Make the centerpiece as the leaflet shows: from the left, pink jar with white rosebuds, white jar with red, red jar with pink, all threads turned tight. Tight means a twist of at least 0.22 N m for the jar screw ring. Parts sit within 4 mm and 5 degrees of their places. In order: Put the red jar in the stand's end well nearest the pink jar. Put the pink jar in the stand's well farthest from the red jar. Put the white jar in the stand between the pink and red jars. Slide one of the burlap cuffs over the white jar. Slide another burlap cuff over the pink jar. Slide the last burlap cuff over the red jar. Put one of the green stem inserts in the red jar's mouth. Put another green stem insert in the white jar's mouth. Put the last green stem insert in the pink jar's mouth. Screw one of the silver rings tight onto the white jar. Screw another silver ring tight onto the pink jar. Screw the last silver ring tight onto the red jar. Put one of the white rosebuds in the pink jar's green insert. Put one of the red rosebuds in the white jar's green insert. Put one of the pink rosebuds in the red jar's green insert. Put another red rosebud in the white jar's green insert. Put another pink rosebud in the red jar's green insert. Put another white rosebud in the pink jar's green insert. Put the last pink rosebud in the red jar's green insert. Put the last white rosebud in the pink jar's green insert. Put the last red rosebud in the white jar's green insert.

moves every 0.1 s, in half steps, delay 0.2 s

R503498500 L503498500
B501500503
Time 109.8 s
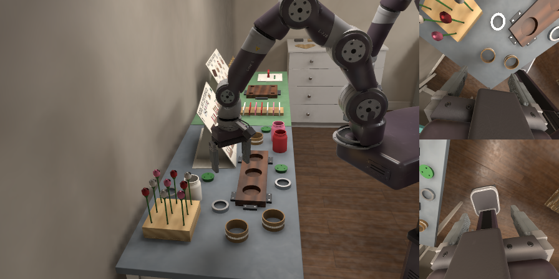C527 R635644564500600500591500542094e656524541 L508640479500600500591500542094e552529475

B504501511
B507502522
B511502534
R500500500 B514503545
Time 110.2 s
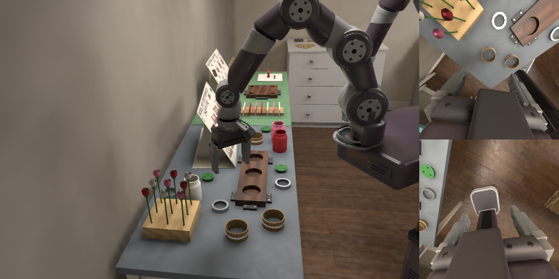C527 R631644565500600500590500544094e652524542 L507639476500600500589500545094e551529473

B518504554
B520505562
B522506569
B524507574
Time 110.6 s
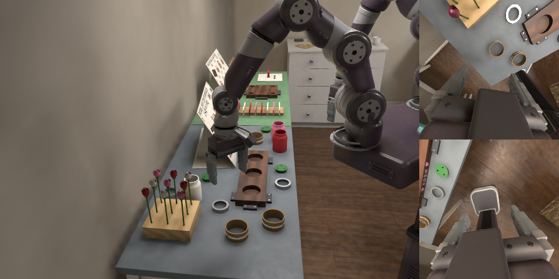C527 R613644567500600500582500558094e638524548 L504640460500600500581500558094e548529464

B525507578
L502498499 B525507580
B525507580
B525507579
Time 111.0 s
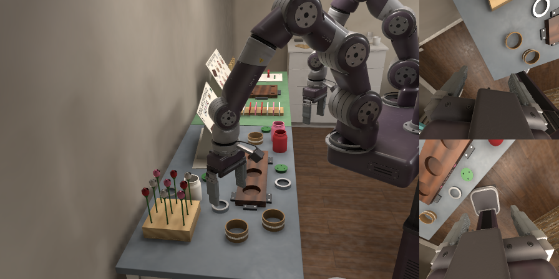C527 R586644565500600500567500575094e615524552 L504640436500600500566500575094e546529450

B525507576
B523506571
B520505564
B518504557
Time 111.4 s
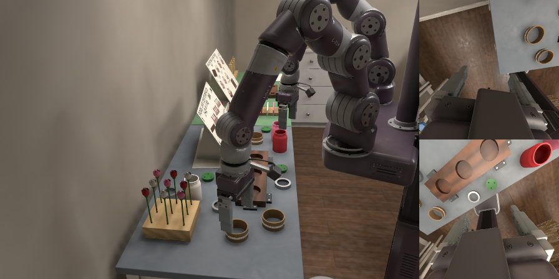C527 R560644558500600500548499588094e592524551 L509640414500600500548499588094e547529436

B516504548
B512503538
B508502526
B505501515
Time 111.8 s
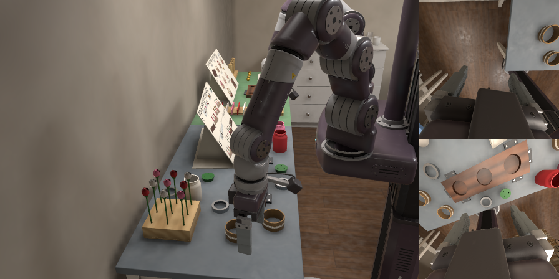C527 R545644550500600500535500594094e577524547 L516640400500600500535500594094e550528428

hold
hold
hold
hold
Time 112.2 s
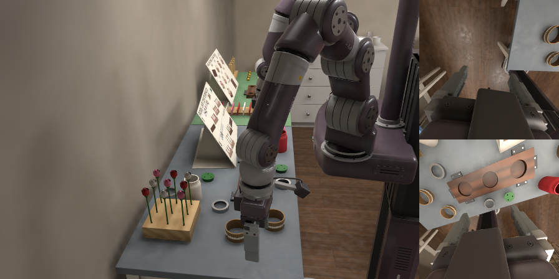C527 R543644548500600500533500595094e574524547 L517640397500600500532500595094e551528426

hold
E499501
E484511
E457528
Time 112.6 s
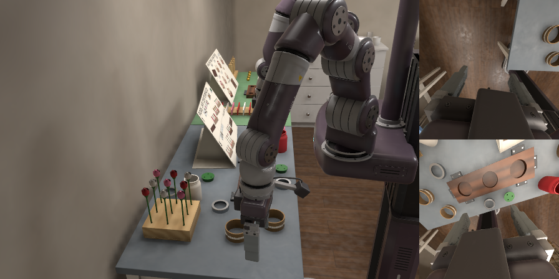C527 R543644548500600500533500595094e574524547 L517640397500600500532500595094e550529426

E431545
E420552
E434543
hold
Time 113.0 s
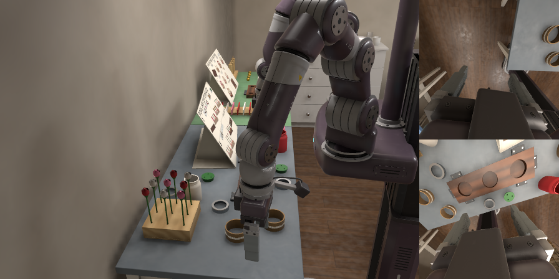C527 R543644548500600500533500595094e574524547 L517640397500600500532500595094e550529426

hold
hold
hold
hold
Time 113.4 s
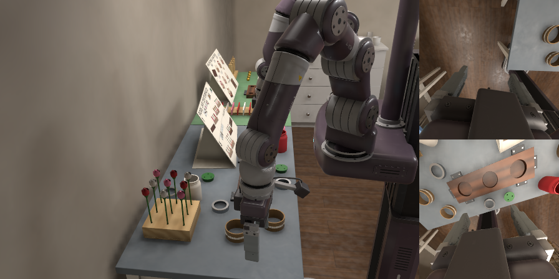C527 R543644548500600500533500595094e574524547 L517640397500600500532500595094e550529426

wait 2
R512506523500506500494
R522516550500512500500
R532526573500518500500
R540532590500522500500
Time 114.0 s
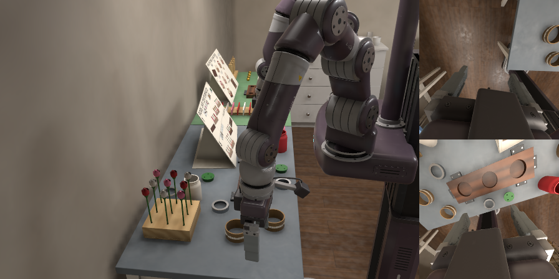C527 R544645551500600500535500594088e574525550 L517640397500600501532499595094e550529426

R543534597500524500500
R544534599502526499500
R544534601503526501500
R546536600503526501500
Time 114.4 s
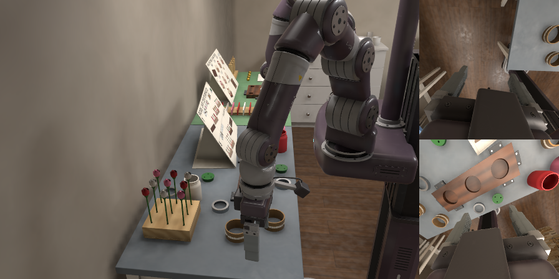C527 R552652569500600499550501587088e573529564 L517640397500600500532500595094e550529426

R544534601502526499500
R544534601502526499500
R544536601502526499500
R545538597502524499500
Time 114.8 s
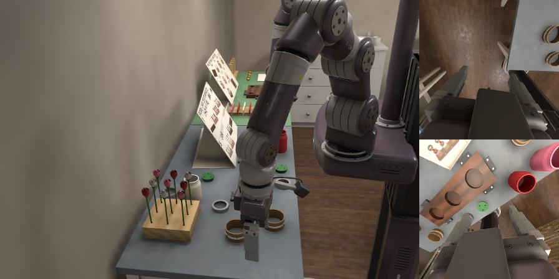C527 R560659590500600499565501576088e576536581 L517640397500600501532499595094e550529426

R539538586504518499500
R530538568504512499500
R518530540
R510522516
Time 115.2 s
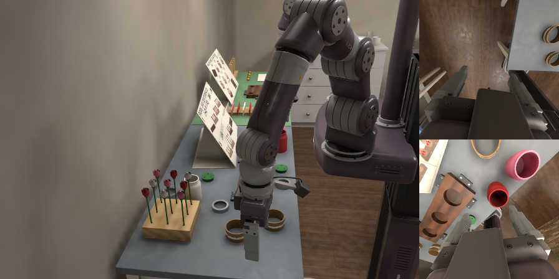C527 R569668609500600499576501565088e580544595 L517639398500600500532500595094e550529426

R503512503
R502504499
R502500499
hold
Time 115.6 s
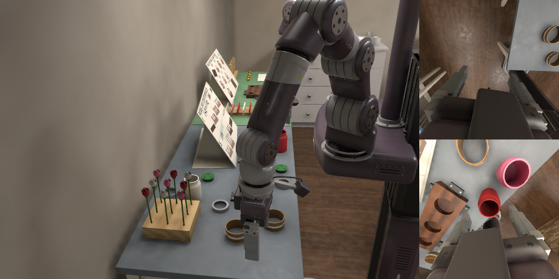C527 R570672612500600500577500564088e580547597 L517639398500600500532500595094e550529426

hold
hold
hold
hold
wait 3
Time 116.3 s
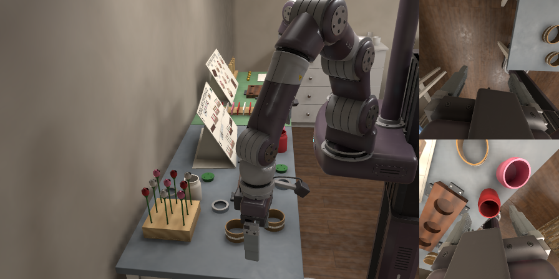C527 R570672612500600500577500564088e580547597 L517639397500600500532500595094e550529426

R504516501
R504534501
R504554501
R502562499
R502558499
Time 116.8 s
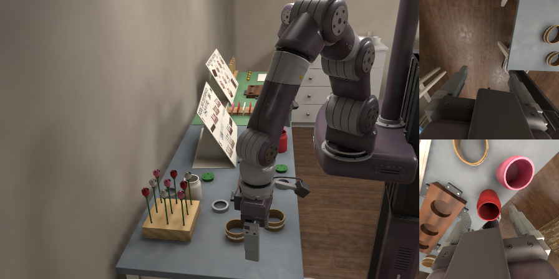C527 R571679612500600500577500564088e578553600 L517639397500600500532500595094e550529426

R502544499
R502528499
R502512499
R502504499
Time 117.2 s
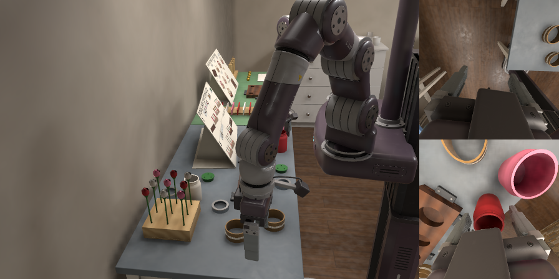C527 R571689612500600500577500564088e576562604 L517639398500600500532500595094e550529426

hold
hold
R502498499500500500470
hold
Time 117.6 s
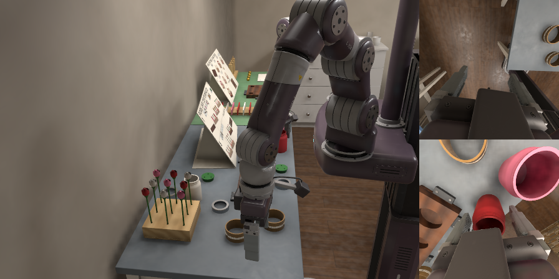C527 R571690612500600500577500564088e576563604 L517639398500600500532500595094e550529426

hold
hold
hold
hold
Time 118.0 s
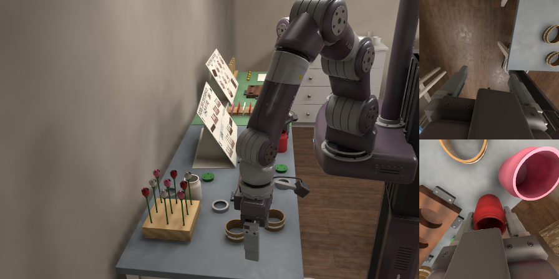C527 R571690612500600500577500564065e576563604 L517639398500600500532500595094e550529426

R499474498500500500490
R494450494
R476440479501496502500
R454446461500490500500
R434464445500488500500
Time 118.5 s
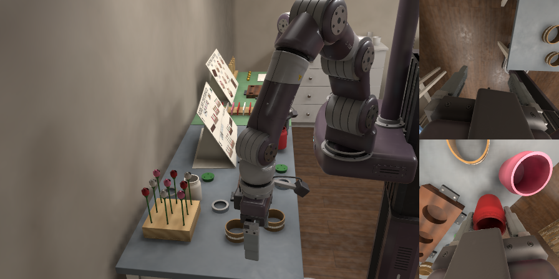C527 R568682611500600500576500565065e576556600 L517639398500600500532500595094e550529426

R417480434498486501500
R410492430498484501500
R410498430498484501500
R423506438499488503500
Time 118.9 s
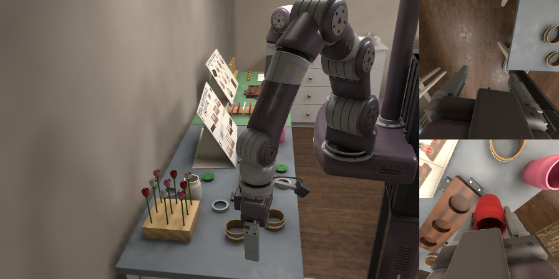C527 R552677598501600500569499572065e564551587 L517640397500600500532500595094e550529426

R438512450499492503500
R464516470
R487516488
R497512499
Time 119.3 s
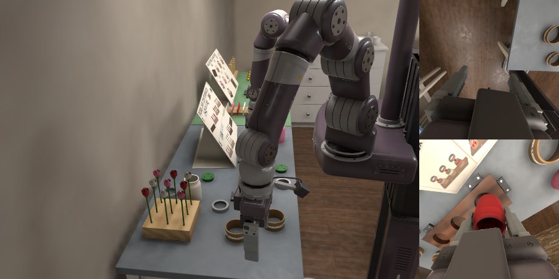C527 R539679587500600500565500576065e556555578 L517640397500600500532500595094e551529426

hold
R503500501
hold
hold
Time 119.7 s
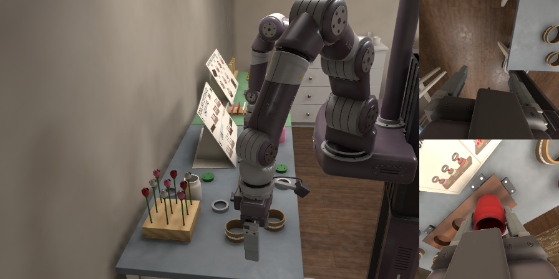C527 R538681587500600500565500576065e555556578 L517640397500600500532500595094e551529426

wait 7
R504500499
R505500496
R506502494
R503506497
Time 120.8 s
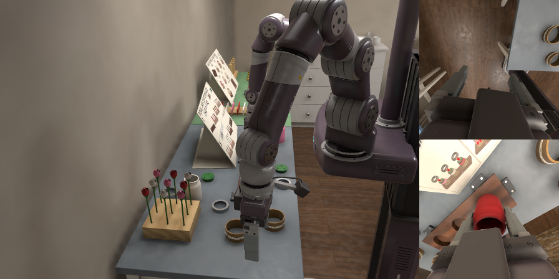C527 R538681587500600500565500576065e555557578 L517640397500600500532500595094e550529426

R502508499
R503508501
R503508501
R503508501
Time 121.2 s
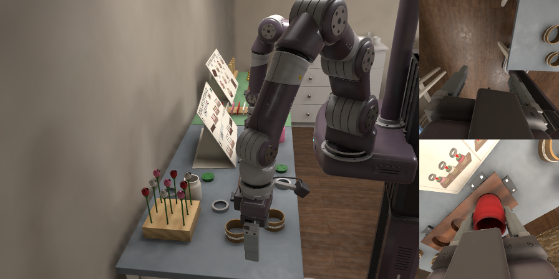C527 R539683586500600500565500576065e554558578 L517640397500600500532500595094e550529426

R502508499
R502508499
R503506501
R503506501
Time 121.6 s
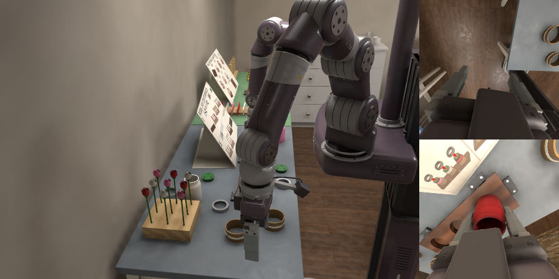C527 R539685586500600500565500576065e553560578 L517640397500600500532500595094e551529426

R503508501
R502510499
R502506499
R503498501
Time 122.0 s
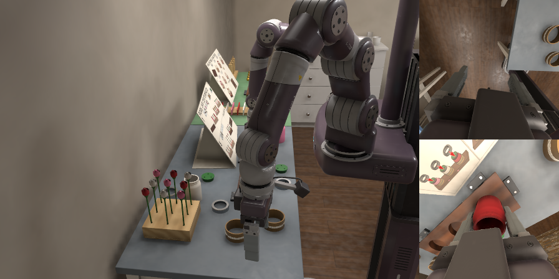C527 R539688586500600500565500576065e553562579 L517640397500600500532500595094e551529426

hold
hold
hold
hold
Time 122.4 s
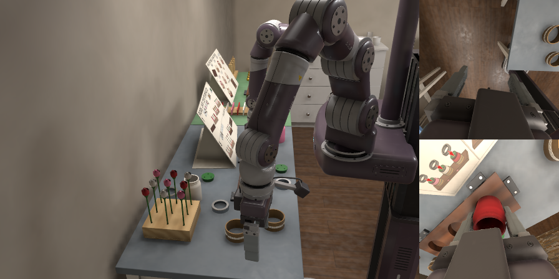C527 R539688586500600500565500576065e553562579 L517640397500600500532500595094e550529426

R502498499
R502498499500500500517
hold
hold
hold
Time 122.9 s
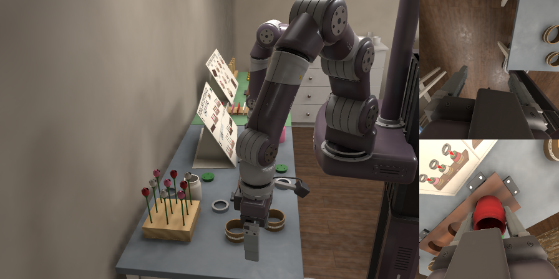C527 R539688586500600500565500576083e553562579 L517640397500600500532500595094e550529426

hold
hold
R503478501
R503452501501500502506
R507426508
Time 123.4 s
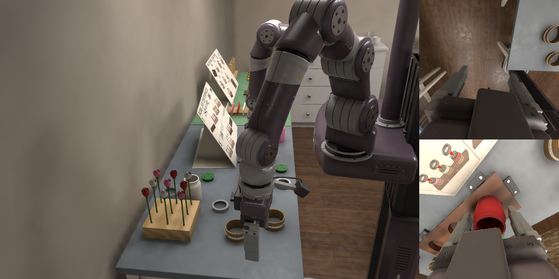C527 R539687586500600500565500576082e553561578 L517640397500600500532500595094e550529426

R514412516
R524412532
R534426549
R545450567
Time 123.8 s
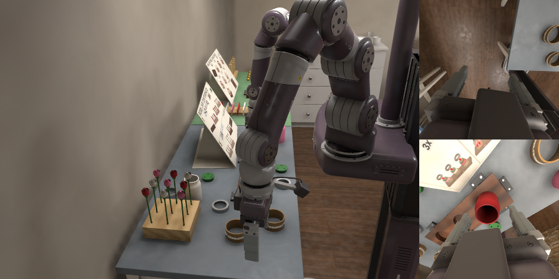C527 R540671588499600500565501576088e562546577 L517640397500600500532500595094e550529426

R554474581
R558496586
R560510587
R560518587
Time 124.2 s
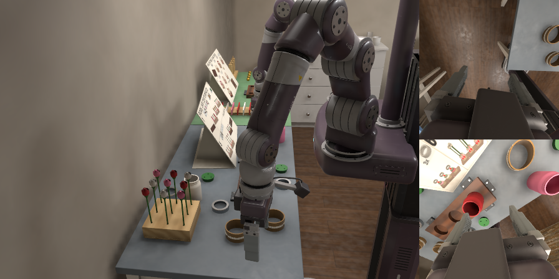C527 R550662603499600500565501576088e572541586 L517640397500600500532499595094e550529426

R560520587
R560522587
R559524583
R551526571
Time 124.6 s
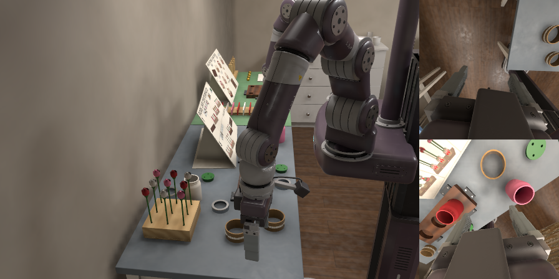C527 R562666621499600499565501576088e580546598 L517639397500600500532500595094e550529426

R542528557
R525526534
R511522513
R504514501
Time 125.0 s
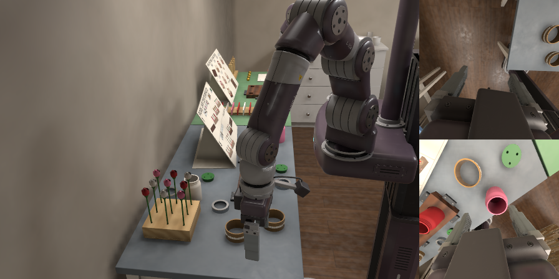C527 R571672635499600499565501576088e586553606 L517639398500600500532500595094e550529426

hold
R502500499
hold
hold
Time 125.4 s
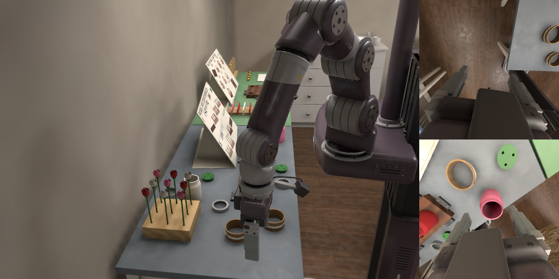C527 R572674635499600500565500576088e585554607 L517639398500600500532500595094e550529426

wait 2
R506514504
R509530507
R506546506
R504554505
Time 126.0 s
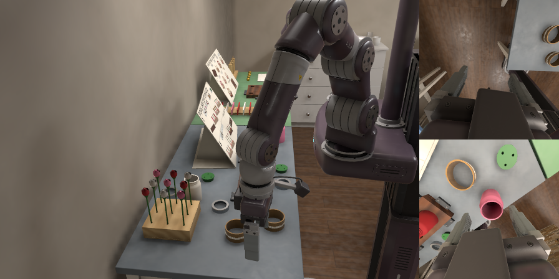C527 R572676636500600500565500576088e585557608 L517640397500600500532500595094e550529426

R503550501
R502540499
R502524499
R501512497
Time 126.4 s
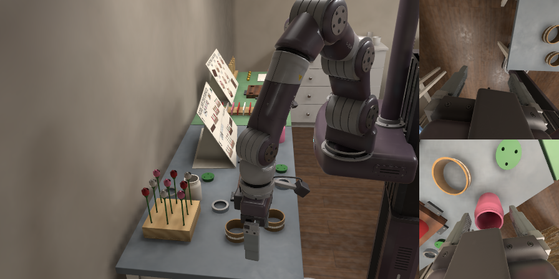C527 R573687637500600500565500576088e584566612 L517639398500600500532500595094e550529426

R501504497
hold
hold
R502498499500500500469
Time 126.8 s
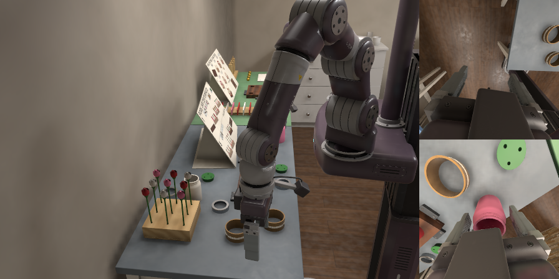C527 R573690636500600500565500576088e584568612 L517639398500600500532500595094e550529426

hold
hold
hold
hold
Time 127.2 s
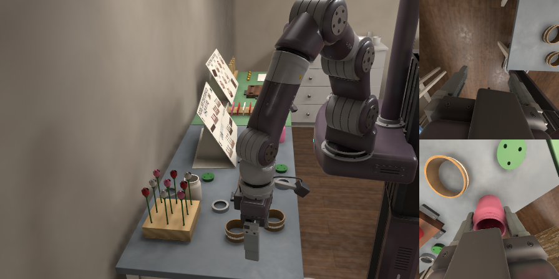C527 R573690636500600500565500576066e584568612 L517639398500600500532500595094e550529426

hold
R498490477
R494482453
R488470430
R483462410
R482460402
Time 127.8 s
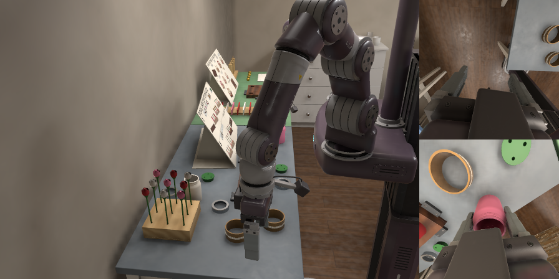C527 R572688630500600500565500576066e582563608 L517639398500600500532500595094e550529426

R484460400
R484460400
R484462402
R484462402
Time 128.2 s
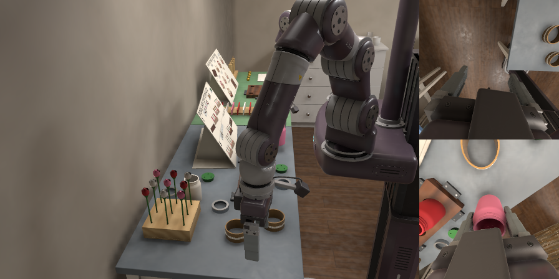C527 R567680610499600501565500576066e575553596 L517639397500600500532500595094e550529426

R482460400
R477464400
R472470402
R464478404
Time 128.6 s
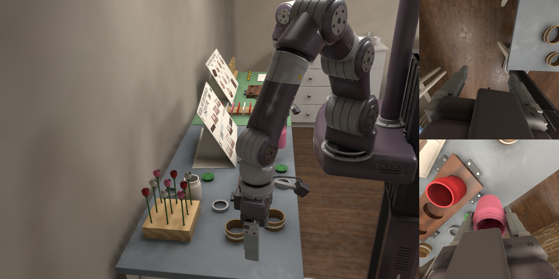C527 R564672589499600501565500576066e570545580 L517639398500600500532500595094e550529426

R456488405
R446500409
R442506412
R438510414498498501500
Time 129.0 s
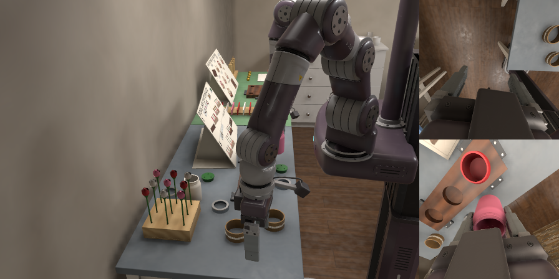C527 R556670568500600501565500576066e562543563 L517640397500600500532500595094e550529426

R439510418
R453508438498500501500
R469502460
R477500472
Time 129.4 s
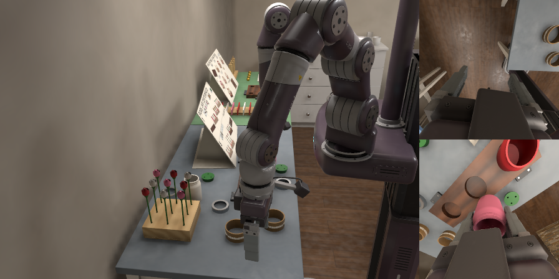C527 R544673550500600501564499577066e551546548 L517640397500600500532500595094e550529426

R481502475
R482504474
R482504472
R473506459
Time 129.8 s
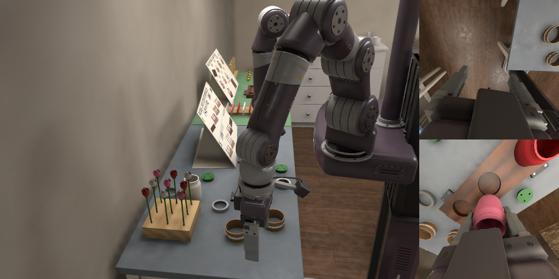C527 R539674544500600500565500576066e548547543 L517639397500600500532500595094e551529426

R456510437e493518450 Le500500500
R447514428
R448518431
R464518451
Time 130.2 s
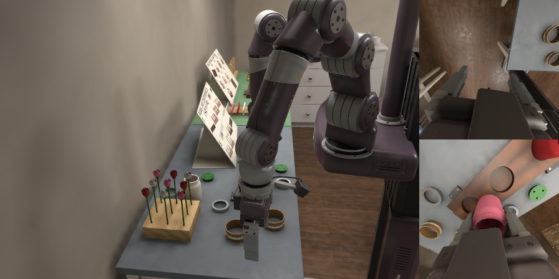C527 R533677534501600499565500576066e546552534 L517640397500600500532500595094e551529426

R488522477
R498514494
R501506502
R501502502
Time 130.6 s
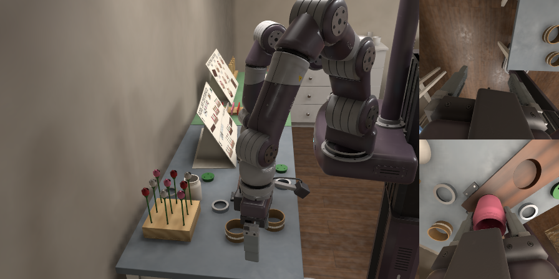C527 R526681525500600501565499576066e544556529 L517640397500600500532500595094e551529426

hold
hold
hold
hold
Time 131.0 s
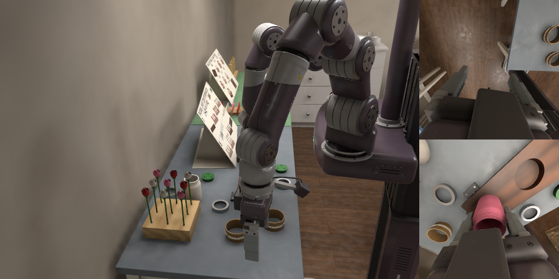C527 R526682525500600500565500576066e544557529 L517640397500600500532500595094e551529426

hold
hold
hold
R503498503
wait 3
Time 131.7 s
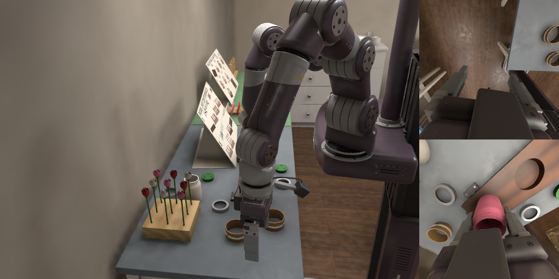C527 R526682525500600500565500576066e544557529 L517640397500600500532500595094e551529426

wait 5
R504496501
R506498498
R506498498
R508500497
R506502498
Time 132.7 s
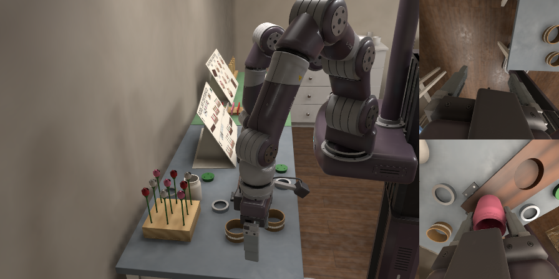C527 R526682525500600500565500576066e544557529 L517640397500600500532500595094e551529426

R504506499
R502508499
R503508501
R503508501
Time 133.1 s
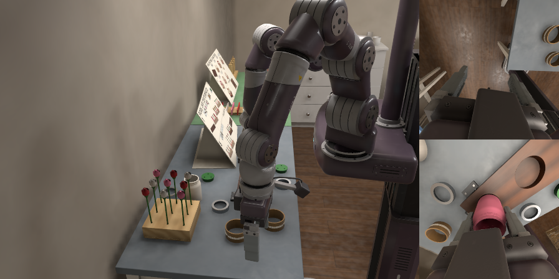C527 R527683525500600500565500576066e543558528 L517640397500600500532500595094e551529426

R503508501
R503508501
R503508501
R503508501
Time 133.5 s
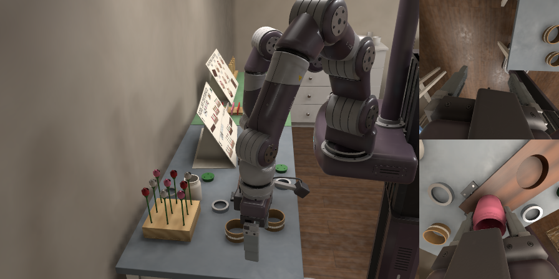C527 R527685524500600500565500576066e543560528 L517640397500600500532500595094e551529426

R503508501
R503506501
hold
R503498501
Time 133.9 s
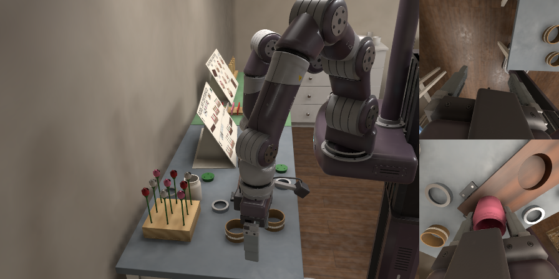C527 R527688525500600500565500576066e542562528 L517640397500600500532500595094e551529426

hold
hold
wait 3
R503498501500500500516
hold
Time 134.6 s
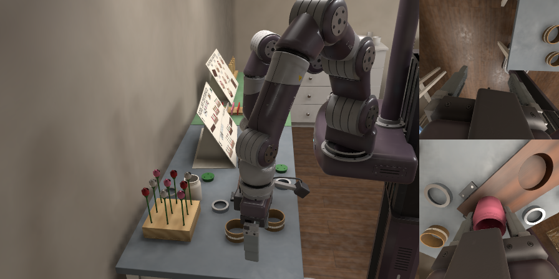C527 R527688525500600500565500576066e542562528 L517640397500600500532500595094e551529426

hold
hold
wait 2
R503474501 L498498524500504500494
R503446501 L490498550500508500500
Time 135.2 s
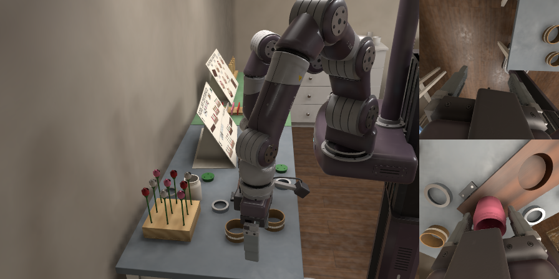C527 R527688525500600500565500576082e542562528 L517640397500600500532500595094e551529426

R504418505 L485496577500512500500
R508404512 L481496596500514500500
R521408529 L480498605501516502500
R534422547 L479498609501516502500
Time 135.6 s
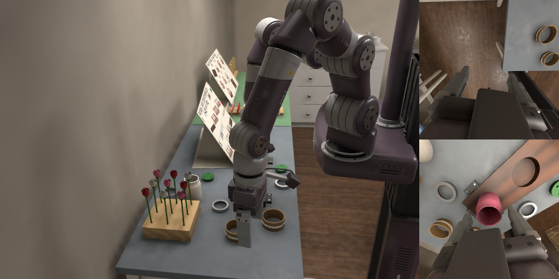C527 R527672525499600500565500576082e548548530 L513639412500600500539500592088e549527434

R546446571 L477498610503516501500
R556466586 L477498608502518499500
R562478593 L479498607502518499500
R563480594 L479498609503516501500
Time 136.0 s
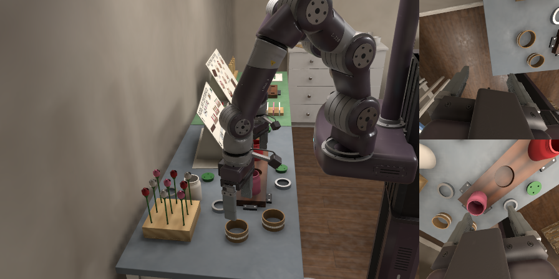C527 R536660539499600500565501576082e556536540 L508640434500600499550501586088e547525445

R563482594 L479498609503516501500
R563482594 L477498610503516501500
R563482594 L477498608503516501500
R562482593 L476498606503518501500
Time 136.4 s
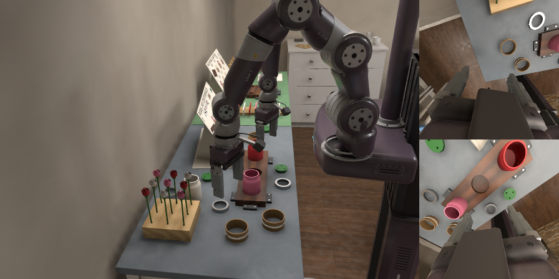C527 R549657558499600500565500576082e562531556 L503639457500600499560501580088e544526457

R560482593 L477500608503518501500
R559480594 L477500608503516501500
R559478596 L476500606502516499500
R559478596 L476500606502516499500
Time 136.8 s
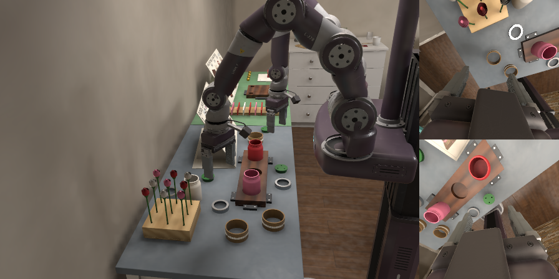C527 R561654578500600500564500576082e572527571 L498640479500600499569501572088e541529468

R561480595 L470508602503516501500
R563482594 L461518599503516501500
R563482594 L452530591503518501500
R560482593 L444540581503518501500
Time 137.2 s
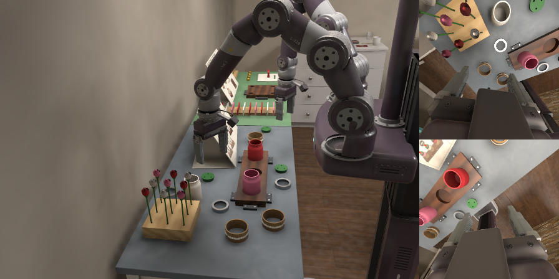C527 R574650598499600499565501576082e586525582 L491641501500600499577501563088e536536480

R562482593 L439548573503516501500
R561482589501500497500 L436556565503516501500
R552484575e541516513 L443568556503514501500e472552523
R539488556 L453578546503510501500
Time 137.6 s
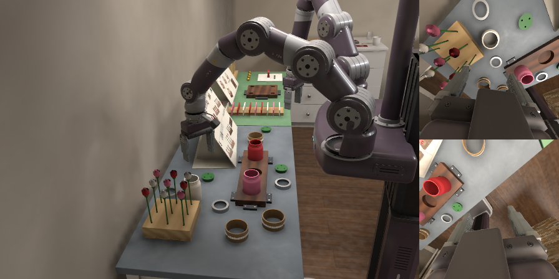C527 R586646617499600499564501576082e598525589 L479651517501600499585500553088e526551490

R526492531 L468588530503508501500
R512494515502500499500 L485580512
L496552501
R504498499 L499528498
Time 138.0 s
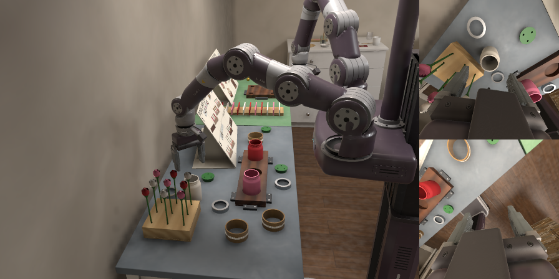C527 R592645626500600499564500577082e602527590 L472667524501600499587500549088e519567495

L501512497
L501506497
hold
hold
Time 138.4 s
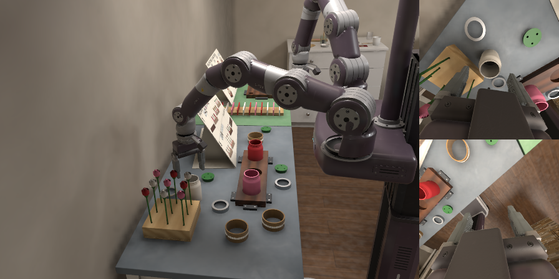C527 R592645626500600500564500576082e602527591 L472672524500600500587500549088e518570496

hold
hold
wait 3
R501498496 L502496495
R500498494
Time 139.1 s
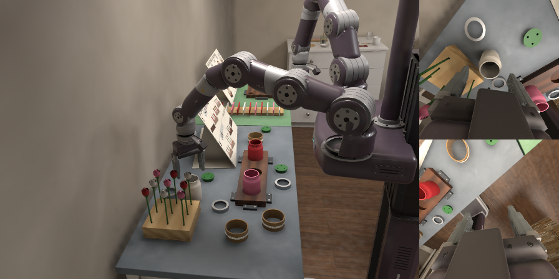C527 R592645626500600500564500576082e602527591 L472672524500600500587500549088e518570496

hold
Le503510501
Re499500503 Le508516497
hold
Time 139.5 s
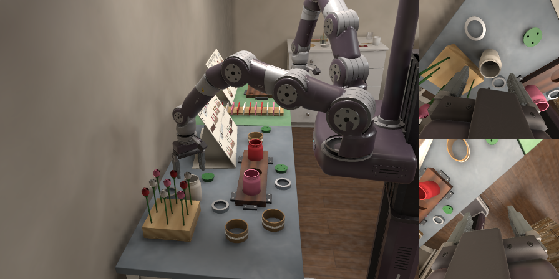C527 R592645625500600500564500576082e602527590 L472672524500600500587500549088e518570496

R503498497
L503502497
L506516498
L508534499
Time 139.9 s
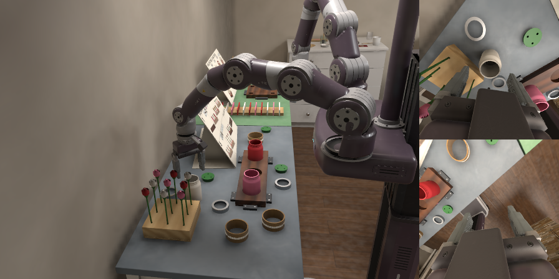C527 R592645625500600500564500576082e602527590 L472672524500600500587500549088e519572495

L506552500
L502560499
L502556499
L501544497
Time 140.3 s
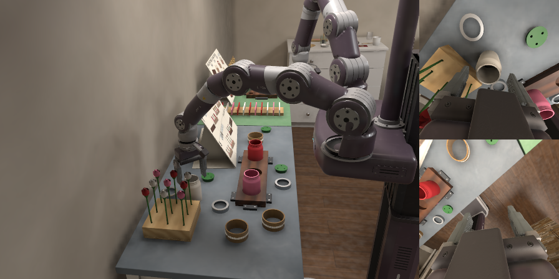C527 R592645625500600500564500576082e602527590 L473682524500600500587500549088e518579496

L501528497
L501514497
hold
hold
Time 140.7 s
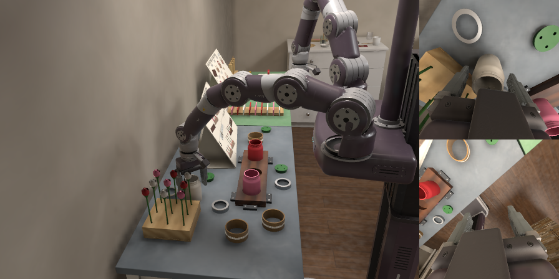C527 R592645625500600500564500576082e602527590 L473689524500600500587500549088e517585497

L501498497500500500470
hold
hold
hold
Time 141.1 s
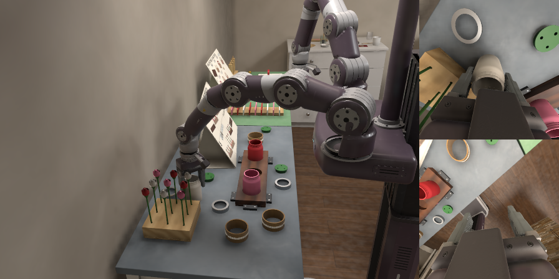C527 R592645625500600500564500576082e602527590 L473689524500600500587500549065e517586497

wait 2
L520490508500496500490
L541480520500492500500
L563468533500488500500
L580462540500486500500
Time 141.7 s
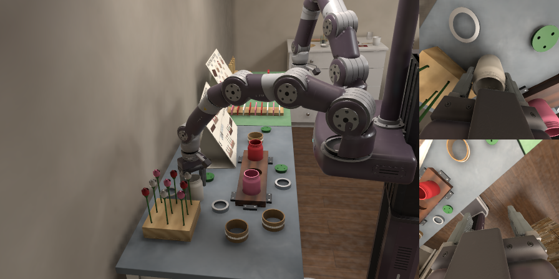C527 R592645625500600500564500576082e602527590 L477688526500600500586500551065e519582498

L586460544500484500500
L588462545499484498500
L591468546499484498500
L593474546501484497500
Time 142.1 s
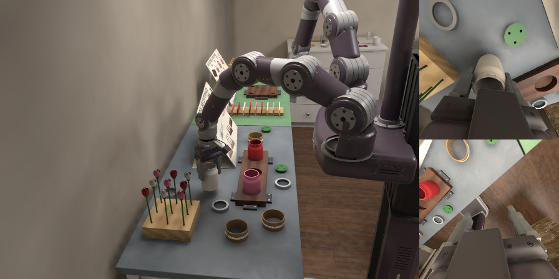C527 R592645625500600500564500576082e602527590 L494680536499600500580501561065e528570505

L593480548501484497500
L594488550501484497500
L594494550500484500500
L593500548500484500500
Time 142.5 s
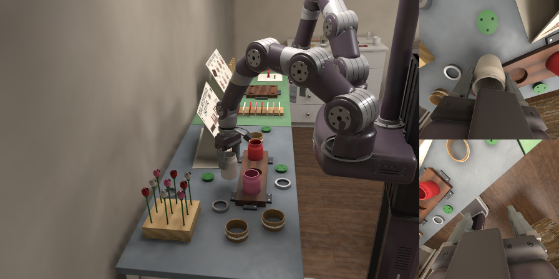C527 R592645625500600500564500576082e602527590 L513676546500600500572501570065e540564513

L580506542502488499500
L564512532501492497500
L538514518
L515514507
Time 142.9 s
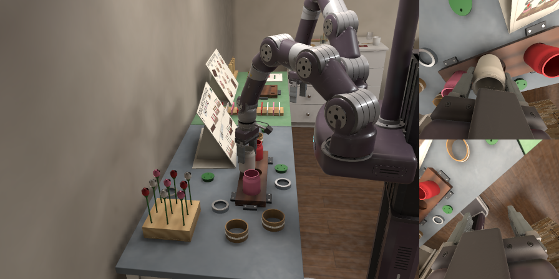C527 R592645625500600500564500576082e602527590 L530678555500600499565501576065e550564519

L502510499
L501504497
L501500497
hold
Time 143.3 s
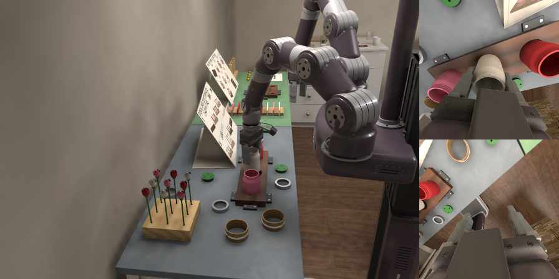C527 R592645625500600500564500576082e602527590 L532680556500600499565500576065e550567520

hold
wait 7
L503498497
L507498495
L508498493
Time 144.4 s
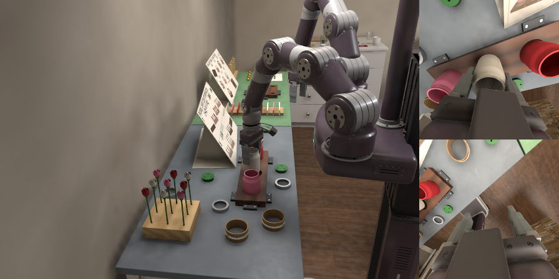C527 R592645625500600500564500576082e602527590 L532681556500600499565500576065e551567520

L509498490
L508502493
L505506496
L503508497
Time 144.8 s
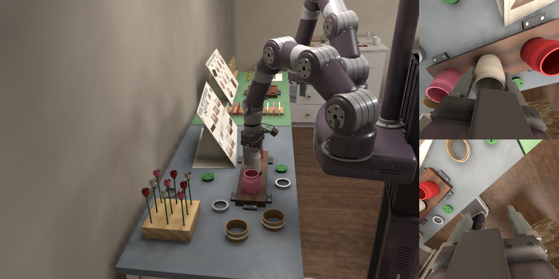C527 R592645625500600500564500576082e602527590 L534681555500600500565500576065e551566520

L501508497
L501508497
L501508497
L501508497
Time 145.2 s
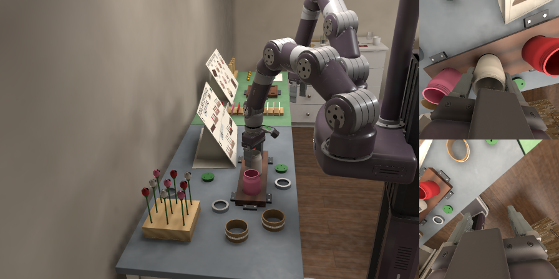C527 R592645625500600500564500576082e602527590 L534683555500600499565500576065e551568521

L501508497
L501508497
L501508497
L501506497
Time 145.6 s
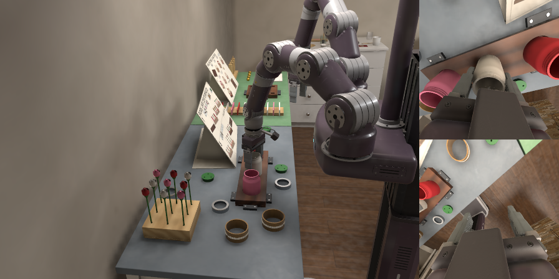C527 R592645625500600500564500576082e602527590 L534686555500600499565500576065e551570521

hold
hold
hold
L501498497501500502517
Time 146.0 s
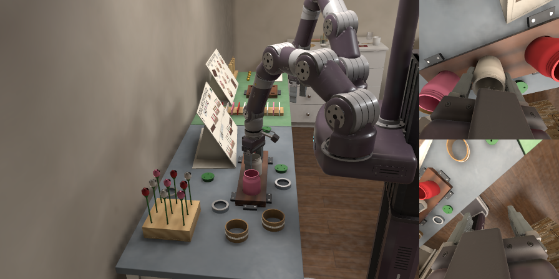C527 R592645625500600500564500576082e602527590 L534687555500600499565500576065e551571522

hold
L501498497500500500500
hold
hold
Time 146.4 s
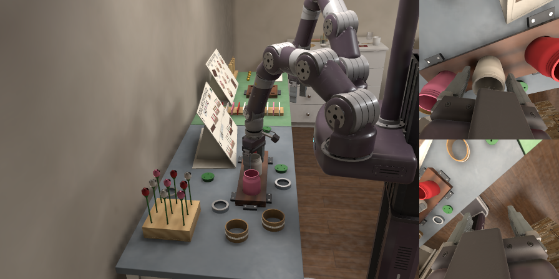C527 R592645625500600500564500576082e602527590 L534687555500600500565501576082e551571522

hold
L501472497
L501444497
L501414497
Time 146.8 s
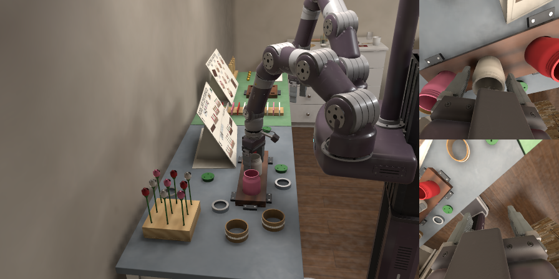C527 R592645625500600500564500576082e602527590 L534685555500600499565501576082e551569521

L501398496500500500512
L493392487
L484402474
L470430451
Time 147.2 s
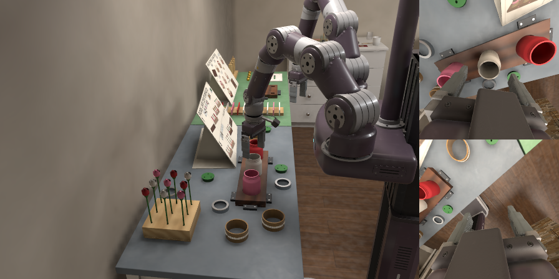C527 R592645625500600500564500576082e602527590 L533666554499600500565500576094e553554515

L463464432
L471498411
L487522396
L509536393
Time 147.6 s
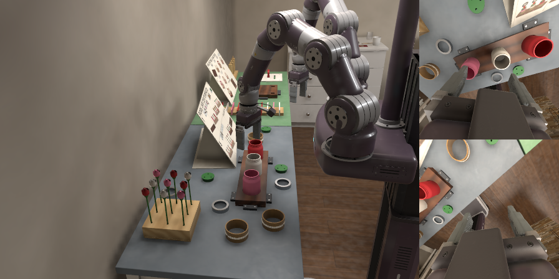C527 R592645625500600500564500576082e602527590 L527657541500600500565500576094e550544506

L525544396
L534546399
L537548400
L537548400500500500500
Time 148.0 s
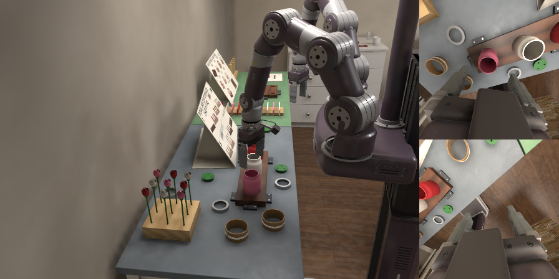C527 R592645625500600500564500576082e602527591 L530666520500600500565500576094e547544500

L537548400
L537548400e464536481
L536548404499500498500
L530548417
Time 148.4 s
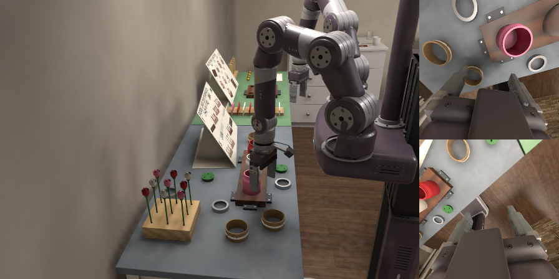C527 R592644625500600500564500576082e602527591 L538677499500600500565500576094e541550495

L526546436
L515534463
L507522483
L502512495
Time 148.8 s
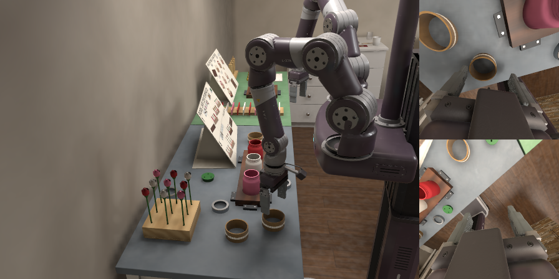C527 R592645625500600500564500576082e602527591 L543686486501600500565499576094e534560491

hold
hold
L501500497
hold
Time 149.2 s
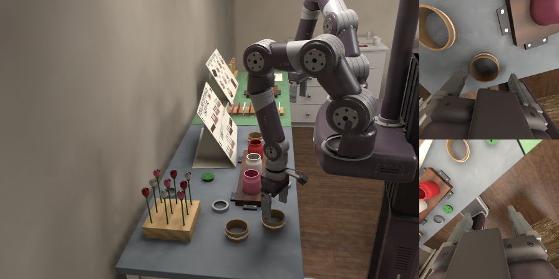C527 R592645625500600500564500576082e602527591 L543688485500600500565500576094e533562491

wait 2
L496514489
L493530481
L494540483
L499540490
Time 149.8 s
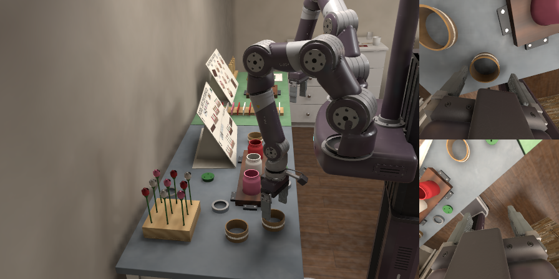C527 R592645625500600500564500576082e602527591 L542690484500600500565500576094e531566490

L501530497
L502514499
L501504497
L501500497
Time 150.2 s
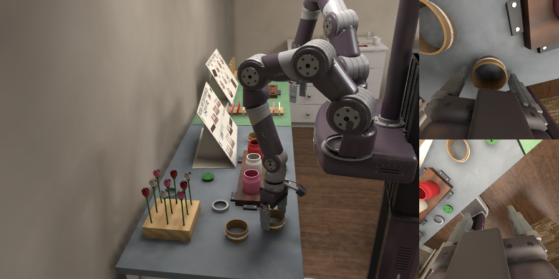C527 R592645625500600500564500576082e602527591 L542698483500600500565500576094e529573490

hold
L501498497500500500474
hold
hold
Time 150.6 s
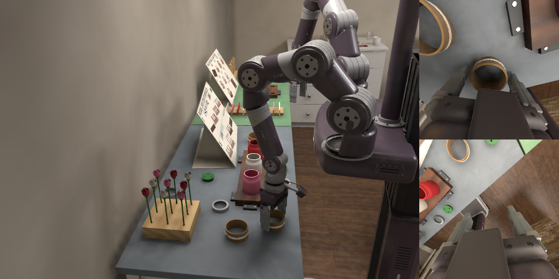C527 R592645625500600500564500576082e602527591 L542698483500600500565500576087e529573490

hold
hold
L501500497500500500494
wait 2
L500482513
L498462530
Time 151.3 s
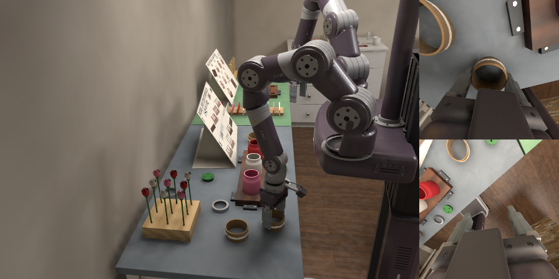C527 R592645625500600500564500576082e602527591 L542698483500600500565500576073e529573490

L495442546
L493430558
L493422564502500499500
L494420566
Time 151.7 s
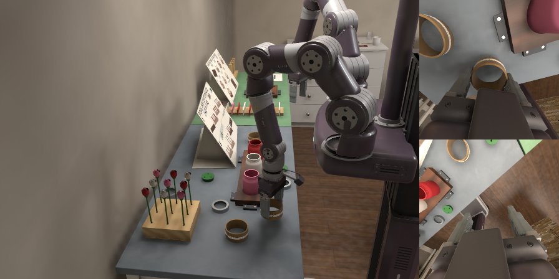C527 R592645625500600500564500576082e601527591 L541687492500600499565501576073e536560496

L492418567
L491420565500500500500
L492426568
L492432575
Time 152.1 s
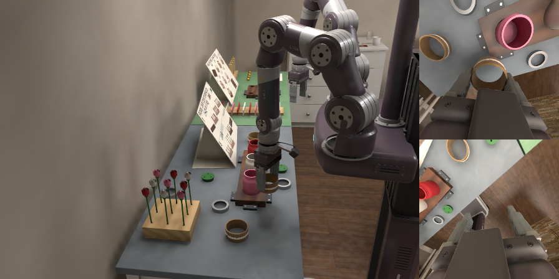C527 R592645625500600500564500576082e601527591 L539670506500600500565500576073e547544497

L490448586
L490468597
L489492601
L489512601
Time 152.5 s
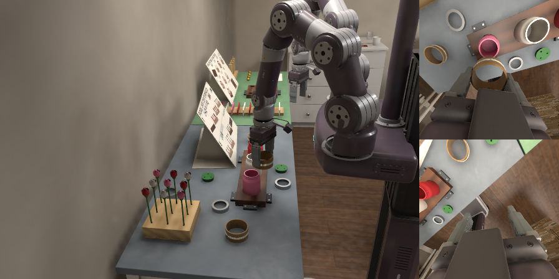C527 R592645625500600500564500576082e601527591 L537659524500600499565501576073e554539501

L488524600
L490528597
L491530584
L493532564
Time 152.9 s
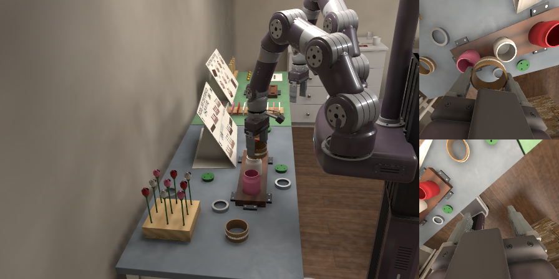C527 R592645625500600500564500576082e601527591 L535663546500600499565501576073e553548512

L496528536
L498520511
L500512500503500501500
hold
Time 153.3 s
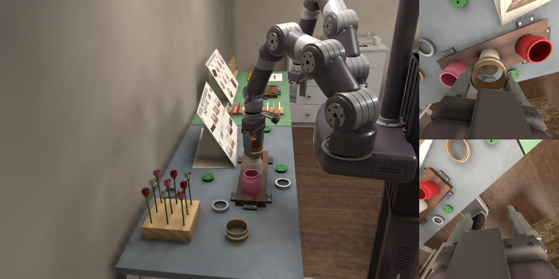C527 R592645625500600500564500576082e602527591 L534669555500600500565500576073e553556517

L501500497
hold
hold
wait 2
L501516496
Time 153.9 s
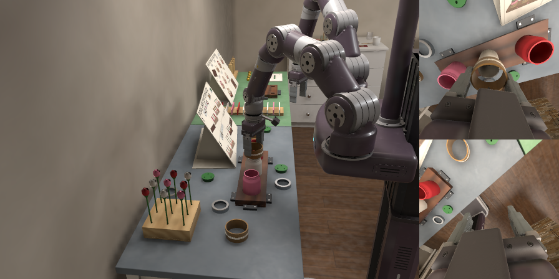C527 R592645625500600500564500576082e602527591 L534670555500600500565500576073e553557518

L502534495
L503544497
L502546499
L501548497
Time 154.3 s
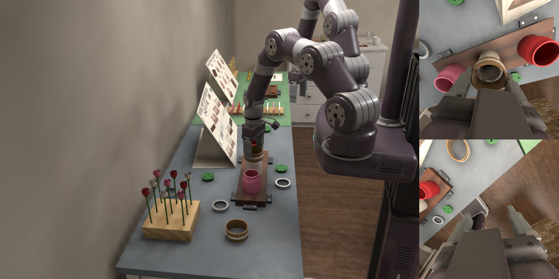C527 R592645625500600500564500576082e602527591 L534676555500600500565500576073e552561519

L501548496
L502546495
L501540497
L501528497
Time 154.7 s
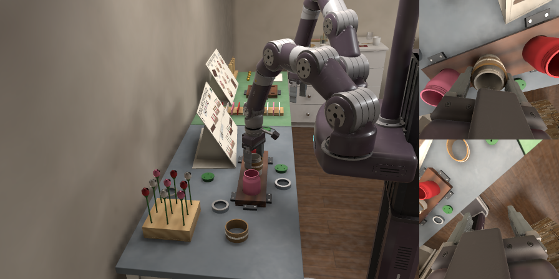C527 R592645625500600500564500576082e602527591 L534686555500600500565500576073e551570522

L502514499
hold
L501500497
hold
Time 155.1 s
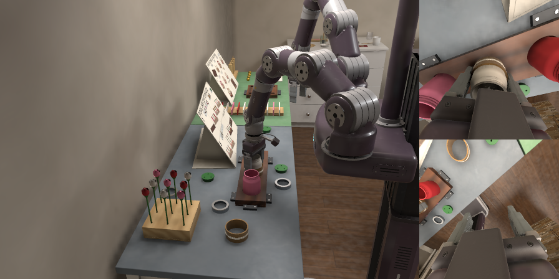C527 R592645625500600500564500576082e602527591 L534691555500600500565500576074e550574523

hold
L501498497500500500516
hold
hold
hold
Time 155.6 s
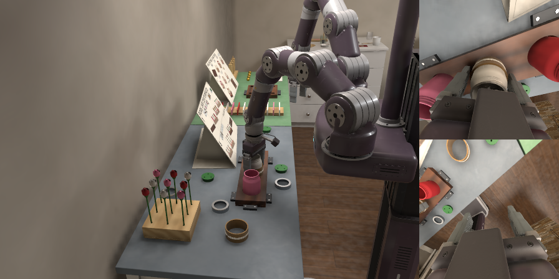C527 R592645625500600500564500576082e602527591 L534691555500600500565500576090e550574523

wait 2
L499476498
L499448498
L501422496
L501406491500500500504
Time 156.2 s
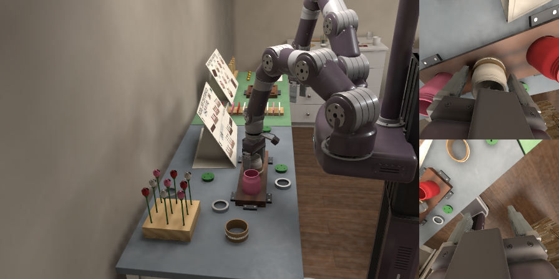C527 R592645625500600500564500576082e602527591 L534686555500600500565500576090e551569522

L496398478
L490402461
L482422436
L477446417
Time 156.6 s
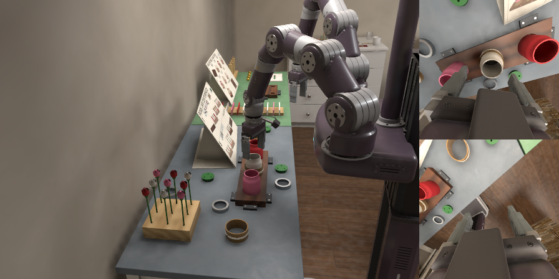C527 R592645625500600500564500576082e602527591 L533666551500600501565499576094e552552514

L474476403
L472500397
L472520397
L473532399
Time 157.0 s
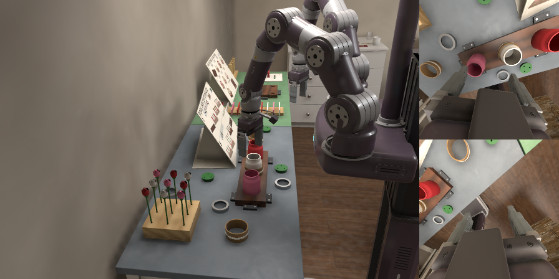C527 R592645625500600500564500576082e601527591 L527660532500600501565499576094e549543503

L475538399
L475540400
L475540400
L473540399
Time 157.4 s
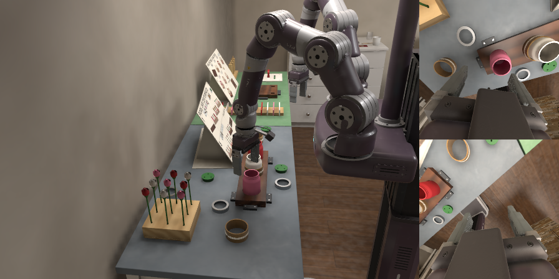C527 R592645625500600500564500576082e602527591 L521667512500600501565499576094e540545495

L473542399
L475542400
L475542400
L476542402
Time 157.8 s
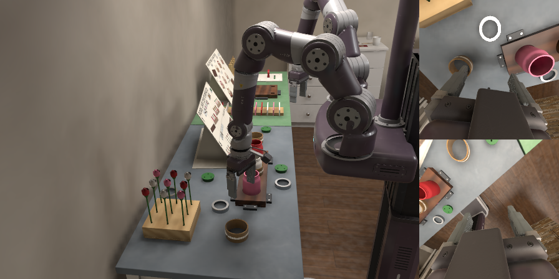C527 R592645625500600500564500576082e602527591 L516676492500600501565499576094e530551484

L479542416
Re500500500 L485540433e478540450
Re498500501 L490532461e493534468
Re501504496 L498522482e500524487
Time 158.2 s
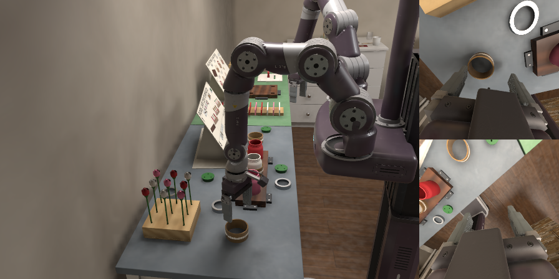C527 R592644625500600500564500576082e602527591 L511685475500600500565500576094e522559472

Re501504497 L500512494e501514497
Re500502500 L501506497e504508499
hold
hold
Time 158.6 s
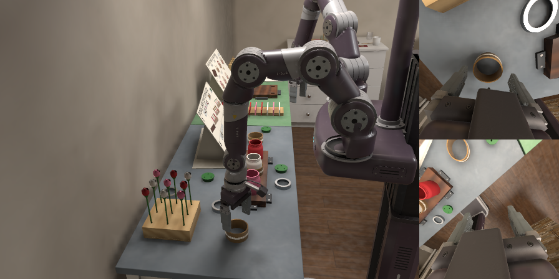C527 R592644625500600500564500576082e602527591 L510688473500600500565500576094e523562470

hold
hold
hold
L501516496
Re498500501 L502532493e499534496
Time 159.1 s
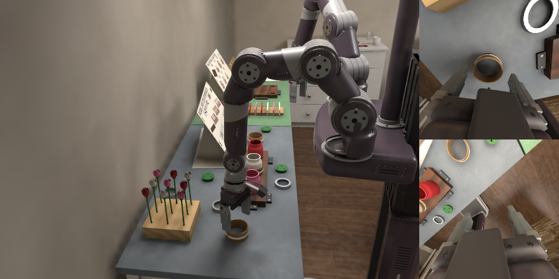C527 R592645625500600500564500576082e602527591 L510688473500600500565500576094e523563470

Re498500501 L500540494e503540497
Re498500501 L501536496e504538499
L503524497e500524500
L504512499e498512501
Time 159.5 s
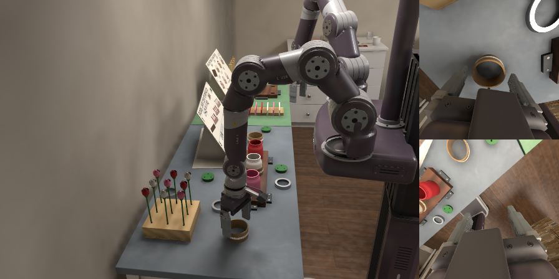C527 R592645625500600500564500576082e602527591 L510695472500600500565500576094e522570469

L502504499e499504503
Le501500502
hold
L499500498500500500474
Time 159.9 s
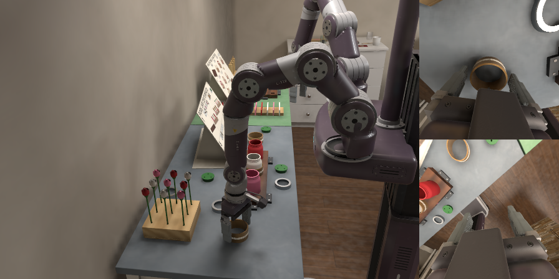C527 R592645625500600500564500576082e602527591 L510698472500600500565500576094e522572469

hold
hold
hold
hold
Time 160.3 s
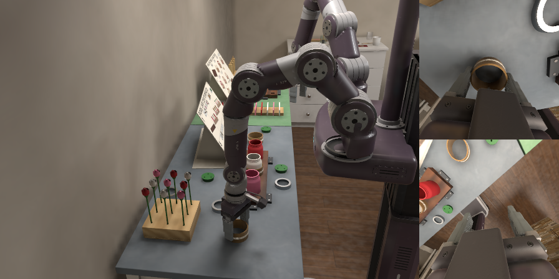C527 R592645625500600500564500576082e602527591 L510698472500600500565500576073e522572469

L502498499500500500494
hold
hold
hold
L506482511
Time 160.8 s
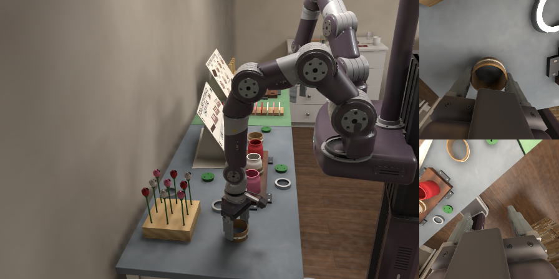C527 R592645625500600500564500576082e602527591 L510698472500600500565500576073e522572469

L512462528
L518442545
L521430554
L522422562
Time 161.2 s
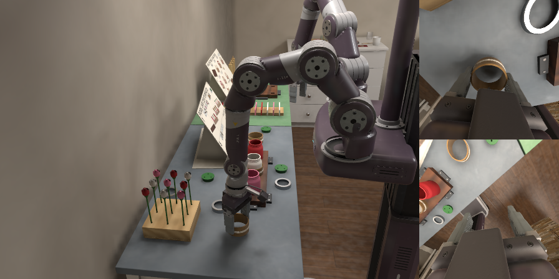C527 R592644625500600500564500576082e602527591 L512691478499600500565500576073e525565474

L523422564
L524424568
L528432573
L531444580
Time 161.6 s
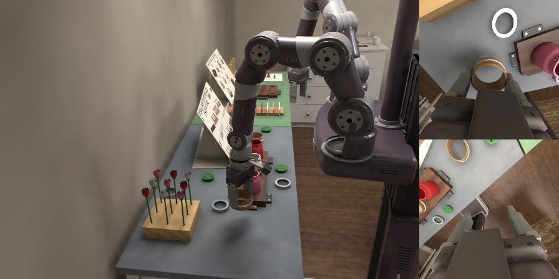C527 R592645625500600500564500576082e602527591 L517675491499600500565501576073e536551481

L533458588
L536476596
L534492596502500499500
L530506585
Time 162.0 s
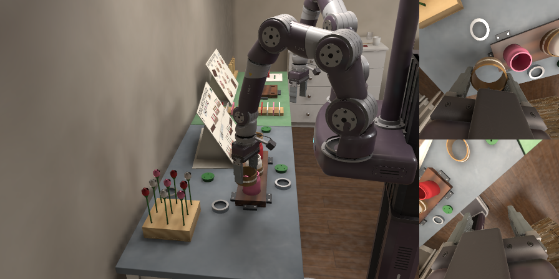C527 R592645625500600500564500576082e602527591 L523666510499600499565501576073e545546491

L524512568
L515518537
L507518513
L503512501
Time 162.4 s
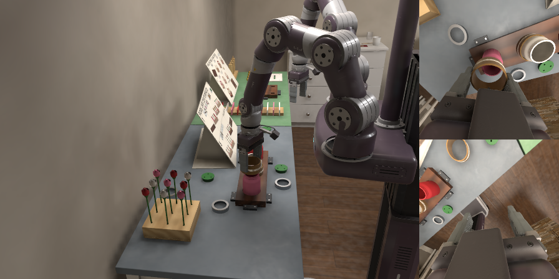C527 R592645625500600500564500576082e602527591 L528668524499600499565501576073e548549499

hold
L501500497
hold
hold
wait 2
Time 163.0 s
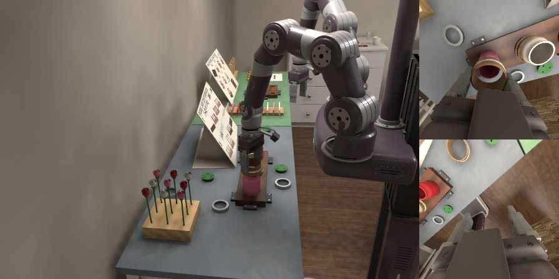C527 R592645625500600500564500576082e602527591 L528670524500600500565500576073e548551500

L503516497
L503532497
L503544497
L502546495
L501548497
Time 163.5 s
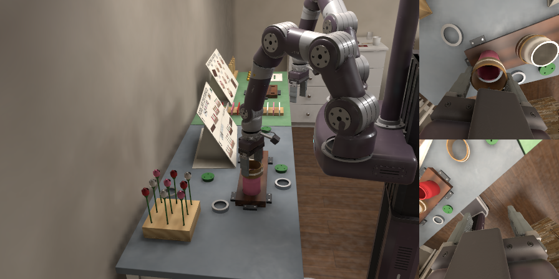C527 R592645625500600500564500576082e602527591 L528675524500600500565500576073e546555502

L501548497
L501546497
L501538497
L501526497
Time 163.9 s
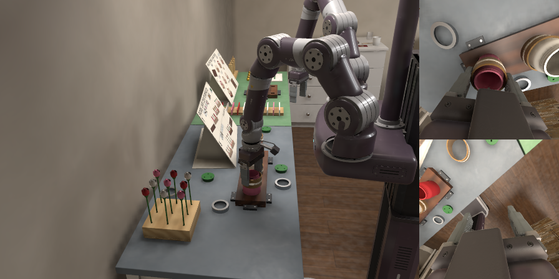C527 R592645625500600500564500576082e602527591 L528686524500600500565500576073e544564505

L501514497
hold
L501500497
L501500497
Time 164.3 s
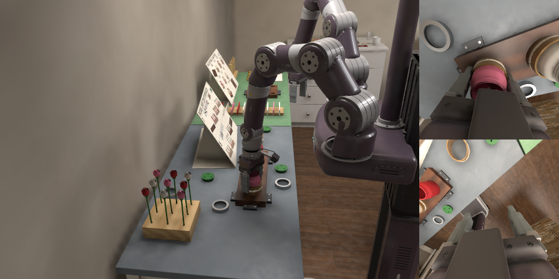C527 R592645625500600500564500576082e602527591 L528691524500600500565500576073e543568506

hold
hold
L501498497500500500516
hold
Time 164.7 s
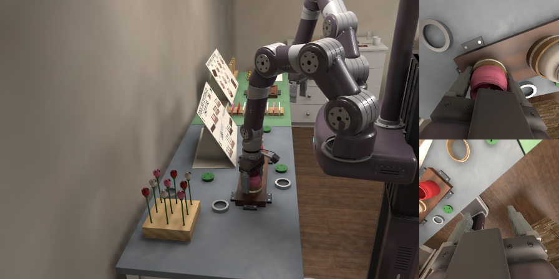C527 R592645625500600500564500576082e602527591 L528691524500600500565500576074e543568506

hold
hold
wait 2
R482514502500500500512 L500472500
R460532508 L500444500
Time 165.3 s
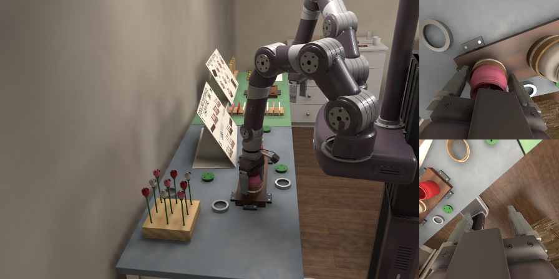C527 R592645625500600500564500576082e602527591 L528691524500600500565500576090e543568506

R439552513 L501416497
R423564517 L500398494
R417570517 L496394478
R415570517 L490402459
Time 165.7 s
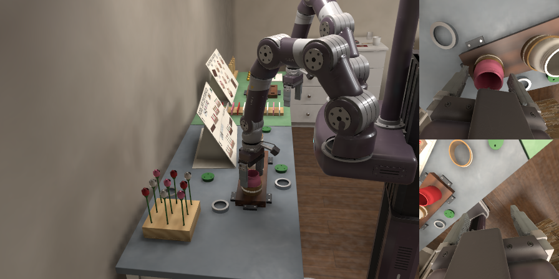C527 R582653628501600499565500576094e592536598 L528678524499600500565500576090e547554501

R415570517 L482424432497498499500
R412570516 L476448409497496499500
R413572518 L472468396499494498500
R415572517 L469478388500494500500
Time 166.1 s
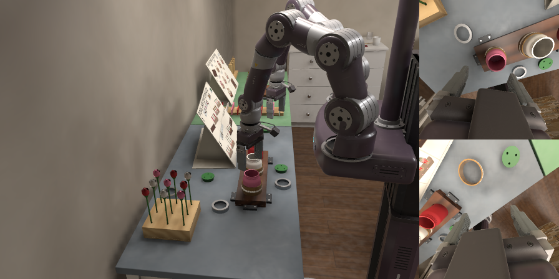C527 R564668632501600499565500576094e579552604 L525660514499600500564500577090e549540489

R429566515 L468484386498494501500
R445560511 L470484385496494499500
R470542506 L473484387496494499500
R489526500 L476484383498494501500
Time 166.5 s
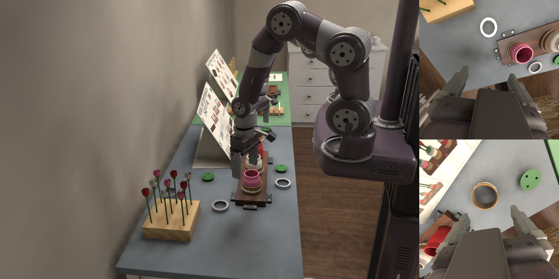C527 R548683636501600499565500576094e569568606 L518655492500600501561499579090e546536474

R499512498 L482484383498494501500
L488484381498494501500
L497486382496494499500
L505486382496494499500
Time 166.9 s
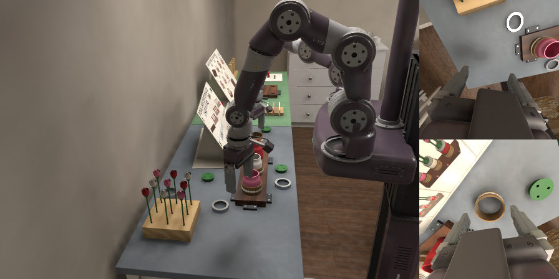C527 R545689637500600500564500576094e568572607 L513652468500600502558499582090e546533460

L511484382496494499500
L517484381498494501500
L520484383498494501500
L519486385497492499500
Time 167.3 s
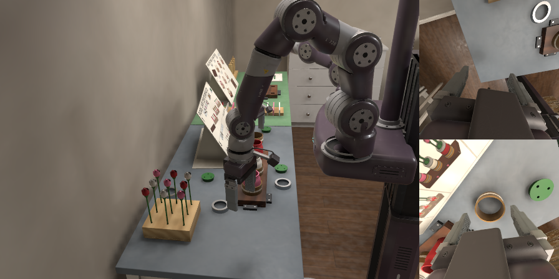C527 R545689637500600500564500576094e568572607 L514649444500600501554499584090e548531448

L517486386
L518486388496494499500
L515488405
L513490428497496499500
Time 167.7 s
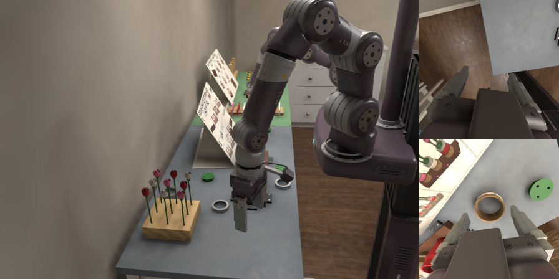C527 R545689637500600500564500576094e568572607 L517646421499600502551499586090e552531436

R502500499 L509492454
L505496477
L503498490
hold
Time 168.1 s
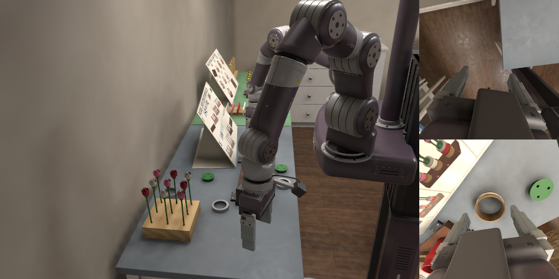C527 R545689637500600500564500576094e568572607 L519644408499600501549500587090e552531432

hold
hold
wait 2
R503498501 L503500501
hold
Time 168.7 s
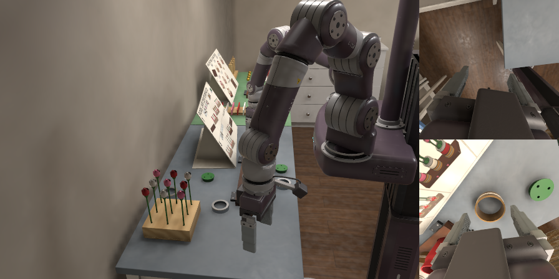C527 R545689637500600500564500576094e568572607 L519644407500600500549500587090e552531432

hold
hold
R501514502
R501530504
R503538501
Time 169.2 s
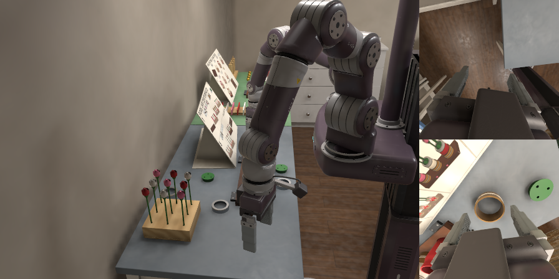C527 R545689637500600500564500576094e568574607 L519644407500600500549500587090e552531432

R503536501
R502524499
R502512499
R502504499
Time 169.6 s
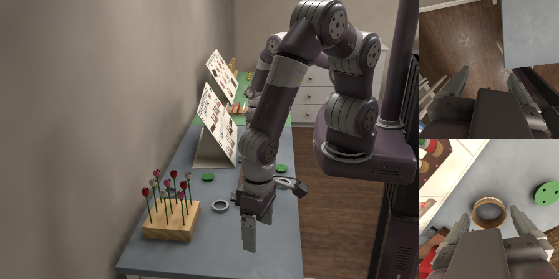C527 R545697638500600500564500576094e567580608 L519644407500600500549500587090e552531432

hold
hold
R501498497500500500474
hold
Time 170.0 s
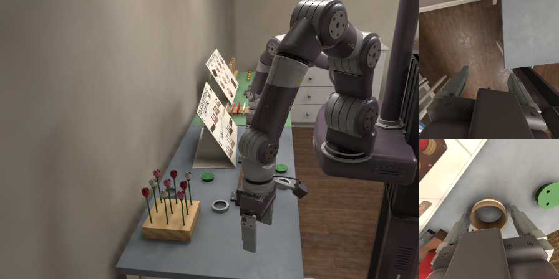C527 R545698638500600500564500576094e567581608 L519644407500600500549500587090e552531432

R502498499
hold
hold
R502498499500500500494
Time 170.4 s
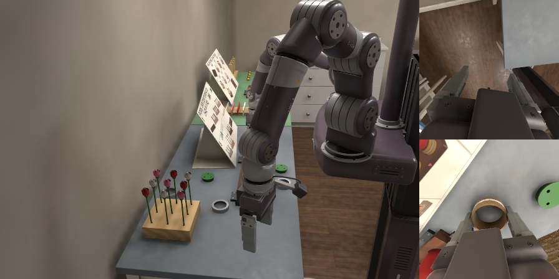C527 R545698638500600500564500576073e567581608 L519644407500600500549500587090e552531432

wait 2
R499482485
R498462471
R497442455
R495430443
R493422437
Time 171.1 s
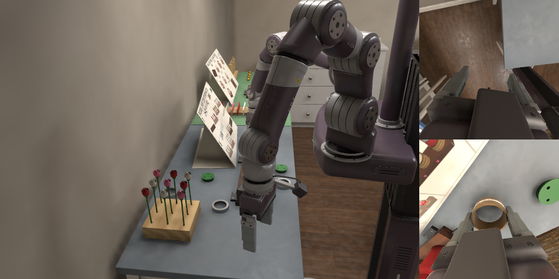C527 R545693634500600500565500576073e566573605 L519644408500600500549500587090e552531432

R494422434
R492424431
R492430424
R492442418
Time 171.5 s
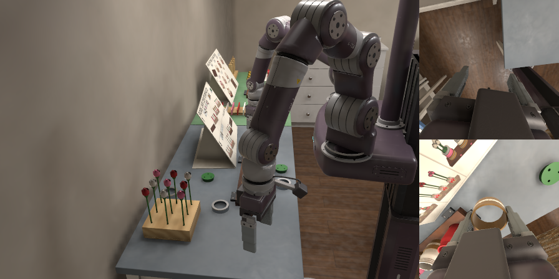C527 R543677621500600501565500576073e565556596 L519644407500600500549500587090e552531432

R490456410
R489476404
R491492401
R491504414
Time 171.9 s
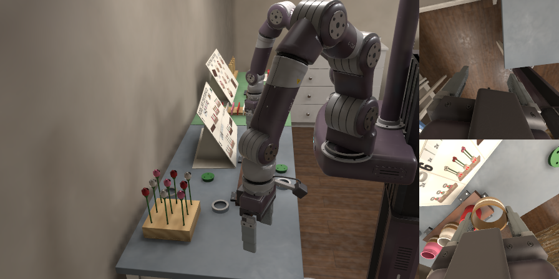C527 R540666603500600501565499576073e563545583 L519644407500600500549500587090e552531432

R493512432498500501500
R497516461
R501518485
R503512497
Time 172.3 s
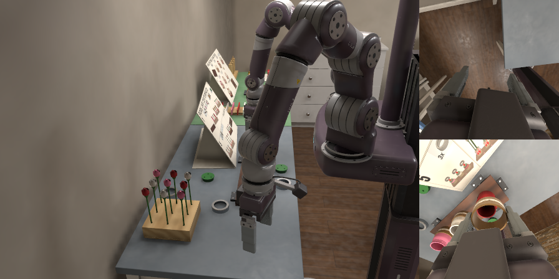C527 R538668587500600500565500576073e559545575 L519645407500600500549500587090e552531432

hold
R503500501
hold
R500500500
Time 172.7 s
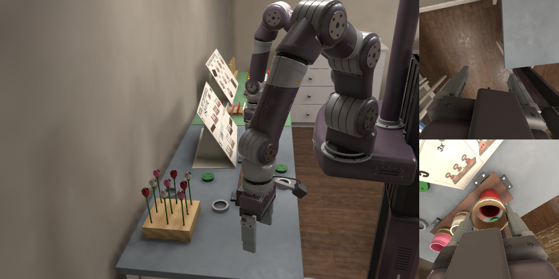C527 R538670586500600500565500576073e558547575 L519644407500600500549500587090e552531432

hold
hold
hold
R503514501
R503532503
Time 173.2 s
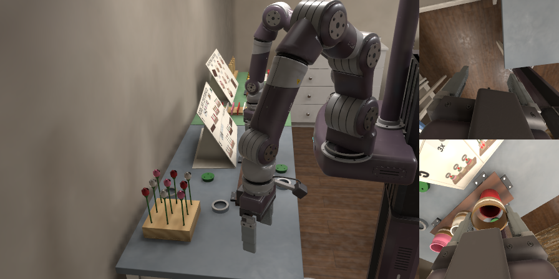C527 R538670586500600500565500576073e558547575 L519645407500600500549500587090e552531432

R503544503
R503546501
R504548501
R502548499
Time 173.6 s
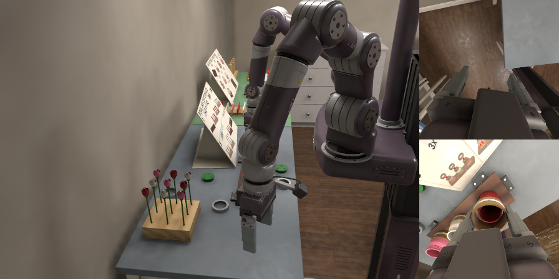C527 R538678586500600500565500576073e554554578 L519644407500600500549500587090e552531432

R502544499
R502538499
R503526501
R503514501
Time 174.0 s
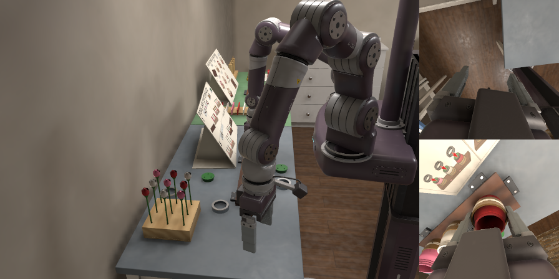C527 R538688586500600500565500576073e551563579 L519644407500600500549500587090e552531432

R503506501
hold
hold
hold
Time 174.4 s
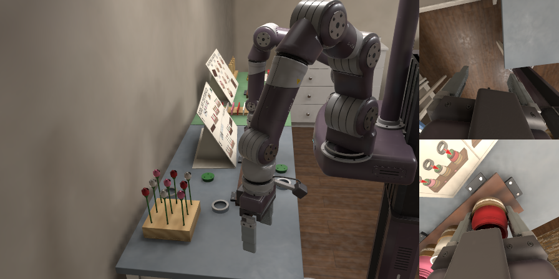C527 R538691586500600500565500576074e550565580 L519644407500600500549500587090e552531432

R502498499500500500516
hold
hold
hold
hold
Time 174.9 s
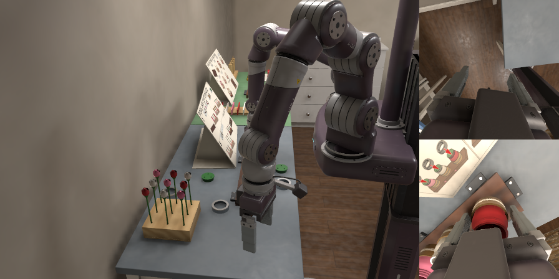C527 R538691586500600500565500576090e550565580 L519644407500600500549500587090e552531432

hold
R503474501
R503444501
R501416504
R505400509500500500486
R511410526
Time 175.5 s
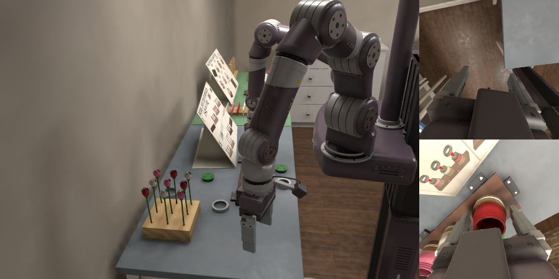C527 R538683586500600500565500576090e554555578 L519645407500600500549500587090e552531432

R517434547
R522468573
R528496592
R532518603
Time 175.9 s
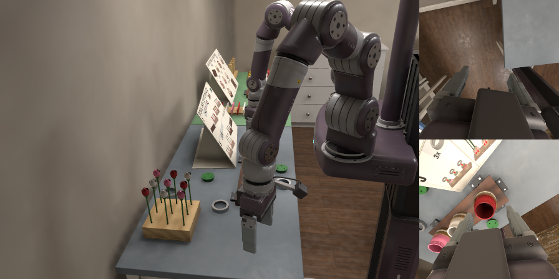C527 R541667593499600500565500576076e563544581 L519645407500600500549500587090e552531432

R534528607
R534534609
R535536606
R535536606
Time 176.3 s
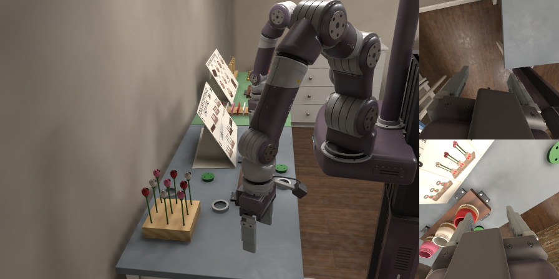C527 R547671615500600499565501576076e569552595 L519644407500600500549500587090e552531432

R534536607
R533538605
R533538605
R533540605
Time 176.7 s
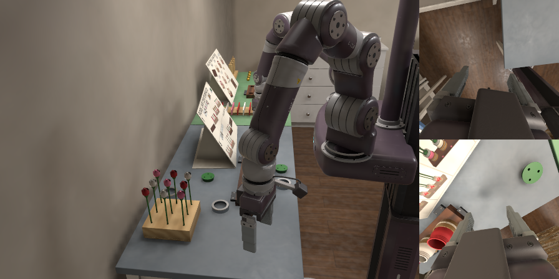C527 R554679637500600499565501576076e575564608 L519644407500600500549500587090e552531432

R532540603
R530540591
R523538570
R514532540
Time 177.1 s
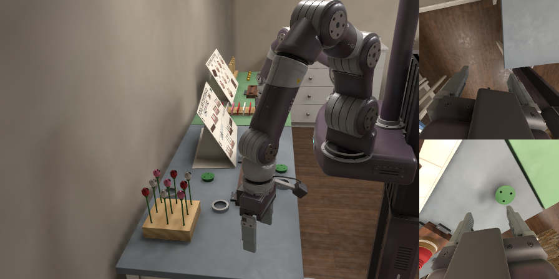C527 R560687658500600499565501576076e581581617 L519644407500600500549500587090e552531432

R505524515
R501512504
R502506499
hold
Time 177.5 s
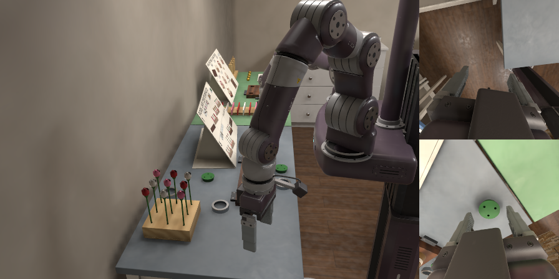C527 R562693666500600499565500576076e583589619 L519644408500600500549500587090e552531432

hold
hold
hold
hold
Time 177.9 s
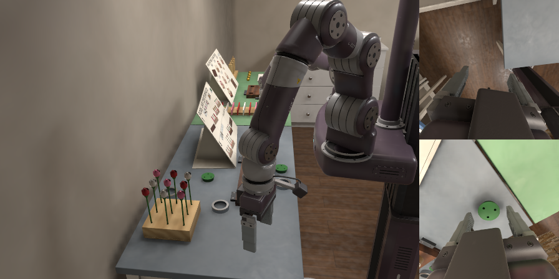C527 R563694666500600500565500576076e583590619 L519644408500600500549500587090e552531432

R503512497
R504526494
R503524497
R502512499
R502504499
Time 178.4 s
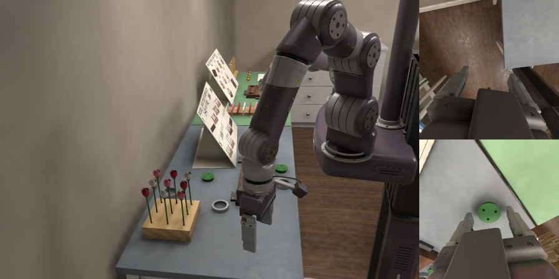C527 R563698665500600500565500576076e583593619 L519644407500600500549500587090e552531432

hold
hold
R501498497501500502470
hold
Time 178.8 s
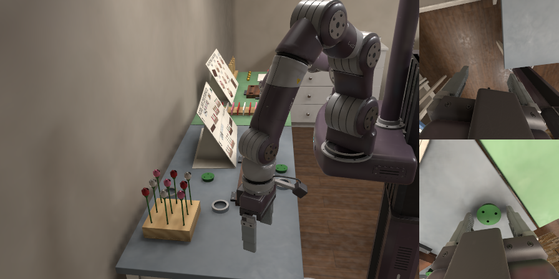C527 R563699666500600500565500576076e583594619 L519644407500600500549500587090e552531432

hold
hold
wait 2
R495488480500500500490
R487476458500502500500
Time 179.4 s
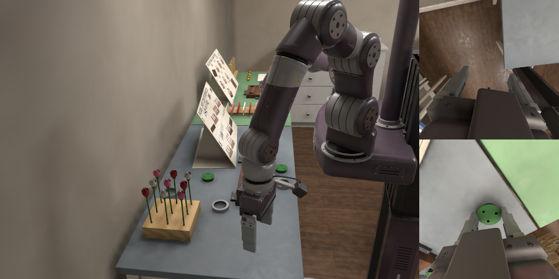C527 R563699665500600500565500576054e583594619 L519644407500600500549500587090e552531432

R481464435
R478456419499504498500
R474452409499504498500
R474452407497504499500
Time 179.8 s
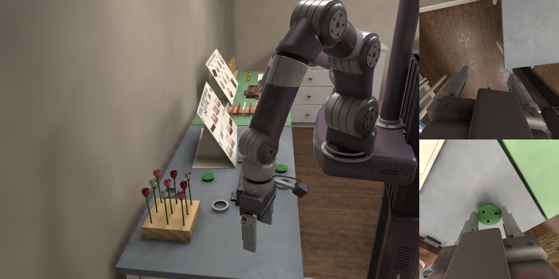C527 R559693654500600501566499575053e578580615 L519644408500600500549500587090e552531432

R472454410498504501500e468428463 Le500502500
R472452410498506501500
R474452409497506499500
R474454407497504499500
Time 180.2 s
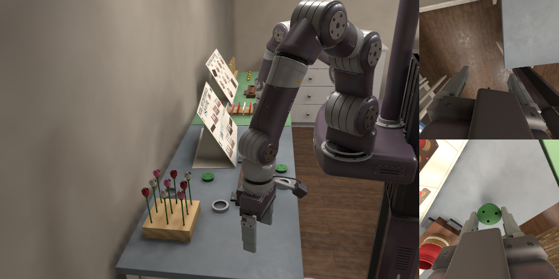C527 R553683635500600502569499573053e572564607 L519644407500600500549500587090e552531432

R471454406498504501500
R472454408498504501500
R474458407497504499500
R473462406497504499500
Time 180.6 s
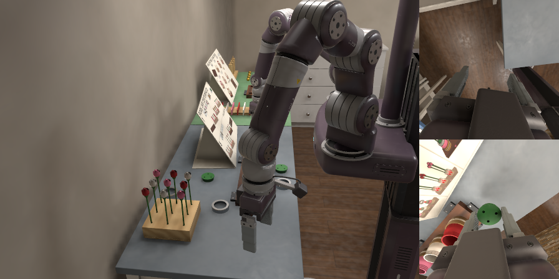C527 R546674616500600502571499570053e566552594 L519644407500600500549500587090e553532432

R472472404497504499500
R471482406498504501500
R476498419498504501500
R484510436
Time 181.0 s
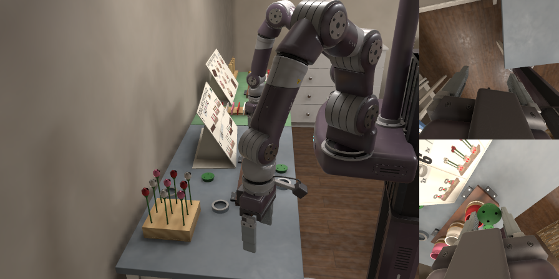C527 R540668596501600501573499568053e561545581 L519644407500600500549500587090e553532432

R491518463
R498518488
R502512499
R501504502
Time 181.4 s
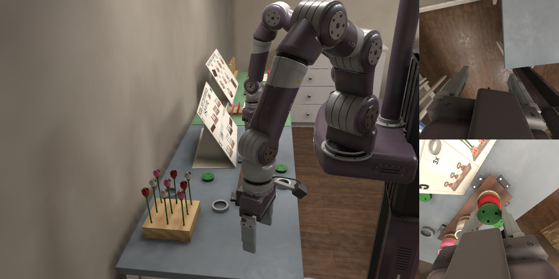C527 R537671587501600501574499568053e557548576 L519645407500600500549500587090e553532432

hold
R502500499
hold
hold
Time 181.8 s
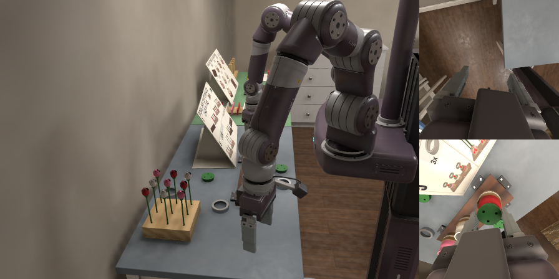C527 R537672587500600500574499568053e557548576 L519644407500600500549500587090e553531432

hold
hold
hold
R503498501
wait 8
R504500499500502500500
R506500498
R507500495500504500500
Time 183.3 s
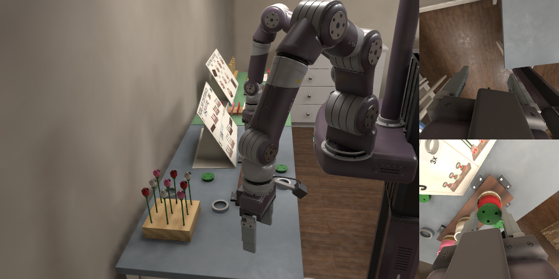C527 R537672587501600500574499567053e557548576 L519644407500600500549500587090e553532432

R509500495
R507502495
R504504499498502501500
R502506499
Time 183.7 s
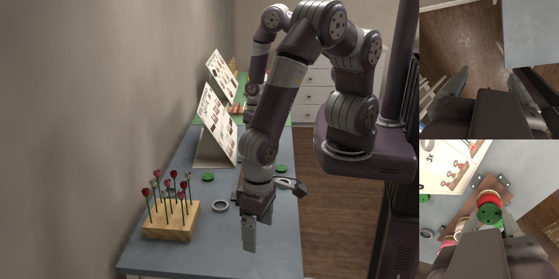C527 R538672586501600500575499566053e557548576 L519644407500600500549500587090e553532432

R503508501
R503508501
R503508501
R502506499
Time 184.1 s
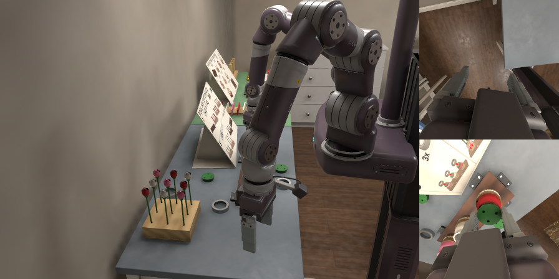C527 R539674586501600500576500565053e556550577 L519644407500600500549500587090e553532432

R502506499
R502506499
hold
hold
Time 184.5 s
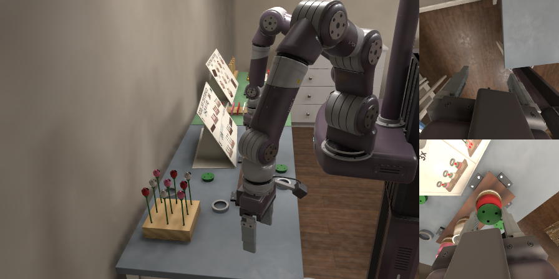C527 R538676586500600500576500565053e555551577 L519644407500600500549500587090e553532432

R503500501500500500517
hold
hold
hold
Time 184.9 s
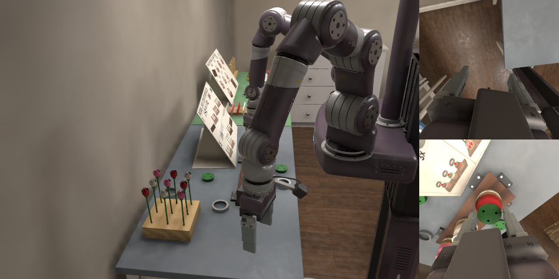C527 R539676586501600500576500565070e555552577 L519645407500600500549500587090e553532432

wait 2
R507482495500498500506
R514468491500496500500
R528478482501488502500
R541500473500476500500
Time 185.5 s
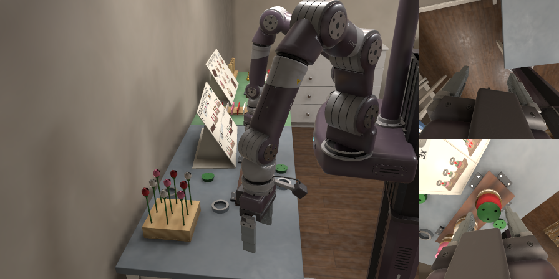C527 R540673585501600500575500566076e557548576 L519644407500600500549500587090e553531432

R549522466500468500500
R551532463500464500500
R554538462500462500500
R553540464500462500500
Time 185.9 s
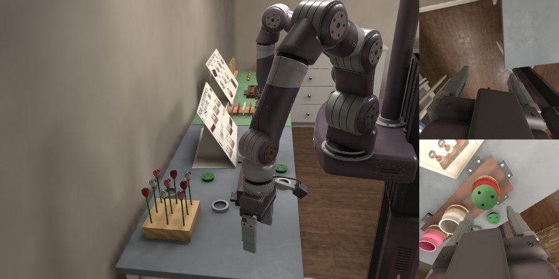C527 R549677578500600500559500581076e556550574 L519645407500600500549500587090e552532432

R552542467500464500500
R550542467501466502500
R542540470501476502500
R534538477500488500500
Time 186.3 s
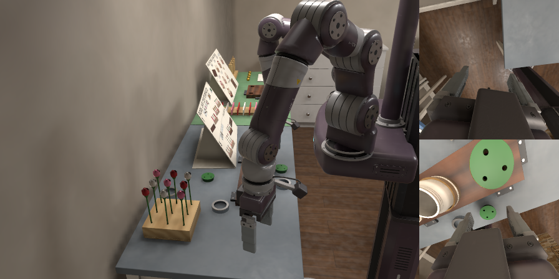C527 R559686571500600500535500594076e553559574 L519644407500600500549500587090e552532432

R521530486500496500500
R509522495
R504512499
R503504501
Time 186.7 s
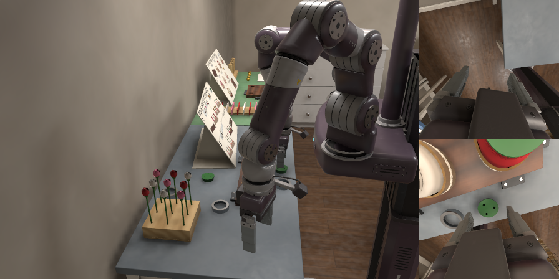C527 R564693567500600500530500595076e550567573 L519645407500600500549500587090e552532432

R503500501
hold
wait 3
R499518498
R499532496
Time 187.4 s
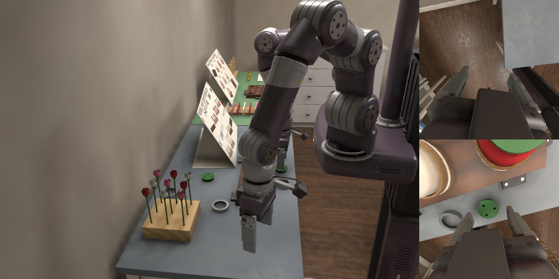C527 R564693567500600500530500595076e550568573 L519645407500600500549500587090e552532432

R499528498
R500512500
R503504501
hold
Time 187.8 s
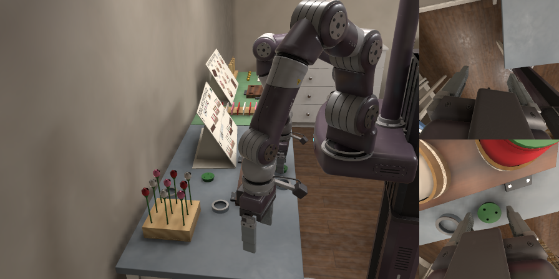C527 R563699567500600500530500595076e548574573 L519645407500600500549500587090e553532432

hold
R502498499500500500470
hold
hold
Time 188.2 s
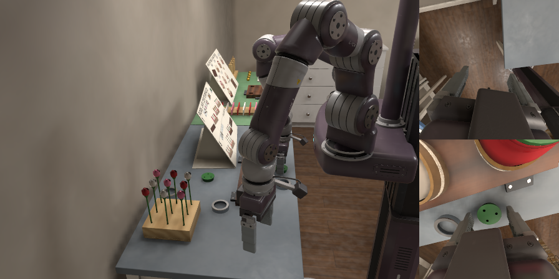C527 R563699567500600500530500595076e548574573 L519645407500600500549500587090e552532432

R501500502
hold
hold
R503500501500500500490
hold
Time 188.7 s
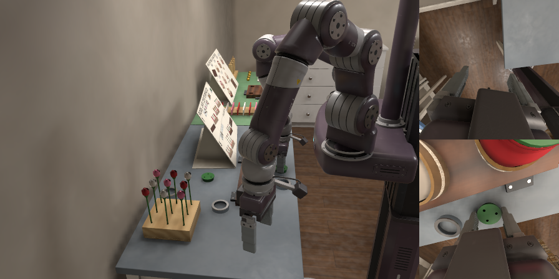C527 R563699567500600500530500595054e548574573 L519645407500600500549500587090e552532432

hold
R502478499
R500456500
R490434495500502500500
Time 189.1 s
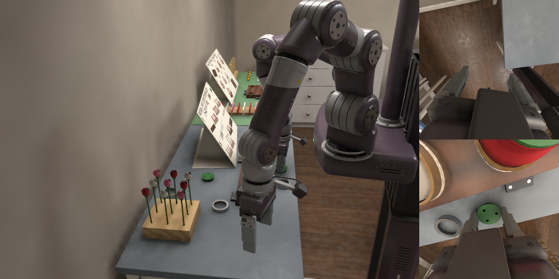C527 R563697567500600500530500595054e548572573 L519645407500600500549500587090e552532432

R478420491500508500500
R463416485498516501500
R452420483498526501500
R442426480497530499500
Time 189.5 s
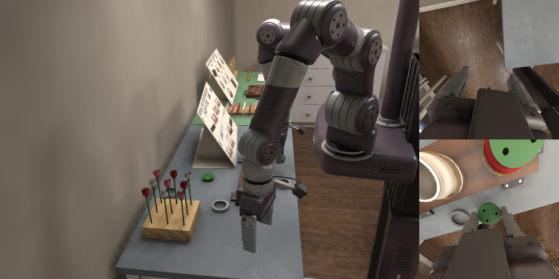C527 R558682565499600501536500593054e552555567 L519645407500600500549500587090e552532432

R433436477499530498500
R424456476500530500500
R419474474500528500500
R427494475498522501500
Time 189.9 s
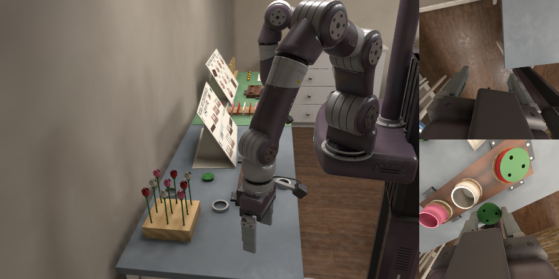C527 R544669561500600500555500583054e556543558 L519645407500600500549500587090e552532432

R447510481498516501500
R471518489
R489518498
R501510502
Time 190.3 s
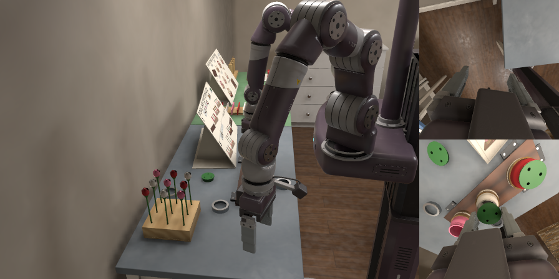C527 R532670556501600500565499576054e552546554 L519645407500600500549500587090e553532432

R503504501
hold
R503500501
hold
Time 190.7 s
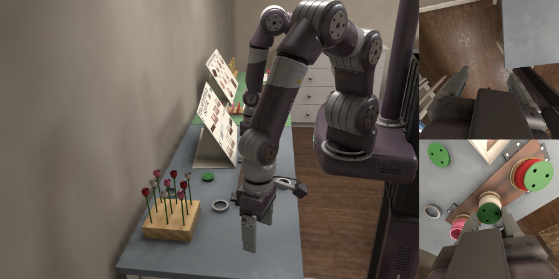C527 R532672556500600500565500576054e551547554 L519645407500600500549500587090e553531432

hold
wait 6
R504498501
R508498497
R509500497
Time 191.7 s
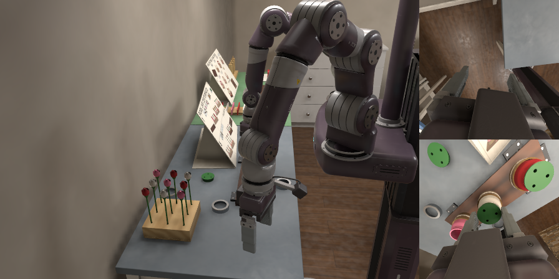C527 R532672556500600500565500576054e551547554 L519645407500600500549500587090e553532432

R509502497
R508502497
R504504499
R504506501
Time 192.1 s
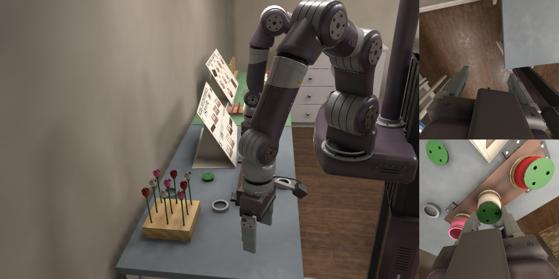C527 R533672556500600500565500576054e551547553 L519645407500600500549500587090e552532432

R503508501
R503508501
R503506501
R503506501
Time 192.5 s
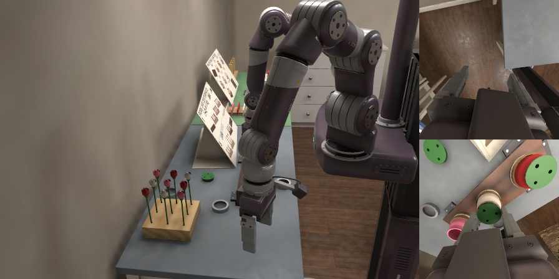C527 R533674555500600500565500576054e550549553 L519645407500600500549500587090e552532432

R503508501
R503506501
hold
hold
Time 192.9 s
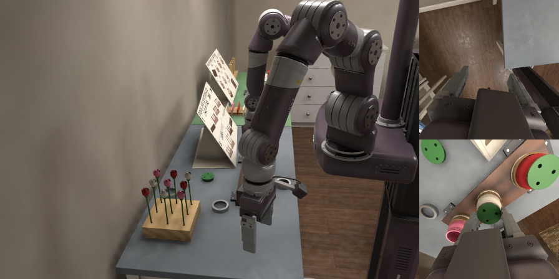C527 R533676555500600500565500576054e549550553 L519645407500600500549500587090e553532432

R503498501500502500517
hold
hold
hold
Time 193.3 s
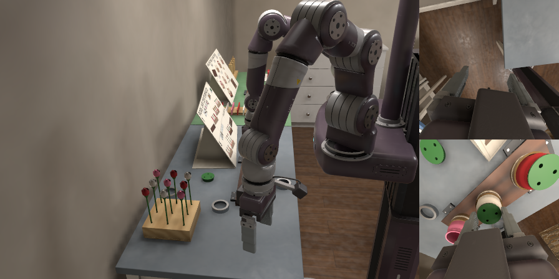C527 R533676555500600500565500576071e549550553 L519645407500600500549500587090e553532432

hold
hold
R494484500
R481472500501500502506
R463476503500510500500
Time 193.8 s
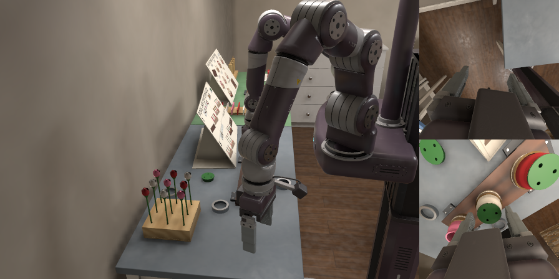C527 R532675555500600500566500576071e550550553 L519645407500600500549500587090e553532432

R444488503500522500500
R427498504500530500500
R421506505500536500500
R423516504499538503500
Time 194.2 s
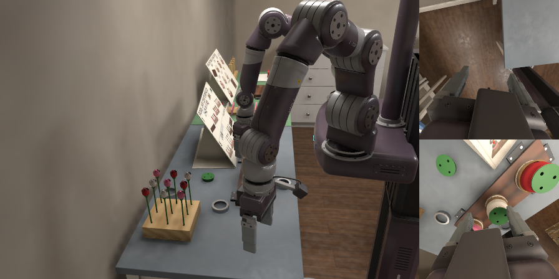C527 R521672556500600500575500566077e548550553 L519645407500600500549500587090e553532432

R425526505499538503500
R430534506501536502500
R432542505501536502500
R436548504501536502500
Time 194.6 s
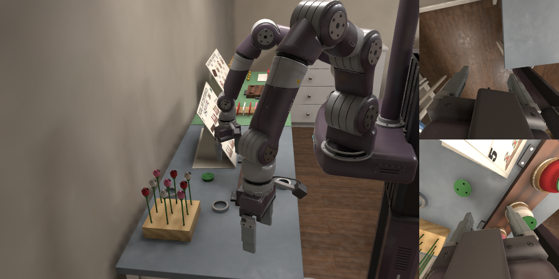C527 R505677557501600500590499543077e542561553 L519645407500600500549500587090e553531432

R440552504501536502500
R450550503499526503500
R461546503499514504500
R478536504501506504500
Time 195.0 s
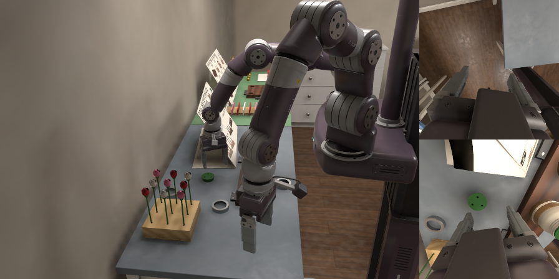C527 R492687557501600500598499520077e537577553 L519645407500600500549500587090e553531432

R494524502501502502500
R500512500
hold
R503500501
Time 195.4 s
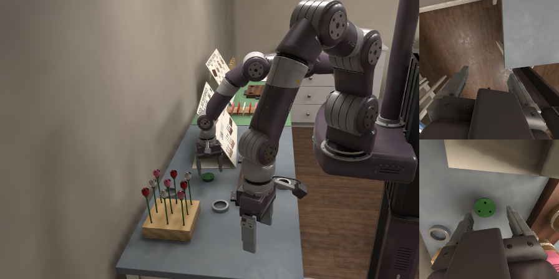C527 R489693558500600501599500517077e536585553 L519645407500600500549500587090e553531432

hold
hold
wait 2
R495506504
R489512506
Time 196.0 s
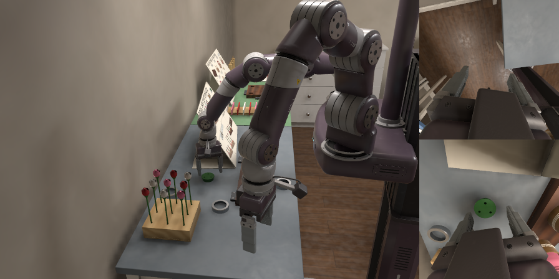C527 R489693558500600501598500517077e536585553 L519645407500600500549500587090e553531432

R489518506
R493520505
R497516503
R501508502 L503498501
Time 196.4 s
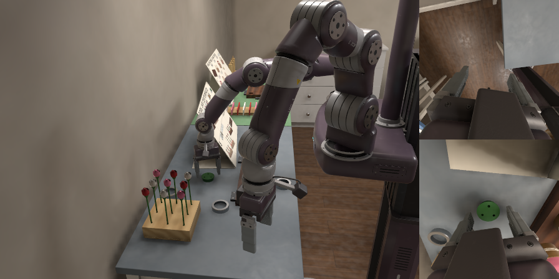C527 R486697559500600500598500517077e535591553 L519645407500600500549500587090e553531432

R503504501
hold
hold
R503498501500500500470
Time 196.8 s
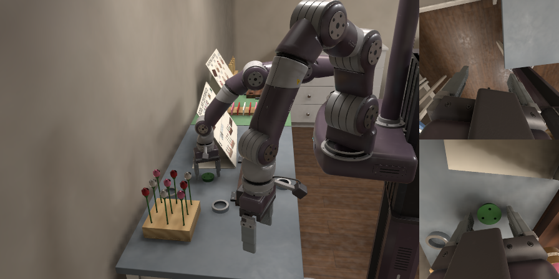C527 R486699559500600501598500517077e535593553 L519645407500600500549500587090e553531432

R503498501
hold
hold
hold
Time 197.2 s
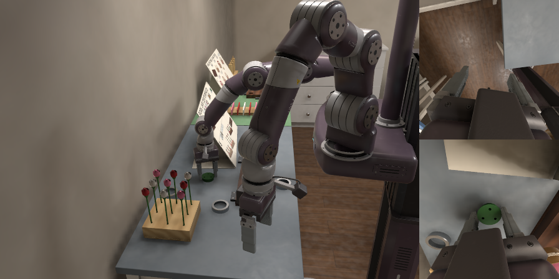C527 R486699559500600501598500517054e535593553 L519645407500600500549500587090e553531432

R503498501499500503491
hold
R503498501500500500500
hold
hold
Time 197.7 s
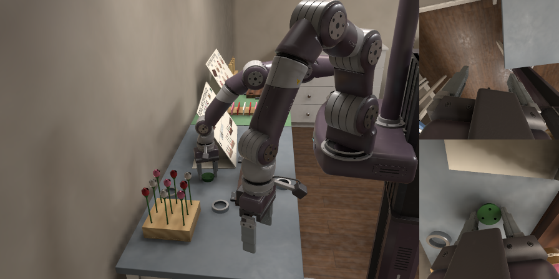C527 R486699559499600500598501517053e536592553 L519645407500600500549500587090e553531432

R504478499
R509456495500498500500
R529442479500482500500
R549438464500462500500
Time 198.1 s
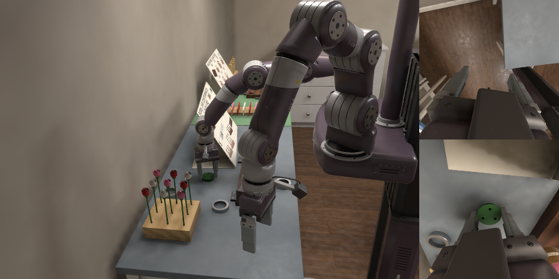C527 R486696558499600500598501517053e536587553 L519645407500600500549500587090e553531432

R561438451499440498500
R569440444499424498500
R571444443499418498500
R573446442499416498500
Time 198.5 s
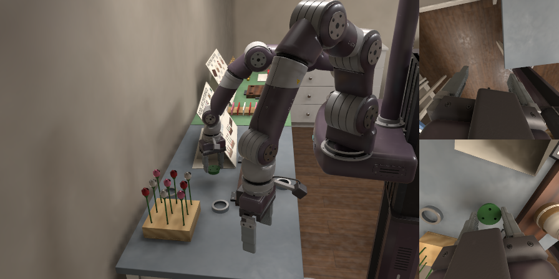C527 R496684550498600500588501548053e539568547 L519645407500600500549500587090e553532432

R573448442499416496500
R573450442501416496500
R575458442501416497500
R575468442499422498500
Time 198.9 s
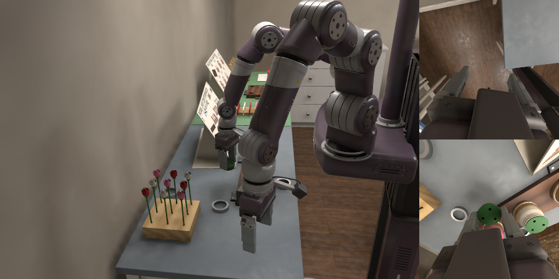C527 R510673538499600500544501590053e547553539 L519645407500600500549500587090e552532432

R563488450499438498500
R547506464499456498500
R527516480499476498500
R513518493
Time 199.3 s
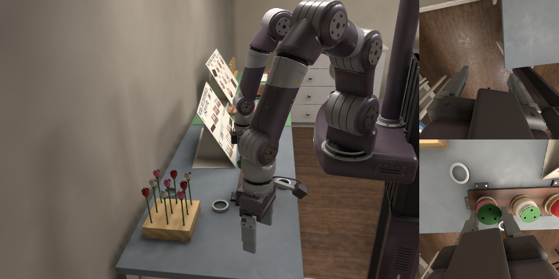C527 R524668526499600500495500600053e552547531 L519645407500600500549500587090e552532432

R504514499
hold
R503500501
hold
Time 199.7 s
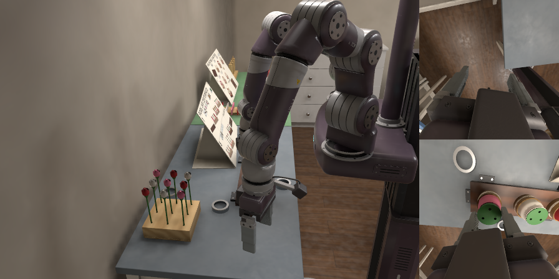C527 R526672524500600500489500599053e551549530 L519645407500600500549500587090e552531432

hold
hold
hold
hold
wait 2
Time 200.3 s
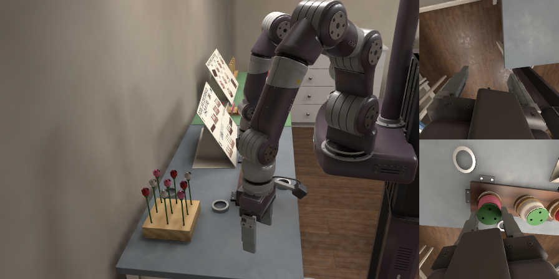C527 R526672524500600500489500599053e551549530 L519645407500600500549500587090e553531432

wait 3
R507500502
R509500501
R511500502
R509502501
R505504502
R503508501
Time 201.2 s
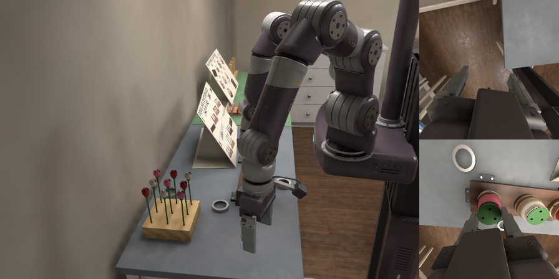C527 R527672524500600500489500599053e551549530 L519645407500600500549500587090e553531432

R503508501
R503508501
R503508501
R503508501
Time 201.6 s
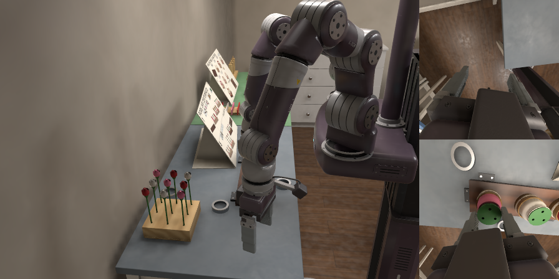C527 R527674524500600500489500599053e550551530 L519645407500600500549500587090e553531432

R503508501
R503506501
hold
R503500501
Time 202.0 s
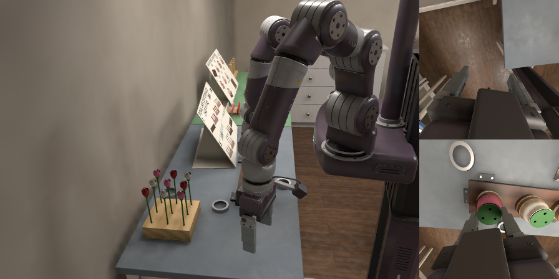C527 R527676524500600500489500599053e550553530 L519645407500600500549500587090e553531432

hold
hold
R503500501500500500517
R503498501
hold
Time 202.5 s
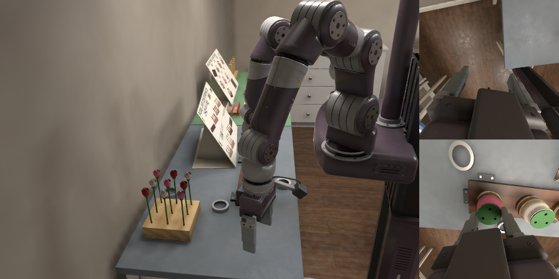C527 R527676524500600500488500599064e550553530 L519645407500600500549500587090e552531432

hold
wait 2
R505484509 L505506526500492500496
R510468522 L509514554500482500500
R520464550498502501500 L513522580500474500500
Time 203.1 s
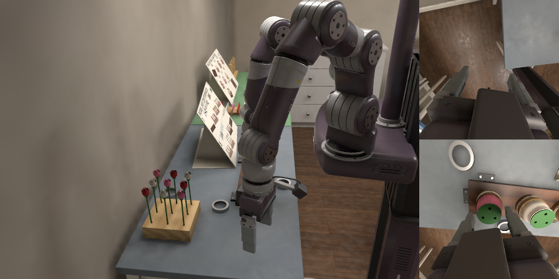C527 R527676525500600500488500599070e550552530 L519645407500600500548500588089e552531433

R531468576500504500500 L516528598500470500500
R537472593500506500500 L517530608500466500500
R539474599500506500500 L518532610501466502500
R540474600500506500500 L516532611503470501500
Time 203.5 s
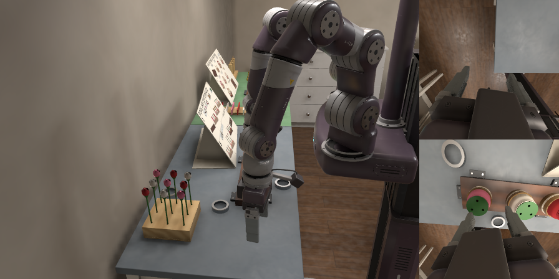C527 R532669536500600500490500600070e554544541 L521650425500600499530501595086e550532441

R540474600502508499500 L517532608503476501500
R542476602502508499500 L518534610503486501500
R543476604502508499500 L518534610503494501500
R544476601502506499500 L518532610
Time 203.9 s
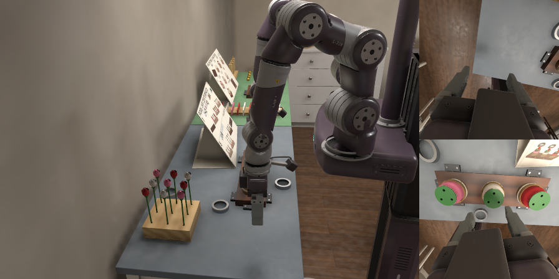C527 R540663557499600499495501600070e560538557 L524658448500600499510501600086e546535453

R548476600502506499500 L520532612
R555476595502508499500 L528534609504498501500
R562474591502508499500 L534534607e505532579
R568474584501506497500 L540534602e515532579
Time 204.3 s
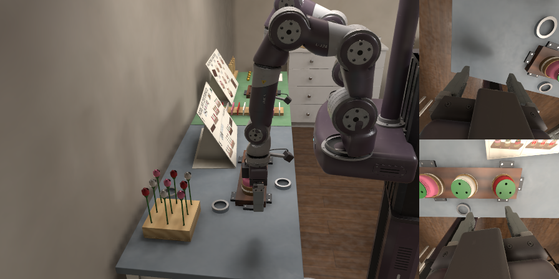C527 R549659579499600499500501600070e570534571 L528665471500600498508502600086e544541469

R573476580503506497500 L548534600502500499500e524534581
R576476577504508499500e530492519 L550532599e529532581
R576476577502508499500e551480543 L552532598e534534579
R577474579500508500500e553482543 L554534600e538536578
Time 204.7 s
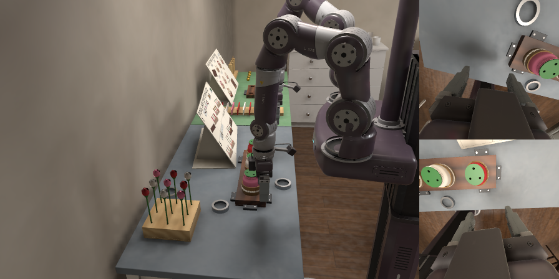C527 R563654596499600499505501600070e583531579 L536673492500600499507501600086e548548486

R579476578501506497500 L556534599e545540573
R578476576501506497500 L556534597e544538569
R575474573501508497500 L553532596e542538566
R562478561e528500513 L553534596504498499500e545542561
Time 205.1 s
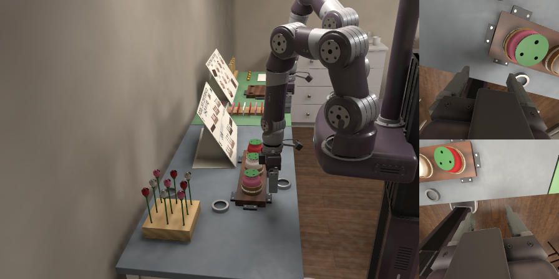C527 R579649613499600499510502599070e595528587 L547680513500600499507502600086e556556502

R546484545503504497500e525500517 L552536592
R529490528e514500514 L545536580
R515494514e505500509 L535536564502500499500
Re501502504 L522530537
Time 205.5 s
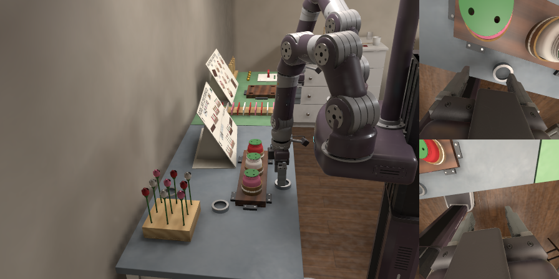C527 R591645625499600499514501599070e602528590 L557687532500600499506501600086e565565514

L509520514
R499498496500500500500 L501512502
hold
R502498499
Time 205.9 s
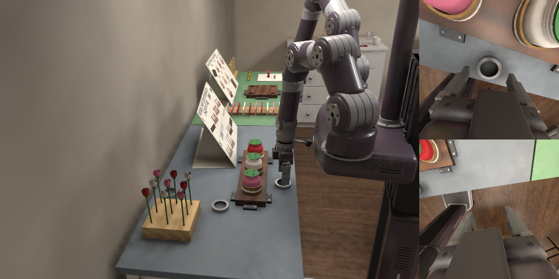C527 R592645626500600500514500599070e602528590 L561693539500600499506501600086e567570518

hold
hold
L501500497
hold
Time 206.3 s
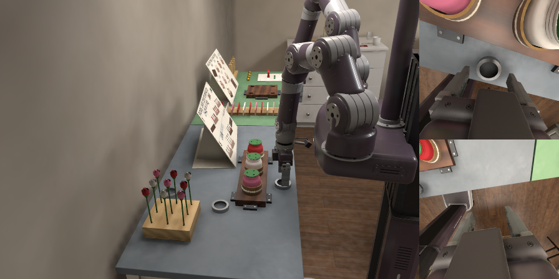C527 R592645626500600499514501599070e602528590 L561694539500600499506501600086e567571518

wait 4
R500498494 L499498498
hold
hold
hold
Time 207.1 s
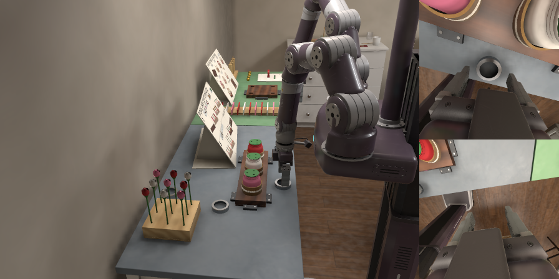C527 R592645625500600499515501599070e602528590 L561694539500600499506501600086e567571518

L499510496
L499520496
L499526496
L499524498
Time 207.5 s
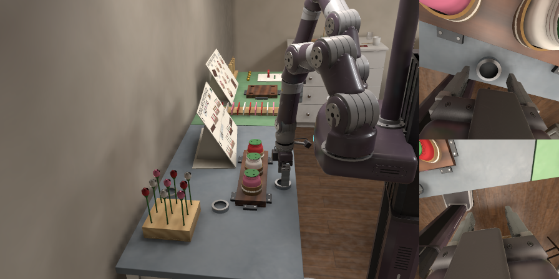C527 R592645625500600499514501599070e602528590 L561695539500600499506501600086e566573518

L499518498
L501510497
hold
L501500497
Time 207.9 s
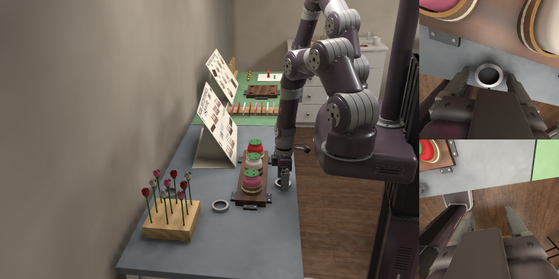C527 R592645625500600499514501599070e602528590 L560700539500600499506501600086e566577519

L499500498502500499460
L499500498500500500460
L501498497500500500460
L502498499500500500490
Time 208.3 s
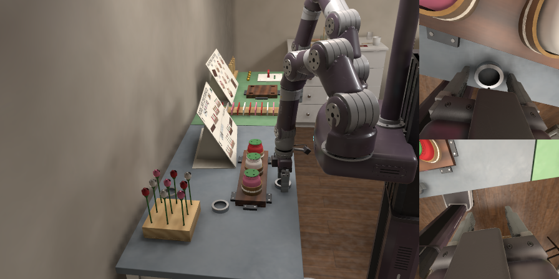C527 R592645625500600499514501599070e602528590 L560701539500600500506500600064e566577519

L501498497500500500490
L501498497500500500490
hold
hold
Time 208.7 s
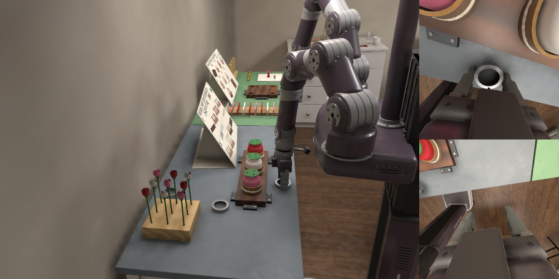C527 R592645625500600499514501599070e602528590 L560700539500600499506501600063e566577519

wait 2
L499478498
L499454498500498500500
L498436501500496500500
L494432502500488500500
L491434503500460500500
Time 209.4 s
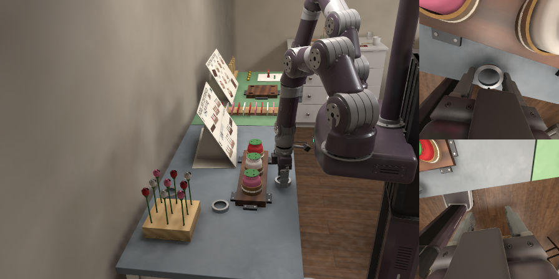C527 R592645625500600499514501599070e602528590 L560694539500600500505500600063e566569517

L489436504500432500500
L485438505500416500500
L478438510500408500500
L468444518498406501500
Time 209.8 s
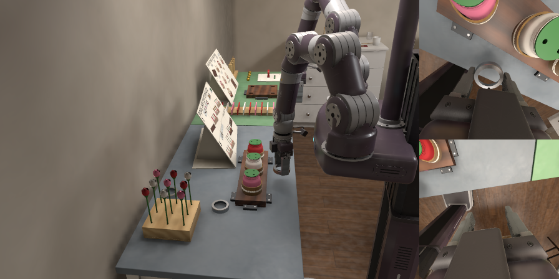C527 R592645625500600499514501599070e602528590 L558680540500600501471499596063e566558513

L457454522498406501500
R499498498 L448470527500406500500
L444482528501406502500
L443492531501408502500
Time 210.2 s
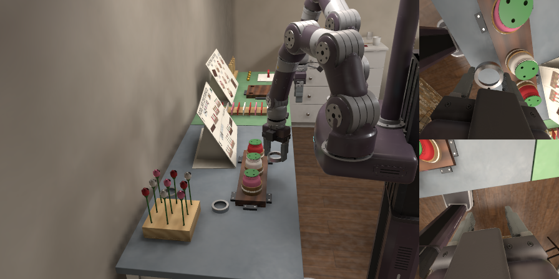C527 R592645625500600499514501599070e602528590 L551670545500600500416500555063e562553511

L443500531501414502500
L450508526501436502500
L459512521501460502500
L476516511501480502500
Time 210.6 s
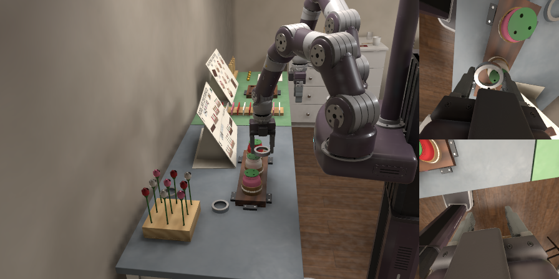C527 R592645625500600499514501599070e602528590 L538669551500600499400500493063e556558513

L492516503
L499510498
L501504497
hold
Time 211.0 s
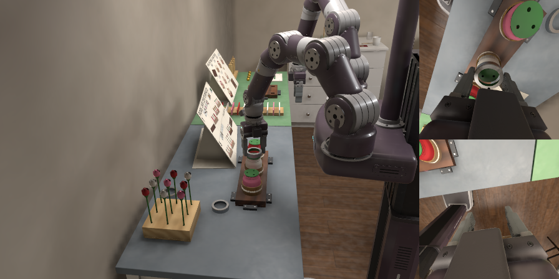C527 R592645625500600499514501599070e602528590 L534672554500600499402500480063e554562515

hold
hold
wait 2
L502500499
L501502504
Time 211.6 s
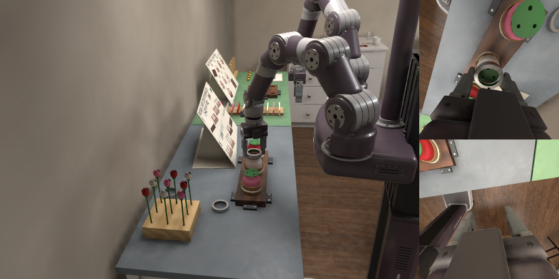C527 R592645625500600499514501599070e602528590 L534673554500600499402500481063e554562515

L501504504
L501506502
L501506497
L501506497
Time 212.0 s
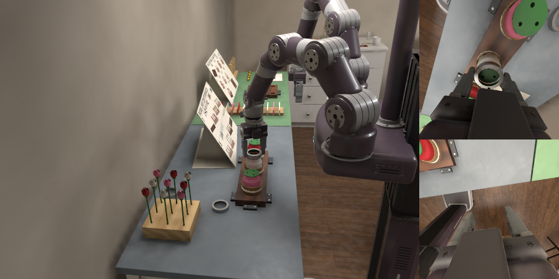C527 R592645626500600499514501599070e602528590 L534674555500600499402500481063e554563515

L501508497
L501508497
L501506497
L501498497
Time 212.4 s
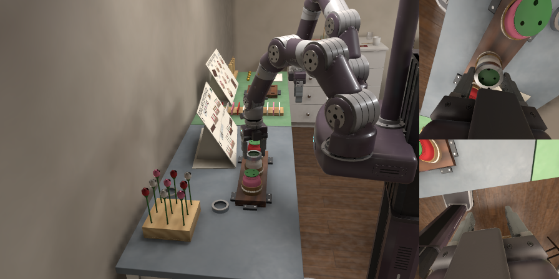C527 R592645625500600499514501599070e602528590 L534676555500600499402500481063e554565516

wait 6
L501500497
L501504497
L501506497
hold
L501506497500516500500
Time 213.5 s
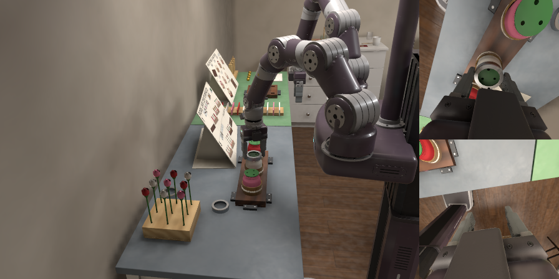C527 R592645625500600499514501599070e602528590 L534676555500600499402500481063e554565516

L501506497500540500500
L501506497500568500500
L501506497500590500500
L501506496500602500500
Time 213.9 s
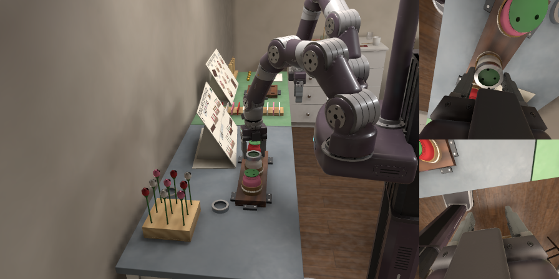C527 R592645625500600499514501599070e602528590 L534676555500600500400500500063e554565516

L501506496500606500500
L501506497500606500500
L501506497500604500500
L501506497500604500500
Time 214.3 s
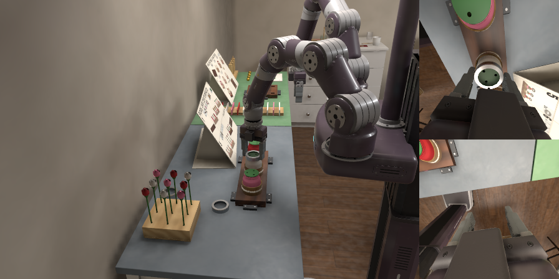C527 R592645625500600499514501599070e602528590 L534676555500600500426500567063e553565516

L501506497500606500500
L501506497500606500500
L501504497500606500500
L502506499500604500500
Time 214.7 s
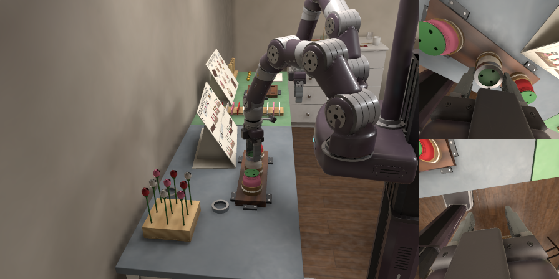C527 R592645625500600499514501599070e602528590 L534676555500600500493500600063e553565516

L502506499500604500500
L504504499500606500500
L504504499500606500500
L504506499500606500500
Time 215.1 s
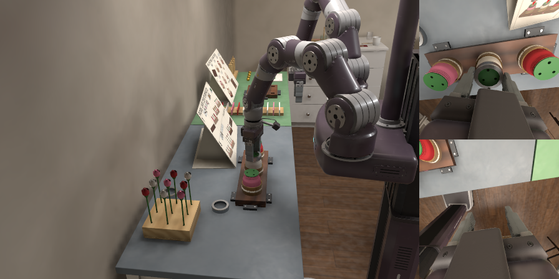C527 R592645625500600499514501599070e602528590 L534676555500600500564500577063e553565516

L504506499500606500500
L504504499500606500500
L504504499500604500500
L503506497500604500500
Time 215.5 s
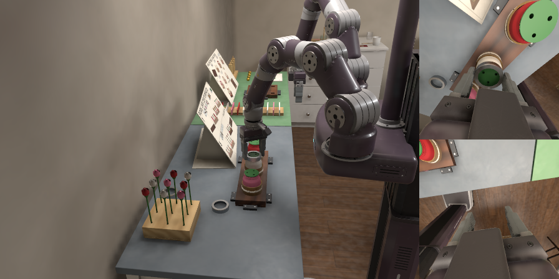C527 R592645625500600499514501599070e602528590 L534676556500600500599500510063e553565517

L505506496500606500500
L505504496500606500500
L505504496500606500500
L505506496499606498500
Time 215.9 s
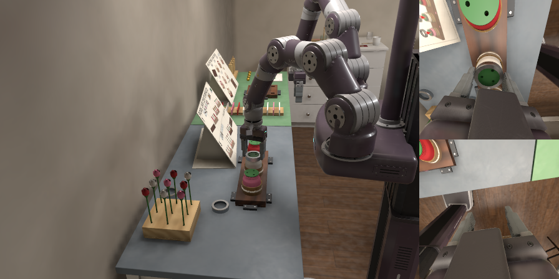C527 R592645625500600499514501599070e602528590 L534677555500600500579500438063e553565517

L505506496499604498500
L505506496500604500500
L504506494500606500500
L502506495500606500500
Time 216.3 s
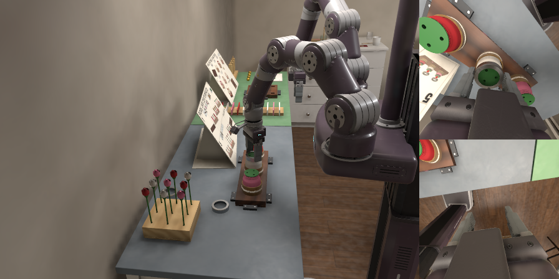C527 R592645625500600499514501599070e602528590 L534677555500600500514500401063e553565517

L502506495500604500500
L502504495500588500500
L502506495500566500500
L502506495500540500500
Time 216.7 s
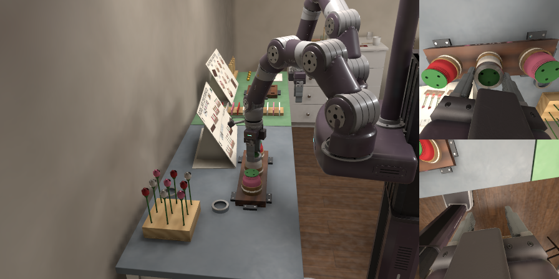C527 R592645625500600499514501599070e602528590 L534677555500600500443500418063e553565517

hold
hold
L501498497
hold
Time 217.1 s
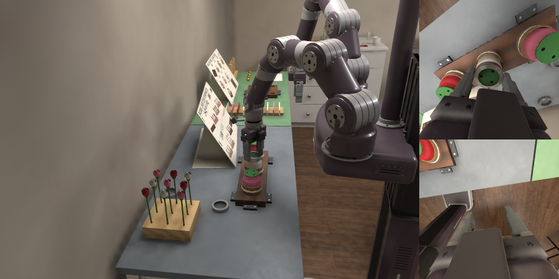C527 R592645625500600499514501599070e602528590 L534677555500600500425500434063e553565517

hold
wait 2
L501498497500500500511
hold
hold
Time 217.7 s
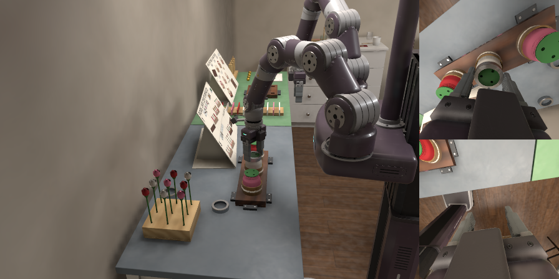C527 R592645625500600499514501599070e602528590 L534677555500600500425500434063e553565517

hold
L501500497500488500500
L503502497500466500500
L505502496500438500500
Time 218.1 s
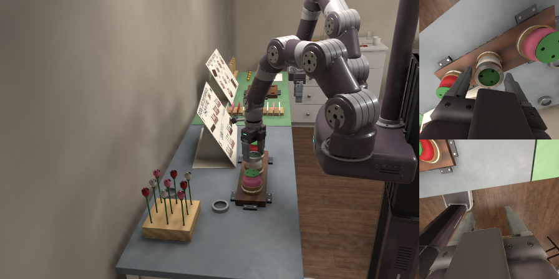C527 R592645625500600499514501599070e602528590 L534677555500600500427500432074e553565517

L503502497500414500500
L502500499500402500500
L502498499500398500500
L502498499500396500500
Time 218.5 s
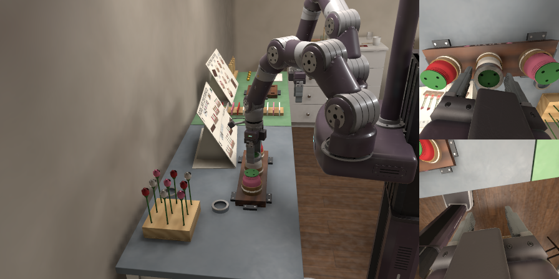C527 R592645625500600499514501599070e602528590 L534677555500600500476500403074e553565517

L502498499500396500500
L501498497500396500500
L501498497500396500500
L499500498500396500500
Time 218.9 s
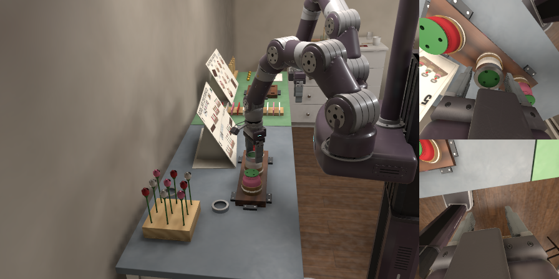C527 R592645625500600499514501599070e602528590 L534677555501600500550499413074e553565517

L500500500500396500500
L500498500501396502500
L499496498501398502500
L499498498500396500500
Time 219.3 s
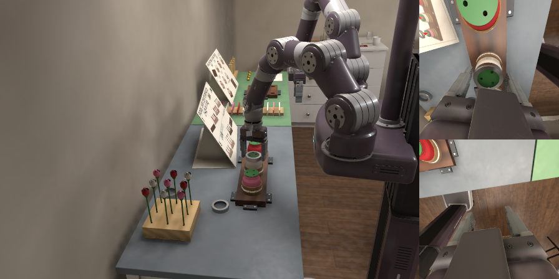C527 R592645625500600499514501599070e602528590 L534678556500600500596500472074e553566517

L499498498502396499500
L499498498502396499500
L501498496500398500500
L501500496500396500500
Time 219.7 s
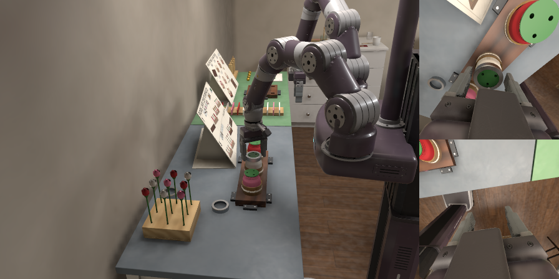C527 R592645625500600499514501599070e602528590 L534677556500600501589500546074e553565517

L501498496500396500500
L501498496500396500500
L501498497500396500500
L501498497503412501500
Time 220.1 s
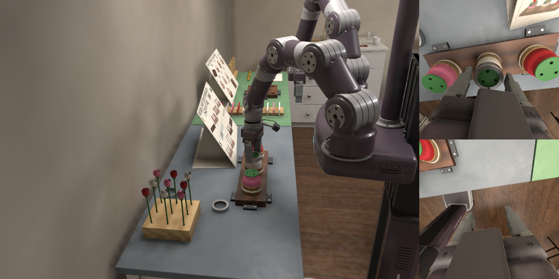C527 R592645625500600499514501599070e602528590 L534677555500600500532500595074e553565517

L499498498503440501500
L501498497500468500500
L501498497500488500500
L501498497
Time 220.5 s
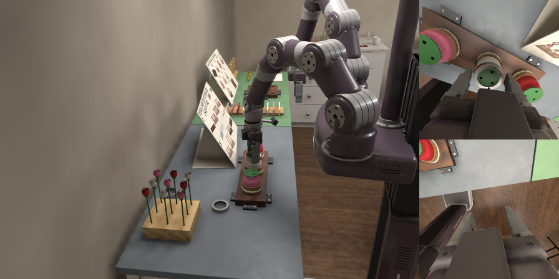C527 R592645625500600499514501599070e602528590 L533677555500600500485500599074e553565517

L501498497500500500500
hold
hold
L501498497500500500460
L501498497500500500460
L501498497500500500460
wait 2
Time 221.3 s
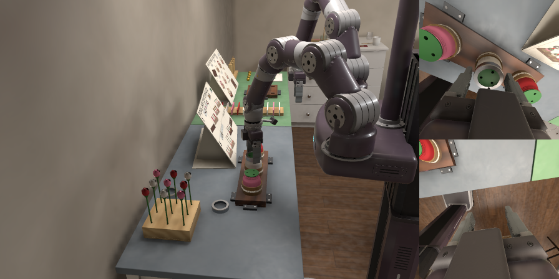C527 R592645625500600499514501599070e602528590 L534677555500600500483500599074e553565517

hold
L499498498503500501460
L499500498503500501490
L501504497500500500490
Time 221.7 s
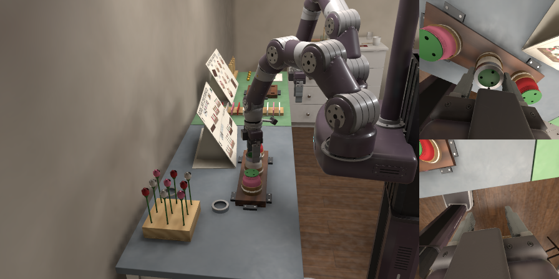C527 R592645625500600499514501599070e602528590 L533677555500600500483500599063e553565517

L501506497500500500490
L501508497
hold
L501508497500514500500
L501508497500536500500
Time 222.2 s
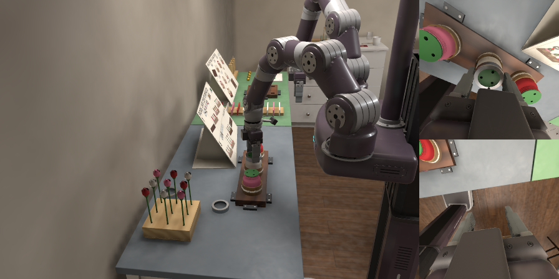C527 R592645625500600499514501599070e602528590 L533677555500600500483500599063e553566517

L501506497502564499500
L502506499500590500500
L502506499500604500500
L502506499500610500500
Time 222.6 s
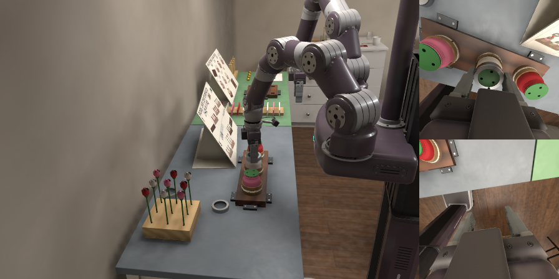C527 R592645625500600499514501599070e602528590 L533677555500600500517500599063e553566517

L504506499500608500500
L504506499500610500500
L504506499500610500500
L504506499499610498500
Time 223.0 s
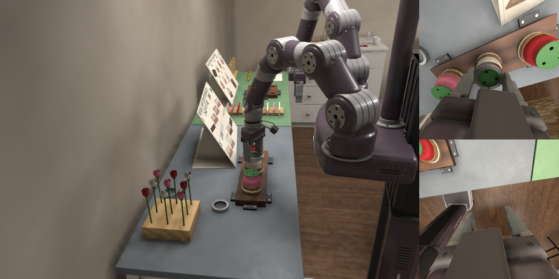C527 R592645625500600499514501599070e602528590 L533678555500600500582500558063e553566517

L504506499499610498500
L506506498500610500500
L506506498500610500500
L506506498499610498500
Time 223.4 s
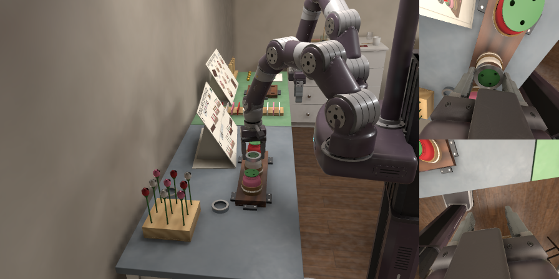C527 R592645625500600499514501599070e602528590 L534678556500600500598500482063e553566517

L505506496499610498500
L505506496500610500500
L505508496500610500500
L503506497499608498500
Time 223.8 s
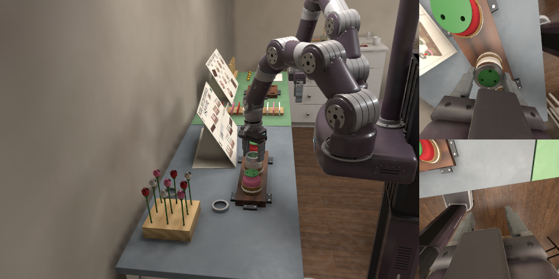C527 R592645625500600499514501599070e602528590 L534678556500600500555500416063e553566518

L502508495499600498500
L502506495500584500500
L505506496500566500500
L505508496500548500500
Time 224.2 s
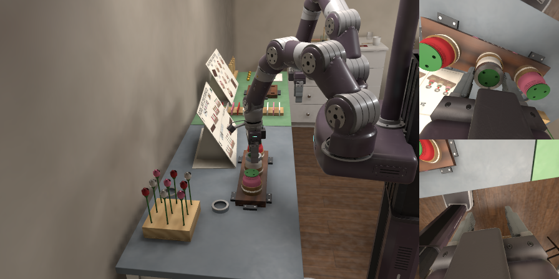C527 R592645625500600499514501599070e602528590 L534678555500600500484500401063e553566518

L503508497500534500500
L503506497500522500500
L503506497500514500500
L503508497500512500500
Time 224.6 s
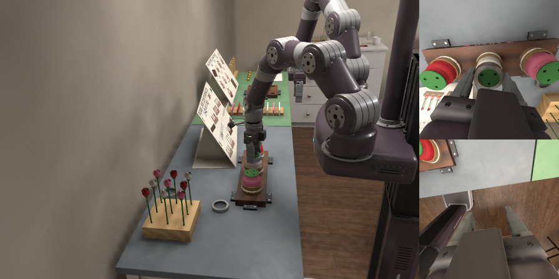C527 R592645625500600499514501599070e602528590 L534678555500600500453500411063e553566518

hold
hold
L505504496
L505502496
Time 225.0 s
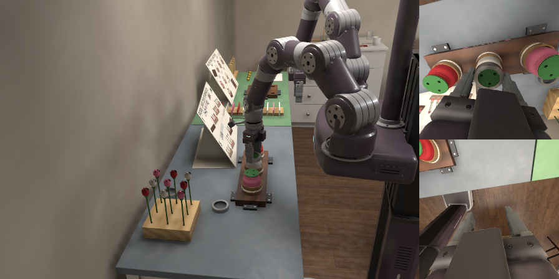C527 R592645625500600499514501599070e602528590 L534678555500600500449500414063e553566518

L505500496499492498500
L505500496499482498500
L503500497500484500500
L501500497500492500510
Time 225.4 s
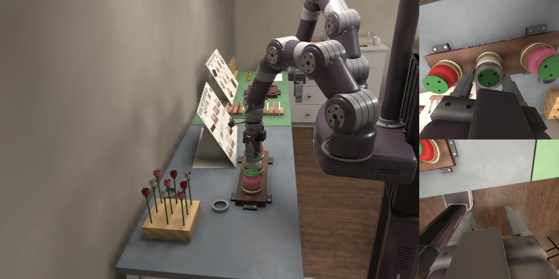C527 R592645626500600499514501599070e602528590 L534678555500600499452499412063e553566518

L501500497500496500509
hold
hold
L501496497
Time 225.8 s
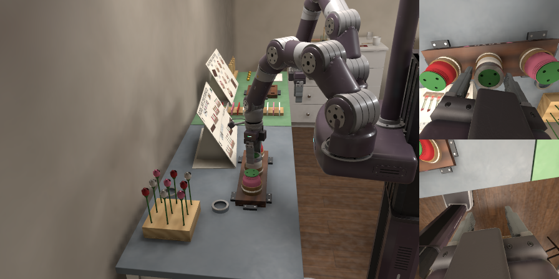C527 R592645626500600499515501599070e602528590 L534678555500600499458499409072e553566518

L501482497
L501470497
L501476497
L501490497500500500479
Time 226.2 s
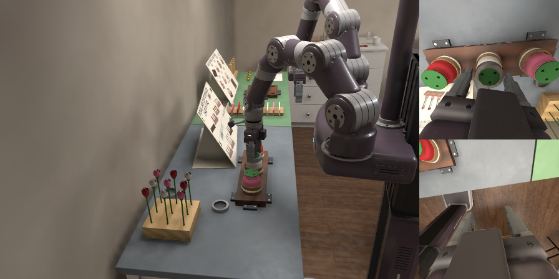C527 R592645625500600499514501599070e602528590 L534675555500600499458499409072e554563517

L501498497
hold
L501500497
hold
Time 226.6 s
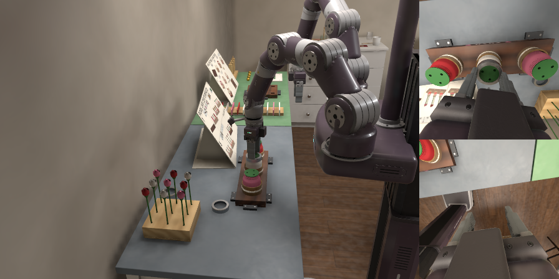C527 R592645626500600499514501599070e602528590 L534674555500600499458499409051e554563517

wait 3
L501502497
L501506497
L501512497
L501516497
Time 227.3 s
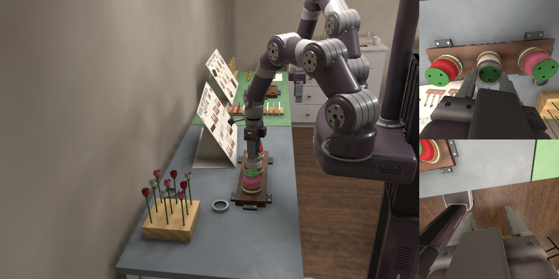C527 R592645625500600499514501599070e602528590 L534674555500600499458500409051e554563517

L501520497
L501524497
L501524496500504500500
L501524496500512500500
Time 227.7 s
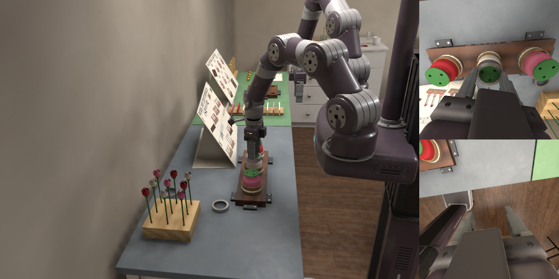C527 R592644625500600499514501599070e602528590 L534675555500600500457500409051e553563517

L501526496499518498500
L501526496499524498500
L502526495500522500500
L504526494500514500500
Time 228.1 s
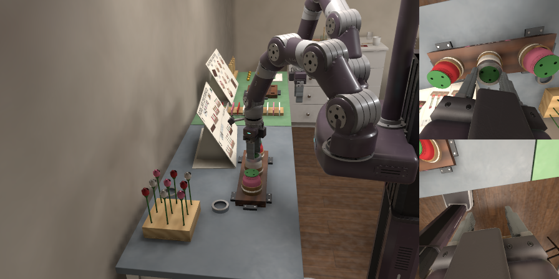C527 R592645625500600499514501599070e602528590 L534675555500600500448500415051e553563517

L498500501500498500500
hold
hold
hold
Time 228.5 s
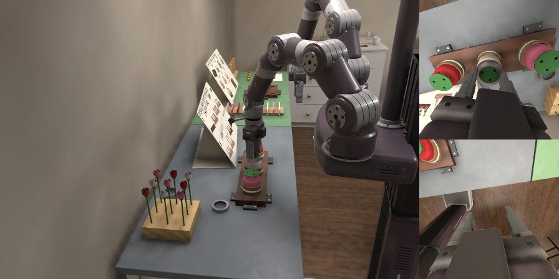C527 R592645626500600499515501599070e602528590 L533675556500600500446500416051e553563517

hold
L501492496
L501486496
L501486497
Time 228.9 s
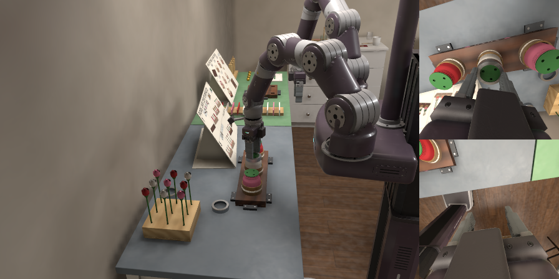C527 R592645625500600499514501599070e602528590 L533674556500600500446500416051e553563517

hold
hold
hold
L489492481500488500535
L473482461500474500500
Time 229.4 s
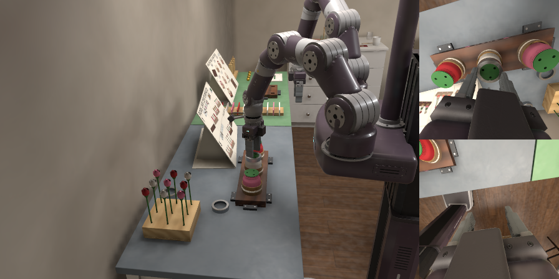C527 R592645625500600499514501599070e602528590 L534673556500600500446500416051e554562516

L460474440500460500500
L449470427500450500500
L444476418500444500500
L442488414500442500500
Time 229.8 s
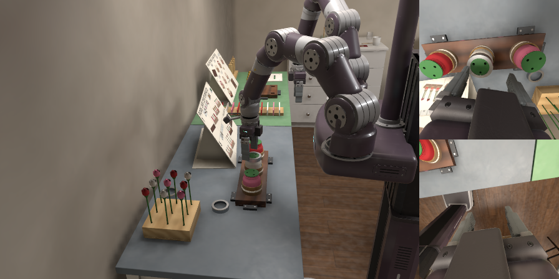C527 R592645625500600499514501599070e602528590 L527669547500600500466500406086e549556509

L443508416498440501500
L444528418498440501500
L448548425498442501500
L452562430500442500500
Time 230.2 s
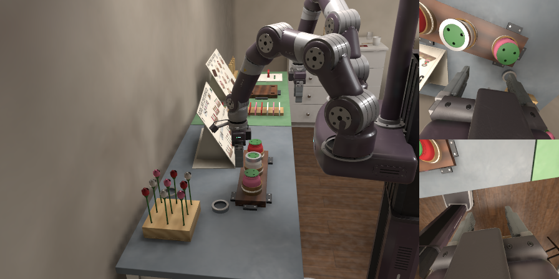C527 R592645625500600499514501599070e602528590 L515668530500600500508500400086e540554500

L453570434500440500500
L456570437499444503500
L466566446499460503500
L475558458499476503500
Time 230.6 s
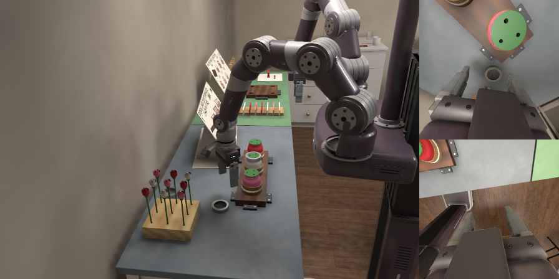C527 R592645625500600499514501599070e602528590 L504681516501600500549500413086e530565495

L485542476501488502500
L494526489
L499512498
hold
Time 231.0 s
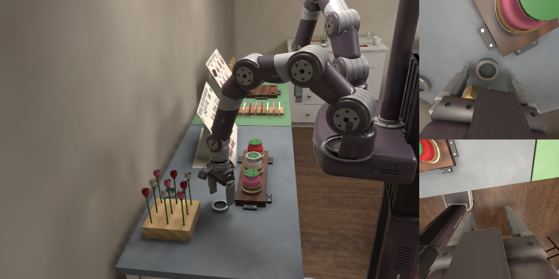C527 R592645625500600499514501599070e602528590 L499692509501600500562500422086e525573492

L499500498
L501500497
L501500497
hold
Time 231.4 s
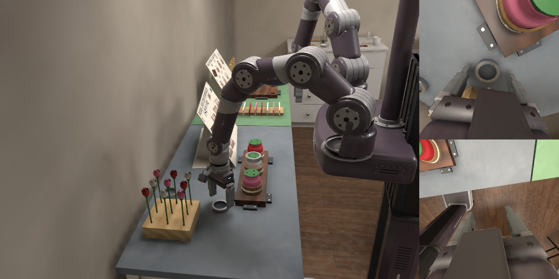C527 R592645626500600499514501599070e602528590 L499694509500600500562500422086e525574492

hold
L497510497
L492520496
L494526496
L497526497
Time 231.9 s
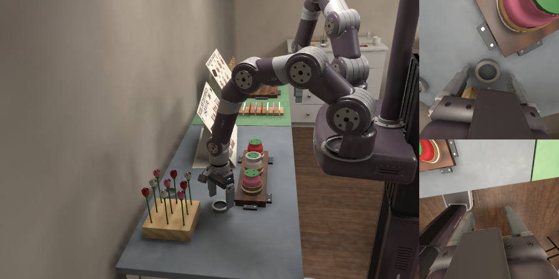C527 R592645625500600499514501599070e602528590 L499695509500600500562500422086e524576492

L499520498
L502510499
L502502499
L501500497
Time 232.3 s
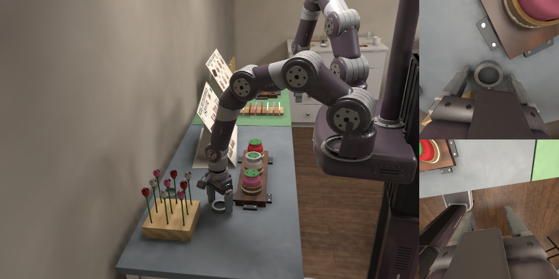C527 R592645625500600499514501599070e602528590 L498700509500600500562500422086e523580493

hold
L501500497500500500460
L501500497500500500460
L501498497500500500460
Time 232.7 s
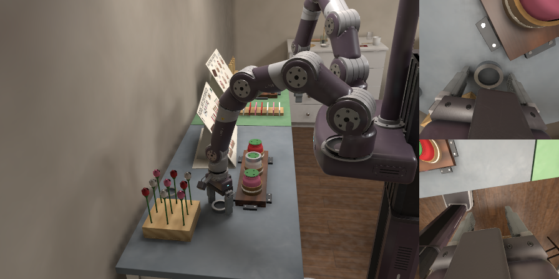C527 R592645625500600499514501599070e602528590 L498701509500600500562500422079e523581493

L501498497500500500490
L502498499500500500490
L500498500500500500490
L499498498
hold
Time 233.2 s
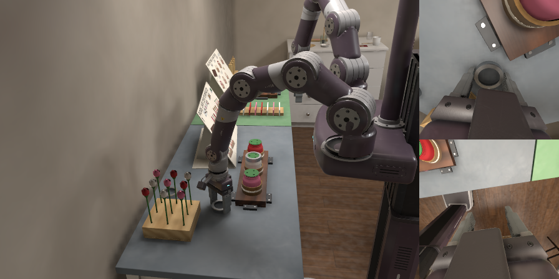C527 R592645625500600499514501599070e602528590 L498701509500600500562500422063e523581493

hold
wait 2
L504476499
L507452502
L512448504500492500500
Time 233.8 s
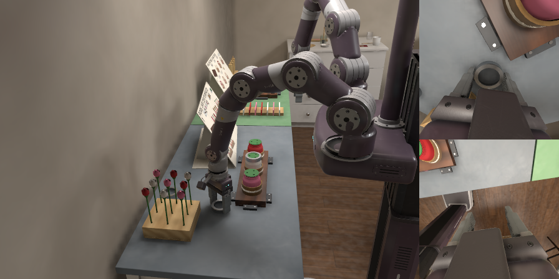C527 R592645625500600499514501599070e602528590 L498700509500600500562500422063e524579493

L516458503500480500500
L516466503500456500500
L512472504500430500500
L514474504499412498500
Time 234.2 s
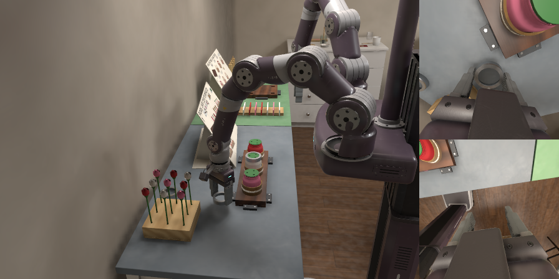C527 R592645625500600499515501599070e602528590 L500690510499600500570501429063e527570493

L517472505501404497500
L517472505502402499500
L517472505500402500500
L517472505500402500500
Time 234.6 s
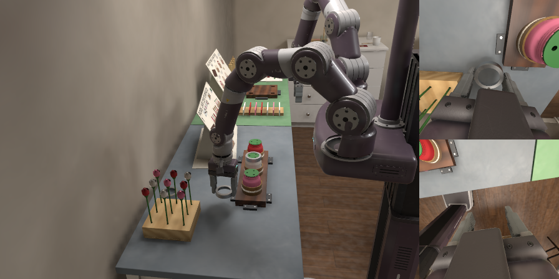C527 R592645625500600499514501599070e602528590 L503685511500600500599500486063e529565493

L519474506500400500500
L519474506500400500500
L519474506501402497500
L519474506502402499500
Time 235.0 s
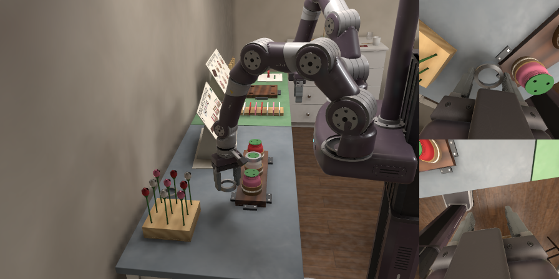C527 R592645625500600499514501599070e602528590 L506679513499600500583501555063e533560494

L519476506500402500500
L520476508500400500500
L522478509502400499500
L524480508502402499500
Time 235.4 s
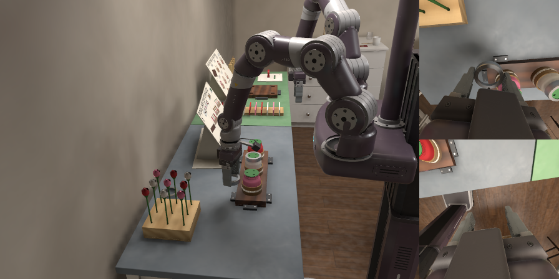C527 R592645625500600499514501599070e602528590 L510674514500600499526501597063e536555494

L524480508500402500500
L524482508500402500500
L527484510502400499500
L529490511502400499500
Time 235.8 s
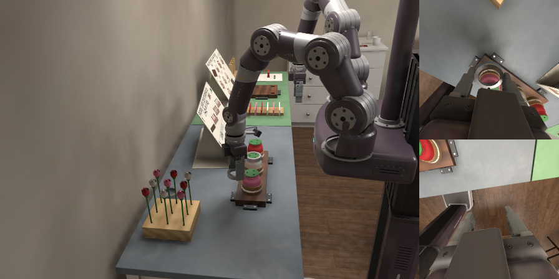C527 R592645625500600499514501599070e602528590 L515670517500600499455500589063e540551495

L529492511500402500500
L529496511500402500500
L529498511500402500500
L527502512502406499500
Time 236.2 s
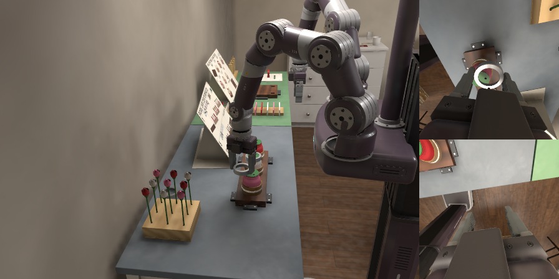C527 R592645625500600499514501599070e602528590 L521668519500600499407500537063e544549497

L527504510502414499500
L526506508500436500500
L522510507500460500500
L514514504500482500500
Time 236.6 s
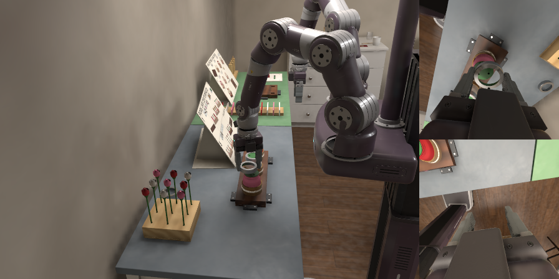C527 R592645625500600499514501599070e602528590 L527669522500600500404500472063e547550499

L506516500
L501512497
L501506497
hold
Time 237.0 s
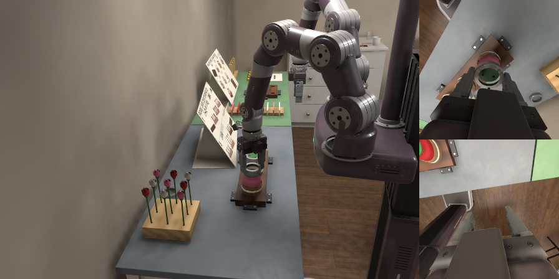C527 R592645626500600499514501599070e602528590 L529672523500600499408500461063e547552501

hold
hold
hold
L501498497500498500500
hold
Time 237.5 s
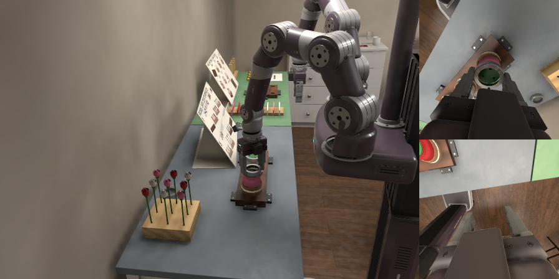C527 R592645625500600499514501599070e602528590 L529673523500600500408500461063e547552501

hold
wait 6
L498500501
L495502504
L497504503
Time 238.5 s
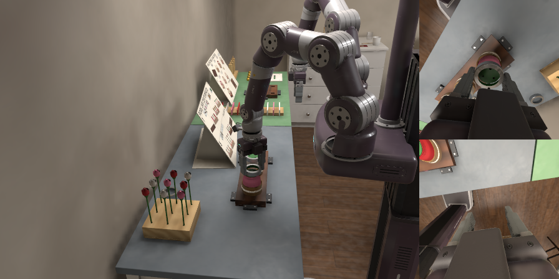C527 R592645625500600499514501599070e602528590 L529673523500600499408500460063e547552501

L500508500
L501510497
L501510497
L501508497
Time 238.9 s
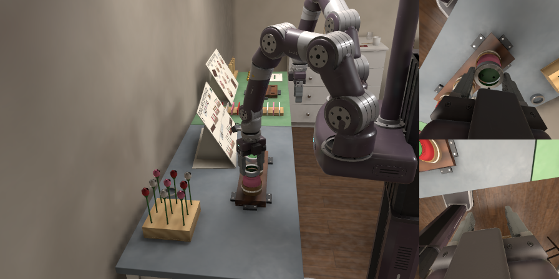C527 R592645626500600499514501599070e602528590 L528674524501600499408500460063e546554502

L501508497
L501506497
L501498497
hold
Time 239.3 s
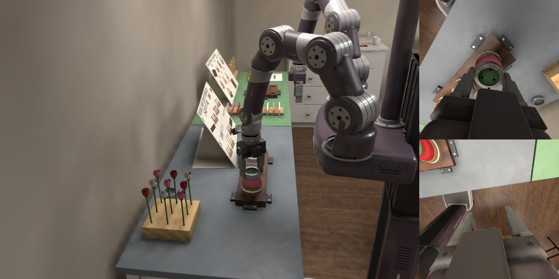C527 R592645625500600499514501599070e602528590 L528676524500600499408500460063e546555503

hold
hold
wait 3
L501500497
L501504497
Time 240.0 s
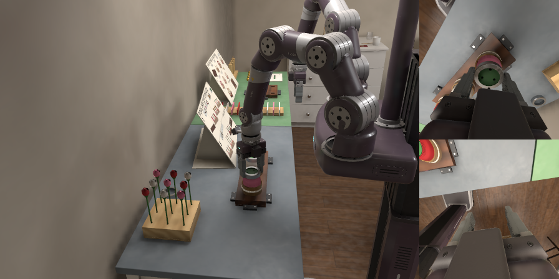C527 R592645625500600499514501599070e602528590 L528676524500600499408500460063e546555503

L501506497
L501508497501502502500
L501506497501520502500
L501506497500542500500
L501506497500570500500
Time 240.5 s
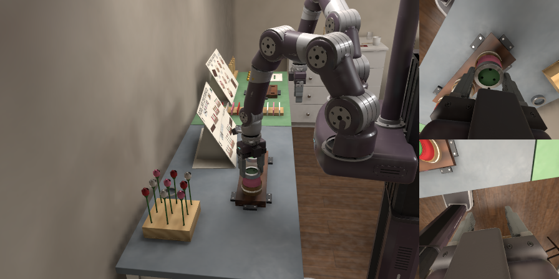C527 R592645625500600499514501599070e602528590 L528676524500600500406500465063e546555503

L501504497500592500500
L501504497500602500500
L501504497500604500500
L501504497500606500500
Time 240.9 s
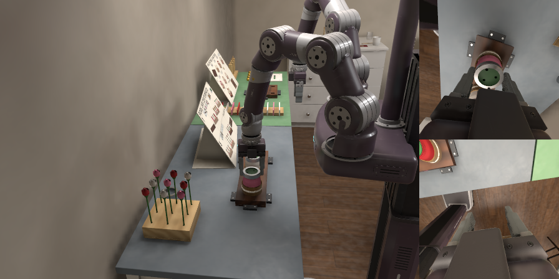C527 R592645625500600499514501599070e602528590 L528676524500600500403500525063e546555503

L501506497500606500500
L501504497500606500500
L501504497500606500500
L501504497500606500500
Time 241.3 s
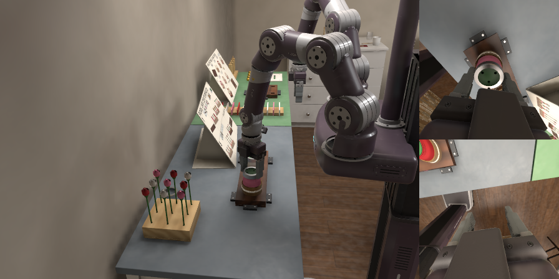C527 R592645625500600499514501599070e602528590 L528676524500600500447500585063e546555503

L501506497500606500500
L499504498500606500500
L499504498500606500500
L501504497500606500500
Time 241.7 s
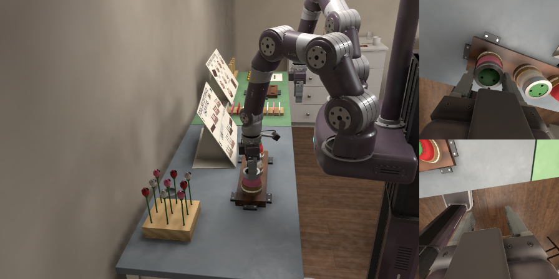C527 R592645625500600499514501599070e602528590 L528677524500600500521500598063e545555503

L501504497500606500500
L501504497500606500500
L501506497500604500500
L501504497500604500500
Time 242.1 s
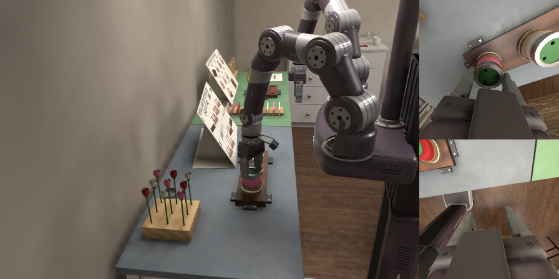C527 R592645625500600499514501599070e602528590 L528677524500600500583500555063e545555503

L501504497500606500500
L501504497500606500500
L501506497501606502500
L503504497501606502500
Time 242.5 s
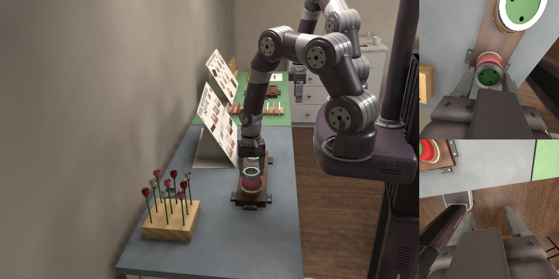C527 R592645625500600499514501599070e602528590 L528677524500600500598500482063e545556503

L503504497500604500500
L503506497500604500500
L502506495500606500500
L502504495500606500500
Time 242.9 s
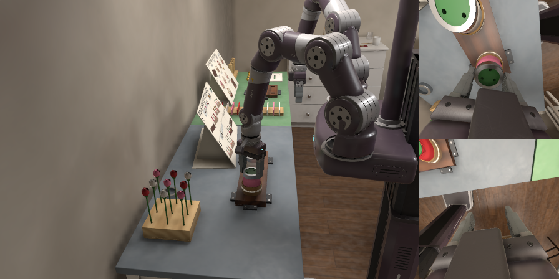C527 R592645626500600499514501599070e602528590 L528677524500600500559500419063e545556503

L502504495500606500500
L502506495500606500500
L502506495500604500500
L502506495500586500500
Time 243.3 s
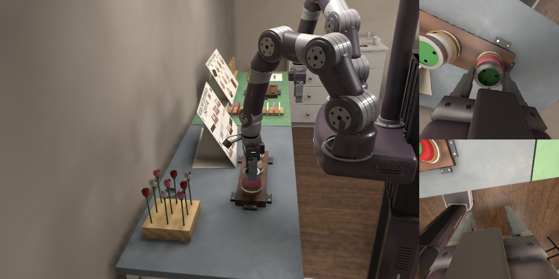C527 R592645626500600499514501599070e602528590 L528677524500600500485500401063e545556503

L502506495500564500500
L502504495500536500500
L502504495500514500500
hold
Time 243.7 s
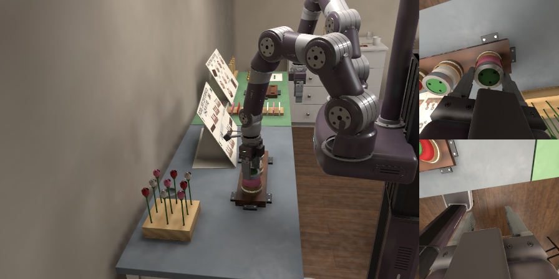C527 R592645625500600499514501599070e602528590 L528677525500600500441500419063e545556503

hold
L501498497
hold
hold
hold
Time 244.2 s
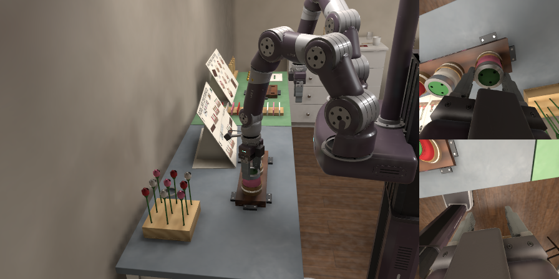C527 R592645625500600499514501599070e602528590 L528677524500600500440500420063e545556503

hold
L501498497500500500511
hold
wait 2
L501500497500488500500
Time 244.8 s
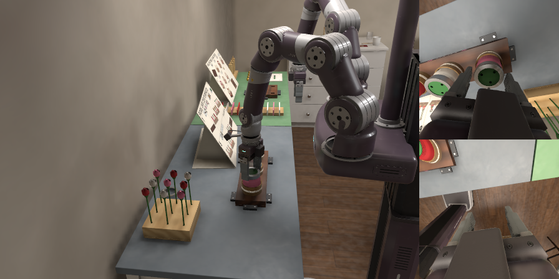C527 R592645625500600499514501599070e602528590 L528677524500600500440500420074e545556503

L502502495500466500500
L502502495500438500500
L502502495500414500500
L501500497500400500500
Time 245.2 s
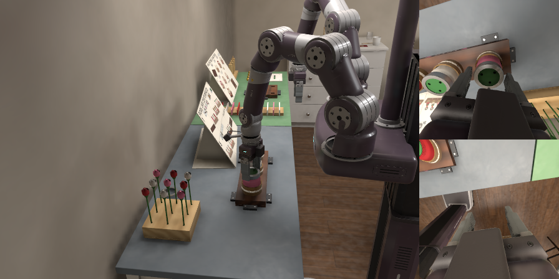C527 R592645625500600499514501599070e602528590 L528677524500600500455500411074e545556503

L501498497501396502500
L501498497501396502500
L501498497500396500500
L502498499500396500500
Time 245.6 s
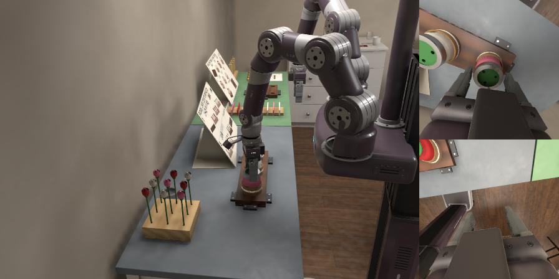C527 R592645625500600499514501599070e602528590 L528678524500600500525500403074e545556503

L502498499500398500500
L501500497500398500500
L501500497500396500500
L501498497500396500500
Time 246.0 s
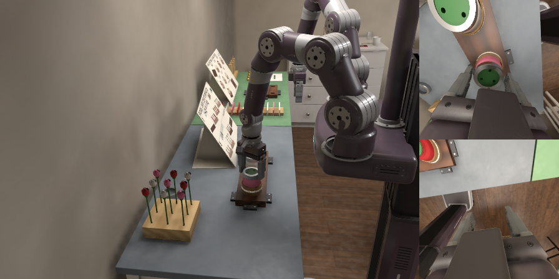C527 R592645625500600499514501599070e602528590 L528677524500600500585500448074e545556503

L501498497500396500500
L501498497500396500500
L501500497500396500500
L501498497503396501500
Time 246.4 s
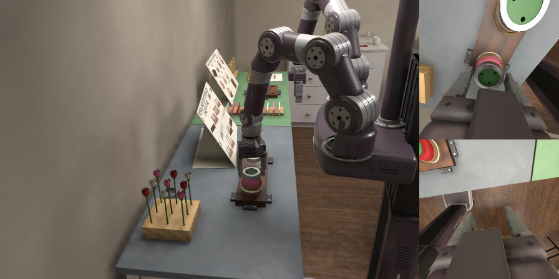C527 R592645625500600499514501599070e602528590 L528678524500600500598500522074e545556503

L501498497503396501500
L501498497500396500500
L499498498500398500500
L499498498500396500500
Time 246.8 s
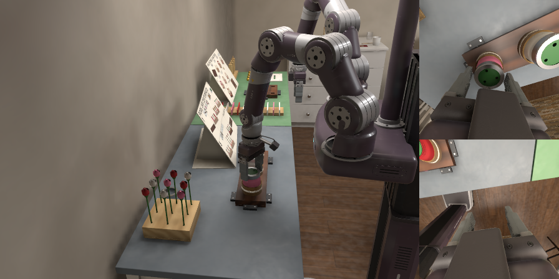C527 R592645625500600499514501599070e602528590 L528678524500600500555500583074e545556503

L501500497502396499500
L501500497502412499500
L501498497500440500500
L501498497500466500500
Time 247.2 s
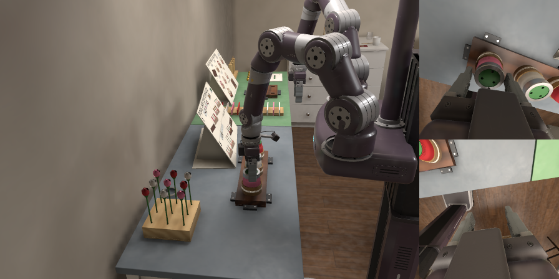C527 R592645626500600499514501599070e602528590 L528678524500600500483500599074e545556503

hold
hold
hold
L501498497500500500460
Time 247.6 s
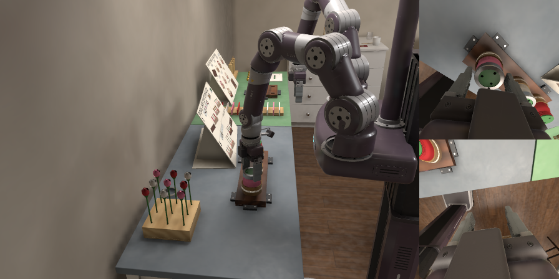C527 R592645625500600499514501599070e602528590 L528678524500600500463500593074e545556503

L501498497500500500460
L502498499500500500460
L501500497500500500490
L501502497500500500490
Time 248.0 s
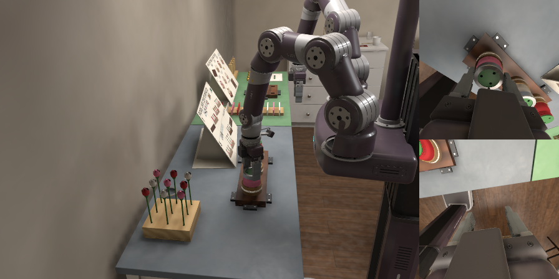C527 R592645625500600499514501599070e602528590 L528678524500600500462500593063e545556503

L501504497501500502490
L501506497
hold
hold
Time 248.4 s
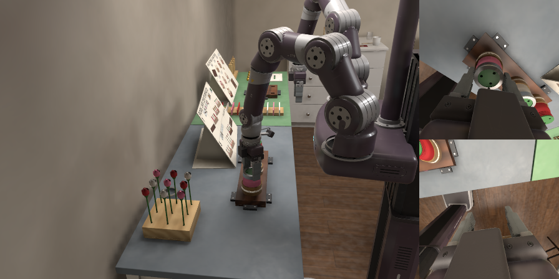C527 R592645625500600499514501599070e602528590 L528678524500600499462501593063e545556503

L501508497
L501506497502514499500
L501506497502536499500
L501506497500564500500
L501506497500588500500
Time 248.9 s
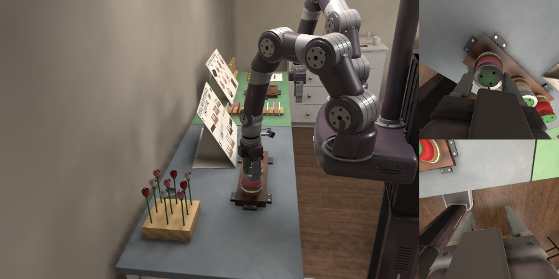C527 R592645625500600499514501599070e602528590 L528678524500600500473500596063e545556503

L501506497500604500500
L501506497500608500500
L501506496500608500500
L502506495500608500500
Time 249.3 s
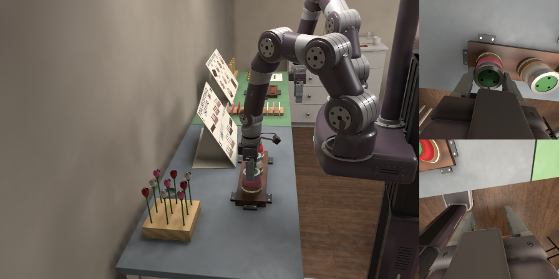C527 R592645625500600499514501599070e602528590 L528678524500600500542500591063e545556504

L502506495500610500500
L501506496500610500500
L501506496500608500500
L501506496498608501500
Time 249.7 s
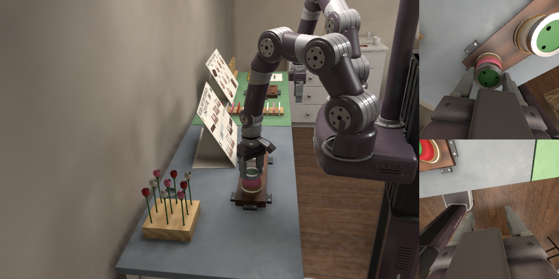C527 R592645625500600499514501599070e602528590 L528678524500600501594500534063e545556503

L501506496498608501500
L501504496498608501500
L501506496500608500500
L501506496500610500500
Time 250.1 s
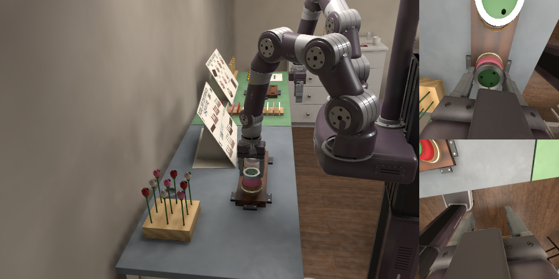C527 R592645625500600499514501599070e602528590 L528678524500600500591500458063e545556504

L501506496500610500500
L501504496500608500500
L501504496500600500500
L501506496500582500500
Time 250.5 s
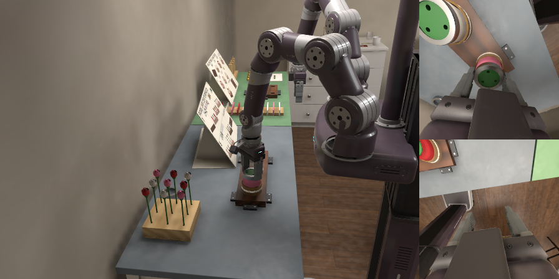C527 R592645625500600499514501599070e602528590 L528678524500600500534500406063e545557504

L501506497500564500500
L501506497500548500500
L499506498500534500500
L499506498500524500500
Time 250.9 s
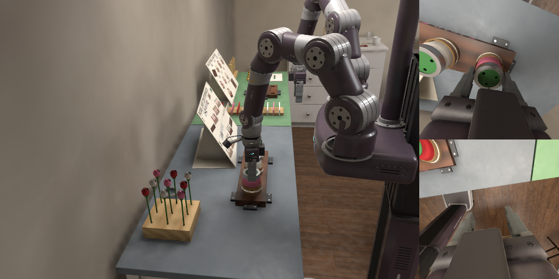C527 R592645625500600499514501599070e602528590 L528678524501600500485500401063e545557504

L499506498501516502500
L501506497501510502500
L499506498500506500500
hold
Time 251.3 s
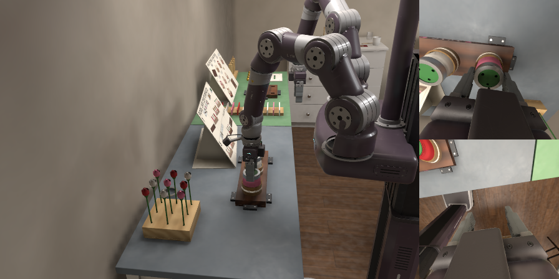C527 R592645625500600499514501599070e602528590 L528678524500600500473500404063e545557504

hold
L499500498
hold
hold
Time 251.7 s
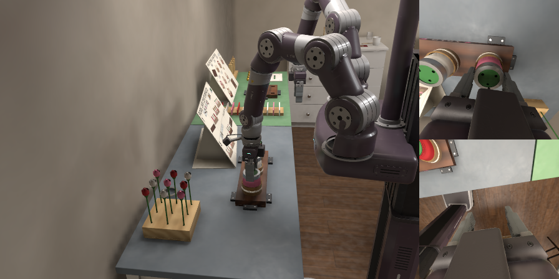C527 R592645625500600499514501599070e602528590 L528678524500600500472500404063e545557504

hold
L501498497
hold
hold
hold
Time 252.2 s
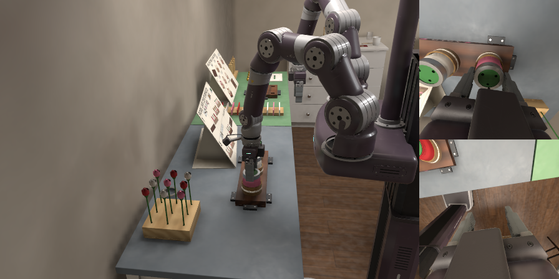C527 R592645625500600499514501599070e602528590 L528678524500600500472500404063e545557504

L501498497500500500511
hold
hold
hold
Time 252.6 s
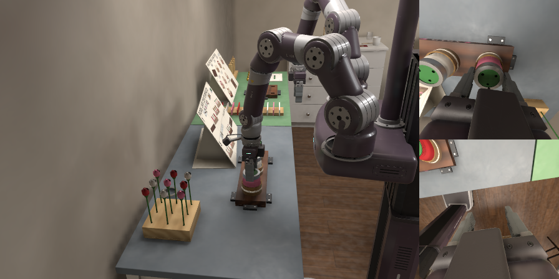C527 R592645625500600499514501599070e602528590 L528678524501600500472500404074e545557504

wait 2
L501498497
L501496497501490502500
L501496497501478502500
L501498497500478500500
hold
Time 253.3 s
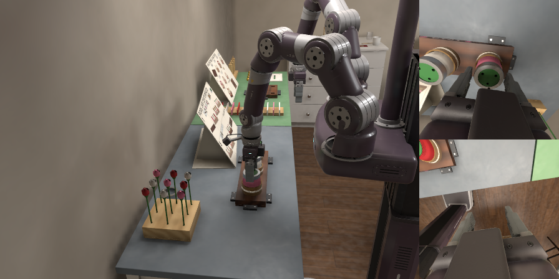C527 R592645625500600499514501599070e602528590 L528678524500600500479500402074e545556503

hold
L501500497500500500460
L501500497500500500460
L501498497500500500460
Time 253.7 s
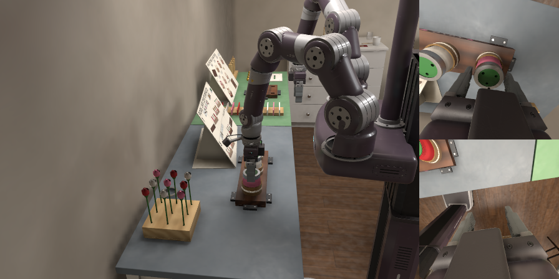C527 R592645625500600499514501599070e602528590 L528678524500600500484500401063e545556504

L501500497500500500490
L501504497500500500490
L501506497500500500490
L501508497
hold
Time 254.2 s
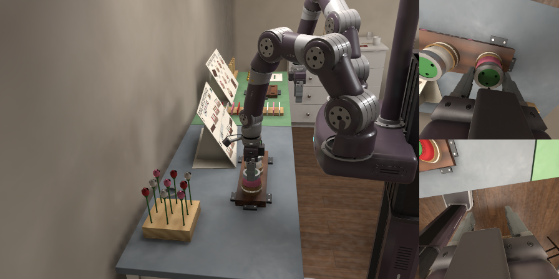C527 R592645625500600499514501599070e602528590 L528678524500600500484500401063e545556504

L501506497
L501506497500502500500
L501506497500504500500
L501506497500510500500
L501506497500514500500
L501506497500512500500
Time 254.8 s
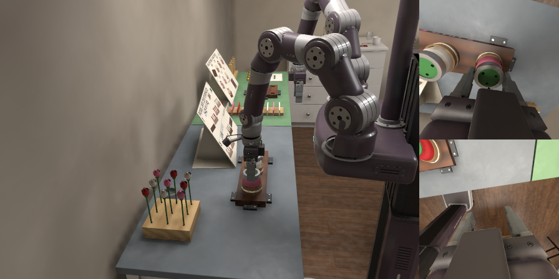C527 R592645625500600499514501599070e602528590 L528678524500600500482500402063e545556504

L501506497500510500500
hold
L501506496500504500500
hold
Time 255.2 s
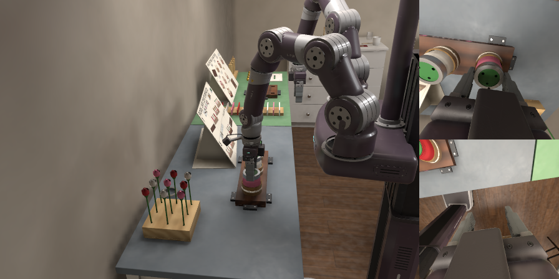C527 R592645625500600499514501599070e602528590 L528678524500600500475500403063e545556504

hold
L502502495
L502498495500498500500
L501498496500484500500
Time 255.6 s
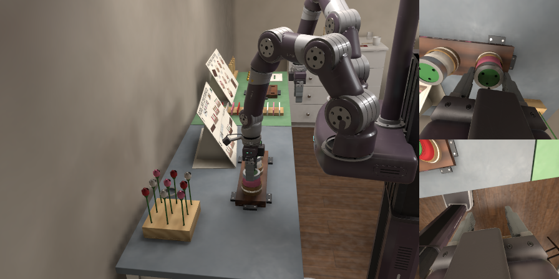C527 R592645625500600499514501599070e602528590 L528678524500600500474500403063e545556504

L501498497500470500500
L501498497500476500500
L502498499500490500510
L501498497500498500509
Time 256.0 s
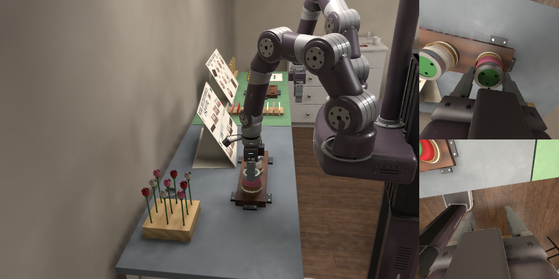C527 R592645625500600499514501599070e602528590 L528678524500600500489500401063e545556504

L501498497
hold
L501496497
L501482497
L501470497
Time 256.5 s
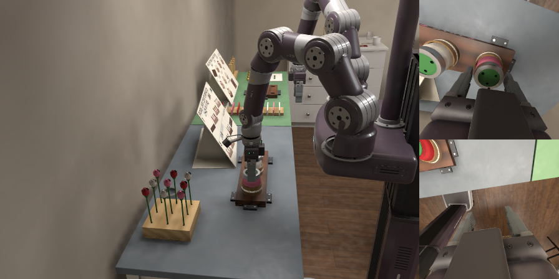C527 R592645625500600499514501599070e602528590 L528678524500600500490500401072e545556504

L501478497
L501492497500500500479
hold
L500500500
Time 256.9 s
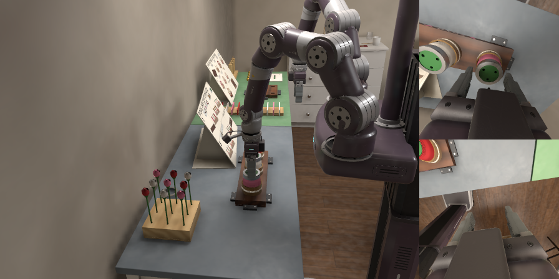C527 R592645625500600499514501599070e602528590 L528674524500600500490500401072e546553502

hold
L501500497
hold
hold
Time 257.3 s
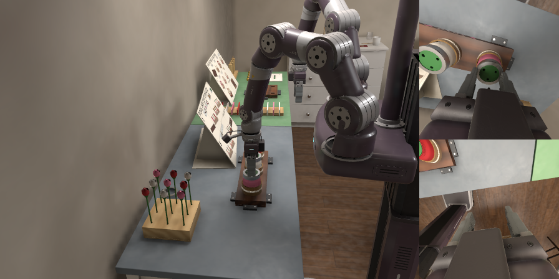C527 R592645625500600499514501599070e602528590 L528674524500600500490500401051e546553502

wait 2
L501502497
L501506497
L501512497
L501514497
L501518497
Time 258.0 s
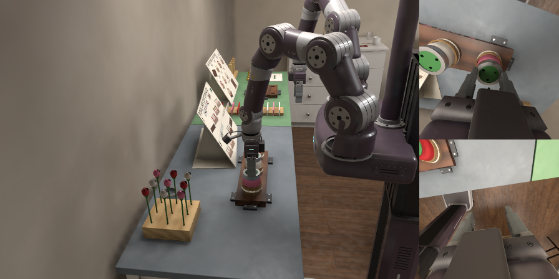C527 R592645625500600499514501599070e602528590 L528675524500600500489500401051e546554503

L501520497
L501522497500504500500
L501522497500510500500
L501522497500518500500
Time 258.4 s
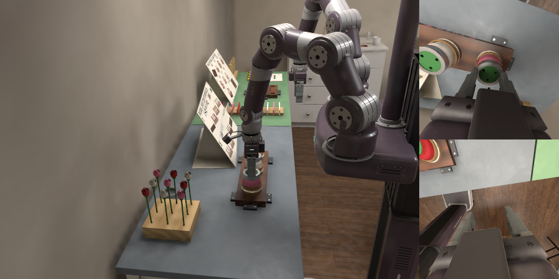C527 R592645625500600499514501599070e602528590 L528675524500600500489500401051e546554503

L501522497499524498500
L501522496499522498500
L502522495500514500500
L502522495500508500500
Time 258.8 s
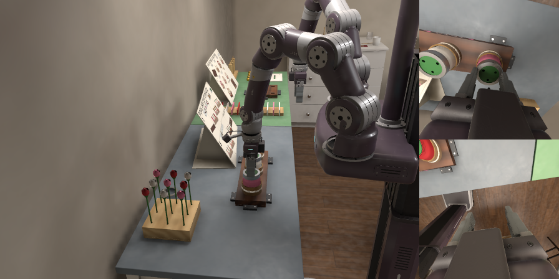C527 R592645625500600499514501599070e602528590 L528675525500600500477500403051e545554503

L502522495499508498500
L502522495499508498500
L497500499500498500500
hold
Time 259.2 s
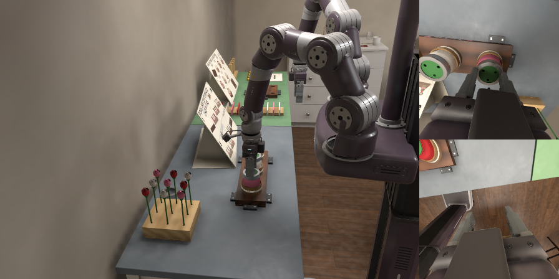C527 R592645625500600499514501599070e602528590 L528675525500600500473500404051e545554503

hold
hold
hold
L501492497
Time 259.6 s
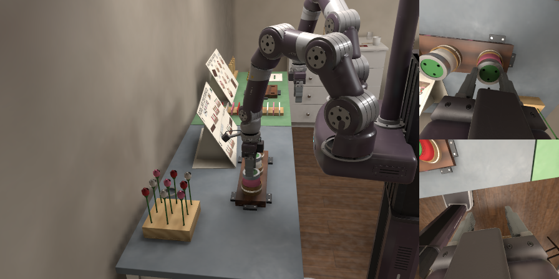C527 R592645626500600499515501599070e602528590 L528675525500600500474500403051e546554503

L501484497
L501486497
hold
hold
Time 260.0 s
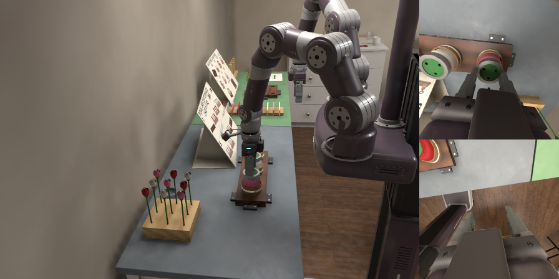C527 R592645626500600499514501599070e602528590 L528673525500600500474500403051e546552502

hold
L500494475500480500535
L498486446500456500500
L495480419500432500500
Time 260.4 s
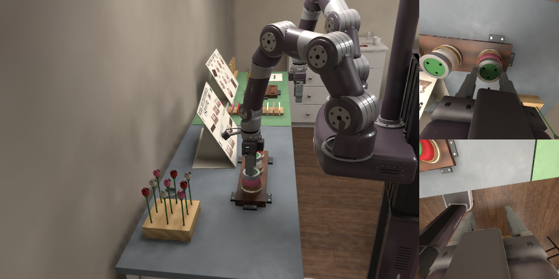C527 R592645626500600499514501599070e602528590 L528672523500600500479500402071e546551501

L494476398500416500500
L493474390500410500500
L492472388500414500500
L492472388498426501500
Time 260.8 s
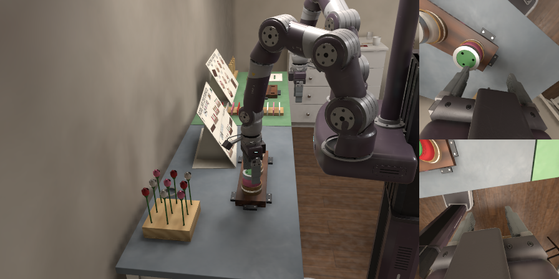C527 R592645625500600499514501599070e602528590 L526668504500600501535501406086e544545489

L494474388497442499500
L494474388497456499500
L494474386498462501500
L494474386498462501500
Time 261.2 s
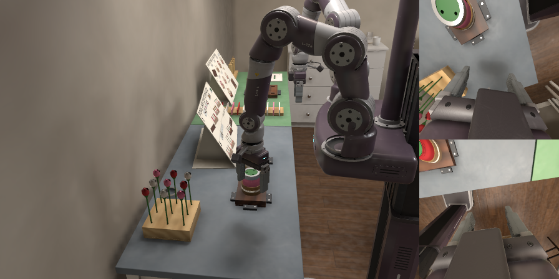C527 R592645626500600499514501599070e602528590 L524662481500600501572501431086e543538472

L494472386497456499500
L494472386496442499500
L494474386496426499500
L494474386497414499500
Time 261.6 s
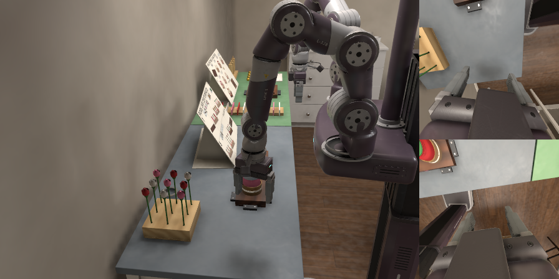C527 R592645625500600499514501599070e602528590 L523656458500600501591501459086e545533456

L494474386497408499500
L492472386496404499500
L492472386496404499500
L494474388497404499500
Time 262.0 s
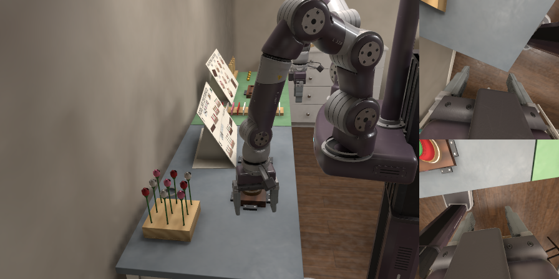C527 R592645625500600499514501599070e602528590 L521651434499600501597500524086e549531443

L496474391497408499500
L495478408497422499500
L496484427497440499500
L497490456497464499500
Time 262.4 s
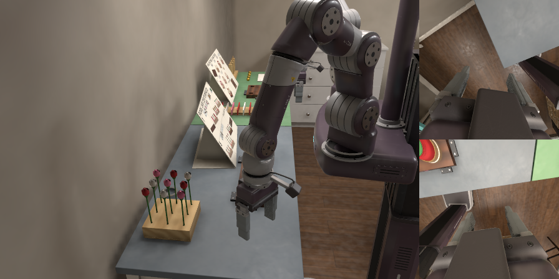C527 R592644625500600499514501599070e602528590 L520646413500600501563500578086e551530434

L499494479497482499500
L499496492
hold
hold
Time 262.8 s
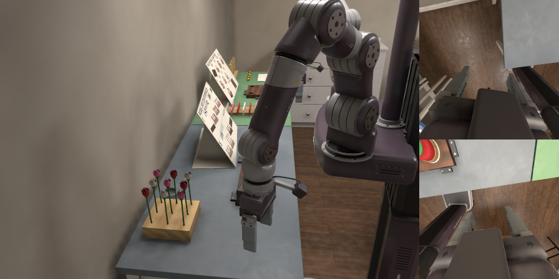C527 R592644625500600499514501599070e602528590 L519644407500600500548500588086e551531431

hold
B501500496
B504498484
B509497467
B513495451
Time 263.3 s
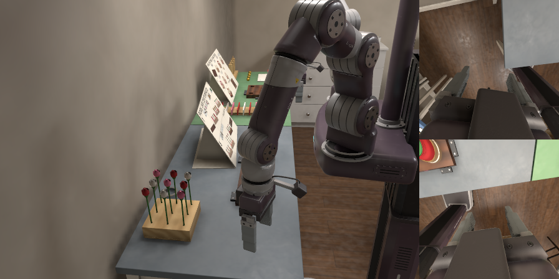C527 R593644625500600499515501599070e603528591 L518644408500600500549500587086e550531433

B515494439
B517493433
B517493433
B516493437
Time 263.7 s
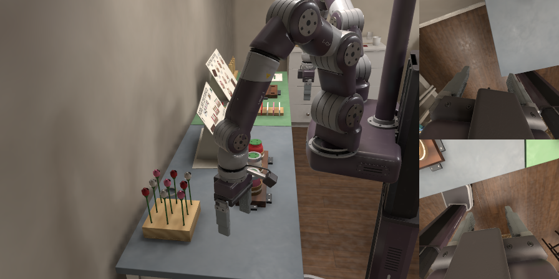C527 R608644631500600500530501595070e614528596 L501644427500600500562500578086e535531449

B513494447
B510496462
B505498479
hold
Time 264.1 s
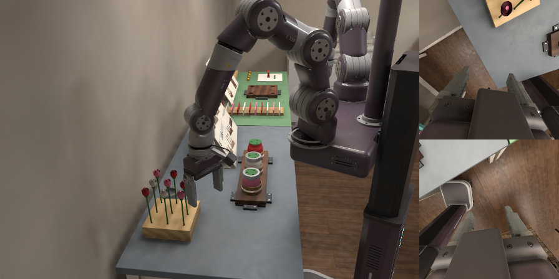C527 R626645635500600499546501589070e625528599 L486644453500600499574500567086e524531466

hold
hold
R500500500
hold
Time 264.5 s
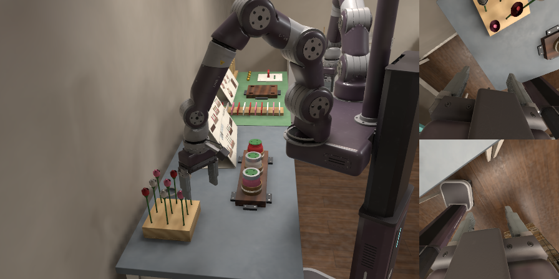C527 R629644635500600500548501588070e626528599 L485644456500600500576500565086e523531467

hold
hold
hold
L491500520500492500500
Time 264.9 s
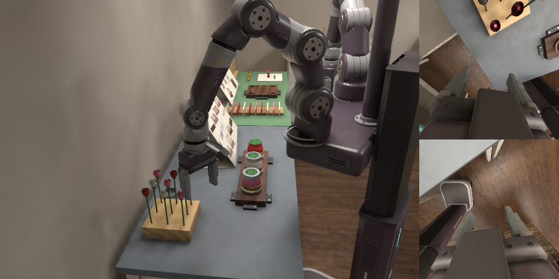C527 R629645635500600499548501588070e626528599 L485644456500600500576500565086e523531467

L482500547500482500500
L471498571500472500500
L462498589501466502500
L458498597501462502500
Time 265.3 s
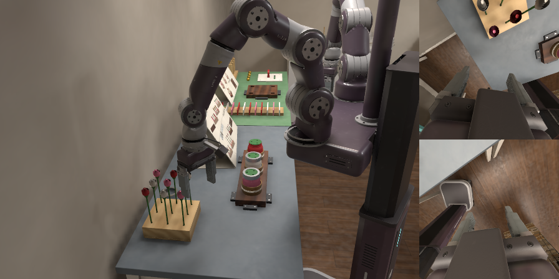C527 R629645635500600500548501588070e626528599 L482644462501600499570500571086e521531472

L458500597501462502500
L457500598501462502500
L458498600503462500500
L458498600503460500500
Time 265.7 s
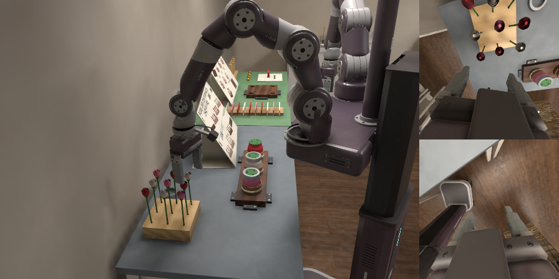C527 R629645635500600500548501588070e626528599 L473644482500600499548501588086e516534482

L457500598503460503500
L458504597503462503500
L460512596504462502500
L462528592503462500500
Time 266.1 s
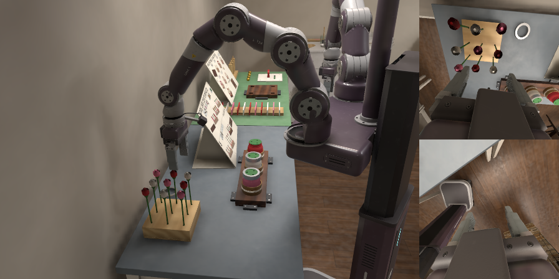C527 R629645635500600500548501588070e626528599 L464645503500600499521501598086e511539493

L464546585501462502500
L468564574503462503500
L474578563503462503500
L480588551503464503500
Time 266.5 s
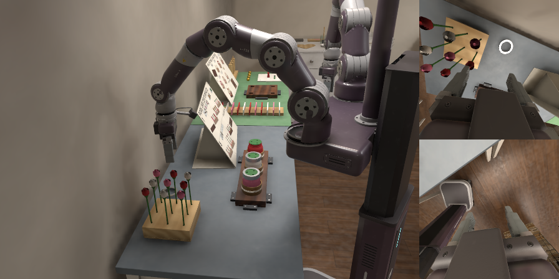C527 R629645635500600499548501588070e626528599 L456652522501600499493501600086e503551504

L484596540501466502500
L489606527501480502500
L493608516503492503500
L496598508
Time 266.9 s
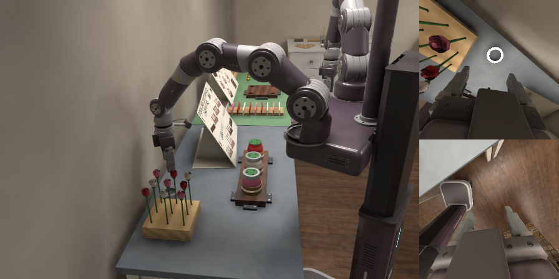C527 R629645635500600499548501588070e626528599 L452671532501600499469502595086e497570511

L498584501
L500556497
L500530497
L502512499
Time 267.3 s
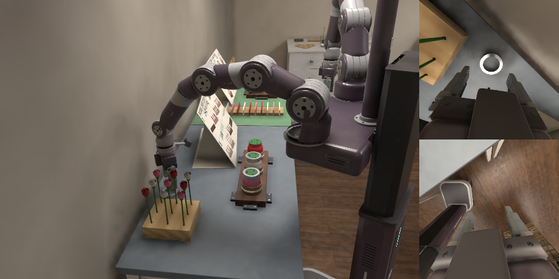C527 R629645635500600499548501588070e626528599 L451691534501600499467501594086e495585513

L502504499
hold
L500500497
hold
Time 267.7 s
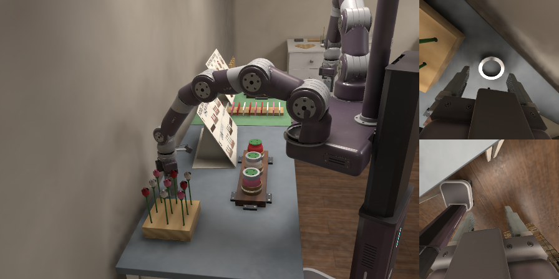C527 R629645635500600499548501588070e626528599 L451694534500600500467500594086e495586513

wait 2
L496510501
L491520502
L493526501
L494524499
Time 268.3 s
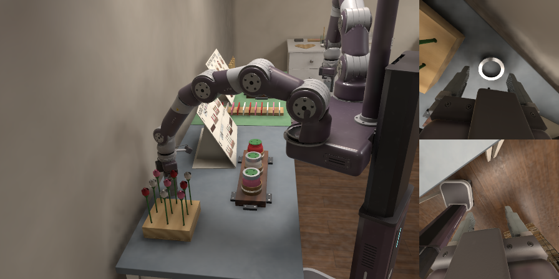C527 R629645635500600499548501588070e626528599 L451695534500600500467500595086e494589513

L499520498
L500510500
L500502500
L502500499
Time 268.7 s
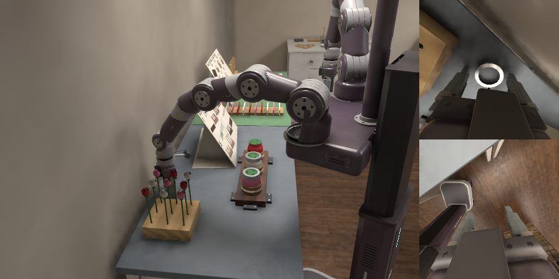C527 R629645635500600499548501588070e626528599 L450700534500600500467500595086e494594513

hold
L500500497500500500460
L500498497500500500460
L502498499500500500460
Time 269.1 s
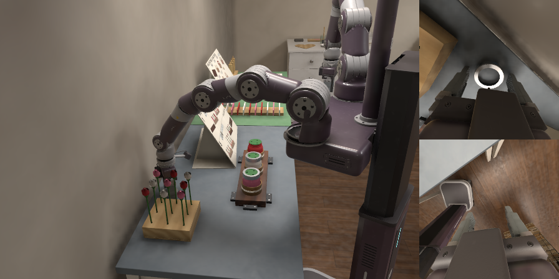C527 R629645635500600499548501588070e626528599 L449701535500600500467500595075e494595513

L502498499500500500490
L502498499500500500490
L500498497502500499490
hold
L502500499500500500500
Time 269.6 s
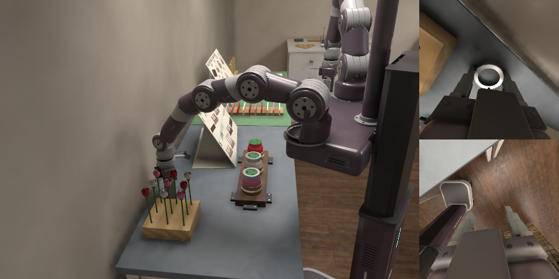C527 R629645635500600499548501588070e626528599 L449701535500600500467500595063e494595513

hold
hold
hold
hold
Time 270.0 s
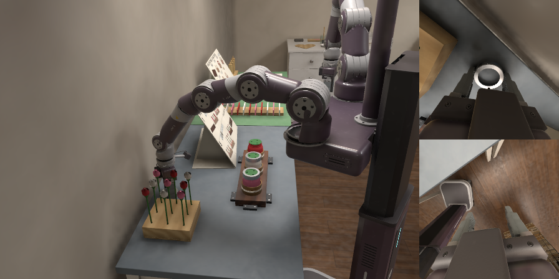C527 R629645635500600499548501588070e626528599 L449701535500600500467500595063e494595513

hold
hold
L503498497
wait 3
L519486505500494500500
L540474511500486500500
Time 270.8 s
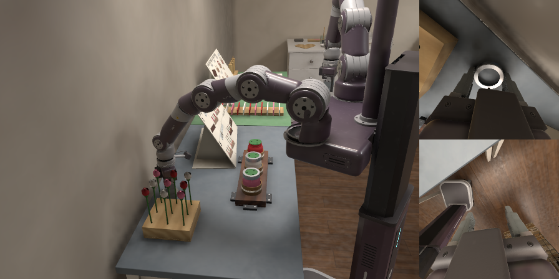C527 R629645635500600499548501588070e626528599 L450701535500600500467500595063e494594513

L561458517500478500500
L578448519502472499500
L586444522502468499500
L589444522500468497500
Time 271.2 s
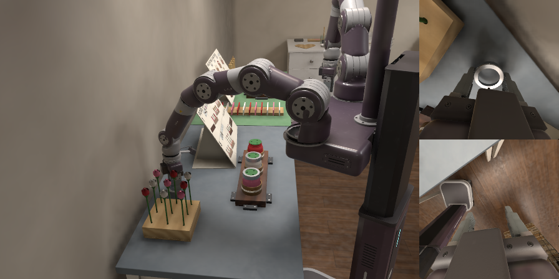C527 R629645635500600499548501588070e626528599 L459695537499600500456500590063e498581516

L589444522499468498500
L589442522499468498500
L589442522500468497500
L589444525500468497500
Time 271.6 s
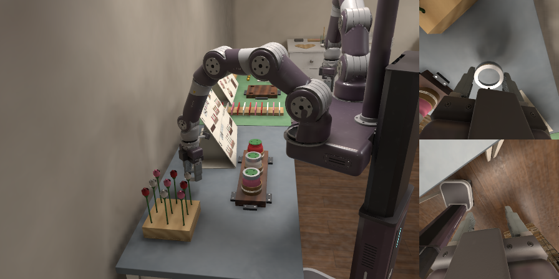C527 R629645635500600499548501588070e626528599 L478683542499600500437499577063e509565521

L588450531500466497500
L589458538500466497500
L588468546502468499500
L587478555502468499500
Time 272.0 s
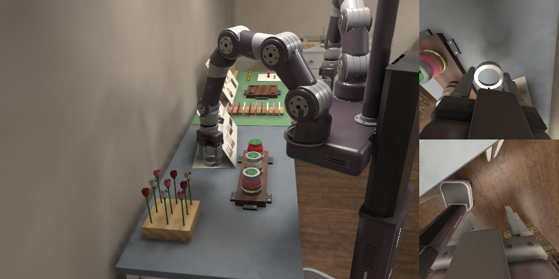C527 R629645635500600499548501588070e626528599 L496672549499600500420499560063e521553525

L582488562500468497500
L579494567500468497500
L580498571502466499500
L580498571503466500500
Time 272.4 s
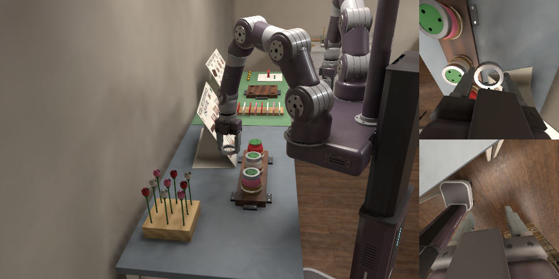C527 R629645635500600499548501588070e626528599 L514669561499600499408500540063e533551532

L577498571503468500500
L578500568502470499500
L568506560502476499500
L554514549502484499500
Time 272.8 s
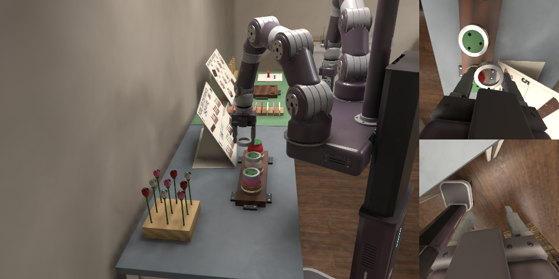C527 R629645635500600499548501588070e626528599 L530669576499600499402499517063e544554540

L531516528
L513516510
L503512500502498499500
hold
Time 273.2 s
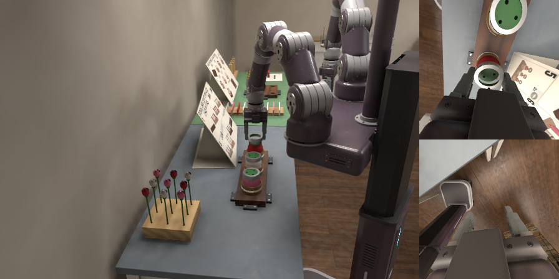C527 R629645636500600499548501588070e626528599 L540672585499600499400499508063e549559544

hold
L500498497
hold
hold
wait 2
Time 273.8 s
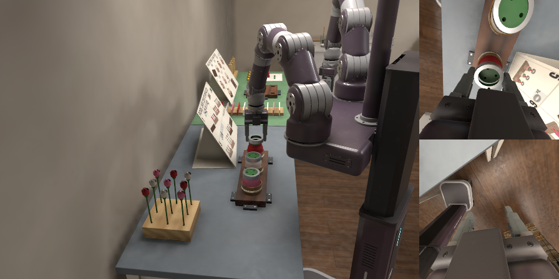C527 R629645635500600499548501588070e626528599 L540673585500600500400500507063e548560544

hold
L499498496
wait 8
L500498500
L498500501
L497504503
L498506501
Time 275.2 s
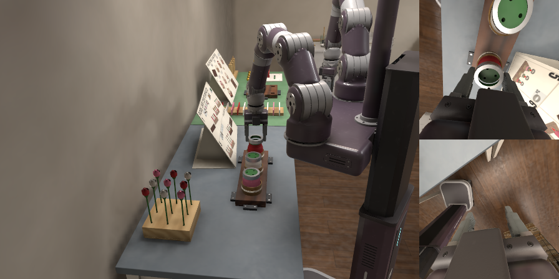C527 R629645635500600499548501588070e626528599 L539673585500600500400500507063e548560545

L502508499
L500508497
L500508497
L500508497
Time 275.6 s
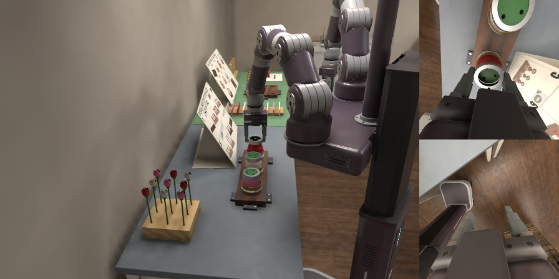C527 R629645635500600499548501588070e626528599 L539675585500600499400500507063e548561545

L500506497
hold
L500498497
hold
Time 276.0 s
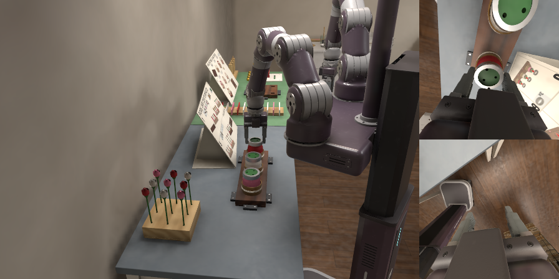C527 R629645635500600499548501588070e626528599 L539676585500600500400500507063e548562546

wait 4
L500500497
L500502497
L500506497
L500508497
L502506496501512502500
L502506496500534500500
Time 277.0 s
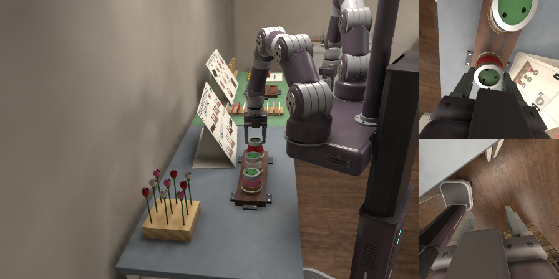C527 R629645635500600499548501588070e626528599 L539676585500600500400500507063e548563546

L500506497500558500500
L499506496500582500500
L502506496500600500500
L502504496500606500500
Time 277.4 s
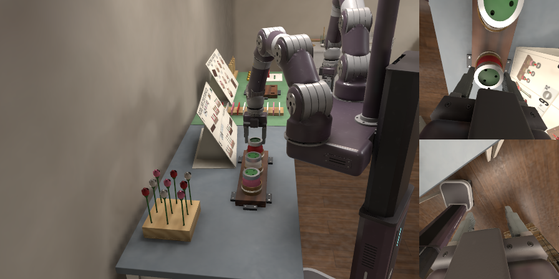C527 R629645635500600499548501588070e626528599 L539676586500600500407500536063e548563546

L500504497500606500500
L499506496500606500500
L499504496500606500500
L500504497500604500500
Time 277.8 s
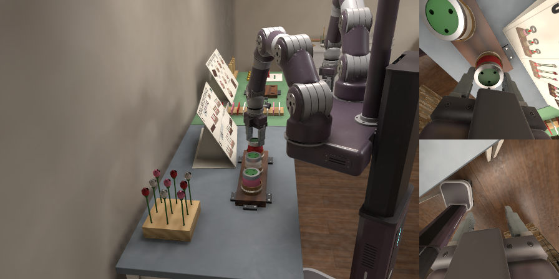C527 R629645635500600499548501588070e626528599 L539676586500600500458500591063e548563546

L500506497500604500500
L502506496500606500500
L502504496500606500500
L500504497500606500500
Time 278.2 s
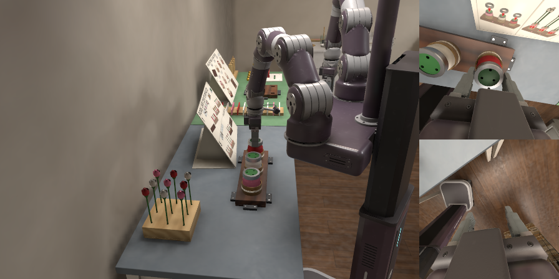C527 R629645635500600499548501588070e626528599 L539676586500600500532500595063e548563546

L500506497500606500500
L502506496500606500500
L502504496500604500500
L502504496500604500500
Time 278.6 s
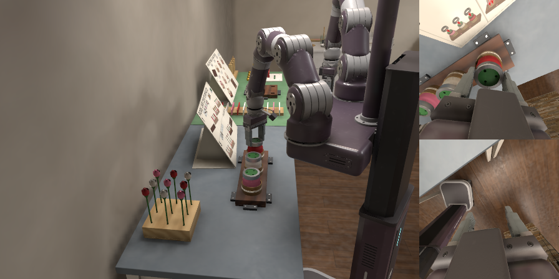C527 R629645635500600499548501588070e626528599 L539677586500600500589500545063e548563546

L502506496498606501500
L502506496498606501500
L502504496500606500500
L501504494500606500500
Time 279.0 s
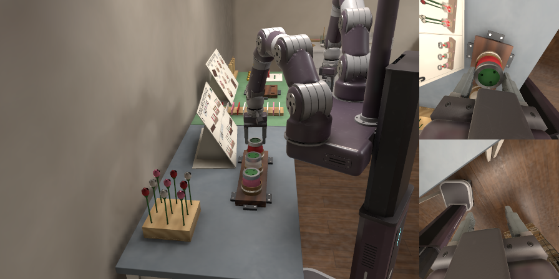C527 R629645635500600499548501588070e626528599 L539677586500600500596500471063e548563546

L501504494500606500500
L501506494500606500500
L501506494500606500500
L501504494500606500500
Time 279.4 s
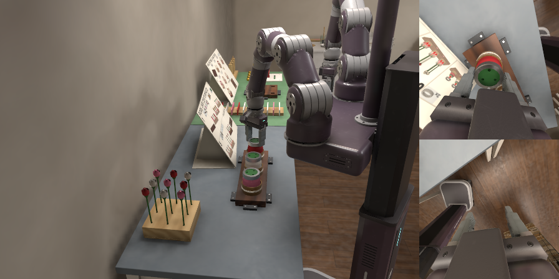C527 R629645635500600499548501588070e626528599 L539677586500600500548500413063e548563546

L501504494498604501500
L501506494498606501500
L501506494500606500500
L501506494500606500500
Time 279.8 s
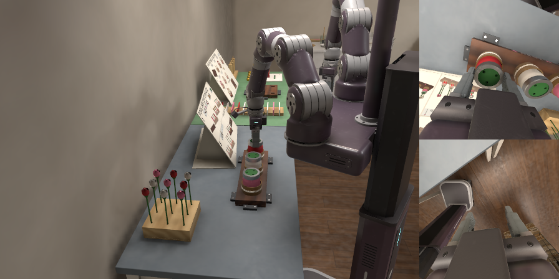C527 R629645635500600499548501588070e626528599 L539677586500600500474500403063e548563546

L501504494500594500500
L501504494500574500500
L501506494500546500500
L501506494498522501500
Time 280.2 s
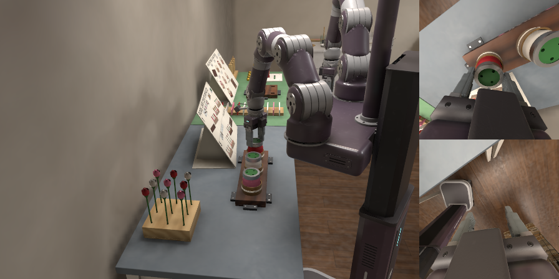C527 R629645635500600499548501588070e626528599 L539677586500600500418500443063e548563546

hold
hold
L500498497500500500500
hold
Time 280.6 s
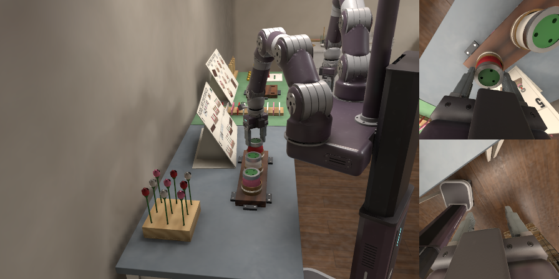C527 R629645635500600499548501588070e626528599 L539677586500600500410500456063e548563546

hold
hold
L500498497500500500511
hold
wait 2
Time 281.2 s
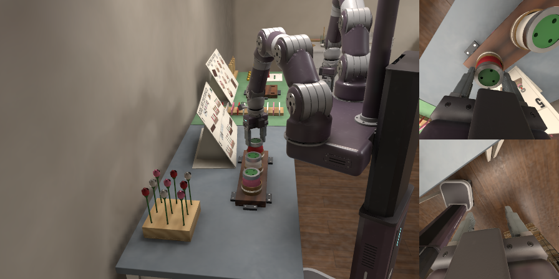C527 R629645635500600499548501588070e626528599 L539677586500600500410500456074e548563546

hold
L500500497500484500500
L499500496500460500500
L501500494500434500500
L502500496500412500500
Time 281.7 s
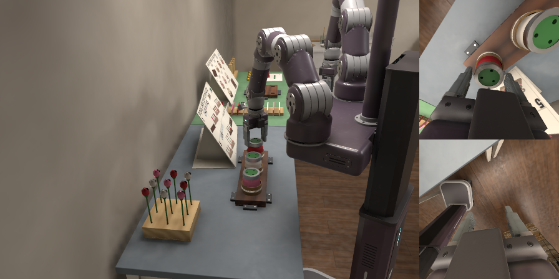C527 R629645635500600499548501588070e626528599 L539677586500600500414500449074e548563546

L500498497500400500500
L499498498500396500500
L502498499501394502500
L502500499501396502500
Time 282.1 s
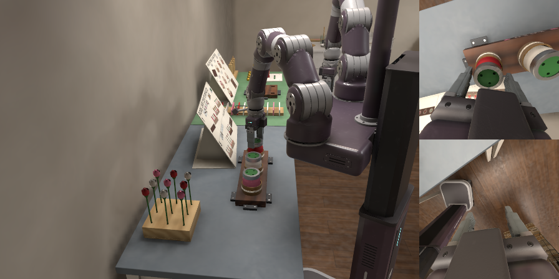C527 R629645635500600499548501588070e626528599 L539677585500600499463500407074e548563546

L500498497500396500500
L500498497500396500500
L499498498500396500500
L499498498500396500500
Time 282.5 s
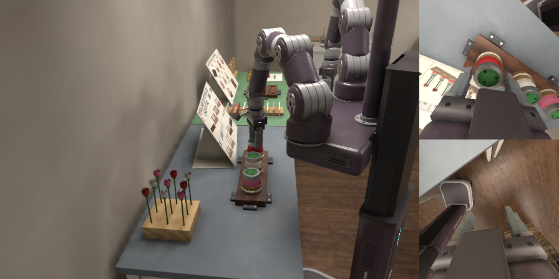C527 R629645635500600499548501588070e626528599 L539677585500600500538500408074e548563546

L500498497502396499500
L500498497502398499500
L500498497500396500500
L500498497500396500500
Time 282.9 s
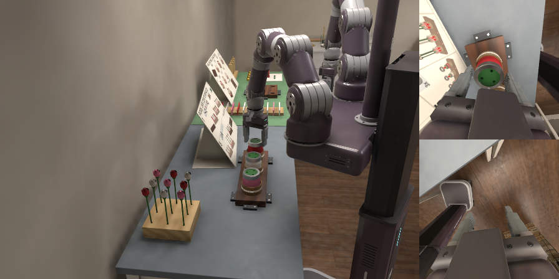C527 R629645635500600499548501588070e626528599 L539677586500600500591500459074e548563546

L500500497500396500500
L499500498500396500500
L499498498500396500500
L500498497500396500500
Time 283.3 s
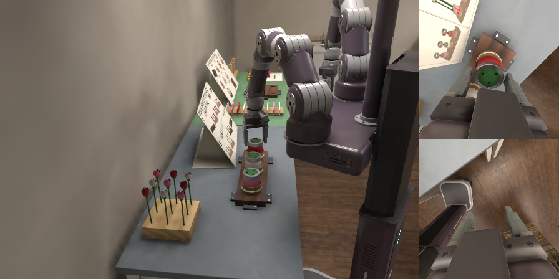C527 R629645635500600499548501588070e626528599 L539677586500600500594500534074e548564546

L500498497501396502500
L500498497501396502500
L500498497502418499500
L500498497502446499500
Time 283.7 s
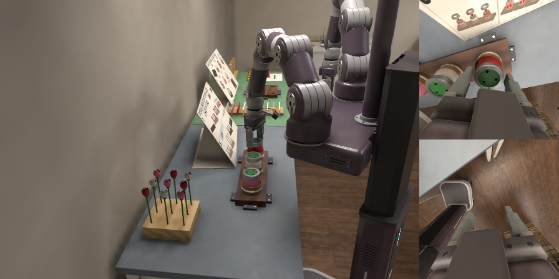C527 R629645635500600499548501588070e626528599 L539677586500600500544500590074e548563546

L500498497500472500500
hold
hold
L500498497500500500460
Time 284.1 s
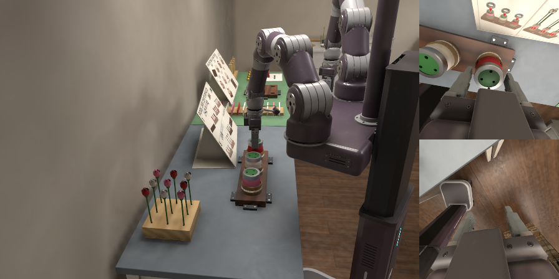C527 R629645635500600499548501588070e626528599 L539677586500600500510500600074e548563546

L500498497500500500460
L499498496500500500490
L499500496500500500490
L500504497500500500490
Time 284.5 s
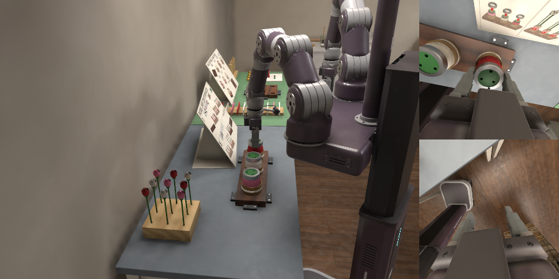C527 R629645635500600499548501588070e626528599 L539677586500600500510500600063e548563546

L500508497
hold
hold
hold
L500508497500518500500
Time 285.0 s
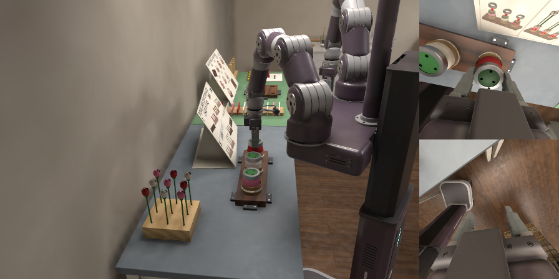C527 R629645635500600499548501588070e626528599 L539677586500600500510500600063e548564546

L500508497500542500500
L500506497500570500500
L500506497500592500500
L500506497500604500500
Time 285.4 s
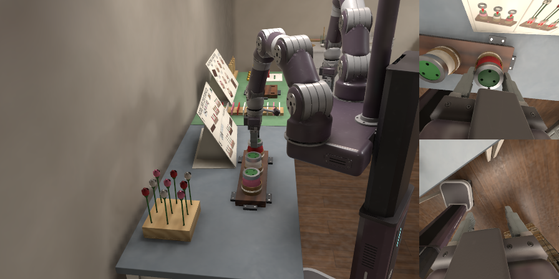C527 R629645635500600499548501588070e626528599 L539677586500600500537500593063e548564546

L500506497500606500500
L502506496500608500500
L502506496500608500500
L502506496500608500500
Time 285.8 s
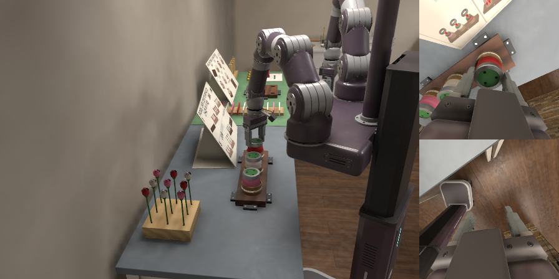C527 R629645635500600499548501588070e626528599 L539677586500600500591500541063e548564546

L502506496500608500500
L502508496500606500500
L501506494500608500500
L501506494498608501500
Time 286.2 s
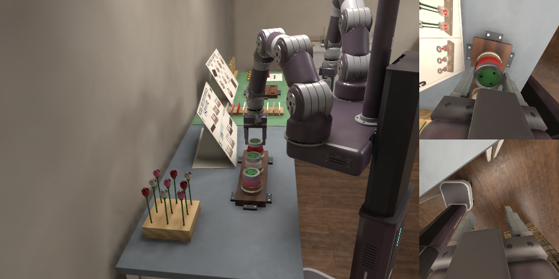C527 R629645635500600499548501588070e626528599 L539678586500600500594500465063e548564546

L499506496498608501500
L499508496498608501500
L499506496500608500500
L499506496500608500500
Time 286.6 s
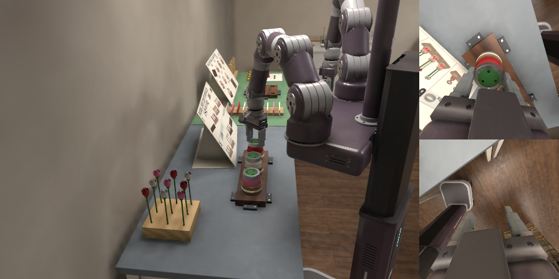C527 R629645635500600499548501588070e626528599 L539678586500600500541500409063e548564546

L499506496500606500500
L499508496500596500500
L499506496500580500500
L499506496500562500500
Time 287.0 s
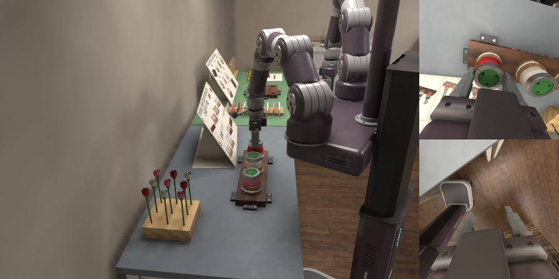C527 R629645635500600499548501588070e626528599 L539678585500600500468500405063e548564546

L499508496500546500500
L499508496500532500500
L499506496500520500500
L500506497498514501500
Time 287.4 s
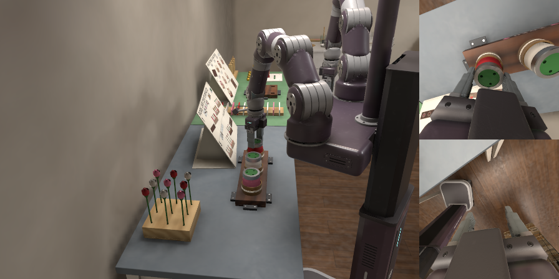C527 R629645635500600499548501588070e626528599 L539678585500600500437500422063e548564546

L500508497498510501500
L499508496500506500500
hold
hold
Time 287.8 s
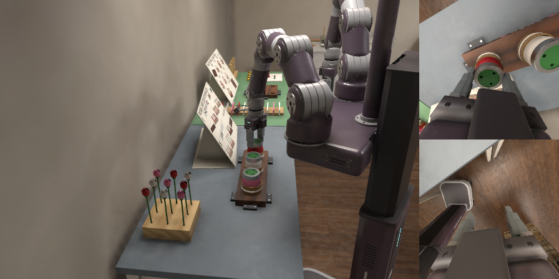C527 R629645635500600499548501588070e626528599 L539678585500600500432500427063e548564546

L499498498
hold
hold
hold
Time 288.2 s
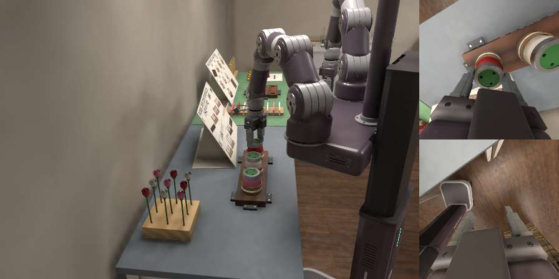C527 R629645635500600499548501588070e626528599 L539678585500600500431500427063e548564546

hold
L500500497500500500511
hold
hold
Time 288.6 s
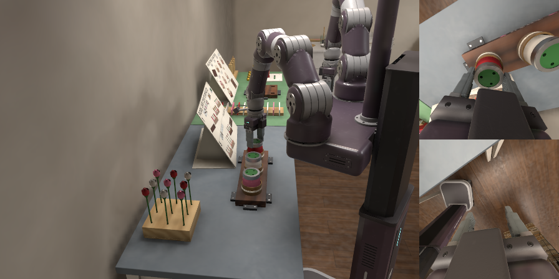C527 R629645635500600499548501588070e626528599 L539678585500600500431500427067e548564546

hold
L502498496500494500500
L502498496500484500500
L500498497500482500500
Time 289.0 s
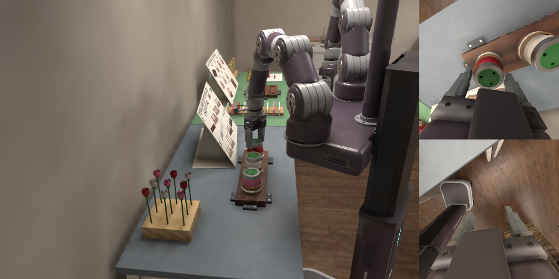C527 R629645635500600499548501588070e626528599 L539678585500600499433500426074e548564546

L500498497
L500498497501496502500
hold
hold
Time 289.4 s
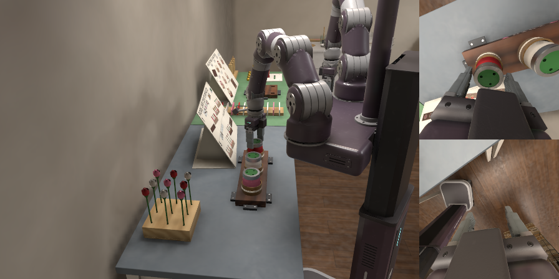C527 R629645635500600499548501588070e626528599 L539678585500600500439500421074e548564546

hold
L500498497500500500460
L500498497500500500460
L500498497500500500460
L500500497500500500490
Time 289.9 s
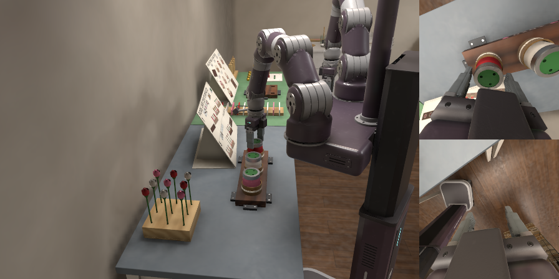C527 R629645635500600499548501588070e626528599 L539678585500600500439500421063e548564546

L500504497500500500490
L500506497500500500490
L500508497
hold
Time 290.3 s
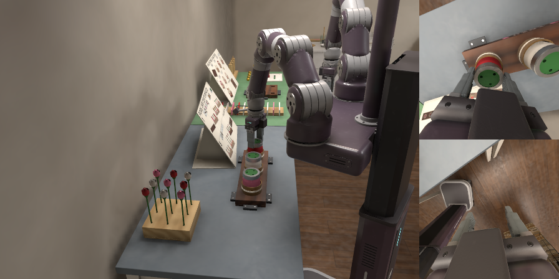C527 R629645635500600499548501588070e626528599 L539678585499600499439499420063e548564547

L500508497502502499500
hold
L500508497500506500500
L500506497500512500500
L499506496500514500500
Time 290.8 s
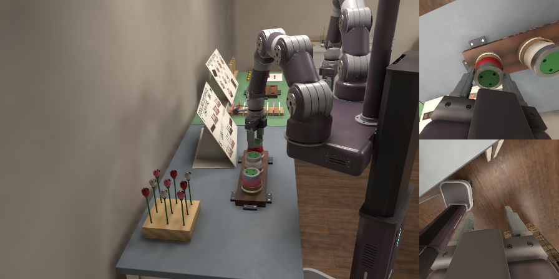C527 R629645635500600499548501588070e626528599 L539678585500600500439500421063e548564547

L499506496500510500500
L499506496500506500500
hold
hold
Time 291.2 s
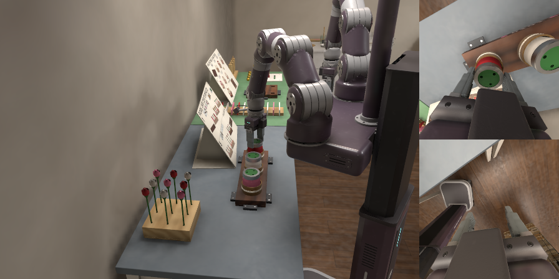C527 R629645635500600499548501588070e626528599 L539678585499600500433500426063e548564546

L500504497
L500502497500498500500
L500500497500484500500
L500500497500470500500
L499500496500476500500
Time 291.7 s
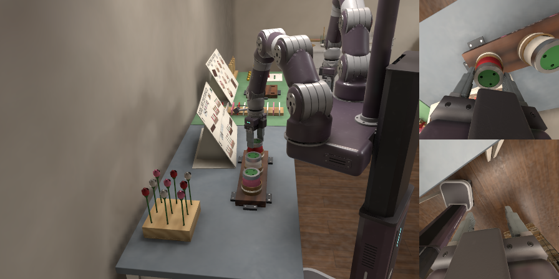C527 R629645635500600499548501588070e626528599 L539678586500600500436500423063e548564546

L502500496500490500510
L502500496500498500509
L500500497
hold
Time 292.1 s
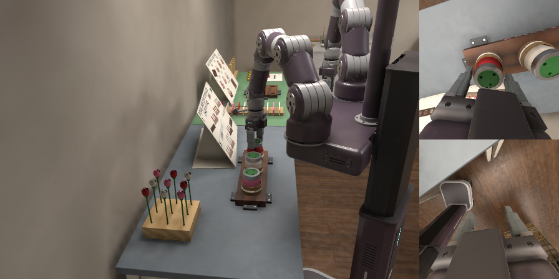C527 R629645635500600499548501588070e626528599 L539678585500600500445500417072e548564546

L500496497
L500482497
L500468497
L500474497
L500490497499500498479
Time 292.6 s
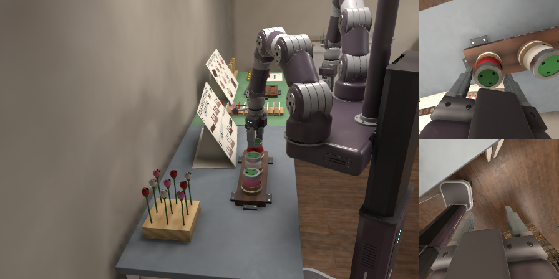C527 R629645635500600499548501588070e626528599 L539675585499600500445500417072e548561545

hold
L499500498
L500500497
hold
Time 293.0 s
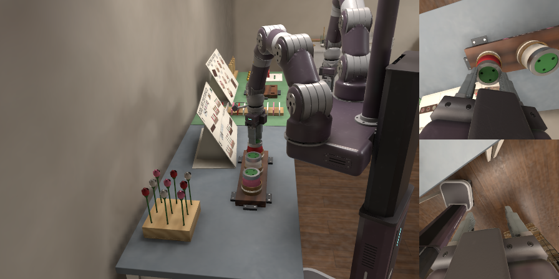C527 R629645635500600499548501588070e626528599 L539674585500600499445500417051e548561545

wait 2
L500500497
L500504497
L500510497
L500514497
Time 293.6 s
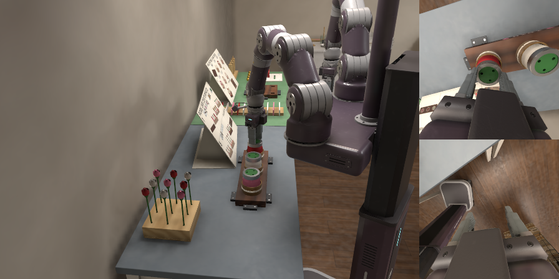C527 R629645635500600499548501588070e626528599 L539674585500600499445500417051e548561545

L500518497
L500522497
L500524497500500500500
L500524497500506500500
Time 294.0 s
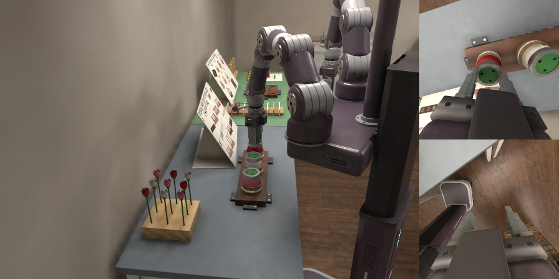C527 R629645635500600500548501588070e626528599 L539675585500600500445500417051e548562546

L500526497500514500500
L500526497500522500500
L500524497499524498500
L498500501500498500500
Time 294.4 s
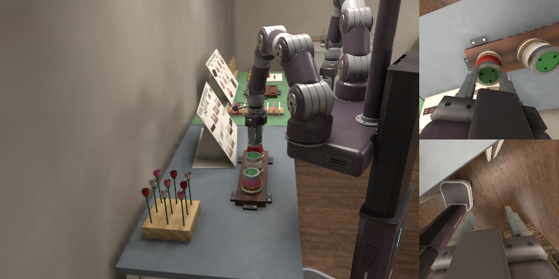C527 R629645635499600500548501588070e626528599 L539675585500600500438500421051e548562546

hold
hold
hold
R501498494
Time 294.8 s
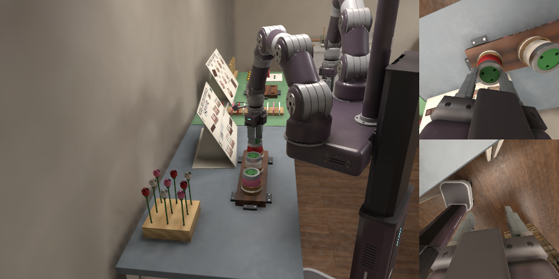C527 R629645636500600499548501588070e626528599 L539675586500600500439500421051e548561545

L499500496500500500500
L499494496
L499486496
L500486497
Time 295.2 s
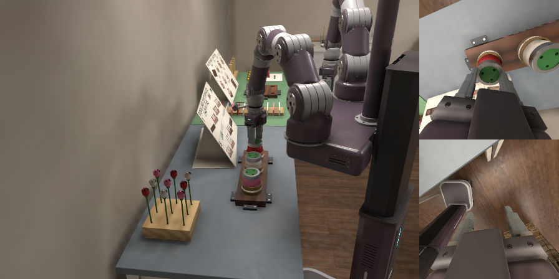C527 R629645635500600499548501588070e626528599 L539674586500600500439500421051e548561545

hold
hold
hold
L487492482500480500491
L471484462500456500500
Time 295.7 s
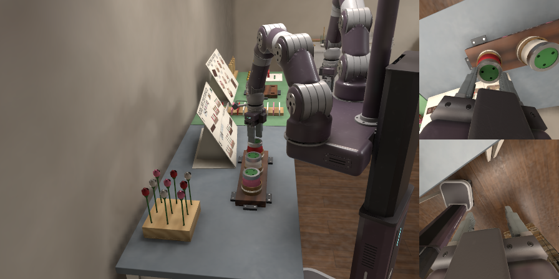C527 R629645635500600499548501588070e626528599 L539673586500600500439500421051e548560545

L456478441500432500500
L447474427500416500500
L442470421500408500500
L441470419500406500500
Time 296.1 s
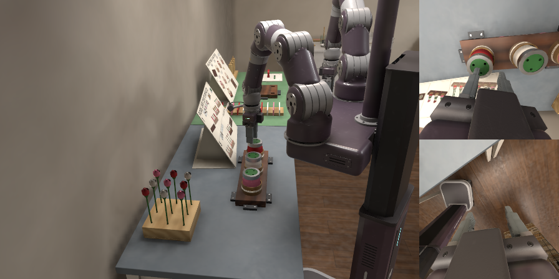C527 R629645635500600499548501588070e626528599 L532670577500600500472500404042e543553539

L439470418498404501500
L439470418497404500500
L439468418497404500500
L441470416497404500500
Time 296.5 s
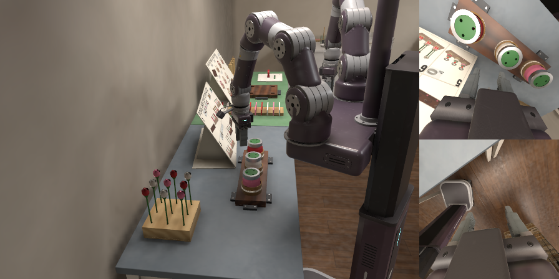C527 R629645635500600499548501588070e626528599 L519663561500600501539501408042e535545528

L441470416498404501500
L439470418498404501500
L439470418498404501500
L439470418497404500500
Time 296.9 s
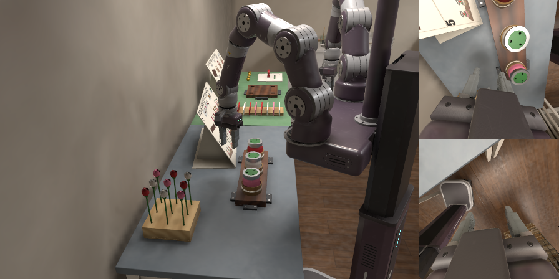C527 R629645635500600499548501588070e626528599 L507657544500600501590500455042e529539516

L439472418499404498500
L438472416498404501500
L438476416498404501500
L438480416497406500500
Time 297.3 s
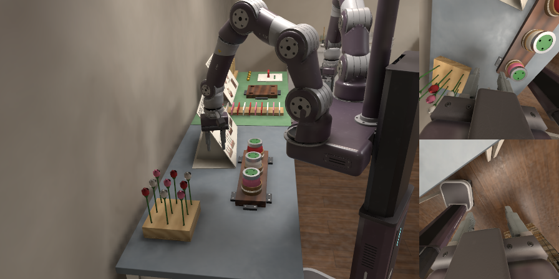C527 R629645635500600499548501588070e626528599 L494651528501600501597499524042e524535504

L438486416497406500500
L439494418498408501500
L448506428498428501500
L460514442498452501500
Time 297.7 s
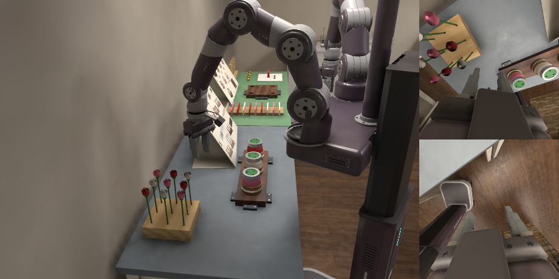C527 R629645635500600499548501588070e626528599 L481648511501600501559499580042e518535494

L478518467498474501500
L491516486
L499510496
L502504499
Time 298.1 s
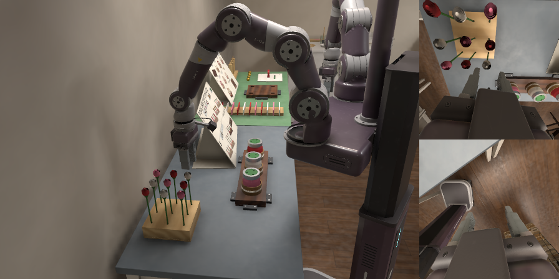C527 R629645635500600499548501588070e626528599 L474651501501600501532499595042e514538491

hold
L502500499
hold
hold
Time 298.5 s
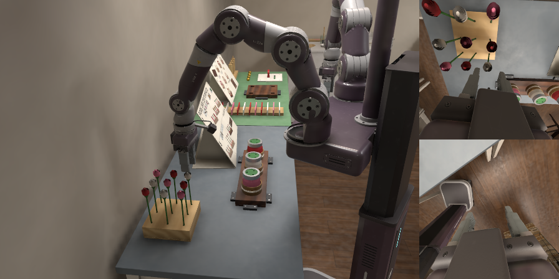C527 R629645635500600499548501588070e626528599 L474652501500600500532500595042e513539491

hold
L501518494
L500538490
L501546492
L501544494
L500530497
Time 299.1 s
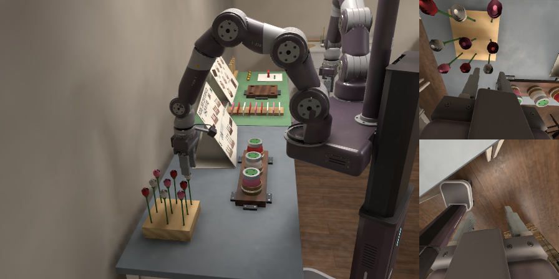C527 R629645635500600499548501588070e626528599 L473657500500600500532500595042e510543491

L503516497
hold
L502500499
hold
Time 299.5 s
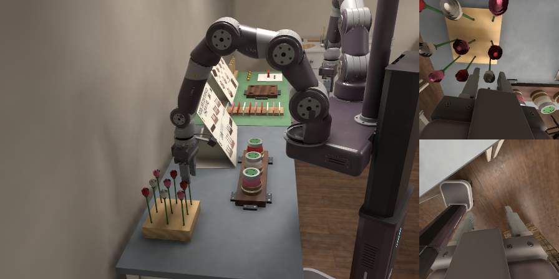C527 R629645635500600499548501588070e626528599 L473663500500600500532500595042e508546492

L502498499500500500468
L502498499
hold
hold
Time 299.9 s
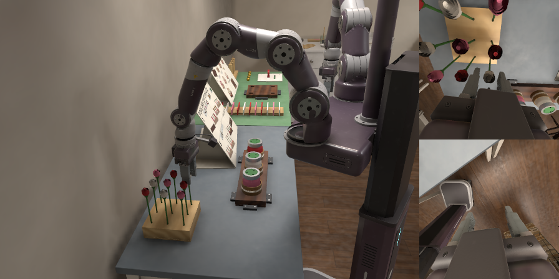C527 R629645635500600499548501588070e626528599 L473663500500600500532500595023e508546492

L502496499
L504480499
L507462502
L505444503
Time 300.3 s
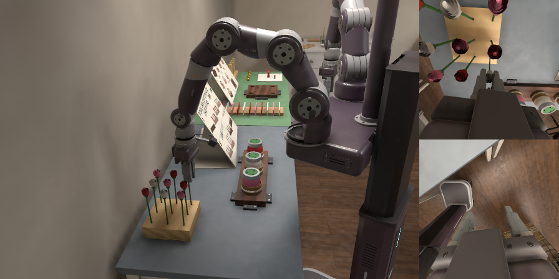C527 R629645635500600499548501588070e626528599 L474663500500600500532500595015e508545492

L505436503
L506448508
L506466513
L506484513
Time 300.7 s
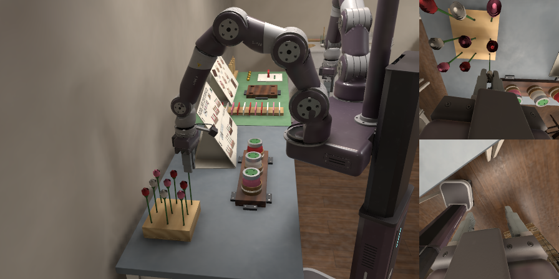C527 R629645635500600499548501588070e626528599 L474651501500600500532500595014e515537491

L503494510
hold
L501498502
hold
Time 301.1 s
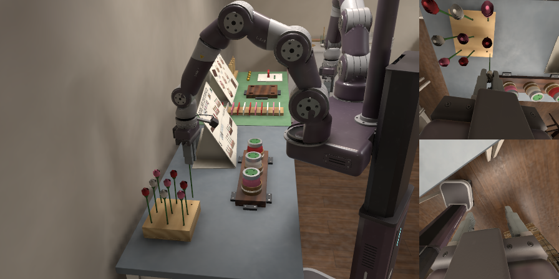C527 R629645635500600499548501588070e626528599 L475648504500600500532500595014e516536492

hold
hold
L519492505500498500500
L541484515500496500500
L565478524500494500500
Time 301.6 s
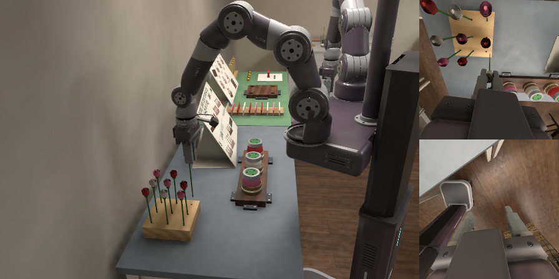C527 R629645635500600499548501588070e626528599 L476648504500600500532500595014e517535493

L580472530500494500500
L588468534502494499500
L589468535500492497500
L590470537500492497500
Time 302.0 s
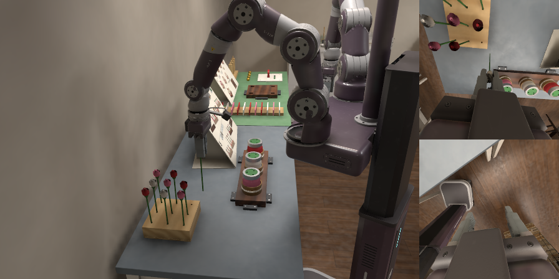C527 R629645635500600499548501588070e626528599 L489643510499600499528501596014e529528494

L592470535500492497500
L591470534503492497500
Re499500498 L588472534503492497500e553472495
L580480530e540478501
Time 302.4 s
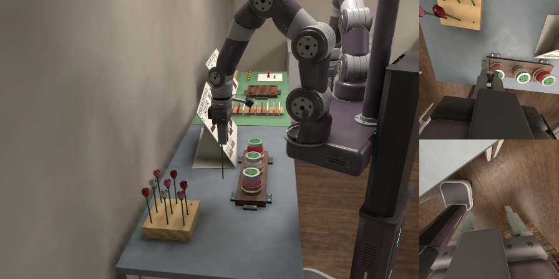C527 R629645635500600499548501588070e626528599 L508637518499600499522501598014e543522494

Re500498500 L565490524500496497500e524484506
L537504513e506496511
R499498498 L515514506e495504512
L503514500e492506509
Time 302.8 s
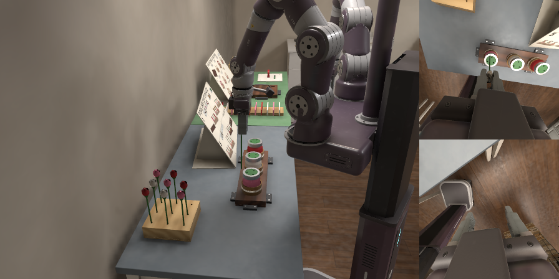C527 R629645635500600499548501588070e626528599 L523633524499600499518501598014e549519495

Le495504504
hold
hold
L500500497
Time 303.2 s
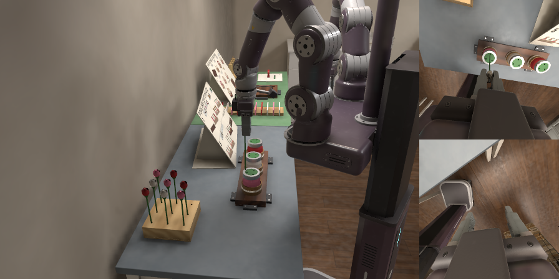C527 R629645635500600499548501588070e626528599 L524636525500600500518500598014e548520496

hold
hold
hold
L502498499
L504500499
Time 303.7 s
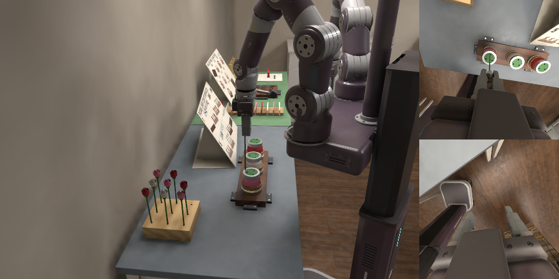C527 R629645635500600499548501588070e626528599 L524636524500600500518500598014e548520496

L507500499
L507502499
L506504501
L502506499
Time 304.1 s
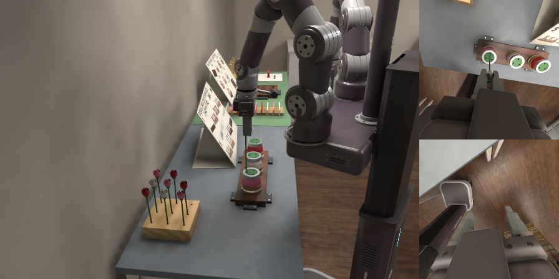C527 R629645635500600499548501588070e626528599 L526636525500600500518501598014e549520497

L499508498
L499510498
L500510497
L500510497
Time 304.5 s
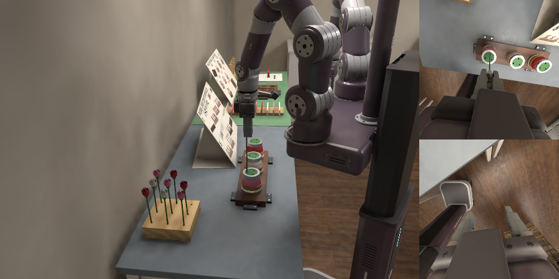C527 R629645635500600499548501588070e626528599 L526638525500600500518501598014e548521498

L500506497
L500502497
hold
hold
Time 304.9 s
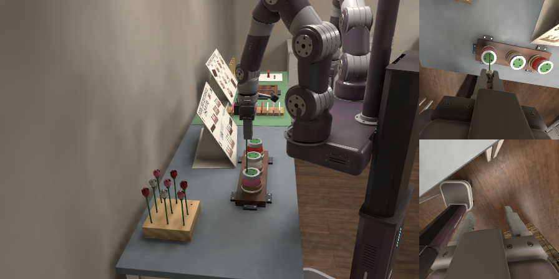C527 R629645635500600499548501588070e626528599 L526640525500600500518500598014e547521499

hold
L499516498
L500534500
L500546500
L499550498
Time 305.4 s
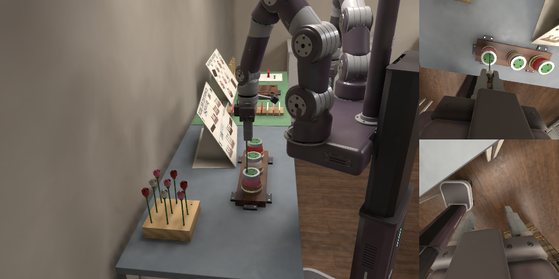C527 R629645635500600499548501588070e626528599 L526643525500600499518501598014e545523502

L500552497
L500550497
L502546499
L500542497
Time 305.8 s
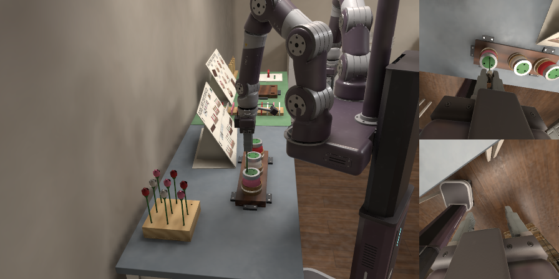C527 R629645635500600499548501588070e626528599 L526654525500600499518501598014e538531509

L500528497
L499514498
L500506497
L500502497
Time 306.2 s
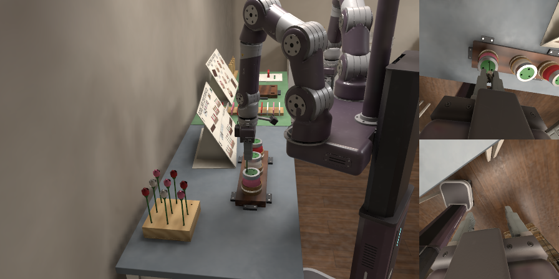C527 R629645635500600499548501588070e626528599 L526661525500600499518501598014e535536514

hold
hold
L500498497502500499520
hold
hold
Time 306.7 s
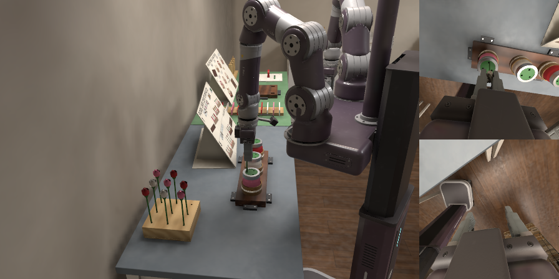C527 R629645635500600499548501588070e626528599 L526661525500600500518501598014e535536514

hold
hold
hold
L499478498
L495456497500500500508
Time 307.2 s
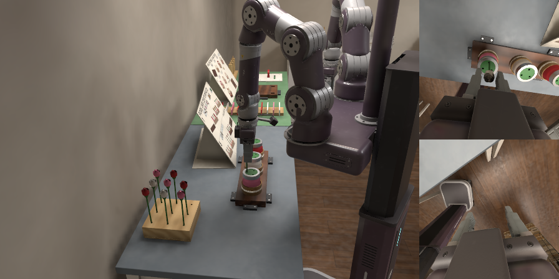C527 R629645635500600499548501588070e626528599 L526661525500600500518500598034e535536514

L478448489500498500500
L456454482500494500500
L427468475500484500500
L406482469498474501500
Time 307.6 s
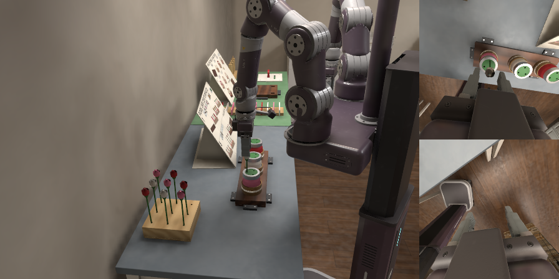C527 R629645635500600499548501588070e626528599 L521652524500600500516500599042e537529507

L398490465497468500500
L398494465498468501500
L398496465498468501500
L400496464498468501500
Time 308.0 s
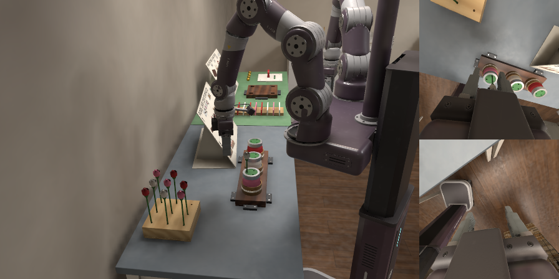C527 R629645635500600499548501588070e626528599 L501649518501600500496500600042e527530501

L398496462498468501500
L398496465498468504500
L398498465498468504500
L401498465498470501500
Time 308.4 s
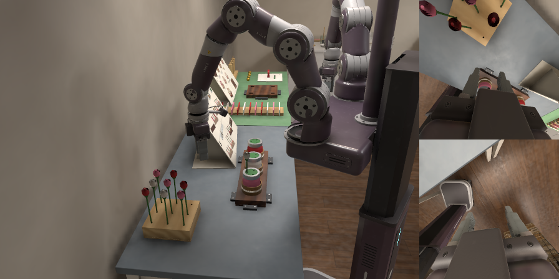C527 R629645635500600499548501588070e626528599 L480648511501600500473500596042e517534496

L413504468498476501500
L431512474500484503500
L460516484
L485516494
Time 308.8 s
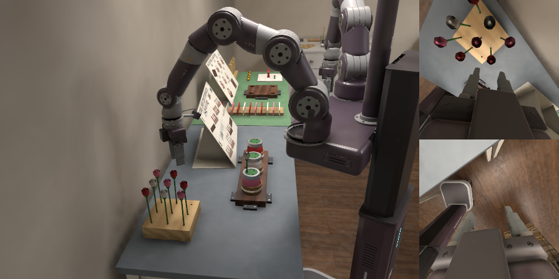C527 R629645635500600499548501588070e626528599 L461649505501600500457501590042e507541493

L499512498
hold
hold
L500500497
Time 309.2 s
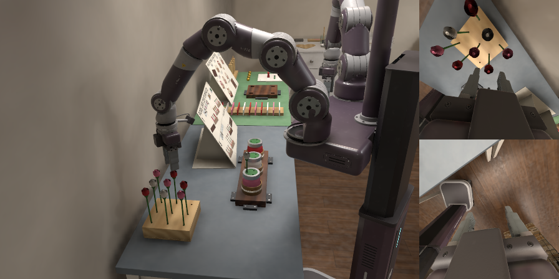C527 R629645635500600499548501588070e626528599 L459652505500600500456500590042e505544493

hold
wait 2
L508518501
L514536504
L511546504
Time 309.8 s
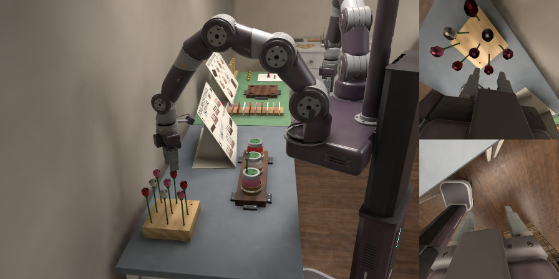C527 R629645635500600499548501588070e626528599 L459652504500600500456500590042e505544493

L506544501
L503532497
L500514497
L503504497
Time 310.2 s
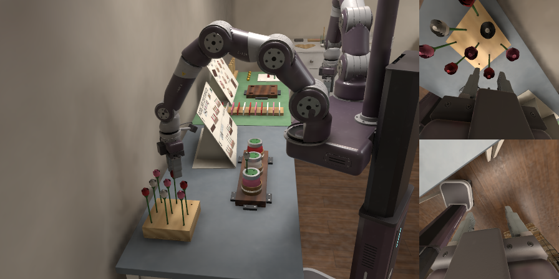C527 R629645635500600499548501588070e626528599 L461662505500600500456500590042e502550495

hold
hold
L499498498500500500469
hold
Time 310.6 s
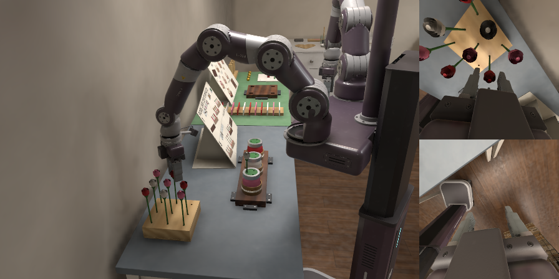C527 R629645635500600499548501588070e626528599 L461663505500600500456500590042e501550495

L502500499
hold
L502496499
L499480496
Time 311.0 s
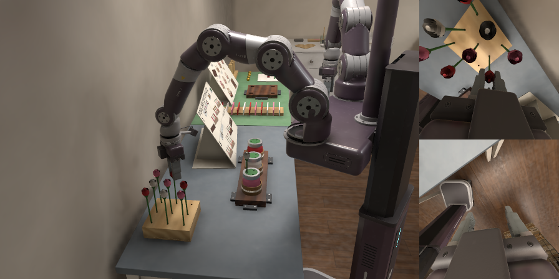C527 R629645635500600499548501588070e626528599 L461663505500600500456500590019e501550495

L496460493
L498444494
L497438497500500500495
L495448507500500500504
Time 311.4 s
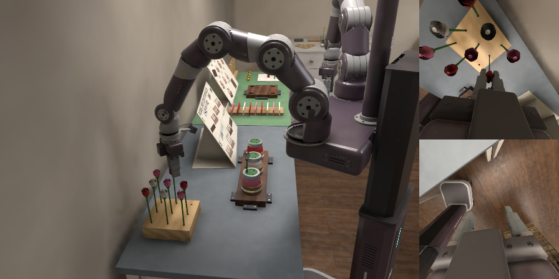C527 R629645635500600499548501588070e626528599 L461658505500600500456500590015e504546494

L493466514
L493484514
L495494509
L498498504500500500506
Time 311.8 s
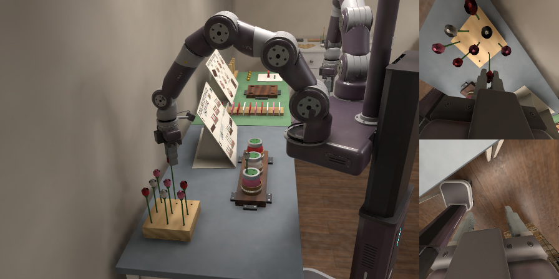C527 R629645635500600499548501588070e626528599 L459648507500600500456500590014e506542494

hold
L502498499
hold
hold
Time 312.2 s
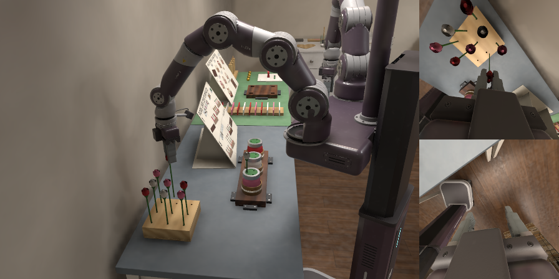C527 R629645635500600499548501588070e626528599 L459648508500600499456500590014e506542494

hold
hold
L523494512500506500500
L547488528500512500500
L568482545500518500500
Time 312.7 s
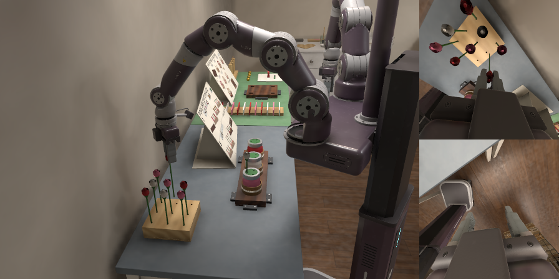C527 R629645635500600499548501588070e626528599 L460648509500600500457500590014e507541495

L583478556502522499500
L592476561502524499500
L596476563502524499500
L596476563500524497500
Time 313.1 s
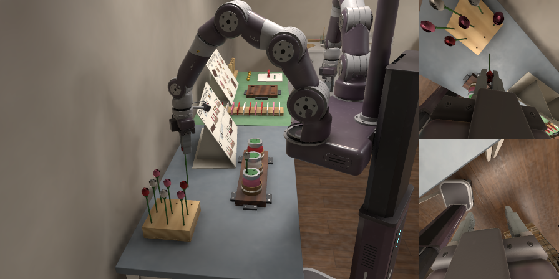C527 R629645635500600499548501588070e626528599 L476644520499600499471500596014e518534500

L594476563502524496500
L595476561502524496500
L595478561502526496500
L594478560500526497500
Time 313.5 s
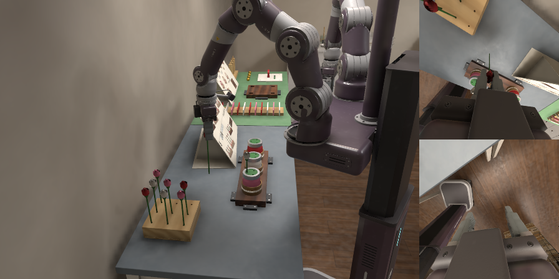C527 R629645635500600499548501588070e626528599 L496639533499600499489500599014e531528506

L595476561502524499500
L594476563503524497500
L592480561502524496500
L583488553502520496500
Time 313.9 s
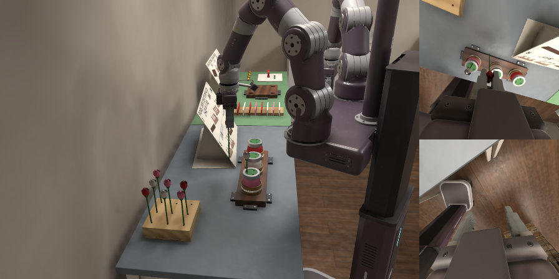C527 R629645635500600499548501588070e626528599 L516635547499600500507501600014e542525509

L568498545502514499500
L542508525
L515512508
L502510499
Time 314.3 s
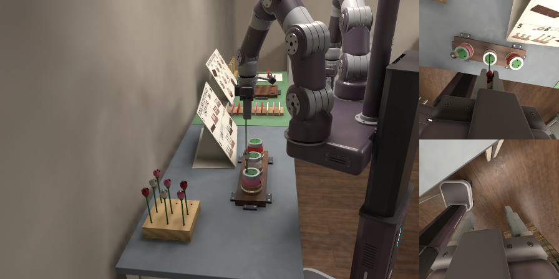C527 R629645635500600499548501588070e626528599 L530634556499600499518501598014e548525513

L499506498
L500502497
hold
hold
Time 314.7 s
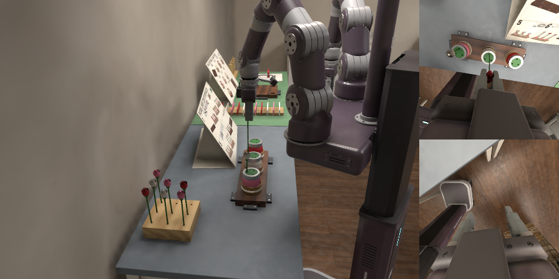C527 R629645635500600499548501588070e626528599 L530636556500600500518500598014e548526514

hold
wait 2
L503500497
L507500496
L509500498
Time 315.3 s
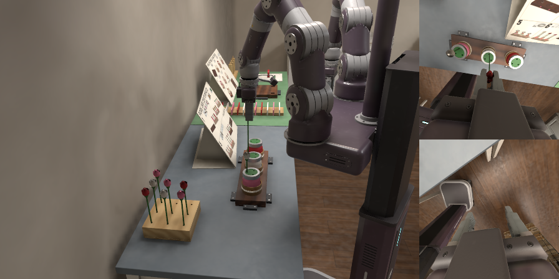C527 R629645635500600499548501588070e626528599 L530636556500600500518500598014e548526514

L506502498
L503506497
L500508497
L500510497
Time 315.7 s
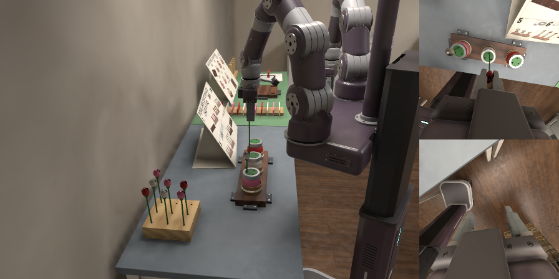C527 R629645635500600499548501588070e626528599 L532636556500600500518500598014e548526515

L500510497
L500508497
L500506497
hold
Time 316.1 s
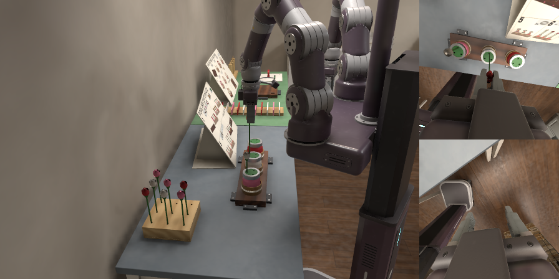C527 R629645635500600499548501588070e626528599 L532639556500600500518500598014e548527516

hold
hold
L500516497
L499534496
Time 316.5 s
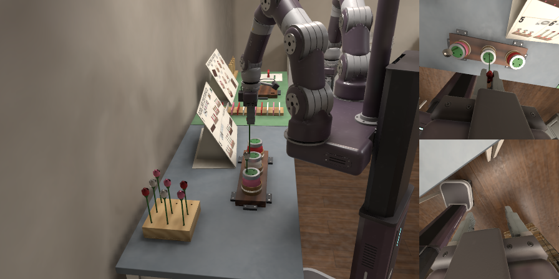C527 R629645635500600499548501588070e626528599 L532640556500600500518500598014e548527517

L499546496
L499548496502500499500
L499550496
L499550496
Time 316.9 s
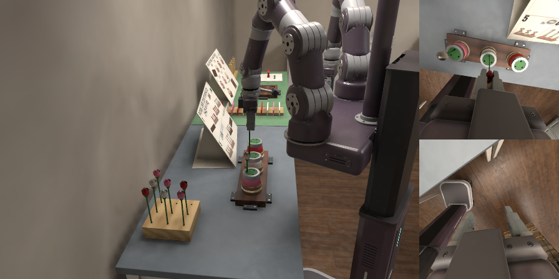C527 R629645635500600499548501588070e626528599 L532649556500600500518500598014e545532522

L500548497
L500540497
L500528497
L500514497
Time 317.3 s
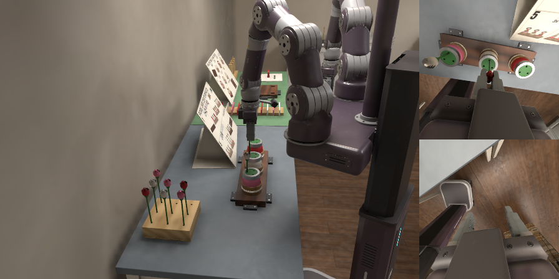C527 R629645635500600499548501588070e626528599 L531659556500600500518500598014e543539527

L500504497
hold
L500500497
L500500497
hold
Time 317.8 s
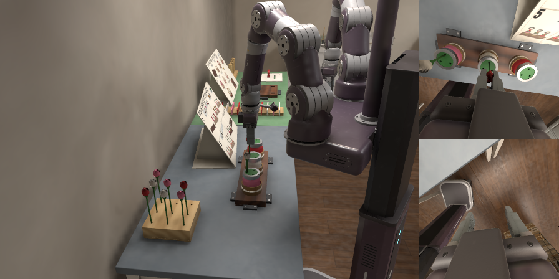C527 R629645635500600499548501588070e626528599 L531661556500600500518500598014e542541528

hold
L500498497500500500520
hold
hold
hold
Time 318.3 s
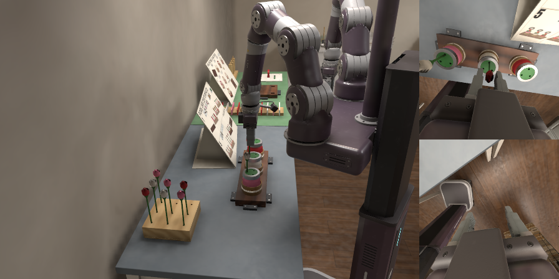C527 R629645635500600499548501588070e626528599 L531661556500600500518500598034e542541528

hold
hold
hold
L499476496
L494454492500500500508
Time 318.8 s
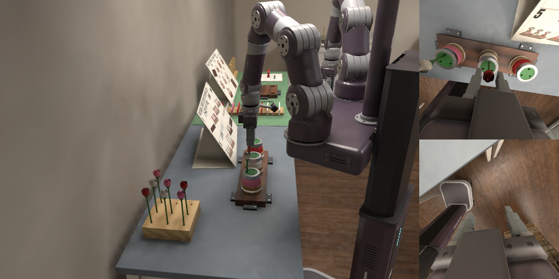C527 R629645635500600499548501588070e626528599 L531661556500600500518500598034e542541528

L475446482500498500500
L452452470500494500500
L427468456500486500500
L410484448498480501500
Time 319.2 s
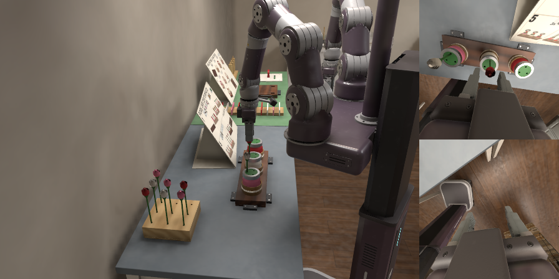C527 R629645635500600499548501588070e626528599 L528652554500600500517500599042e541534521

L402494441498478501500
L400496440498478501500
L403496440498476501500
L403496440498476501500
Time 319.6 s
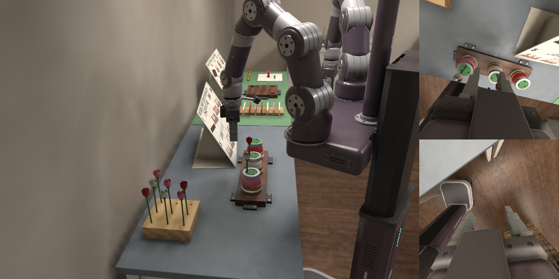C527 R629645635500600499548501588070e626528599 L509649543501600501503499600042e531533514

L402496438498478501500
L400496440500478503500
L400498440498476504500
L400498440497476503500
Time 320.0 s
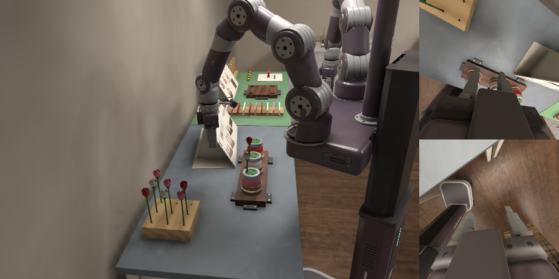C527 R629645635500600499548501588070e626528599 L489648531501600501486500599042e520536507

L402498438498476501500
L402496438500476503500
L403498440500478503500
L405500442498478501500
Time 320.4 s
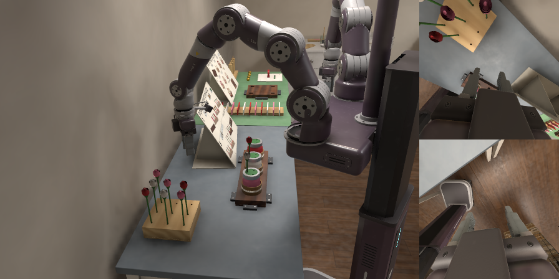C527 R629645635500600499548501588070e626528599 L468648519501600500469500595042e510541500

L415506448498482501500
L431512458500488503500
L458516475
L484518490
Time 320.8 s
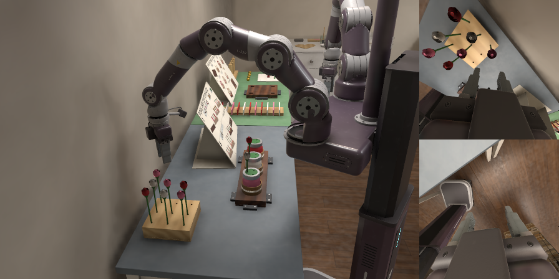C527 R629645635500600499548501588070e626528599 L449649509501600500456500590042e500549494

L499512498
L502504499
L502500499498500501500
hold
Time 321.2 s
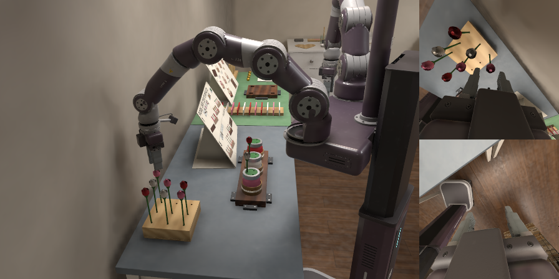C527 R629645635500600499548501588070e626528599 L446652507500600500455500589042e498552494

hold
hold
hold
hold
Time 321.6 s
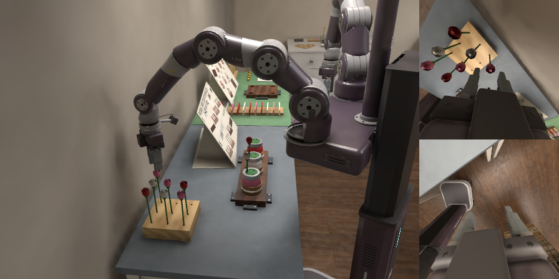C527 R629645635500600499548501588070e626528599 L446652507500600500455500589042e498552494

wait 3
L505518503
L506536508
L505546506
L504544502
L503532497
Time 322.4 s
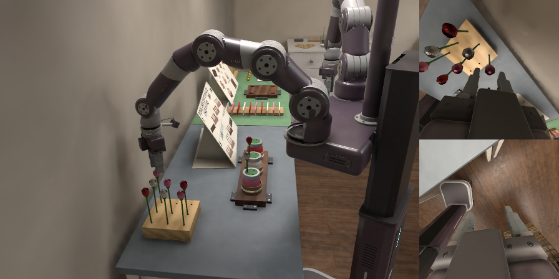C527 R629645635500600499548501588070e626528599 L446658508500600500455501589042e497555495

L502516499
hold
hold
hold
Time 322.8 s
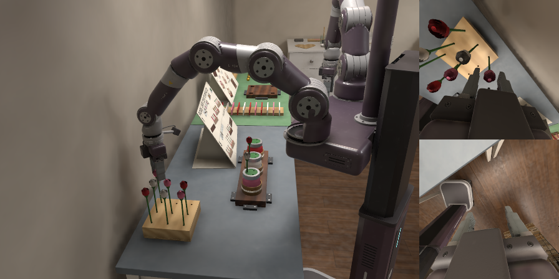C527 R629645635500600499548501588070e626528599 L447663508500600500455501589042e495559496

L500498497500500500469
hold
hold
hold
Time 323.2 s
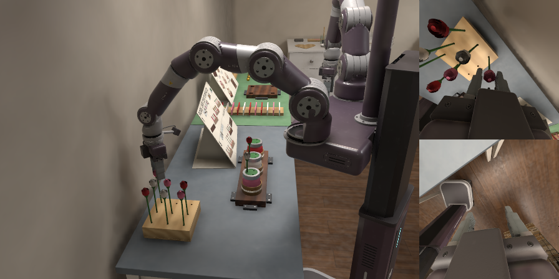C527 R629645635500600499548501588070e626528599 L446663508500600500455501589022e495559496

L503488497
L505470496
L506452495
L505438496
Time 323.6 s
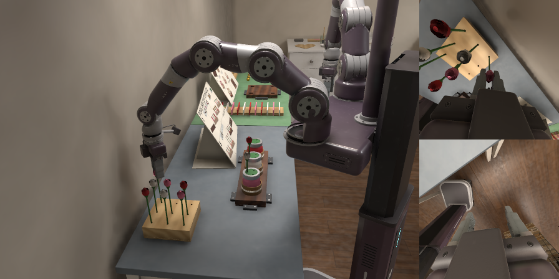C527 R629645635500600499548501588070e626528599 L447661508500600500455500589016e496556495

L501440502500500500495
L498456510500500500505
L493476514
L493490511
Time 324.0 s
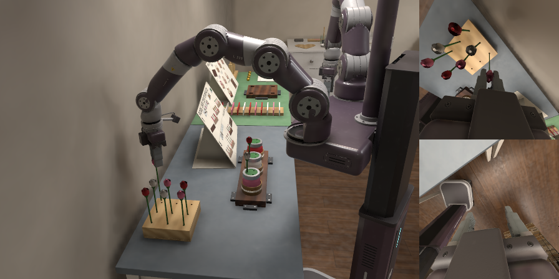C527 R629645635500600499548501588070e626528599 L447649508500600500455500589014e500550495

L497496505
L500498503
hold
hold
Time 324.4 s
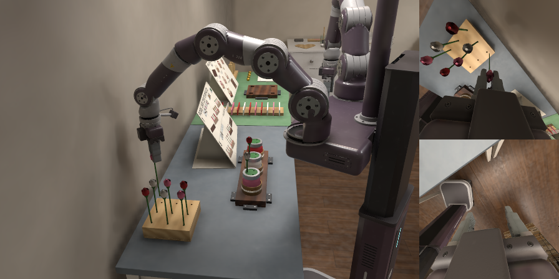C527 R629645635500600499548501588070e626528599 L446648510500600500455500589014e500550496

hold
hold
L520496515500504500500
L540492532500508500500
L561486551500512500500
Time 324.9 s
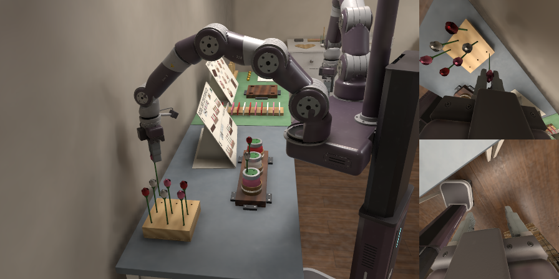C527 R629645635500600499548501588070e626528599 L446648511500600500455500589014e500549496

L575482562502516499500
L583482566502518499500
L586482569502518499500
L584482570500518497500
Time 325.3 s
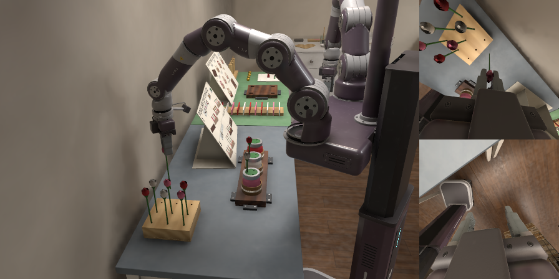C527 R629645635500600499548501588070e626528599 L459646522499600500464500593014e509542503

L584482570500518497500
L583484569502516499500
L583484569502516499500
L584482570502518499500
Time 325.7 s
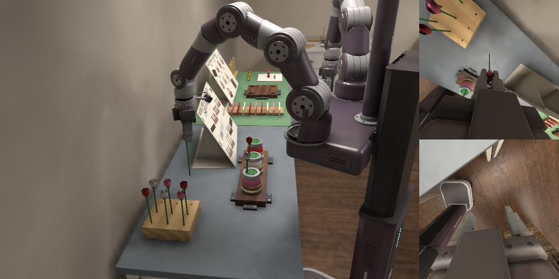C527 R629645635500600499548501588070e626528599 L477642537499600499477500597014e520536510

L586482569500518497500
L584482570502518496500
L584484570503518497500
L583484569502518499500
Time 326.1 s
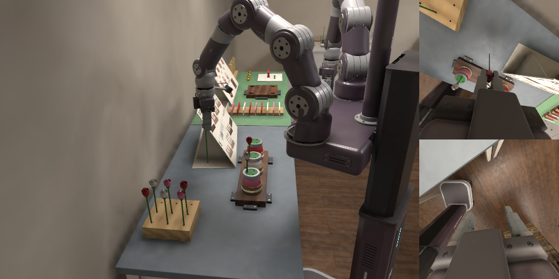C527 R629645635500600499548501588070e626528599 L495639552499600499489501599014e530533516

L585482567502518499500
L584482570502518499500
L584482570502518499500
L584484570500518497500
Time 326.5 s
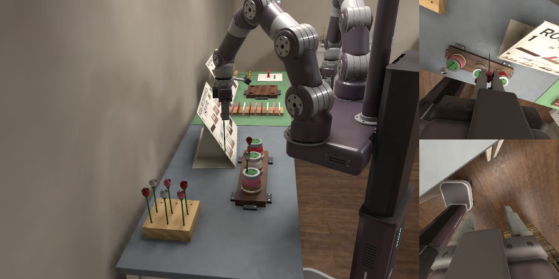C527 R629645635500600499548501588070e626528599 L512636567499600500503500600014e540533523

L582488567500516497500
L573494559502512499500
L561502548502510499500
L536510527
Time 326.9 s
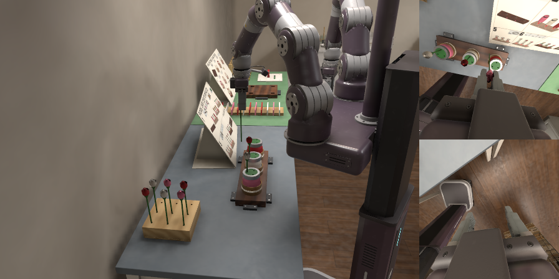C527 R629645635500600499548501588070e626528599 L530633581500600499515501599014e548535530

L513514510
L500510500
hold
L500500497
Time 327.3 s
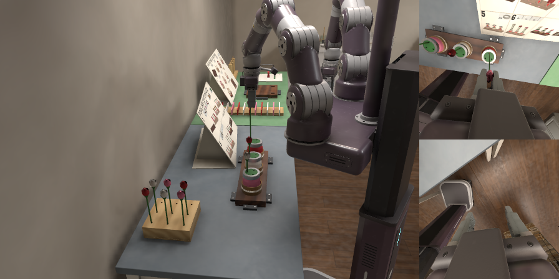C527 R629645635500600499548501588070e626528599 L536635587500600499518501598014e549537533

hold
hold
hold
hold
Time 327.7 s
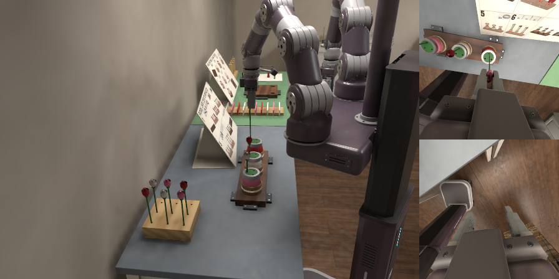C527 R629645635500600499548501588070e626528599 L536636587500600500518500598014e549537533

hold
hold
L499498496
hold
L499498496
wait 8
L505500496
L507504496
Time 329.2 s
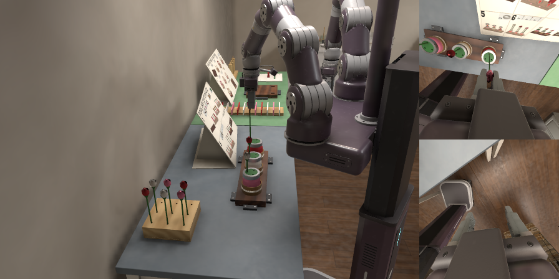C527 R629645635500600499548501588070e626528599 L536636587500600500518500598014e549537533

L505506496
L502508496
L500508497
L500508497
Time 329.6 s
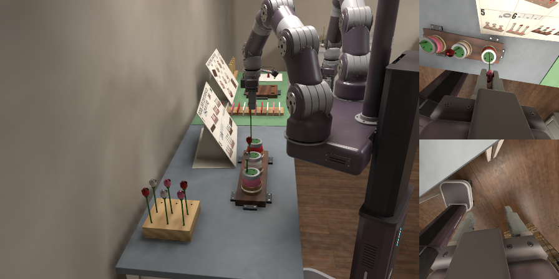C527 R629645635500600499548501588070e626528599 L537637587500600500518500598014e550538533

L500510497
L500508497
hold
hold
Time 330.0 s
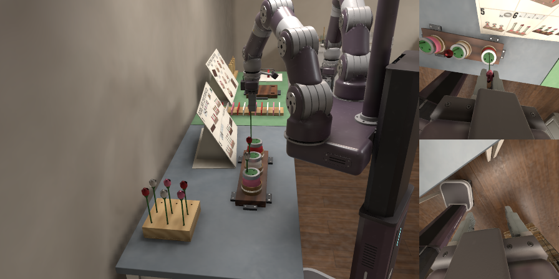C527 R629645635500600499548501588070e626528599 L537639587500600499518500598014e549539534

hold
L501516494
L501532494
L499544496
L499548496
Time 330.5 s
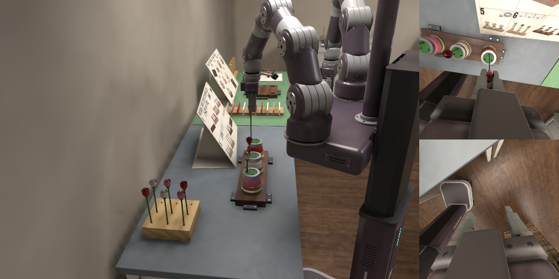C527 R629645635500600499548501588070e626528599 L537642586500600499518501598014e549541535

L499552496503500500500
L501550494
L501546494
L501542494
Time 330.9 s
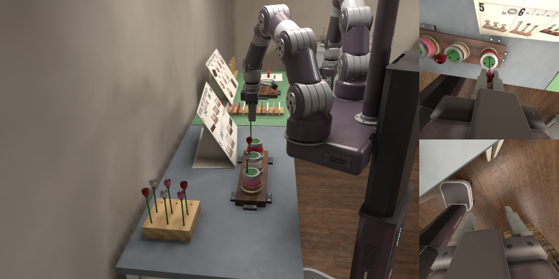C527 R629645635500600499548501588070e626528599 L536653586500600500518500598014e548547539

L500528497
L499514498
L500504497
hold
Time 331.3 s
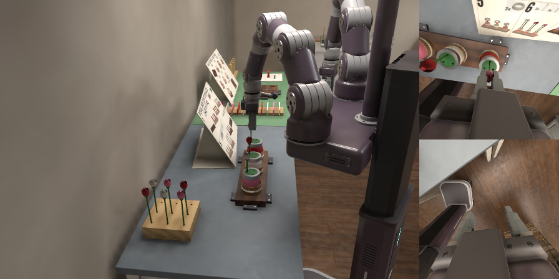C527 R629645635500600499548501588070e626528599 L536661586500600500518500598014e547551541

L500500497
hold
L500498497
hold
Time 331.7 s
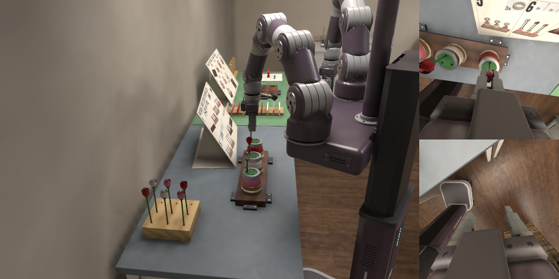C527 R629645635500600499548501588070e626528599 L536661586500600500518500598014e547551542

L500498497500500500520
hold
hold
hold
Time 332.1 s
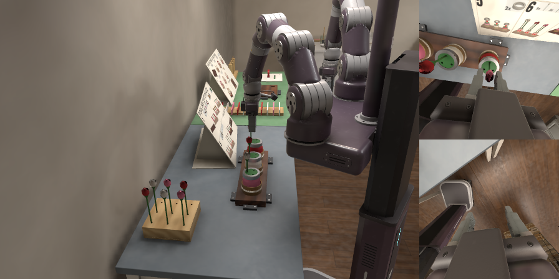C527 R629645635500600499548501588070e626528599 L536661586500600500518500598034e547551542

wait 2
L501476494
L498452491500500500508
L485442476500498500500
L471448456500494500500
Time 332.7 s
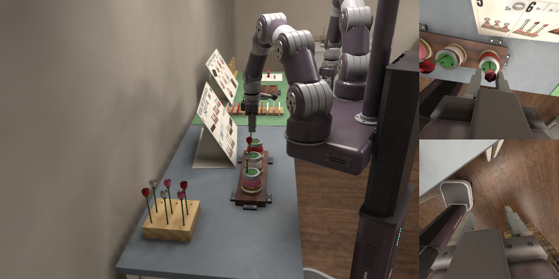C527 R629645635500600499548501588070e626528599 L536658586500600500518500598034e548548540

L457462432500488500500
L445476415499482498500
L439488408499480498500
L439492408498480501500
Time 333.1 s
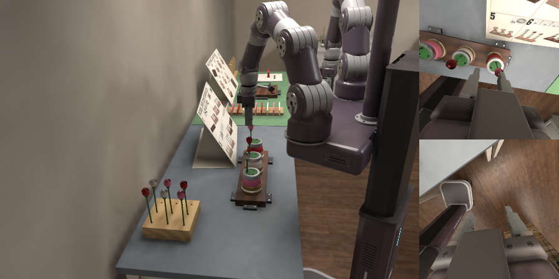C527 R629645635500600499548501588070e626528599 L529649575500600501512499599042e543539530

L440496406498480501500
L440496406498480501500
L438498403497480500500
L438500403498482501500
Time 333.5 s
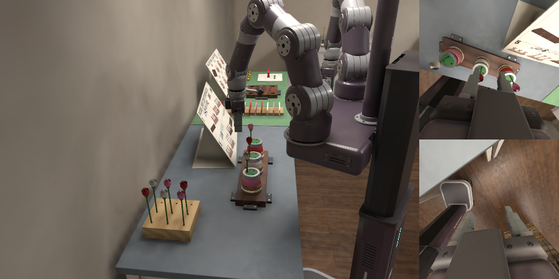C527 R629645635500600499548501588070e626528599 L516647557501600501497499600042e537534519

L439500405498482501500
L439500405498480501500
L439500405498480501500
L439500405497480503500
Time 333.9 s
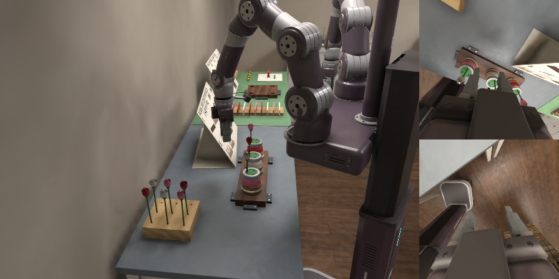C527 R629645635500600499548501588070e626528599 L503647537501600501484499599042e530532509

L438498406496480501500
L438498406497480500500
L439500405498480501500
L439500405498480501500
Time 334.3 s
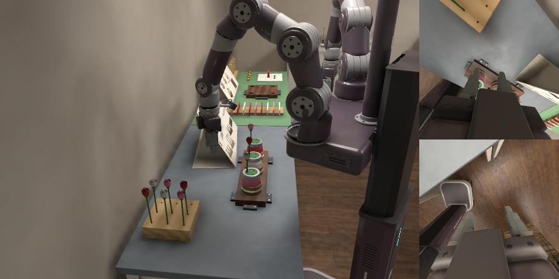C527 R629645635500600499548501588070e626528599 L490647518501600501469500595042e522532499

L439500405497480503500
L440504406497480503500
L448508419498486501500
L456514435498490501500
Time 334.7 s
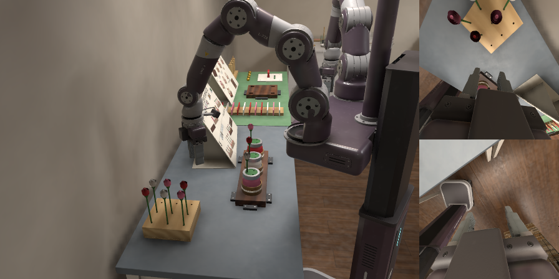C527 R629645635500600499548501588070e626528599 L478647499501600501456500590042e516534488

L474518459
L490518482
L499512496
hold
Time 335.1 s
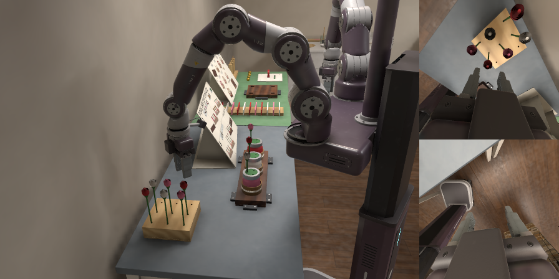C527 R629645635500600499548501588070e626528599 L470651488501600501450500587042e511538484

L502500499
hold
hold
hold
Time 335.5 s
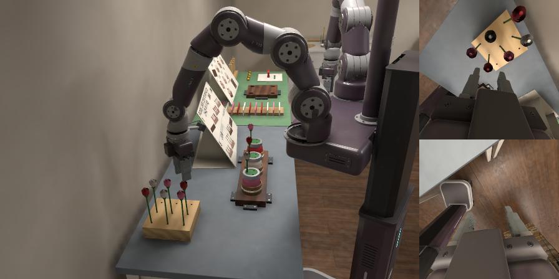C527 R629645635500600499548501588070e626528599 L470652488500600500450500587042e510538484

hold
hold
hold
L503500500
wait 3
L506518498
L510536497
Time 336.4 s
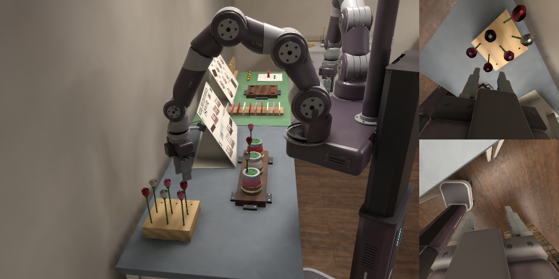C527 R629645635500600499548501588070e626528599 L470652488500600500450500587042e510539484

L509546498
L504544499
L502530499
L502514499
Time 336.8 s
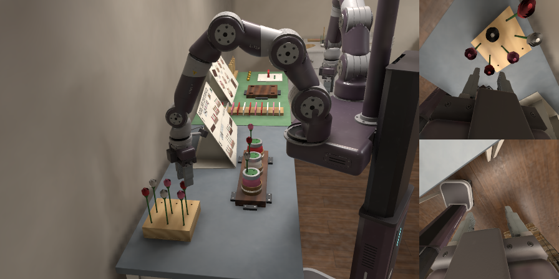C527 R629645635500600499548501588070e626528599 L471660488500600500450500587042e506544484

L503504497
hold
hold
L502500499500500500469
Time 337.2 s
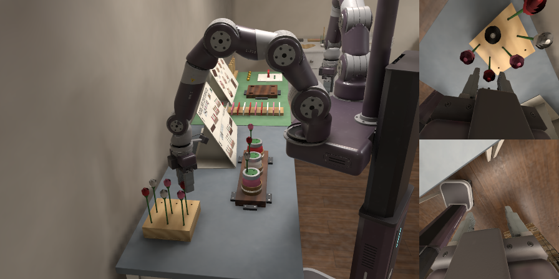C527 R629645635500600499548501588070e626528599 L471663488500600500450500587042e505545484

hold
hold
hold
L502494499
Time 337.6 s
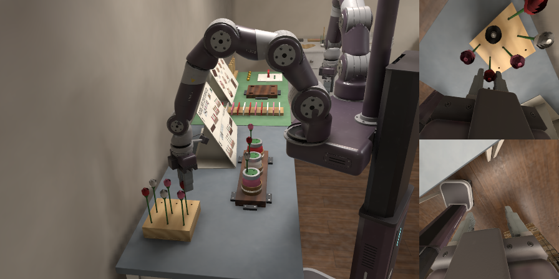C527 R629645635500600499548501588070e626528599 L471663488500600500450500587022e505546484

L501478502
L503460503
L503444503
L503438503500500500495
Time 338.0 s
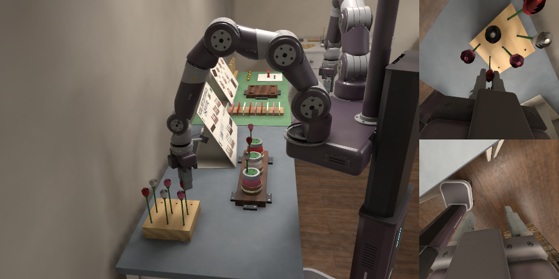C527 R629645635500600499548501588070e626528599 L471660488500600500450500587016e507543485

L498448507500500500504
L492466512
L492482512
L495494509
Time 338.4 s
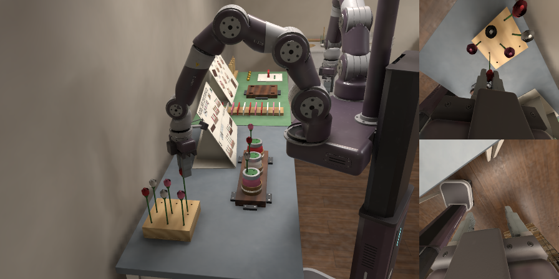C527 R629645635500600499548501588070e626528599 L471649490500600500450500587014e512536485

hold
L498498501
hold
hold
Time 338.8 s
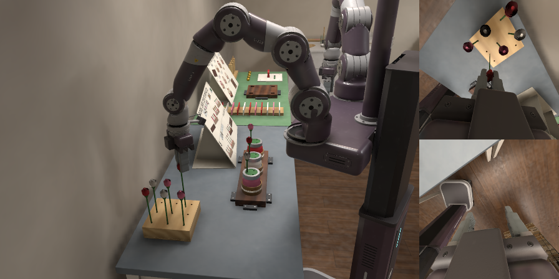C527 R629645635500600499548501588070e626528599 L470648492500600500450500587013e512536486

hold
L519496513500498500500
L540490529500494500500
L561484548500492500500
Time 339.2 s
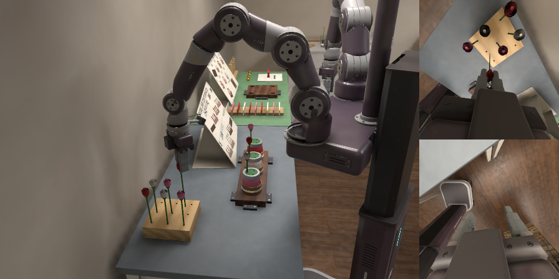C527 R629645635500600499548501588070e626528599 L471648493500600500450500587013e513536486

L575480559502490499500
L581478566502490499500
L583480566502490499500
L583480566502490499500
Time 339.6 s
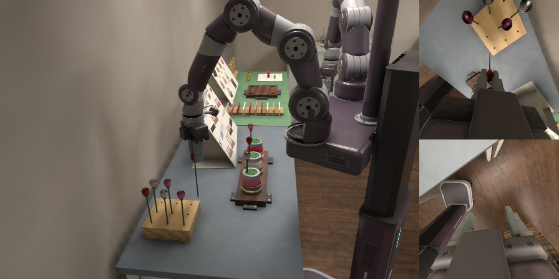C527 R629645635500600499548501588070e626528599 L485644505499600499444500583013e523530492

L583480566503488497500
L582480567503488497500
L582480567503490497500
L583478566503490497500
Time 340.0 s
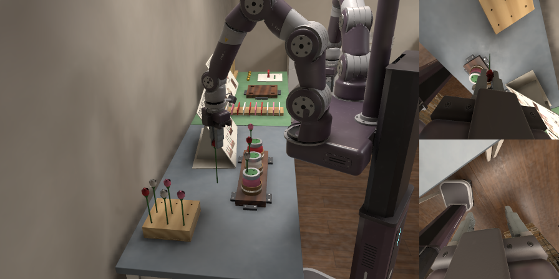C527 R629645635500600499548501588070e626528599 L502640519499600499438500578013e535525498

L583478566503488497500
L583478569503488497500
L582480567502490496500
L582480567500490497500
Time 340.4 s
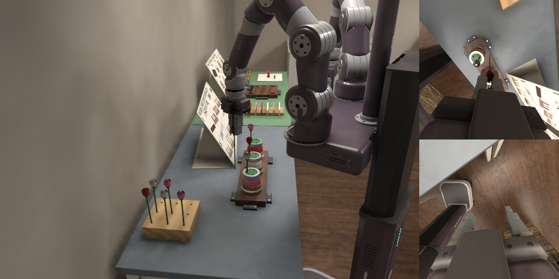C527 R629645635500600499548501588070e626528599 L520636533499600500432499573013e545522502

L579480570502488499500
L563482570503490497500
L545488567502492496500
L519502557502492496500
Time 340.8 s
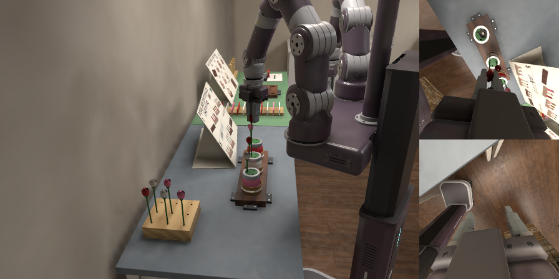C527 R629645635500600499548501588070e626528599 L535632548499600499426499568013e552522506

L499512545502494499500
L493518526
L496518508
L499512498
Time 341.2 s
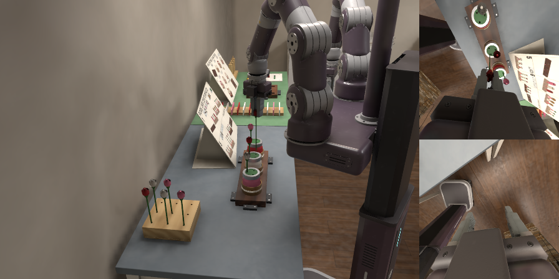C527 R629645635500600499548501588070e626528599 L537634558500600499424500565013e552525514

L500504497
L500500497
L500500497
hold
hold
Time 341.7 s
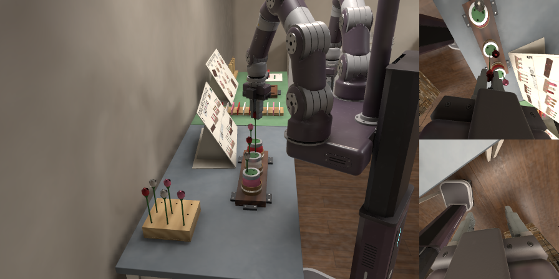C527 R629645635500600499548501588070e626528599 L537636558500600500424500565013e551526515

hold
hold
hold
L499498496
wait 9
L503500500
L503500503
L504500505
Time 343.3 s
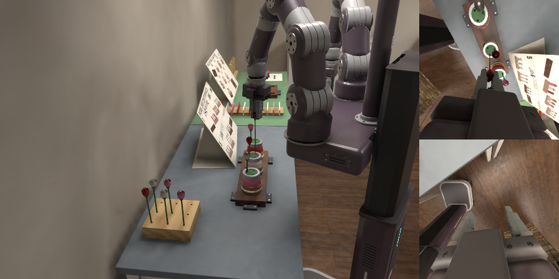C527 R629645635500600499548501588070e626528599 L537636558500600500424500565013e551526515

L503502503
L502506499
L500508497
L500510497
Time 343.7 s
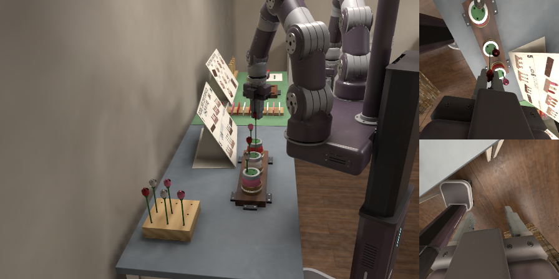C527 R629645635500600499548501588070e626528599 L538636559500600500424500565013e551527516

L500510497
L500508497
L500506497
hold
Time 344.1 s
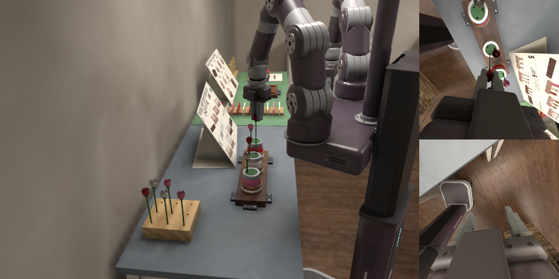C527 R629645635500600499548501588070e626528599 L538639559500600500424500565013e551528518

L500500497
hold
hold
L500516497
L502534499
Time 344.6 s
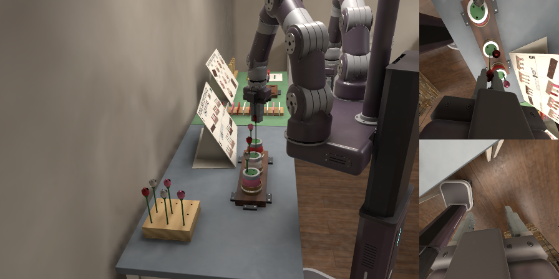C527 R629645635500600499548501588070e626528599 L538639559500600500424500565013e551528518

L500546500
L500548500
L500552497
L500550497
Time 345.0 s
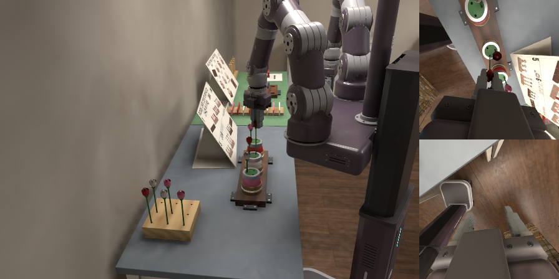C527 R629645635500600499548501588070e626528599 L538648560500600499424500565014e549533523

L500546497
L500540497
Re499500498 L502528499e494516521
L500514497
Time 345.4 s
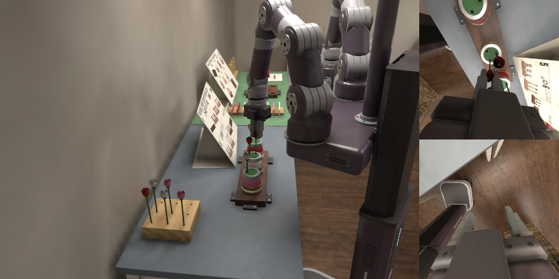C527 R629645635500600499548501588070e626528599 L538659560500600500424500565014e547540529

L500506497
hold
hold
hold
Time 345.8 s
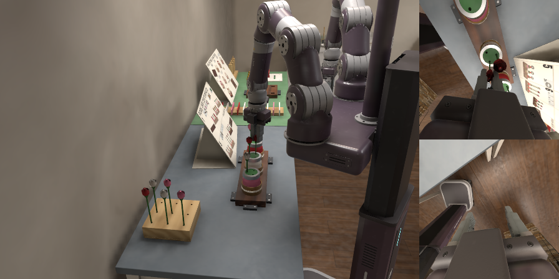C527 R629645635500600499548501588070e626528599 L538661560500600500424500565013e547541531

L500498497502500499520
hold
L500498497500500500500
hold
hold
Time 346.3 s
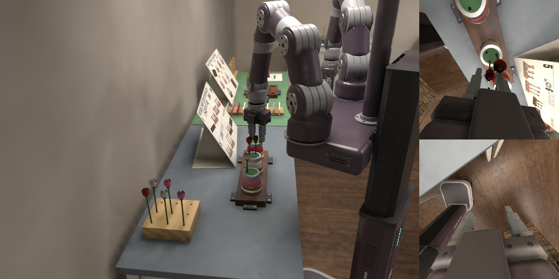C527 R629645635500600499548501588070e626528599 L538661560500600500424500565033e547541531

hold
L499474496
L495448494500500500508
L481430480500502500500
L461424462500504500500
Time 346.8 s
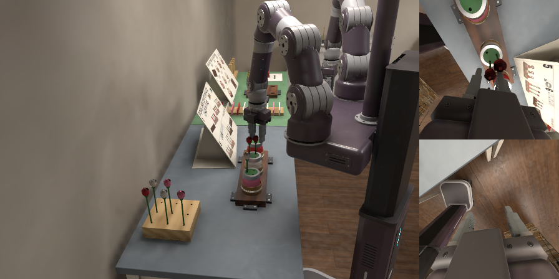C527 R629645636500600499548501588070e626528599 L538658560500600500424500565034e547537528

L441430448500508500500
L430444438500510500500
L422462432498510501500
L417476426498512501500
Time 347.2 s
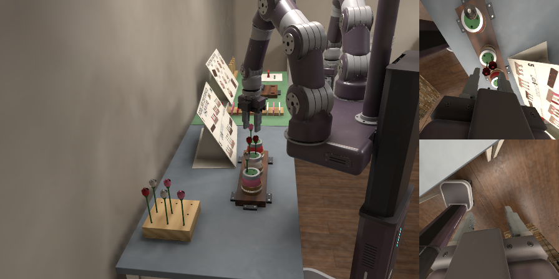C527 R629645635500600499548501588070e626528599 L528643552500600501427499568041e544527515

L415490425498512501500
L416502424496512501500
L415510423496510501500
L415512423498510501500
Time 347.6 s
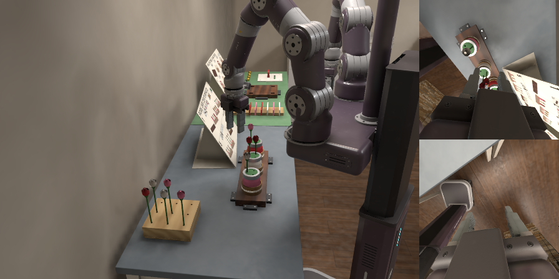C527 R629645635500600499548501588070e626528599 L511639538501600501432499574041e537526506

L413512424500512503500
L415512423498512501500
L416514424497512503500
L416514424497512503500
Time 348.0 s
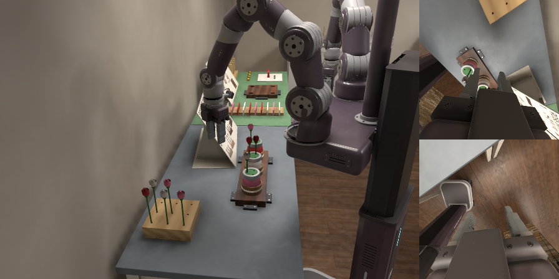C527 R629645635500600499548501588070e626528599 L493642522501600501439499579041e526529499

L416512424498510501500
L413512424498510501500
L415514425498512504500
L417516426498512504500
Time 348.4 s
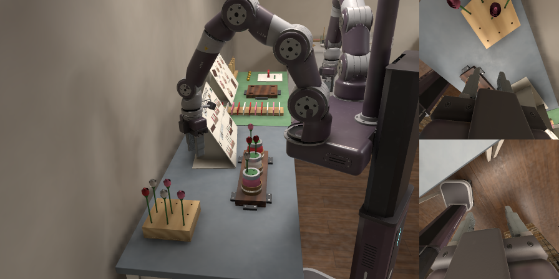C527 R629645635500600499548501588070e626528599 L476644507501600501445500583041e515534492

L429518434498508501500
L444522448498504501500
L466522468
L488520486
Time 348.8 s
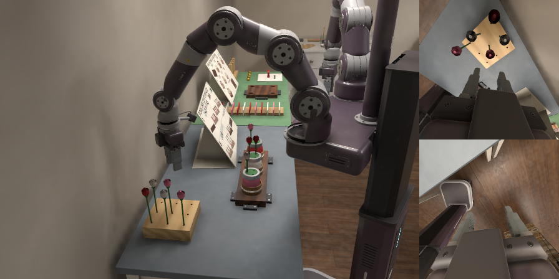C527 R629645635500600499548501588070e626528599 L460648493501600501451500587041e505541486

L499512496
hold
L502500499
hold
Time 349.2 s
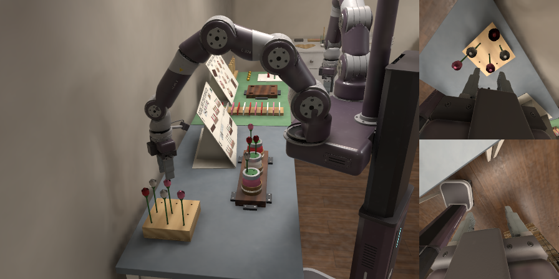C527 R629645635500600499548501588070e626528599 L456652491500600500451500587041e503544485

L502500499500502500500
hold
hold
hold
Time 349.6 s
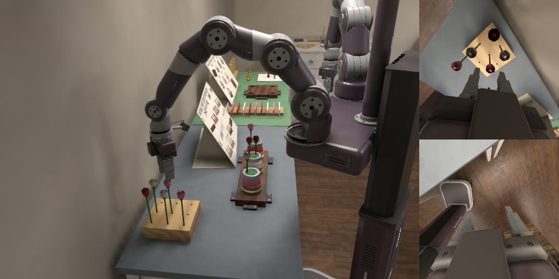C527 R629645635500600499548501588070e626528599 L457652491500600500452500588041e503544485

hold
hold
L503498500
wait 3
L504518502
L505538506
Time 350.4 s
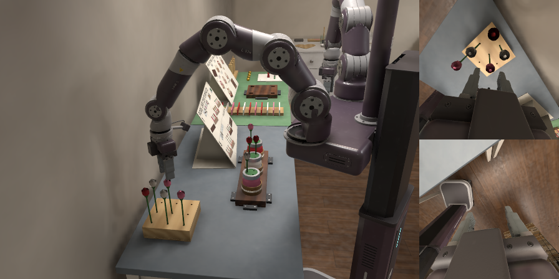C527 R629645635500600499548501588070e626528599 L457652491500600500452500588041e503544485

L505546506
L503544503
L502530499
L503516497
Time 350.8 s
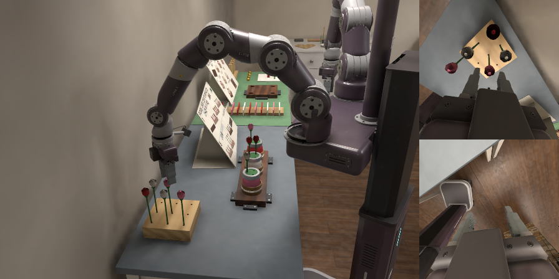C527 R629645635500600499548501588070e626528599 L457660492501600500452500588041e500549487

hold
hold
hold
L499498498500500500469
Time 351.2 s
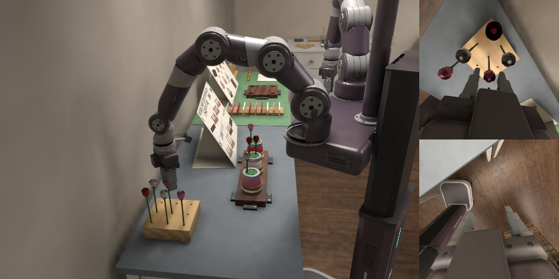C527 R629645635500600499548501588070e626528599 L457663492500600500452500588041e499551487

hold
hold
hold
L503488497
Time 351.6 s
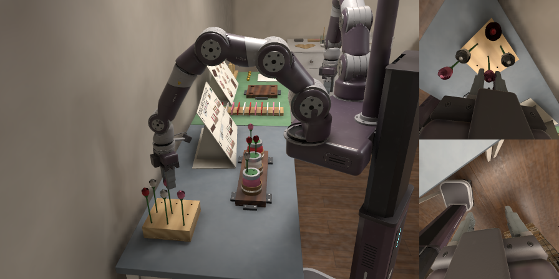C527 R629645635500600499548501588070e626528599 L457663492500600500452500588022e499551487

L506470495
L506452495
L505438496
L501440502500500500495
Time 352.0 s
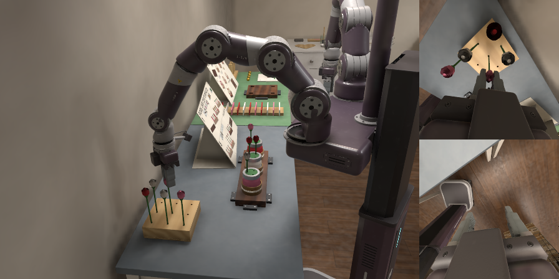C527 R629645635500600499548501588070e626528599 L458659492500600500452500588016e502547486

L495458509500500500505
L493476514
L493490511
L497496505
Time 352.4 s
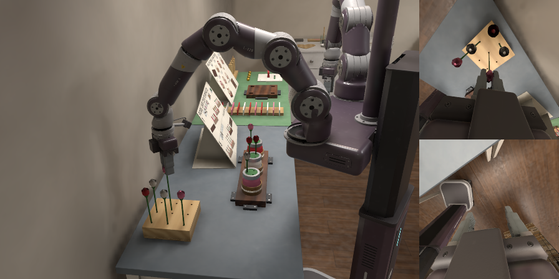C527 R629645635500600499548501588070e626528599 L457649493500600500452500588014e505542487

L500498503
hold
hold
hold
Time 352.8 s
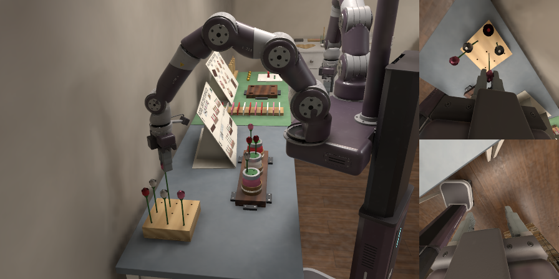C527 R629645635500600499548501588070e626528599 L456648495500600500452500588014e505542487

hold
L511496519500498500500
L523490540500496500500
L540486563500494500500
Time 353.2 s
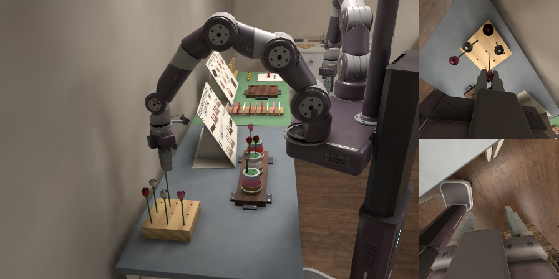C527 R629645635500600499548501588070e626528599 L457648496500600500451500587014e505541488

L552484579502492499500
L563484583502492499500
L569484580502492499500
L574484574502492499500
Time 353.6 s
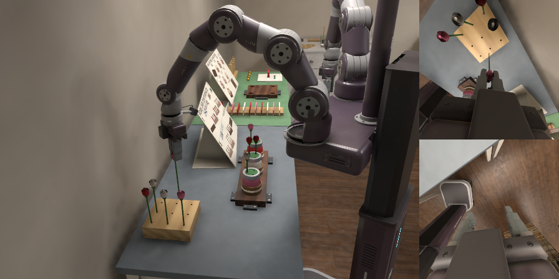C527 R629645635500600499548501588070e626528599 L467645511500600499447500585014e512537496

L579484570502492499500
L579484570502492499500
L582484570502490499500
L582484570502490499500
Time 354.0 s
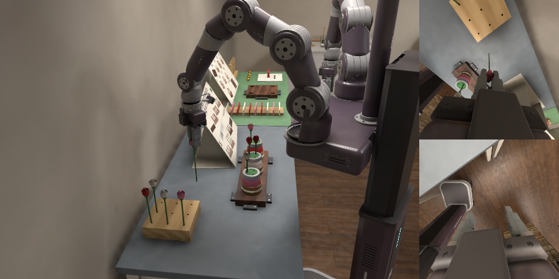C527 R629645635500600499548501588070e626528599 L483642527499600499442500581014e522532504

L582486570503492497500
L580486568503492497500
L580484568502492499500
L580484568502492499500
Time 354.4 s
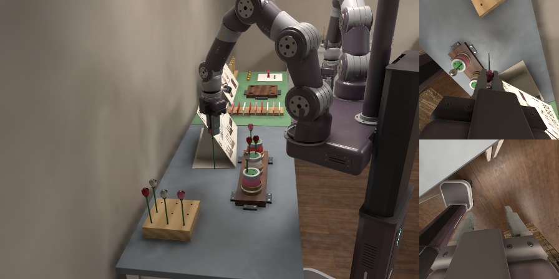C527 R629645635500600499548501588070e626528599 L500639542499600500437500577014e532529510

L582484570502492499500
L580484568503490497500
L580484568503490497500
L580484568502492499500
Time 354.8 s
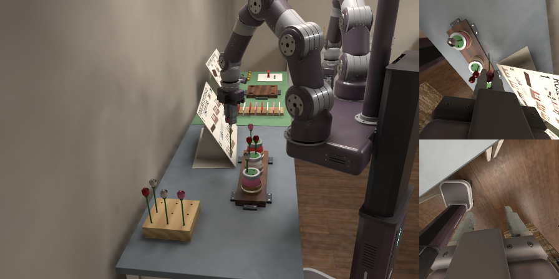C527 R629645635500600499548501588070e626528599 L517636557499600499432500573014e541528516

L580486571502492499500
L580486571502492499500
L574486571503492497500
L560486569503492497500
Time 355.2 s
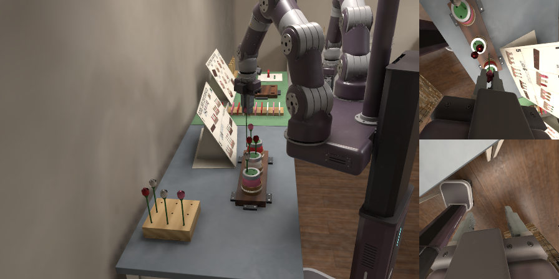C527 R629645635500600499548501588070e626528599 L534633572499600499428500569014e549530523

L542490566502492499500
L517502558502494499500
L497512547502496499500
L490518526
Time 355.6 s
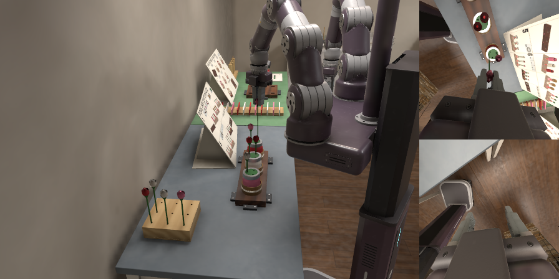C527 R629645635500600499548501588070e626528599 L543632586499600500424500565014e553534531

L494518508
L499512498
hold
hold
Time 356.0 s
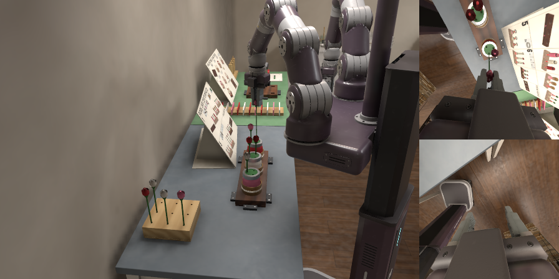C527 R629645635500600499548501588070e626528599 L542636590500600500424500565014e552538534

hold
hold
hold
hold
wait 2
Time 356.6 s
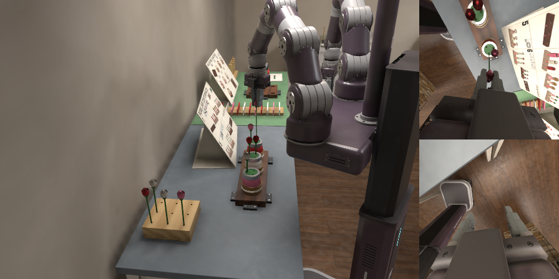C527 R629645635500600499548501588070e626528599 L542636590500600500424500565014e552538535

L499500496
hold
L499498496
hold
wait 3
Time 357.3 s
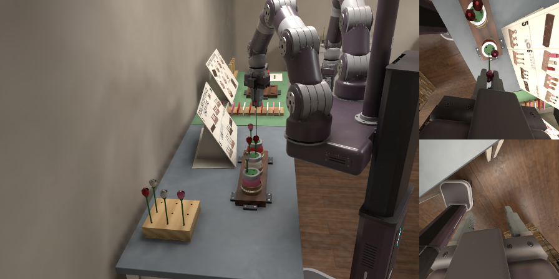C527 R629645635500600499548501588070e626528599 L542636590500600500424500565014e552538534

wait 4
L502498499
L504500502
L506504501
L504506499
L500508497
L500510497
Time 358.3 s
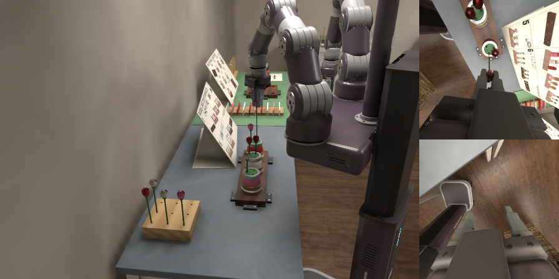C527 R629645635500600499548501588070e626528599 L542637590500600500424500565014e553539535

L500510497
L500508497
L500506497
hold
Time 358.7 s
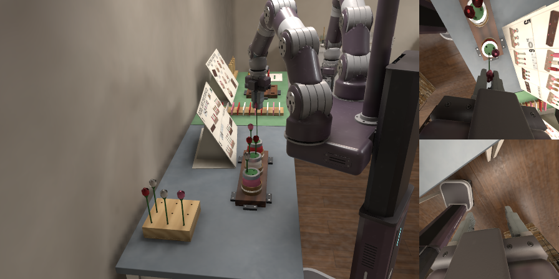C527 R629645635500600499548501588070e626528599 L542639591500600500424500565014e552540536

hold
hold
L500514497
L502532496
L502546496
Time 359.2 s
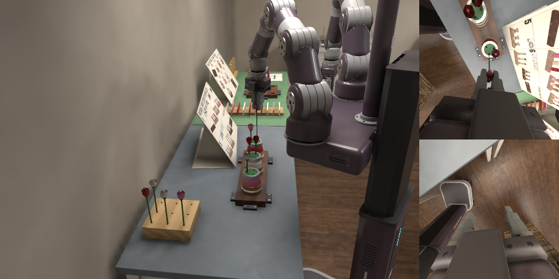C527 R629645635500600499548501588070e626528599 L542640591500600500424500565014e552541537

L502550496
L500552497
L502550496
L502546496
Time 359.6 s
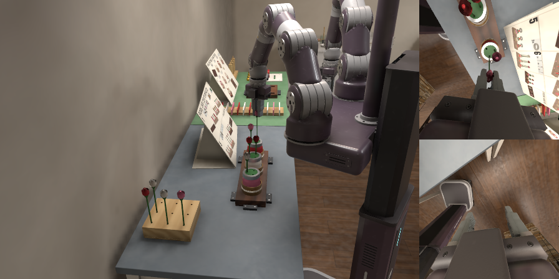C527 R629645635500600499548501588070e626528599 L543650590500600500424500565014e552546541

L500540497
L500528497
L500514497
hold
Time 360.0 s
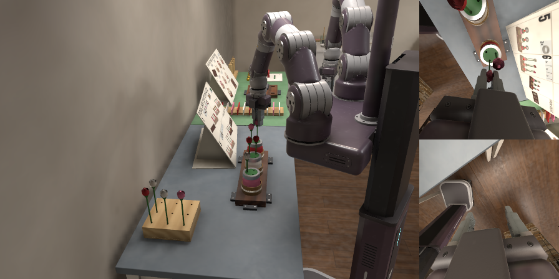C527 R629645635500600499548501588070e626528599 L543660590500600500424500565014e551552544

L502502496
hold
hold
hold
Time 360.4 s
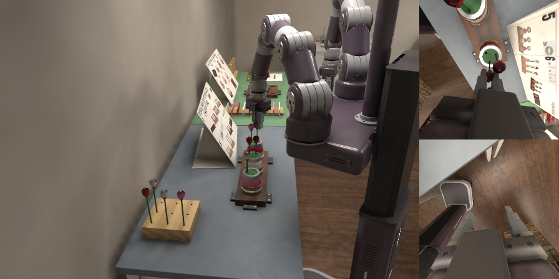C527 R629645635500600499548501588070e626528599 L543661590500600500424500564014e551553544

L500498497500500500520
hold
hold
hold
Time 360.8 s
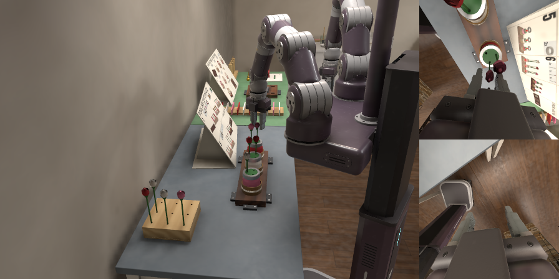C527 R629645635500600499548501588070e626528599 L543661590500600500424500564034e551553544

hold
hold
L499474496
L495450494500500500508
L479434478500502500500
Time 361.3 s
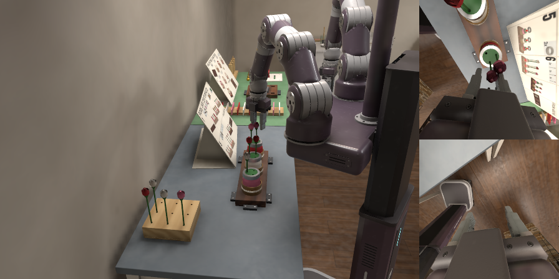C527 R629645635500600499548501588070e626528599 L543661590500600500424500565034e551551543

L462430461
L446436444500506500500
L434446433500508500500
L427458425499508498500
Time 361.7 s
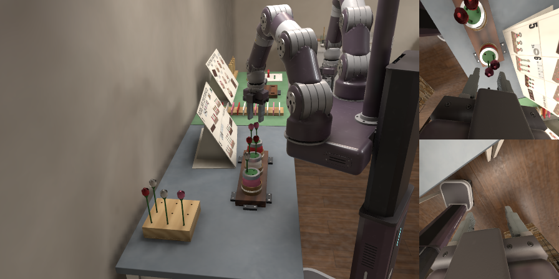C527 R629645635500600499548501588070e626528599 L537647585500600501424499566042e548540535

L426468424497508500500
L423478423498508501500
L423488423498510501500
L424498421498510501500
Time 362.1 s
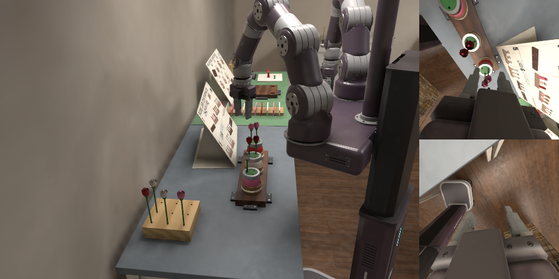C527 R629645635500600499548501588070e626528599 L522639570500600501429500570042e541533523

L422506419498508501500
L421508420498508501500
L421510420498508501500
L422510419498508501500
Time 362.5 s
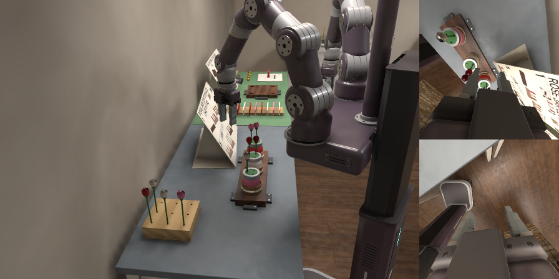C527 R629645635500600499548501588070e626528599 L506639554500600501433499575042e533531515

L422510419498510501500
L422510419498510501500
L422510419498508501500
L422508419498508501500
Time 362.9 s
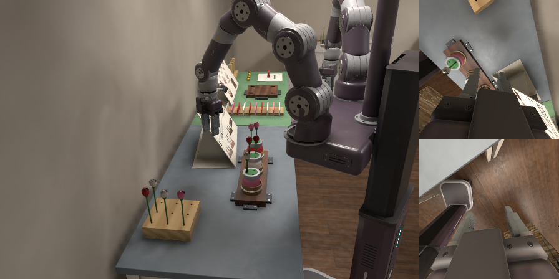C527 R629645635500600499548501588070e626528599 L489641539501600501439500579042e524533508

L422510419498508501500
L421510420498510501500
L421510420498510501500
L422508419498508501500
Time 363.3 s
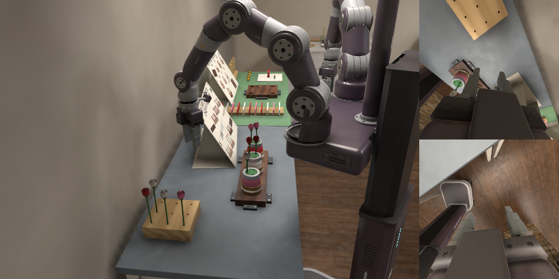C527 R629645635500600499548501588070e626528599 L473644522501600501443500582042e514537500

L422510419497508503500
L422510422497508503500
L425512425498508501500
L434516433500506503500
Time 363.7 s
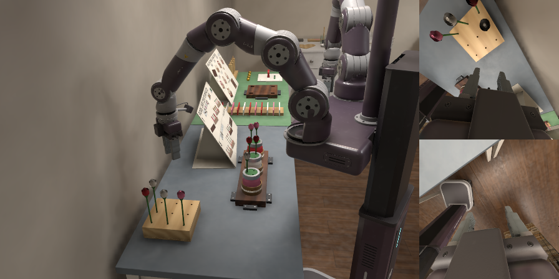C527 R629645635500600499548501588070e626528599 L456646506501600500449500586042e505543492

L447522445500504503500
L470522467
L490518488
L500512497
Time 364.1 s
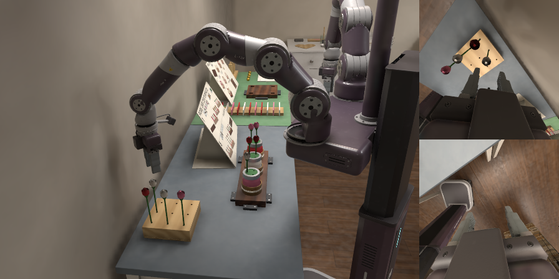C527 R629645635500600499548501588070e626528599 L443649494501600500452500588042e497551487

hold
L502500499
hold
hold
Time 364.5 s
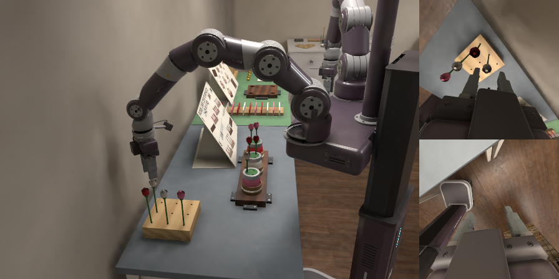C527 R629645635500600499548501588070e626528599 L443652493500600500452500588042e497552487

hold
L502500499
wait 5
L503498500
hold
hold
hold
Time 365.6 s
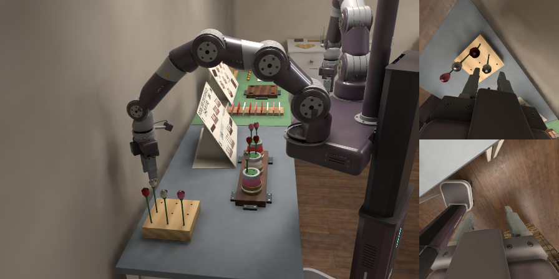C527 R629645635500600499548501588070e626528599 L443652493500600500452500588042e497552487

L510516499
L517536499
L514546498
L506544498
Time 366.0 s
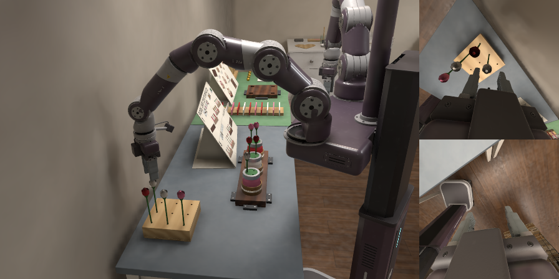C527 R629645635500600499548501588070e626528599 L445656494500600500452500588042e496553487

L502532499
L502516499
hold
hold
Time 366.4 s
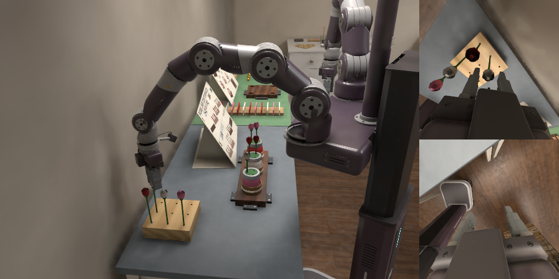C527 R629645635500600499548501588070e626528599 L445663494500600500452500588042e495558487

hold
L502500499500500500469
hold
L502498499
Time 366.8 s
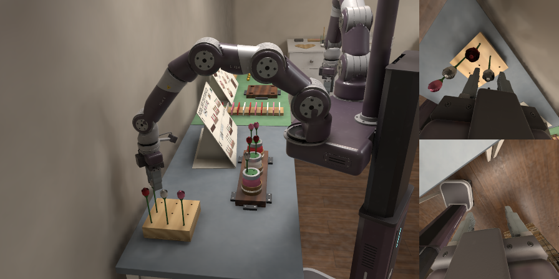C527 R629645635500600499548501588070e626528599 L445663493500600500452500588023e495558487

hold
L502496499
L500480500
L497460503
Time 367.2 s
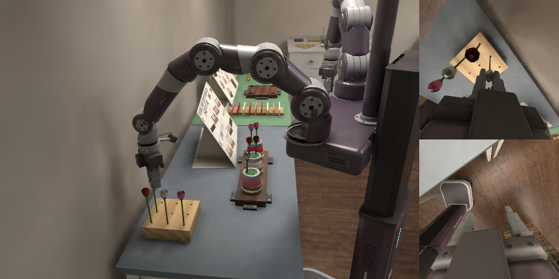C527 R629645635500600499548501588070e626528599 L445663494500600500452500588016e495557487

L497442503
L500436500500500500495
L504448492
L510466484
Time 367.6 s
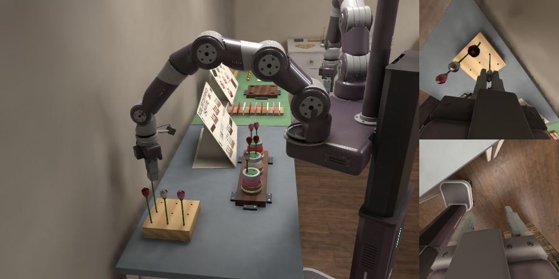C527 R629645635500600499548501588070e626528599 L444652494500600500452500588015e498551487

L510482484
L507494489
L505498493
hold
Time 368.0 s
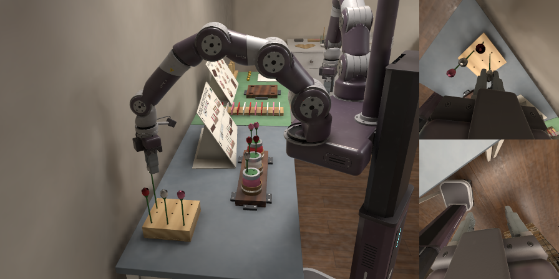C527 R629645635500600499548501588070e626528599 L446648491500600500452500588014e500548486

hold
hold
L521494513500498500500
L543490529500496500500
L568486545500492500500
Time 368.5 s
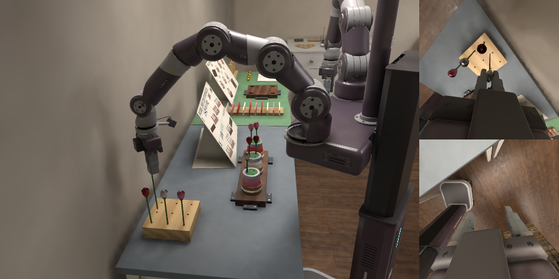C527 R629645635500600499548501588070e626528599 L446648491500600500452500588014e501546486

L588482549502490499500
L599478547502488499500
L604478538502488499500
L606478531502488499500
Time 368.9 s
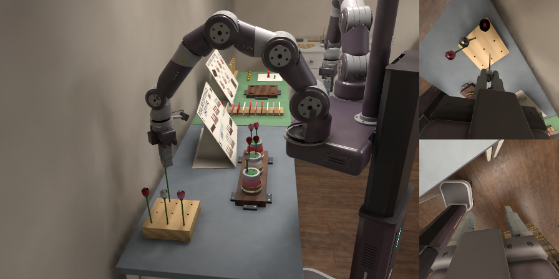C527 R629645635500600499548501588070e626528599 L461645501499600500447500585014e511537491

L608478527500488497500
L610478523500488497500
L609478524500488497500
L609478524502488499500
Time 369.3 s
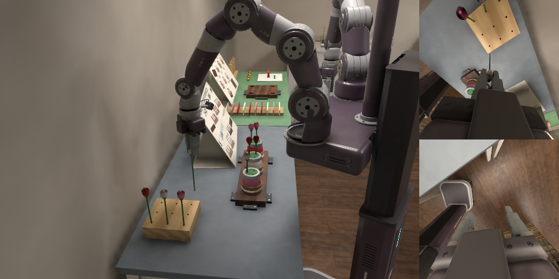C527 R629645635500600499548501588070e626528599 L484641508499600500440500580014e526528493

L610478523503488497500
L610478523502488496500
Re499500498 L609478524500488497500e566472492
L607478525500488497500
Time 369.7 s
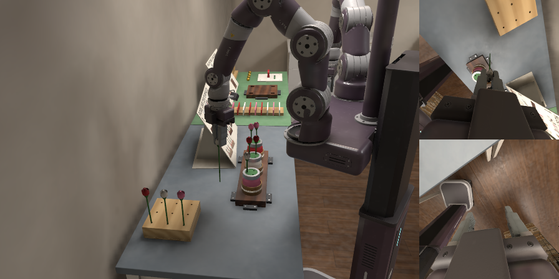C527 R629645635500600499548501588070e626528599 L507636513499600500433499574014e542521492

L602480529502488496500
L579484533503490497500
L552490537503492497500
L519500542502494496500
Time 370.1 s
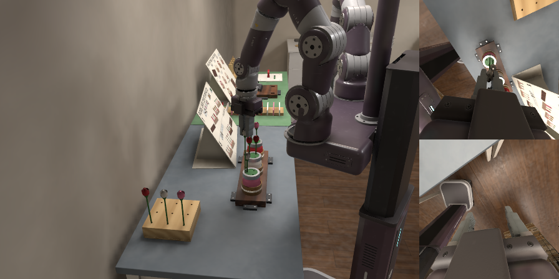C527 R629645635500600499548501588070e626528599 L528632519499600499427500568014e555517490

L496512539500496497500
L489518525502496499500
L494518508
L497512500
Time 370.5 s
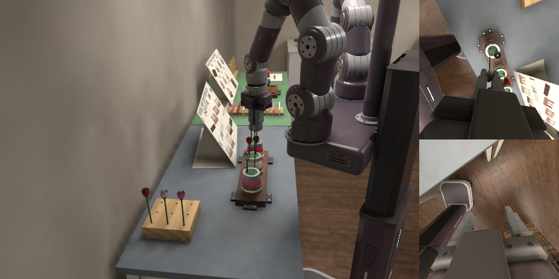C527 R629645635500600499548501588070e626528599 L532633527500600499424500565014e552518495

hold
L500500497
hold
hold
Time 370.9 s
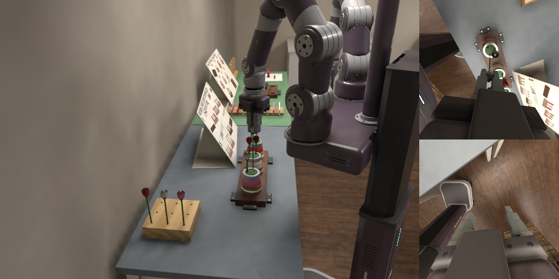C527 R629645635500600499548501588070e626528599 L531635527500600500424500565014e551519497

hold
L500500497
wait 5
L497500497
hold
hold
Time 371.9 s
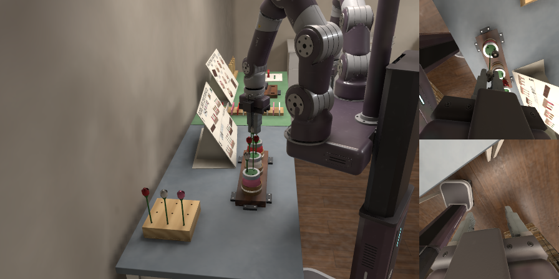C527 R629645635500600499548501588070e626528599 L531636527500600500424500565014e551519497

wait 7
L503500500
L504500502
L505500503e498498510
Re500498503 L504502502e495496512
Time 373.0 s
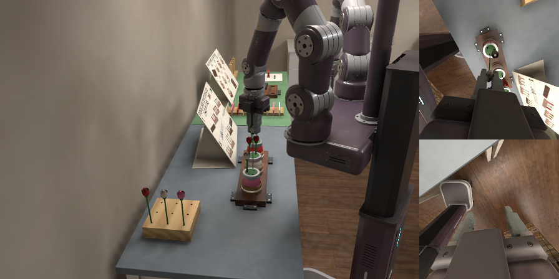C527 R629645635500600499548501588070e626528599 L532636528500600500424500565014e551519497

L503506500
L500510497
L499510498
L499508498
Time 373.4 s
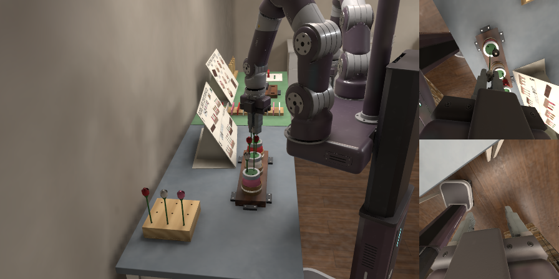C527 R629645635500600499548501588070e626528599 L532637528500600500424500565014e550519500

L500508497
L502508496
hold
hold
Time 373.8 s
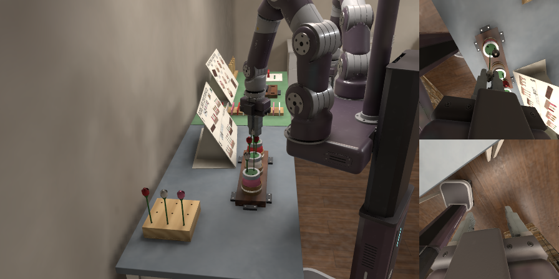C527 R629645635500600499548501588070e626528599 L532639528500600500424500565014e549520501

hold
L499516498
L499534498
L497546500
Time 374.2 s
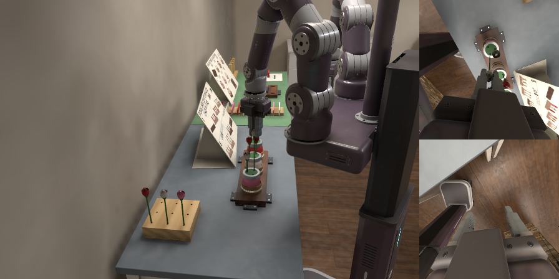C527 R629645635500600499548501588070e626528599 L532641528500600500424500565014e548521502

L498550501
L500552500
L499550498
L500548497
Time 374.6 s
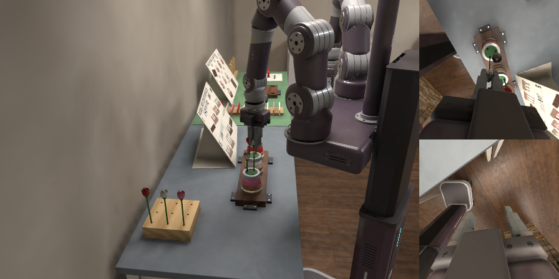C527 R629645635500600499548501588070e626528599 L532651529500600500424500565014e543528511

L500542497
L500528497
L500512497
L500504497
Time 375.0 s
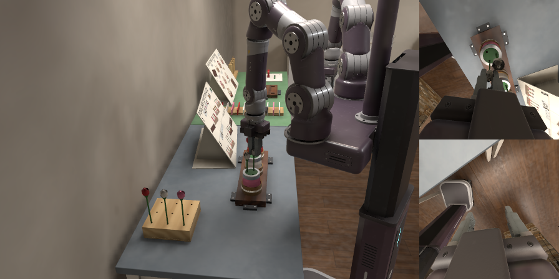C527 R629645635500600499548501588070e626528599 L532660529500600500424500565014e539535517

L500502497
hold
hold
L500498497500500500520
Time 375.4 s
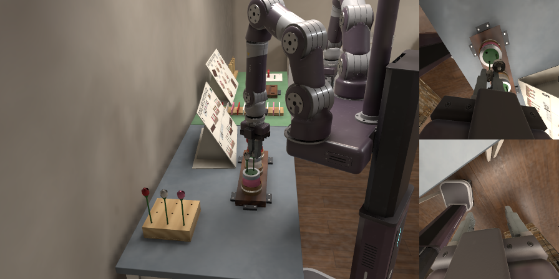C527 R629645635500600499548501588070e626528599 L532661529500600500424500565014e539535518

hold
hold
L500500497
hold
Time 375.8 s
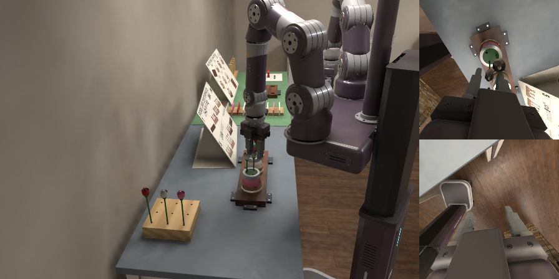C527 R629645635500600499548501588070e626528599 L532661529500600500424500565034e539535518

hold
hold
L500476497
L496454495500502500508
L484444484500504500500
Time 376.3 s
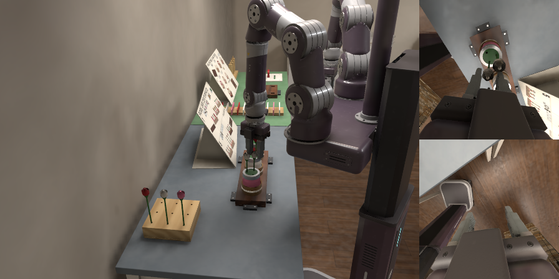C527 R629645635500600499548501588070e626528599 L532661529500600500424500565034e540534516

L469446472500506500500
L448460453500516500500
L430478438499524498500
L424490433499530498500
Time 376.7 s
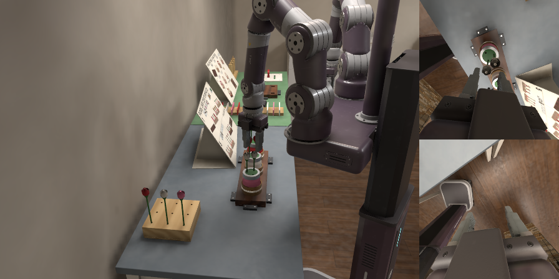C527 R629645635500600499548501588070e626528599 L528650525500600501426499568042e540526506

L425494435498534501500
L429496439498536501500
L435498440497536503500
L436498442497536503500
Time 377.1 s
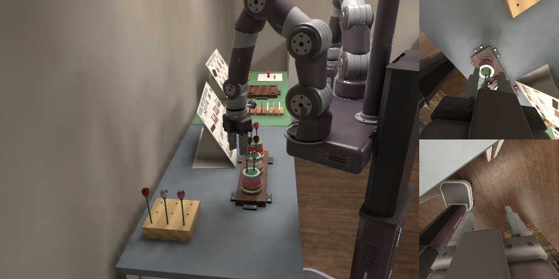C527 R629645635500600499548501588070e626528599 L512647513501600501444500583042e532526497

L437498443498536501500
L437500443498536501500
L437500443498536501500
L436500442498536501500
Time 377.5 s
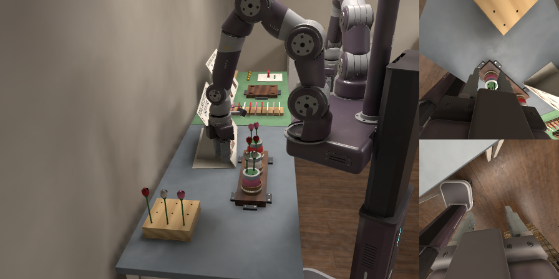C527 R629645635500600499548501588070e626528599 L499647501501600501467499594042e525527490

L436500442497536503500
L437500443497536503500
L436500444498536501500
L437500446498534501500
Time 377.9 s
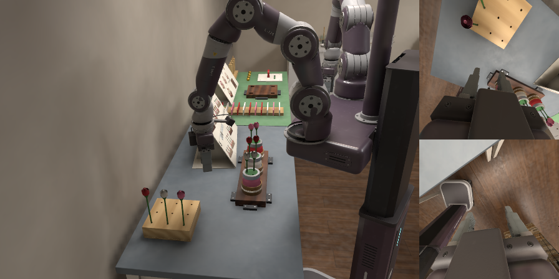C527 R629645635500600499548501588070e626528599 L485647490501600500493500600042e518530484

L440502446498532501500
L446508451498526501500
L455514459498516501500
L474516475
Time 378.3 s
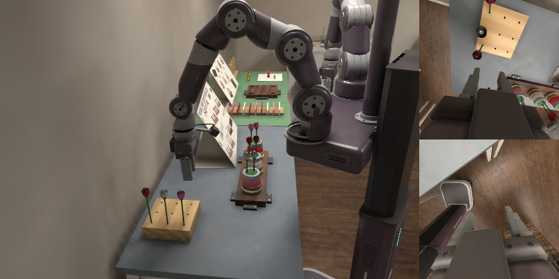C527 R629645635500600499548501588070e626528599 L472648479501600500517499599042e511535478

L491516489498502501500
L500512497
hold
L502500499
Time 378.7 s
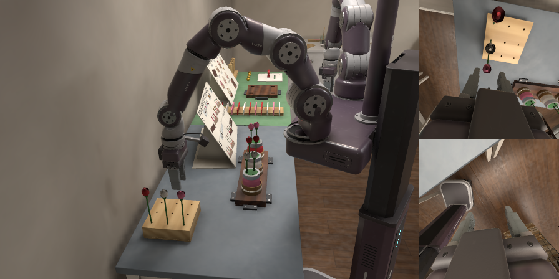C527 R629645635500600499548501588070e626528599 L467651475501600500521500598042e508538476

hold
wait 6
L504498499
hold
L502498499
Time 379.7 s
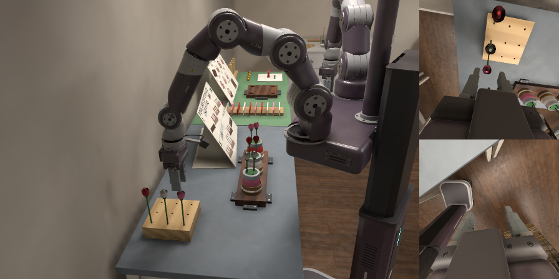C527 R629645635500600499548501588070e626528599 L468652475500600499521500598042e508538477

hold
L503502497
L509516492
L517532486
L514544488
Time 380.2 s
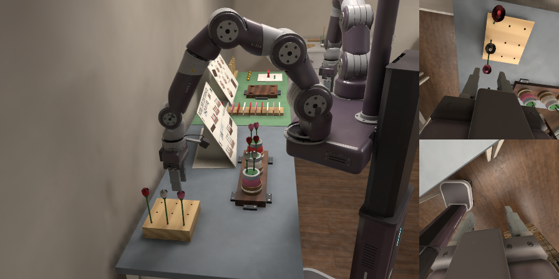C527 R629645635500600499548501588070e626528599 L468652475500600499521500598042e508539476

L508546494
L503534497
L502516499
L502504499
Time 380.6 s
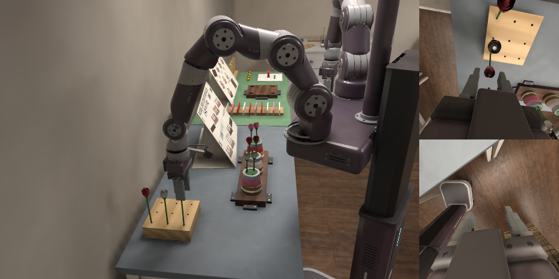C527 R629645635500600499548501588070e626528599 L470662473501600500521500598042e504544475

hold
L502498499
L502498499501500502468
hold
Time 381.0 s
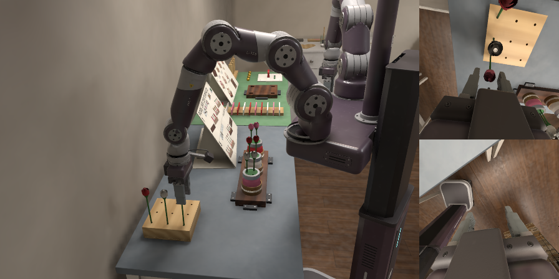C527 R629645635500600499548501588070e626528599 L470663473501600499521500598042e504545475

hold
hold
L500496500
L498480501
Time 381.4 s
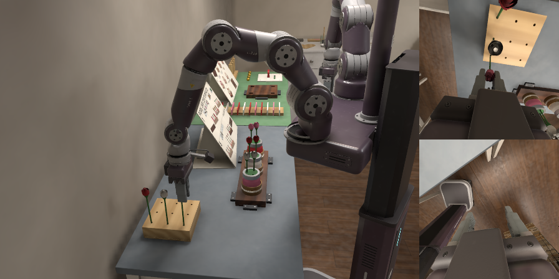C527 R629645635500600499548501588070e626528599 L470663473500600500521500598017e504545475

L497460503
L498444504
L501438504
L504448507
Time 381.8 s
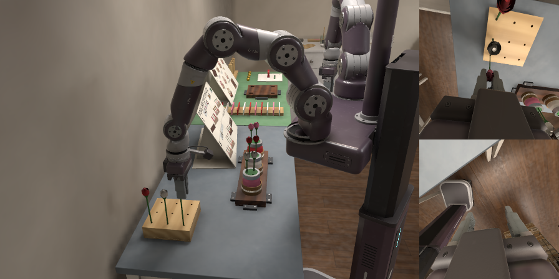C527 R629645635500600499548501588070e626528599 L469657474500600500521500598014e507540476

L506466513
L504484515
L501494510
L501498504
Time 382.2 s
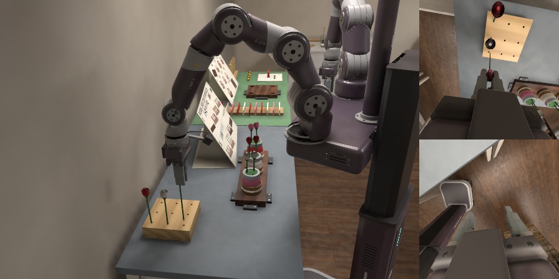C527 R629645635500600499548501588070e626528599 L470648476500600500521500598014e511535477

L501498502
hold
hold
L514494523500506500500
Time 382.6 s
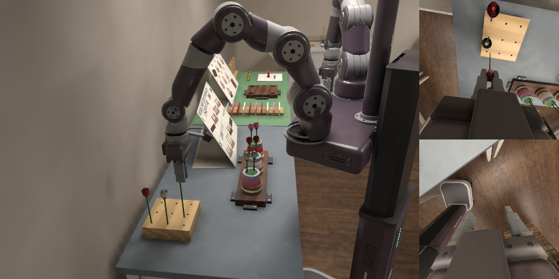C527 R629645635500600499548501588070e626528599 L470648477500600500521500598014e511535478

L524488548500512500500
L537482573500518500500
L545480592502524499500
L550478601502526499500
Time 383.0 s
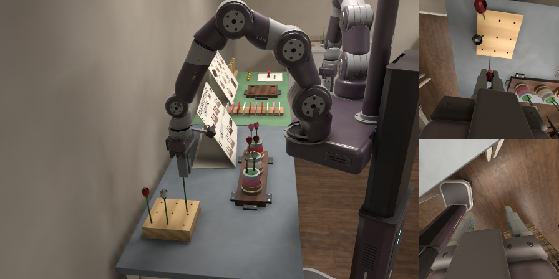C527 R629645635500600500548500588070e626528599 L474646486500600499529501596014e515532483

L552478600502526499500
L552478600502526499500
L552478600503526497500
L550478601503526497500
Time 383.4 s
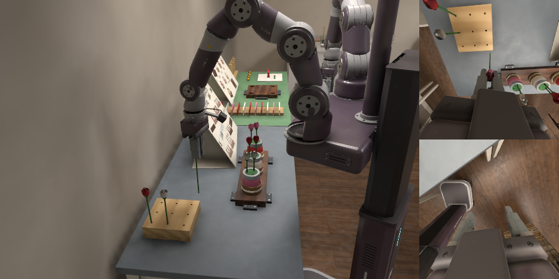C527 R629645635500600500548501588070e626528599 L485641508499600499547502589014e523528494

L550478601502524499500
L550478601502524499500
L550478601503526497500
L552478600503526497500
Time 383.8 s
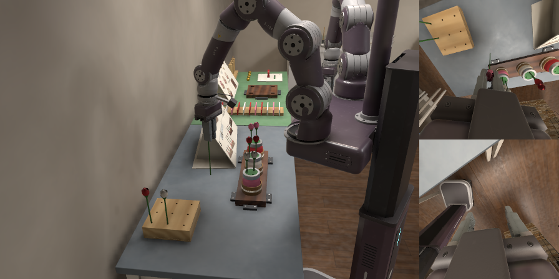C527 R629645635500600500548501588070e626528599 L495637529499600498562502579014e530526503

L553478599502526499500
L560480594502526499500
L569484589503526497500
L579488580503526497500
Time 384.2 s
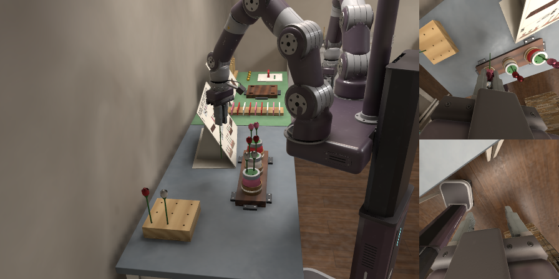C527 R629645635500600499548501588070e626528599 L506633550499600498576502565014e537526512

L592492570502526499500
L598494562502526499500
L600496555503526497500
L590498555503524497500
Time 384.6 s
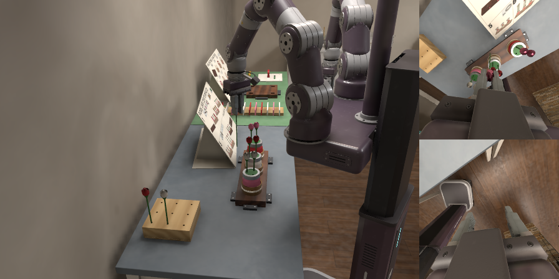C527 R629645635500600499548501588070e626528599 L525631566499600499587501550014e545527519

L574500558502522499500
L544508557500516497500
L520516549500512497500
L504520530
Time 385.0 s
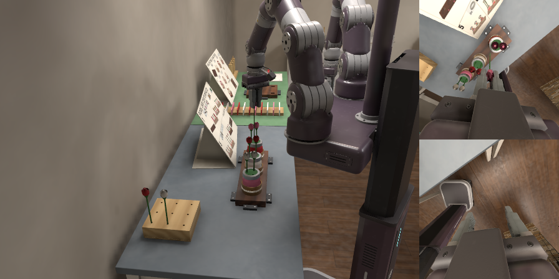C527 R629645635500600499548501588070e626528599 L540632578499600499593501536014e552530526

L501516510
L500510497
L501504494
hold
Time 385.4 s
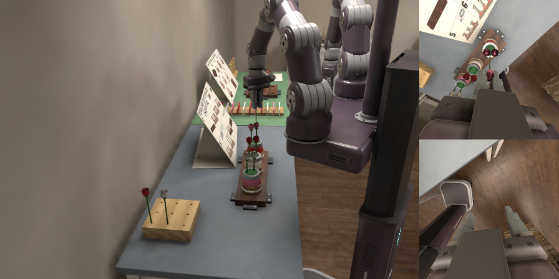C527 R629645635500600499548501588070e626528599 L540635582500600499594500534014e552533530

hold
hold
L500500497
hold
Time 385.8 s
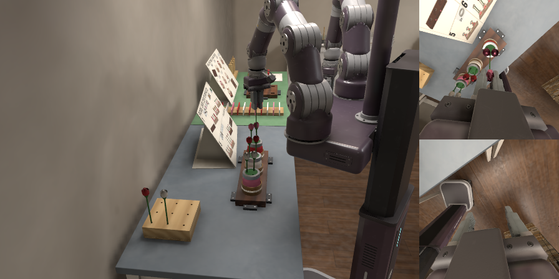C527 R629645635500600499548501588070e626528599 L540636582500600499594500534014e552533530

hold
L500498497
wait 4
L499498496
hold
hold
hold
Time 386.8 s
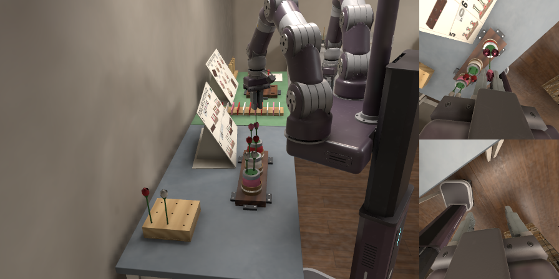C527 R629645635500600499548501588070e626528599 L540636582500600499594500534014e552533530

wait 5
L501498494
L502498493
L502500490
L502500490
L502502493
L501506494
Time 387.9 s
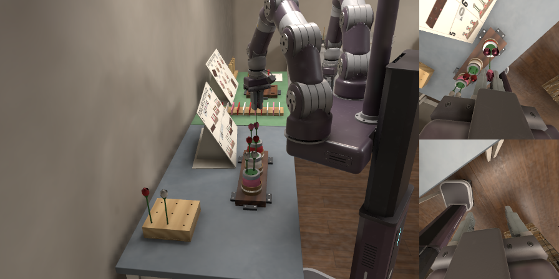C527 R629645635500600499548501588070e626528599 L541636581500600499594500534014e552533530

L502508496
L500508497
L500508497
L499510496
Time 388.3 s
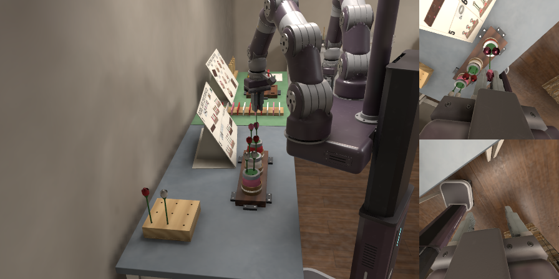C527 R629645635500600499548501588070e626528599 L541637580500600499594500534014e552534530

hold
L500502497
hold
hold
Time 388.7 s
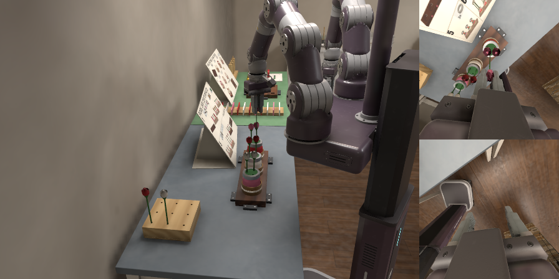C527 R629645635500600499548501588070e626528599 L541639580500600499594500534014e551535531

hold
L502516496
L503534495
L503544495
L501548494
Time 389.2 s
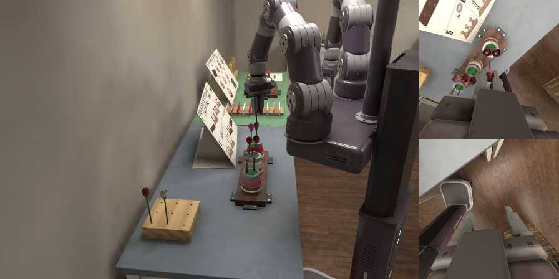C527 R629645635500600499548501588070e626528599 L541643580500600499594500534014e551536533

L501552494
L502550496
L503548495
L502542496
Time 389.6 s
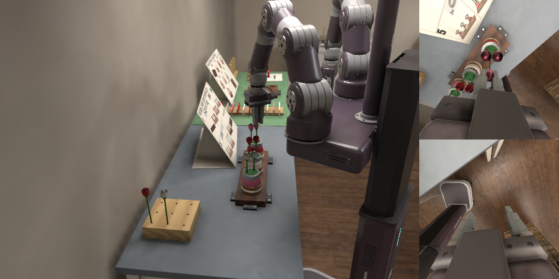C527 R629645635500600499548501588070e626528599 L541654580500600499594500534014e550543537

L502528496
L500512497
L500504497
L500502497
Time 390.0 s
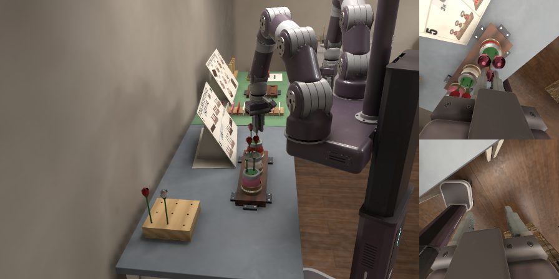C527 R629645635500600499548501588070e626528599 L541661580500600499594500534014e550547540

hold
hold
L500498497500500500520
hold
hold
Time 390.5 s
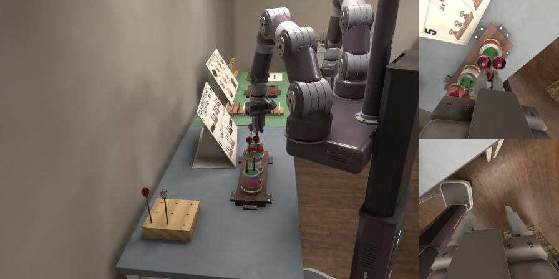C527 R629645635500600499548501588070e626528599 L541661580500600499594500534014e550547540

hold
hold
hold
L499474496
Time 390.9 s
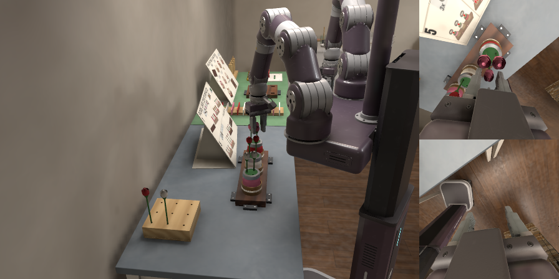C527 R629645635500600499548501588070e626528599 L541661580500600499594500534034e550547540

L495452491500500500508
L481446474500498500500
L465454451500496500500
L447468433500490500500
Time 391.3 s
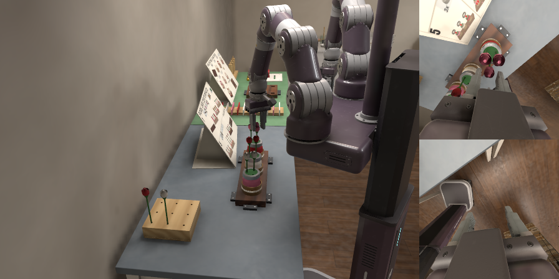C527 R629645635500600499548501588070e626528599 L541655579500600499594500534042e549542536

L432484418500484500500
L427494412500482500500
L427496410498482501500
L429496411498480501500
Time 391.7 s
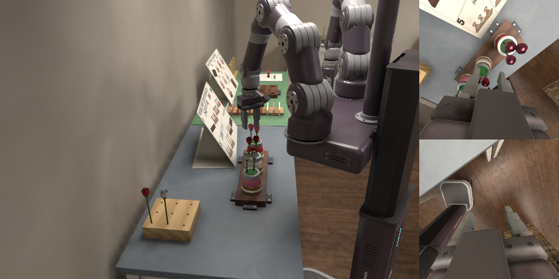C527 R629645635500600499548501588070e626528599 L529649564500600500591499542042e542535526

L427496410498480501500
L427498410498482501500
L427498410498482501500
L427498410498482501500
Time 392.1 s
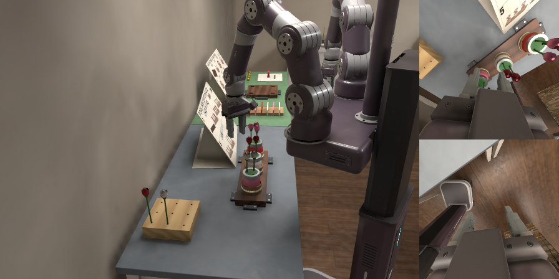C527 R629645635500600499548501588070e626528599 L513649546501600501584499554042e533532516

L427498410498480501500
L427498410497480503500
L427498410497482503500
L427496410498482501500
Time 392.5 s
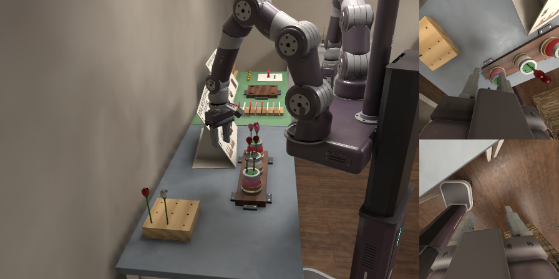C527 R629645635500600499548501588070e626528599 L498648528501600501576499565042e525531505

L426496408498482501500
L427498410498480501500
L427498410497480503500
L427498410497482503500
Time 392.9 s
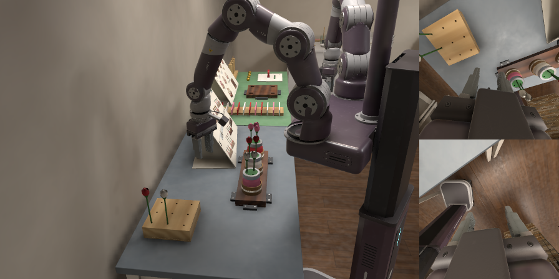C527 R629645635500600499548501588070e626528599 L483648510501600501567499574042e517533494

L426498411498482501500
L427498410498480501500
L429500411497482503500
L438506422497486503500
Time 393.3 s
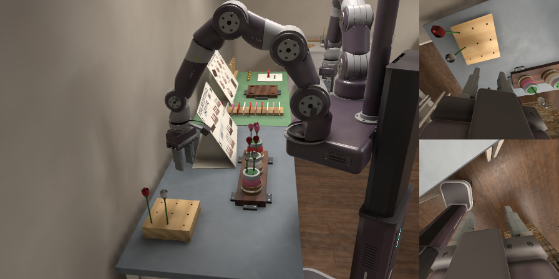C527 R629645635500600499548501588070e626528599 L467648492501600501556499583042e509537484

L448512437498490501500
L471516462
L489518483
L499512496
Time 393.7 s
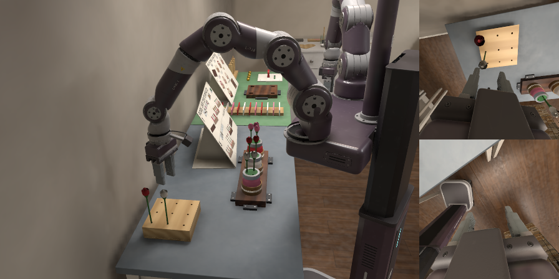C527 R629645635500600499548501588070e626528599 L455649477501600500548499588042e503543477

L502504499
hold
hold
L502500499
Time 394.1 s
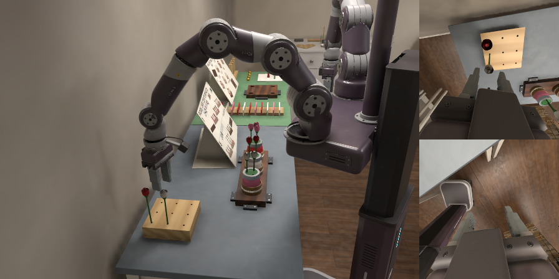C527 R629645635500600499548501588070e626528599 L454652476500600500548500588042e502544477

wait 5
L503498500
hold
L504498499
hold
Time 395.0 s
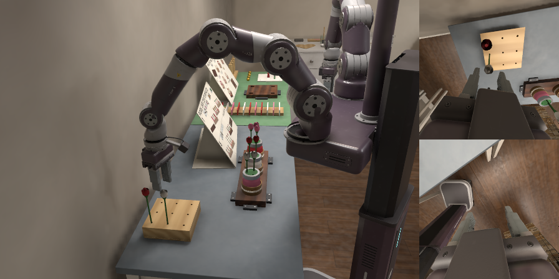C527 R629645635500600499548501588070e626528599 L454652477500600500548500588042e502544477

L502498499
L502500499
L508516494
L515534490
L514544491
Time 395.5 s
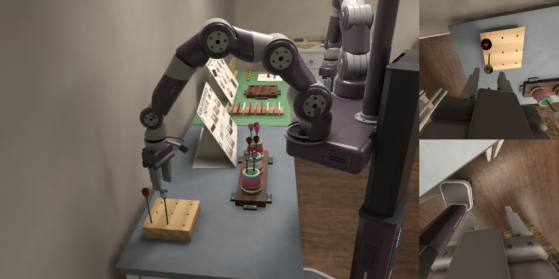C527 R629645635500600499548501588070e626528599 L455652477500600500548500588042e502545477

L506544495
L500530497
L502516499
hold
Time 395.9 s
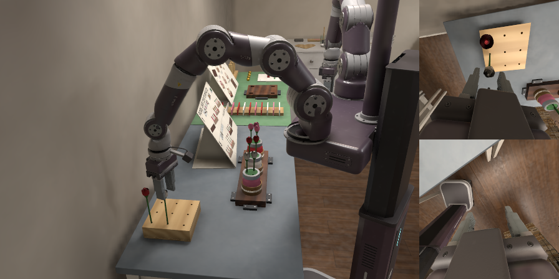C527 R629645635500600499548501588070e626528599 L457662475500600500548500588042e499550477

hold
hold
L502498499501500502469
hold
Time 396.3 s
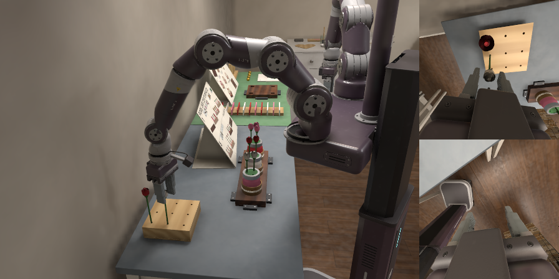C527 R629645635500600499548501588070e626528599 L456663475500600500548500588042e499550477

hold
hold
L502488499
L498470501
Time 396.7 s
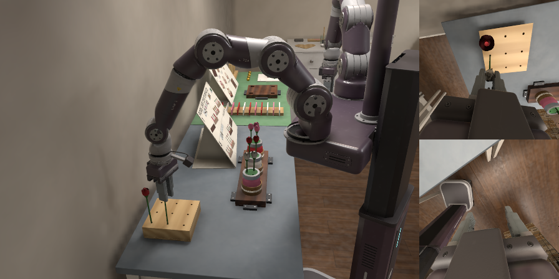C527 R629645635500600499548501588070e626528599 L456663475499600500548500588018e499550476

L497452503
L498438501500500500495
L504442505500500500505
L509456511
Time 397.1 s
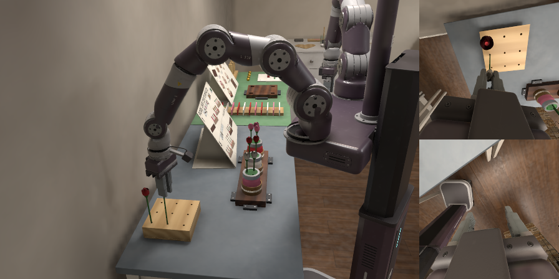C527 R629645635500600499548501588070e626528599 L456656476499600500548500588015e502545477

L509474514
L506488511
L505496506
L504498505
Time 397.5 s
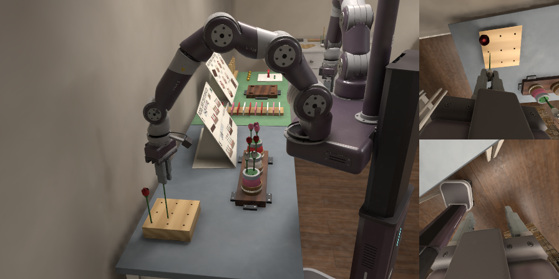C527 R629645635500600499548501588070e626528599 L457648478499600500548500588014e505540478

hold
hold
hold
L520492509500504500500
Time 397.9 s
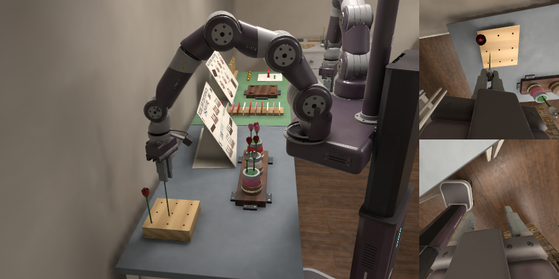C527 R629645635500600499548501588070e626528599 L457648479500600500548500587014e505540479

L540484524500512500500
L562476537500518500500
L577470545499522498500
L586466551500524497500
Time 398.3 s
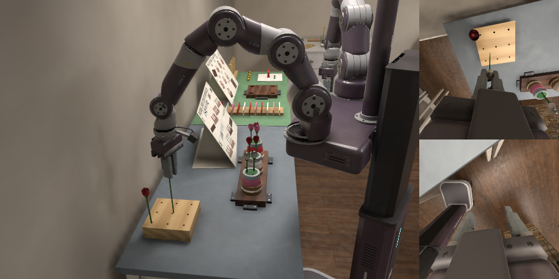C527 R629645635500600500548501588070e626528599 L465645484499600500555501584014e511535481

L588466552500526497500
L586468553502526499500
L588468552502526499500
L588466552502526496500
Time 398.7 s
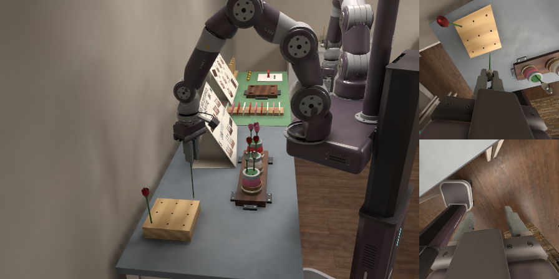C527 R629645635500600499548501588070e626528599 L482638495499600499569501572014e524526487

L588466552502526496500
L589470551500526497500
L591476550502526499500
L594490541502526496500
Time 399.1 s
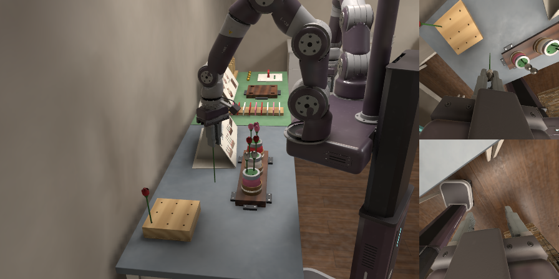C527 R629645635500600499548501588070e626528599 L501632506499600499581502558014e540519489

L596502534502526496500
L592508530502524496500
L581510529503522497500
L560510531502516499500
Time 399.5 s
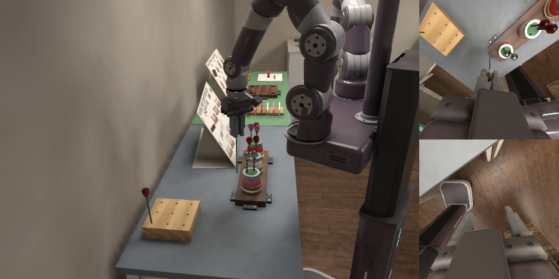C527 R629645635500600499548501588070e626528599 L520631514499600499591501542014e551517489

L536510530500510497500
L517512520502506496500
L504516507
L500512500
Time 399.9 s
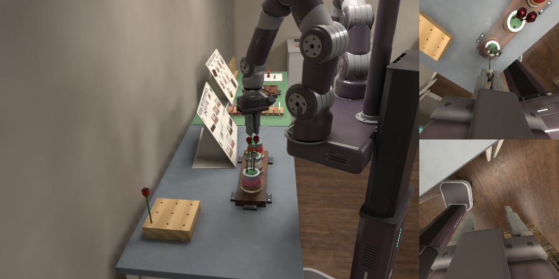C527 R629645635500600499548501588070e626528599 L529634520500600499594500534014e553517492

hold
L500500497
hold
hold
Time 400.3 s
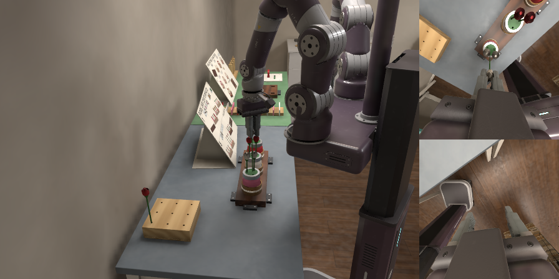C527 R629645635500600499548501588070e626528599 L529635520500600500594500534014e551518493

L499500498
hold
hold
hold
hold
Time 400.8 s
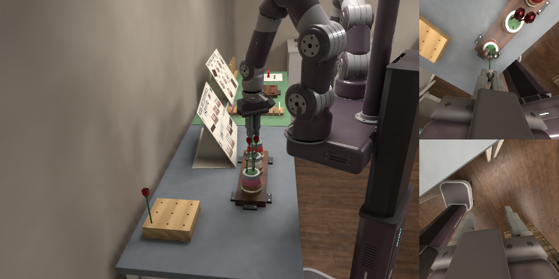C527 R629645635500600499548501588070e626528599 L529636520500600500594500534014e551518493

hold
hold
L497500497
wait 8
L500500497
L502500496
L503500495
L504500492e498496504
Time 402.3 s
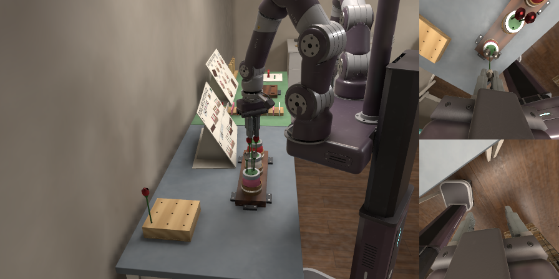C527 R629645635500600499548501588070e626528599 L529636520500600500594500534014e551518493

Re500498503 L504504492e494494508
L501508494
L500510497
L499508498
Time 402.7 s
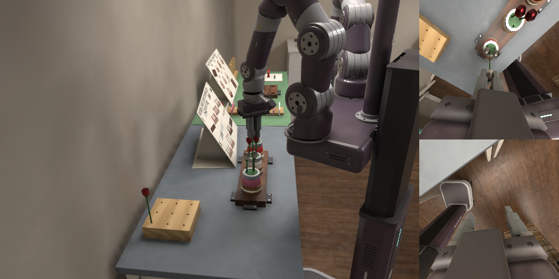C527 R629645635500600499548501588070e626528599 L530637519500600500594500534014e550518494

L499508498
L500510497
L500508497
hold
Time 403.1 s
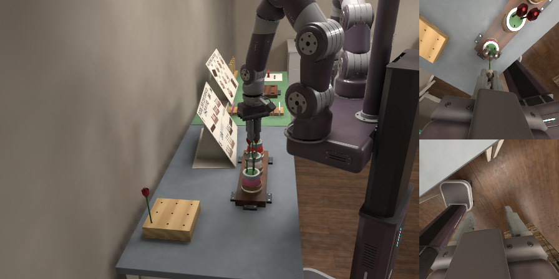C527 R629645635500600499548501588070e626528599 L530639519500600500594500534014e549519496

hold
L500516497
L502534496
L502546496
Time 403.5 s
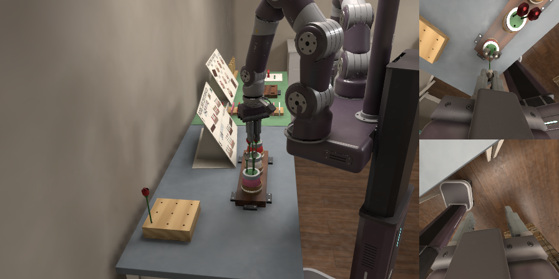C527 R629645635500600499548501588070e626528599 L530641519500600500594500534014e547520498

L500550497
L502550496
L502550496
L502548496
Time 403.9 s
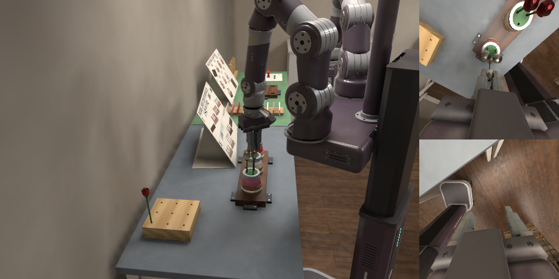C527 R629645635500600499548501588070e626528599 L530651518500600499594500534014e541527505

L500542497
L500526497e492526512
L500514497e500514500
Le503506497
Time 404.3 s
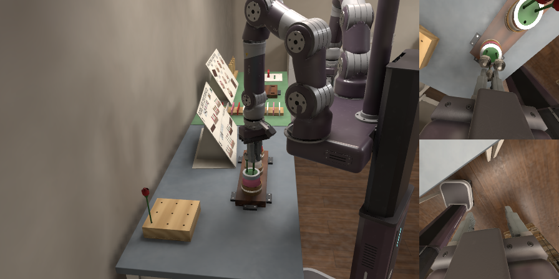C527 R629645635500600499548501588070e626528599 L530660518500600500594500534014e536534511

L500500497
L500500497
hold
hold
hold
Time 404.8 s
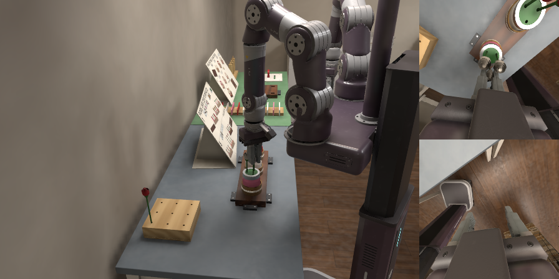C527 R629645635500600499548501588070e626529598 L530661518500600500594500534014e536535511

L500498497500500500520
hold
hold
hold
hold
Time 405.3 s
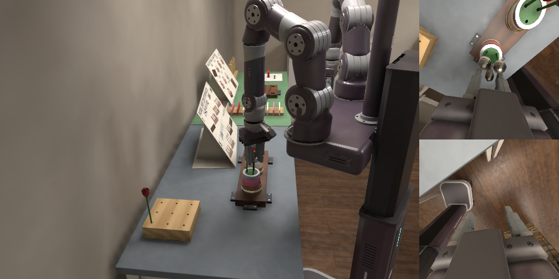C527 R629645635500600499548501588070e626529598 L530661518500600500594500534034e536535511

hold
L500476497
L495452497500500500508
L477444488500496500500
L454448476500492500500
L427462465500486500500
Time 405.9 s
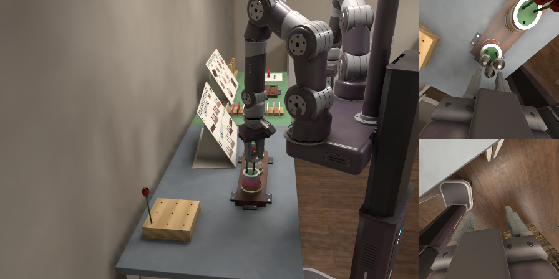C527 R629645635500600499548501588070e626529598 L529655518500600500594500534042e540528505

L406480456498478501500
L395492452498474501500
L395494452498476501500
L395496452498476501500
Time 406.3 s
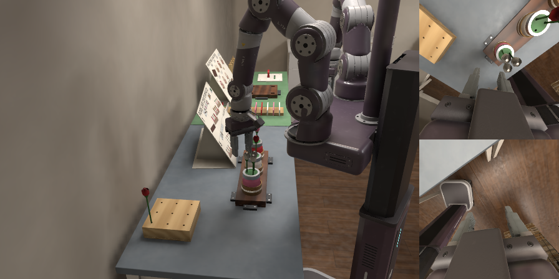C527 R629645635500600499548501588070e626529598 L513648511500600501589500545042e533526496

L397498451497474503500
L397500451497474503500
L397500451498476501500
L397500451498476501500
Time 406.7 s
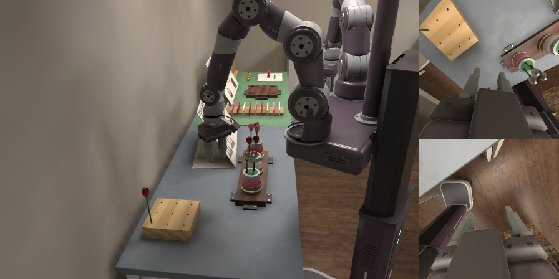C527 R629645635500600499548501588070e626529598 L492647502500600501580499561042e522530491

L397500451498474501500
L395498452497474503500
L398498452497476503500
L398500452500476503500
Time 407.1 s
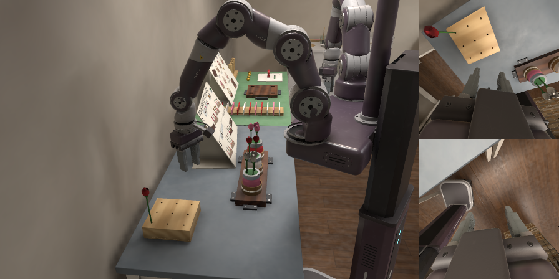C527 R629645635500600499548501588070e626529598 L470647492501600500567499574042e510537485

L401502453500476503500
L411508459500480503500
L428514466500486503500
L458518478
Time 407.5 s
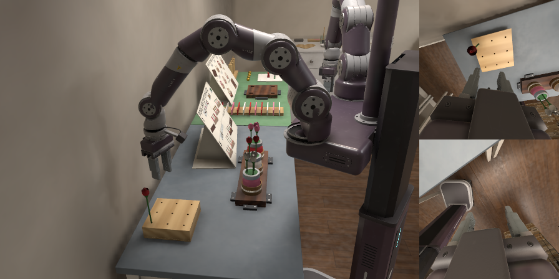C527 R629645635500600499548501588070e626529598 L449648483501600500554499584042e500547480

L485516492
L500510497498500501500
L502504499
hold
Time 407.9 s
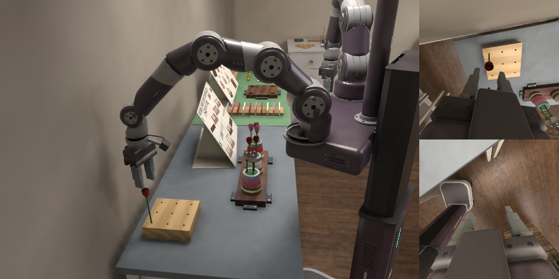C527 R629645635500600500548501588070e626528598 L441652480500600500550500586042e496552479

hold
hold
hold
hold
hold
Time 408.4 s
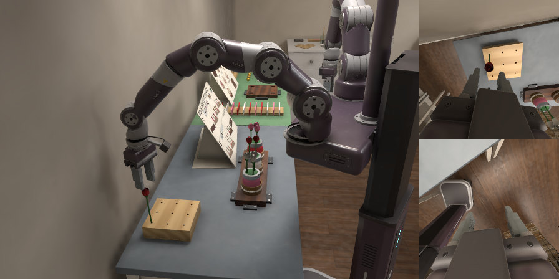C527 R629645635500600499548501588070e626528598 L441652480500600500550500586042e496553479

hold
L503498500
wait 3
L503518497
L505536496
L503546497
L502542499
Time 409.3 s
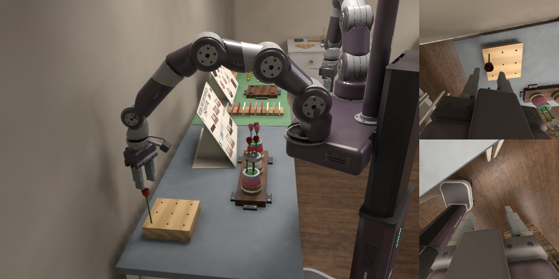C527 R629645635500600499548501588070e626528598 L441655480500600500550500586042e495555479

L502530499
L503514497
hold
L503500500
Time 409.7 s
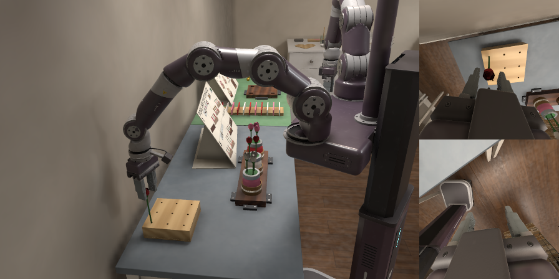C527 R629645635500600499548501588070e626528598 L441662479500600500550500586042e493559479

hold
L502498499500500500469
hold
L502498499
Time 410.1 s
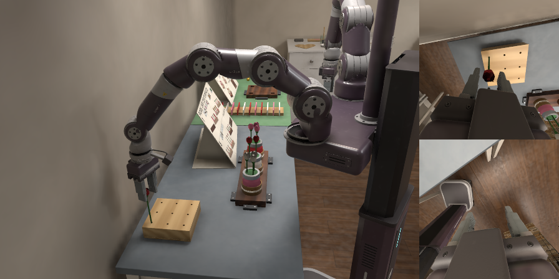C527 R629645635500600499548501588070e626528598 L441663480500600500550500586040e493559479

hold
L502496499
L505480496
L506460495
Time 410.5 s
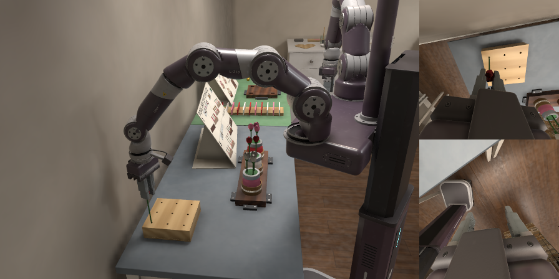C527 R629645635500600499548501588070e626528598 L441663479500600500550500586016e493559479

L506442495
L504436499500500500495
L508448506
L510466512
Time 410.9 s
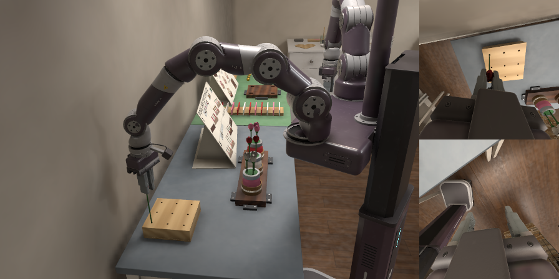C527 R629645635500600499548501588070e626528598 L442654479500600500550500586014e496552479

L509482514
L506492511
hold
L503498500
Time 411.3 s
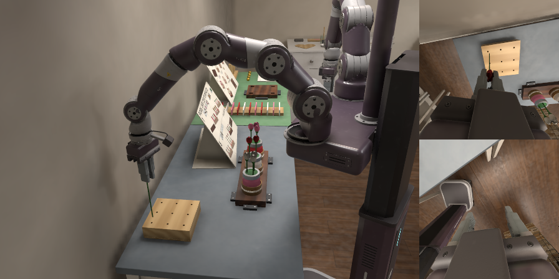C527 R629645635500600499548501588070e626529598 L444648481500600500550500586013e498548480

hold
L503498500
hold
hold
L520494512500504500500
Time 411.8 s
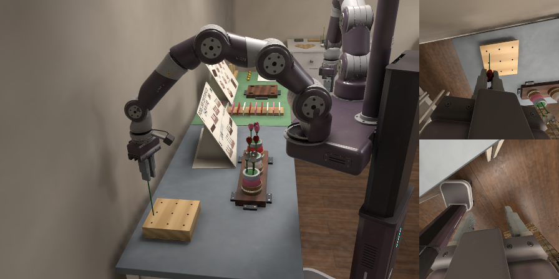C527 R629645635500600499548501588070e626528598 L444648482500600500550500586013e499548480

L544490528500508500500
L568486545500514500500
L583482556500518500500
L591480560502518499500
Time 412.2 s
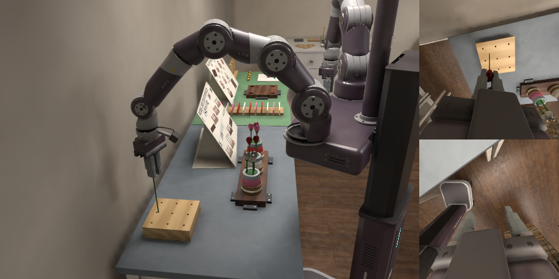C527 R629645635500600500548500588070e626528598 L452646487499600499555501583013e503543483

L594480563502518499500
L592482564500520497500
L591482562500520497500
L592482561503520497500
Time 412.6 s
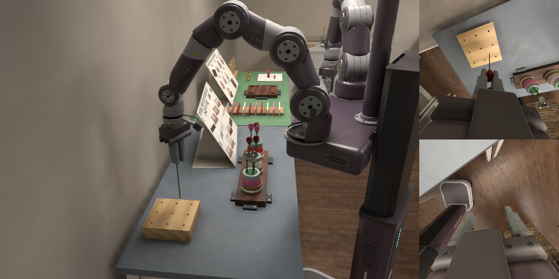C527 R629645635500600499548501588070e626529598 L471643501499600499566502575013e516533490

L592482561503520497500
L592482561500518497500
L592482561500518497500
L591482562503520497500
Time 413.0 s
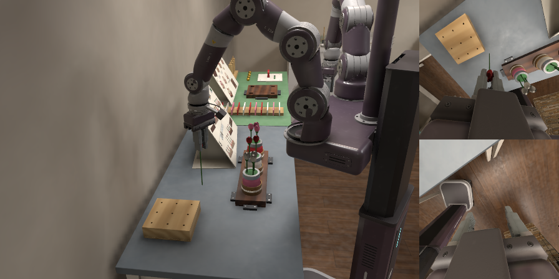C527 R629645635500600499548501588070e626528598 L490639514499600499576502565013e528527496

L591482562503520497500
L592480561502520496500
L592480561502520496500
L591482562503518497500
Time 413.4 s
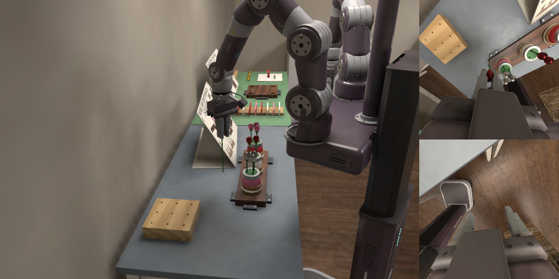C527 R629645635500600499548501588070e626528598 L509635527499600499585501553013e540522500

L589484564502518499500
L586484566500520497500
L576488567502518496500
L554500562502514496500
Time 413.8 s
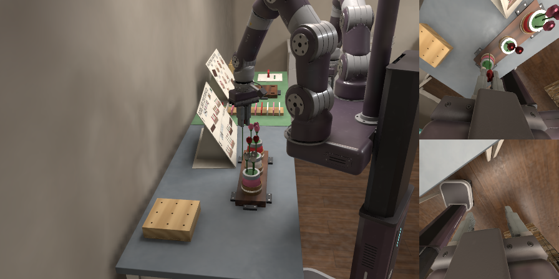C527 R629645635500600499548501588070e626528598 L527632541498600499591502541013e550521503

L532510551503510497500
L514516530
L505518509
L500512500
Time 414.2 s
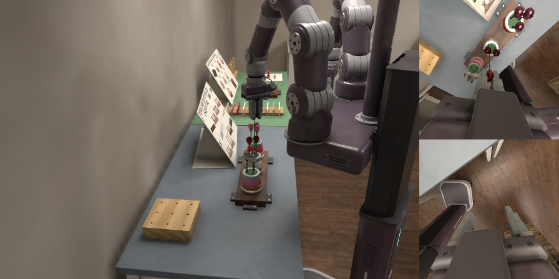C527 R629645635500600499548501588070e626528598 L536634551499600500594501534013e552523510

L500504497
L500500497
hold
hold
hold
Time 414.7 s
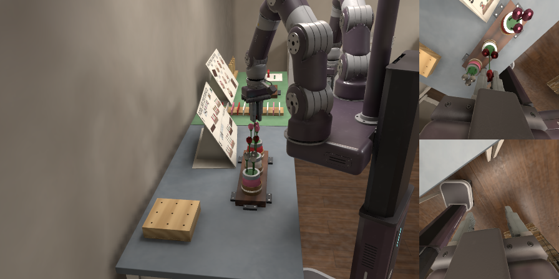C527 R629645635500600499548501588070e626529598 L536635551500600500594500534013e551524511

hold
hold
hold
L499500496
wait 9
L501500494
L501500492
L502500490
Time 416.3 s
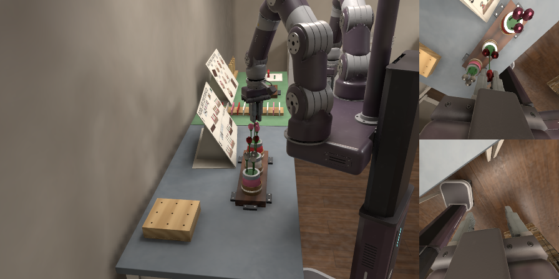C527 R629645635500600499548501588070e626528598 L536636551500600500594500534013e551524511

L504502492
L501506494
L500508497
L499510498
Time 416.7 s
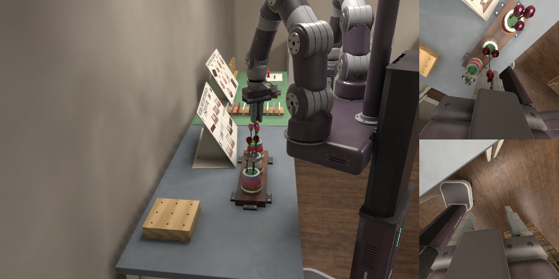C527 R629645635500600499548501588070e626528598 L536637550500600500594500534013e551524511

L500510497
L500508497
L500506497
hold
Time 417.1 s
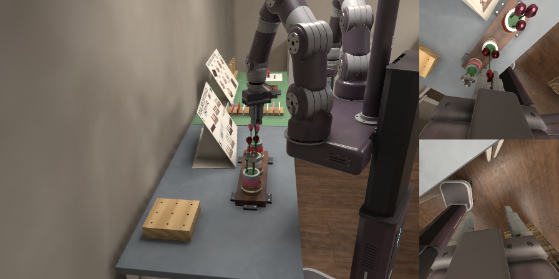C527 R629645635500600499548501588070e626528598 L536639550500600500594500534013e550525512

hold
hold
L499516496
L501534494
L501546494
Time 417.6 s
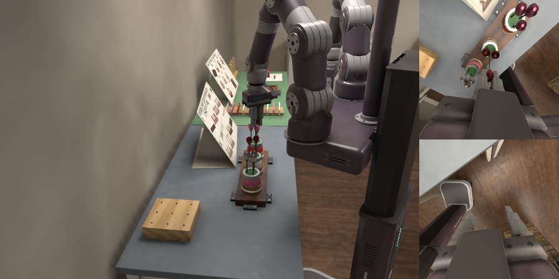C527 R629645635500600499548501588070e626528598 L536640550500600500594500534013e550526513

L501548494
L499552493
L499552493
L501548494
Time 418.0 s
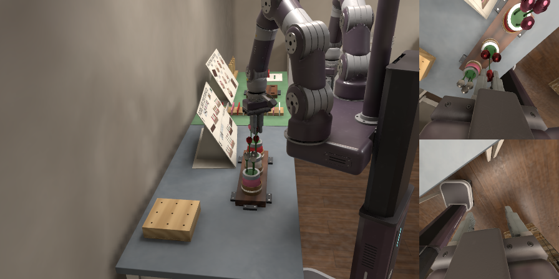C527 R629645635500600499548501588070e626528598 L536650549500600500594500534013e547532520

L500540497
L500526497
L500514497
L501506494
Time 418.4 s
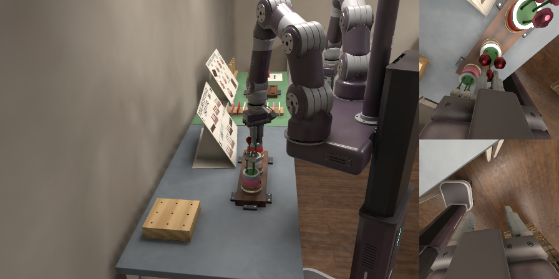C527 R629645635500600499548501588070e626528598 L536660549500600500594500534013e545538525

hold
L500500497
hold
hold
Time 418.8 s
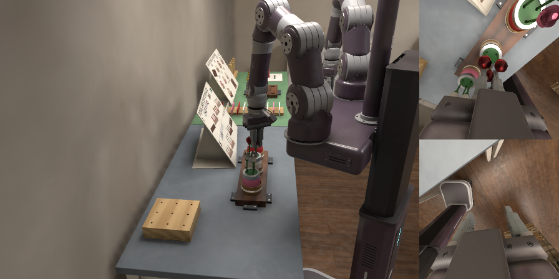C527 R629645635500600499548501588070e626528598 L536661549499600501594500534013e545539526

hold
L500498497500500500521
hold
hold
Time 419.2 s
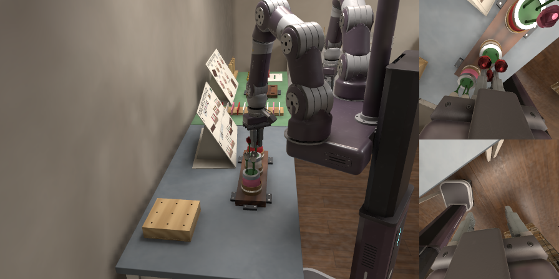C527 R629645635500600499548501588070e626528598 L536661549499600500594500534027e545539526

hold
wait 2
L499474496
L495450494500500500540
L475440482500498500540
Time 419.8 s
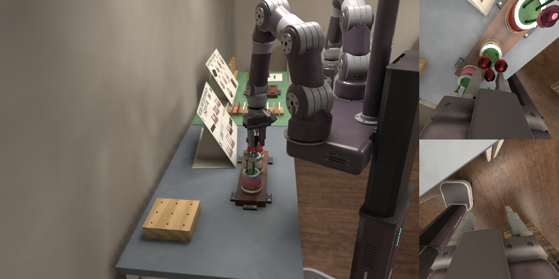C527 R629645635500600499548501588070e626528598 L536661549500600500594500534034e545537524

L452442470500496500540
L429452455499494498520
L416466443499492498500
L416478427498490501500
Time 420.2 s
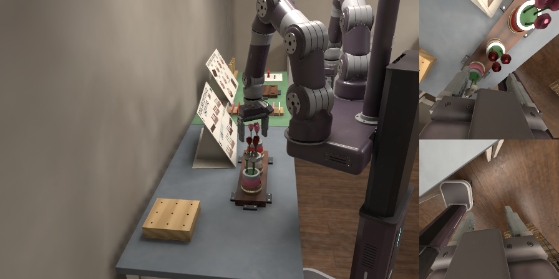C527 R629645635500600499548501588070e626528598 L529649545500600501593500536094e543529514

L426484414498488501500
L439490402498488501500
L450494396498488501500
L457498392497488503500
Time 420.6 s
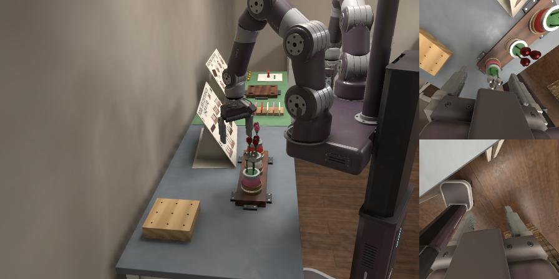C527 R629645635500600499548501588070e626529598 L512644530501600501590499543094e536526503

L459500391497488503500
L459500391497490503500
L459500391497490500500
L459500391497488500500
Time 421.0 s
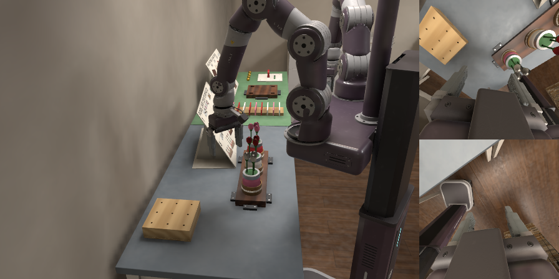C527 R629645635500600499548501588070e626529598 L503644508500600501587499550094e532525492

L459500391496488501500
L459498391496490501500
L460498393496490501500
L460500393497488503500
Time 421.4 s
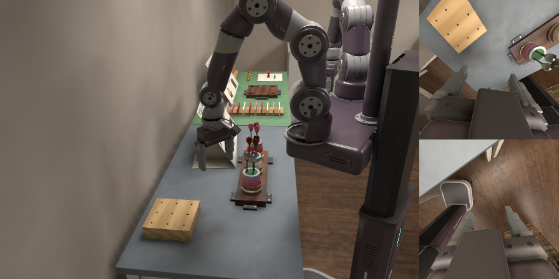C527 R629645635500600499548501588070e626529598 L494644486501600501582499557094e527526480

L463500396498488501500
L468500412497490500500
L475500432
L485500457496496501500
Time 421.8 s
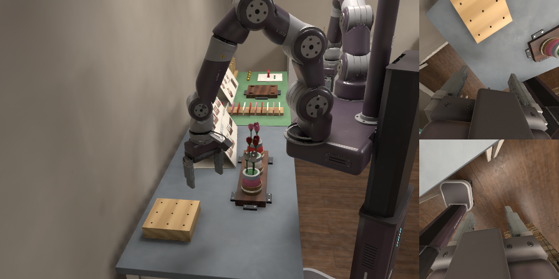C527 R629645635500600499548501588070e626529598 L486644465500600502578499563094e523529470

L492498478
hold
hold
hold
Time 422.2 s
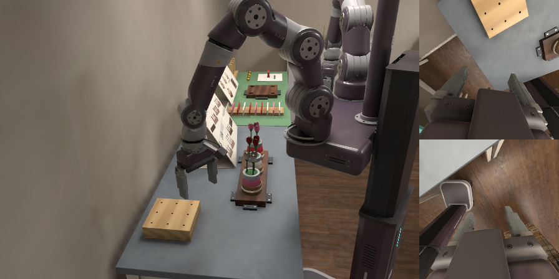C527 R629645635500600499548501588070e626529598 L483644457500600500576500565094e521530467

hold
hold
hold
hold
L503500500
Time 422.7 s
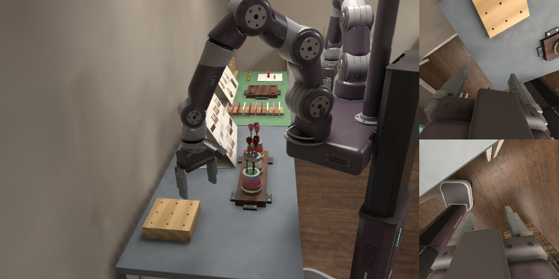C527 R629645635500600499548501588070e626529598 L483644457500600500576500565094e521530467

hold
hold
L500498500
hold
hold
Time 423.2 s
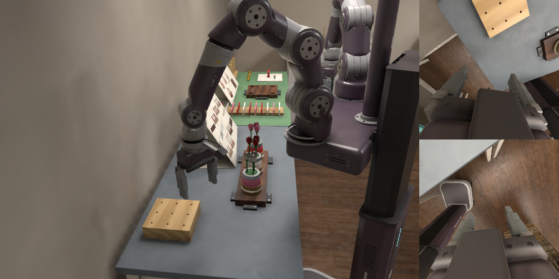C527 R629645635500600499548501588070e626529598 L483644457500600500576500565094e521530468

hold
hold
hold
hold
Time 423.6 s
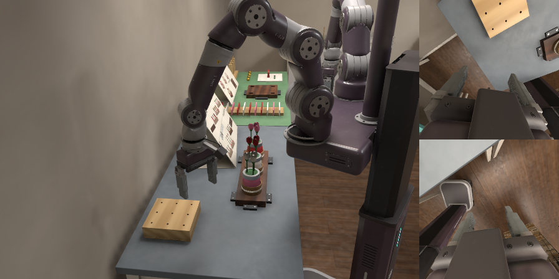C527 R629645635500600499548501588070e626529598 L483644457500600500576500565094e521530468

done
